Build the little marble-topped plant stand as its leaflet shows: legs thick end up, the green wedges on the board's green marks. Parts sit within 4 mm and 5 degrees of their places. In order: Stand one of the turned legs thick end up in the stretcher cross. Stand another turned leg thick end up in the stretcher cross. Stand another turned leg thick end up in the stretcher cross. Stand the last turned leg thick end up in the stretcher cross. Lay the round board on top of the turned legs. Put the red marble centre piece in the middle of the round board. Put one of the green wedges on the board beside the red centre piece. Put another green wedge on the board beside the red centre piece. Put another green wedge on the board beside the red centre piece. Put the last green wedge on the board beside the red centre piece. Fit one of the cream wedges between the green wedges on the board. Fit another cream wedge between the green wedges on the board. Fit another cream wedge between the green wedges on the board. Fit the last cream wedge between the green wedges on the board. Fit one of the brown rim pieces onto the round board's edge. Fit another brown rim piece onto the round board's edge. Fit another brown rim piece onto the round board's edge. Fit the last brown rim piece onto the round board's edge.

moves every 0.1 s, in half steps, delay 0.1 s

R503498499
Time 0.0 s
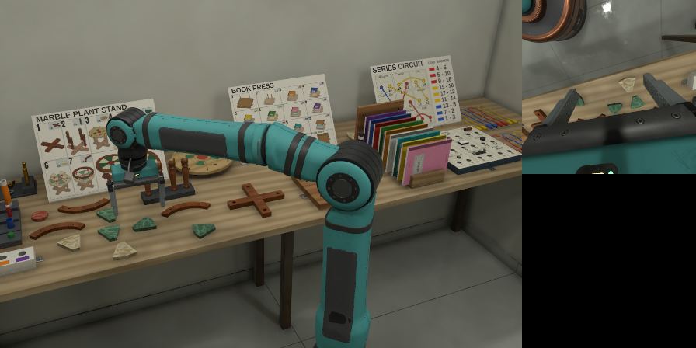C530 R418697550500600500405500468110

E502509
E507532
E513566
E521601
E526628
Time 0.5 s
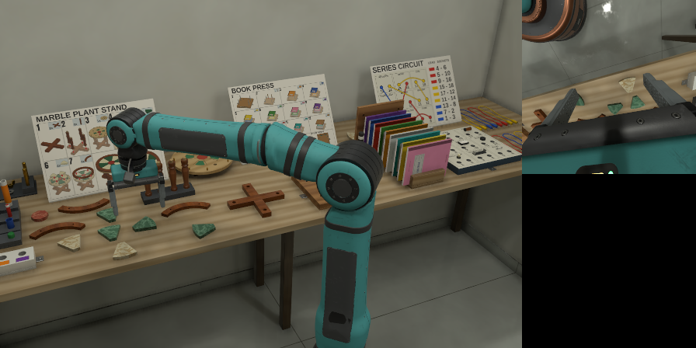C530 R418697550500600500405500468110

E529642
E529641
E526626
E520596
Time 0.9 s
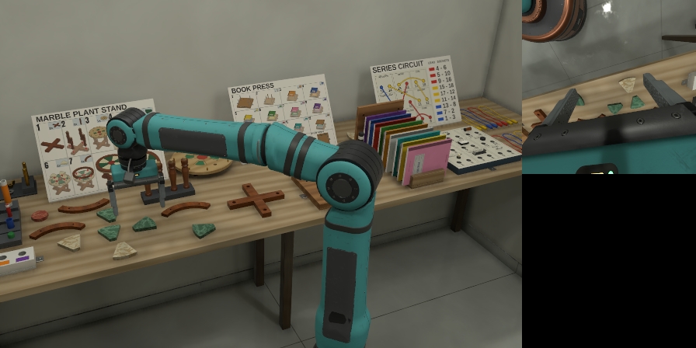C530 R418697550500600500405500468110

E512559
hold
hold
hold
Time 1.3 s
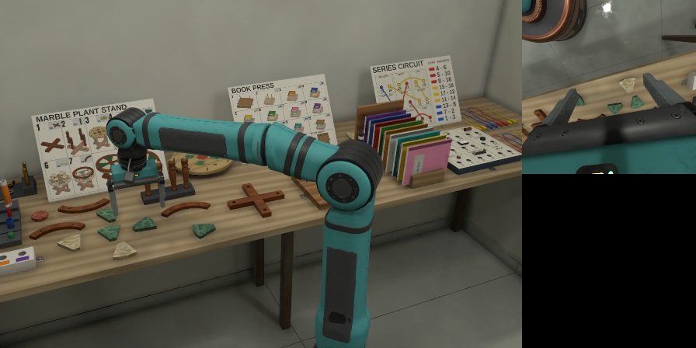C530 R418697550500600500405500468110

hold
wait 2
R506490515
R507484536500504500500
R512486578500524500500
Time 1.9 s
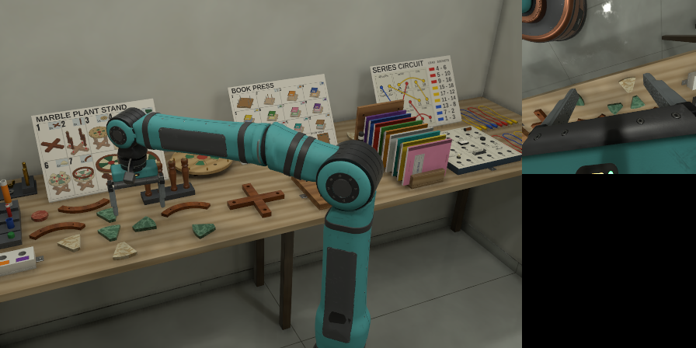C530 R418697551500600500405500468110

R517496615500546500500
R521508644500564500500
R523516659502572500460
R523520664502572500460
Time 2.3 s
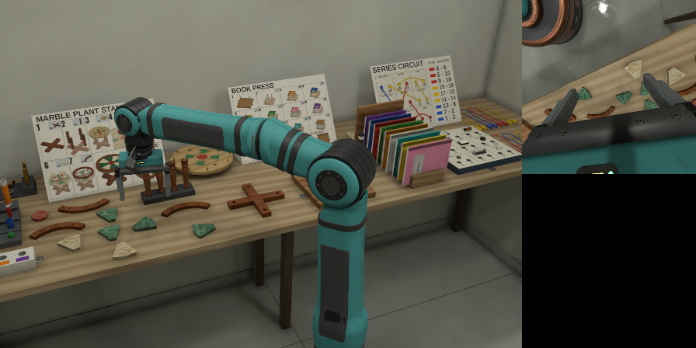C530 R420697570500600499400500493107

R524522664502570500460
R524522666502566500472
R523524667502566500500
R523522666502566499500
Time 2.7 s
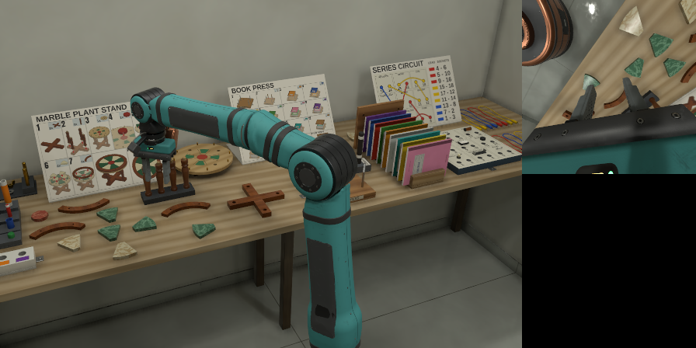C530 R424701598500600499406500533046

R522522666502566499500
R524522666502566499500
R523524667502568499500
R523524666503572500500
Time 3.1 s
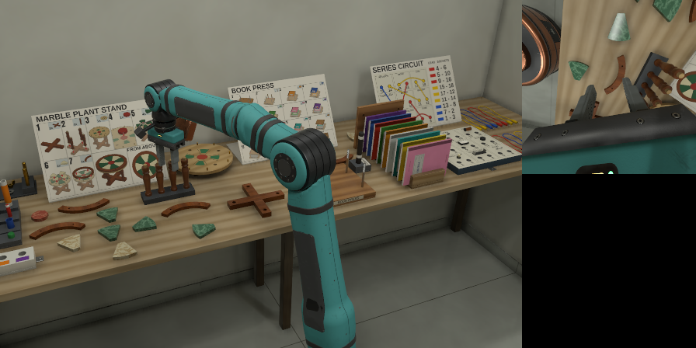C530 R427705625500600499425500566046

R521526661503574500500
R521526644503568500500
R518526622500556500500
R514528591500536500500
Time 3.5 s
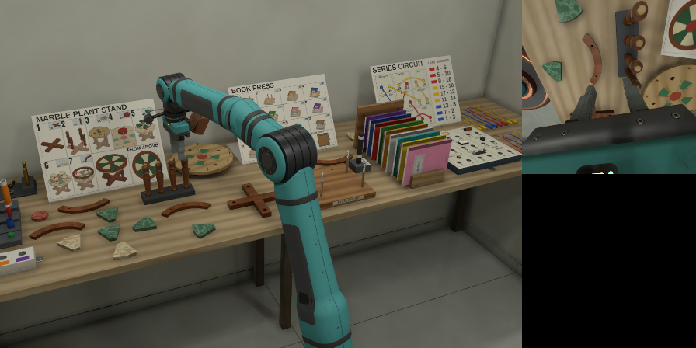C530 R430709652500600500458500591046

R510528565
R506520536
hold
hold
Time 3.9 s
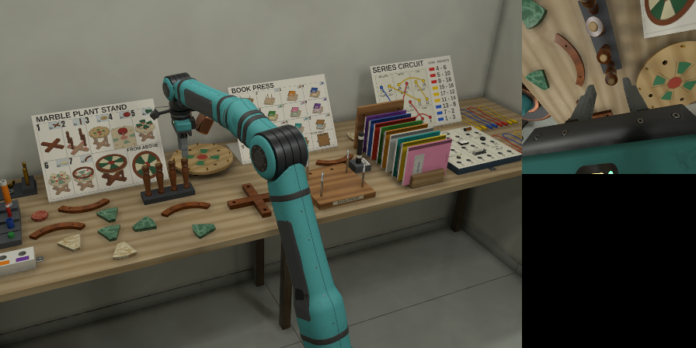C530 R432714663500600499468501595046

R503498499
hold
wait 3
R505494497
hold
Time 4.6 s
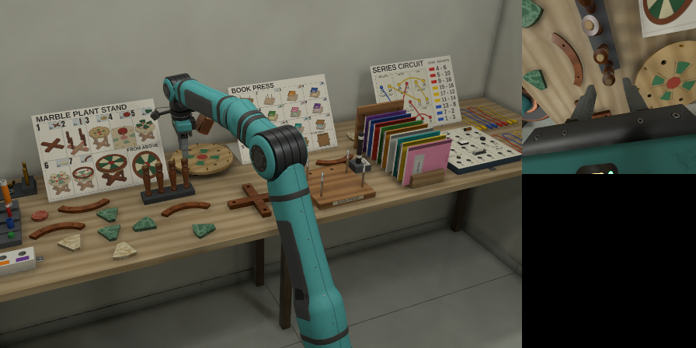C530 R432714663500600500468500595046

hold
hold
hold
R501522498502500501500
R500544500
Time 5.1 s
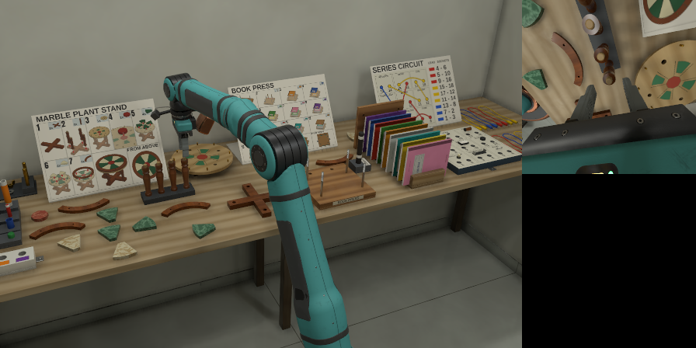C530 R432714663500600500468500595046

R501564498
R502562501
R503544499
hold
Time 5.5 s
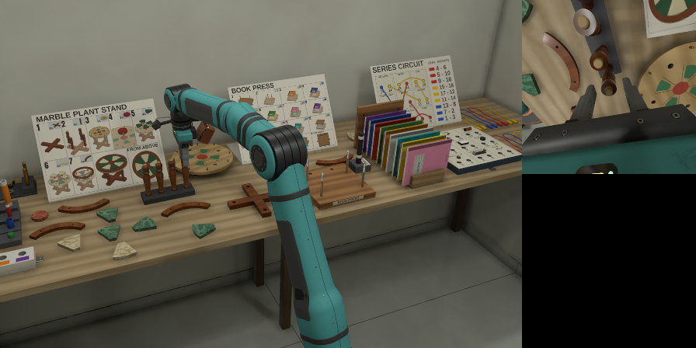C530 R432725663500600500468500595046

hold
R503496499500500500460
R503496499500500500460
R503498499500500500468
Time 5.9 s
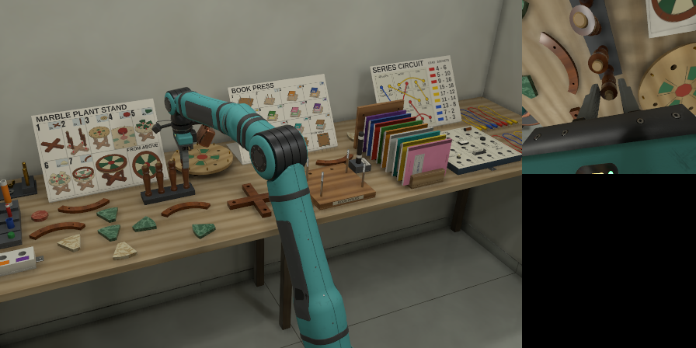C530 R432726663500600500468500595024

hold
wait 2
R503470499
R503446499
R511434497
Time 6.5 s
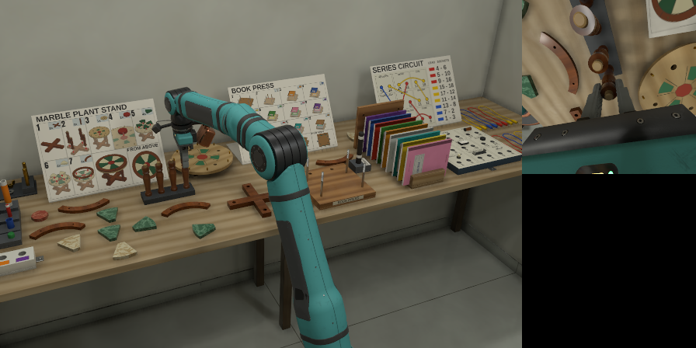C530 R432724663500600500468500595023

R527444496
R564462492
R603472488
R643480482
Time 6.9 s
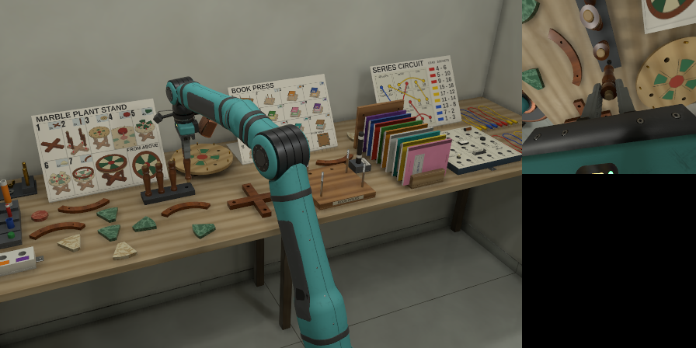C530 R437716662500600500468500595023

R663484481
R673488480
R676488479
R676488479
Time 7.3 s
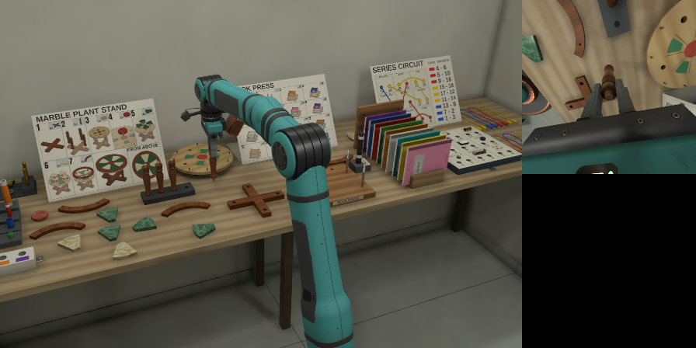C530 R464713659499600500468499595023

R674488478
R671492479
R664498481
R642510484
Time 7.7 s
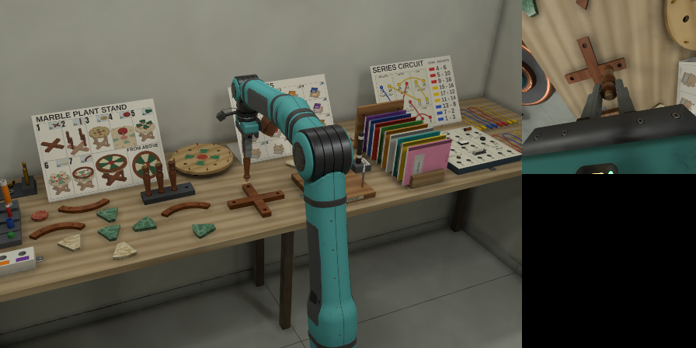C530 R493712656499600500468499595023

R612524487
R573540491
R542550495
R518538496
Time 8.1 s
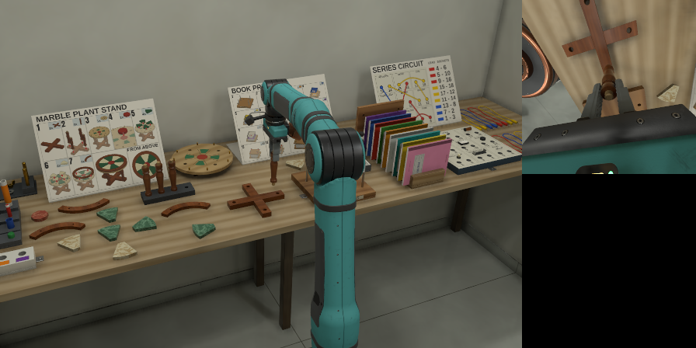C530 R511717654499600500468500595023

R507520498
hold
hold
hold
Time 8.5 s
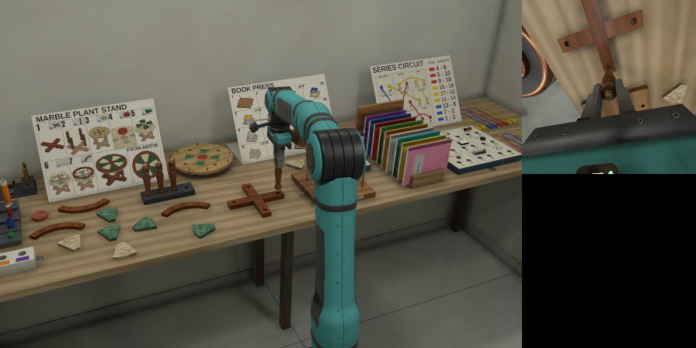C530 R512721654500600500468500595023

hold
hold
R498498499
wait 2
R497506497
R497516495
R497526495
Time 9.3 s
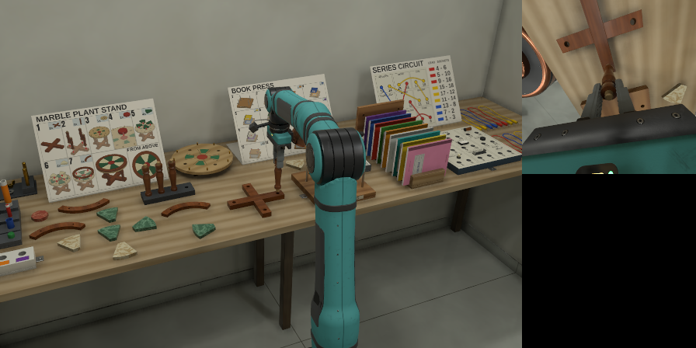C530 R512722654500600500468500595023

R499530497
R499522497
hold
hold
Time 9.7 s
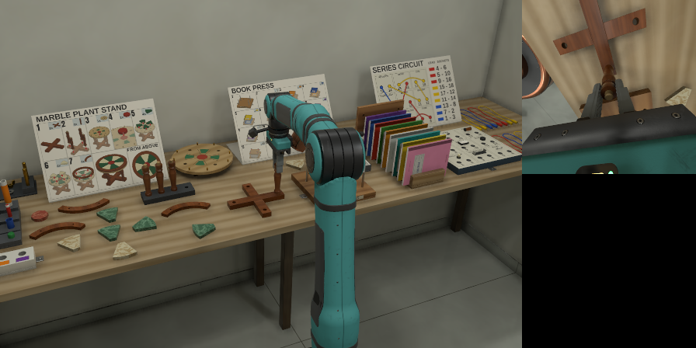C530 R512726654500600500468500595023

hold
hold
R501500498500500500517
hold
hold
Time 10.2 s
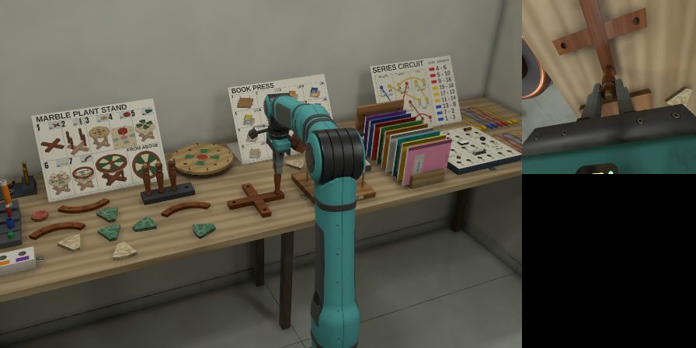C530 R512726654500600501468500595035

hold
R499482497
R499456497
R498432499
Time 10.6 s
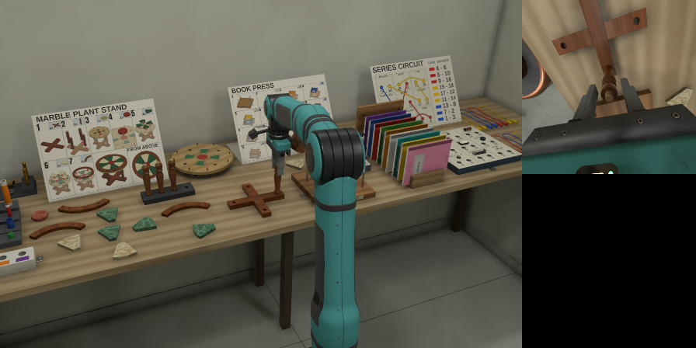C530 R512726654500600500468500595040

R498418499
R481424500
R449440500
R409460501
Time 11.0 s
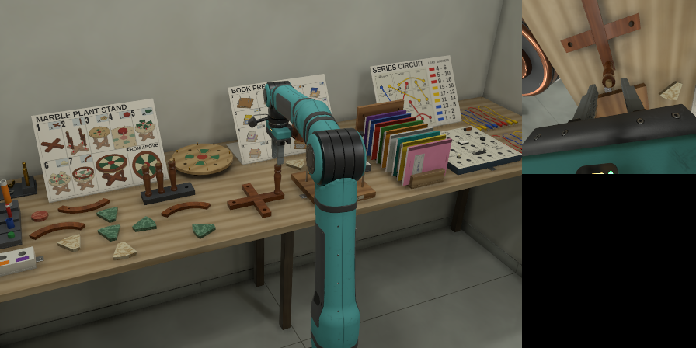C530 R510713654500600501468499595040

R372478506
R349490504499500502506
R338496505
R337498507499500502500
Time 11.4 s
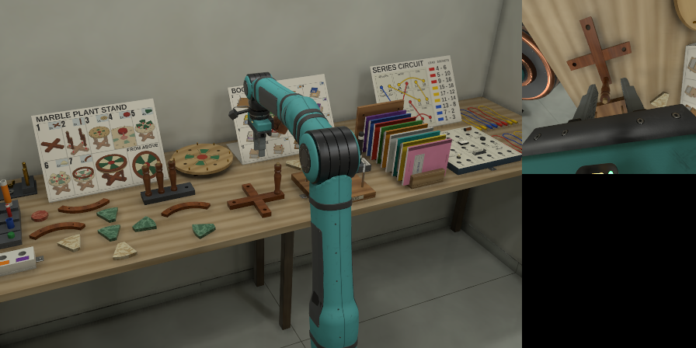C530 R489710655500600500468500595046

R337500507
R337500507
R336500504
R336500504
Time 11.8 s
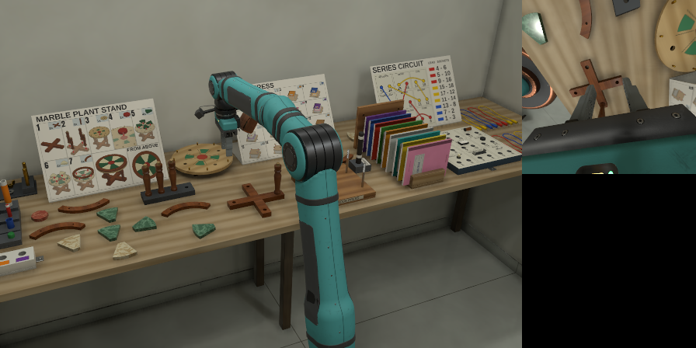C530 R462710656500600500468500595046

R337502507
R346504506
R361508506
R389512503
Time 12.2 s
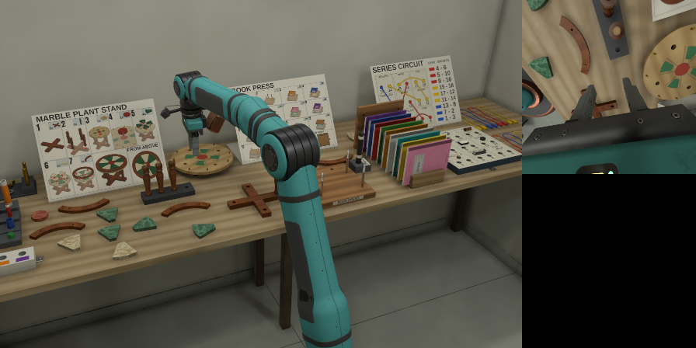C530 R435710657500600500468500595046

R419520502
R451520501
R477512501
hold
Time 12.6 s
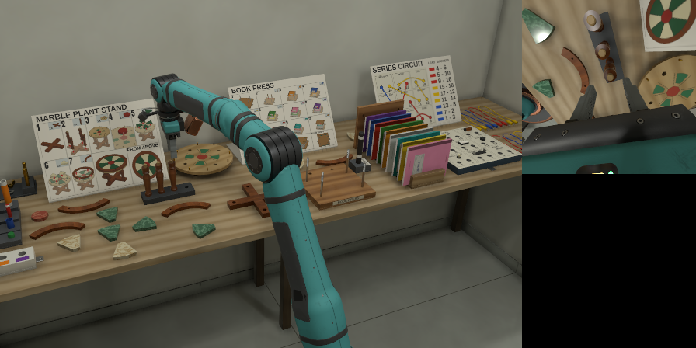C530 R421714658500600500468500595046

hold
hold
hold
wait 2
R504496499
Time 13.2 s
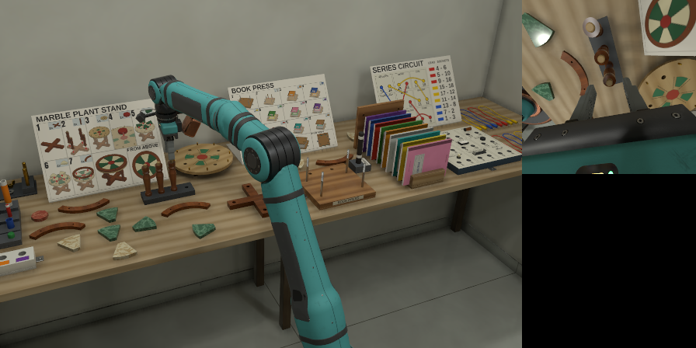C530 R421714658500600500468500595046

hold
hold
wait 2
R504522499
R506546500
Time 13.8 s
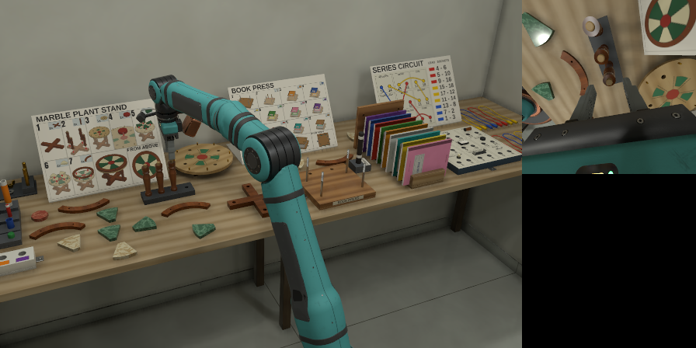C530 R421714658500600500468500595046

R506564500
R504562499
R503542499
hold
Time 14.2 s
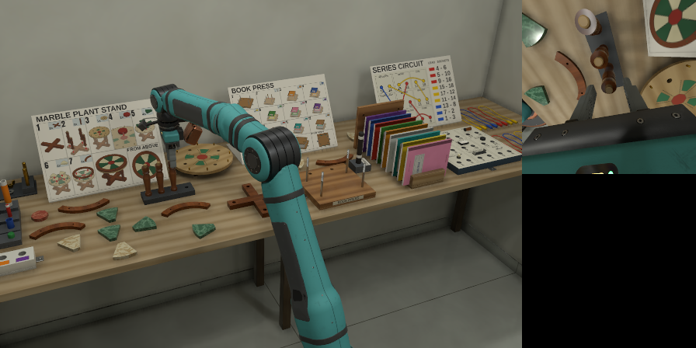C530 R422724658500600500468500595046

hold
R503498499500498500460
R503496499500498500460
R503498499500500500462
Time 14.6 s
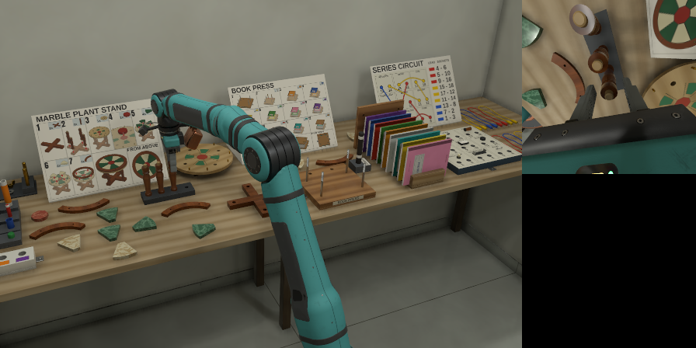C530 R422726658500600500468500595027

hold
hold
hold
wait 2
R503472499
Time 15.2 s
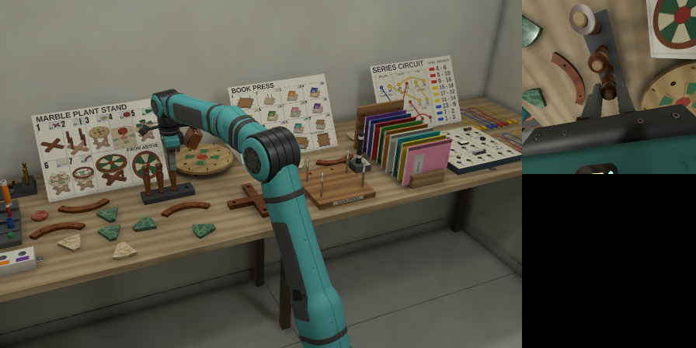C530 R422726658500600500468500595023

R503448499
R508436496
R517444493
R546462482
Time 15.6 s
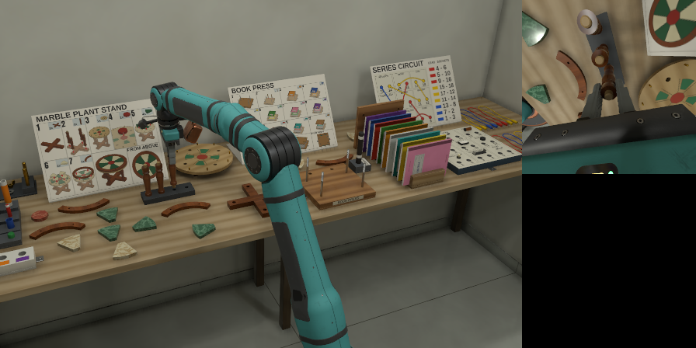C530 R422718658500600500468500595023

R580470470
R617478455
R638482447
R650488443
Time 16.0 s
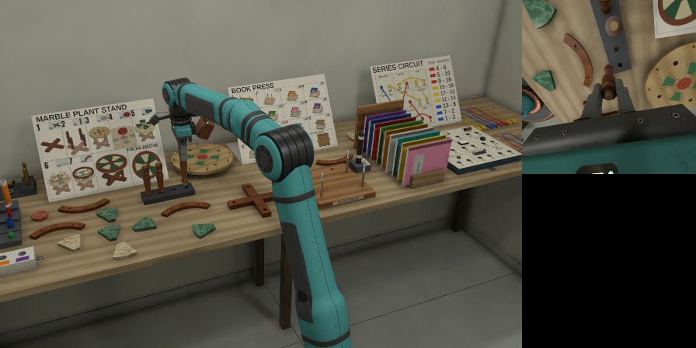C530 R438714652499600500468500595023

R653488442
R653490440
R655488440
R655490440
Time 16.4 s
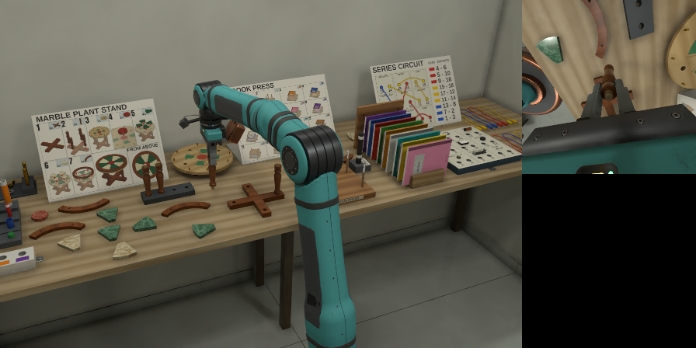C530 R464713642499600500468500595023

R653490442
R648496442
R638502447
R617514455
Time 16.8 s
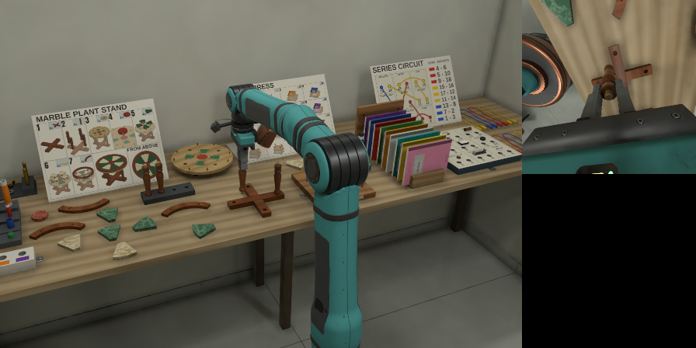C530 R489712633499600500468499595023

R589526467
R556540477
R532546487
R515536492
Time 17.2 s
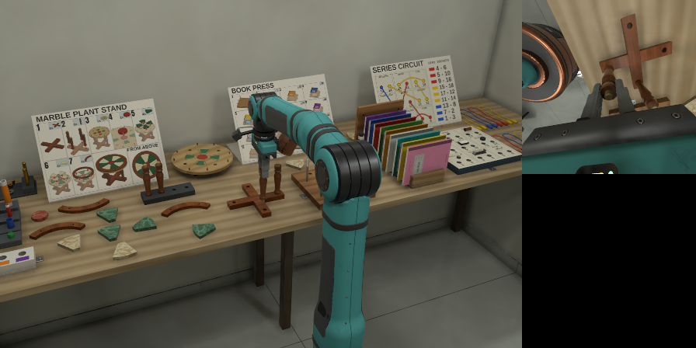C530 R501718628499600500468500595023

hold
hold
R501498498
hold
hold
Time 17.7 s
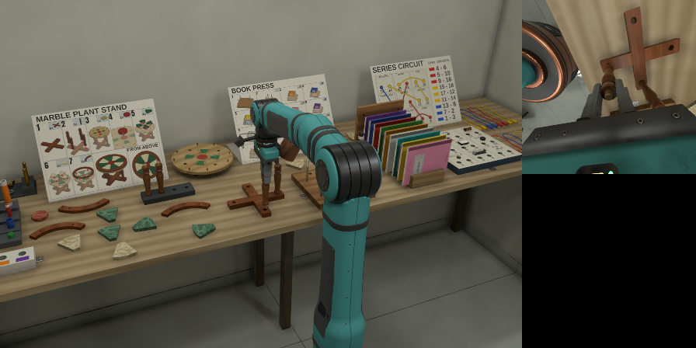C530 R501721628500600500468500595023

hold
hold
R499498497
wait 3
R499506497
R497516497
R497528497
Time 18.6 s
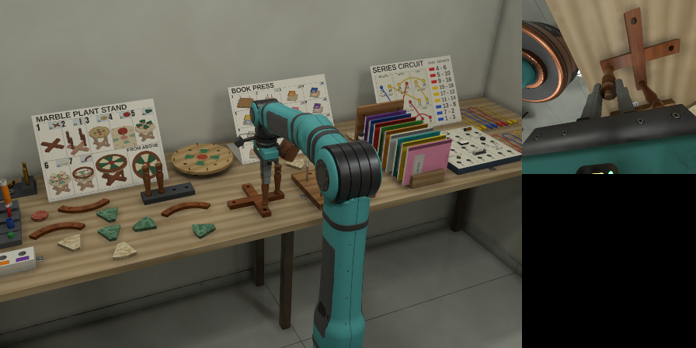C530 R501722628500600500468500595023

R499530497
R501522498
R501510498
hold
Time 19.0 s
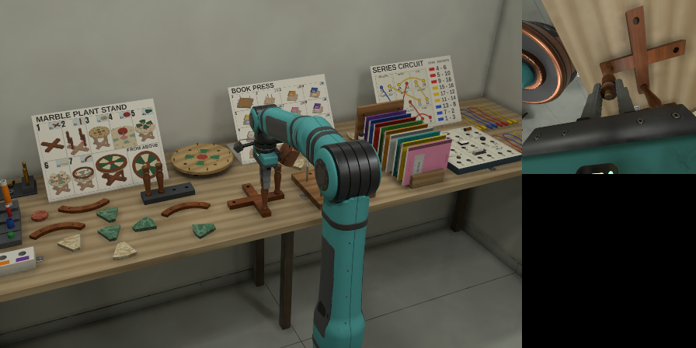C530 R501726628500600500468500595023

hold
R501500498500500500517
hold
hold
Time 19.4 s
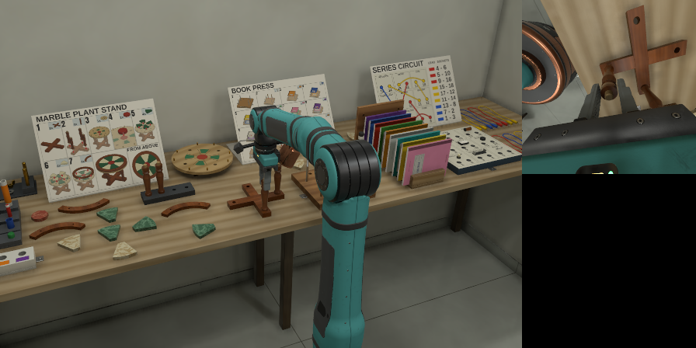C530 R501727628500600500468500595040

hold
R501482498
R501454498
R498430499
R496418499
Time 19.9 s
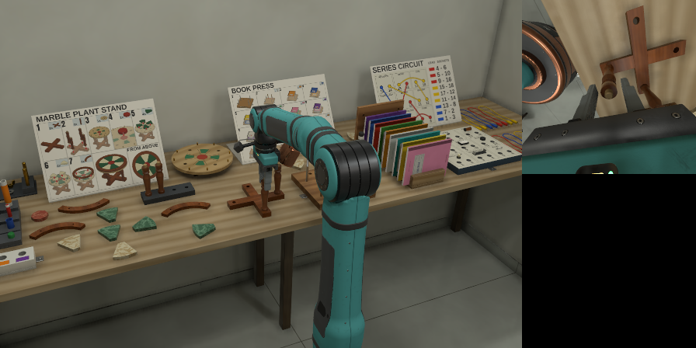C530 R501723628500600500468500595040

R477426505
R447442514
R407462526
R372478537
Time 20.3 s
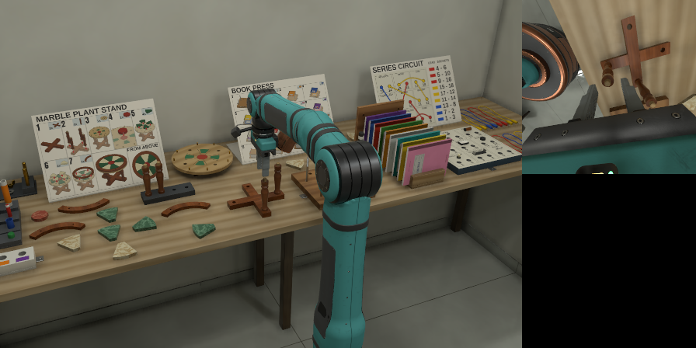C530 R496711629500600500468500595040

R351490543500500500506
R342496544
R340498543
R340498543
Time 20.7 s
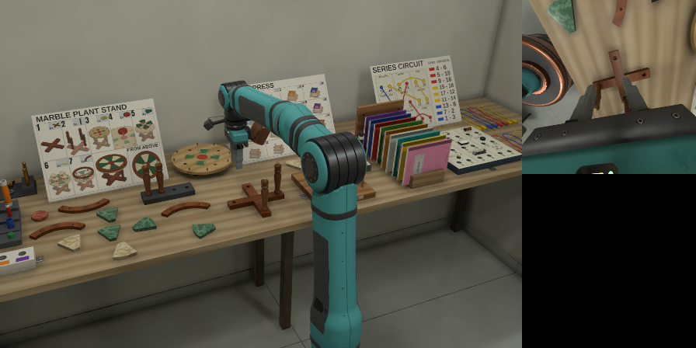C530 R472710637501600500468500595046

R340500543
R340502543
R342502544
R342502544
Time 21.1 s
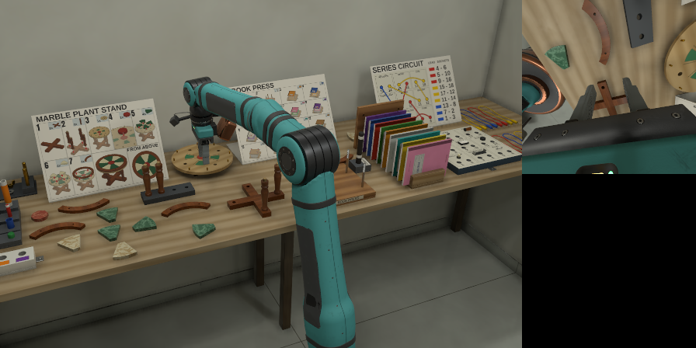C530 R444710644501600500468500595046

R349502542
R363506538
R391512531
R421520522
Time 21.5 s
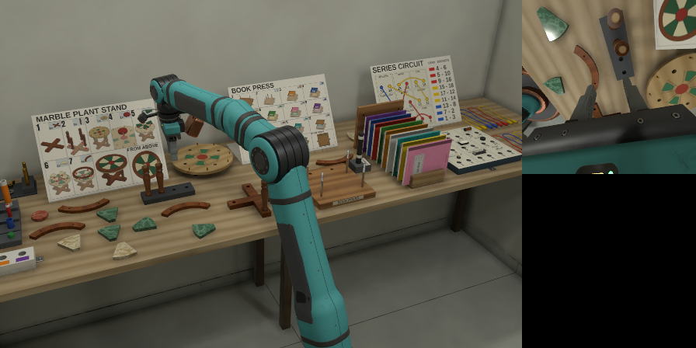C530 R419711651501600500468500595046

R453518514
R477510507
hold
R501498498
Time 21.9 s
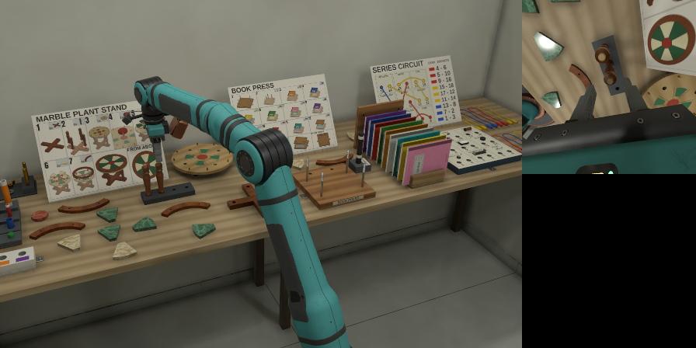C530 R411714654500600500468500595046

hold
hold
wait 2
R504496499
hold
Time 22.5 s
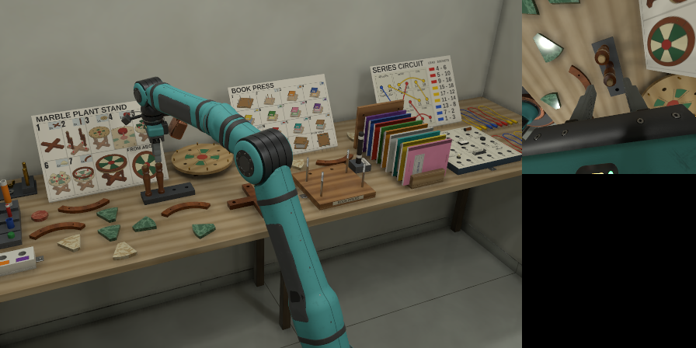C530 R410714654500600500468500595046

hold
hold
hold
R504520501
R506544502
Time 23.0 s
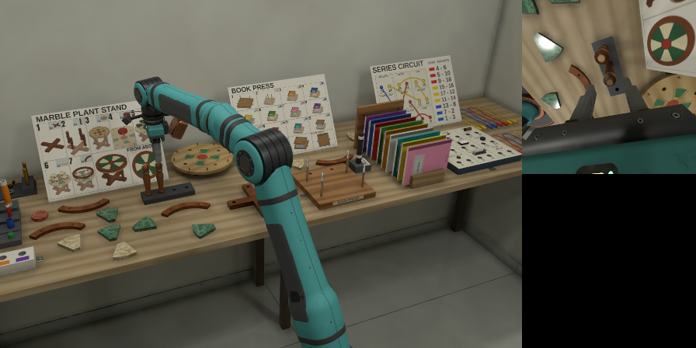C530 R411714654500600500468500595046

R506564502
R504562501
R503542499
R503520499
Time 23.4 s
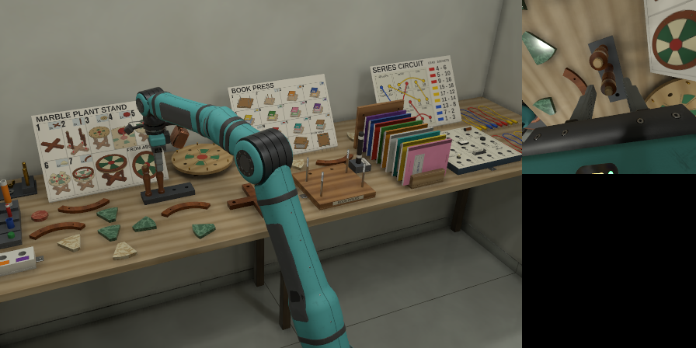C530 R411725654500600500468500595046

hold
R503498499500500500460
R503496499500500500460
R503496499500500500460
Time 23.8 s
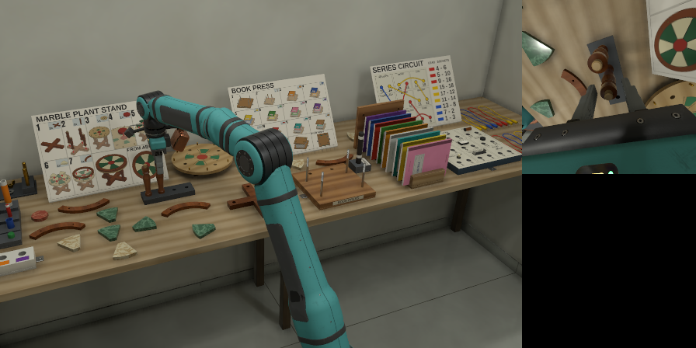C530 R411726654500600500468500595024

R503496499500500500476
hold
hold
R503472499
R503448499
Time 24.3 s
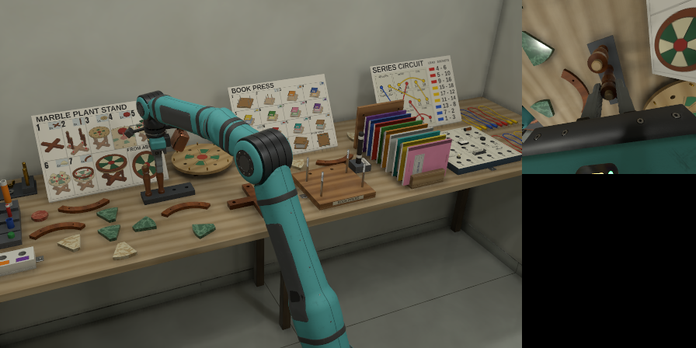C530 R411725654500600500468500595023

R509434499
R523444501
R556460508
R595472513
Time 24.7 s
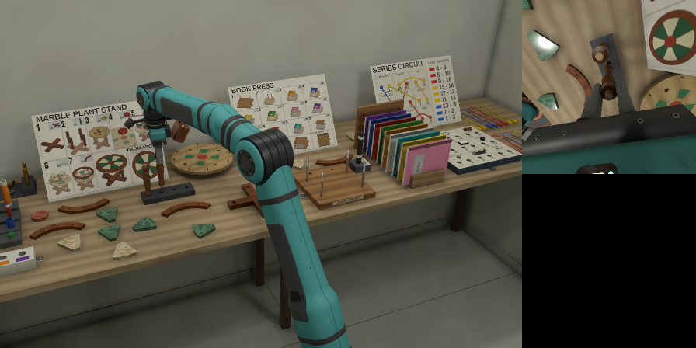C530 R414716655500600500468500595023

R631480519
R653484522
R663486523
R668488522
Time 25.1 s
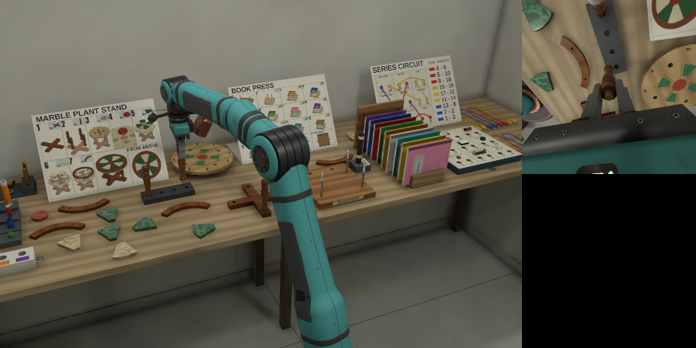C530 R437714658500600500468500595023

R669488523
R669490523
R665492524
R657498523
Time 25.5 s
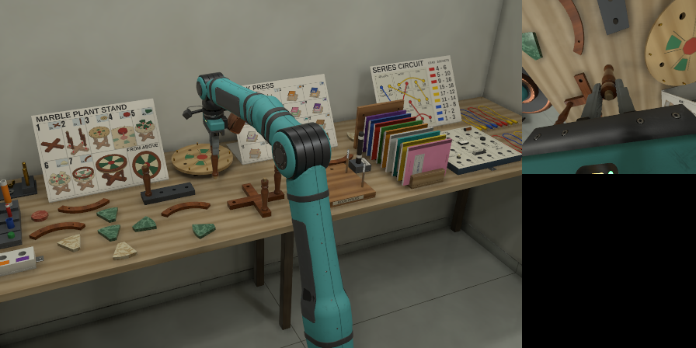C530 R465712662499600500468500595023

R633510519502500501500
R605524514
R567542508
R539548505
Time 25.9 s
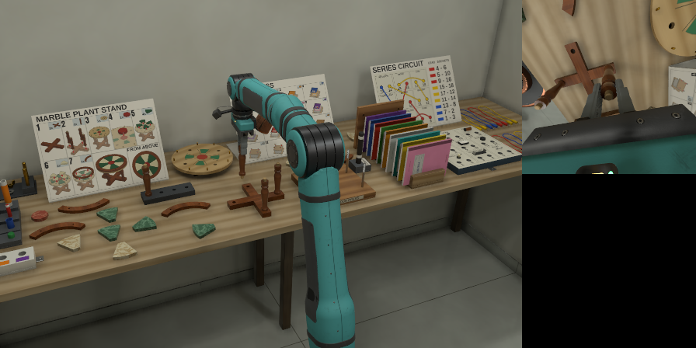C530 R484716665499600500468499595023

R516538501
hold
hold
hold
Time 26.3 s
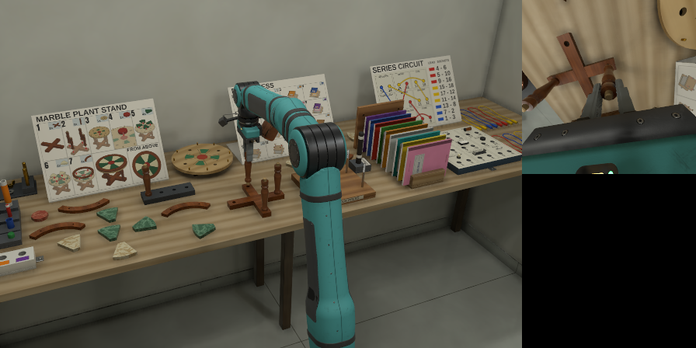C530 R487721666499600500468499595023

R501498498
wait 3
R499498497
R497498497
hold
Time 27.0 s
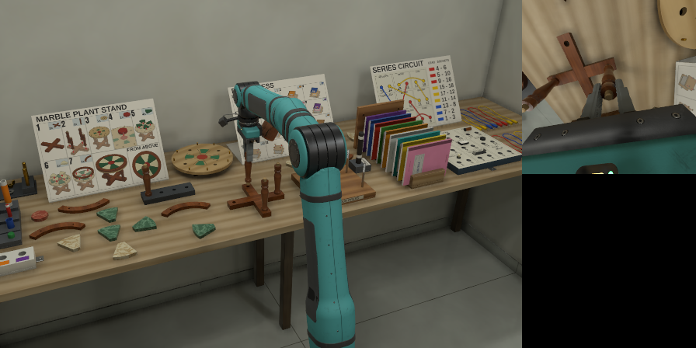C530 R486721665499600500468499595023

hold
hold
R501506498
R501516496501500498500
R501526496
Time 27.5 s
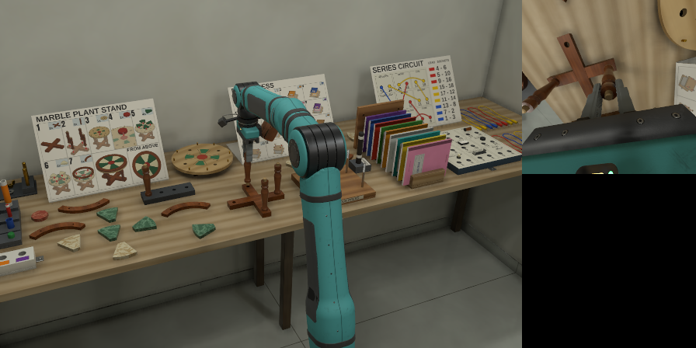C530 R486722665499600500468499595023

R501528496
R501522498
hold
hold
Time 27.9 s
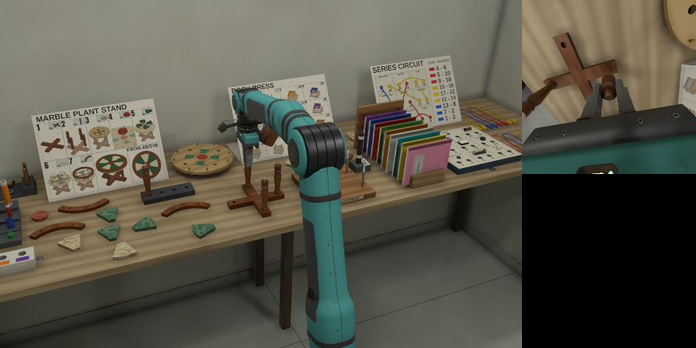C530 R486726665500600501468500595023

hold
R501498498500500500517
hold
hold
hold
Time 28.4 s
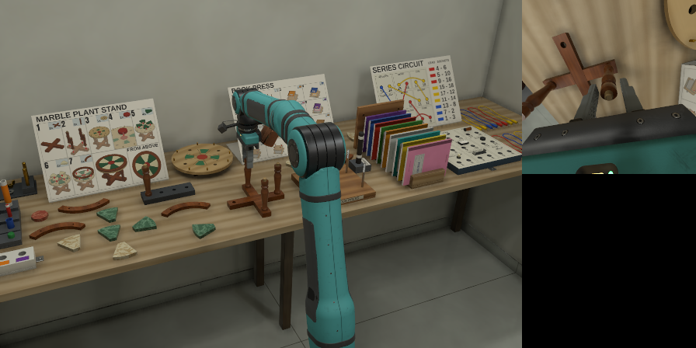C530 R486727665500600500468500595040

R501484498
R501460498
R501440498
R499434497
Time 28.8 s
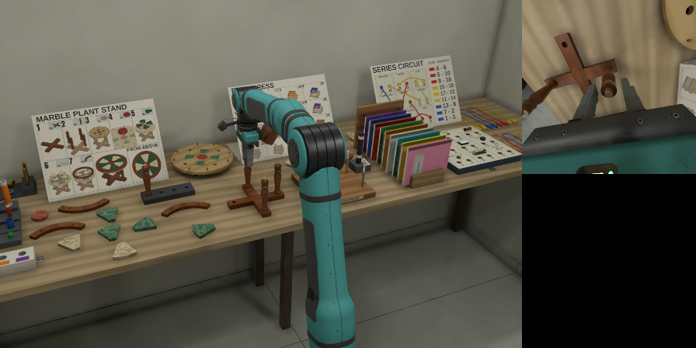C530 R486722665500600501468499595040

R483446494
R454462491
R419476483
R383484478
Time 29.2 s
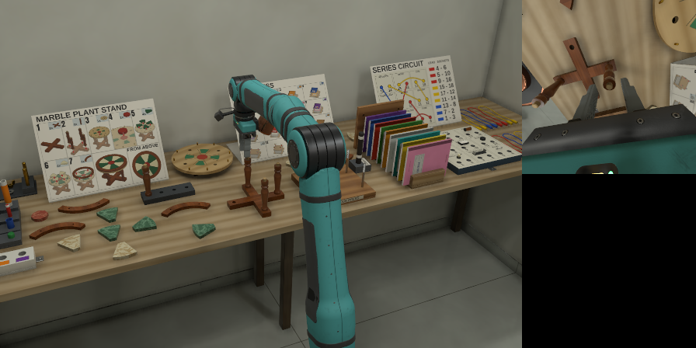C530 R480714664500600501468499595040

R360488472500498500506
R348488470
R346490469
R345492470499500502500
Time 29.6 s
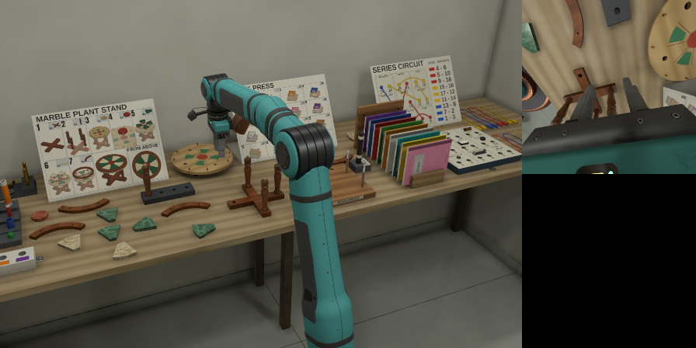C530 R456713660501600501468500595046

R345492470
R345492470
R345490470
R347492471
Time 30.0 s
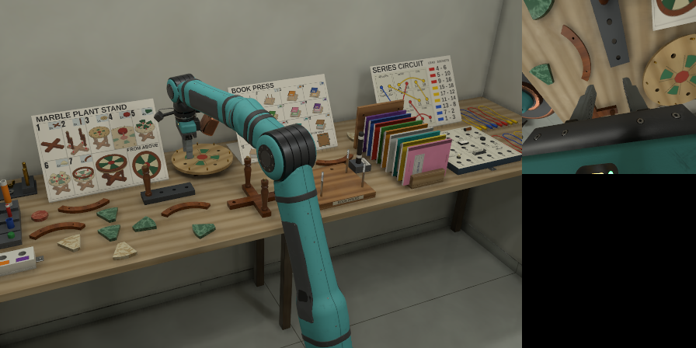C530 R430712655501600501468500595046

R355494472
R369498474
R395506479
R425514485
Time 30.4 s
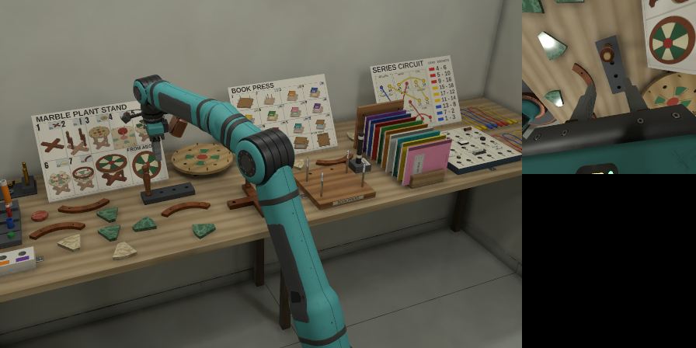C530 R407712651501600500468500595046

R455516491
R479510495
hold
hold
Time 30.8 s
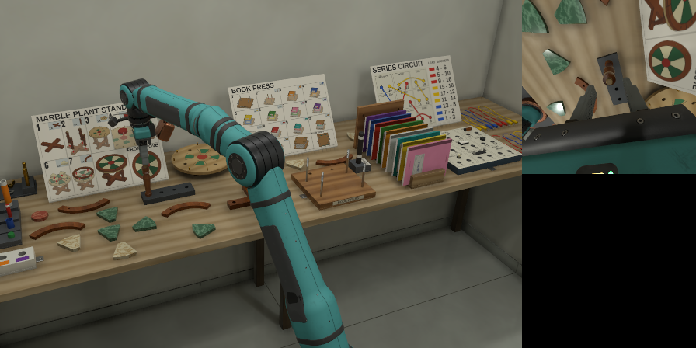C530 R400714650500600500468500595046

hold
hold
hold
R504496499
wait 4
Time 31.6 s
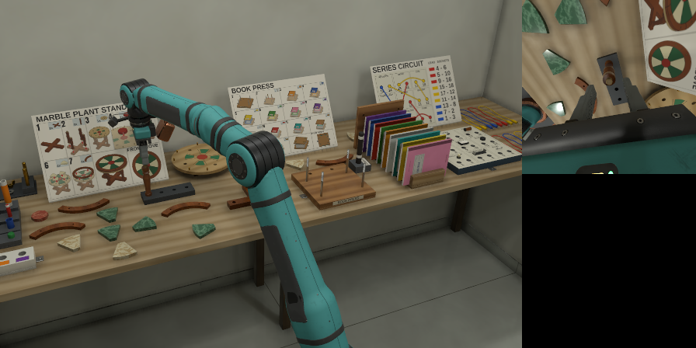C530 R401714650500600500468500595046

R504520499498500499500
R504544499
R504564499
R503562499
R503540497
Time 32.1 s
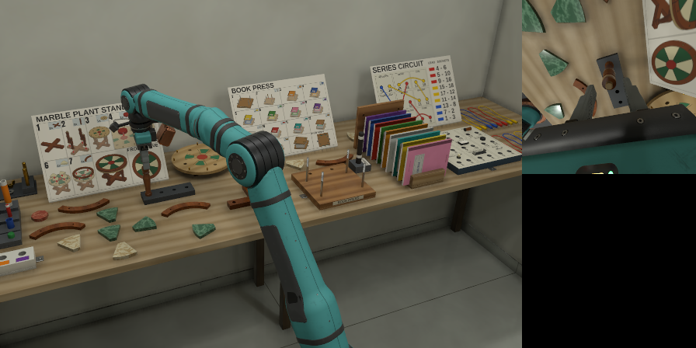C530 R401722650500600499468501595046

hold
hold
R503498499502500501460
R503498499500500500460
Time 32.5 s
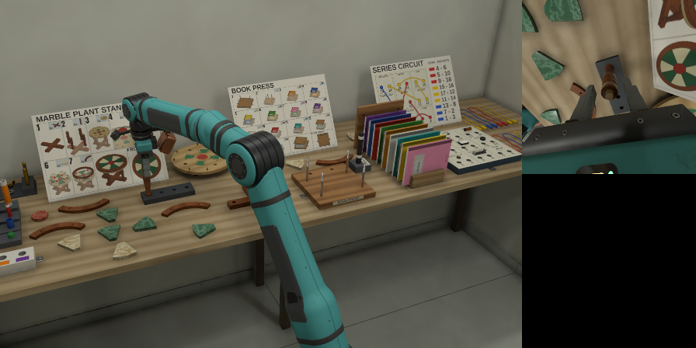C530 R401726650500600499468501595046

R503498499500500500460
R503496499500502500476
hold
hold
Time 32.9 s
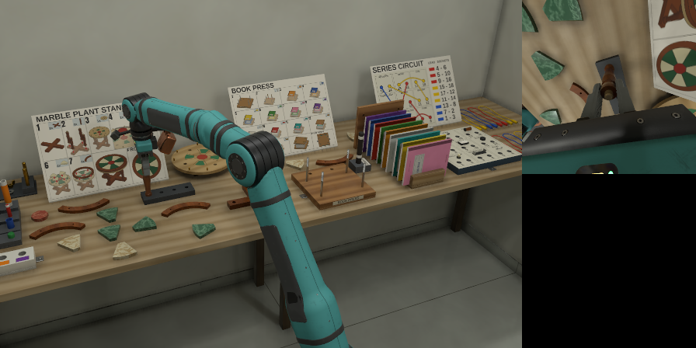C530 R401726650500600500468501595023

hold
R503470499
R503448499
R509436499
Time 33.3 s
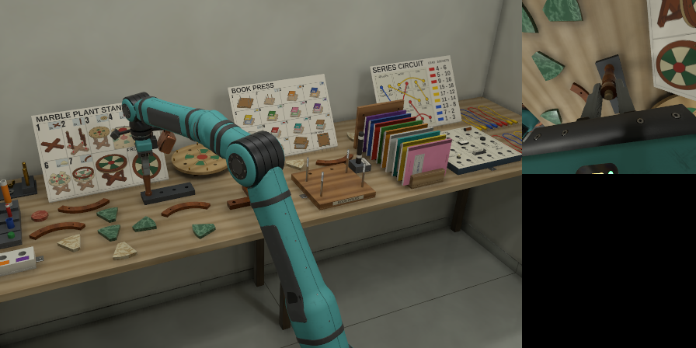C530 R401723650500600500468500595023

R520444496
R553460492
R591472486
R630480482
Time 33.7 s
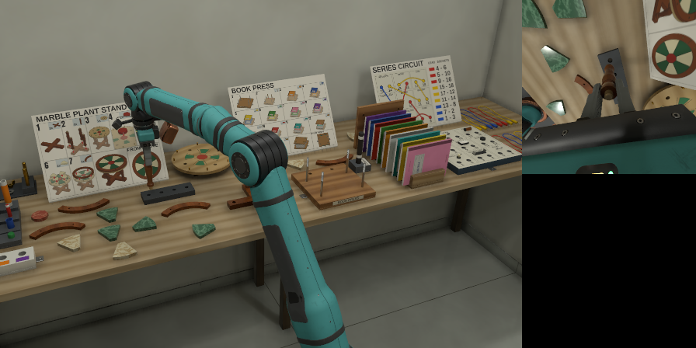C530 R408716649500600500468500595023

R653482477
R664484476
R666486475498500499500
R666486475
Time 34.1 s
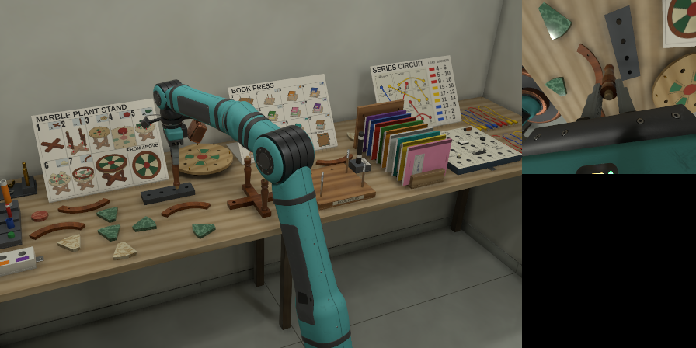C530 R434713645500600500468500595023

R666488475
R664492476
R657498476
R633512481
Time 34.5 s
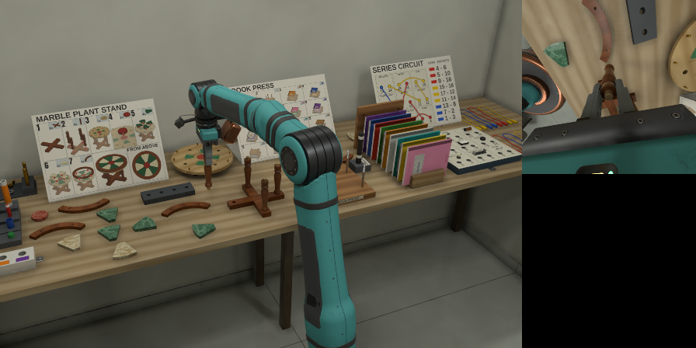C530 R461712641499600499468501595023

R602524485
R566540490
R538548494
R518538496
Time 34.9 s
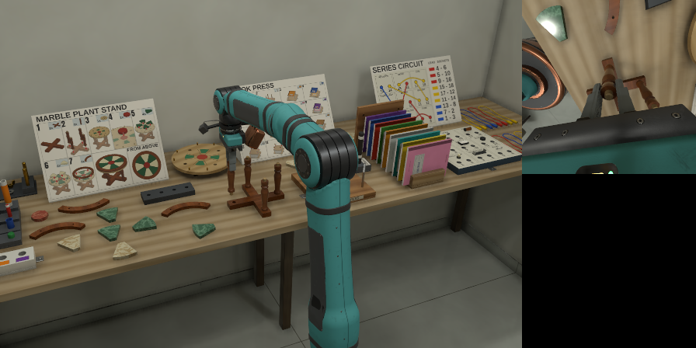C530 R475718639500600499468501595023

hold
hold
hold
hold
hold
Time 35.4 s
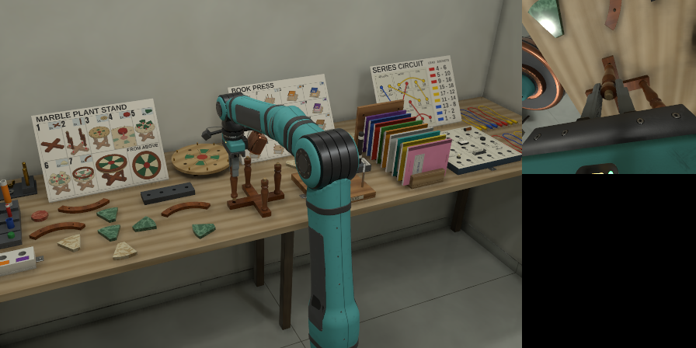C530 R476721639500600499468501595023

hold
R498498499
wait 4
R501506496
R501518496
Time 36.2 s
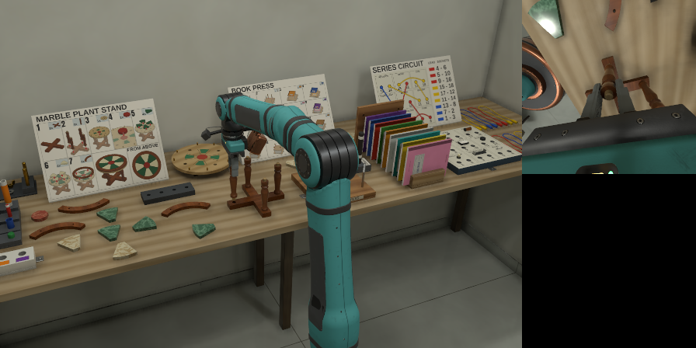C530 R475721639500600499468501595023

R501528496
R501532498
R501522498
hold
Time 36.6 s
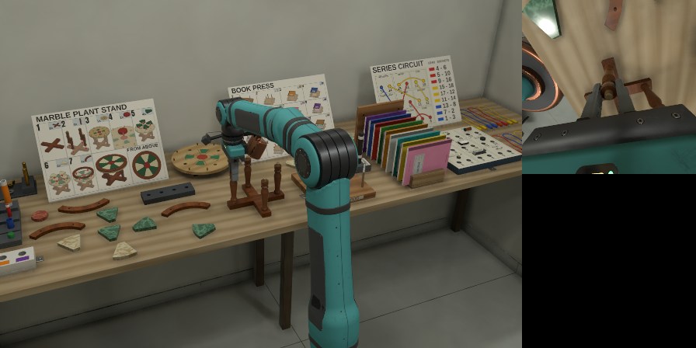C530 R475726639500600499468501595023

R501500498
hold
hold
R501498498498500499517
hold
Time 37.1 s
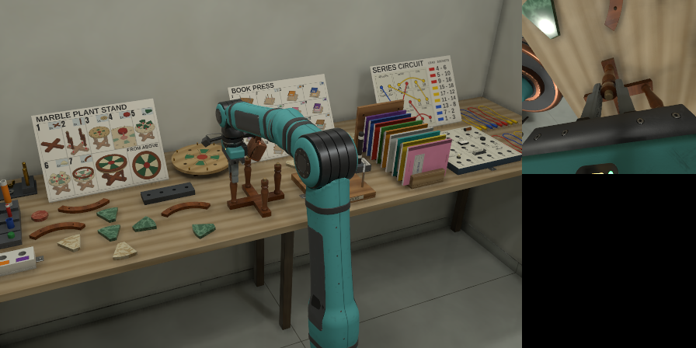C530 R475726639500600499468501595023

hold
hold
hold
hold
hold
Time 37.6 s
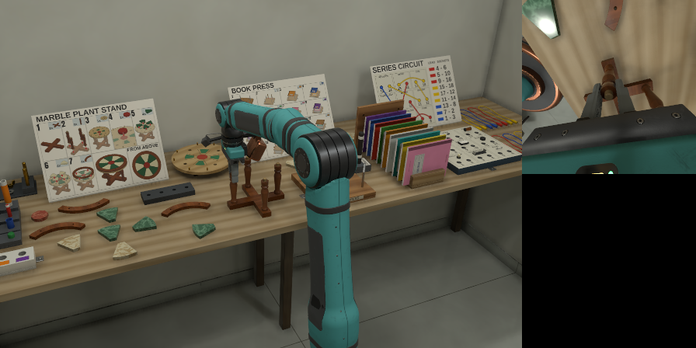C530 R475727639501600498468502595039

hold
R500484500
R500460500
R505444504503494497500
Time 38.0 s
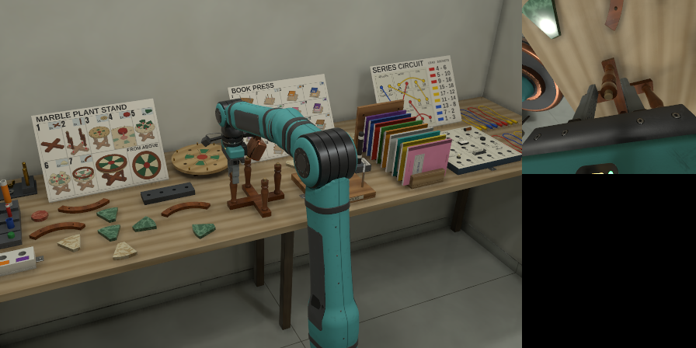C530 R475725639501600498468502595040

R511442510509486491500
R523456525517470480500
R532474541527452467500
R537488556533438457500
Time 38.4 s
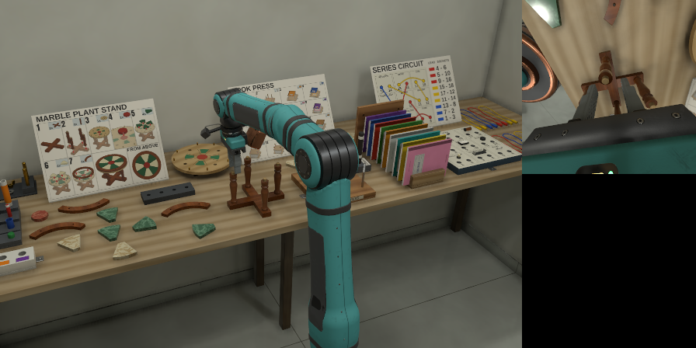C530 R478717643509599507455498589040

R538494563535428448500
R530494566534424446500
R520490565532422444500
R507482561528422440500
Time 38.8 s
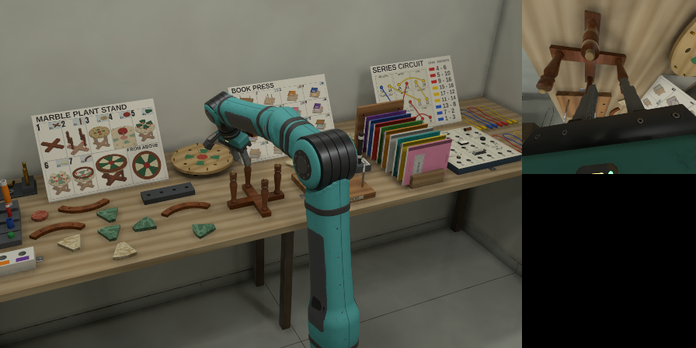C530 R483716654529590533422502563040

R495476561527420437500
R482470557525418434540
R470468553522418433540
R461466544522422432540
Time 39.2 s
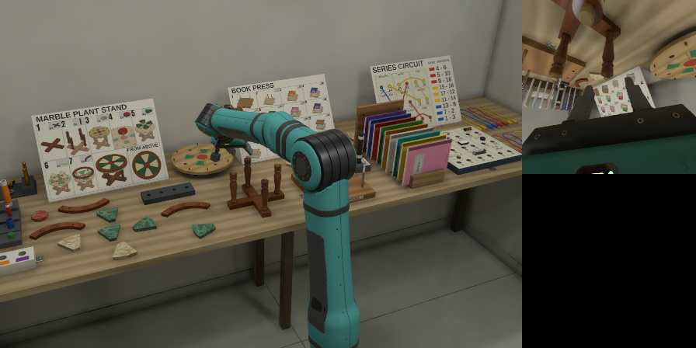C530 R481712664537570561407529524074

R450466538520424433536
R440468530518426432500
R431470524516428431500
R421474518516430428500
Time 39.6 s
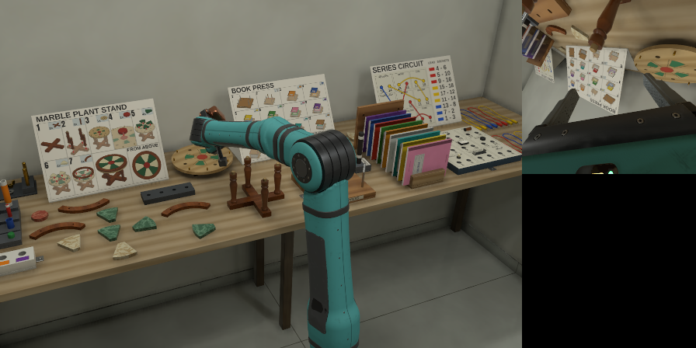C530 R472706669530550582423562490110

R414480512517430426500
R404494507517428424500
R397510505516430421500
R401540511516436426500
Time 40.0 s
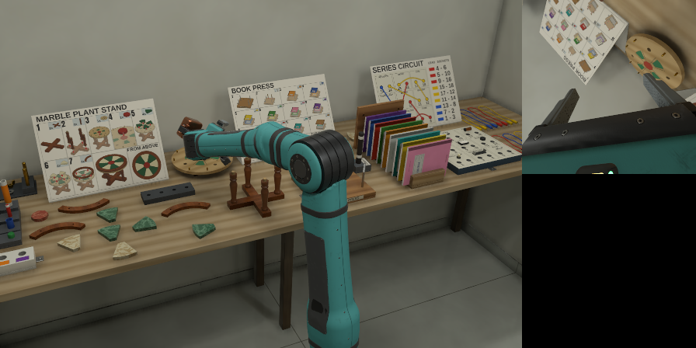C530 R456704671512532594464590474110

R412574522514446436500
R435606535511460454500
R460626547505476473500
R481622549500488490500
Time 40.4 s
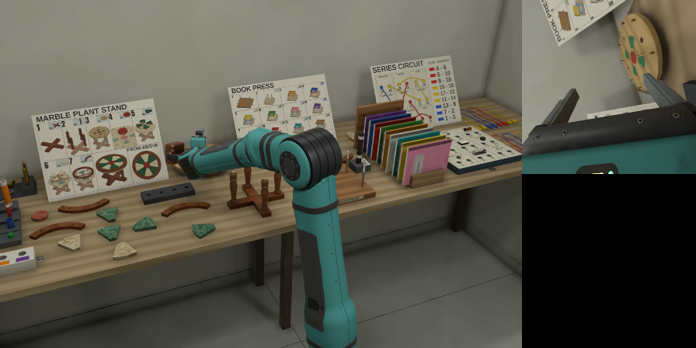C530 R444719677496524597501597476110

R495602542
R501568528
R503534512
R504510504
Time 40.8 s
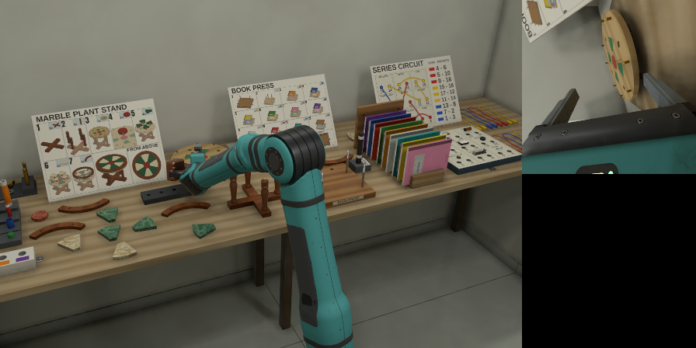C530 R443734683494525597502597475110

R502500500
hold
hold
hold
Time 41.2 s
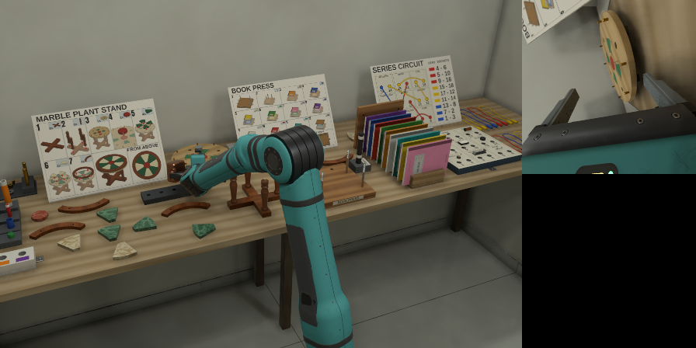C530 R443734683494525597502597475110

hold
hold
R504496498
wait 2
R503504514
R502510528
R501512540
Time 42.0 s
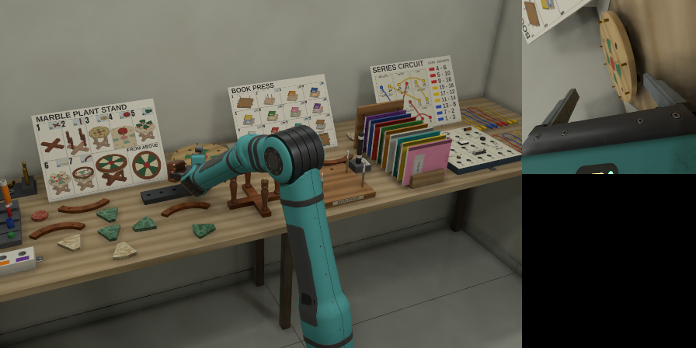C530 R443735684494525597502597475110

R499506540
R499498538
R499496536
R500496526
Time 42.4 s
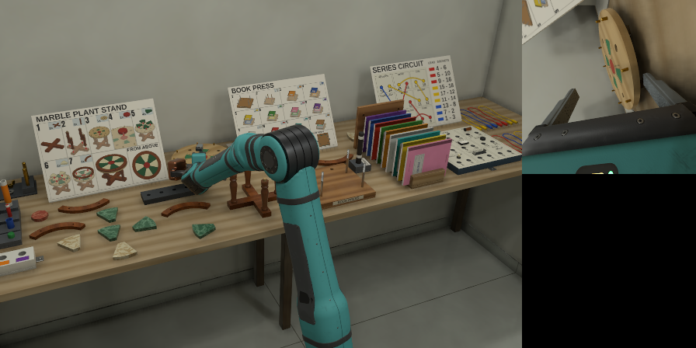C530 R443736691494525597502597475110

R501496512502498502480
R502496502
R502496498502500500468
R502496496500500500500
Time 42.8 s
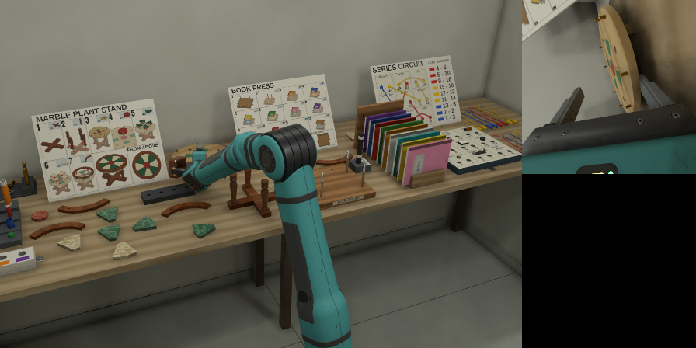C530 R442736693493524597502597476080

R502496494500500500477
R502496494
R502496494500500500477
hold
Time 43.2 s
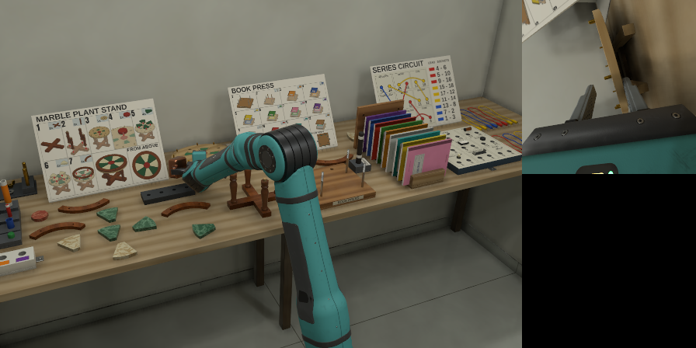C530 R443736693493524597502597476036

R502496494500500500474
hold
R503498494
hold
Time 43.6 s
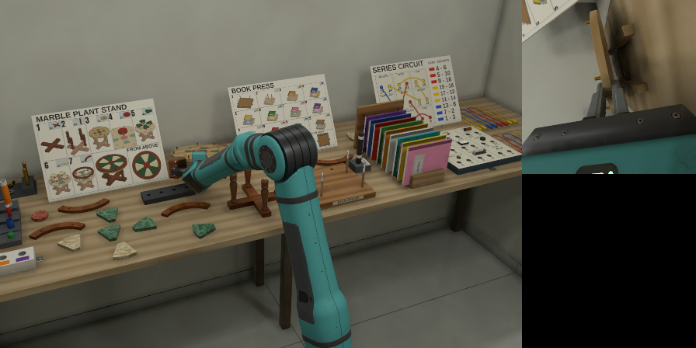C530 R443736692493524597502597476012

hold
hold
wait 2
R500480498502500502500
R500462498506500501500
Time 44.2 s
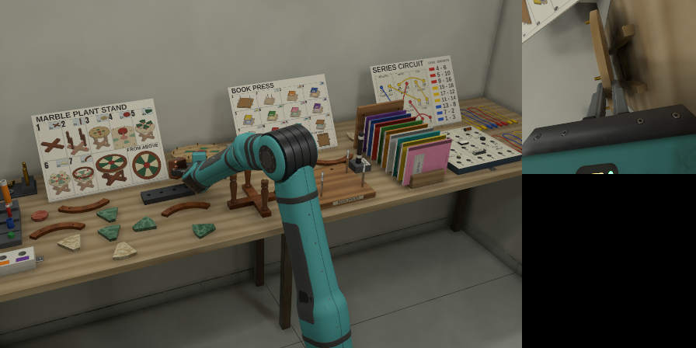C530 R443736692494523597502597477012

R498430498514500501500
R496402498522500502500
R494378495530500503500
R497368492532500503500
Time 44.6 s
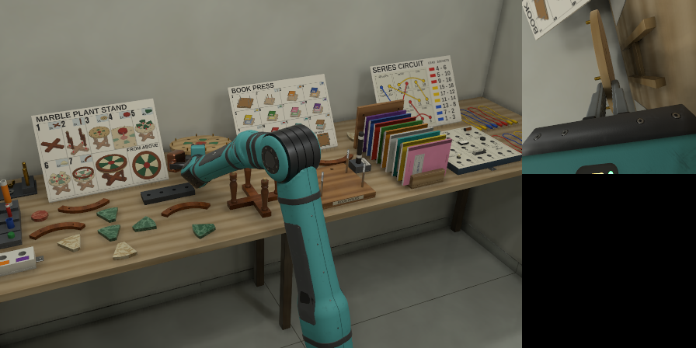C530 R442723692493515599501599485012

R506380480530502503500
R517402465524502502500
R534434443516504502500
R551458422508506501500
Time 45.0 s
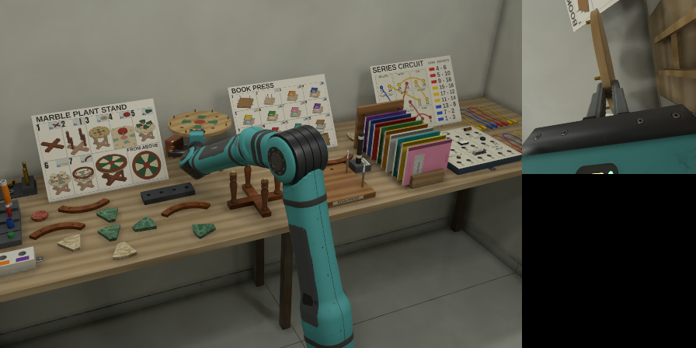C530 R443706687494501600500600499012

R566474401504508500500
R574480389502510500500
R576484379504514501500
R578490377502516500500
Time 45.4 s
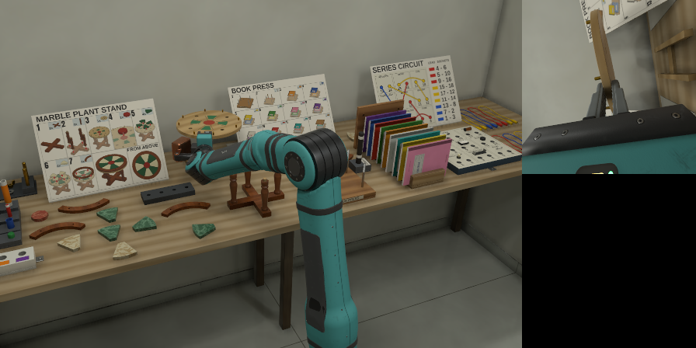C530 R455702669500501600500600499012

R575498374502520500500
R580506379502520500500
R579514377502522500500
R576522376502524500500
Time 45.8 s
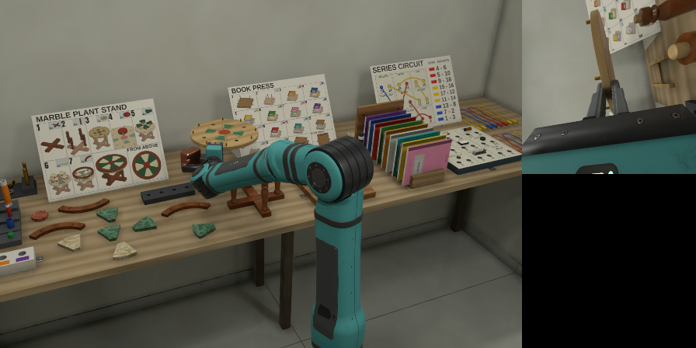C530 R467703649512501599500600499012

R584526384502524500500
R584528390502522500500
R579528407502518500500
R568526424502516500500
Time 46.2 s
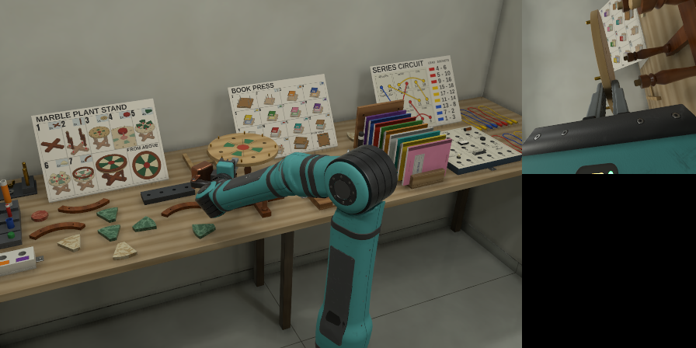C530 R481708630525501597500600499012

R546528448
R525530470
R511522488
hold
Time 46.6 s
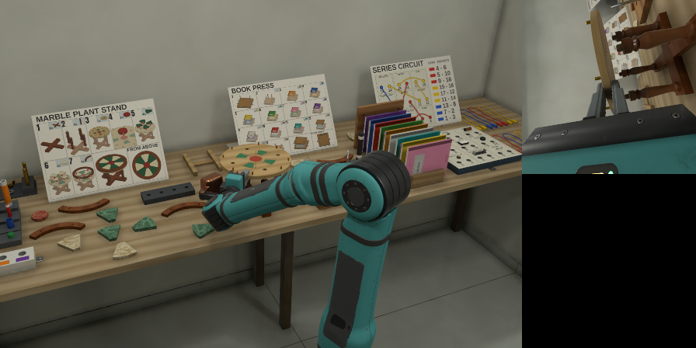C530 R487713623529501596500600499012

R502500499
hold
hold
R501504498508502498500
R499512496510502497500
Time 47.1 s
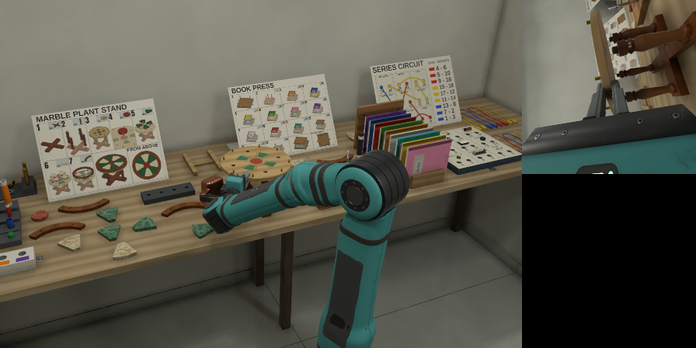C530 R487714623529501596500600499012

R499518496
R499518496
R501518498
R502518499
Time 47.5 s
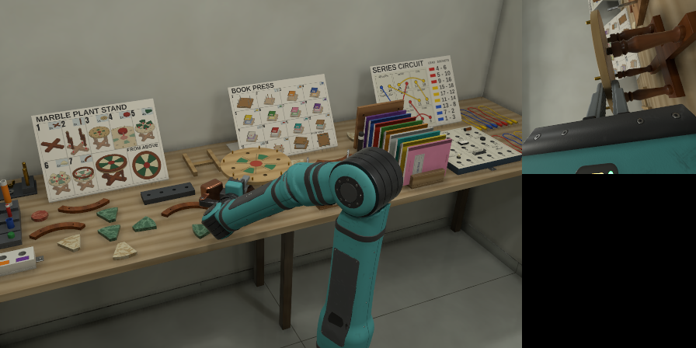C530 R487718623530498596500600502012

R500512500
hold
hold
hold
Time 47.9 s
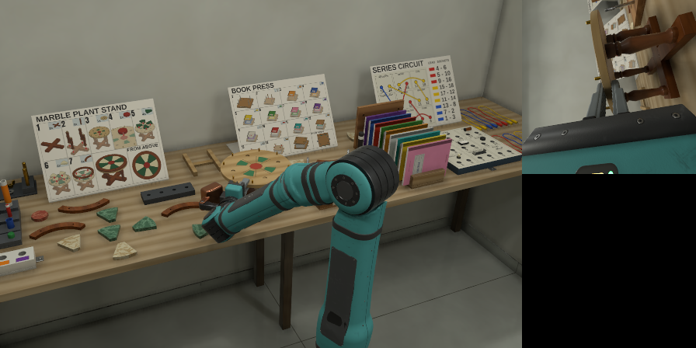C530 R486719623530498595501600502012

R502498499500500500518
hold
hold
hold
R499498494
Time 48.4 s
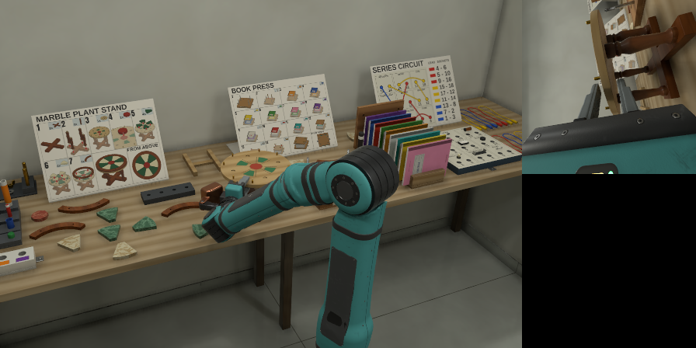C530 R486720623530498595501600502030

R496498476
R485500454498500501500
R468504446496496502500
R445510455492494506500
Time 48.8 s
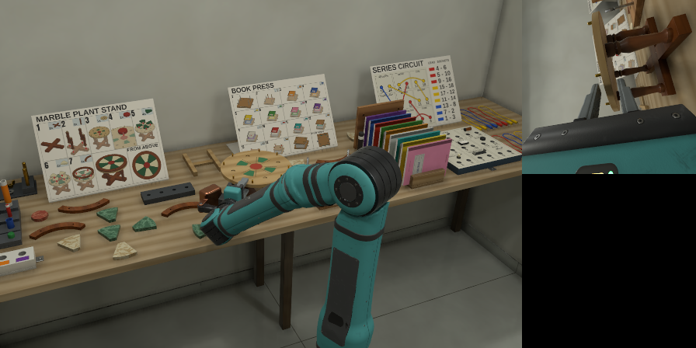C530 R484720617529499596500600501030

R411518484483496518500
R383522473467502526500
R359520529471516557500
R354518538469532575500
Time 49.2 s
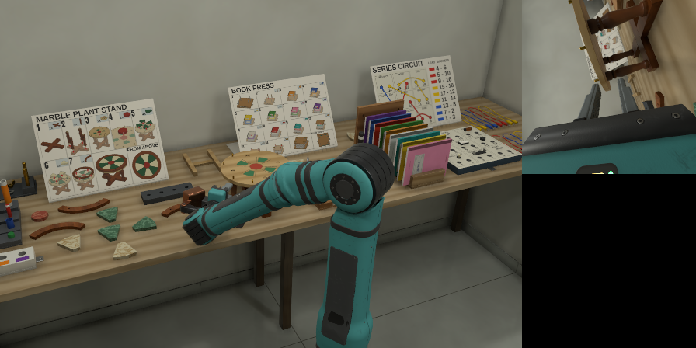C530 R467723617529514595484598490030

R352518538468546587500
R349522531470554590500
R344526518469558589500
R337528509471560585500
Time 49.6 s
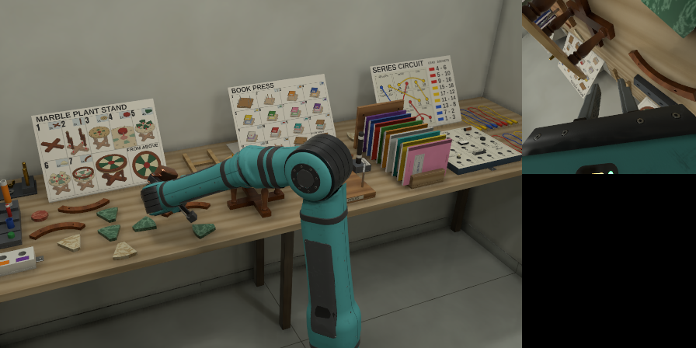C530 R441727623539548579435575486030

R332528501471560582500
R329526498473560577534
R326524494475560572500
R326522493476562570500
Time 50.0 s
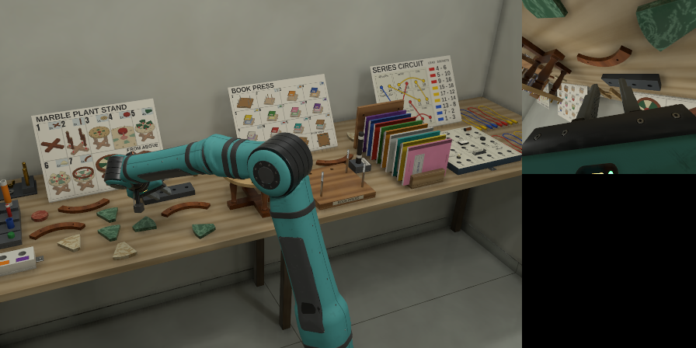C530 R412732623534576555407537506055

R325520492476566566500
R325520495475570564500
R326520495475574559500
R329520498474578555500
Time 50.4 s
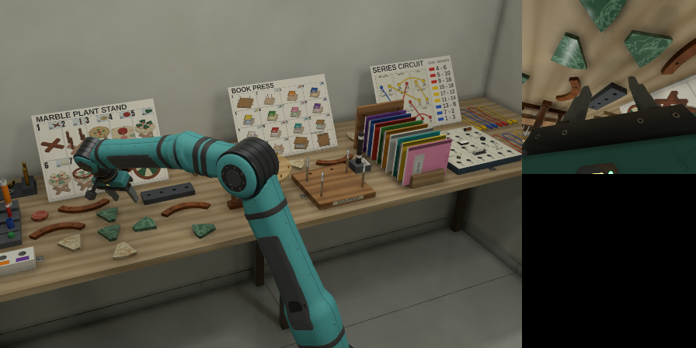C530 R382736622520592533409505541064

R333518499472584550500
R334518503470588548500
R334520505466592544500
R332520506464594540500
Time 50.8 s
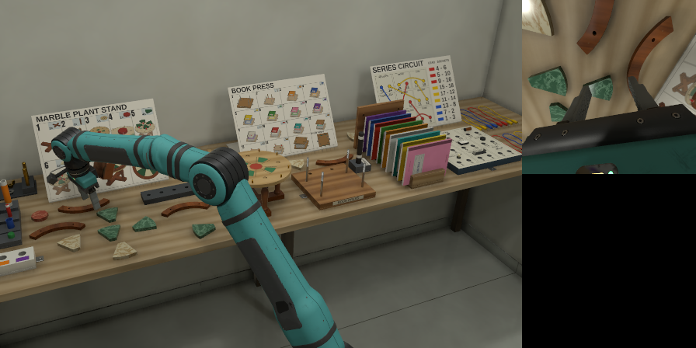C530 R353740622503599511441493580064

R332518503461592536500
R337514499465584531500
R363506496482560525500
R396500496502532519500
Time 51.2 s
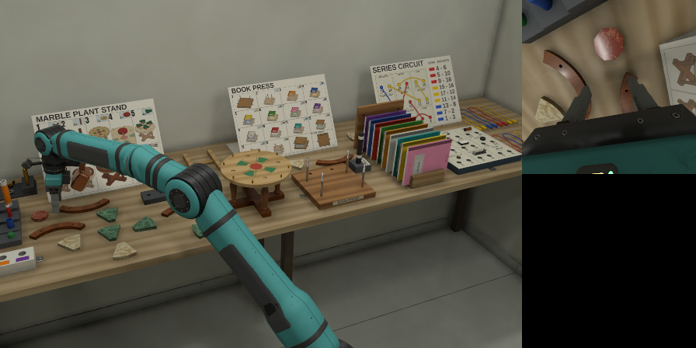C530 R326743622486599494487504599064

R440494498511510512500
R474494499
hold
R502498500
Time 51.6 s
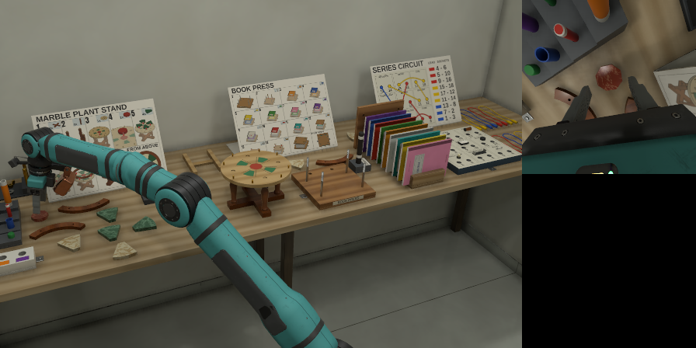C530 R317743622481598499491499600064

hold
hold
hold
R500518498500502502500
R496538498500504502500
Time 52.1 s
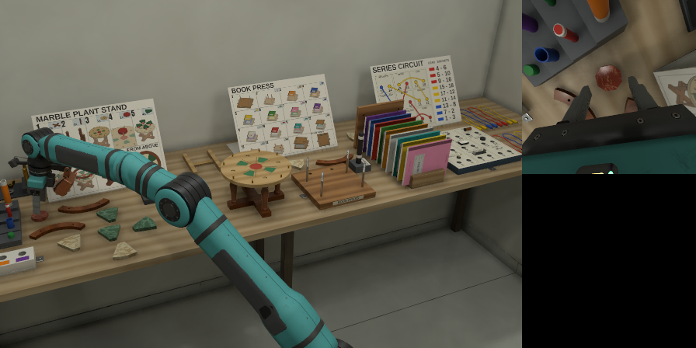C530 R317743622481598499491499600064

R494550497
R494546498
R496528498
hold
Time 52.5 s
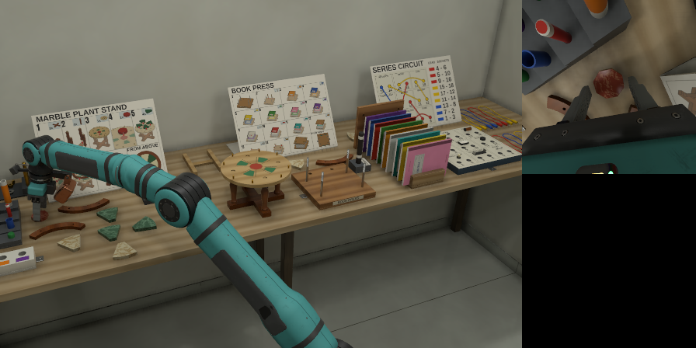C530 R316751622480598499493499600064

hold
R502496500500500500460
R504496500500500500460
R504496500500500500460
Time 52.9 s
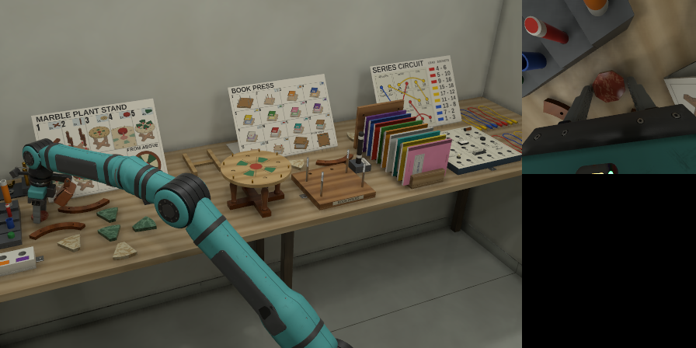C530 R316752622480598499493499600049

R502496498500500500490
R502496498500500500490
R502496498500500500490
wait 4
R508468499
R516442499
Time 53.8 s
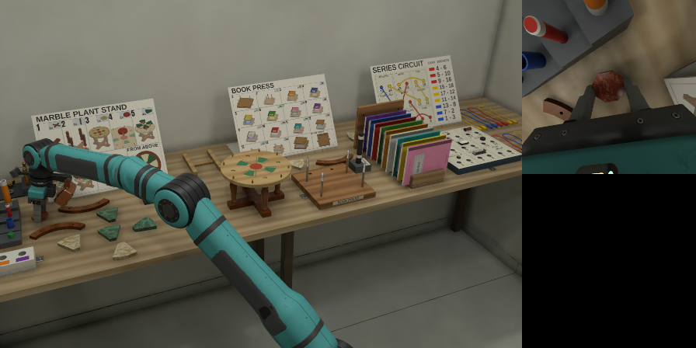C530 R316752622480598499493500600049

R534414503
R556408504500498500500
R591416511500496500500
R625428516500494500500
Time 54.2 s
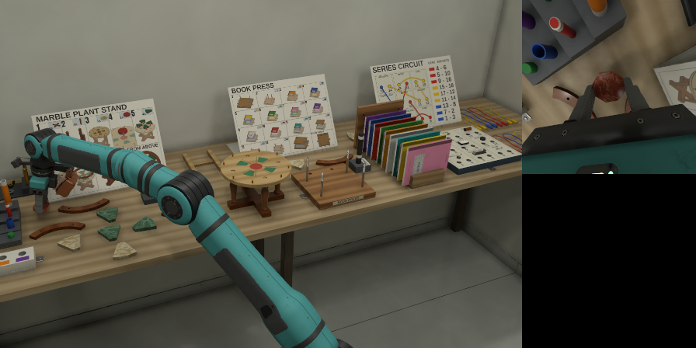C530 R322740622480598499492500600049

R651442521500492500500
R661452519500492500500
R665458521500492500500
R665462520500492498500
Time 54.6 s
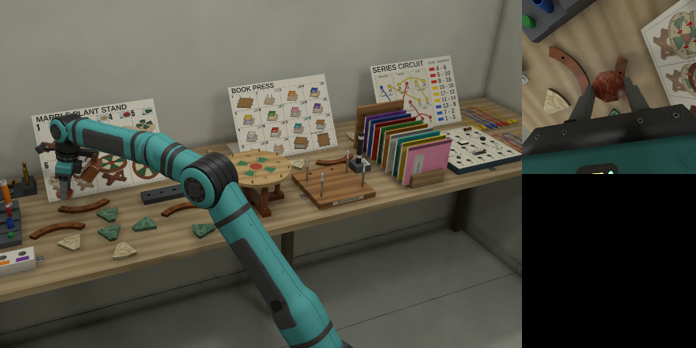C530 R346730626479598498488500599049

R667462522500492498500
R667464522500492498500
R667464522500492498500
R665466521500492498500
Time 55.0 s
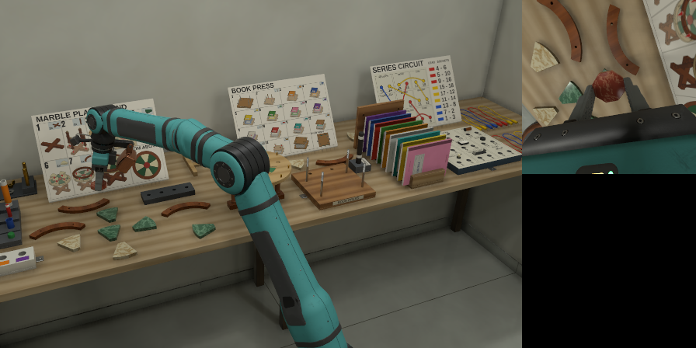C530 R373725630480598497483500599049

R665466521500492498500
R665466521500492500500
R667464522500492500500
R665464521500492500500
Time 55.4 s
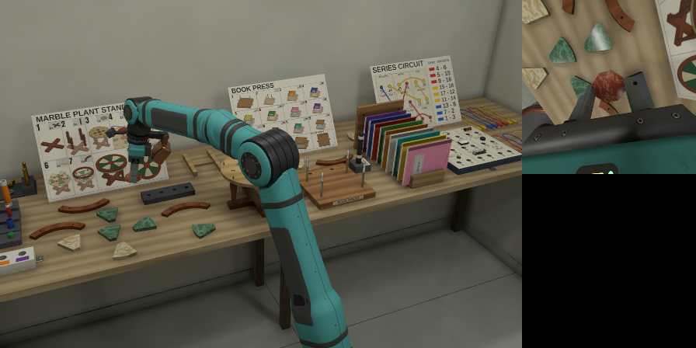C530 R401720633480598496478500598049

R665464521500492498500
R666464521500492498500
R666464521500492498500
R666464523501492498500
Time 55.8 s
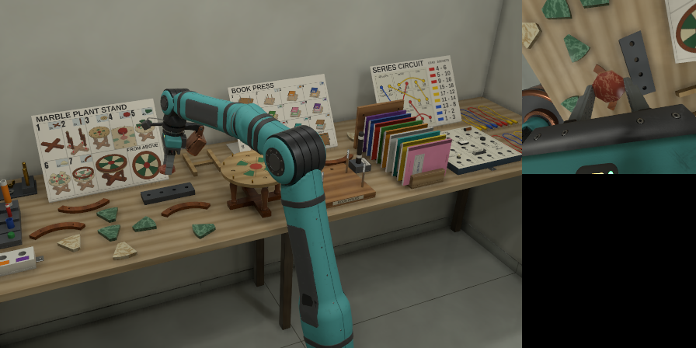C530 R428714637480598495474500596049

R666466523501492498500
R666466523501492498500
R667466522501492498500
R665468521501492498500
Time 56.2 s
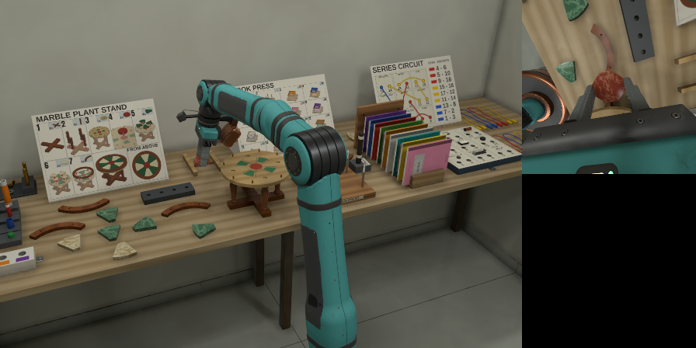C530 R456709641480598494469499595049

R658474520501490498500
R647482521501490498500
R623496519
R599508514501496498500
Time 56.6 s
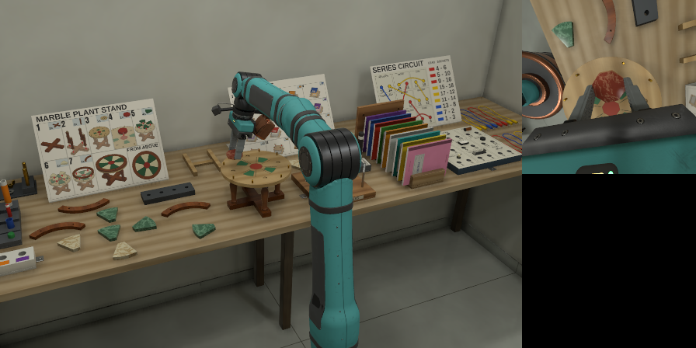C530 R482705644480598493464499593049

R567528509
R543538506
R521534502
hold
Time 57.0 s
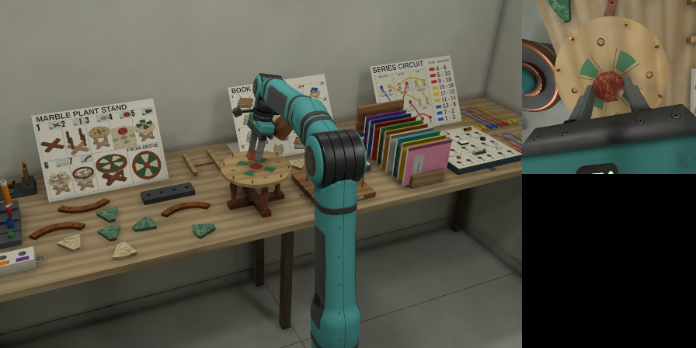C530 R493710646481598493463499593049

hold
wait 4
R498498499
hold
hold
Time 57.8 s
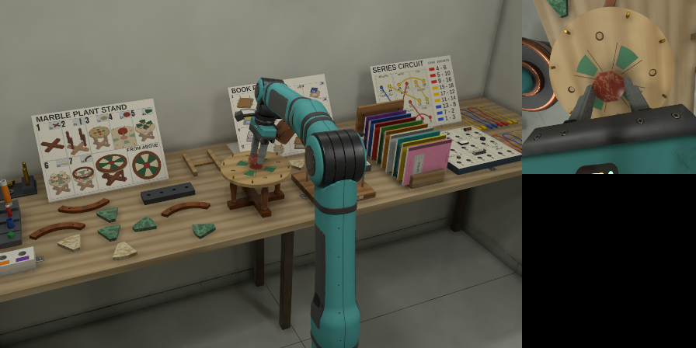C530 R494711646481598493463499593049

R499510497
R498522499
R498530499
R498526499
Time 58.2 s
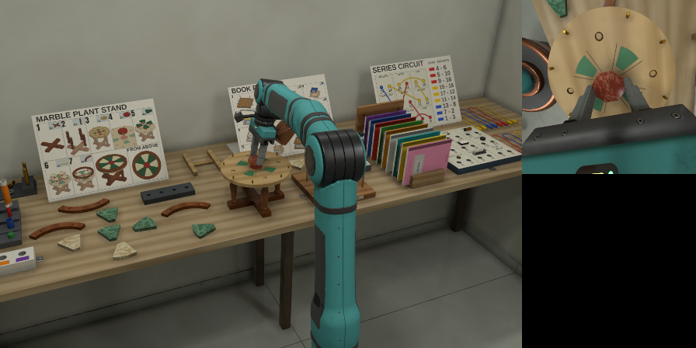C530 R493714646481598493463499593049

R500514500
R501506498
R501500498
hold
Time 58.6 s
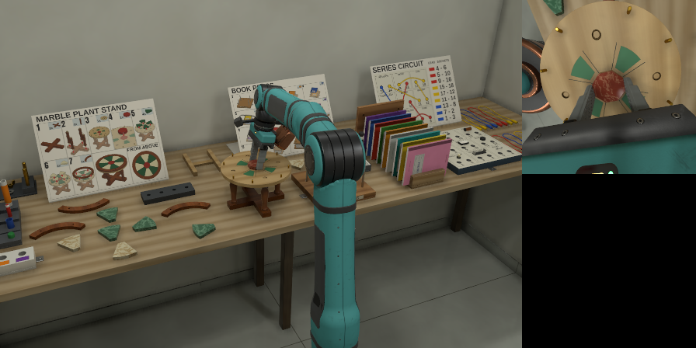C530 R493717647481598493463499593049

hold
R501498498500500500510
R501498498500500500509
hold
hold
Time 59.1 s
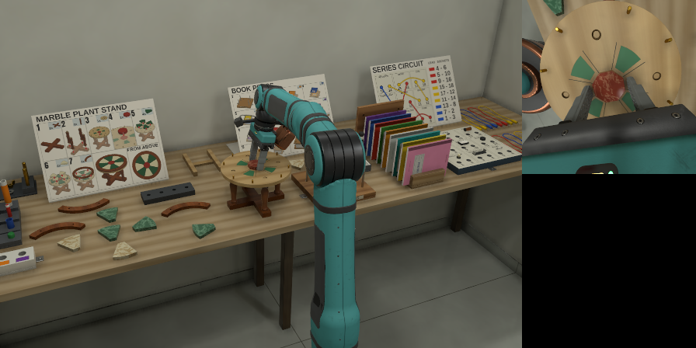C530 R493717647481598493463499593058

R501484498
R504456500
R503430499500498500500
R495414496
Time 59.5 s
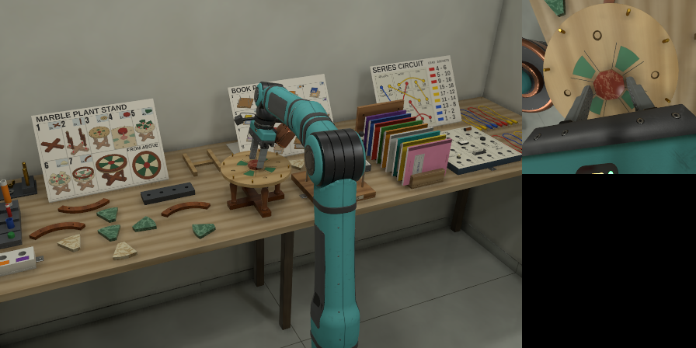C530 R494712647481598493463499593058

R467428485501496498500
R428456469502492494500
R391490455503488493500
R367518444503486493500
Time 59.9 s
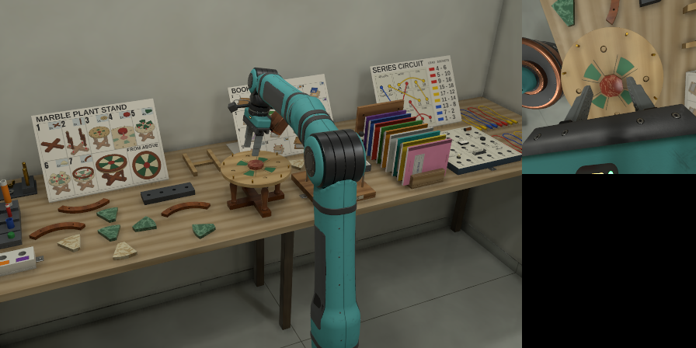C530 R484703643484598493459499591058

R358536441503486493528
R354544440505486494500
R353548440505488494500
R353550439504488493500
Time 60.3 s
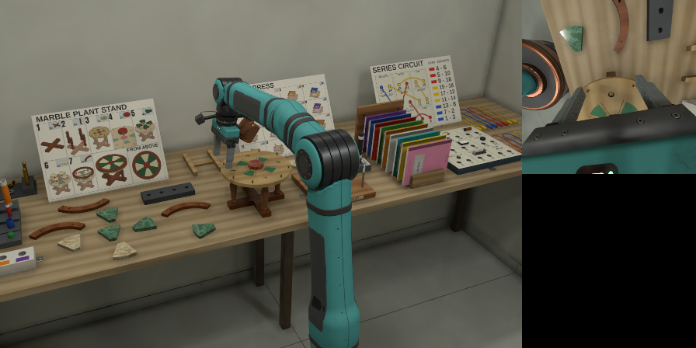C530 R460710634489599495452499588086

R354550438504488493500
R353550440504486493500
R353550439506486494500
R354554440506486494500
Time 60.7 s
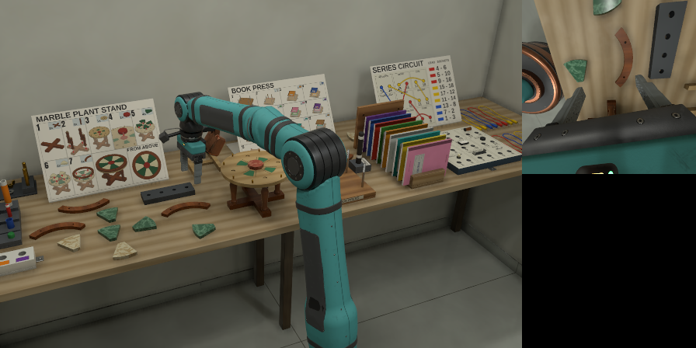C530 R436718624495600497446500584086

R364556445506486494500
R383562452504486493500
R406566463503488495500
R430572470
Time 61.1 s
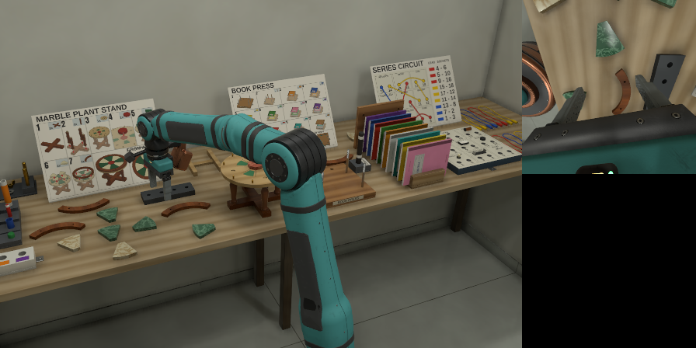C530 R414729615499600500439500579086

R453572479
R474572487
R489556494
R497534498500498500500
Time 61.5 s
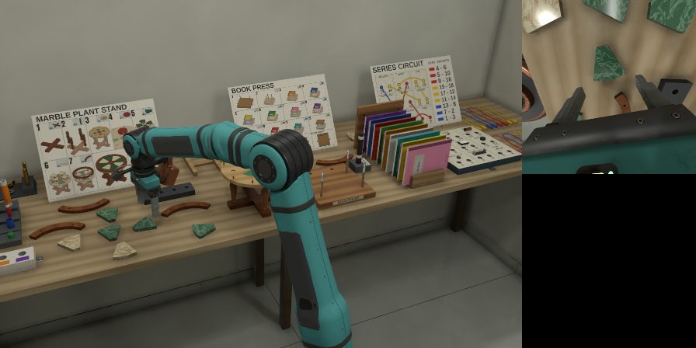C530 R408741613500600500438500578086

R501512498
hold
hold
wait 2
R503496500
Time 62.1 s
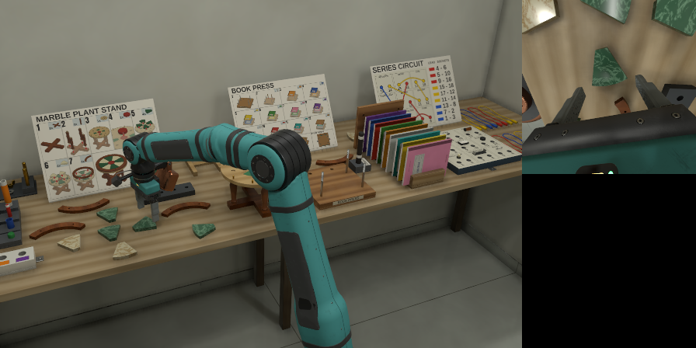C530 R408743613500600500437500578086

hold
R504496501
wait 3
R503518497
R503540497
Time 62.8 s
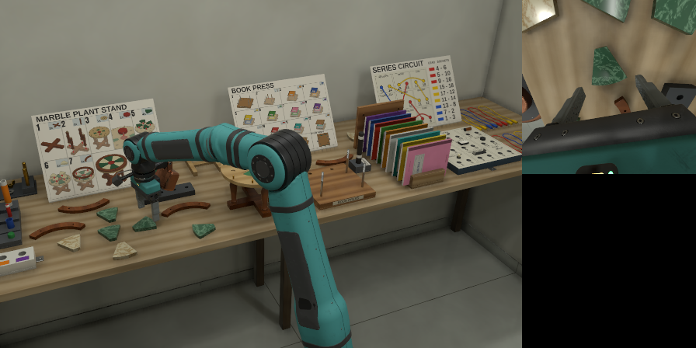C530 R408743613500600500437500578086

R504554498
R503548500
R503530500
hold
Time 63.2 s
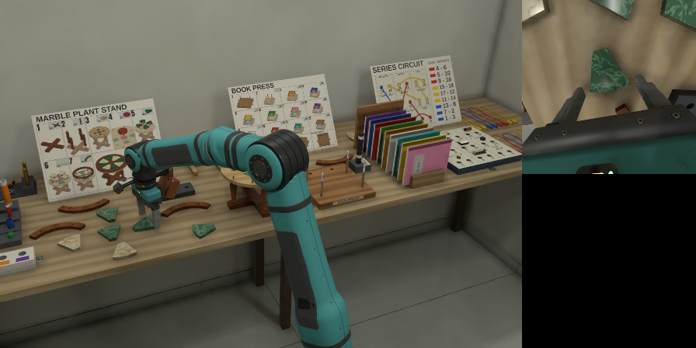C530 R408751613500600500437500578086

hold
R501498498500502500460
R501498498500502500460
R501498498500500500460
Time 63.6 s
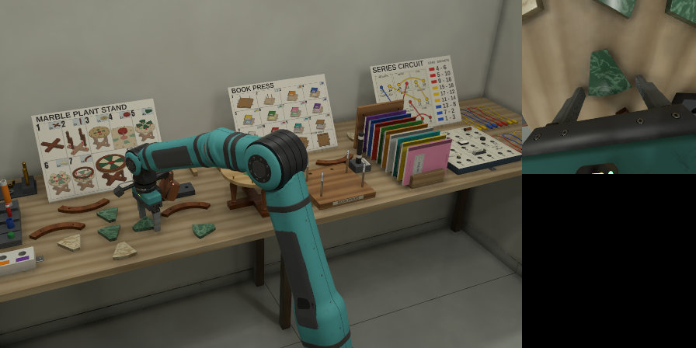C530 R408752613500600500438500578072

R503498500502500501490
R503498500502500501490
R503498500500500500490
hold
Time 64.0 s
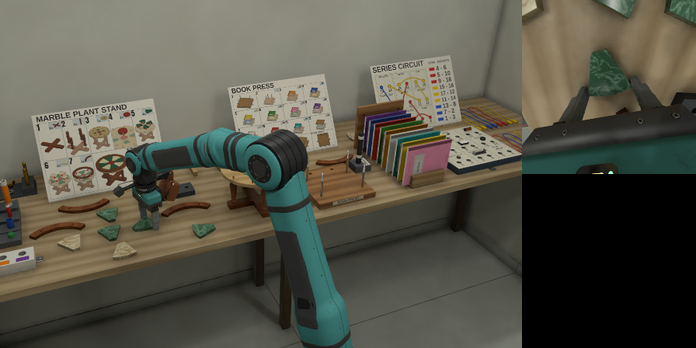C530 R408752613500600500438500578071

hold
hold
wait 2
R501470498502502501500
R502438497502504501500
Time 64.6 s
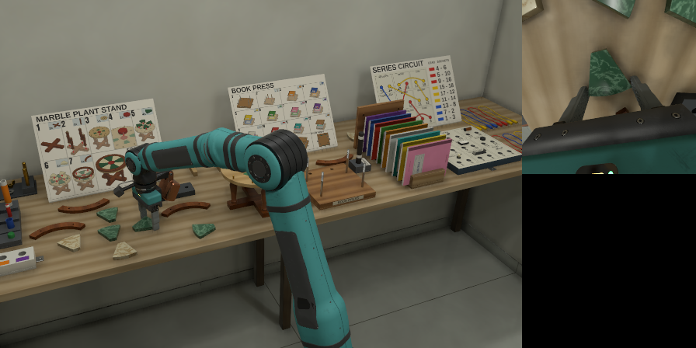C530 R408752613500600500438500578071

R502394497502508501500
R506362499500512500500
R518348503500516500500
R538348508498518499500
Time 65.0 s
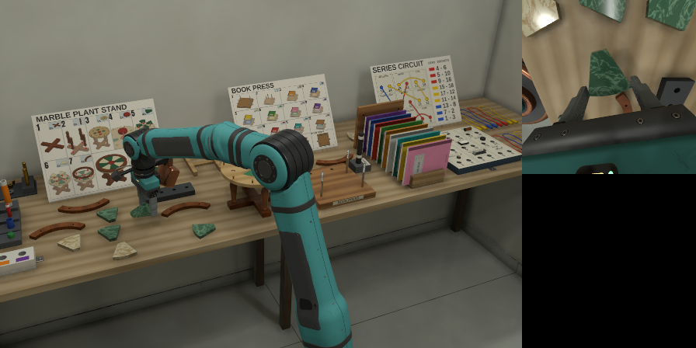C530 R409732613500600501443499582071

R575370516500528500500
R609396524500538500500
R637430532500544500500
R651454535500546500500
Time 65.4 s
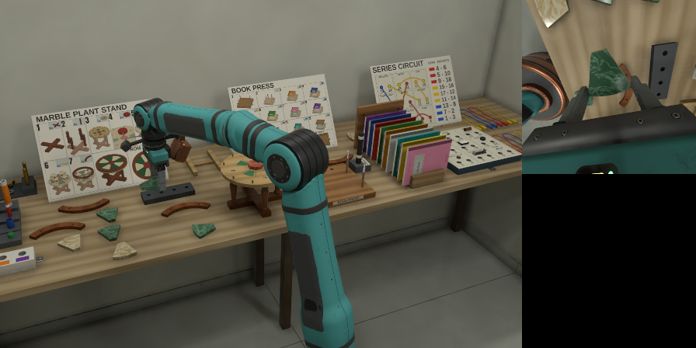C530 R424714616500600500459499591071

R657474535500544500500
R660484535500544500500
R662488537500542500500
R662488537500542498500
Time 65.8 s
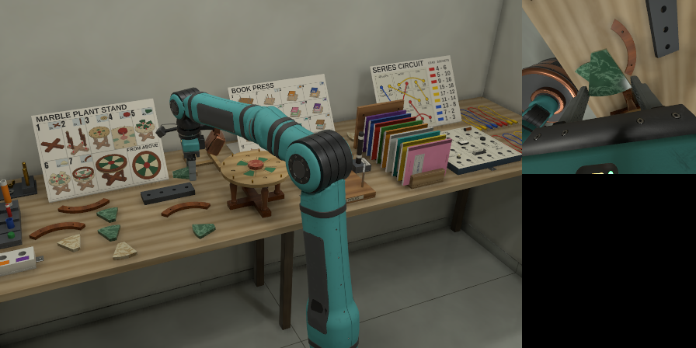C530 R450710623499600500484500599071

R662488536500540498500
R661488536500540498500
R663488536500540498500
R661490537500542498500
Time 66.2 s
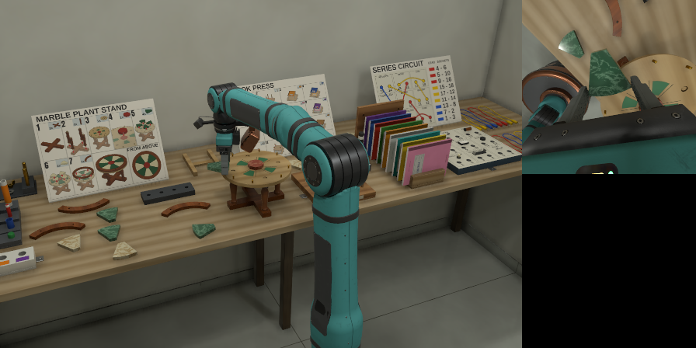C530 R477708629499600500508500600071

R659492536500546498500
R652494536500546498500
R633500530500540498500
R609506525499530498500
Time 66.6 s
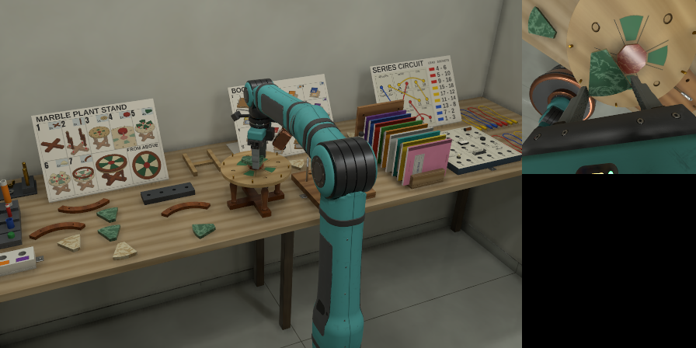C530 R502707635499600500533501594071

R578516517
R555524513502508499500
R531520506
hold
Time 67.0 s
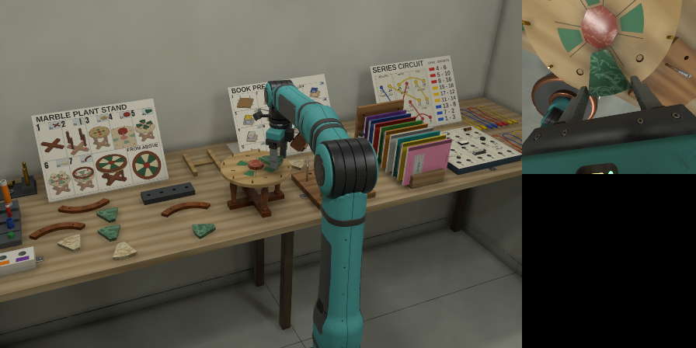C530 R513711638499600500540500592071

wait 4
R499498498
R499500498
hold
R499498498
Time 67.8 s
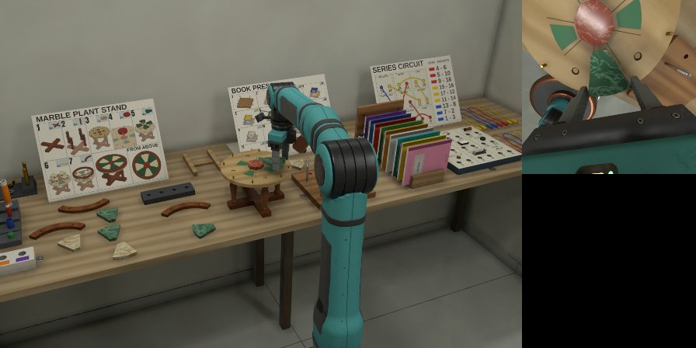C530 R513711638500600500540500592071

hold
hold
R499510498
R497524499
R496532502
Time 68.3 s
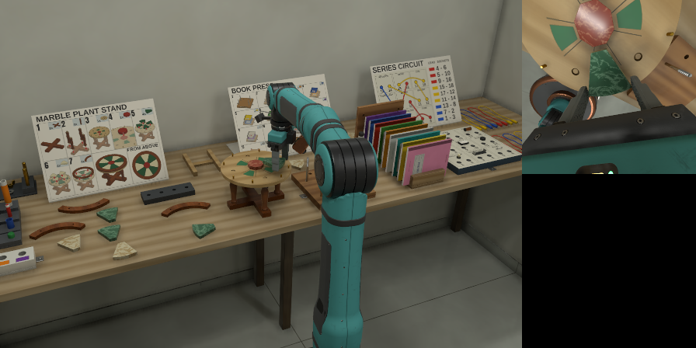C530 R513713638500600500540500592071

R496530502
hold
R499508498
hold
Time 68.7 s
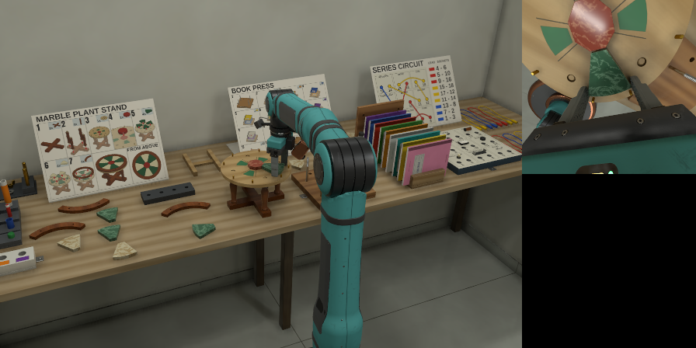C530 R513717638500600500540500592071

hold
hold
R499498498500500500510
R499498498500500500509
hold
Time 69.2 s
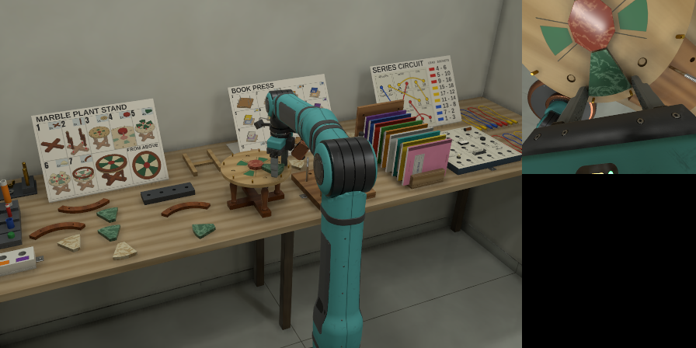C530 R513717638500600500540500592080

hold
R501486497
R501466497
R493454494
R481456486
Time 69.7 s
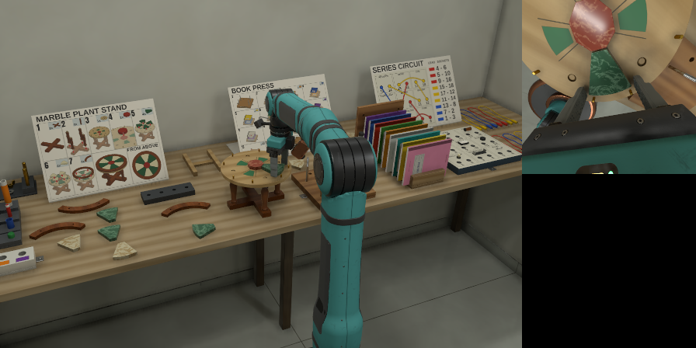C530 R513715638500600500540500592080

R455466472500494500500
R425476452500486500500
R395482434500478500500
R376486423500474500500
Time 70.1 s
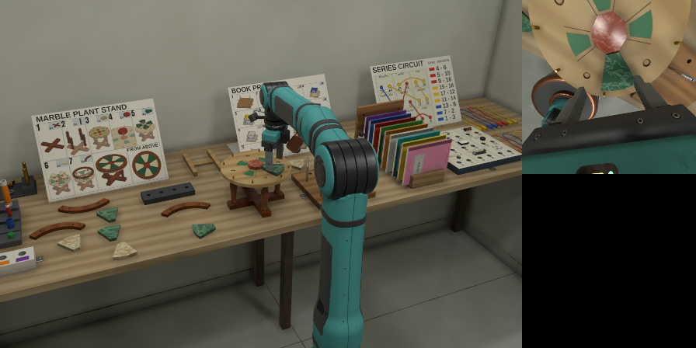C530 R504709633500600500536500593080

R367486416500474500503
R364488416500474500500
R364488414498474501500
R362488416499474502500
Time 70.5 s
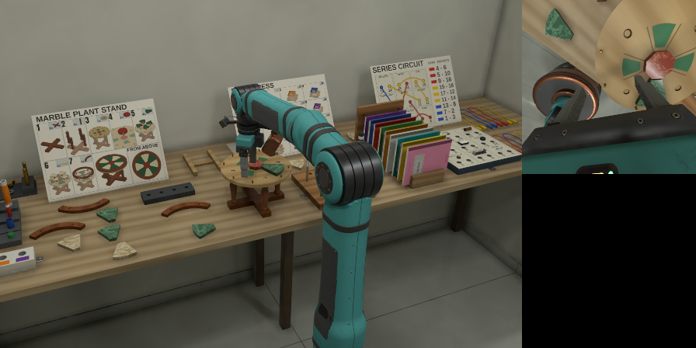C530 R482707620501600501522499598083

R367502419498474502500
R376524423500474502500
R395562432500474502500
R419600449500478502500
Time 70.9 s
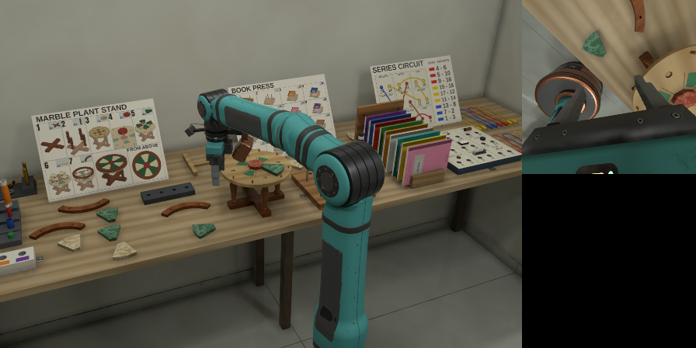C530 R460709607501600501507499600083

R446630465498482502500
R470644480498488502500
R486636490498490502500
R496610496
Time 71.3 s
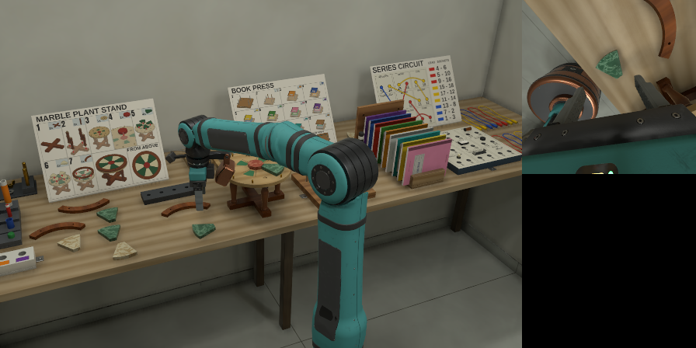C530 R451730601500600500497500600083

R500572496500496500500
R502536498502498500500
hold
hold
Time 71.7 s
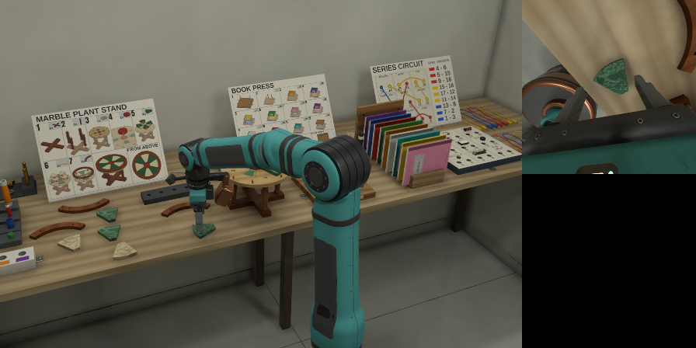C530 R451743601500600500494500600083

R502498498
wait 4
R504496500
hold
hold
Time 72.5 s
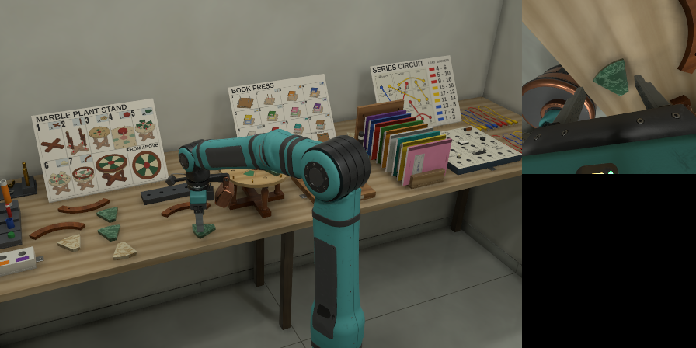C530 R451743601500600500494500600083

hold
hold
R502520498
R502542498
R502556498
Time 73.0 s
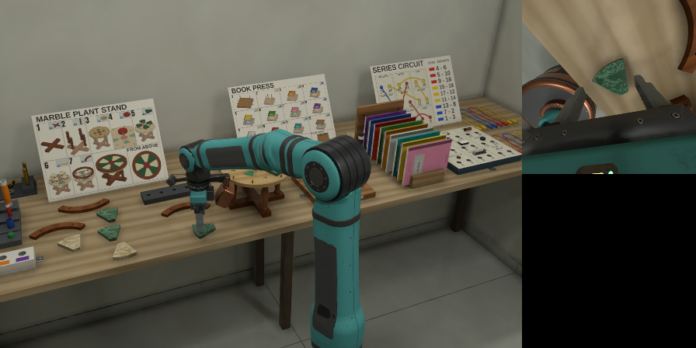C530 R451746601500600500494500600083

R502550500
R502532498
hold
hold
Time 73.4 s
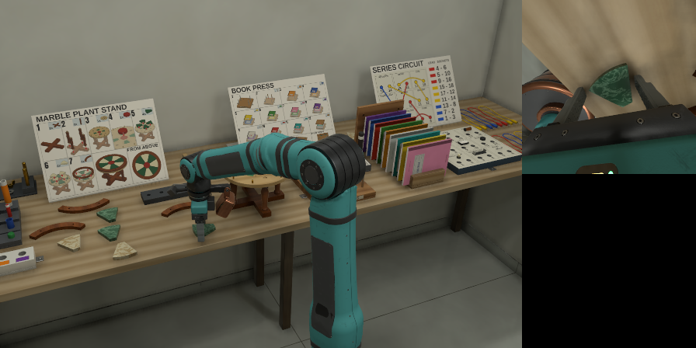C530 R451753601500600500494500600083

R502498500500500502460
R502496500500500502460
R502496500500500500460
R502496498500500500490
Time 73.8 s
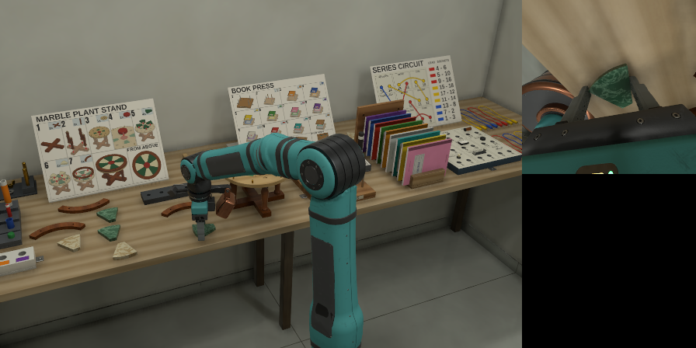C530 R451753601500600500494500600066

R502498498500500500490
R502498498500500500490
hold
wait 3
R500470500500498500500
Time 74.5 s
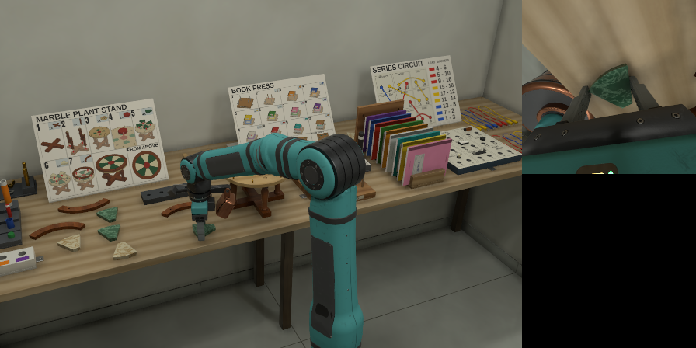C530 R451753601500600500494500600066

R500438500500496500500
R502392500500490500500
R504362500500486500500
R510344505500484500500
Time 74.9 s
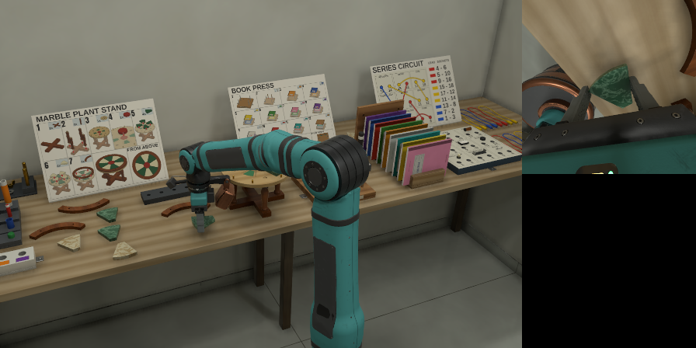C530 R451739601500600500489500599066

R519342512500480500500
R542358530500470500500
R569378549500460500500
R596412571500452500500
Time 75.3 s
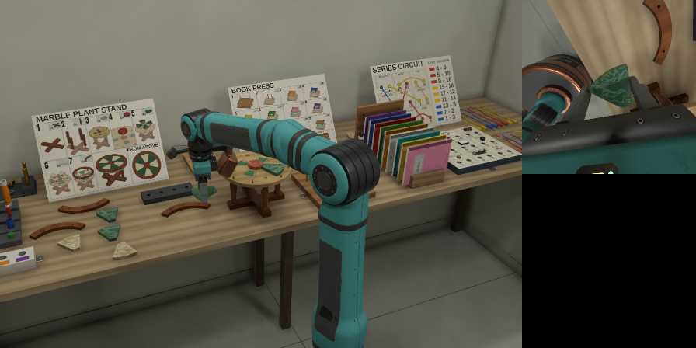C530 R457714605500600500474500597066

R616436585500448500500
R625454592500444500500
R626464592500444500500
R609484580503450499500
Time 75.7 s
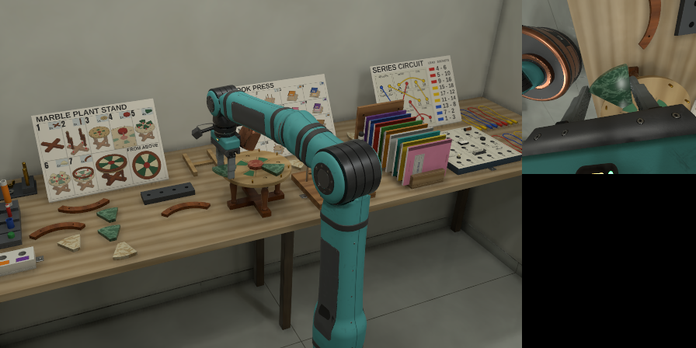C530 R476705620499600499445500584066

R587508564503460499500
R557534541501474498500
R531546522
R514538508501496499500
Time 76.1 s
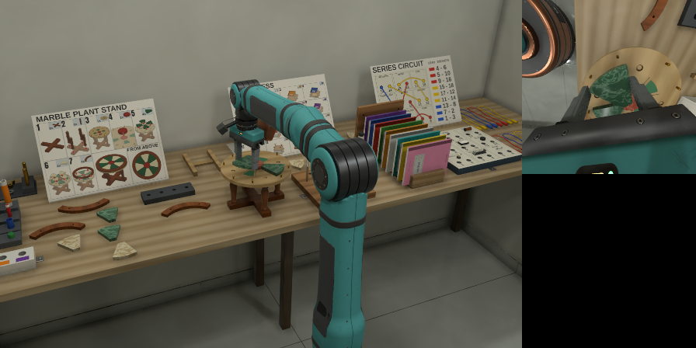C530 R487709629499600499431500572066

hold
hold
hold
hold
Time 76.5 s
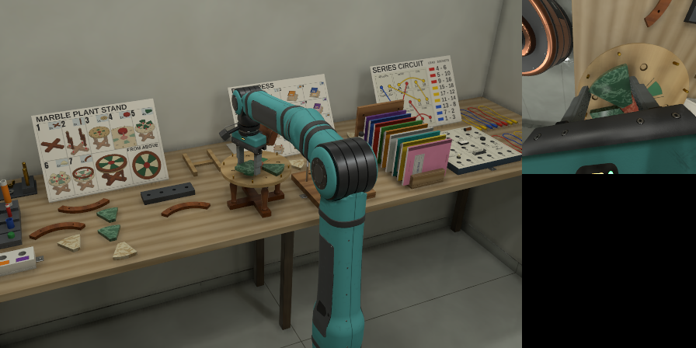C530 R488711629500600500431500572066

R499512499
R499526501
R499536501
R501532501
R503520500
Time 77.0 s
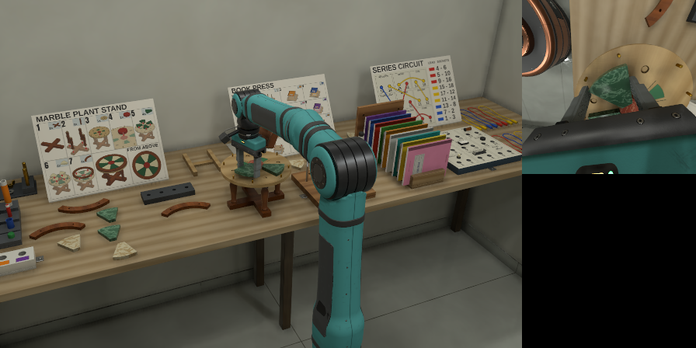C530 R488716629500600500431500572066

hold
hold
hold
hold
R501498499500498500510
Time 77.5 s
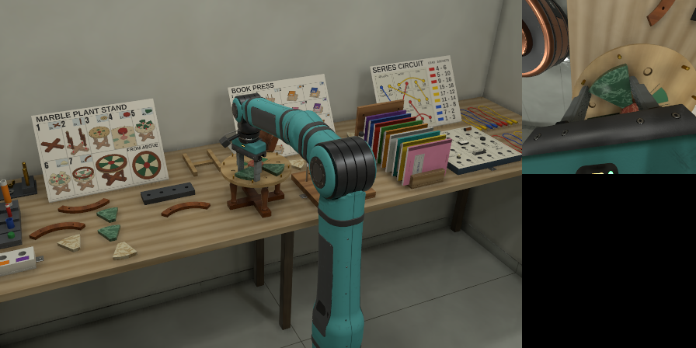C530 R488718629500600500431500572066

R501498499500498500509
hold
hold
R500484497
R500458497
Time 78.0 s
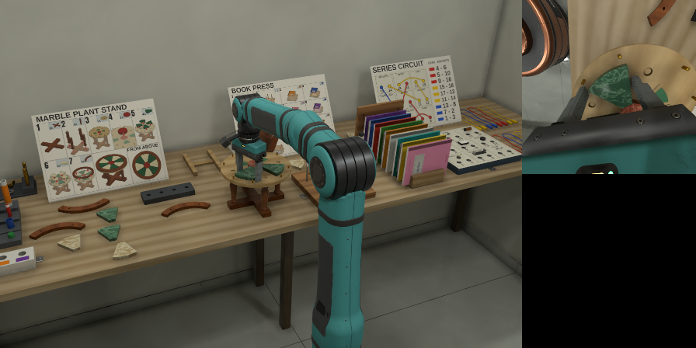C530 R488718629500600500430500571075

R497432497501498501500
R494418497501496501500
R470430490500490500500
R435456483500480500500
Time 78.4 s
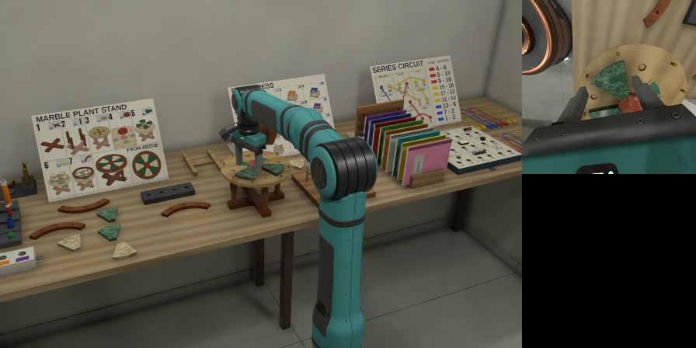C530 R487707629499600500429499570075

R396490473500466500500
R367518468500454500500
R354536462500448500511
R350548463500448500500
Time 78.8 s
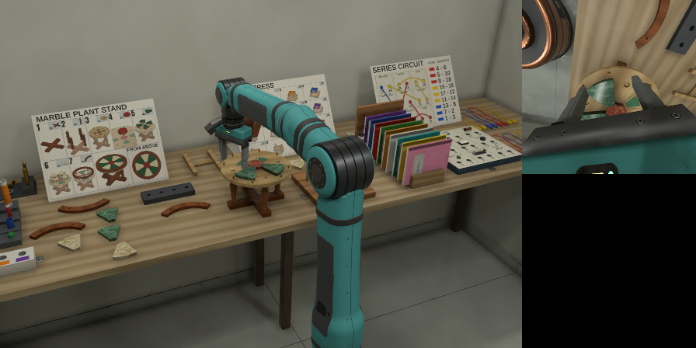C530 R470706625500600500417500555075

R351552462500450500500
R349554462498452501500
R349554461499454503500
R350554462499454503500
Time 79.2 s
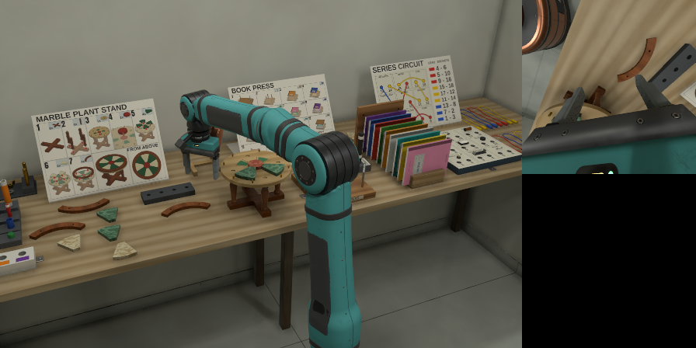C530 R445715619501600500404501529086

R352552463501454502500
R350552464500454502500
R350554462500454502500
R350554462500452502500
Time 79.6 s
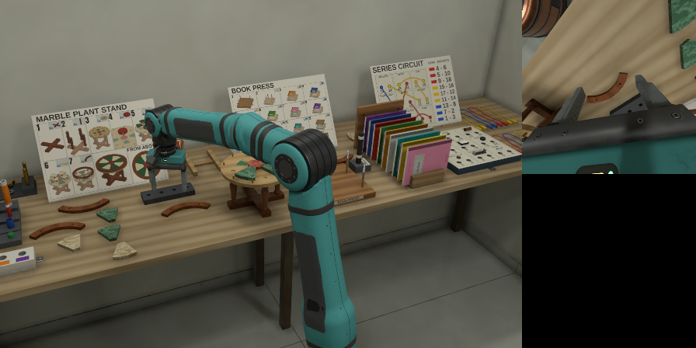C530 R420724613501600500400501502086

R352556462500450502500
R352554464500448502500
R366554467500450502500
R384548471500458502500
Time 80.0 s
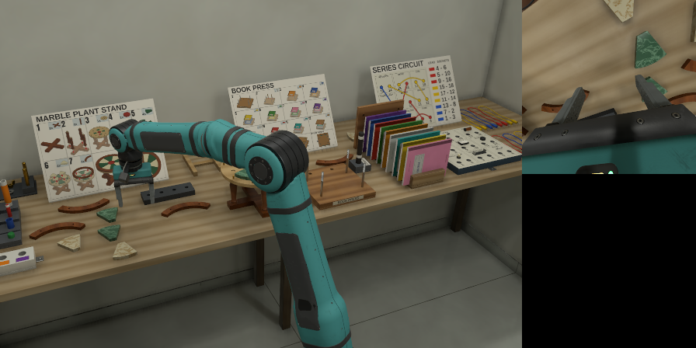C530 R395733607501600500404501473086

R409544477499472502500
R434542483499484502500
R459534489499494502500
R481520493
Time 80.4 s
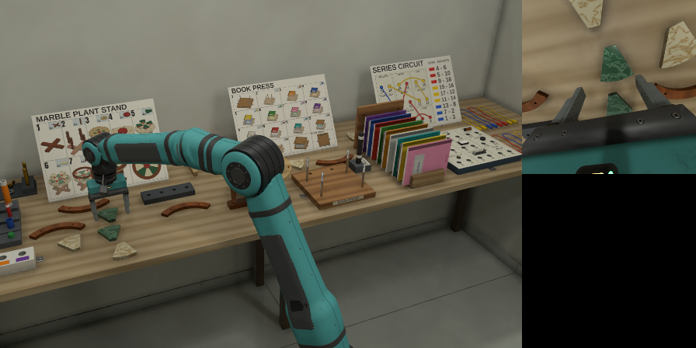C530 R379741604501600500409501458086

hold
R500498500
hold
hold
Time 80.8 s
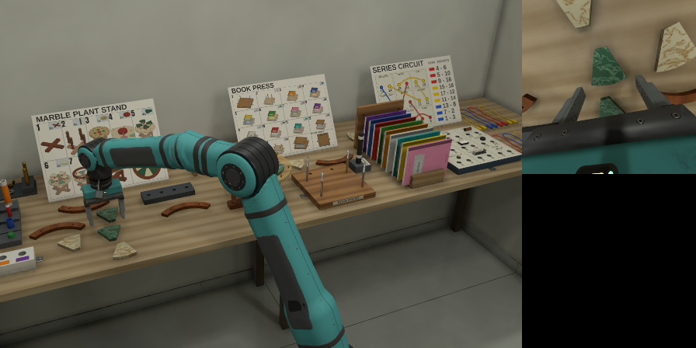C530 R377743603500600500409500458086

R503518499
R504538500
R504552500
R504548500
R503528499
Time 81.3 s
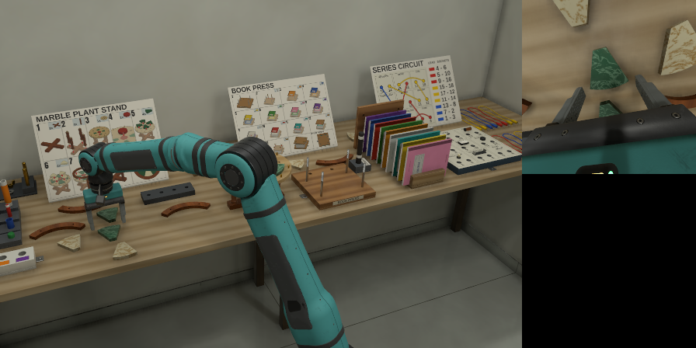C530 R377750603500600500409500458086

R503512499
hold
R500496500500500500460
R501496498500500500460
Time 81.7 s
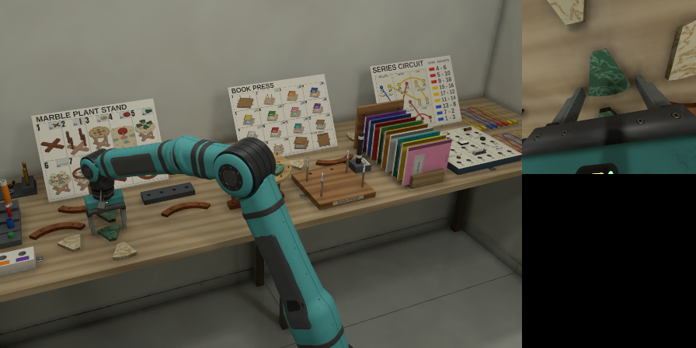C530 R378752603500600500409500458084

R501496498500500500460
R503496499502500501490
R503496499502500501490
R503496499500500500490
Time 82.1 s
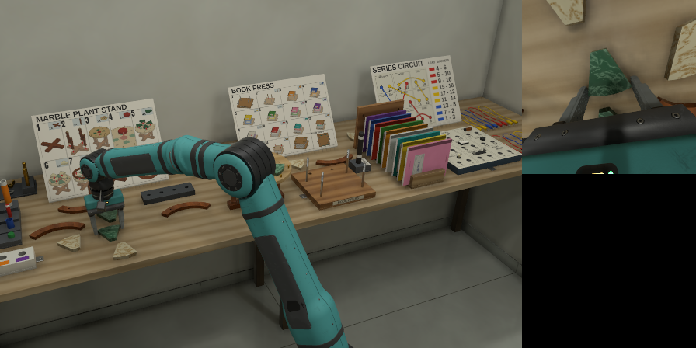C530 R377752603500600500409500458071

hold
hold
hold
hold
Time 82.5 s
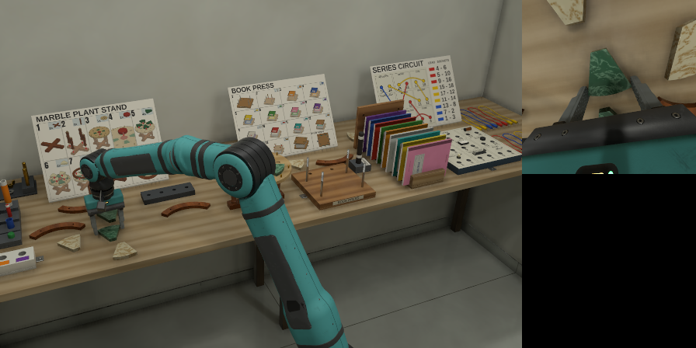C530 R377752603500600500409500458071

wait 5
R503468499
R503436499500502500500
R504390500502506501500
R512364503500508500500
R536356516500510500500
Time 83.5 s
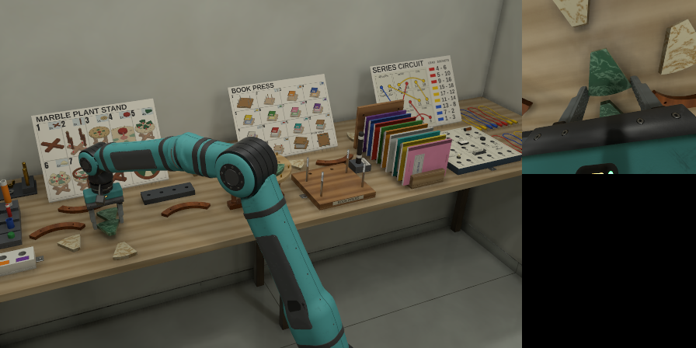C530 R378742603500600500409500459071

R567370531500514500500
R601396549500522500500
R625422560500528500500
R639446569500530500500
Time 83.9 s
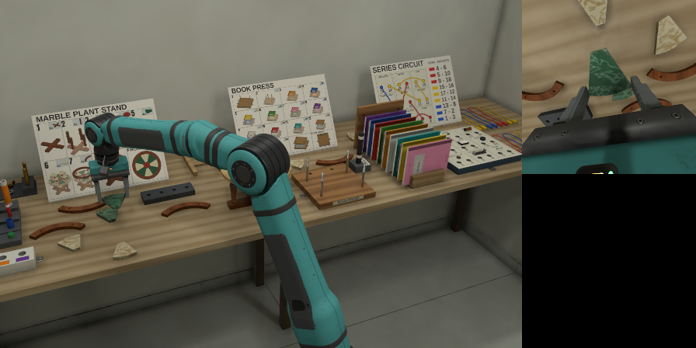C530 R389721609500600500405500468071

R647462573500530500500
R651470572500528500500
R650472573500526498500
R650474573500526498500
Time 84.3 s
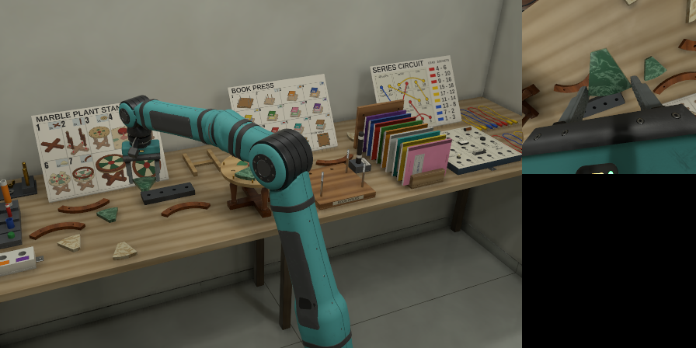C530 R413715621499600500401499485071

R650474572500526498500
R652476573500526498500
R652476575500526498500
R651476575502526498500
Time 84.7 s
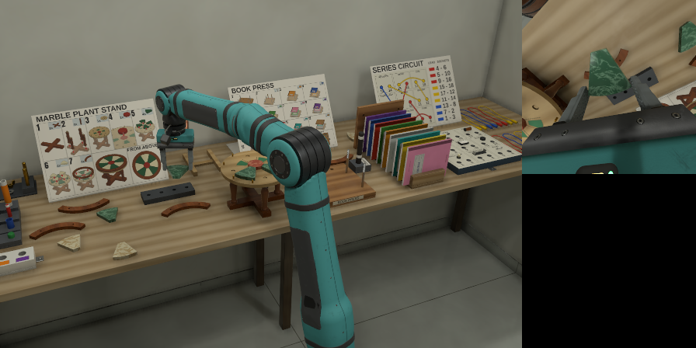C530 R438711634499600500400499500071

R649476575502528498500
R650476573500528498500
R650474574500528500500
R652476573500526500500
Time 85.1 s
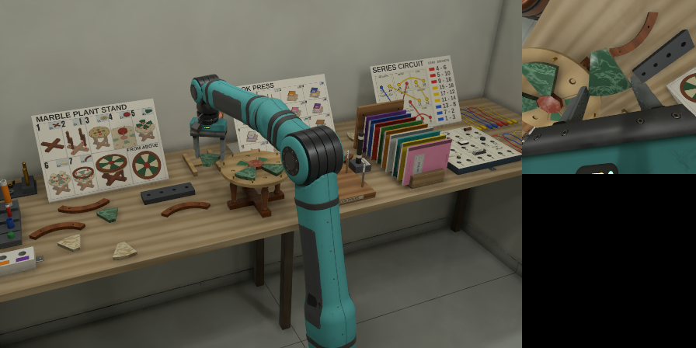C530 R462707646500600500401500516071

R650478574502528500500
R643486571502530498500
R631494565501530498500
R609506554499522498500
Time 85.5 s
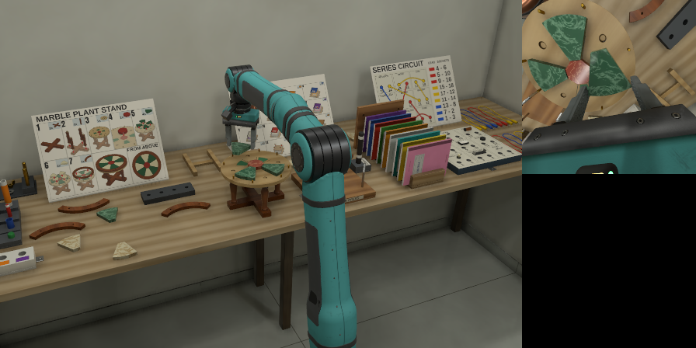C530 R487704658499600500405499532071

R588516542499514498500
R559532528
R537542517
R517534508
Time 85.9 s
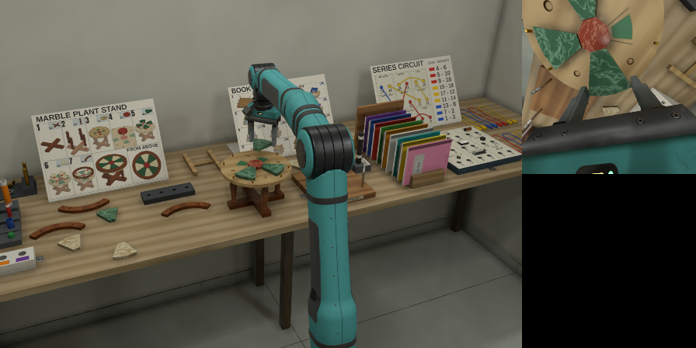C530 R501707666500600499408500540071

hold
hold
R501498497
hold
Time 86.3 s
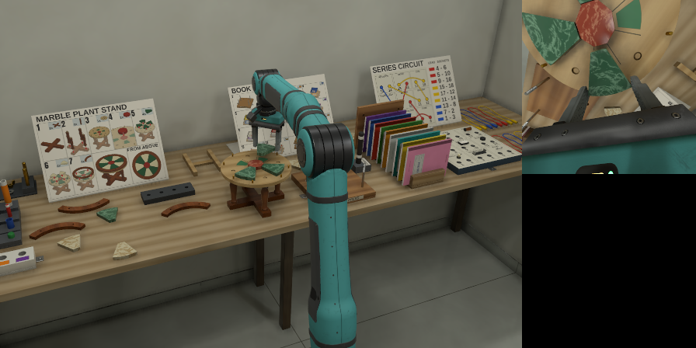C530 R502711666500600500408500540071

hold
hold
hold
R498498496
R497498497
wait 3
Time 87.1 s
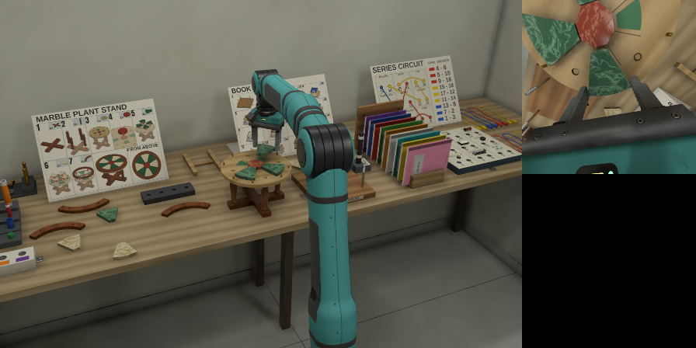C530 R502711666500600500408500540071

R501510497
R501524497
R500534496
R498530496
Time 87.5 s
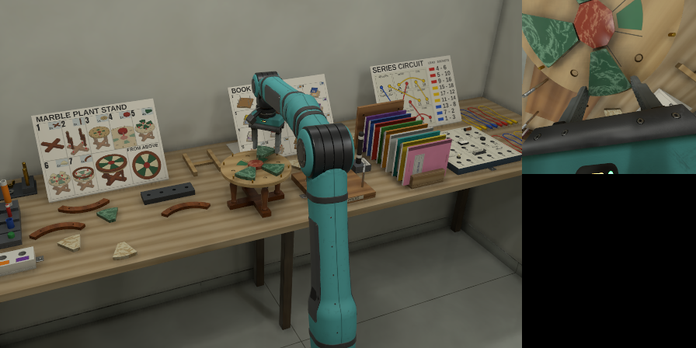C530 R502715666500600500408500540071

R498518496
hold
R501500497
hold
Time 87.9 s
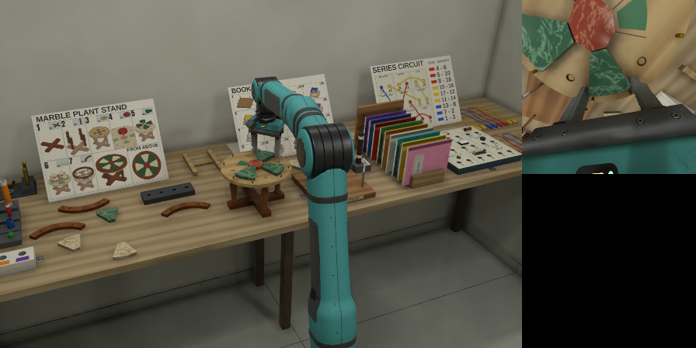C530 R502717666500600499408500540071

hold
hold
R499498498500500500510
R499498498500500500509
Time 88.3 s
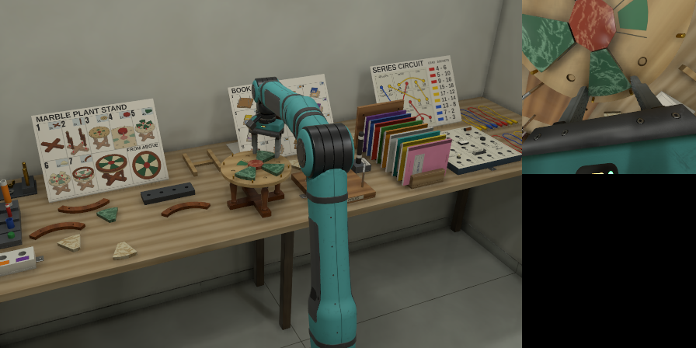C530 R502717666500600500408500540077

hold
hold
R501482497
R501454497
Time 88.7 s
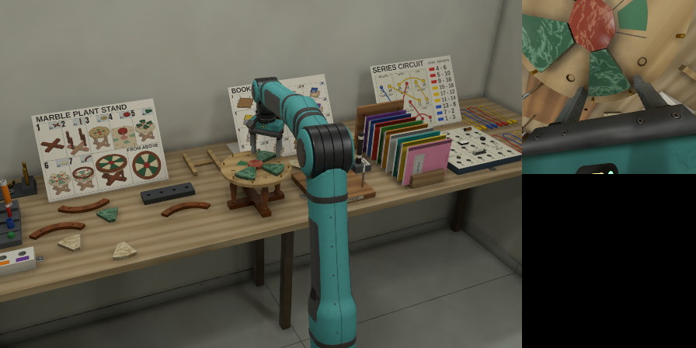C530 R502717666500600499408500540080

R497426497
R489414496500498500500
R462426488500492500500
R420452476500484500500
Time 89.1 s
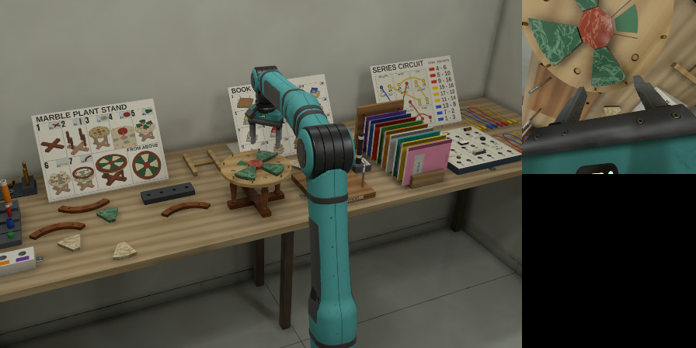C530 R500705665500600500408500539080

R380480464500476500500
R354504456500470500500
R344520453500466500506
R339528452501466502500
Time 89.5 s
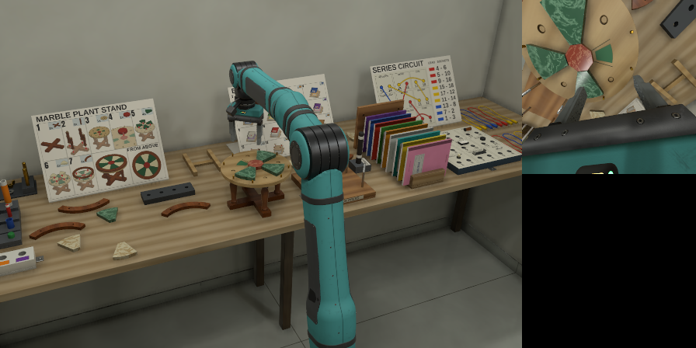C530 R478704659501600500403501524085

R338532452500468502500
R338532452500470502500
R339534453500470502500
R340534452500468502500
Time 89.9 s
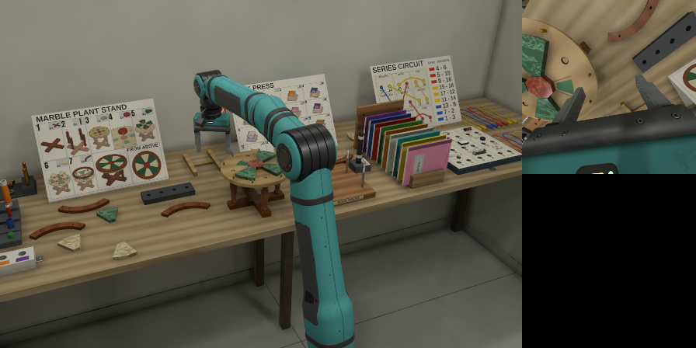C530 R451710652501600500400501506086

R341534453500468502500
R339536452500470502500
R340536452500470502500
R339534453500470502500
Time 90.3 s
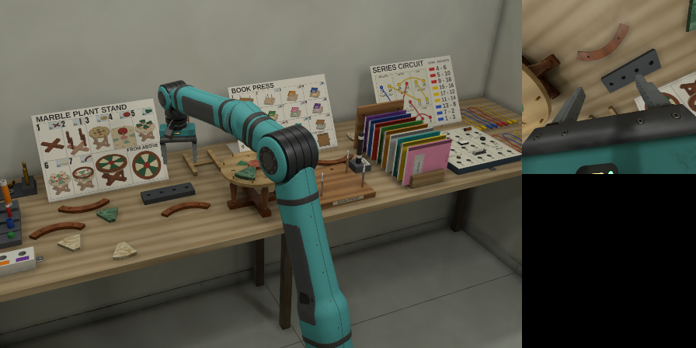C530 R424716644501600500401501488086

R341534452500470502500
R341534455500470502500
R342540454500468502500
R345544453499464502500
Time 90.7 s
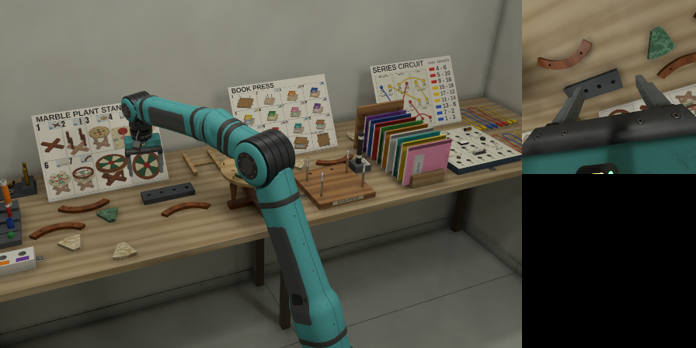C530 R397722636500600500404501470086

R352560456499466502500
R365578461499472502500
R395590470499480502500
R436590480499488502500
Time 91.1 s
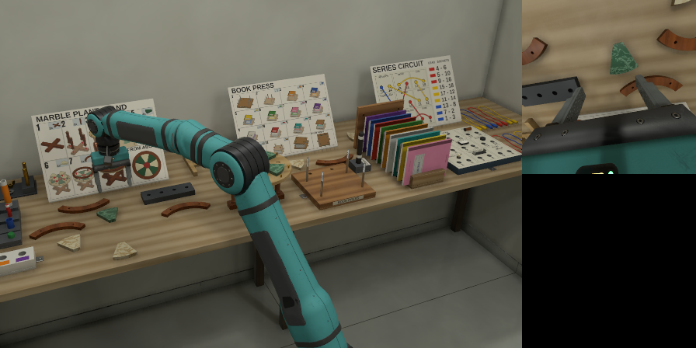C530 R374734629500600500411501454086

R472568490
hold
R499512497
hold
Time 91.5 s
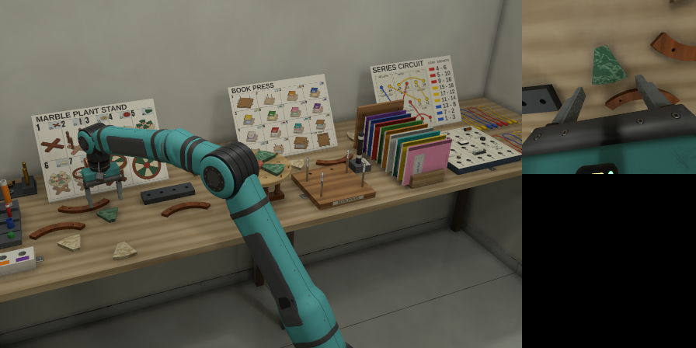C530 R370743628500600500412500452086

R502498501500498500500
hold
hold
R503518499
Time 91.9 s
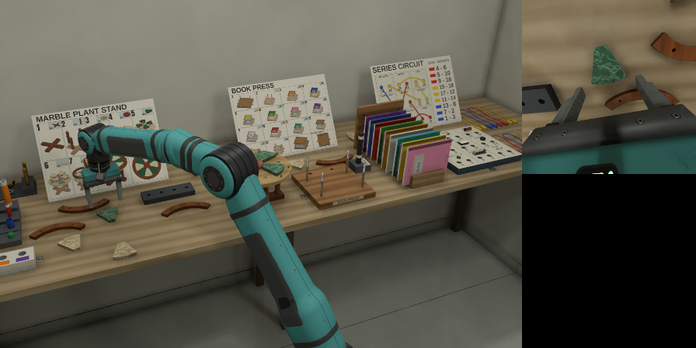C530 R370743628500600500413500451086

R504540497
R505554498
R503550499
R503530499
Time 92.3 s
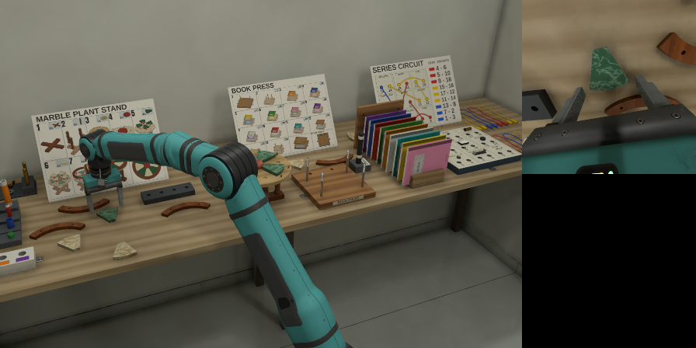C530 R370750628500600500413500451086

hold
hold
R503496499500500500460
R503496499500500500460
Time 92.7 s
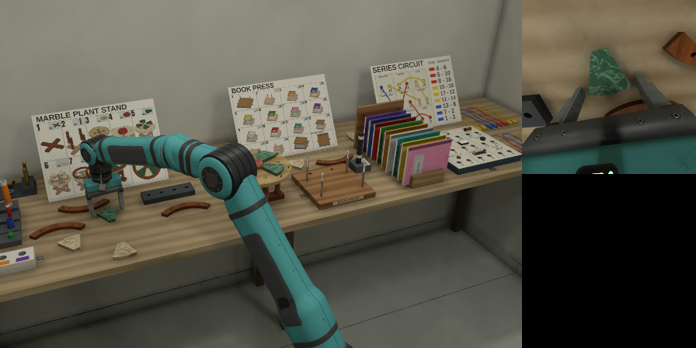C530 R370752628500600500413500451078

R503496499500500500460
R503496499502500501490
R503496499502500501490
R503496499500500500490
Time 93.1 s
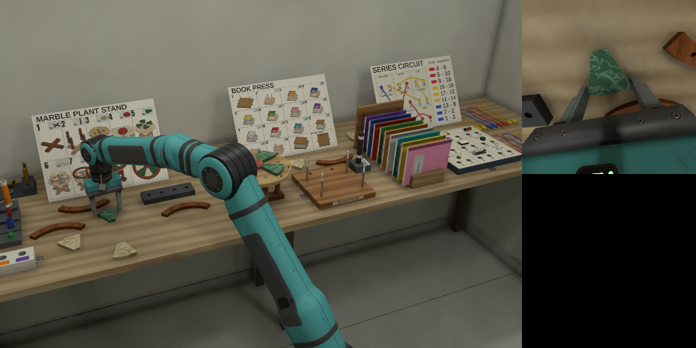C530 R370752628500600500413500451071

hold
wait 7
R504496497
hold
hold
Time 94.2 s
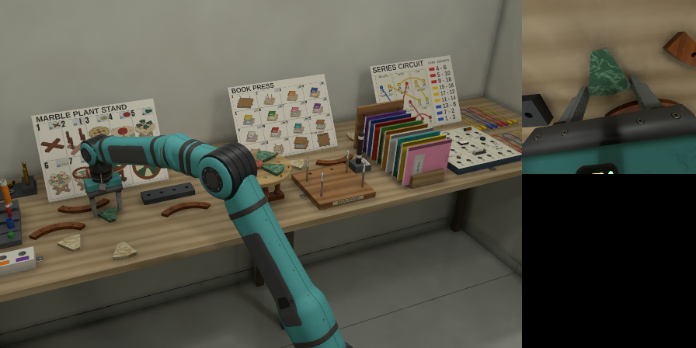C530 R370752628500600500413500451071

hold
R503466499500498500500
R504438500
R519408504502496501500
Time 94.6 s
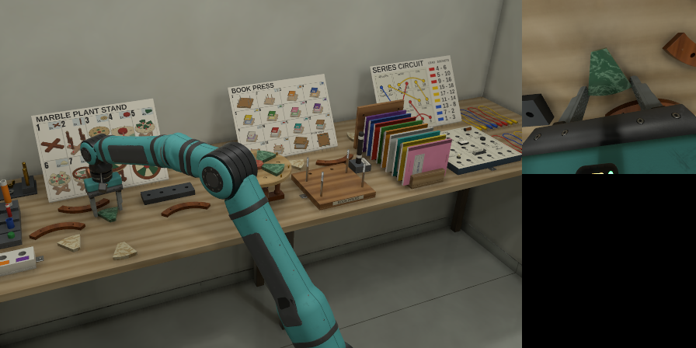C530 R370749628500600500413500451071

R539402508502496501500
R577404519500488500500
R614412527500478500500
R642424536500472500500
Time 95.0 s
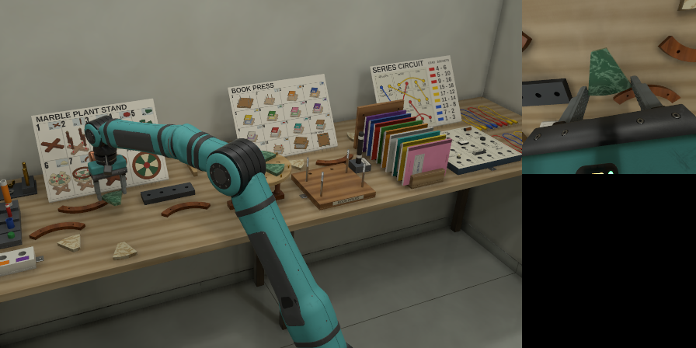C530 R381734631500600500416500446071

R654432538500470500500
R660440538500472500500
R660444539498472499500
R659444539501472498500
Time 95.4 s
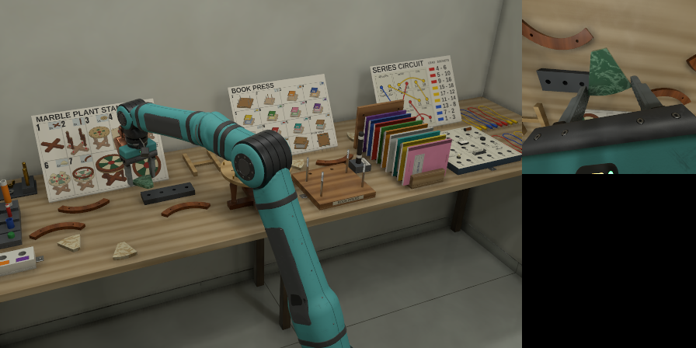C530 R406723638499600500427499432071

R660444539501472499500
R660444539501472499500
R661444540499474499500
R660446541499474498500
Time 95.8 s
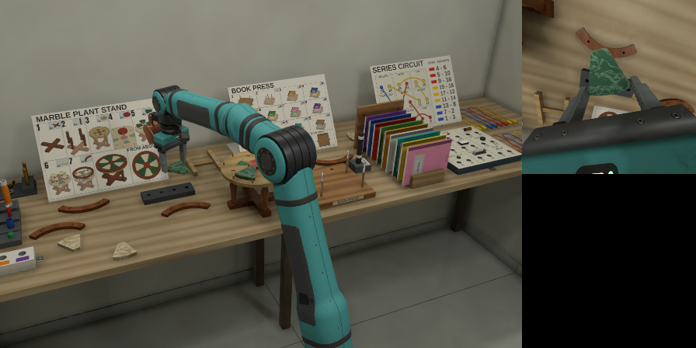C530 R433714644499600500439500421071

R659448539500472497500
R656452538502470499500
R650460535502468499500
R629476533500474500500
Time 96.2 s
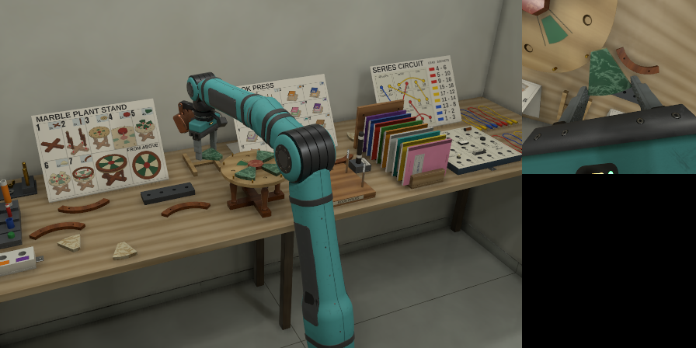C530 R459707651499600500453500412071

R604494526499482498500
R571518519
R544534511501496497500
R522532506
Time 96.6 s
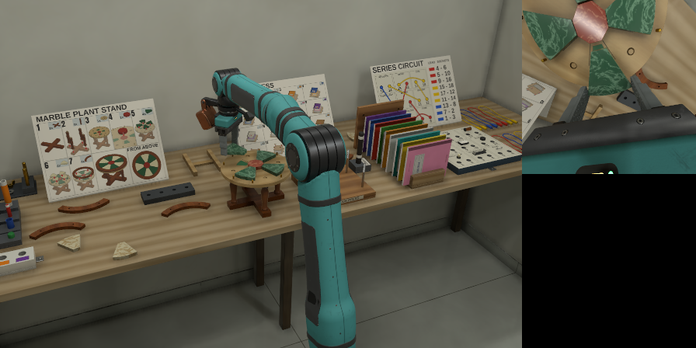C530 R473708655500600500460500408071

R509518500
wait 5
R499498498
hold
hold
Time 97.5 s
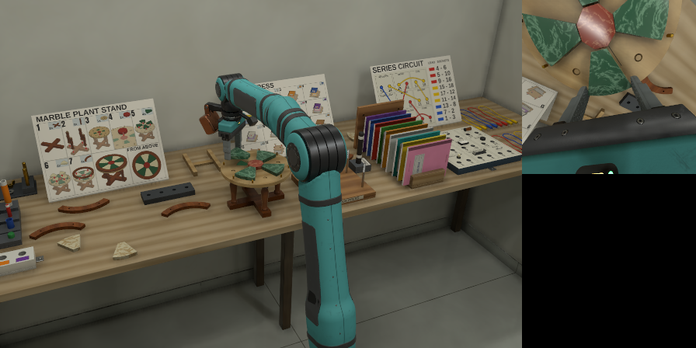C530 R474711655500600500461500408071

R499512498
R498526496
R500536496
R503532497
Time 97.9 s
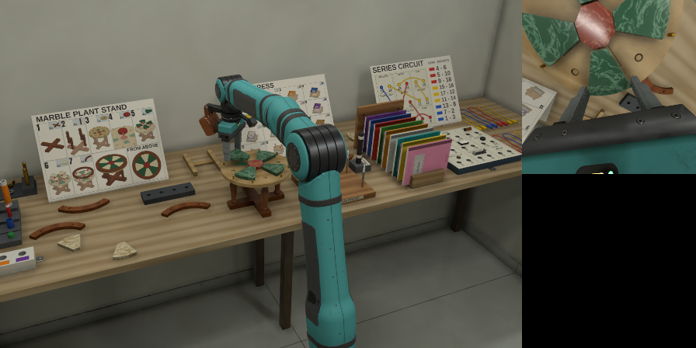C530 R474714655500600500461500408071

R503518497
hold
R501500497
hold
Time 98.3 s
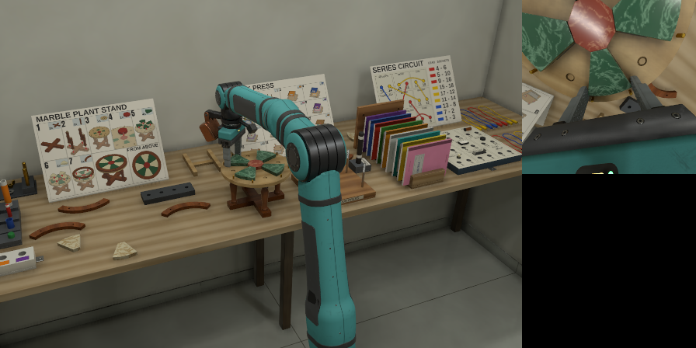C530 R474717655500600500461500408071

hold
R502500499500500500510
R502500499500500500509
hold
hold
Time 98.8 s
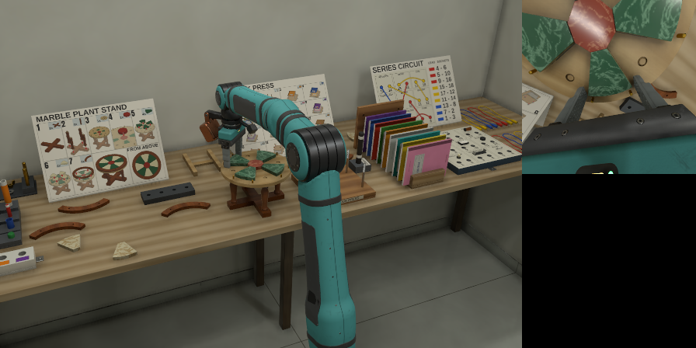C530 R474718655500600500461500408080

R501482497
R499458498
R506438504
R516436513500498500500
R543450534
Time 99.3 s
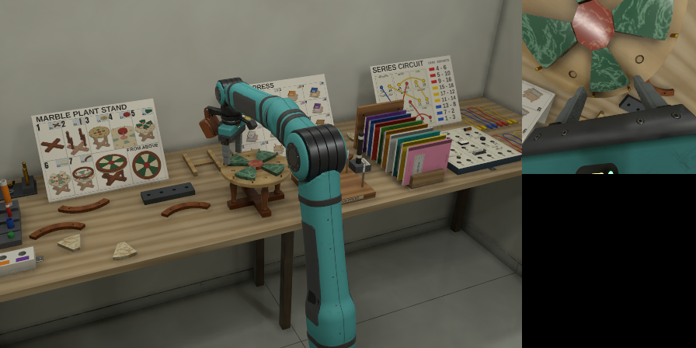C530 R474711655500600500461500408080

R572470561500494500500
R601490586500492500500
R617502601500490500500
R626510607500490500506
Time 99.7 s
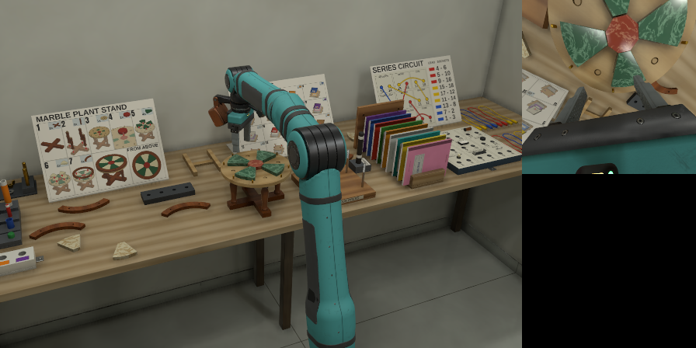C530 R486707666500600500464500407080

R628514608500490500500
R629514609502490499500
R628514608502490499500
R628516607501490497500
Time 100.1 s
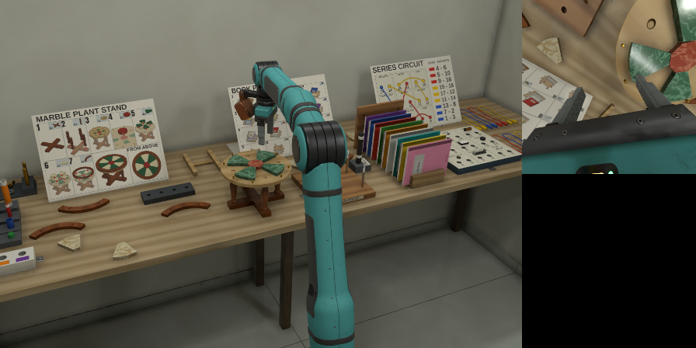C530 R507709684499600499470499405086

R626522607501490497500
R617544601501490498500
R604574589502490499500
R582606569502492499500
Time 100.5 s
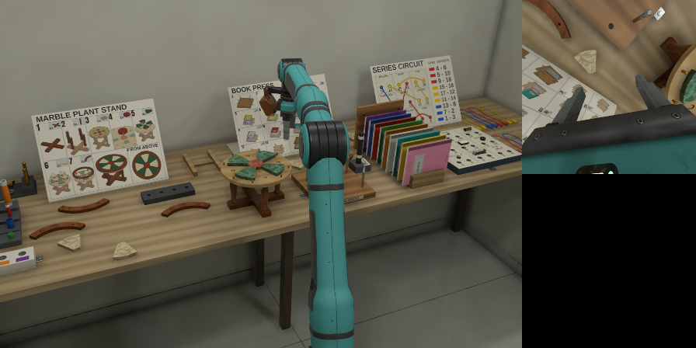C530 R528714702500600500475500403086

R557632548502494500500
R531632526
R512614509500496498500
R502576502
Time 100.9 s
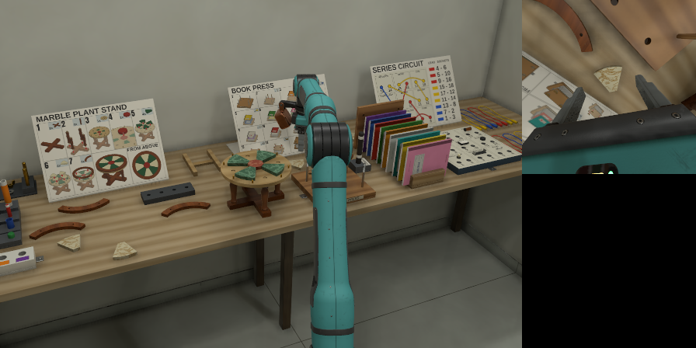C530 R538736711499600500478500402086

R500538498
hold
hold
hold
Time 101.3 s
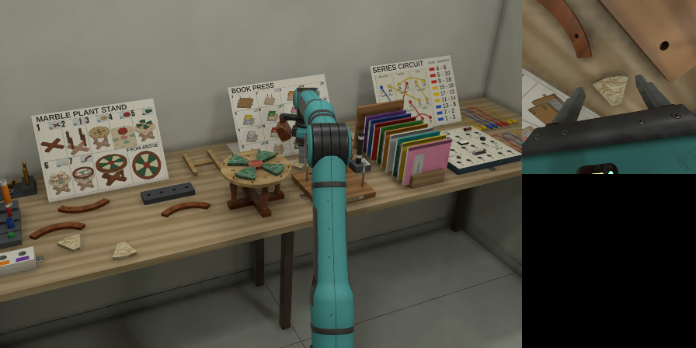C530 R538743711500600500479500402086

hold
hold
R497498496
hold
R497496496
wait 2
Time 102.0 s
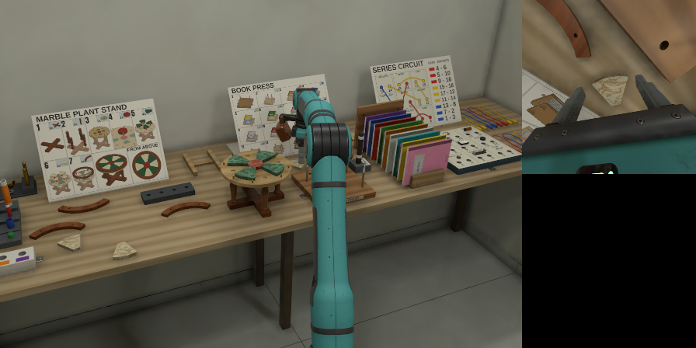C530 R538743711500600500479500402086

R499518496
R499538496502500502500
R499552496
R500546498
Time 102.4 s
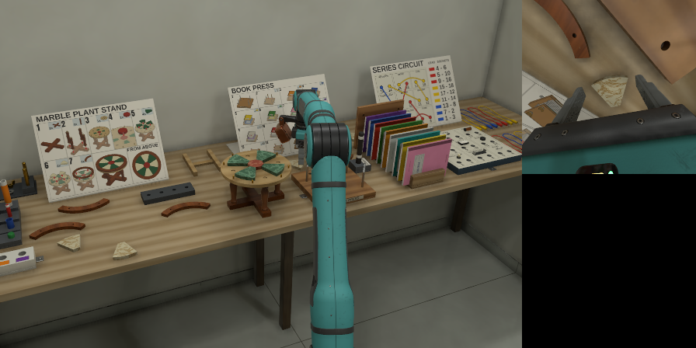C530 R538747710500600500479500402086

R500528498
hold
hold
R497498496500500500460
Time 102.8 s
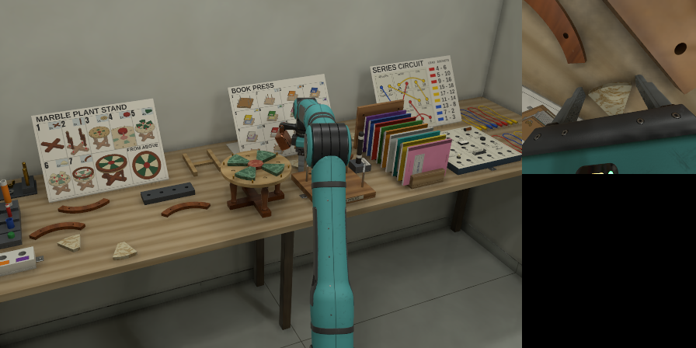C530 R538752710499600501479500402086

R498498498500500500460
R498498498500500500460
hold
hold
hold
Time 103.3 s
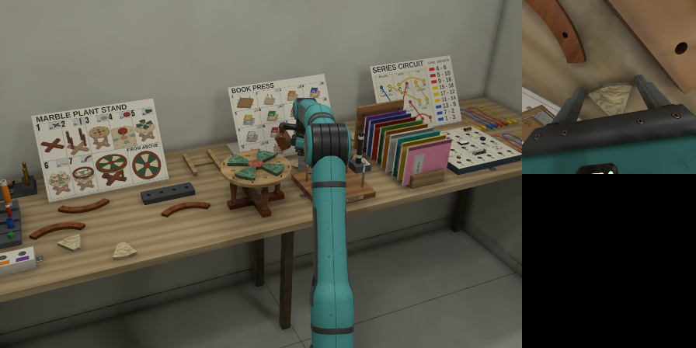C530 R538752710499600500479500402085

R500496498500500498460
R499496496500500500490
R500496498500500500490
R500496498500500500490
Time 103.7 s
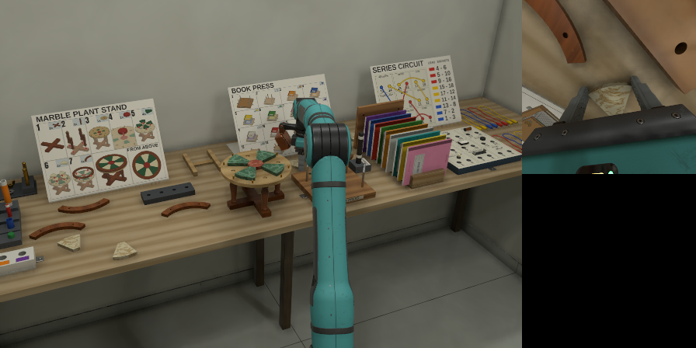C530 R538752710500600500479500402071

R500496498
hold
hold
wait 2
R500468498500498500500
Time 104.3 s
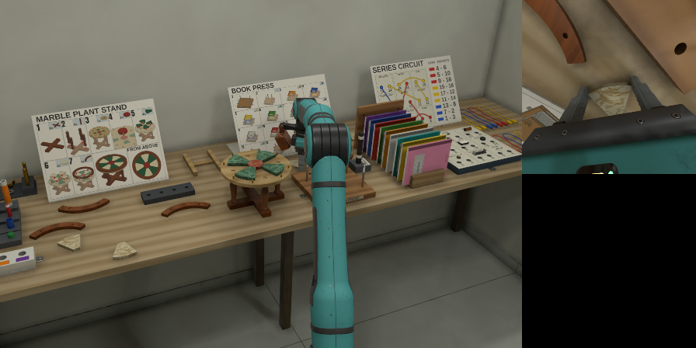C530 R538752710500600500479500402071

R500436498500496500500
R500388498500492500500
R499358494500490500500
R495340485500486500500
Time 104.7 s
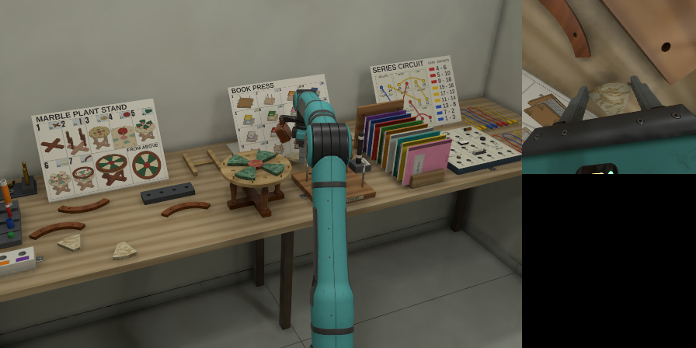C530 R538738710500600500483500401071

R488338468500484500500
R476362435500476500500
R465392402500466500500
R453430368500460500500
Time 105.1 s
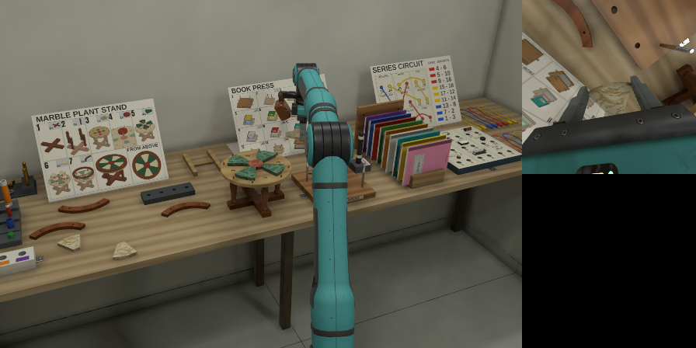C530 R535715702500600500496500400071

R448454350500458500500
R446470343500460500500
R445478343500460500500
R451484351500460502500
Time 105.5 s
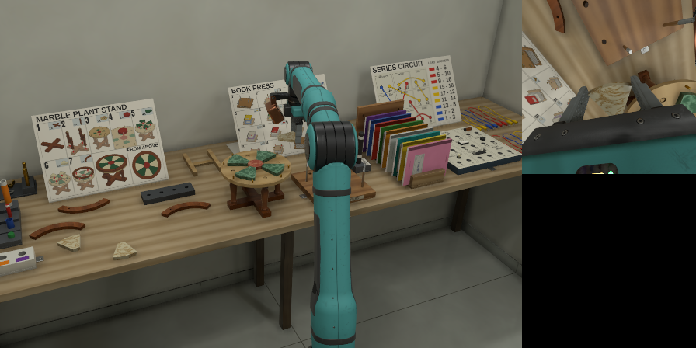C530 R526708677500600501520501402071

R455492368500462502500
R467508400498474501500
R476522433
R487522465
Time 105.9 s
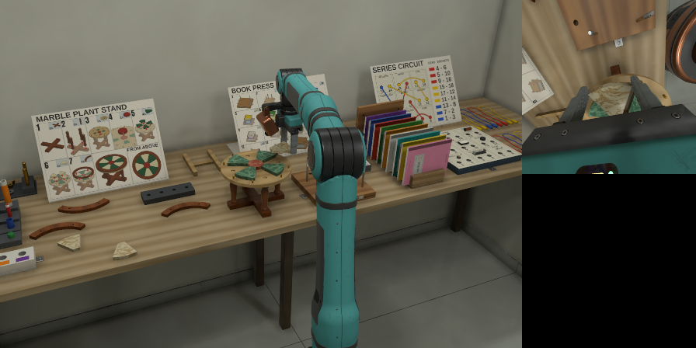C530 R520709658500600501537501407071

hold
hold
hold
hold
R501510498
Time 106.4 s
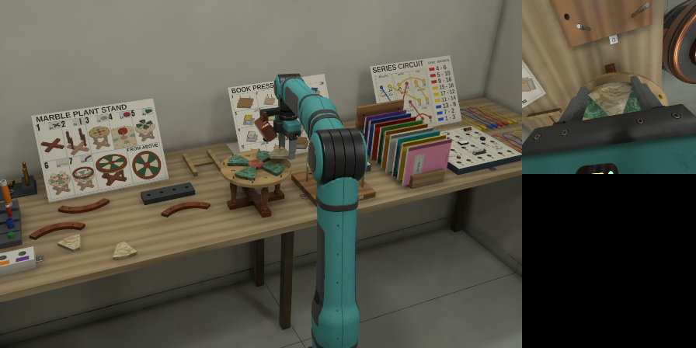C530 R519711656499600500537500407071

R500524500
R500534500499500502500
R500532500
R501518498
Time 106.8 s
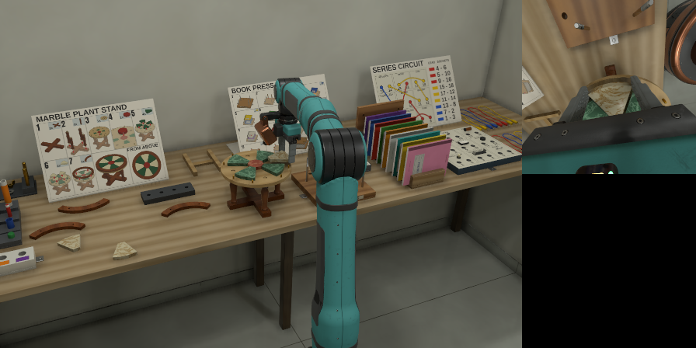C530 R519716657499600500537500407071

R501508496502500501510
R501500498502500501507
R503498499
R513498505500500500500
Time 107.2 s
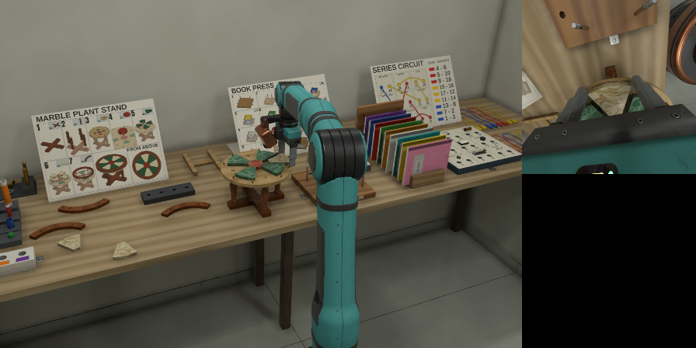C530 R519717657498600500537501407078

R525498508
R525498508
hold
hold
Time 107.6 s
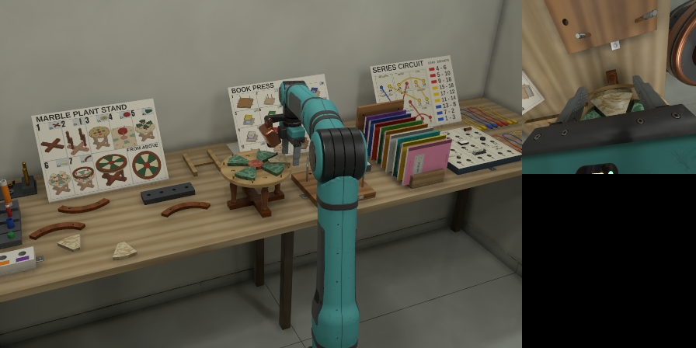C530 R523717658498600500537501407078

hold
R499496497500500500472
hold
hold
R501498498
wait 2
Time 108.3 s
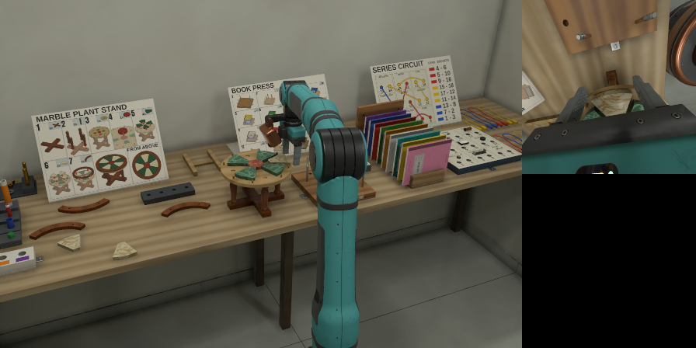C530 R523717658498600500537500407059

hold
hold
R491498494
R478498489
R467498485
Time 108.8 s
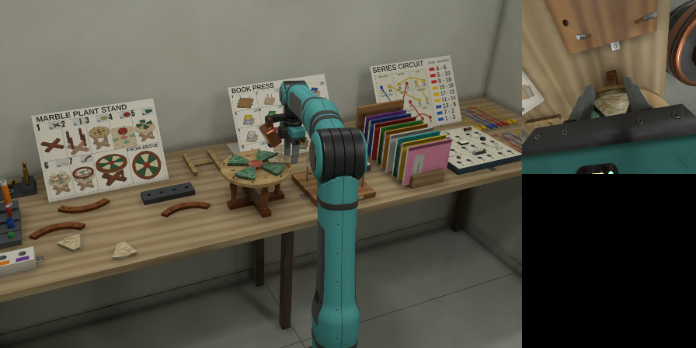C530 R522717658498600500537500407050

R465496484
R475496488
R486496492
hold
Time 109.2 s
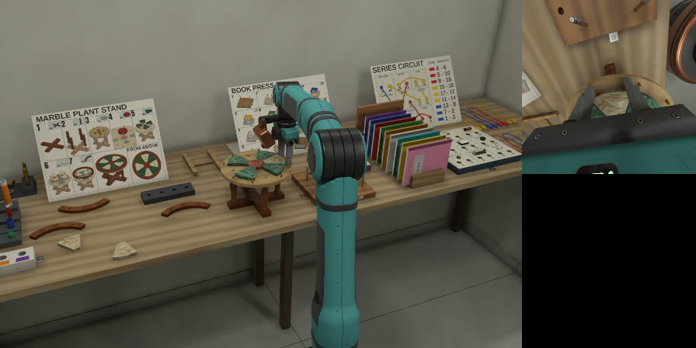C530 R517717656499600500537500407050

hold
hold
R504478500
R508458501
R504440500
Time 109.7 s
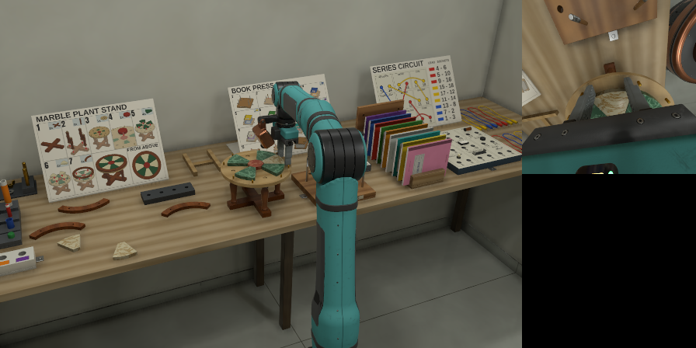C530 R517716656498600500537500407050

R490438494
R456452480501506498500
R419468466501512498500
R383486453500524500500
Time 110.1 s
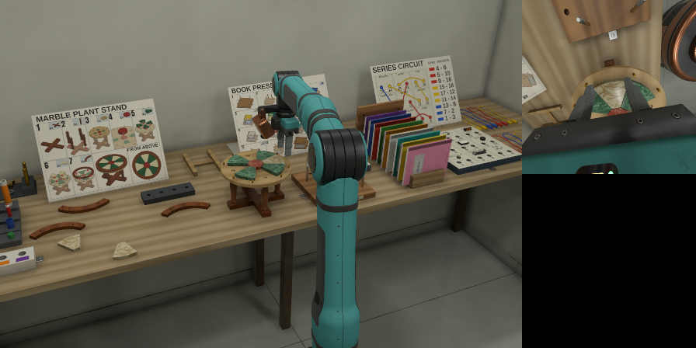C530 R514707655499600500535501406050

R363498444500532500536
R351506441500536500500
R347510438500534500500
R346512438500532502500
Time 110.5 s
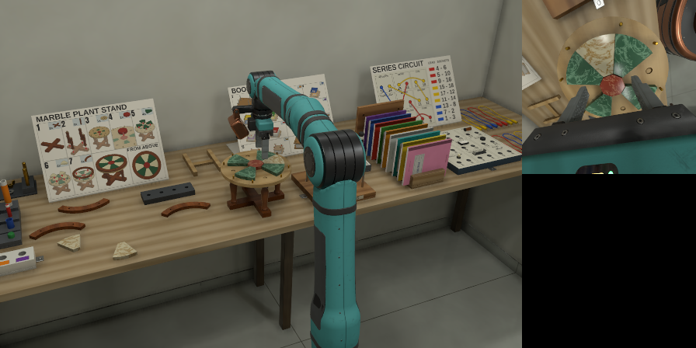C530 R492706646500600501518501402086

R346512438500532502500
R346514438500532502500
R348514437500532502500
R347514437500532502500
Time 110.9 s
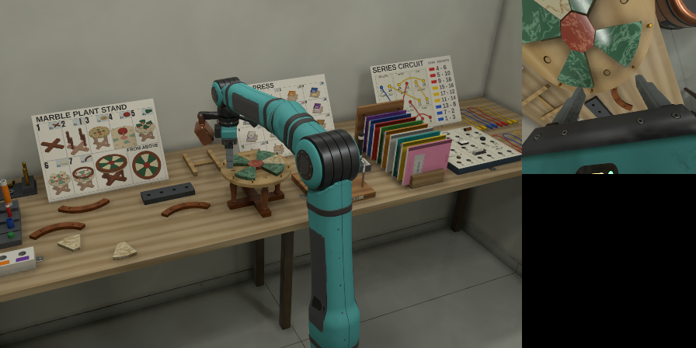C530 R466709636500600501500501400086

R348514438500532502500
R347514439498532502500
R348512439498532502500
R346514440498532502500
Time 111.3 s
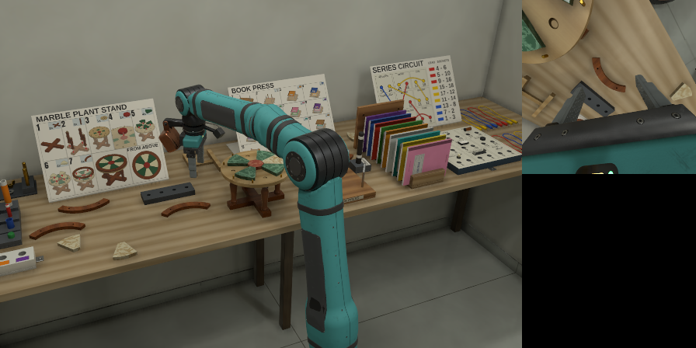C530 R441711626500600501481501402086

R348514438500532502500
R347514439501532502500
R349512438501532502500
R348512439499532503500
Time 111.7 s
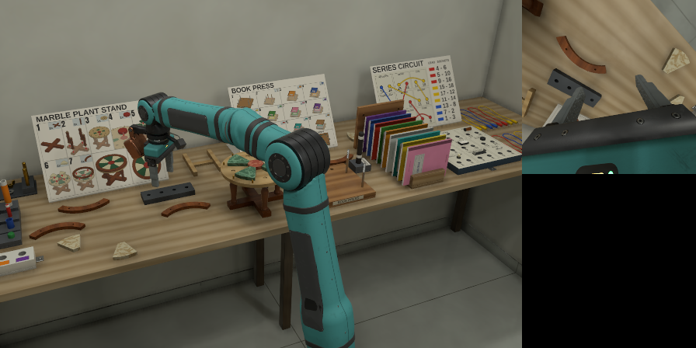C530 R415714616500600501464501407086

R348512438499532503500
R349514439498532501500
R348516440498532501500
R348518439498532501500
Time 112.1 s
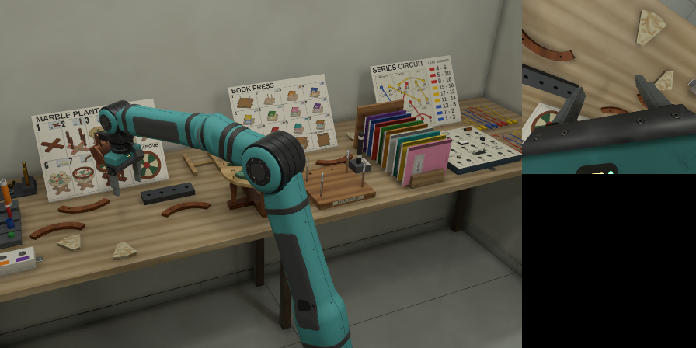C530 R389716606500600501447501415086

R349522439499532503500
R355536440501536502500
R365554444501536502500
R386584454499530501500
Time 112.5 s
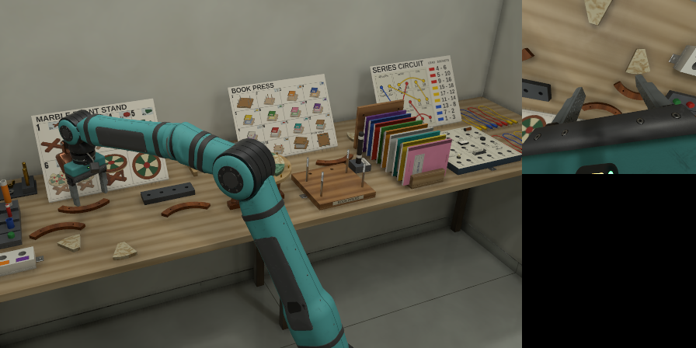C530 R364721596500600501431501427086

R414606465499522501500
R449604478499514501500
R478588489
R495550496
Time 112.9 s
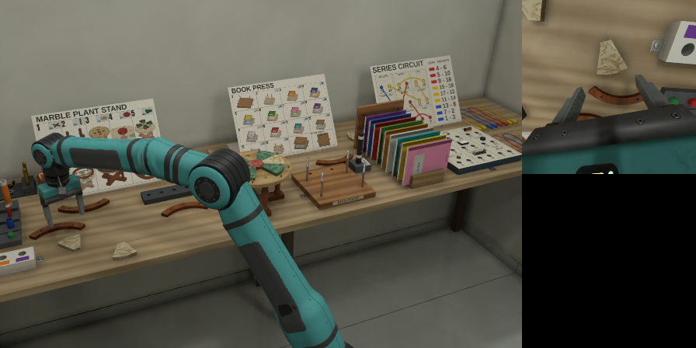C530 R349738590501600500422501437086

hold
R503504500
hold
hold
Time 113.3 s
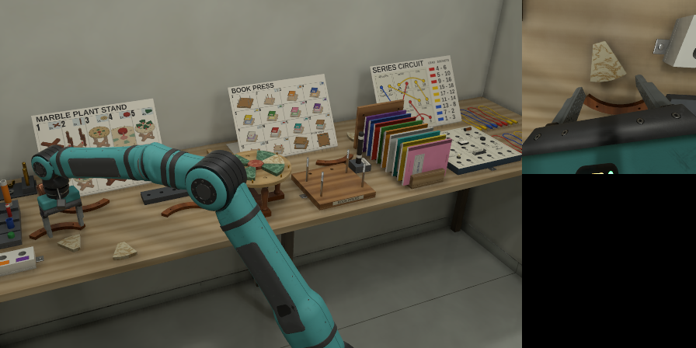C530 R349743590500600500422500437086

hold
hold
R504496501
hold
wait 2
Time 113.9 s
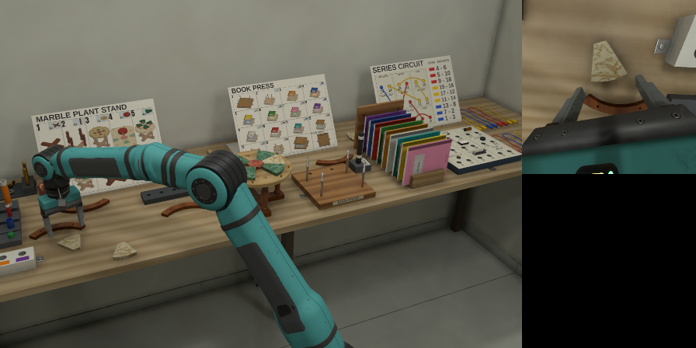C530 R349743590500600500422500437086

hold
R503518497500502500500
R503538497
R503552497
R502548497
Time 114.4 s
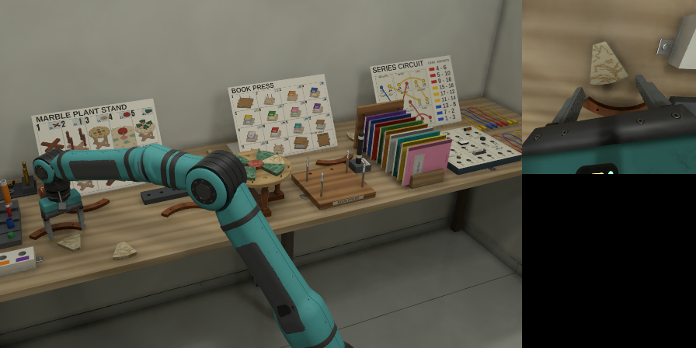C530 R349748590500600500422500438086

R501530498
hold
hold
R503496500500500500460
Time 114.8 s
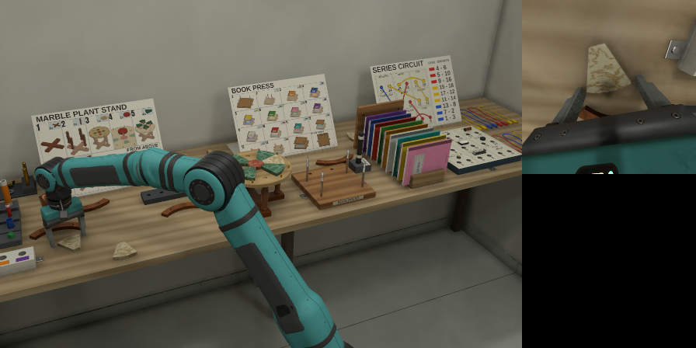C530 R349753590500600500422500438086

R503496500500500500460
R503496500500500500460
R503496500500500500490
R503496500500500500490
R503496500500500500490
hold
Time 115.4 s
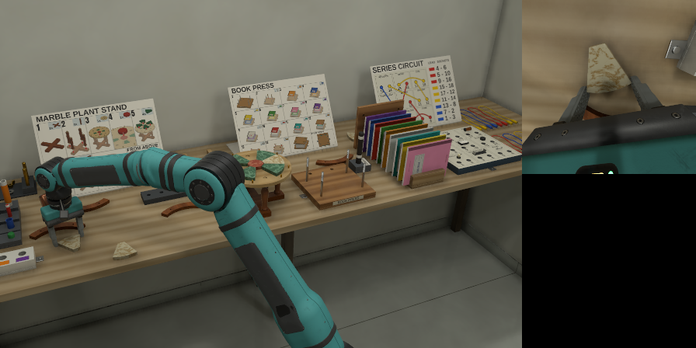C530 R349752590500600500422500438071

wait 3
R504480498
R509464502
R529450515
R556448532
R590446554500504500500
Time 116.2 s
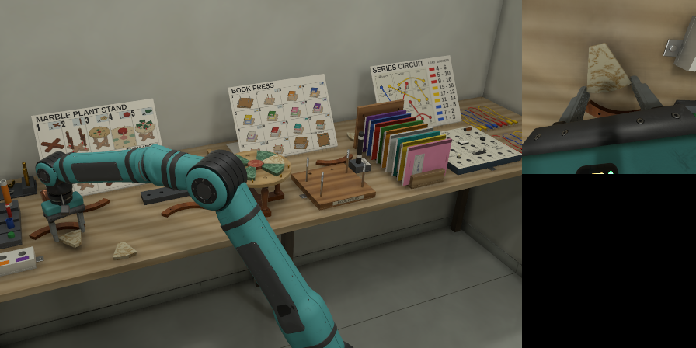C530 R353746592500600500422500438071

R616444569500508500500
R633440579500510500500
R641440582500510500500
R641442584500510500500
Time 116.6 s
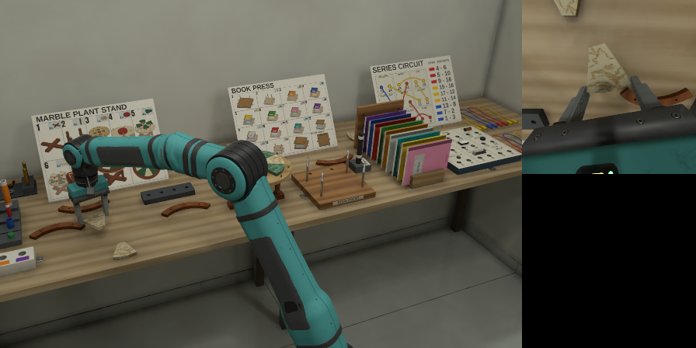C530 R373737605500600500419500442071

R642442584501510498500
R643442585501510498500
R643442584501508498500
R642442586501508498500
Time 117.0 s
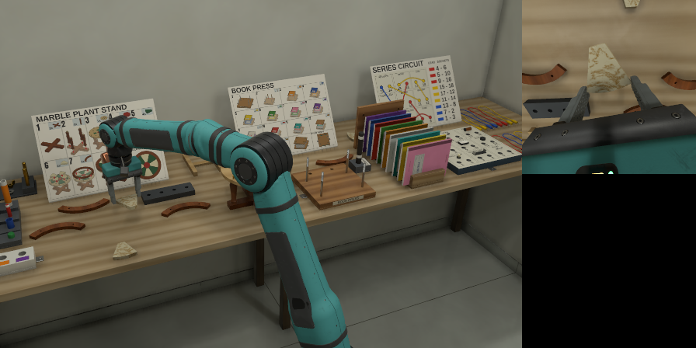C530 R397728619500600500416500446071

R642442585501508498500
R642442586501508498500
R642440586500508500500
R643442584500510500500
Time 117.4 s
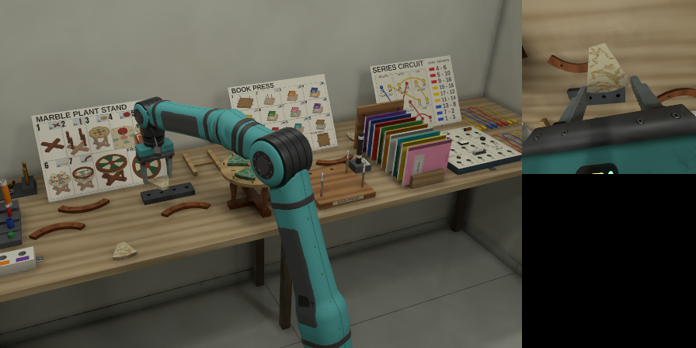C530 R420719633500600500413500450071

R642442586501510498500
R642442585501510498500
R642442587501508498500
R642444587501508498500
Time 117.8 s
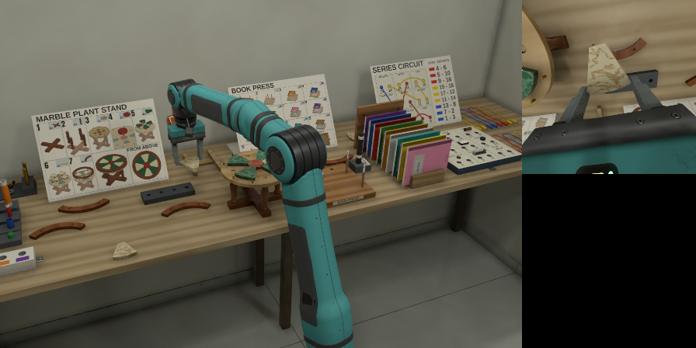C530 R444710648500600500410499455071

R643444585501508498500
R645450586501510498500
R643460585501510498500
R633490580501510498500
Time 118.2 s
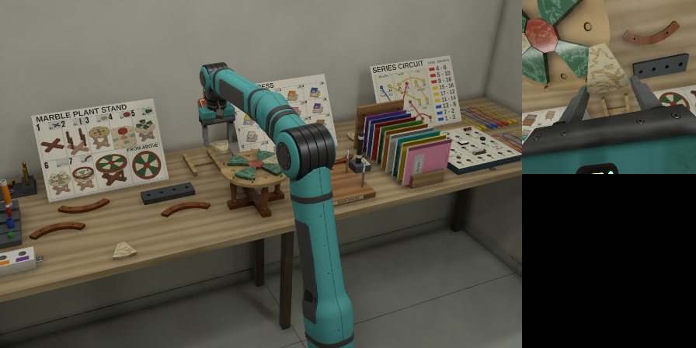C530 R468702662500600500408500460071

R614520569501508498500
R578548548
R543560526
R516546508
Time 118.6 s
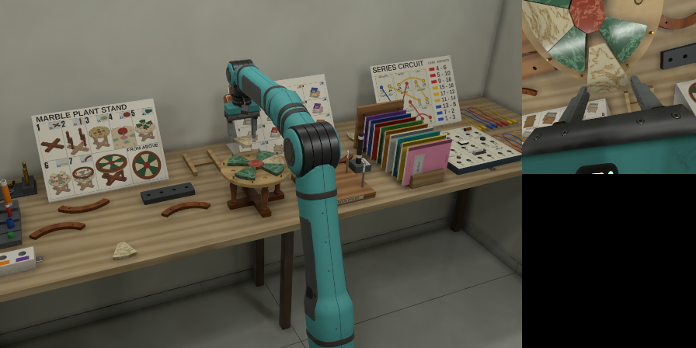C530 R483708672500600500407500463071

R504524501
hold
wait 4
R499498497
hold
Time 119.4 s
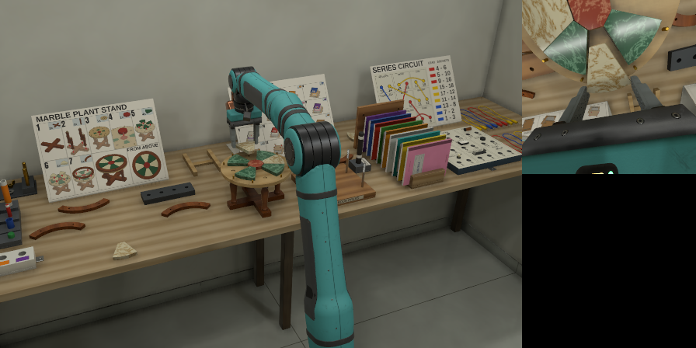C530 R484711672500600500407500463071

hold
R498512499
R498526499
R498534499497500501500
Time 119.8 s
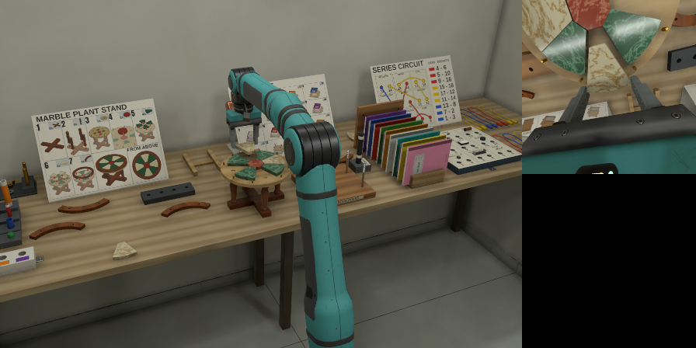C530 R483713672500600500407500463071

R500532500
hold
R501510498500500500510
R501500498500500500507
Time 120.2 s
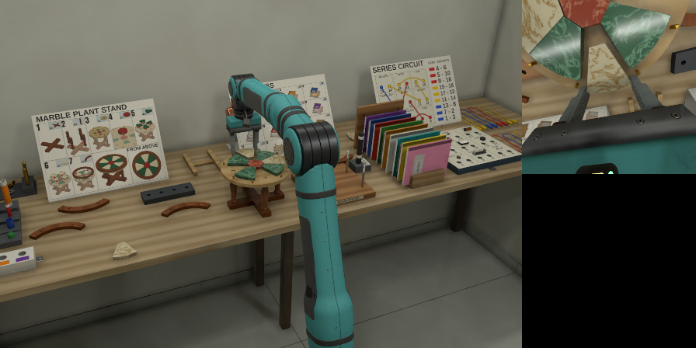C530 R483717672500600499407500463081

hold
hold
R500498500
R496498511
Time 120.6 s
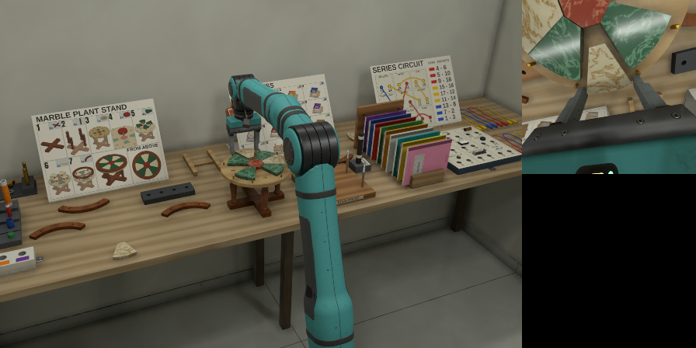C530 R483718672500600499407500463078

R491496522
R491498522
hold
R499496502
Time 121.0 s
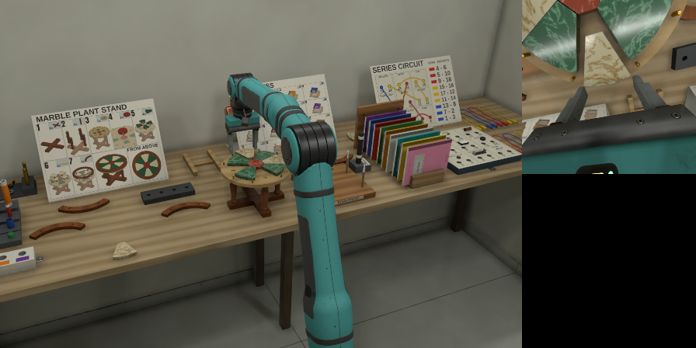C530 R482718676500600499407500463078

hold
R501498498502500501472
R501498498
hold
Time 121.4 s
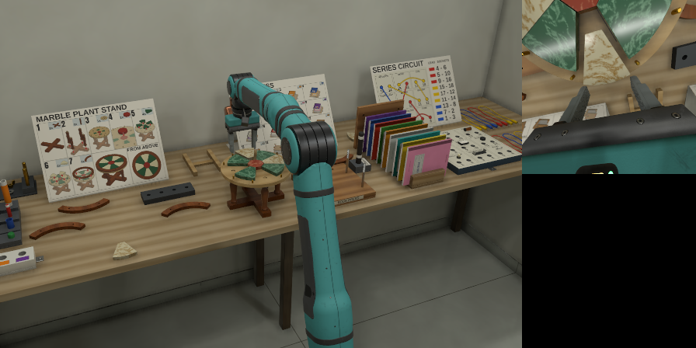C530 R482718676500600499407500463050

hold
R504496491
R509498478
R512496468
R513496466
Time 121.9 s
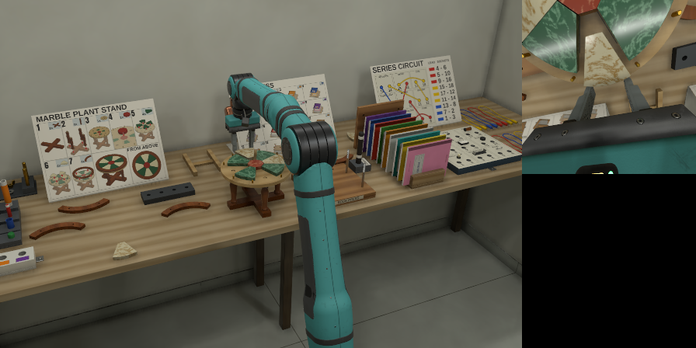C530 R482718674500600500407500463050

R510498474
R507498483
hold
R501498496
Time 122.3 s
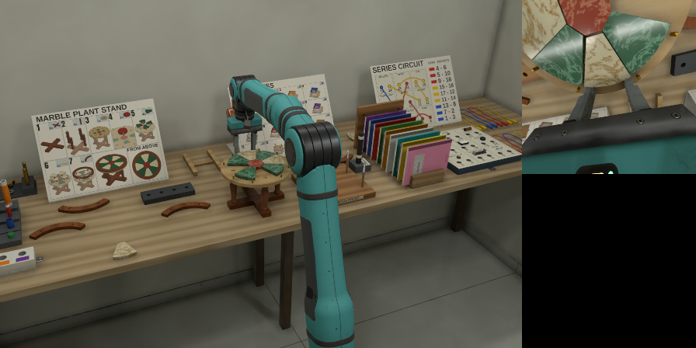C530 R484717670500600500407500463050

hold
hold
R499476502
R498454506
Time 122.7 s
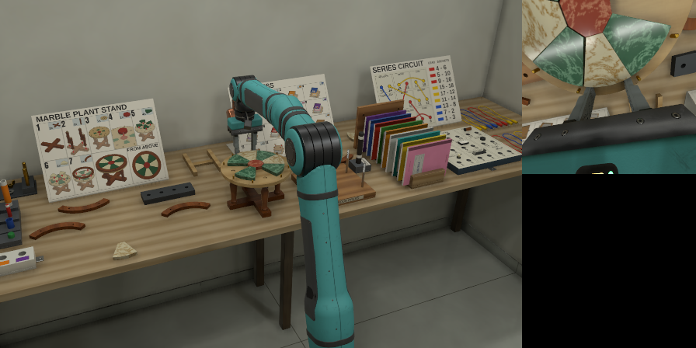C530 R484718670500600500407500463050

R493438502
R485438488
R464454456
R437472424
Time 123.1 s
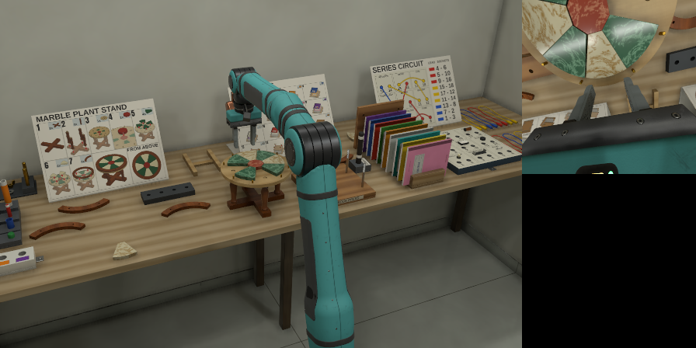C530 R482709670500600500407500463050

R412492395
R397504378500498500536
R392512370
R391516369
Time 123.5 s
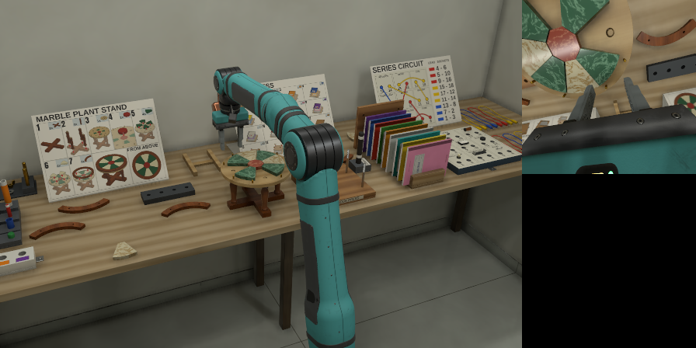C530 R468707653500600500407500463062

R391518368
R391518368
R391518368
R391518370
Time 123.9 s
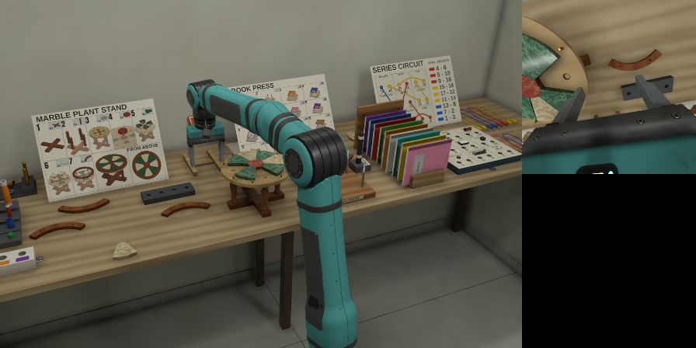C530 R450711631500600500407500463086

R391520370
R391520368
R391518368
R392518368499498502500
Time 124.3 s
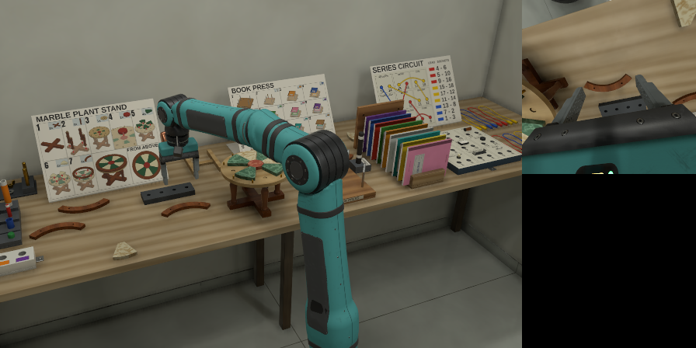C530 R431714609501600500407501463086

R391520370
R391526370
R395540372
R399558378
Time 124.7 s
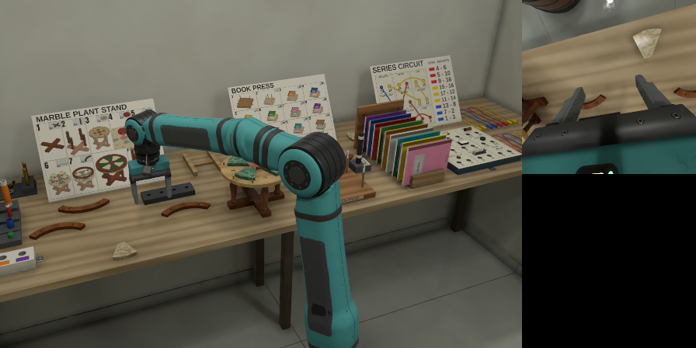C530 R413718588500600500408501462086

R415586398
R433608420
R460610451
R480594475
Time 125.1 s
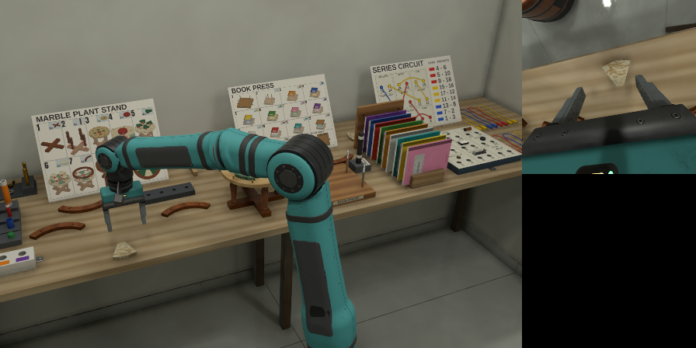C530 R399733571501600500408501462086

R495558491
hold
R503506499
hold
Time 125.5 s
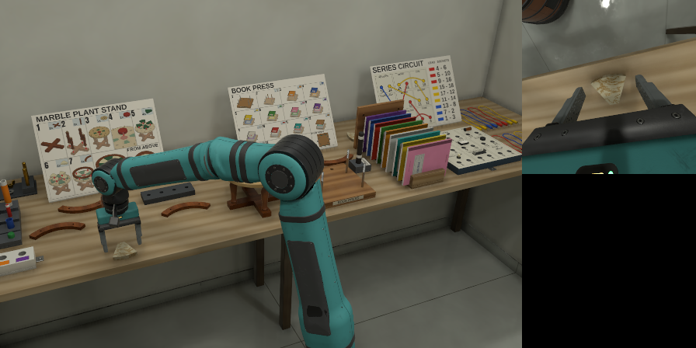C530 R397743569500600500408500462086

hold
hold
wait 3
R504518500
R506540500500498500500
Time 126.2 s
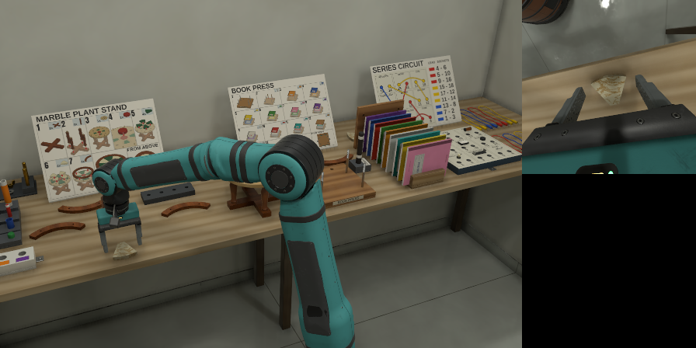C530 R397743569500600500408500462086

R506554500
R506548500
R504530500
hold
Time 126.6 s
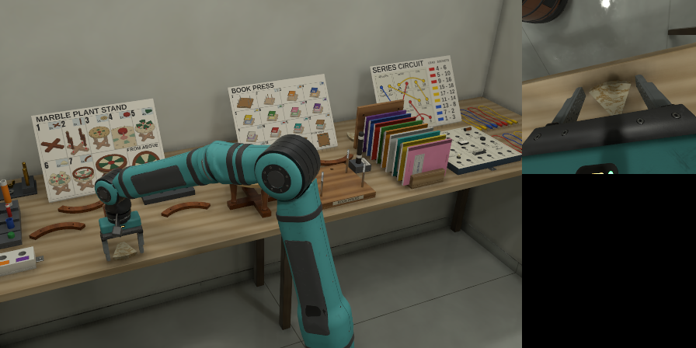C530 R398752570500600500408500461086

hold
R503498499502500501460
R503498499500500500460
R503498499500500500460
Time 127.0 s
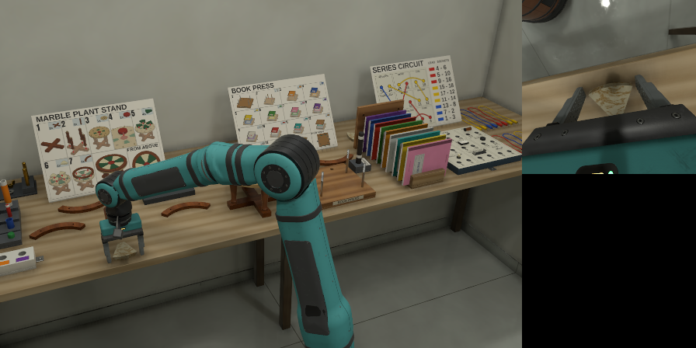C530 R398752570500600500408500461071

R501498498500500500490
R501498498500500500490
R501498498500500500490
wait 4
R503480499
R508464501
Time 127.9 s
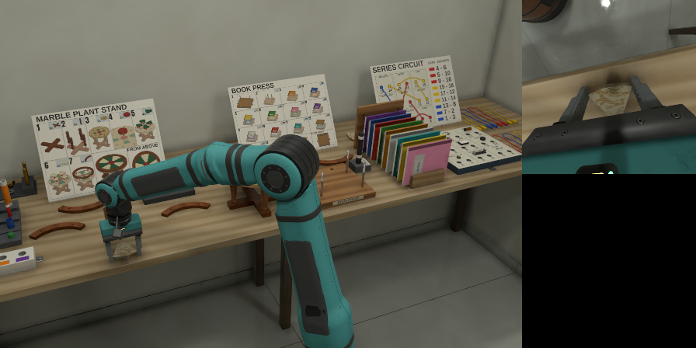C530 R398752569500600500408500461071

R526450511
R552446522
R583440540
R611434551
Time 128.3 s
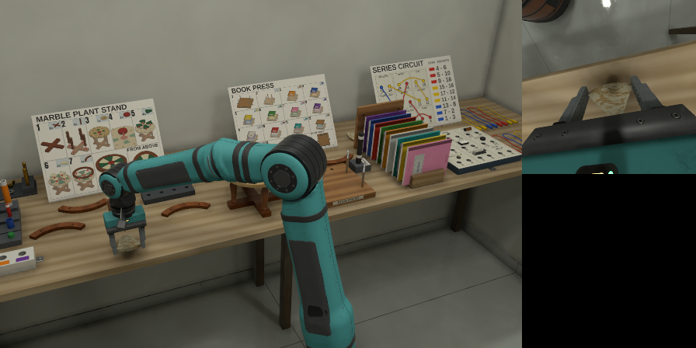C530 R404744573500600500408500461071

R628430561
R637430562502502501500
R638430565
R640430565
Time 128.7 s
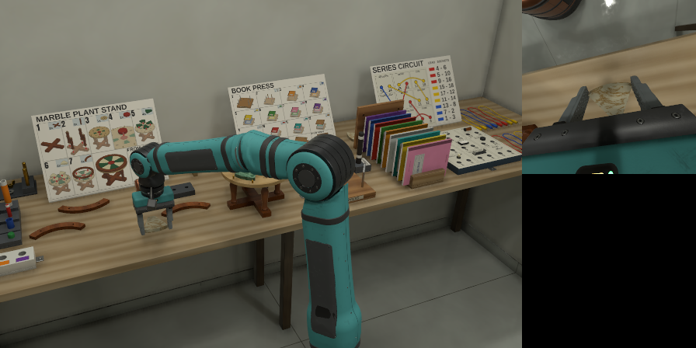C530 R426733583499600500408499462071

R639430566
R639430566501502498500
R640430564
R640430564
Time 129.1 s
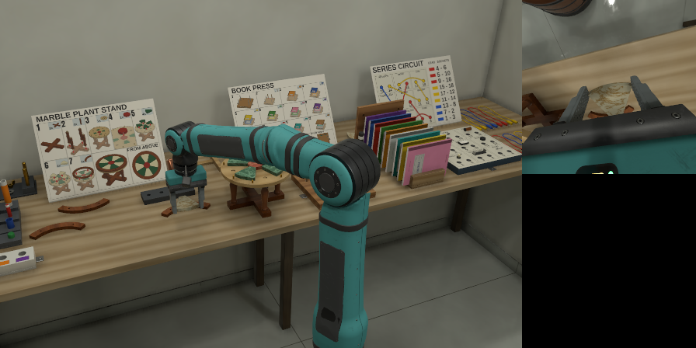C530 R449722594499600500407499463071

R640430565
R639432567
R639432567
R639434567501502496500
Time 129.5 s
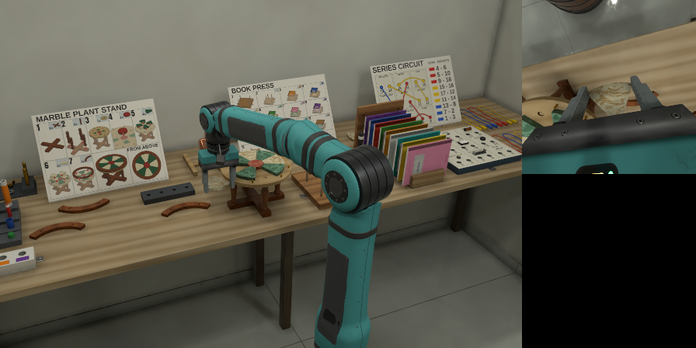C530 R472711605499600500407499463071

R642440565
R642452565
R629480559
R607510550
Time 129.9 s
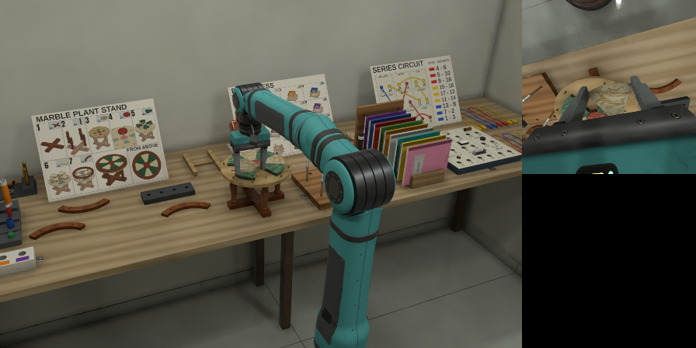C530 R495703616499600500407499464071

R571540534
R538554519
R515544506
R504524501
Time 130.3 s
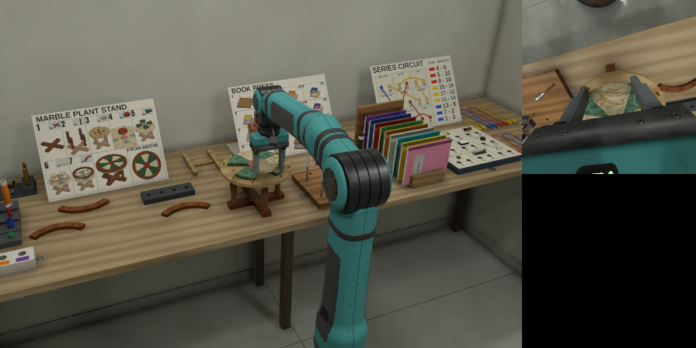C530 R504710621500600500407500464071

hold
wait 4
R499498497
hold
hold
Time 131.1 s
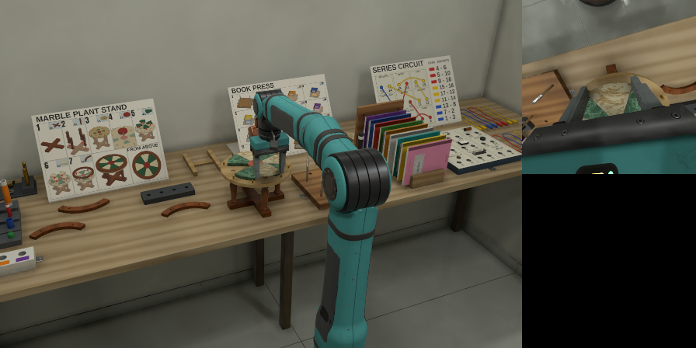C530 R504711621500600500407500464071

R501498498
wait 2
R499512497501502503500
R499524497
R499534497
R500530500
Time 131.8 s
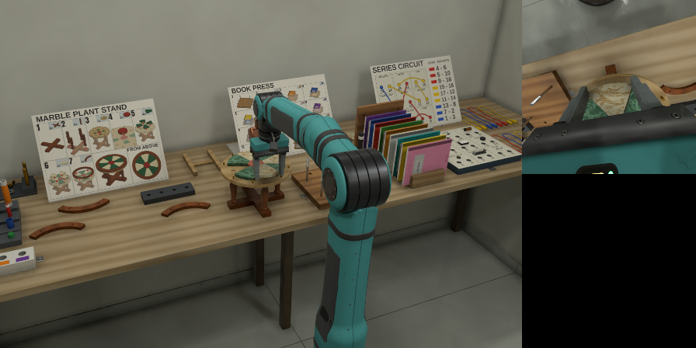C530 R504714620499600500407500464071

R500520500
R501508498500500500510
R501500498500500500507
hold
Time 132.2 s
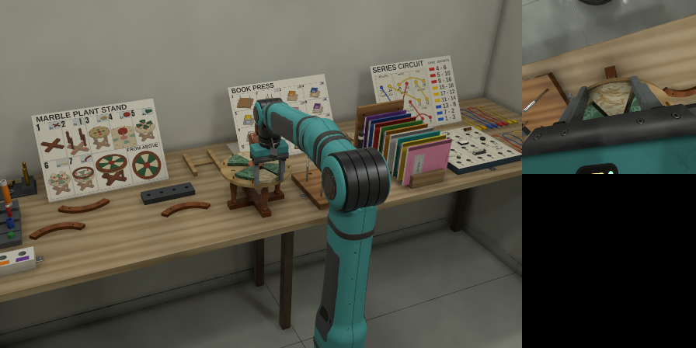C530 R504717621499600500407500464080

hold
R501498496
R506498485502498501500
R510498474
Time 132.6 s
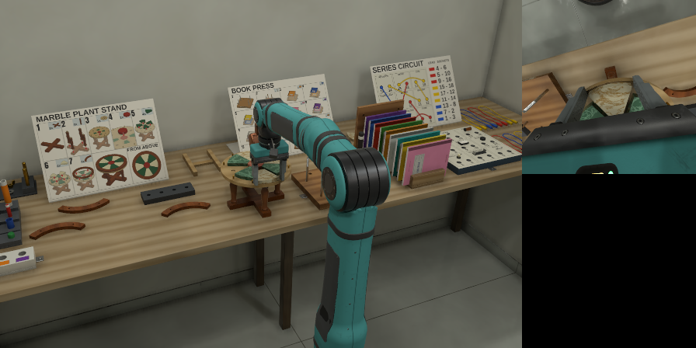C530 R504718620499600500407499464078

R510496474
hold
hold
hold
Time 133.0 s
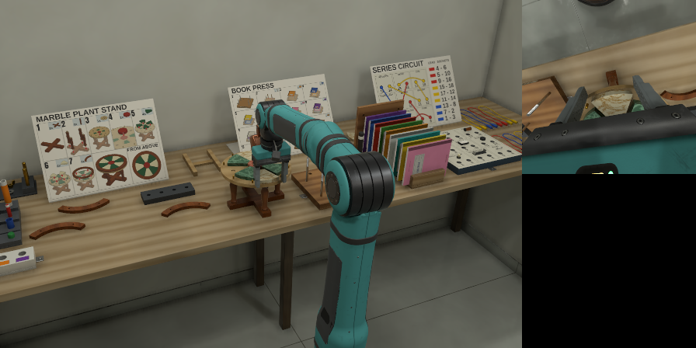C530 R505717617499600501407499464078

R501498498500500500472
hold
hold
hold
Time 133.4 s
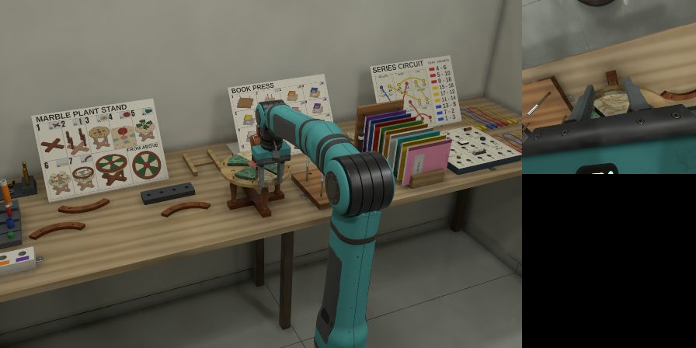C530 R505717617499600501407499464050

R498498506
R493498519
R488498530
R488498532
R491498524
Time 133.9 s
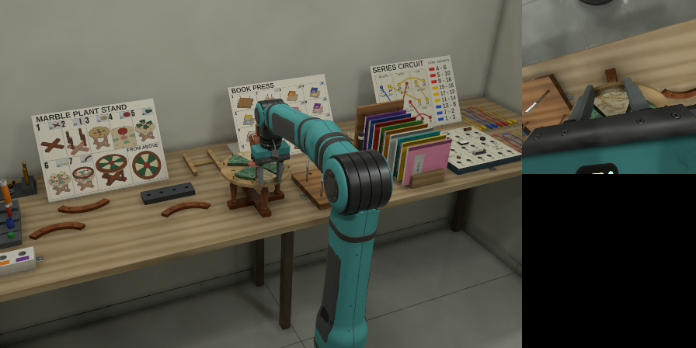C530 R504717620499600501407499464050

hold
hold
hold
hold
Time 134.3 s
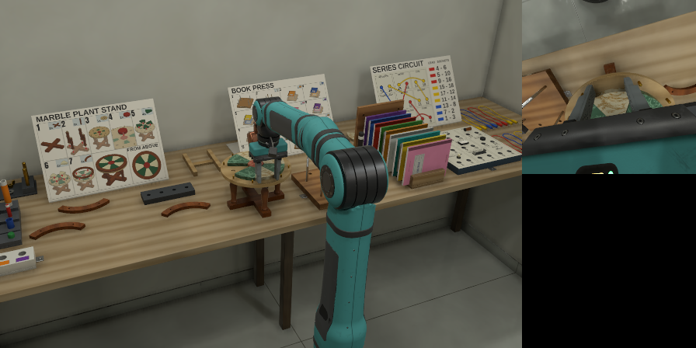C530 R503717623499600501407499464050

R502484494
R504466491
R504436491
R503418493
R501416496
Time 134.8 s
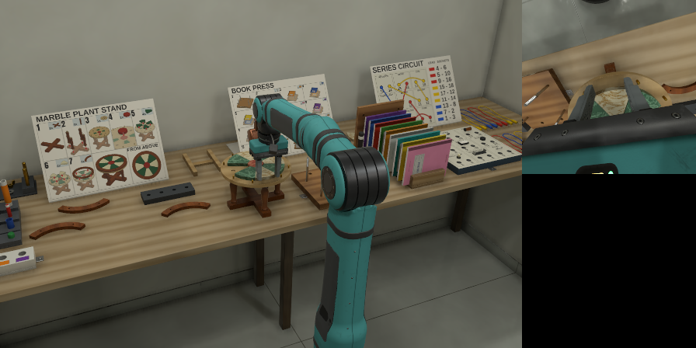C530 R503711622499600501407499464050

R501430498
R501456498
hold
hold
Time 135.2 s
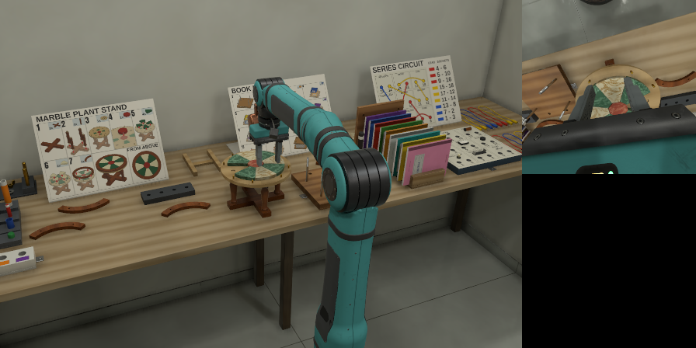C530 R503701622499600501407499464050

hold
hold
B506495500
B516487500
B528477500
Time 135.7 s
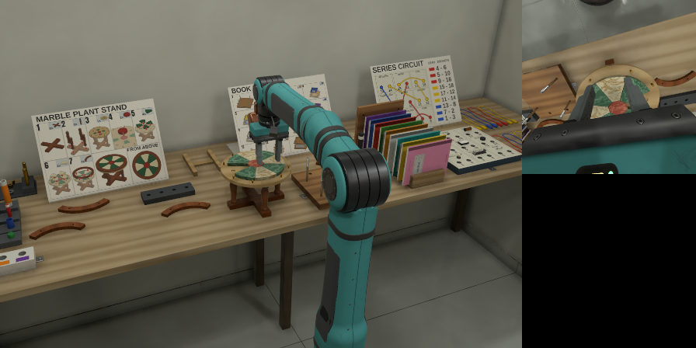C530 R504700623499600501407500464050

B538469500
R503498499 B545462500
B549459500
B550458500
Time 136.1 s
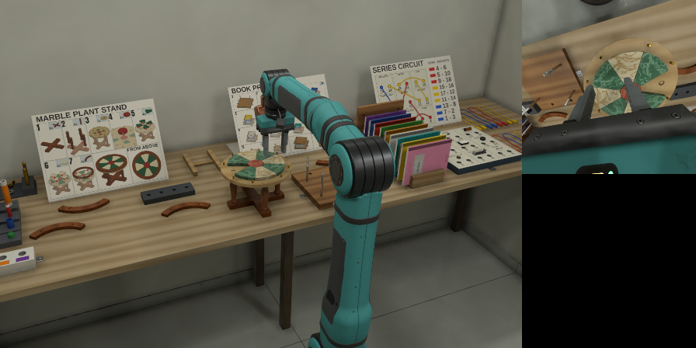C530 R511701642499600501407500464050

B548460500
B543464500
B534471500
B524480500
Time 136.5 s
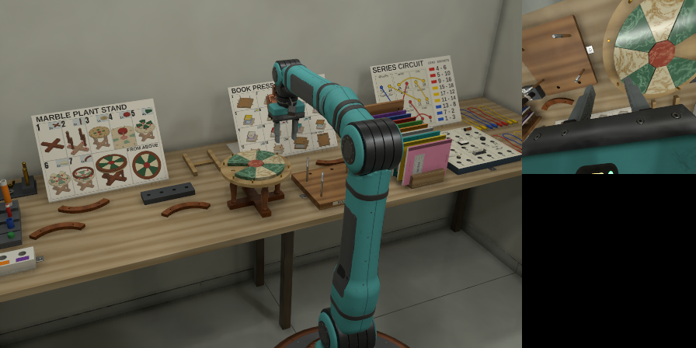C530 R520701665499600501407499464050

B512490500
hold
hold
hold
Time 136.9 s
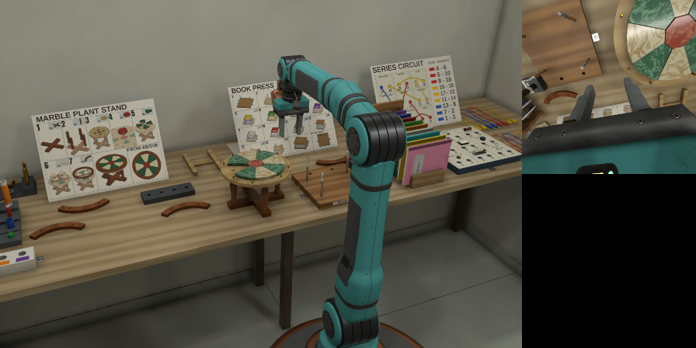C530 R522700670499600501407499464050

hold
hold
hold
R507476505
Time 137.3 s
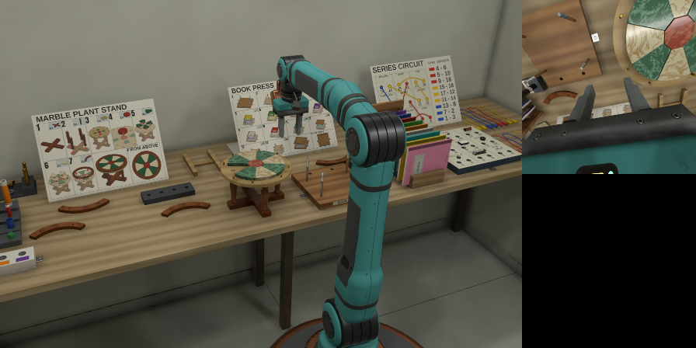C530 R522700670499600501407499464050

R517456517500504500500
R541448548498520499500
R566460579496536500500
R587480608494548500500
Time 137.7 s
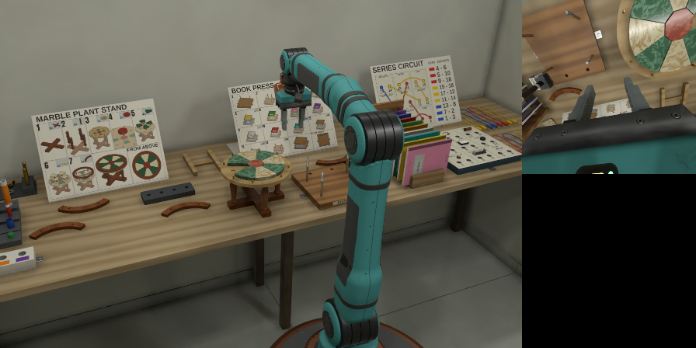C530 R527694676499600500404499472050

R596494622492552500536
R600504626492552498500
R602508627492552499500
R603508626494552500500
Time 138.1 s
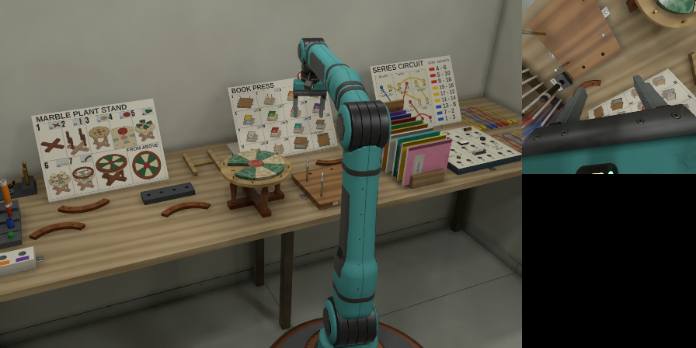C530 R543694697498600496400498502086

R602508626494552500500
R600508625494552499500
R599508627494552499500
R600508627494552501500
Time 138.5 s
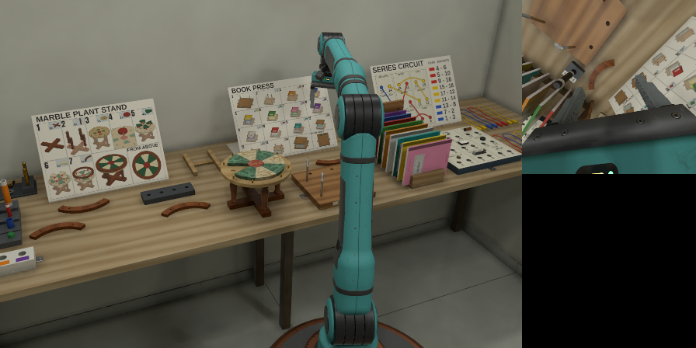C530 R560695719496600492405499532086

R600506627496552501500
R599508627496552502500
R596506626495552503500
R597508626495552503500
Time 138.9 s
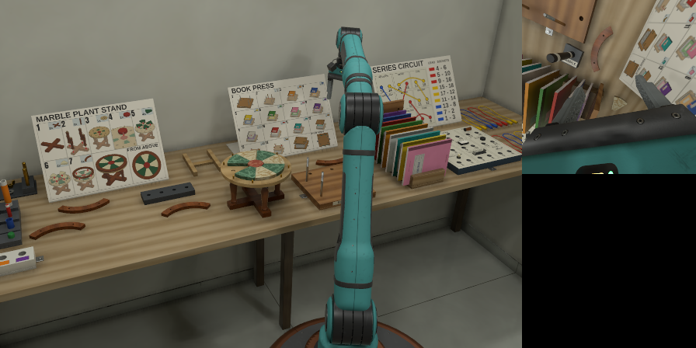C530 R577696740492599491419499559086

R597508627495552504500
R595514627495554504500
R589526623496556504500
R570556605496552505500
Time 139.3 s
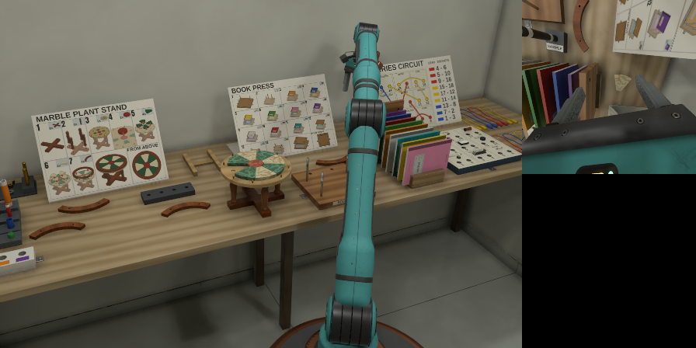C530 R593699762486599491441499581086

R547590581496546505500
R514622546498536503500
R490640519498530504500
R473650501499524502500
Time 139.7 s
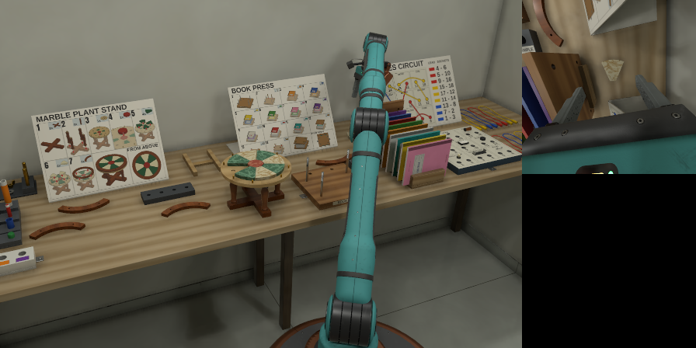C530 R599717773482598493462500593086

R468646493499520502500
R473624492500516500500
R479592493502512501500
R487552494502508501500
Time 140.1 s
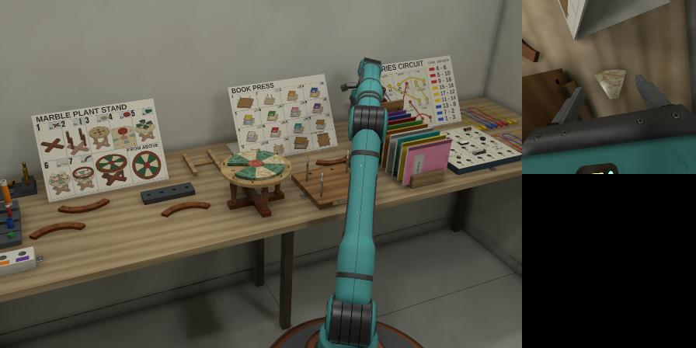C530 R594740772480598494472500596086

hold
R497504497
hold
hold
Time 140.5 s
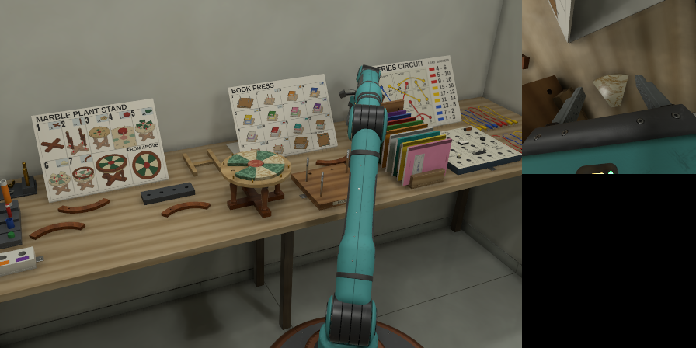C530 R594743772480598495474500597086

hold
hold
R497494497
hold
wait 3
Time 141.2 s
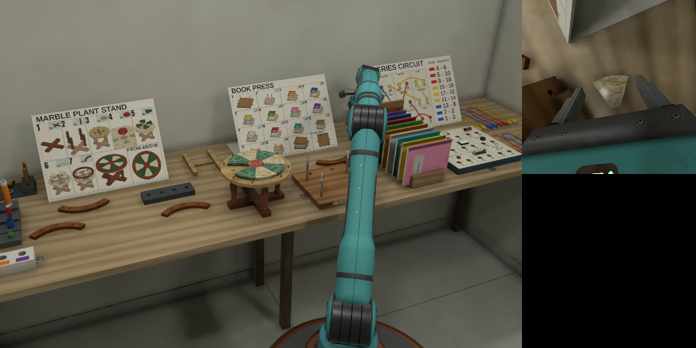C530 R593743772480598495474500597086

R494516498500504500500
R488536499500506500500
R486550498
R488546499500504498500
R493530496
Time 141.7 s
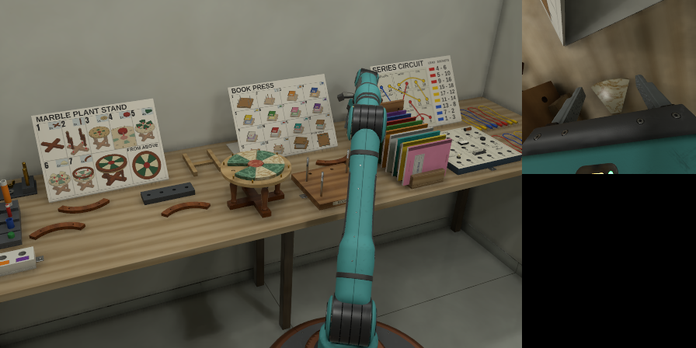C530 R592749772480598495476500597086

hold
hold
R499496498500500500460
R500496498500500500460
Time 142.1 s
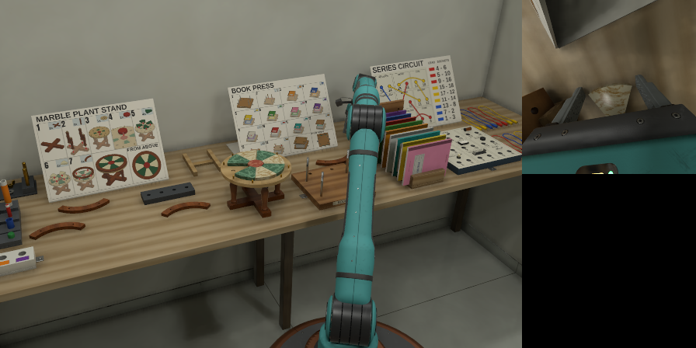C530 R591752772481598496477500597084

R498496500500500500460
R500498498500500500490
R499498498500500500490
R499498498500500500490
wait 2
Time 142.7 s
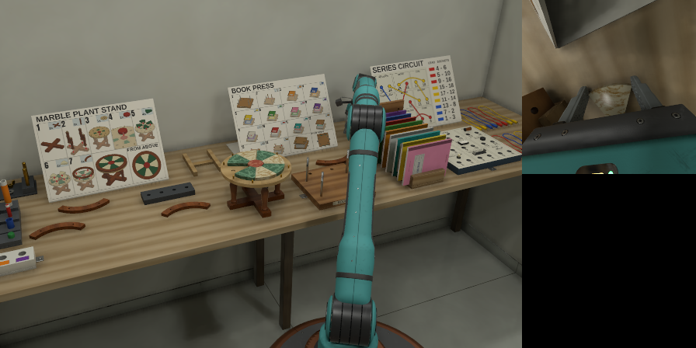C530 R591752772481598496477500597071

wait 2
R504468499
R512434501
R522386503
R524354502502498500500
R509342490
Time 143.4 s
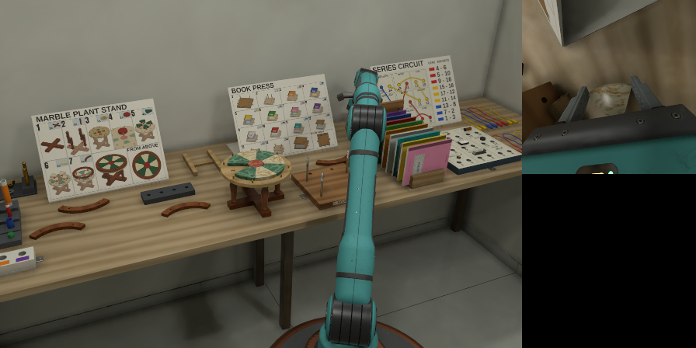C530 R593741773481598495477500597071

R482348471
R439376444500498500500
R402404423500496500500
R375440406500494500500
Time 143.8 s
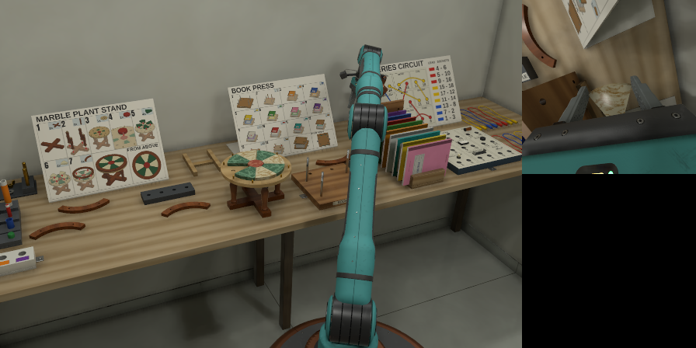C530 R589717768480598496476499597071

R364462400
R361480398500496500500
R360486396500496500500
R362488392
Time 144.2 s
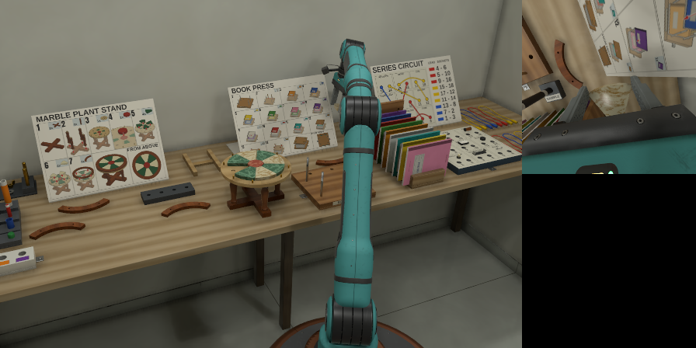C530 R567711751481598495473499596071

R363488389500496500500
R366488385
R369488383500496500500
R375488380499496502500
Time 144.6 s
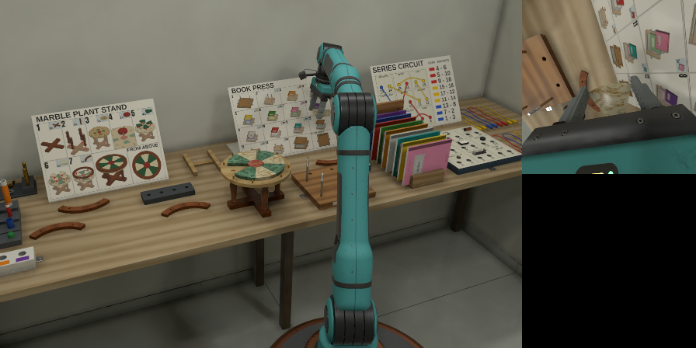C530 R544710733481598495472499596071

R377488375499496502500
R381488371498496501500
R384488369500496500500
R387490366500496500500
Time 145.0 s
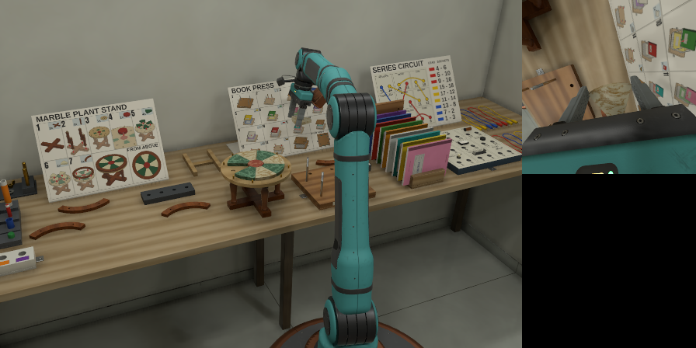C530 R523709712481598494469500595071

R391490364
R392490361500496500500
R395490359
R398490360
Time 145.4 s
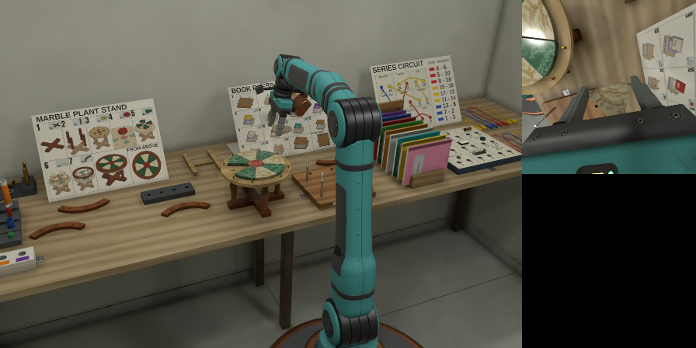C530 R505708690481598494468499595071

R401490358497498501500
R401490358497496501500
R402490357
R402492359499496502500
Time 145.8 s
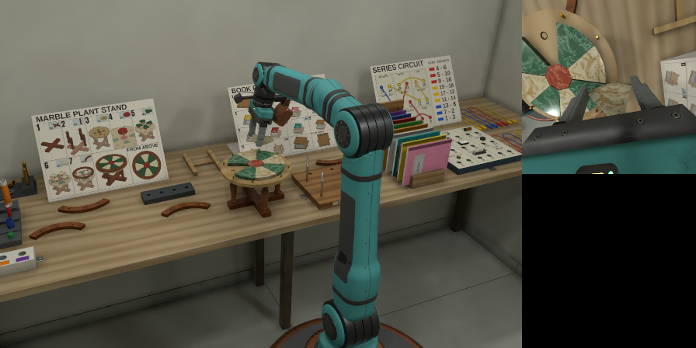C530 R488707666482598494466500594071

R405494363499496502500
R418500380
R433504405
R452516430
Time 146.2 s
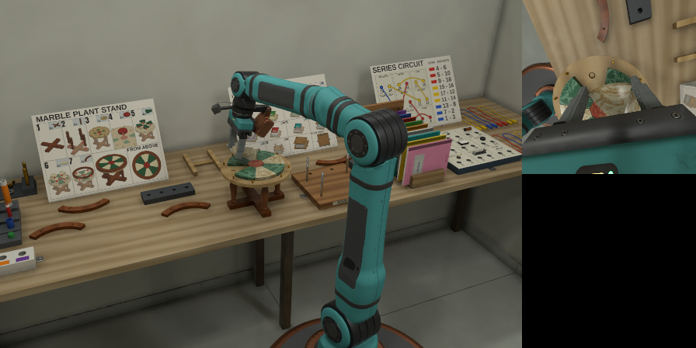C530 R473707644482598494464499593071

R465520452
R481518471
hold
R500500496
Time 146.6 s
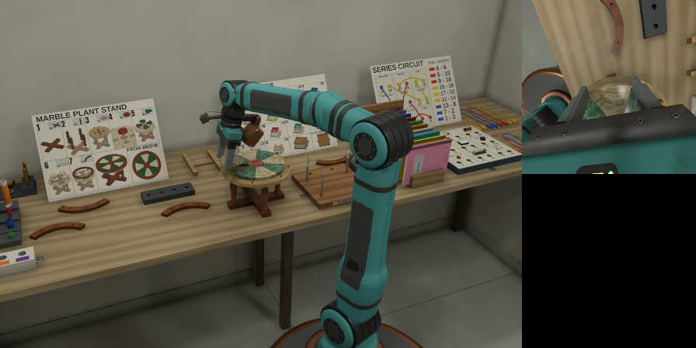C530 R467710636481598493464500593071

hold
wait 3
R504498501
hold
hold
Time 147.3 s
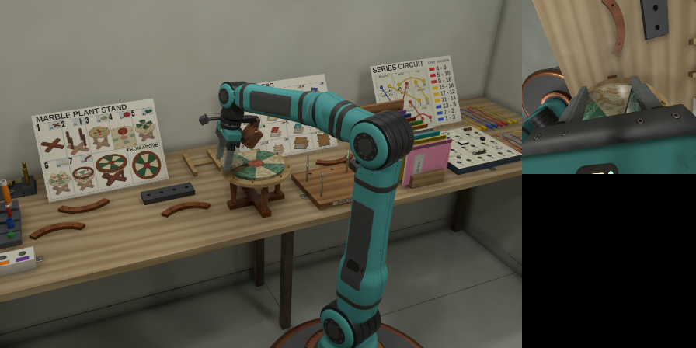C530 R467710636481598493464500593071

hold
hold
R503512497501498498500
R505524498
R505534498
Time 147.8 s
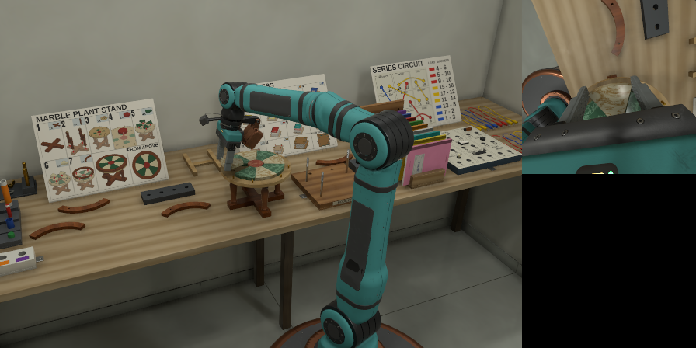C530 R467712636482598493463500593071

R503532497501500498500
hold
R501508498501500498510
R501502498500500500507
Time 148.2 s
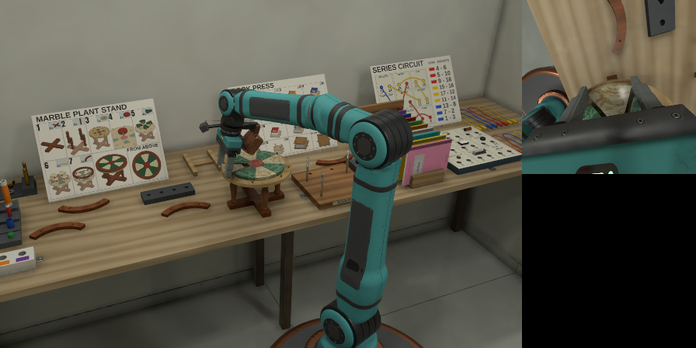C530 R467716636483598493463500593081

hold
hold
hold
R490496494
R477496489
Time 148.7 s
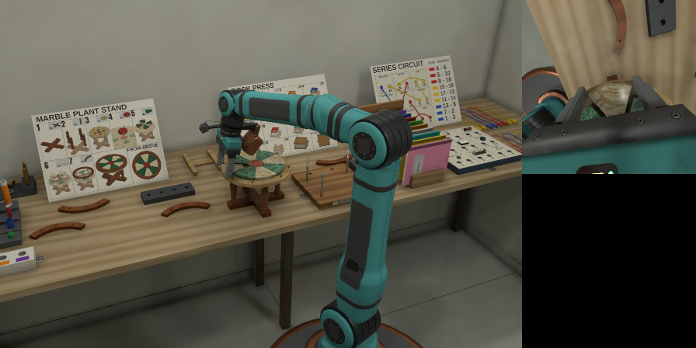C530 R467717636483598493463500593078

R477498489
R486498492
hold
hold
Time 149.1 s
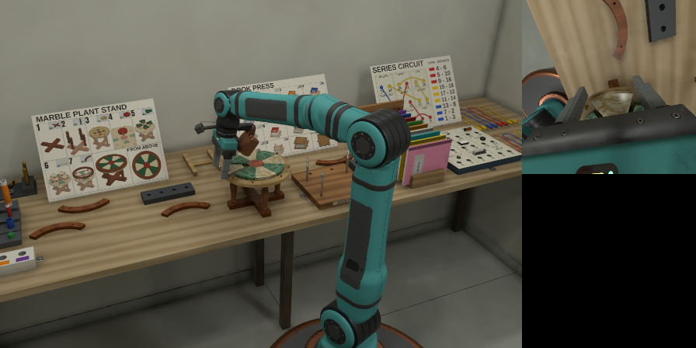C530 R464717635483598493463500593078

R503498499500500500472
hold
hold
hold
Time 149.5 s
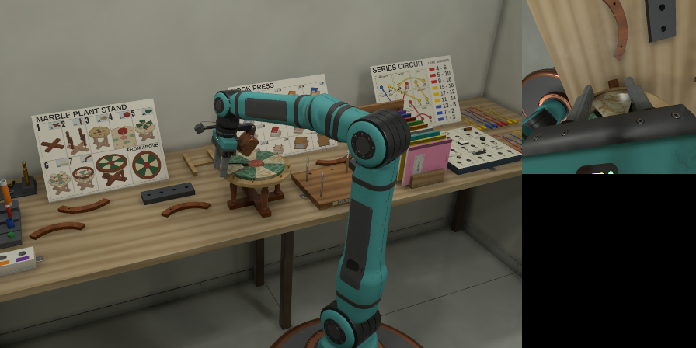C530 R464717635483598493463500593050

R508498501
R523498507
R532496511
R536496512
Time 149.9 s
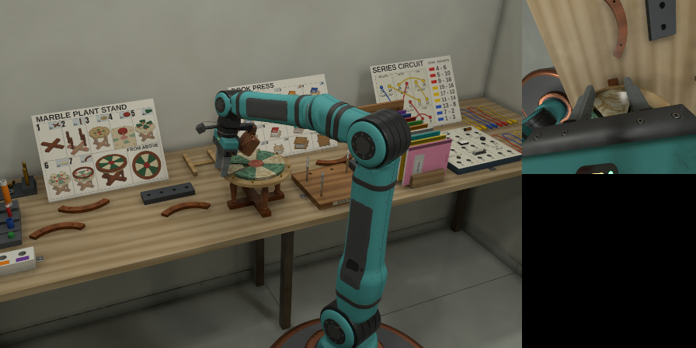C530 R467717636483598493463500593050

R527496508
hold
hold
hold
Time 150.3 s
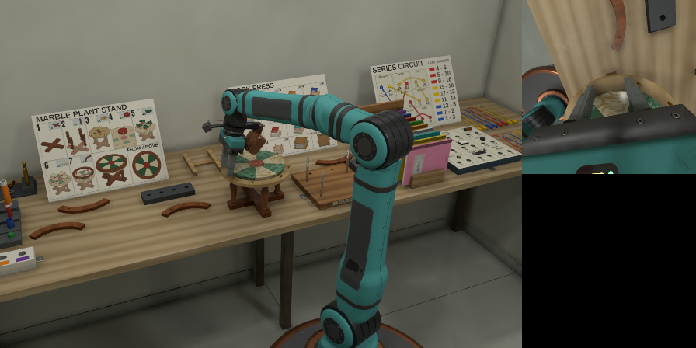C530 R470717637483598493463500593050

hold
R497478497
R495458496
R499440497
R512438507
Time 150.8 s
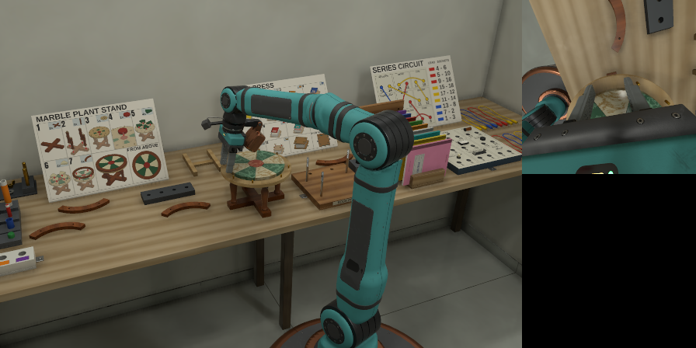C530 R469712637483598493463500593050

R543450532501500498500
R576466558501500496500
R607484583503498493500
R626496595504498491485
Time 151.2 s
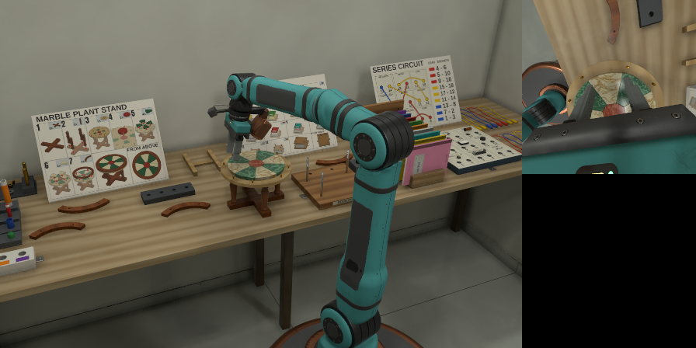C530 R479705645484599494463500593050

R636502603504498489500
R638508603504500489500
R639510606506500490500
R638510606506500490500
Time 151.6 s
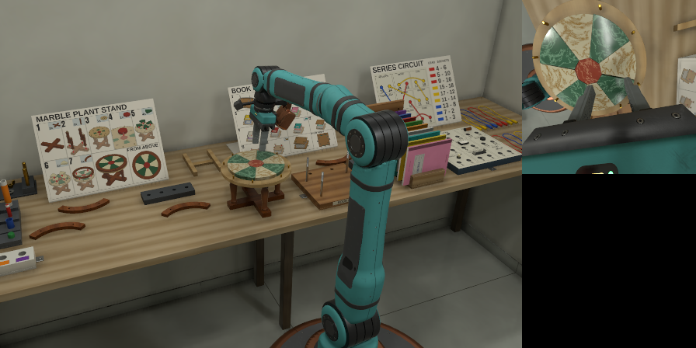C530 R501706662490599496463500593047

R639510606507500488500
R638508606505500487500
R637510603505498487500
R637510605505498489500
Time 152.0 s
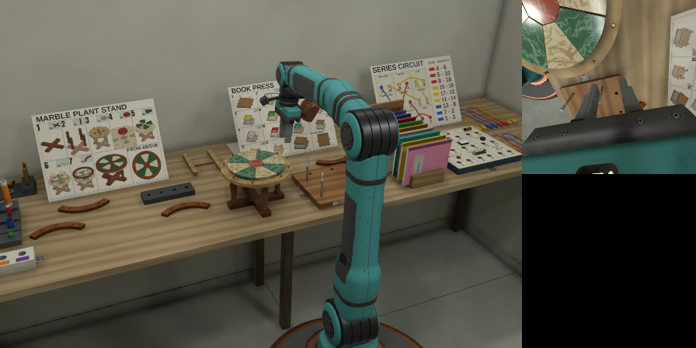C530 R524708680495600498462500593035

R637510604505498489500
R636512604505500489500
R636520604505500487500
R635532602507500488500
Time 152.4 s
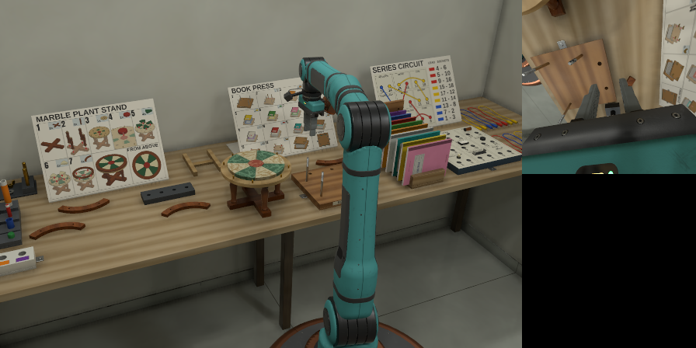C530 R547710697501600500462500592035

R625558595507500488500
R614584584506500490500
R590614566504500491500
R568628546503498493500
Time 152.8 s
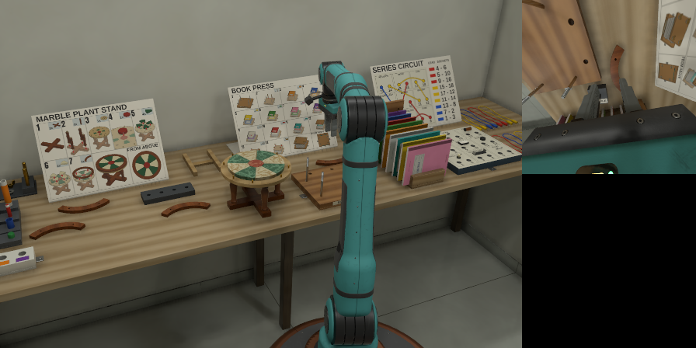C530 R567722712506600503462500592035

R539620525502498494500
R521598513
R507558503
hold
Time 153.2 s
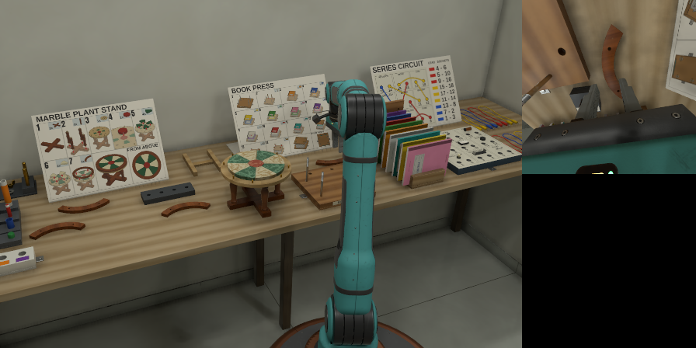C530 R572740716508600503461500592035

hold
R499498497
hold
hold
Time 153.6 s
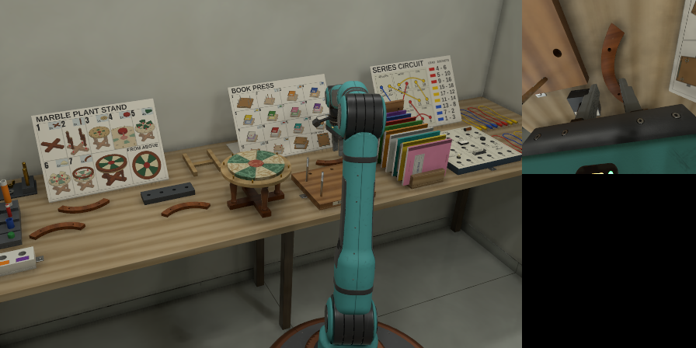C530 R572741716509600504461500592035

hold
hold
R496496498
R494496498
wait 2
R499498497
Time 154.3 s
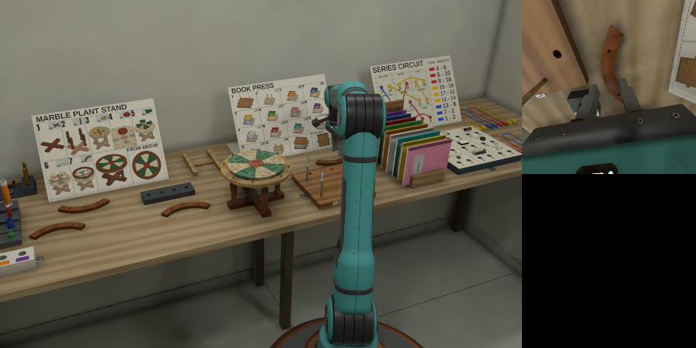C530 R571741716509600504461500592035

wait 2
R501518498501502498500
R503540499
R503554499
R503550499
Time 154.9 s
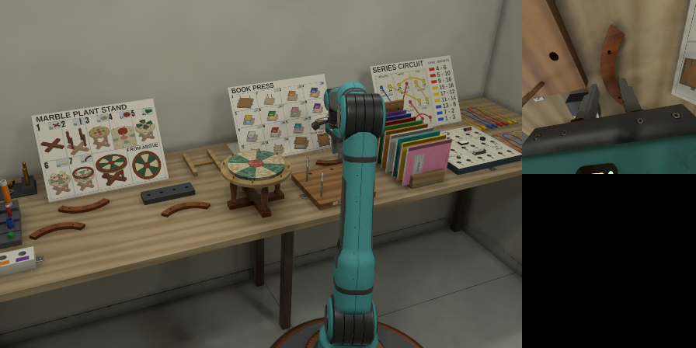C530 R572747716509599504462500592035

R503530499
hold
hold
R499498497500500500465
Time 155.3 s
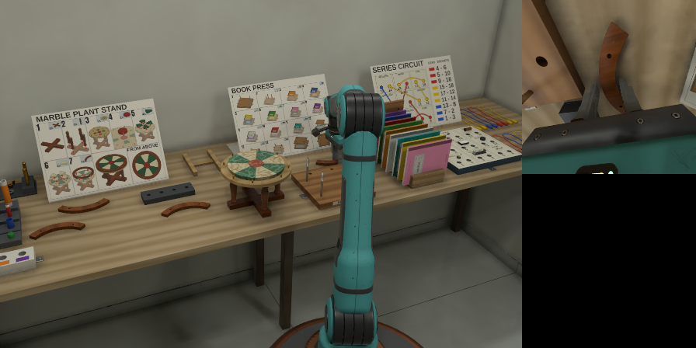C530 R572751716509599504462500592035

hold
hold
hold
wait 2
R497470497
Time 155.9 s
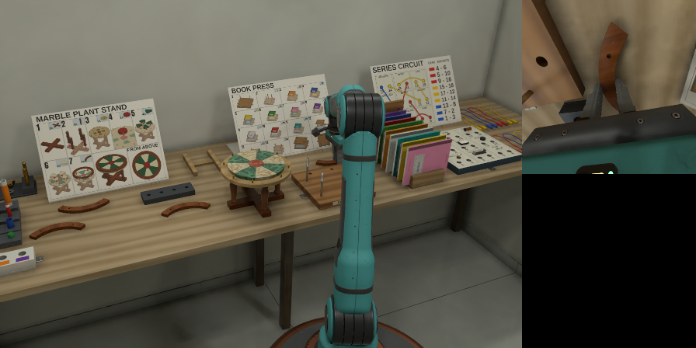C530 R572751716509599504462500592023

R493438495
R490392494
R484364491
R476348479
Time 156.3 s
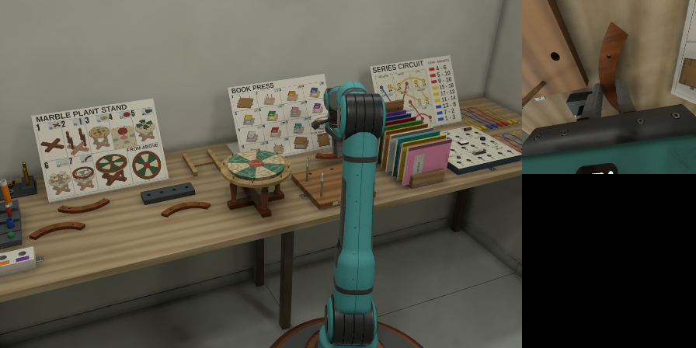C530 R571737716509599504462500592023

R465350459
R447370428
R432396403
R420428380
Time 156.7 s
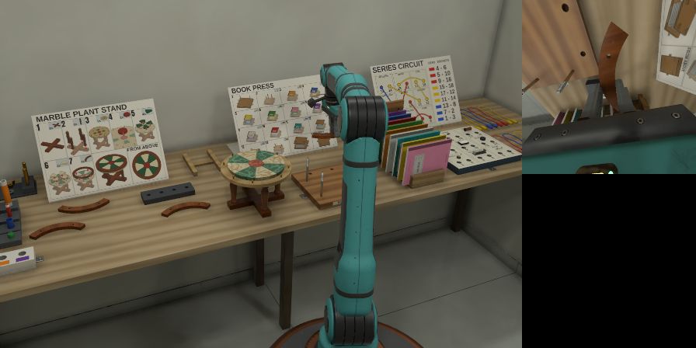C530 R563715706510599504462500592023

R416452368
R414468363500502500500
R413478360
R411482359
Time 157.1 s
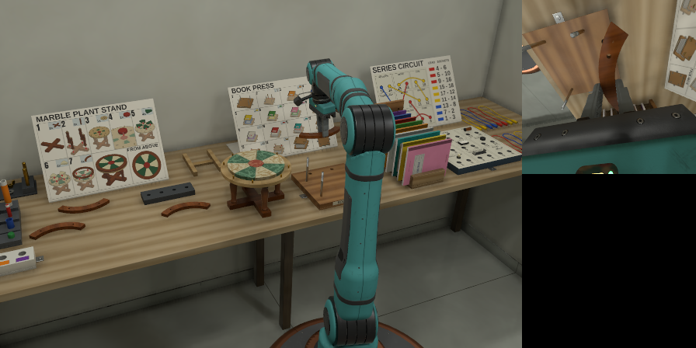C530 R549708684510599505462499593023

R411486358
R413486359
R413486359
R413484359
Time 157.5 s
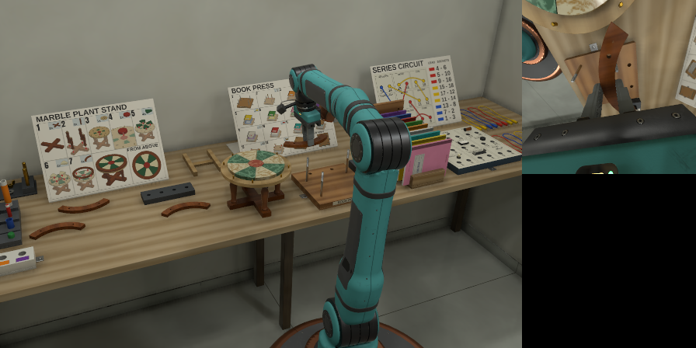C530 R535706661510599505462499593023

R413486359
R413486359
R414490360497502503500
R418496366
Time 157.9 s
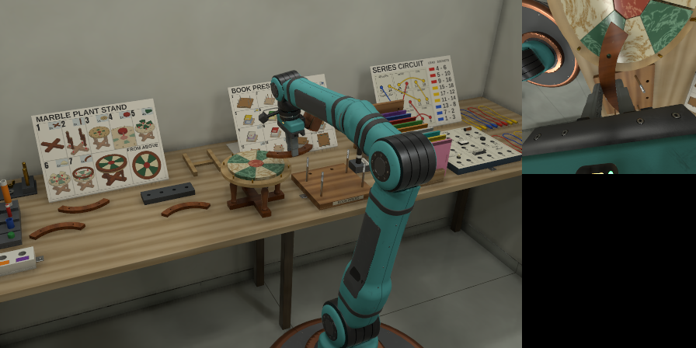C530 R520703637510599505463499593023

R424502377
R437512398499500502500
R450522420
R466536446
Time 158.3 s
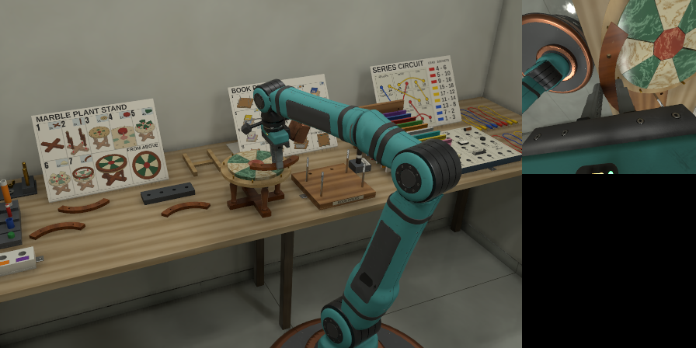C530 R509705619510599505463499593023

R479546466
R490536483
hold
R500504496
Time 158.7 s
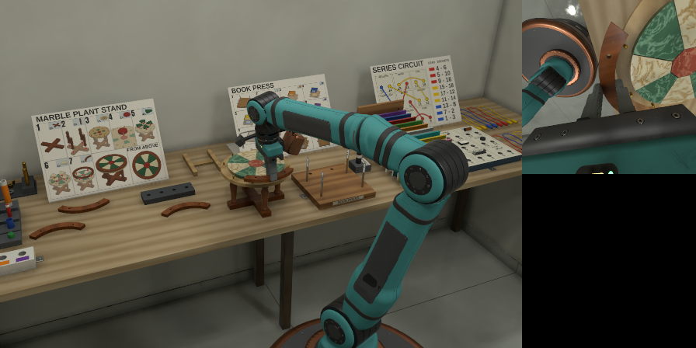C530 R506711615509599504463500593023

hold
hold
hold
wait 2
R503498499
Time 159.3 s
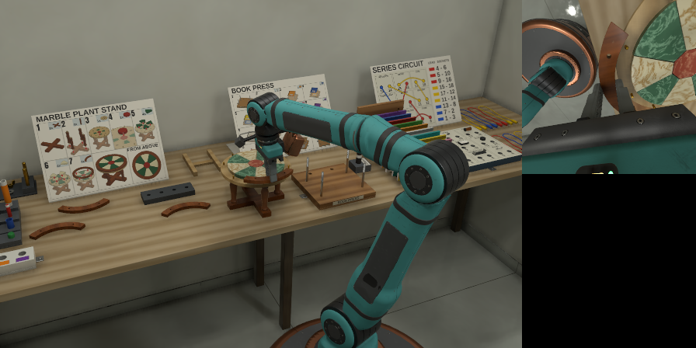C530 R506711615509599504463500593023

hold
hold
hold
R496498511
R490498524
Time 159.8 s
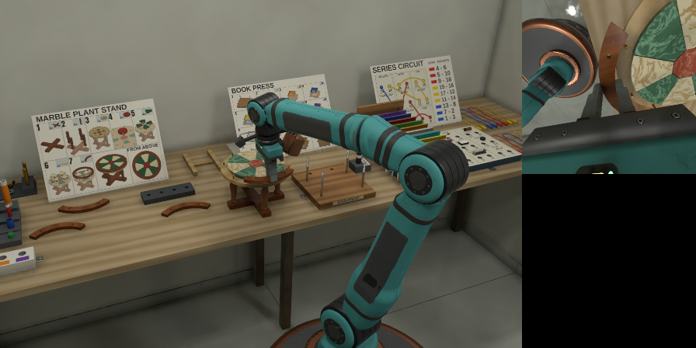C530 R506711615509599504463500593023

R487500533
R487502533
R491502522
R496504511
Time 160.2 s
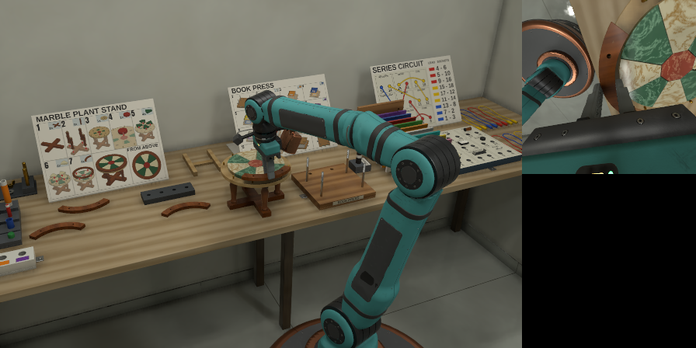C530 R504712621509599504463500593023

R499504502
R500506500
R501504498
R501506498
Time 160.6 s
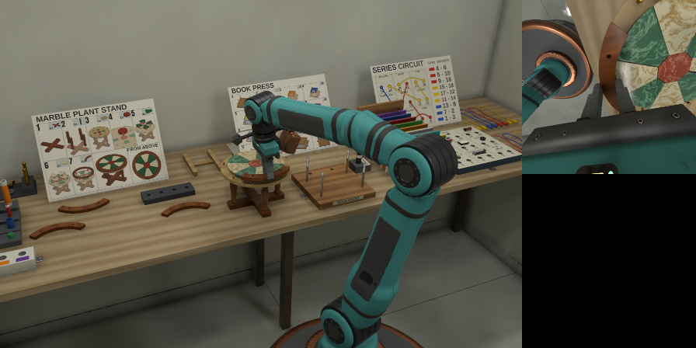C530 R504713621509599504463500593023

R501506498
R501506498
hold
hold
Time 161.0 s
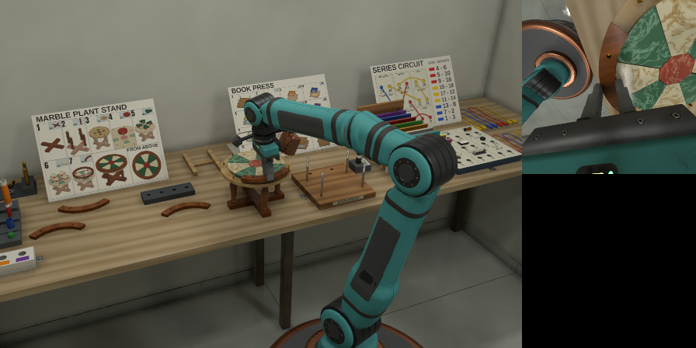C530 R504714621509599504463500593023

hold
R503500499
R503502499500500500510
R503502499500500500507
R501496498
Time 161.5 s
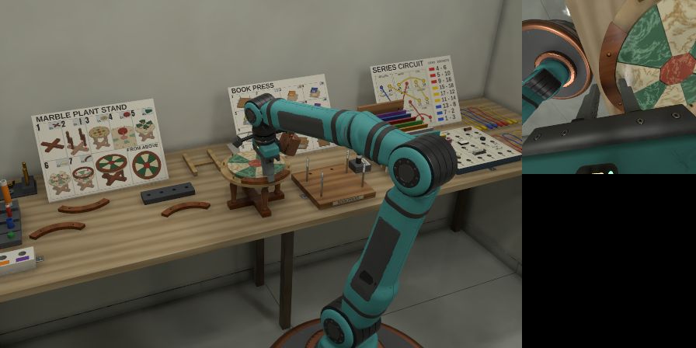C530 R504715621509599504463500593030

R501472498
R498448499
R488438497
R469448496
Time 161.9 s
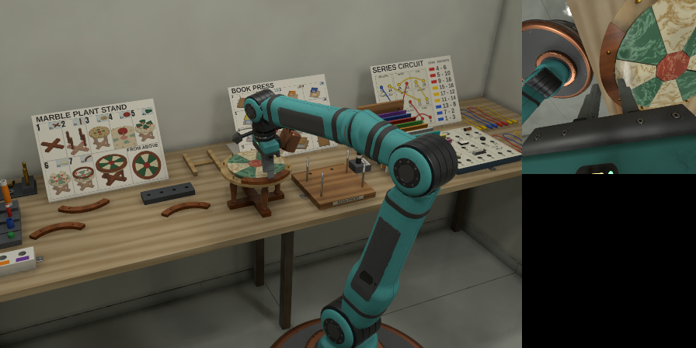C530 R503708622509599504463500593030

R430472492
R390494489499500502500
R358512485
R341524484499500504505
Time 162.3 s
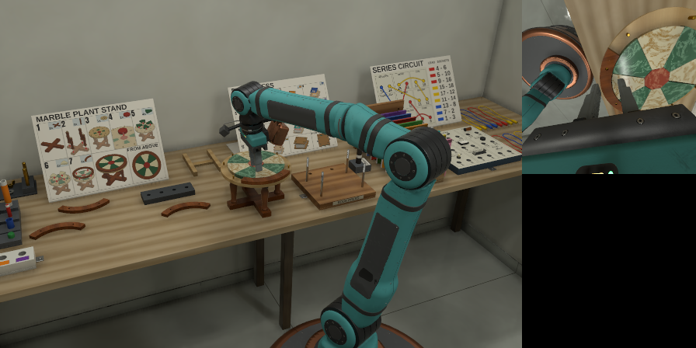C530 R488706620509599504463500593030

R335530482
R332534483498500506500
R333534482
R332534483498500506500
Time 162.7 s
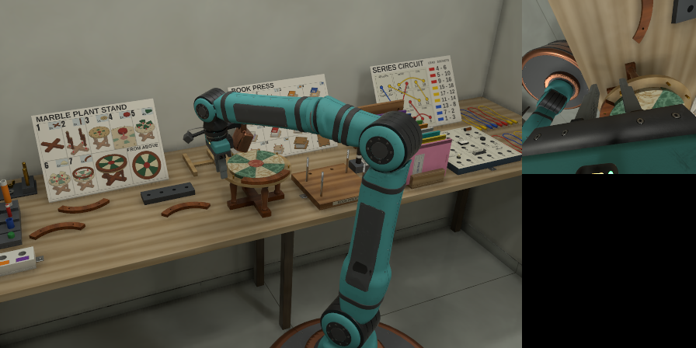C530 R460711618508600503463500593035

R333534482
R334536484498498506500
R335536482
R334536484498498506500
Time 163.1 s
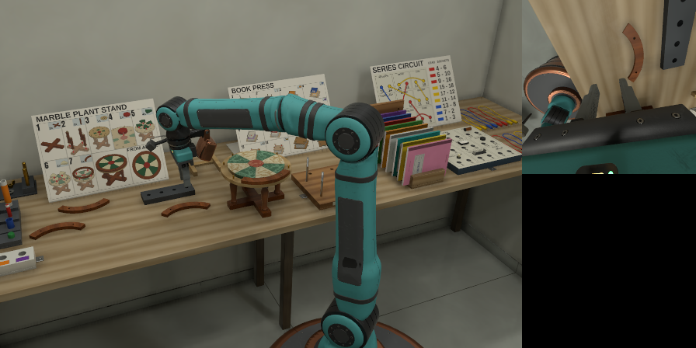C530 R432717615506600503463500593035

R334534483
R334534485498500506500
R336534485
R336534485
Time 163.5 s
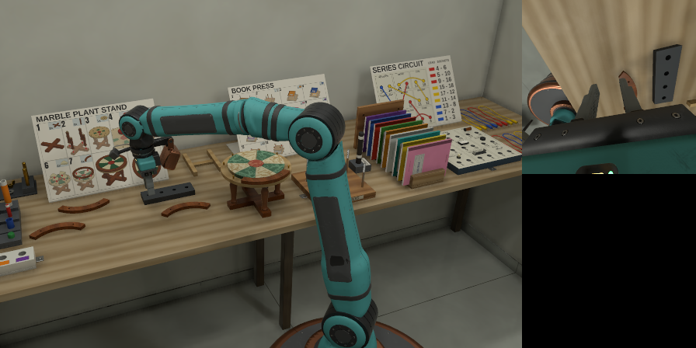C530 R404723613505600502463500593035

R334534483499500504500
R334534483498500506500
R334534483
R336534485
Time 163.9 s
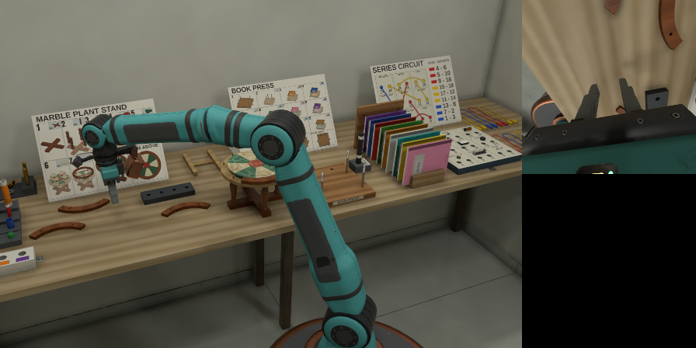C530 R376729610503600501463500593035

R336534485500498504500
R339536487500498506500
R356534487
R379534489
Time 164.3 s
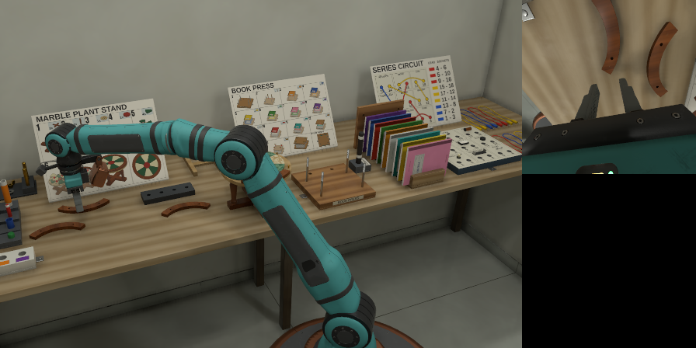C530 R349735608501600501462500592035

R410534493
R438532494
R465522496
R486510496499500502500
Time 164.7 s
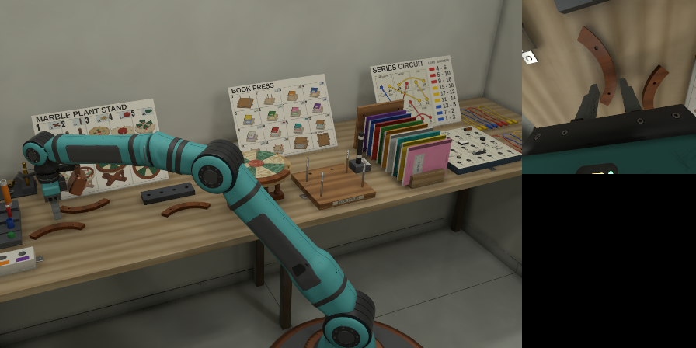C530 R336741606501600500462500592035

hold
hold
hold
hold
hold
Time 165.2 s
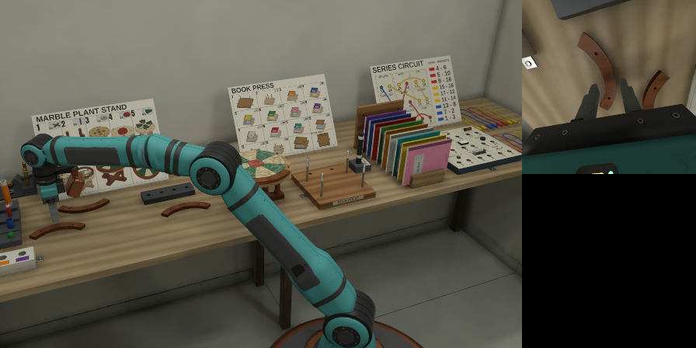C530 R336742606500600500462500592035

R502494501
hold
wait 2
R502518496
R502538496
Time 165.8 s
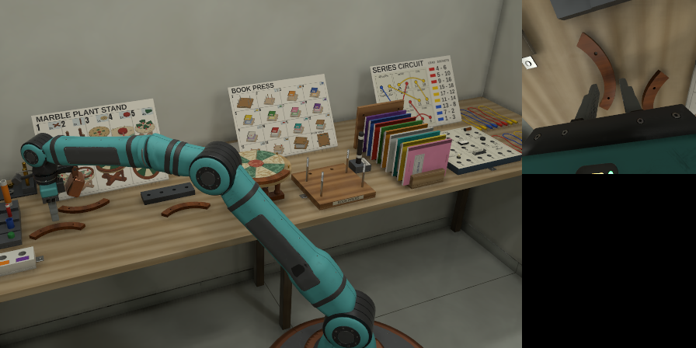C530 R335742607500600500462500592035

R501550498
R500546500
R503528499
hold
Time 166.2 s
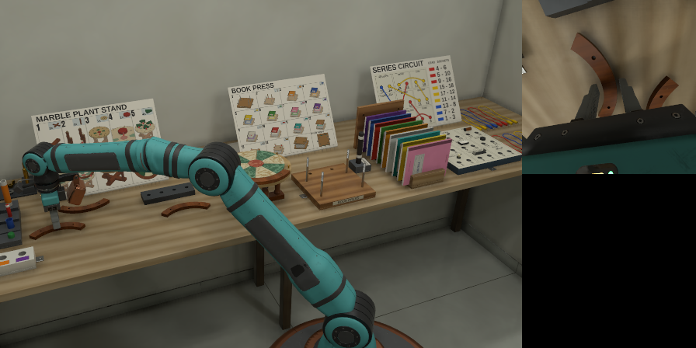C530 R335750607500600500462500592035

hold
R503496499500500500465
hold
hold
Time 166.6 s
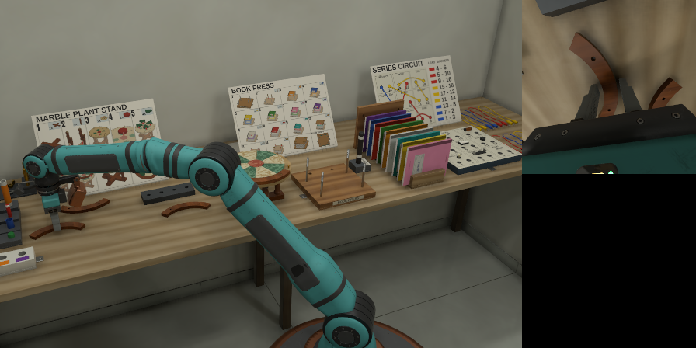C530 R335751606500600500462500592024

hold
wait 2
R503480499
R508464501
R528452512
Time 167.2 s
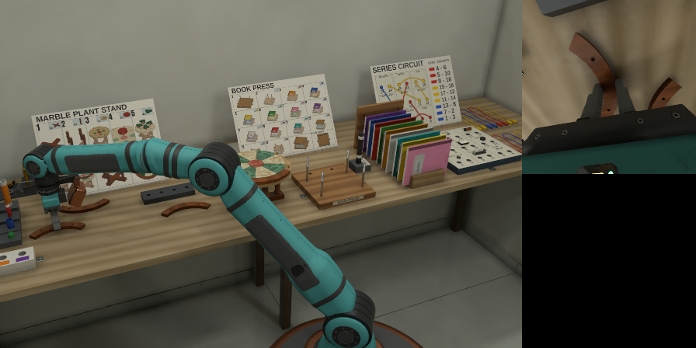C530 R335749606501600500462500592023

R553452524
R587452541
R614448554
R634444564500502500500
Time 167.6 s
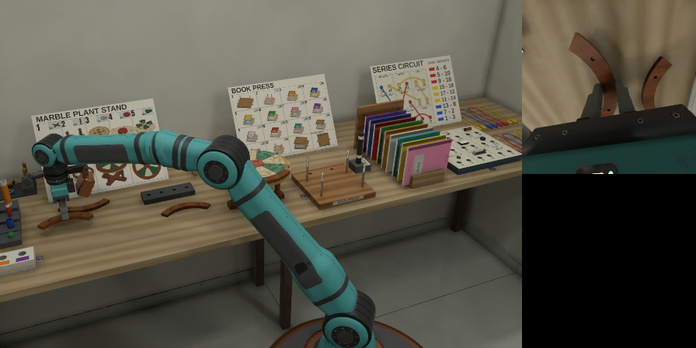C530 R347741612500600500462500592023

R641444567
R645446568
R645448568
R645448568
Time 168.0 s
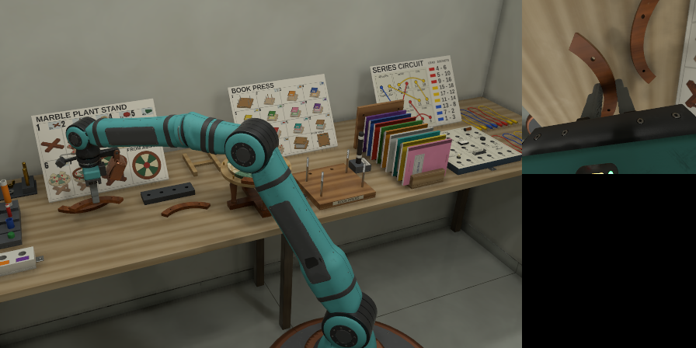C530 R371733624500600500462500593023

R643446567
R643446567
R643446567
R643448567
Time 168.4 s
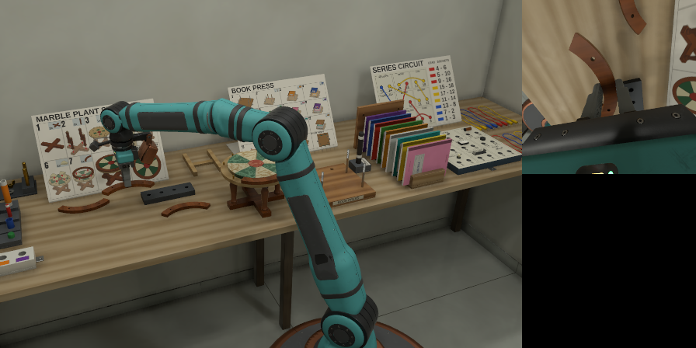C530 R394724635500600500462500593023

R643448569
R644448569
R645446569
R644446569
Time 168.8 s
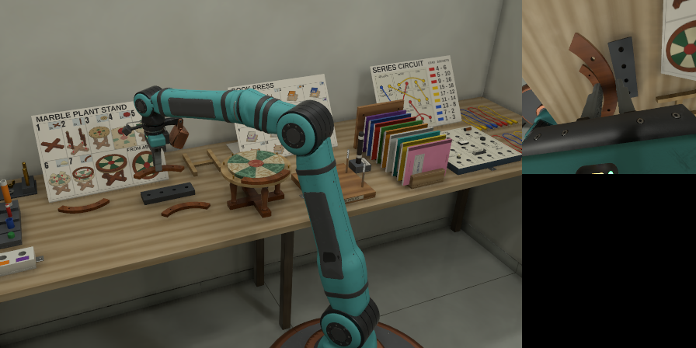C530 R418716647500600499462500593023

R643446567
R643448567
R643448567501502498500
R644448569
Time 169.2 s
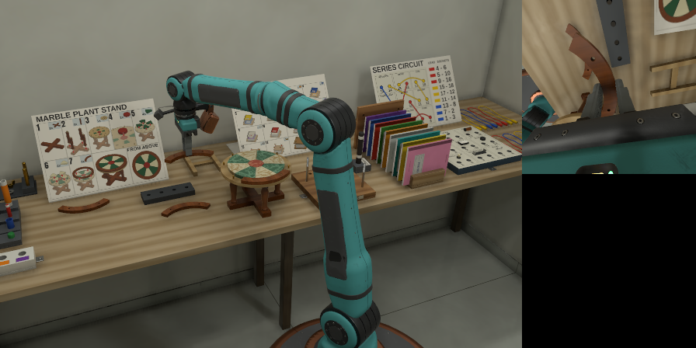C530 R442708658500600499462500593023

R645448569
R646456571
R644468570
R632496563
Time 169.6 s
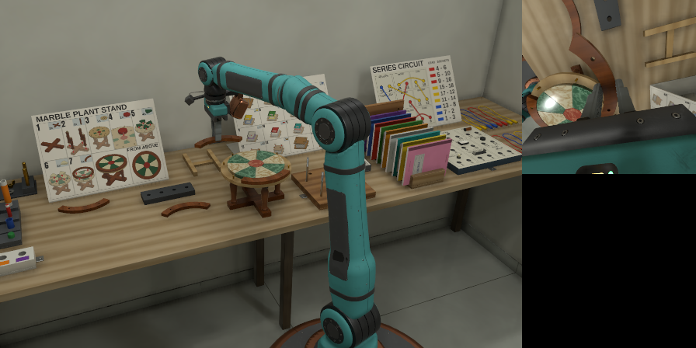C530 R466701670500600499463501593023

R612524553
R574550536
R542560519
R514546508
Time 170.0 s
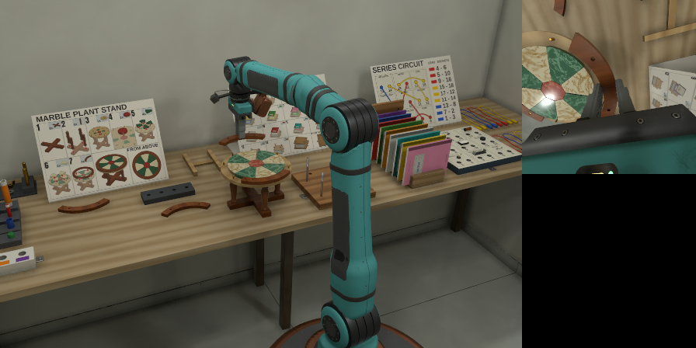C530 R481707677500600499463501593023

hold
hold
hold
hold
R508500486
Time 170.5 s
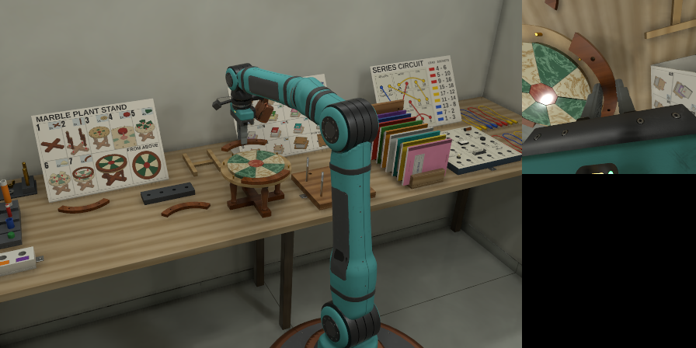C530 R481711678501600500463500593023

R512500475
R514502465
R513502467
R510504476
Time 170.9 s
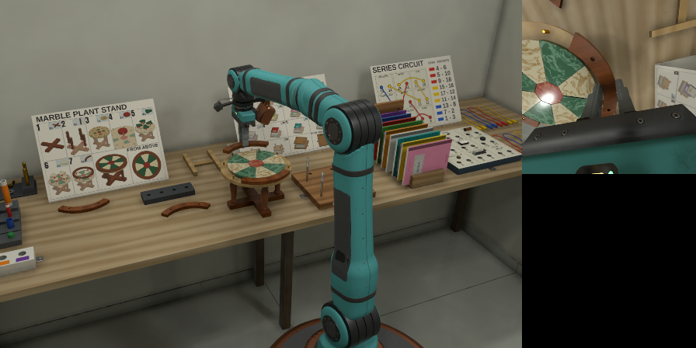C530 R483711673501600500463500593023

R508504486
hold
R501504498
R501504498
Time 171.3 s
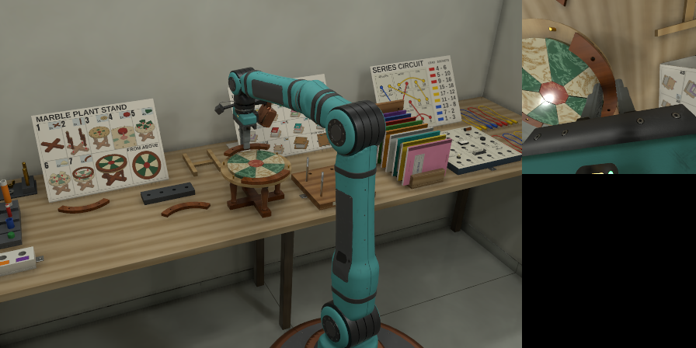C530 R484712671501600500463500593023

R501506498
R503506499
R503506499
hold
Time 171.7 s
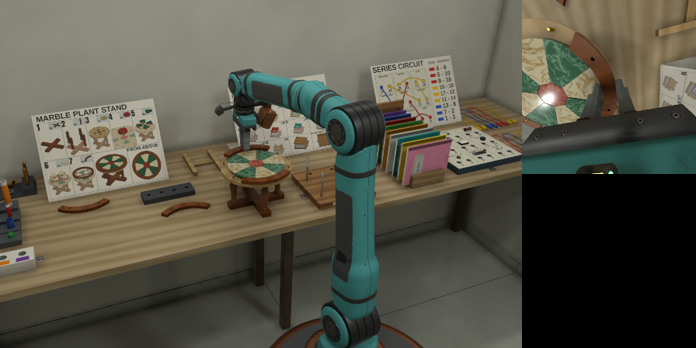C530 R484714672501600500463500593023

hold
R501498498
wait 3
R501500498
R503502499500500500510
R503502499500500500507
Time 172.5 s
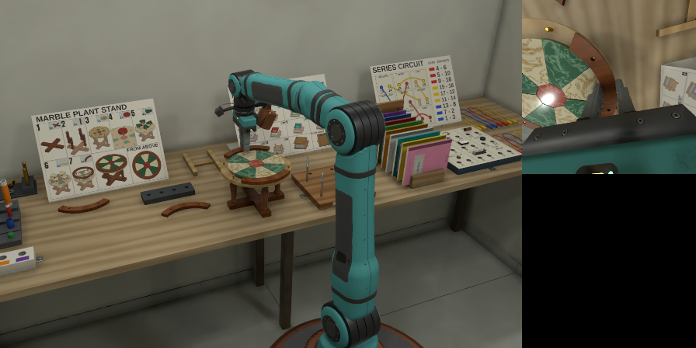C530 R484714671501600500463500593023

hold
R501498498
R501494498
R501472498
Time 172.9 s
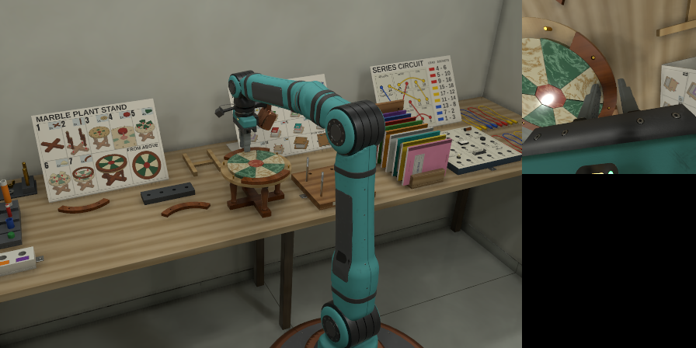C530 R484715671501600500463501593030

R499448497
R489438496
R472448489
R433474480
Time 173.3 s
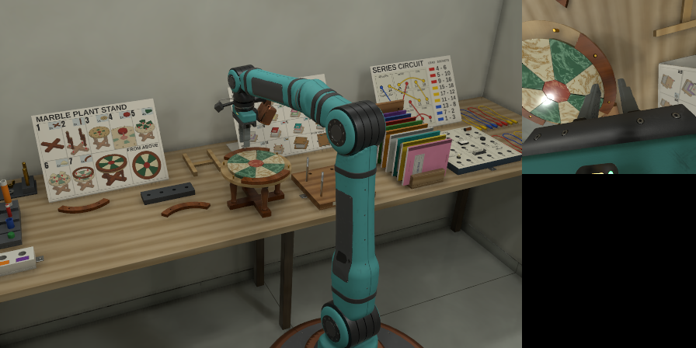C530 R483707671501600500463500593030

R397498468
R364518459500502500500
R349530453499502502505
R342536453
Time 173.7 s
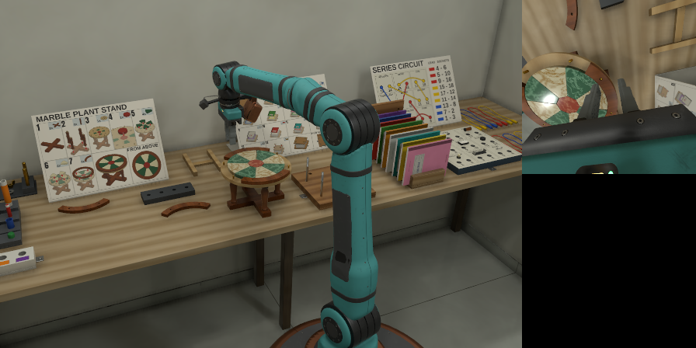C530 R466707666501600500464500593030

R343540452
R343540452
R343540452
R341540452
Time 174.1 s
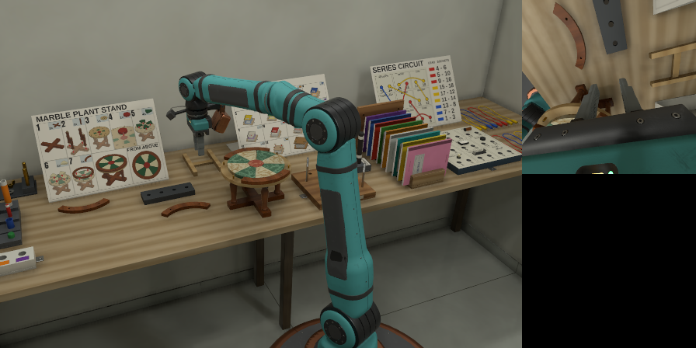C530 R439714659501600500464501593035

R343540452501502503500
R343540452
R343540453
R342540454
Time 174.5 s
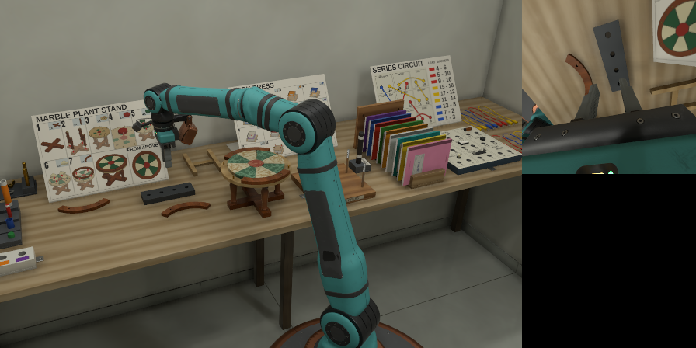C530 R412721651501600500465500594035

R342542454
R342540454
R343540452
R343540452499502502500
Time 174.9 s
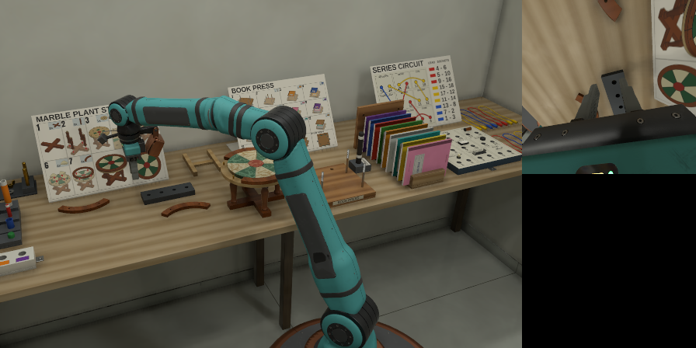C530 R385728643501600500465500594035

R347542453
R363542460
R385540466
R415536476
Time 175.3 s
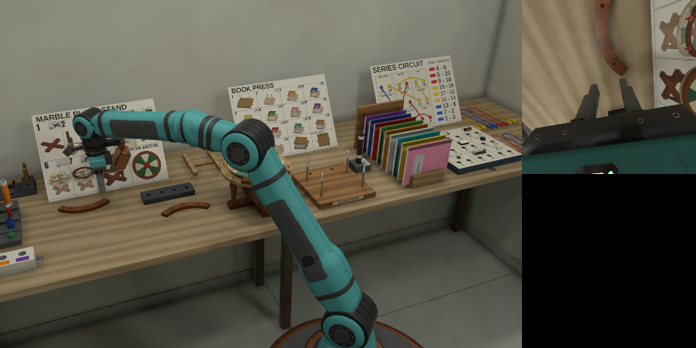C530 R360736636501600500466500594035

R438532482
R465522490
R486512493
hold
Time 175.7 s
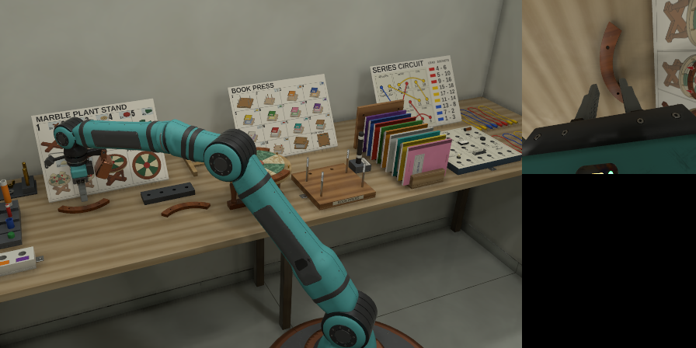C530 R350741633500600500466500594035

hold
hold
hold
R503518499
R503536499
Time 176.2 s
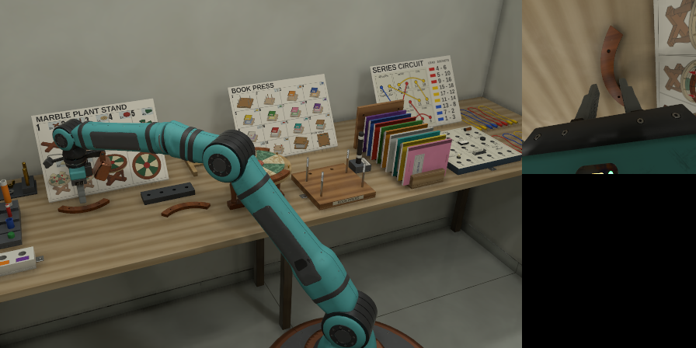C530 R350742633500600500466500594035

R503550499
R503546499
R503528499
R503512499
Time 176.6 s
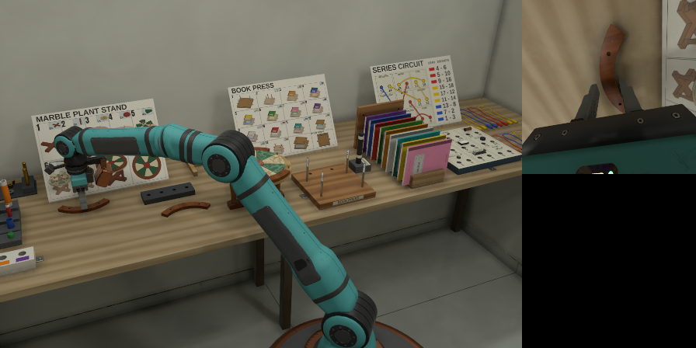C530 R350750633500600500466500594035

hold
R503498499500500500465
hold
hold
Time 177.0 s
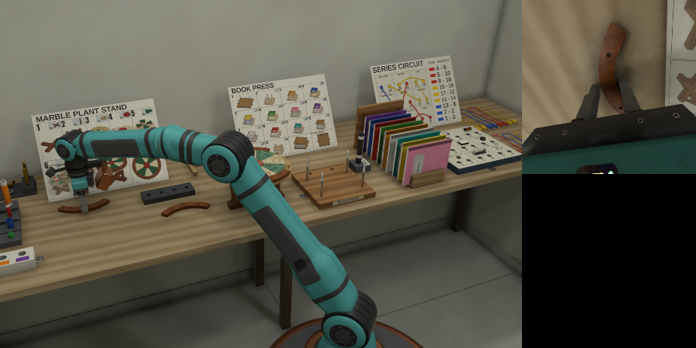C530 R350751633500600500466500594024

hold
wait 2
R503472499
R506450500
R525430503500498500500
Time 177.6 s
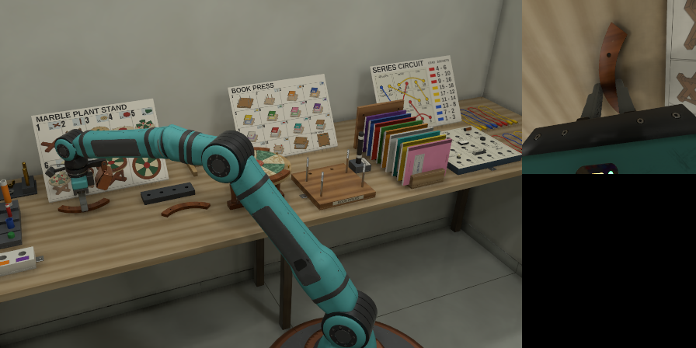C530 R350748633500600500466500594023

R553430507500496500500
R593432513500482500500
R628434518500466500500
R651436521500456500500
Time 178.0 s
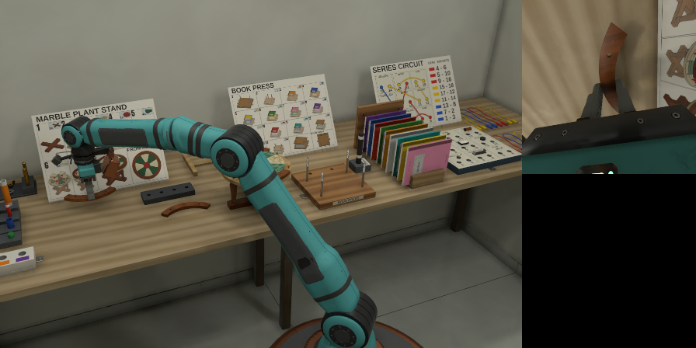C530 R362737635500600500458500591023

R660440521500454500500
R662446521501458498500
R664448522501458498500
R664448524501460498500
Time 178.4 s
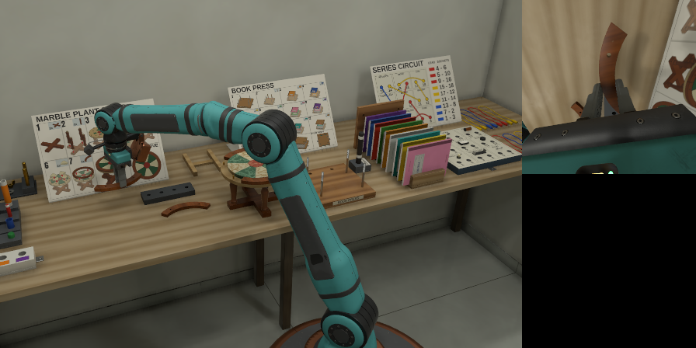C530 R389728639500600500436500577023

R664446522500460500500
R663446522500460500500
R662446523501460499500
R664448524502460499500
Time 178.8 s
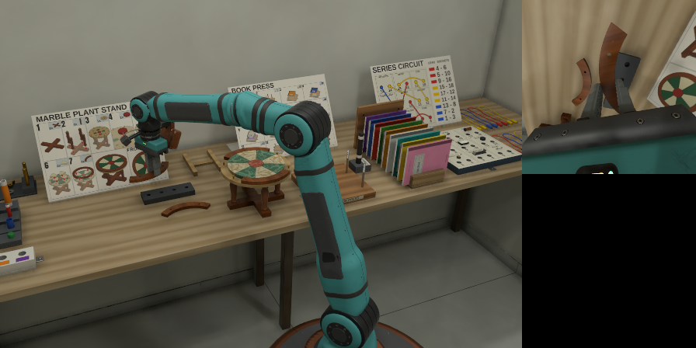C530 R416720642499600500420500560023

R662448524502460499500
R664448524502460499500
R664446524502460499500
R664448524501460497500
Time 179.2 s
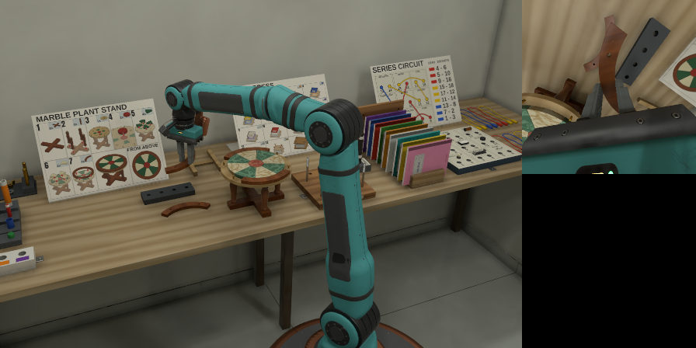C530 R443712647499600500408499539023

R664448523499460498500
R664448524499460498500
R665446523500460500500
R664446524502460500500
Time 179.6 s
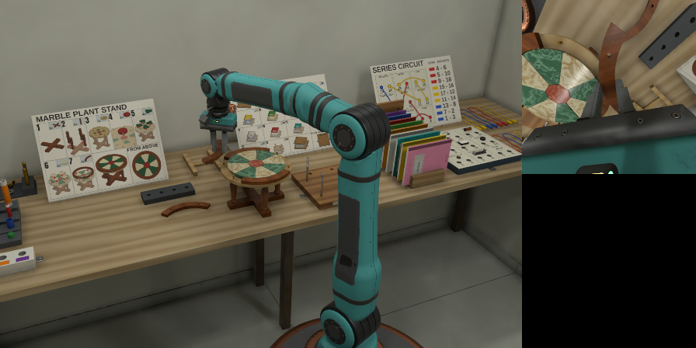C530 R470703651499600500401499517023

R664448523502460498500
R664450525502460498500
R665454524500458498500
R666470526500454498500
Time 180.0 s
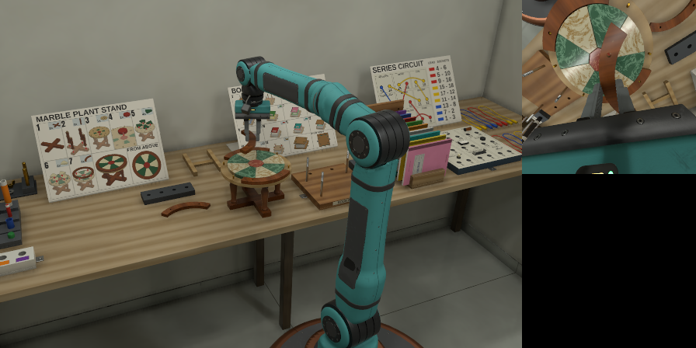C530 R497695655499600500400499493023

R661492523500450498500
R636536521500458498500
R605570515502470498500
R562590510501482498500
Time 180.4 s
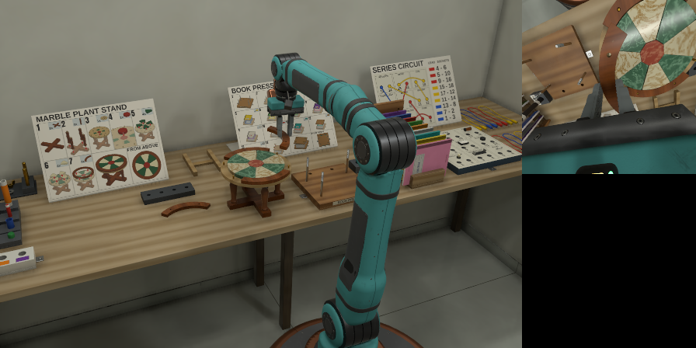C530 R521699658499600500405499469023

R530584504501488498500
R510556501501494498500
hold
hold
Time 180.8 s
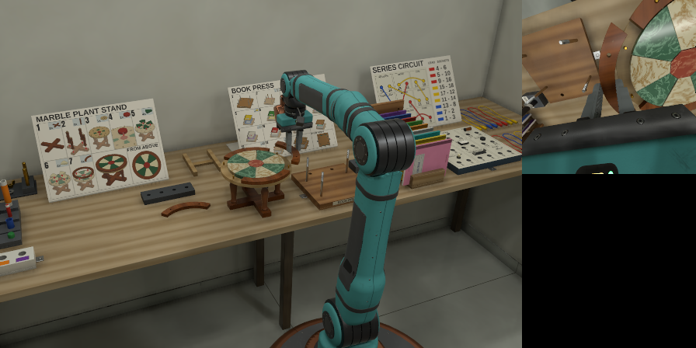C530 R525710659500600500407500464023

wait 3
R499498497
hold
hold
R488502493
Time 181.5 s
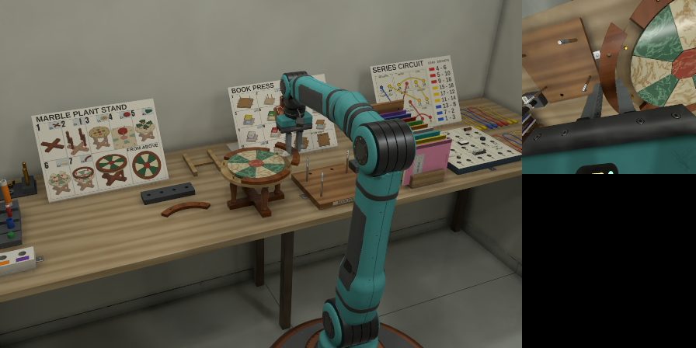C530 R525710659500600500407500464023

R474504490
R465506486
R465504484
R475504488
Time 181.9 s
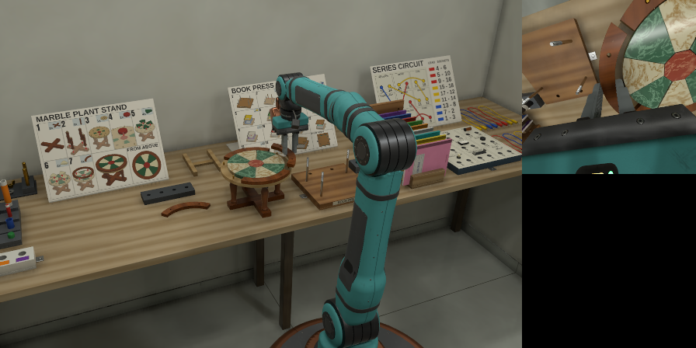C530 R520711657500600500407500464023

R486504492
R497504497
R501504498
R501504498
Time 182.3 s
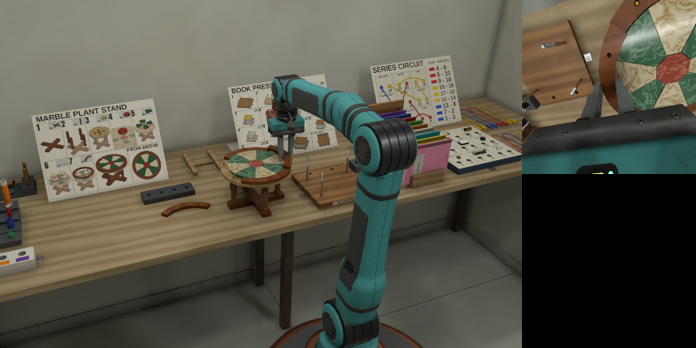C530 R518712656500600500407500464023

R501504498
R501506498
R501508498
hold
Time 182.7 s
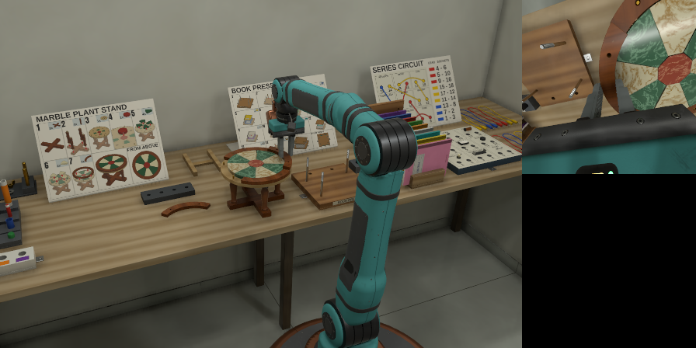C530 R518714656500600500407500464023

hold
hold
R499488497
R499478497
R501476498
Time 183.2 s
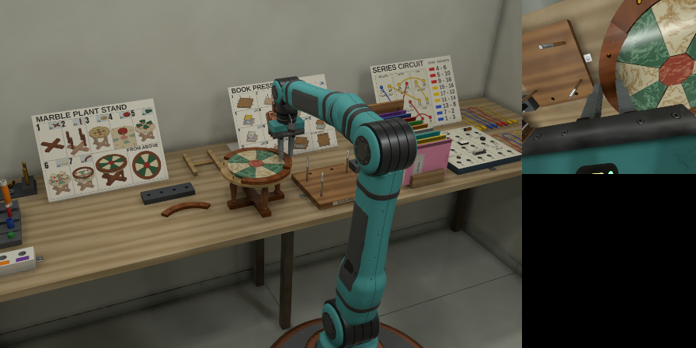C530 R518713656500600500407500464023

R501484498500498500500
hold
hold
hold
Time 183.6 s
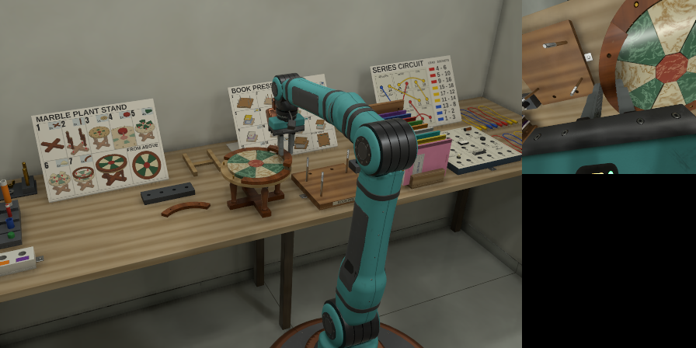C530 R518711656500600500407500463023

R501502498507500498500
R503504499512500496500
R503506497514500497500
R503504497
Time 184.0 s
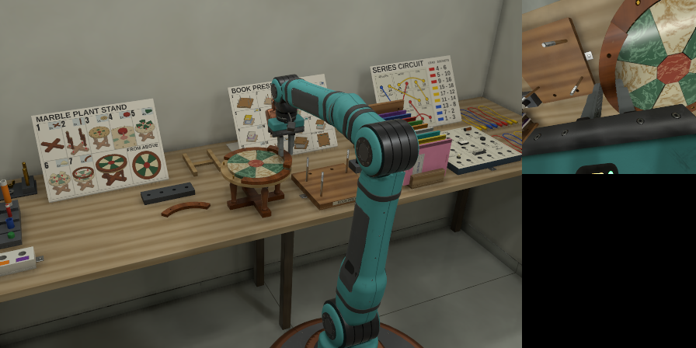C530 R519712656502600505407503463023

R501504498
R501506498
R500508500
R501506498
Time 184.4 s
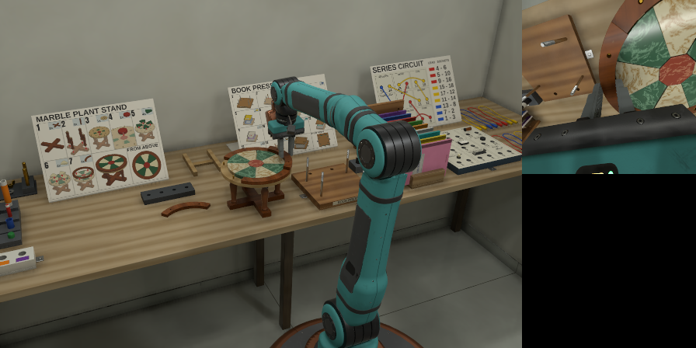C530 R519713656502600506407504463023

hold
R501500498
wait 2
R501500498
R501500498500500500510
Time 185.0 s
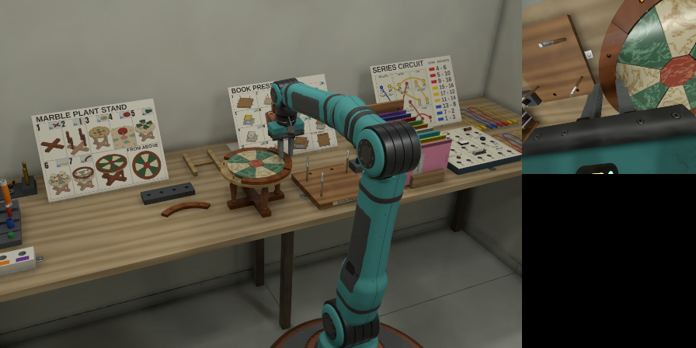C530 R519714656502600506407504463023

R501500498500500500507
hold
hold
R503494499
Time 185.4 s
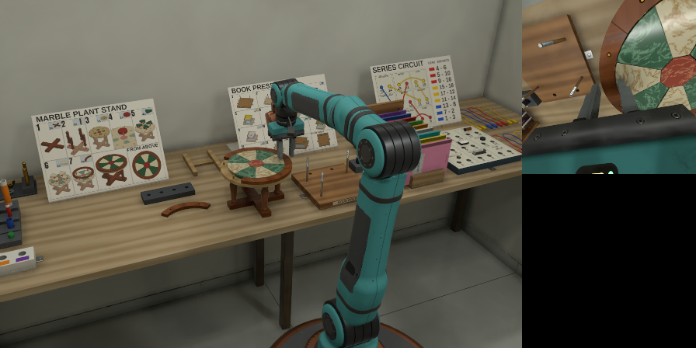C530 R519714656502600506407504463030

R503476499
R499458497
R481456493
R458466488500496500500
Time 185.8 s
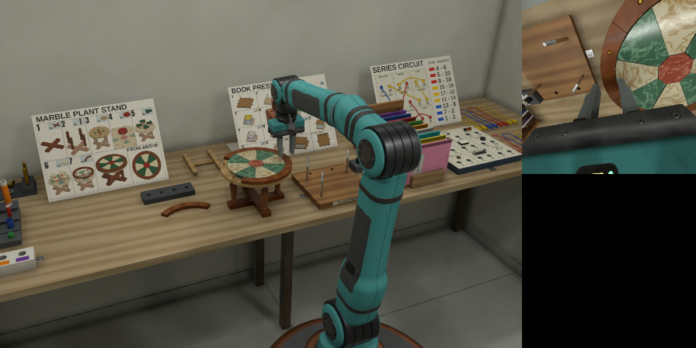C530 R518709656502600506407504463030

R419482481498470499500
R386494474496442499500
R357502468496422500500
R342504462497418501505
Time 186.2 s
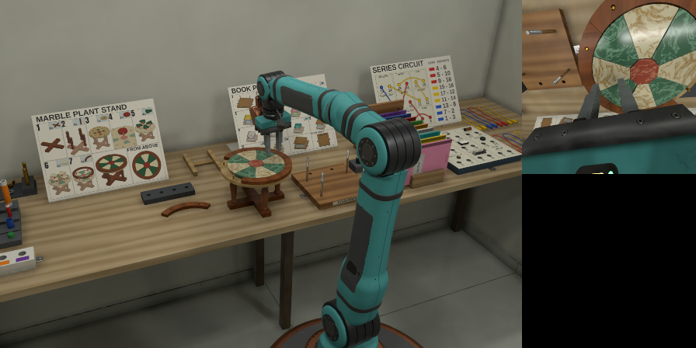C530 R502708653501600505419504441030

R335506462496420502500
R333506459496422502500
R332508459496422501500
R332508459496422501500
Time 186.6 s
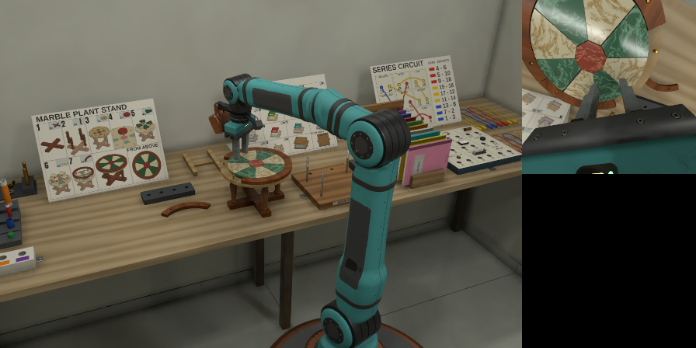C530 R474709647500600504454503411035

R335512460496420500500
R338522462496420500500
R351550466496418499500
R371584469496422501500
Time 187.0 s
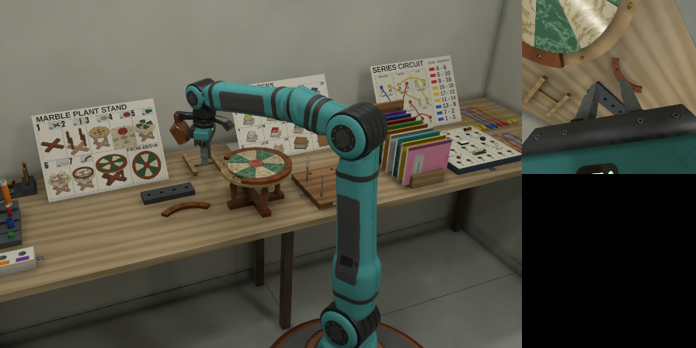C530 R447713640500600502499502400035

R406618477498436500500
R439636484498452500500
R471626492500468502500
R489600495499480502500
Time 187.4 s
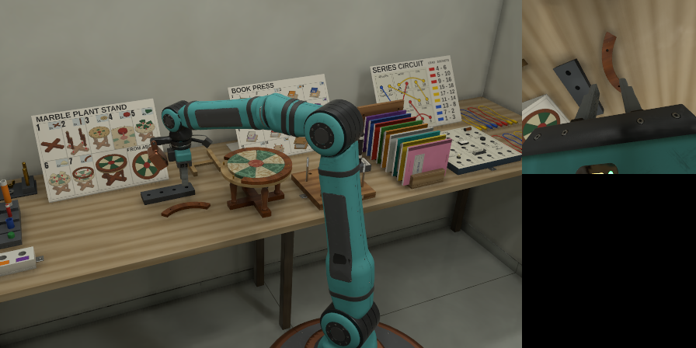C530 R433734637501600500530500405035

R499558497499488502500
hold
hold
hold
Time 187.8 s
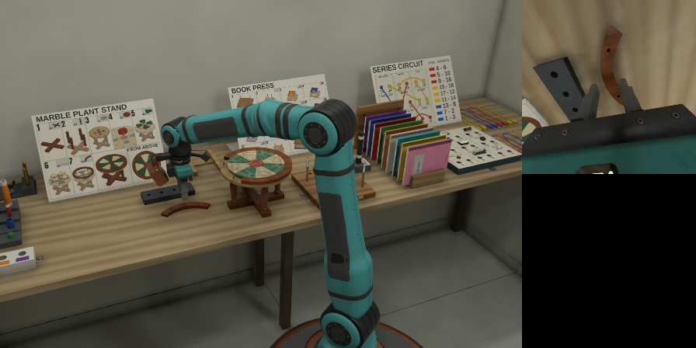C530 R433741637500600500535500407035

hold
hold
hold
R504496500
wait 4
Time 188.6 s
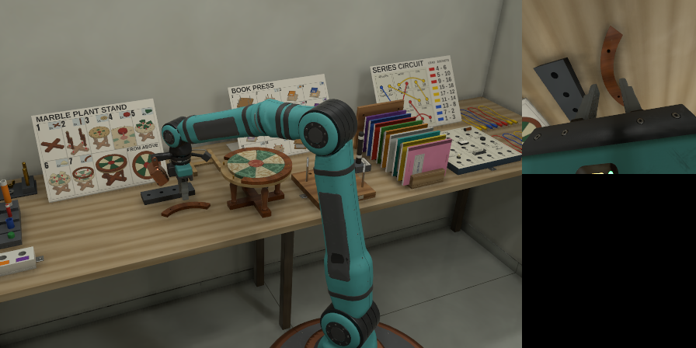C530 R433741637500600500535500406035

R502518501
R502540501
R502554501
R500548500
R503530499
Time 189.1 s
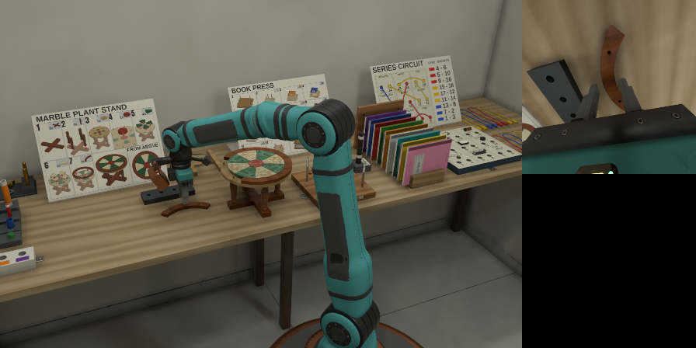C530 R433748638500600500535500406035

hold
hold
R503498499500500500465
hold
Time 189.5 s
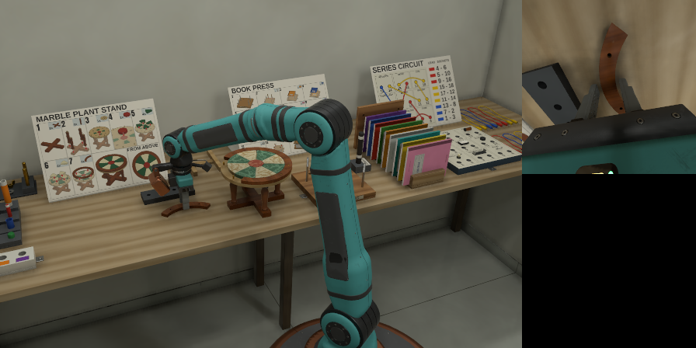C530 R433751638500600500535500406035

hold
hold
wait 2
R501470498
R502444501500496500500
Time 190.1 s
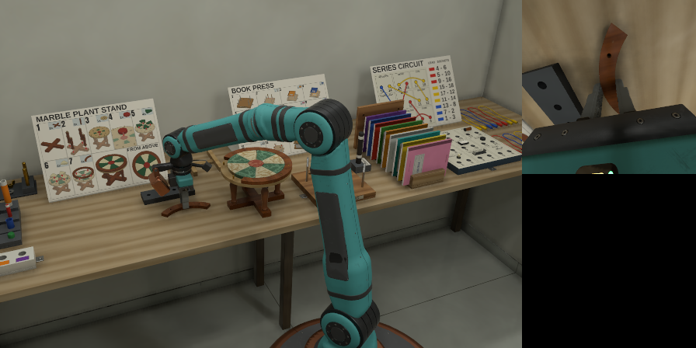C530 R433751638500600500535500406023

R501416509500480500500
R501408520500458500500
R500410532500432500500
R502414537500412500500
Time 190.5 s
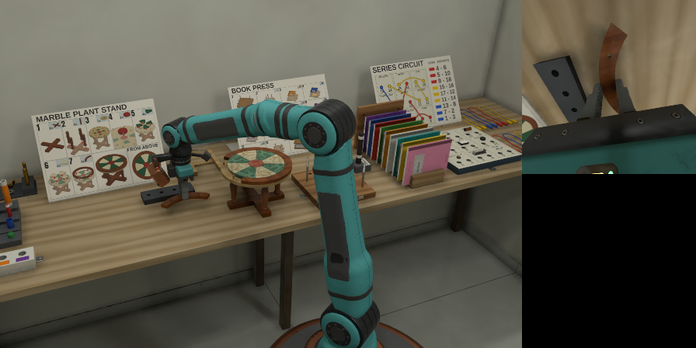C530 R433738639500600500548500412023

R513418532500400500500
R529416522500396500500
R557416501500394500500
R582416483500394500500
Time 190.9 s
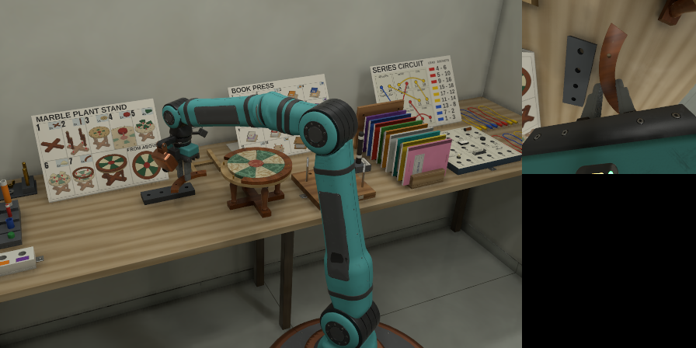C530 R435725645500600500588500453023

R602422464500394500500
R612428454502398499500
R602446453502412498500
R584462460500430498500
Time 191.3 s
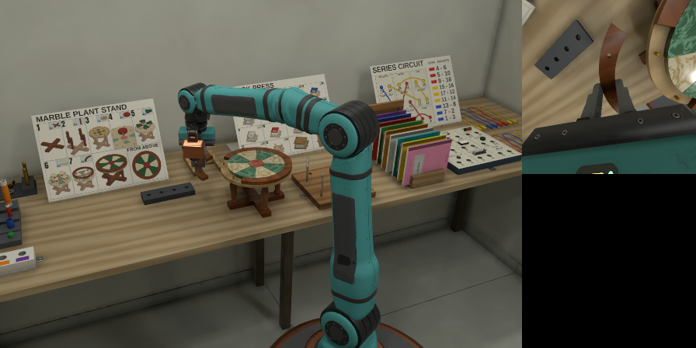C530 R451712639499600500599501512023

R560488470500456498500
R541506480
R526512488
hold
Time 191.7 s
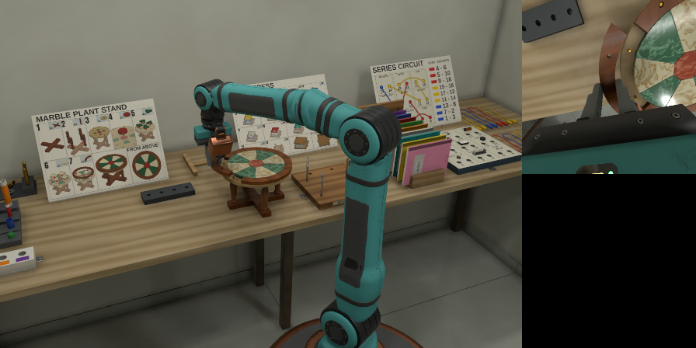C530 R461710634500600501593500536023

hold
hold
hold
R516498504
R529500509
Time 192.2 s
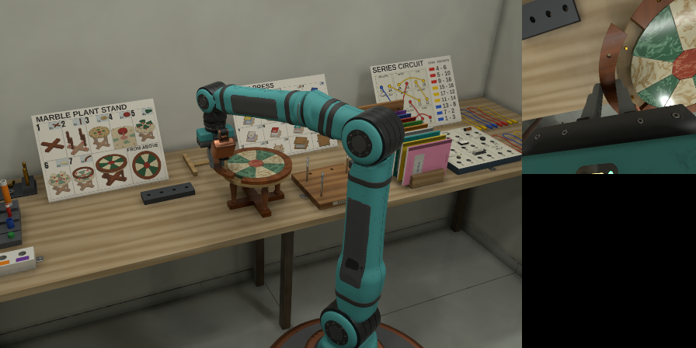C530 R462711634500600501593500536023

R538502513499500502500
R536502512
R527502508
R516504504
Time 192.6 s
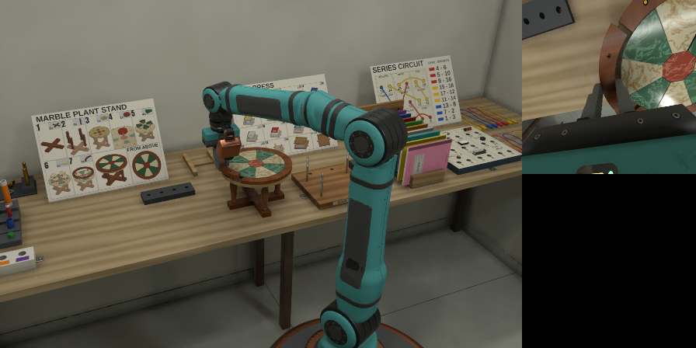C530 R468711636499600500593501536023

R506504500
R503504499
R501504498
R501506498
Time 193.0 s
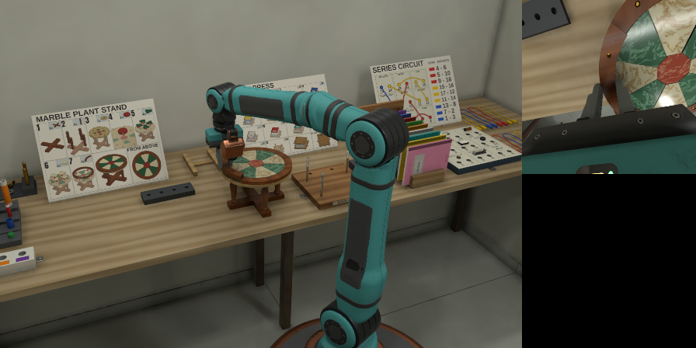C530 R469713637499600500593501536023

R501506498
R503506499
hold
hold
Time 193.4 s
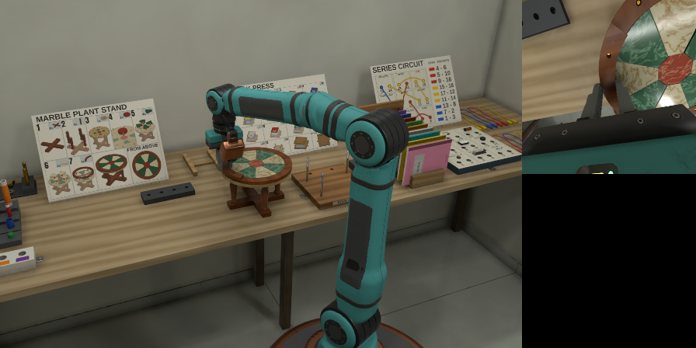C530 R469714637499600500593500536023

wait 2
R503500499
R501502498500500500510
R501502498500500500507
hold
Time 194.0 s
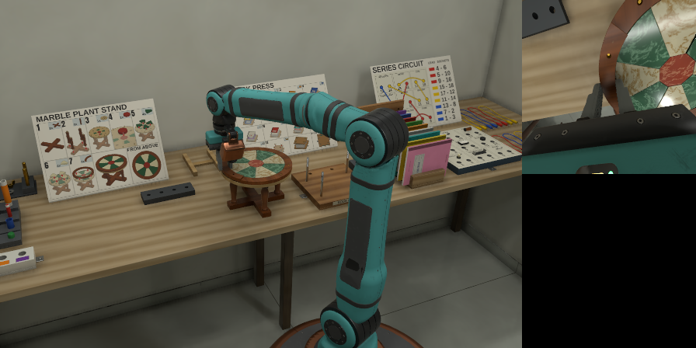C530 R469715637499600500593501536032

hold
R503494499
R503472499
R504442500
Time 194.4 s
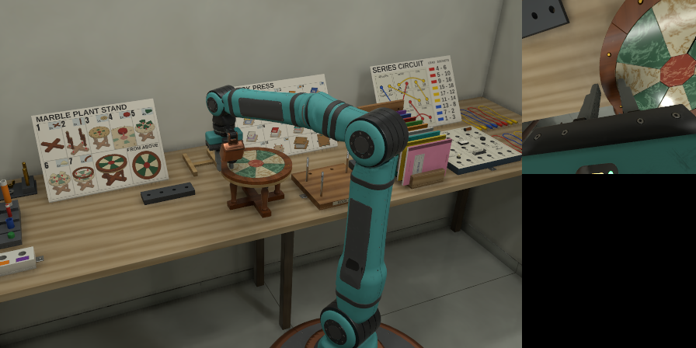C530 R469714637499600500593501536030

R517404500
R534380500
R558370501
R574374503500500500540
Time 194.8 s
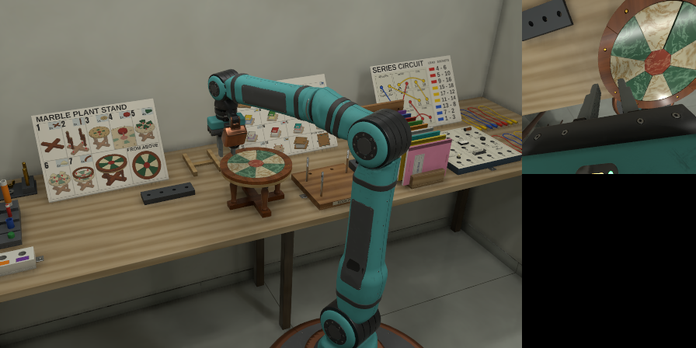C530 R473697637499600500593501536030

R574394503499500497540
R561420503499500497540
R539454500499500497540
R520478499500500500539
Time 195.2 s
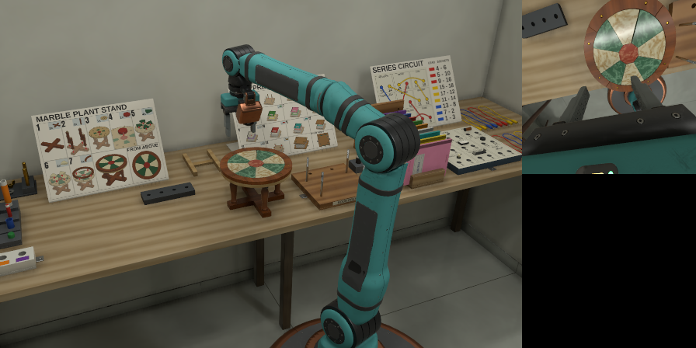C530 R483682638500600499593500537094

R507492498
hold
hold
hold
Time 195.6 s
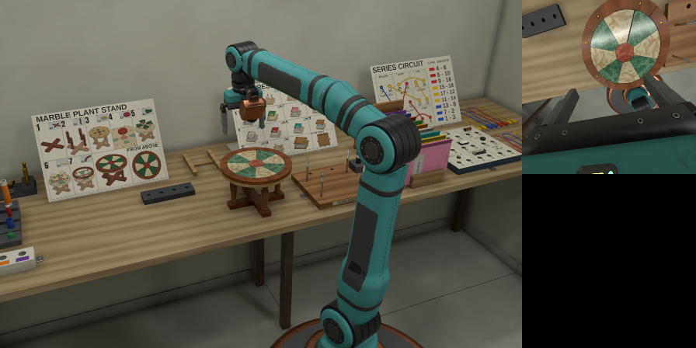C530 R484681638500600500593501537110

hold
hold
hold
hold
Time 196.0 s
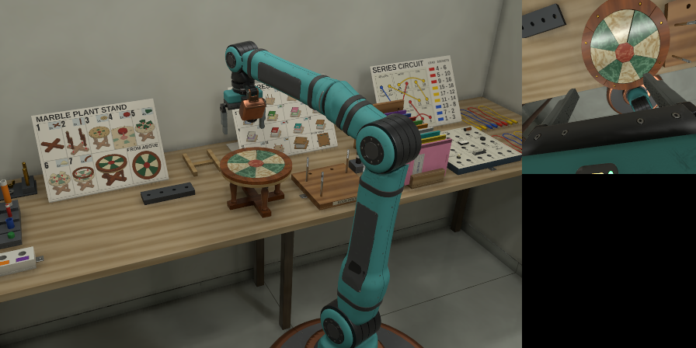C530 R484681638500600500593500537110

hold
hold
hold
hold
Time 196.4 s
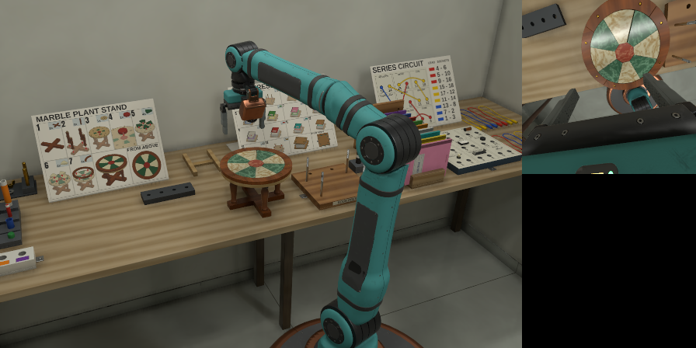C530 R484681638500600500593500537110

done
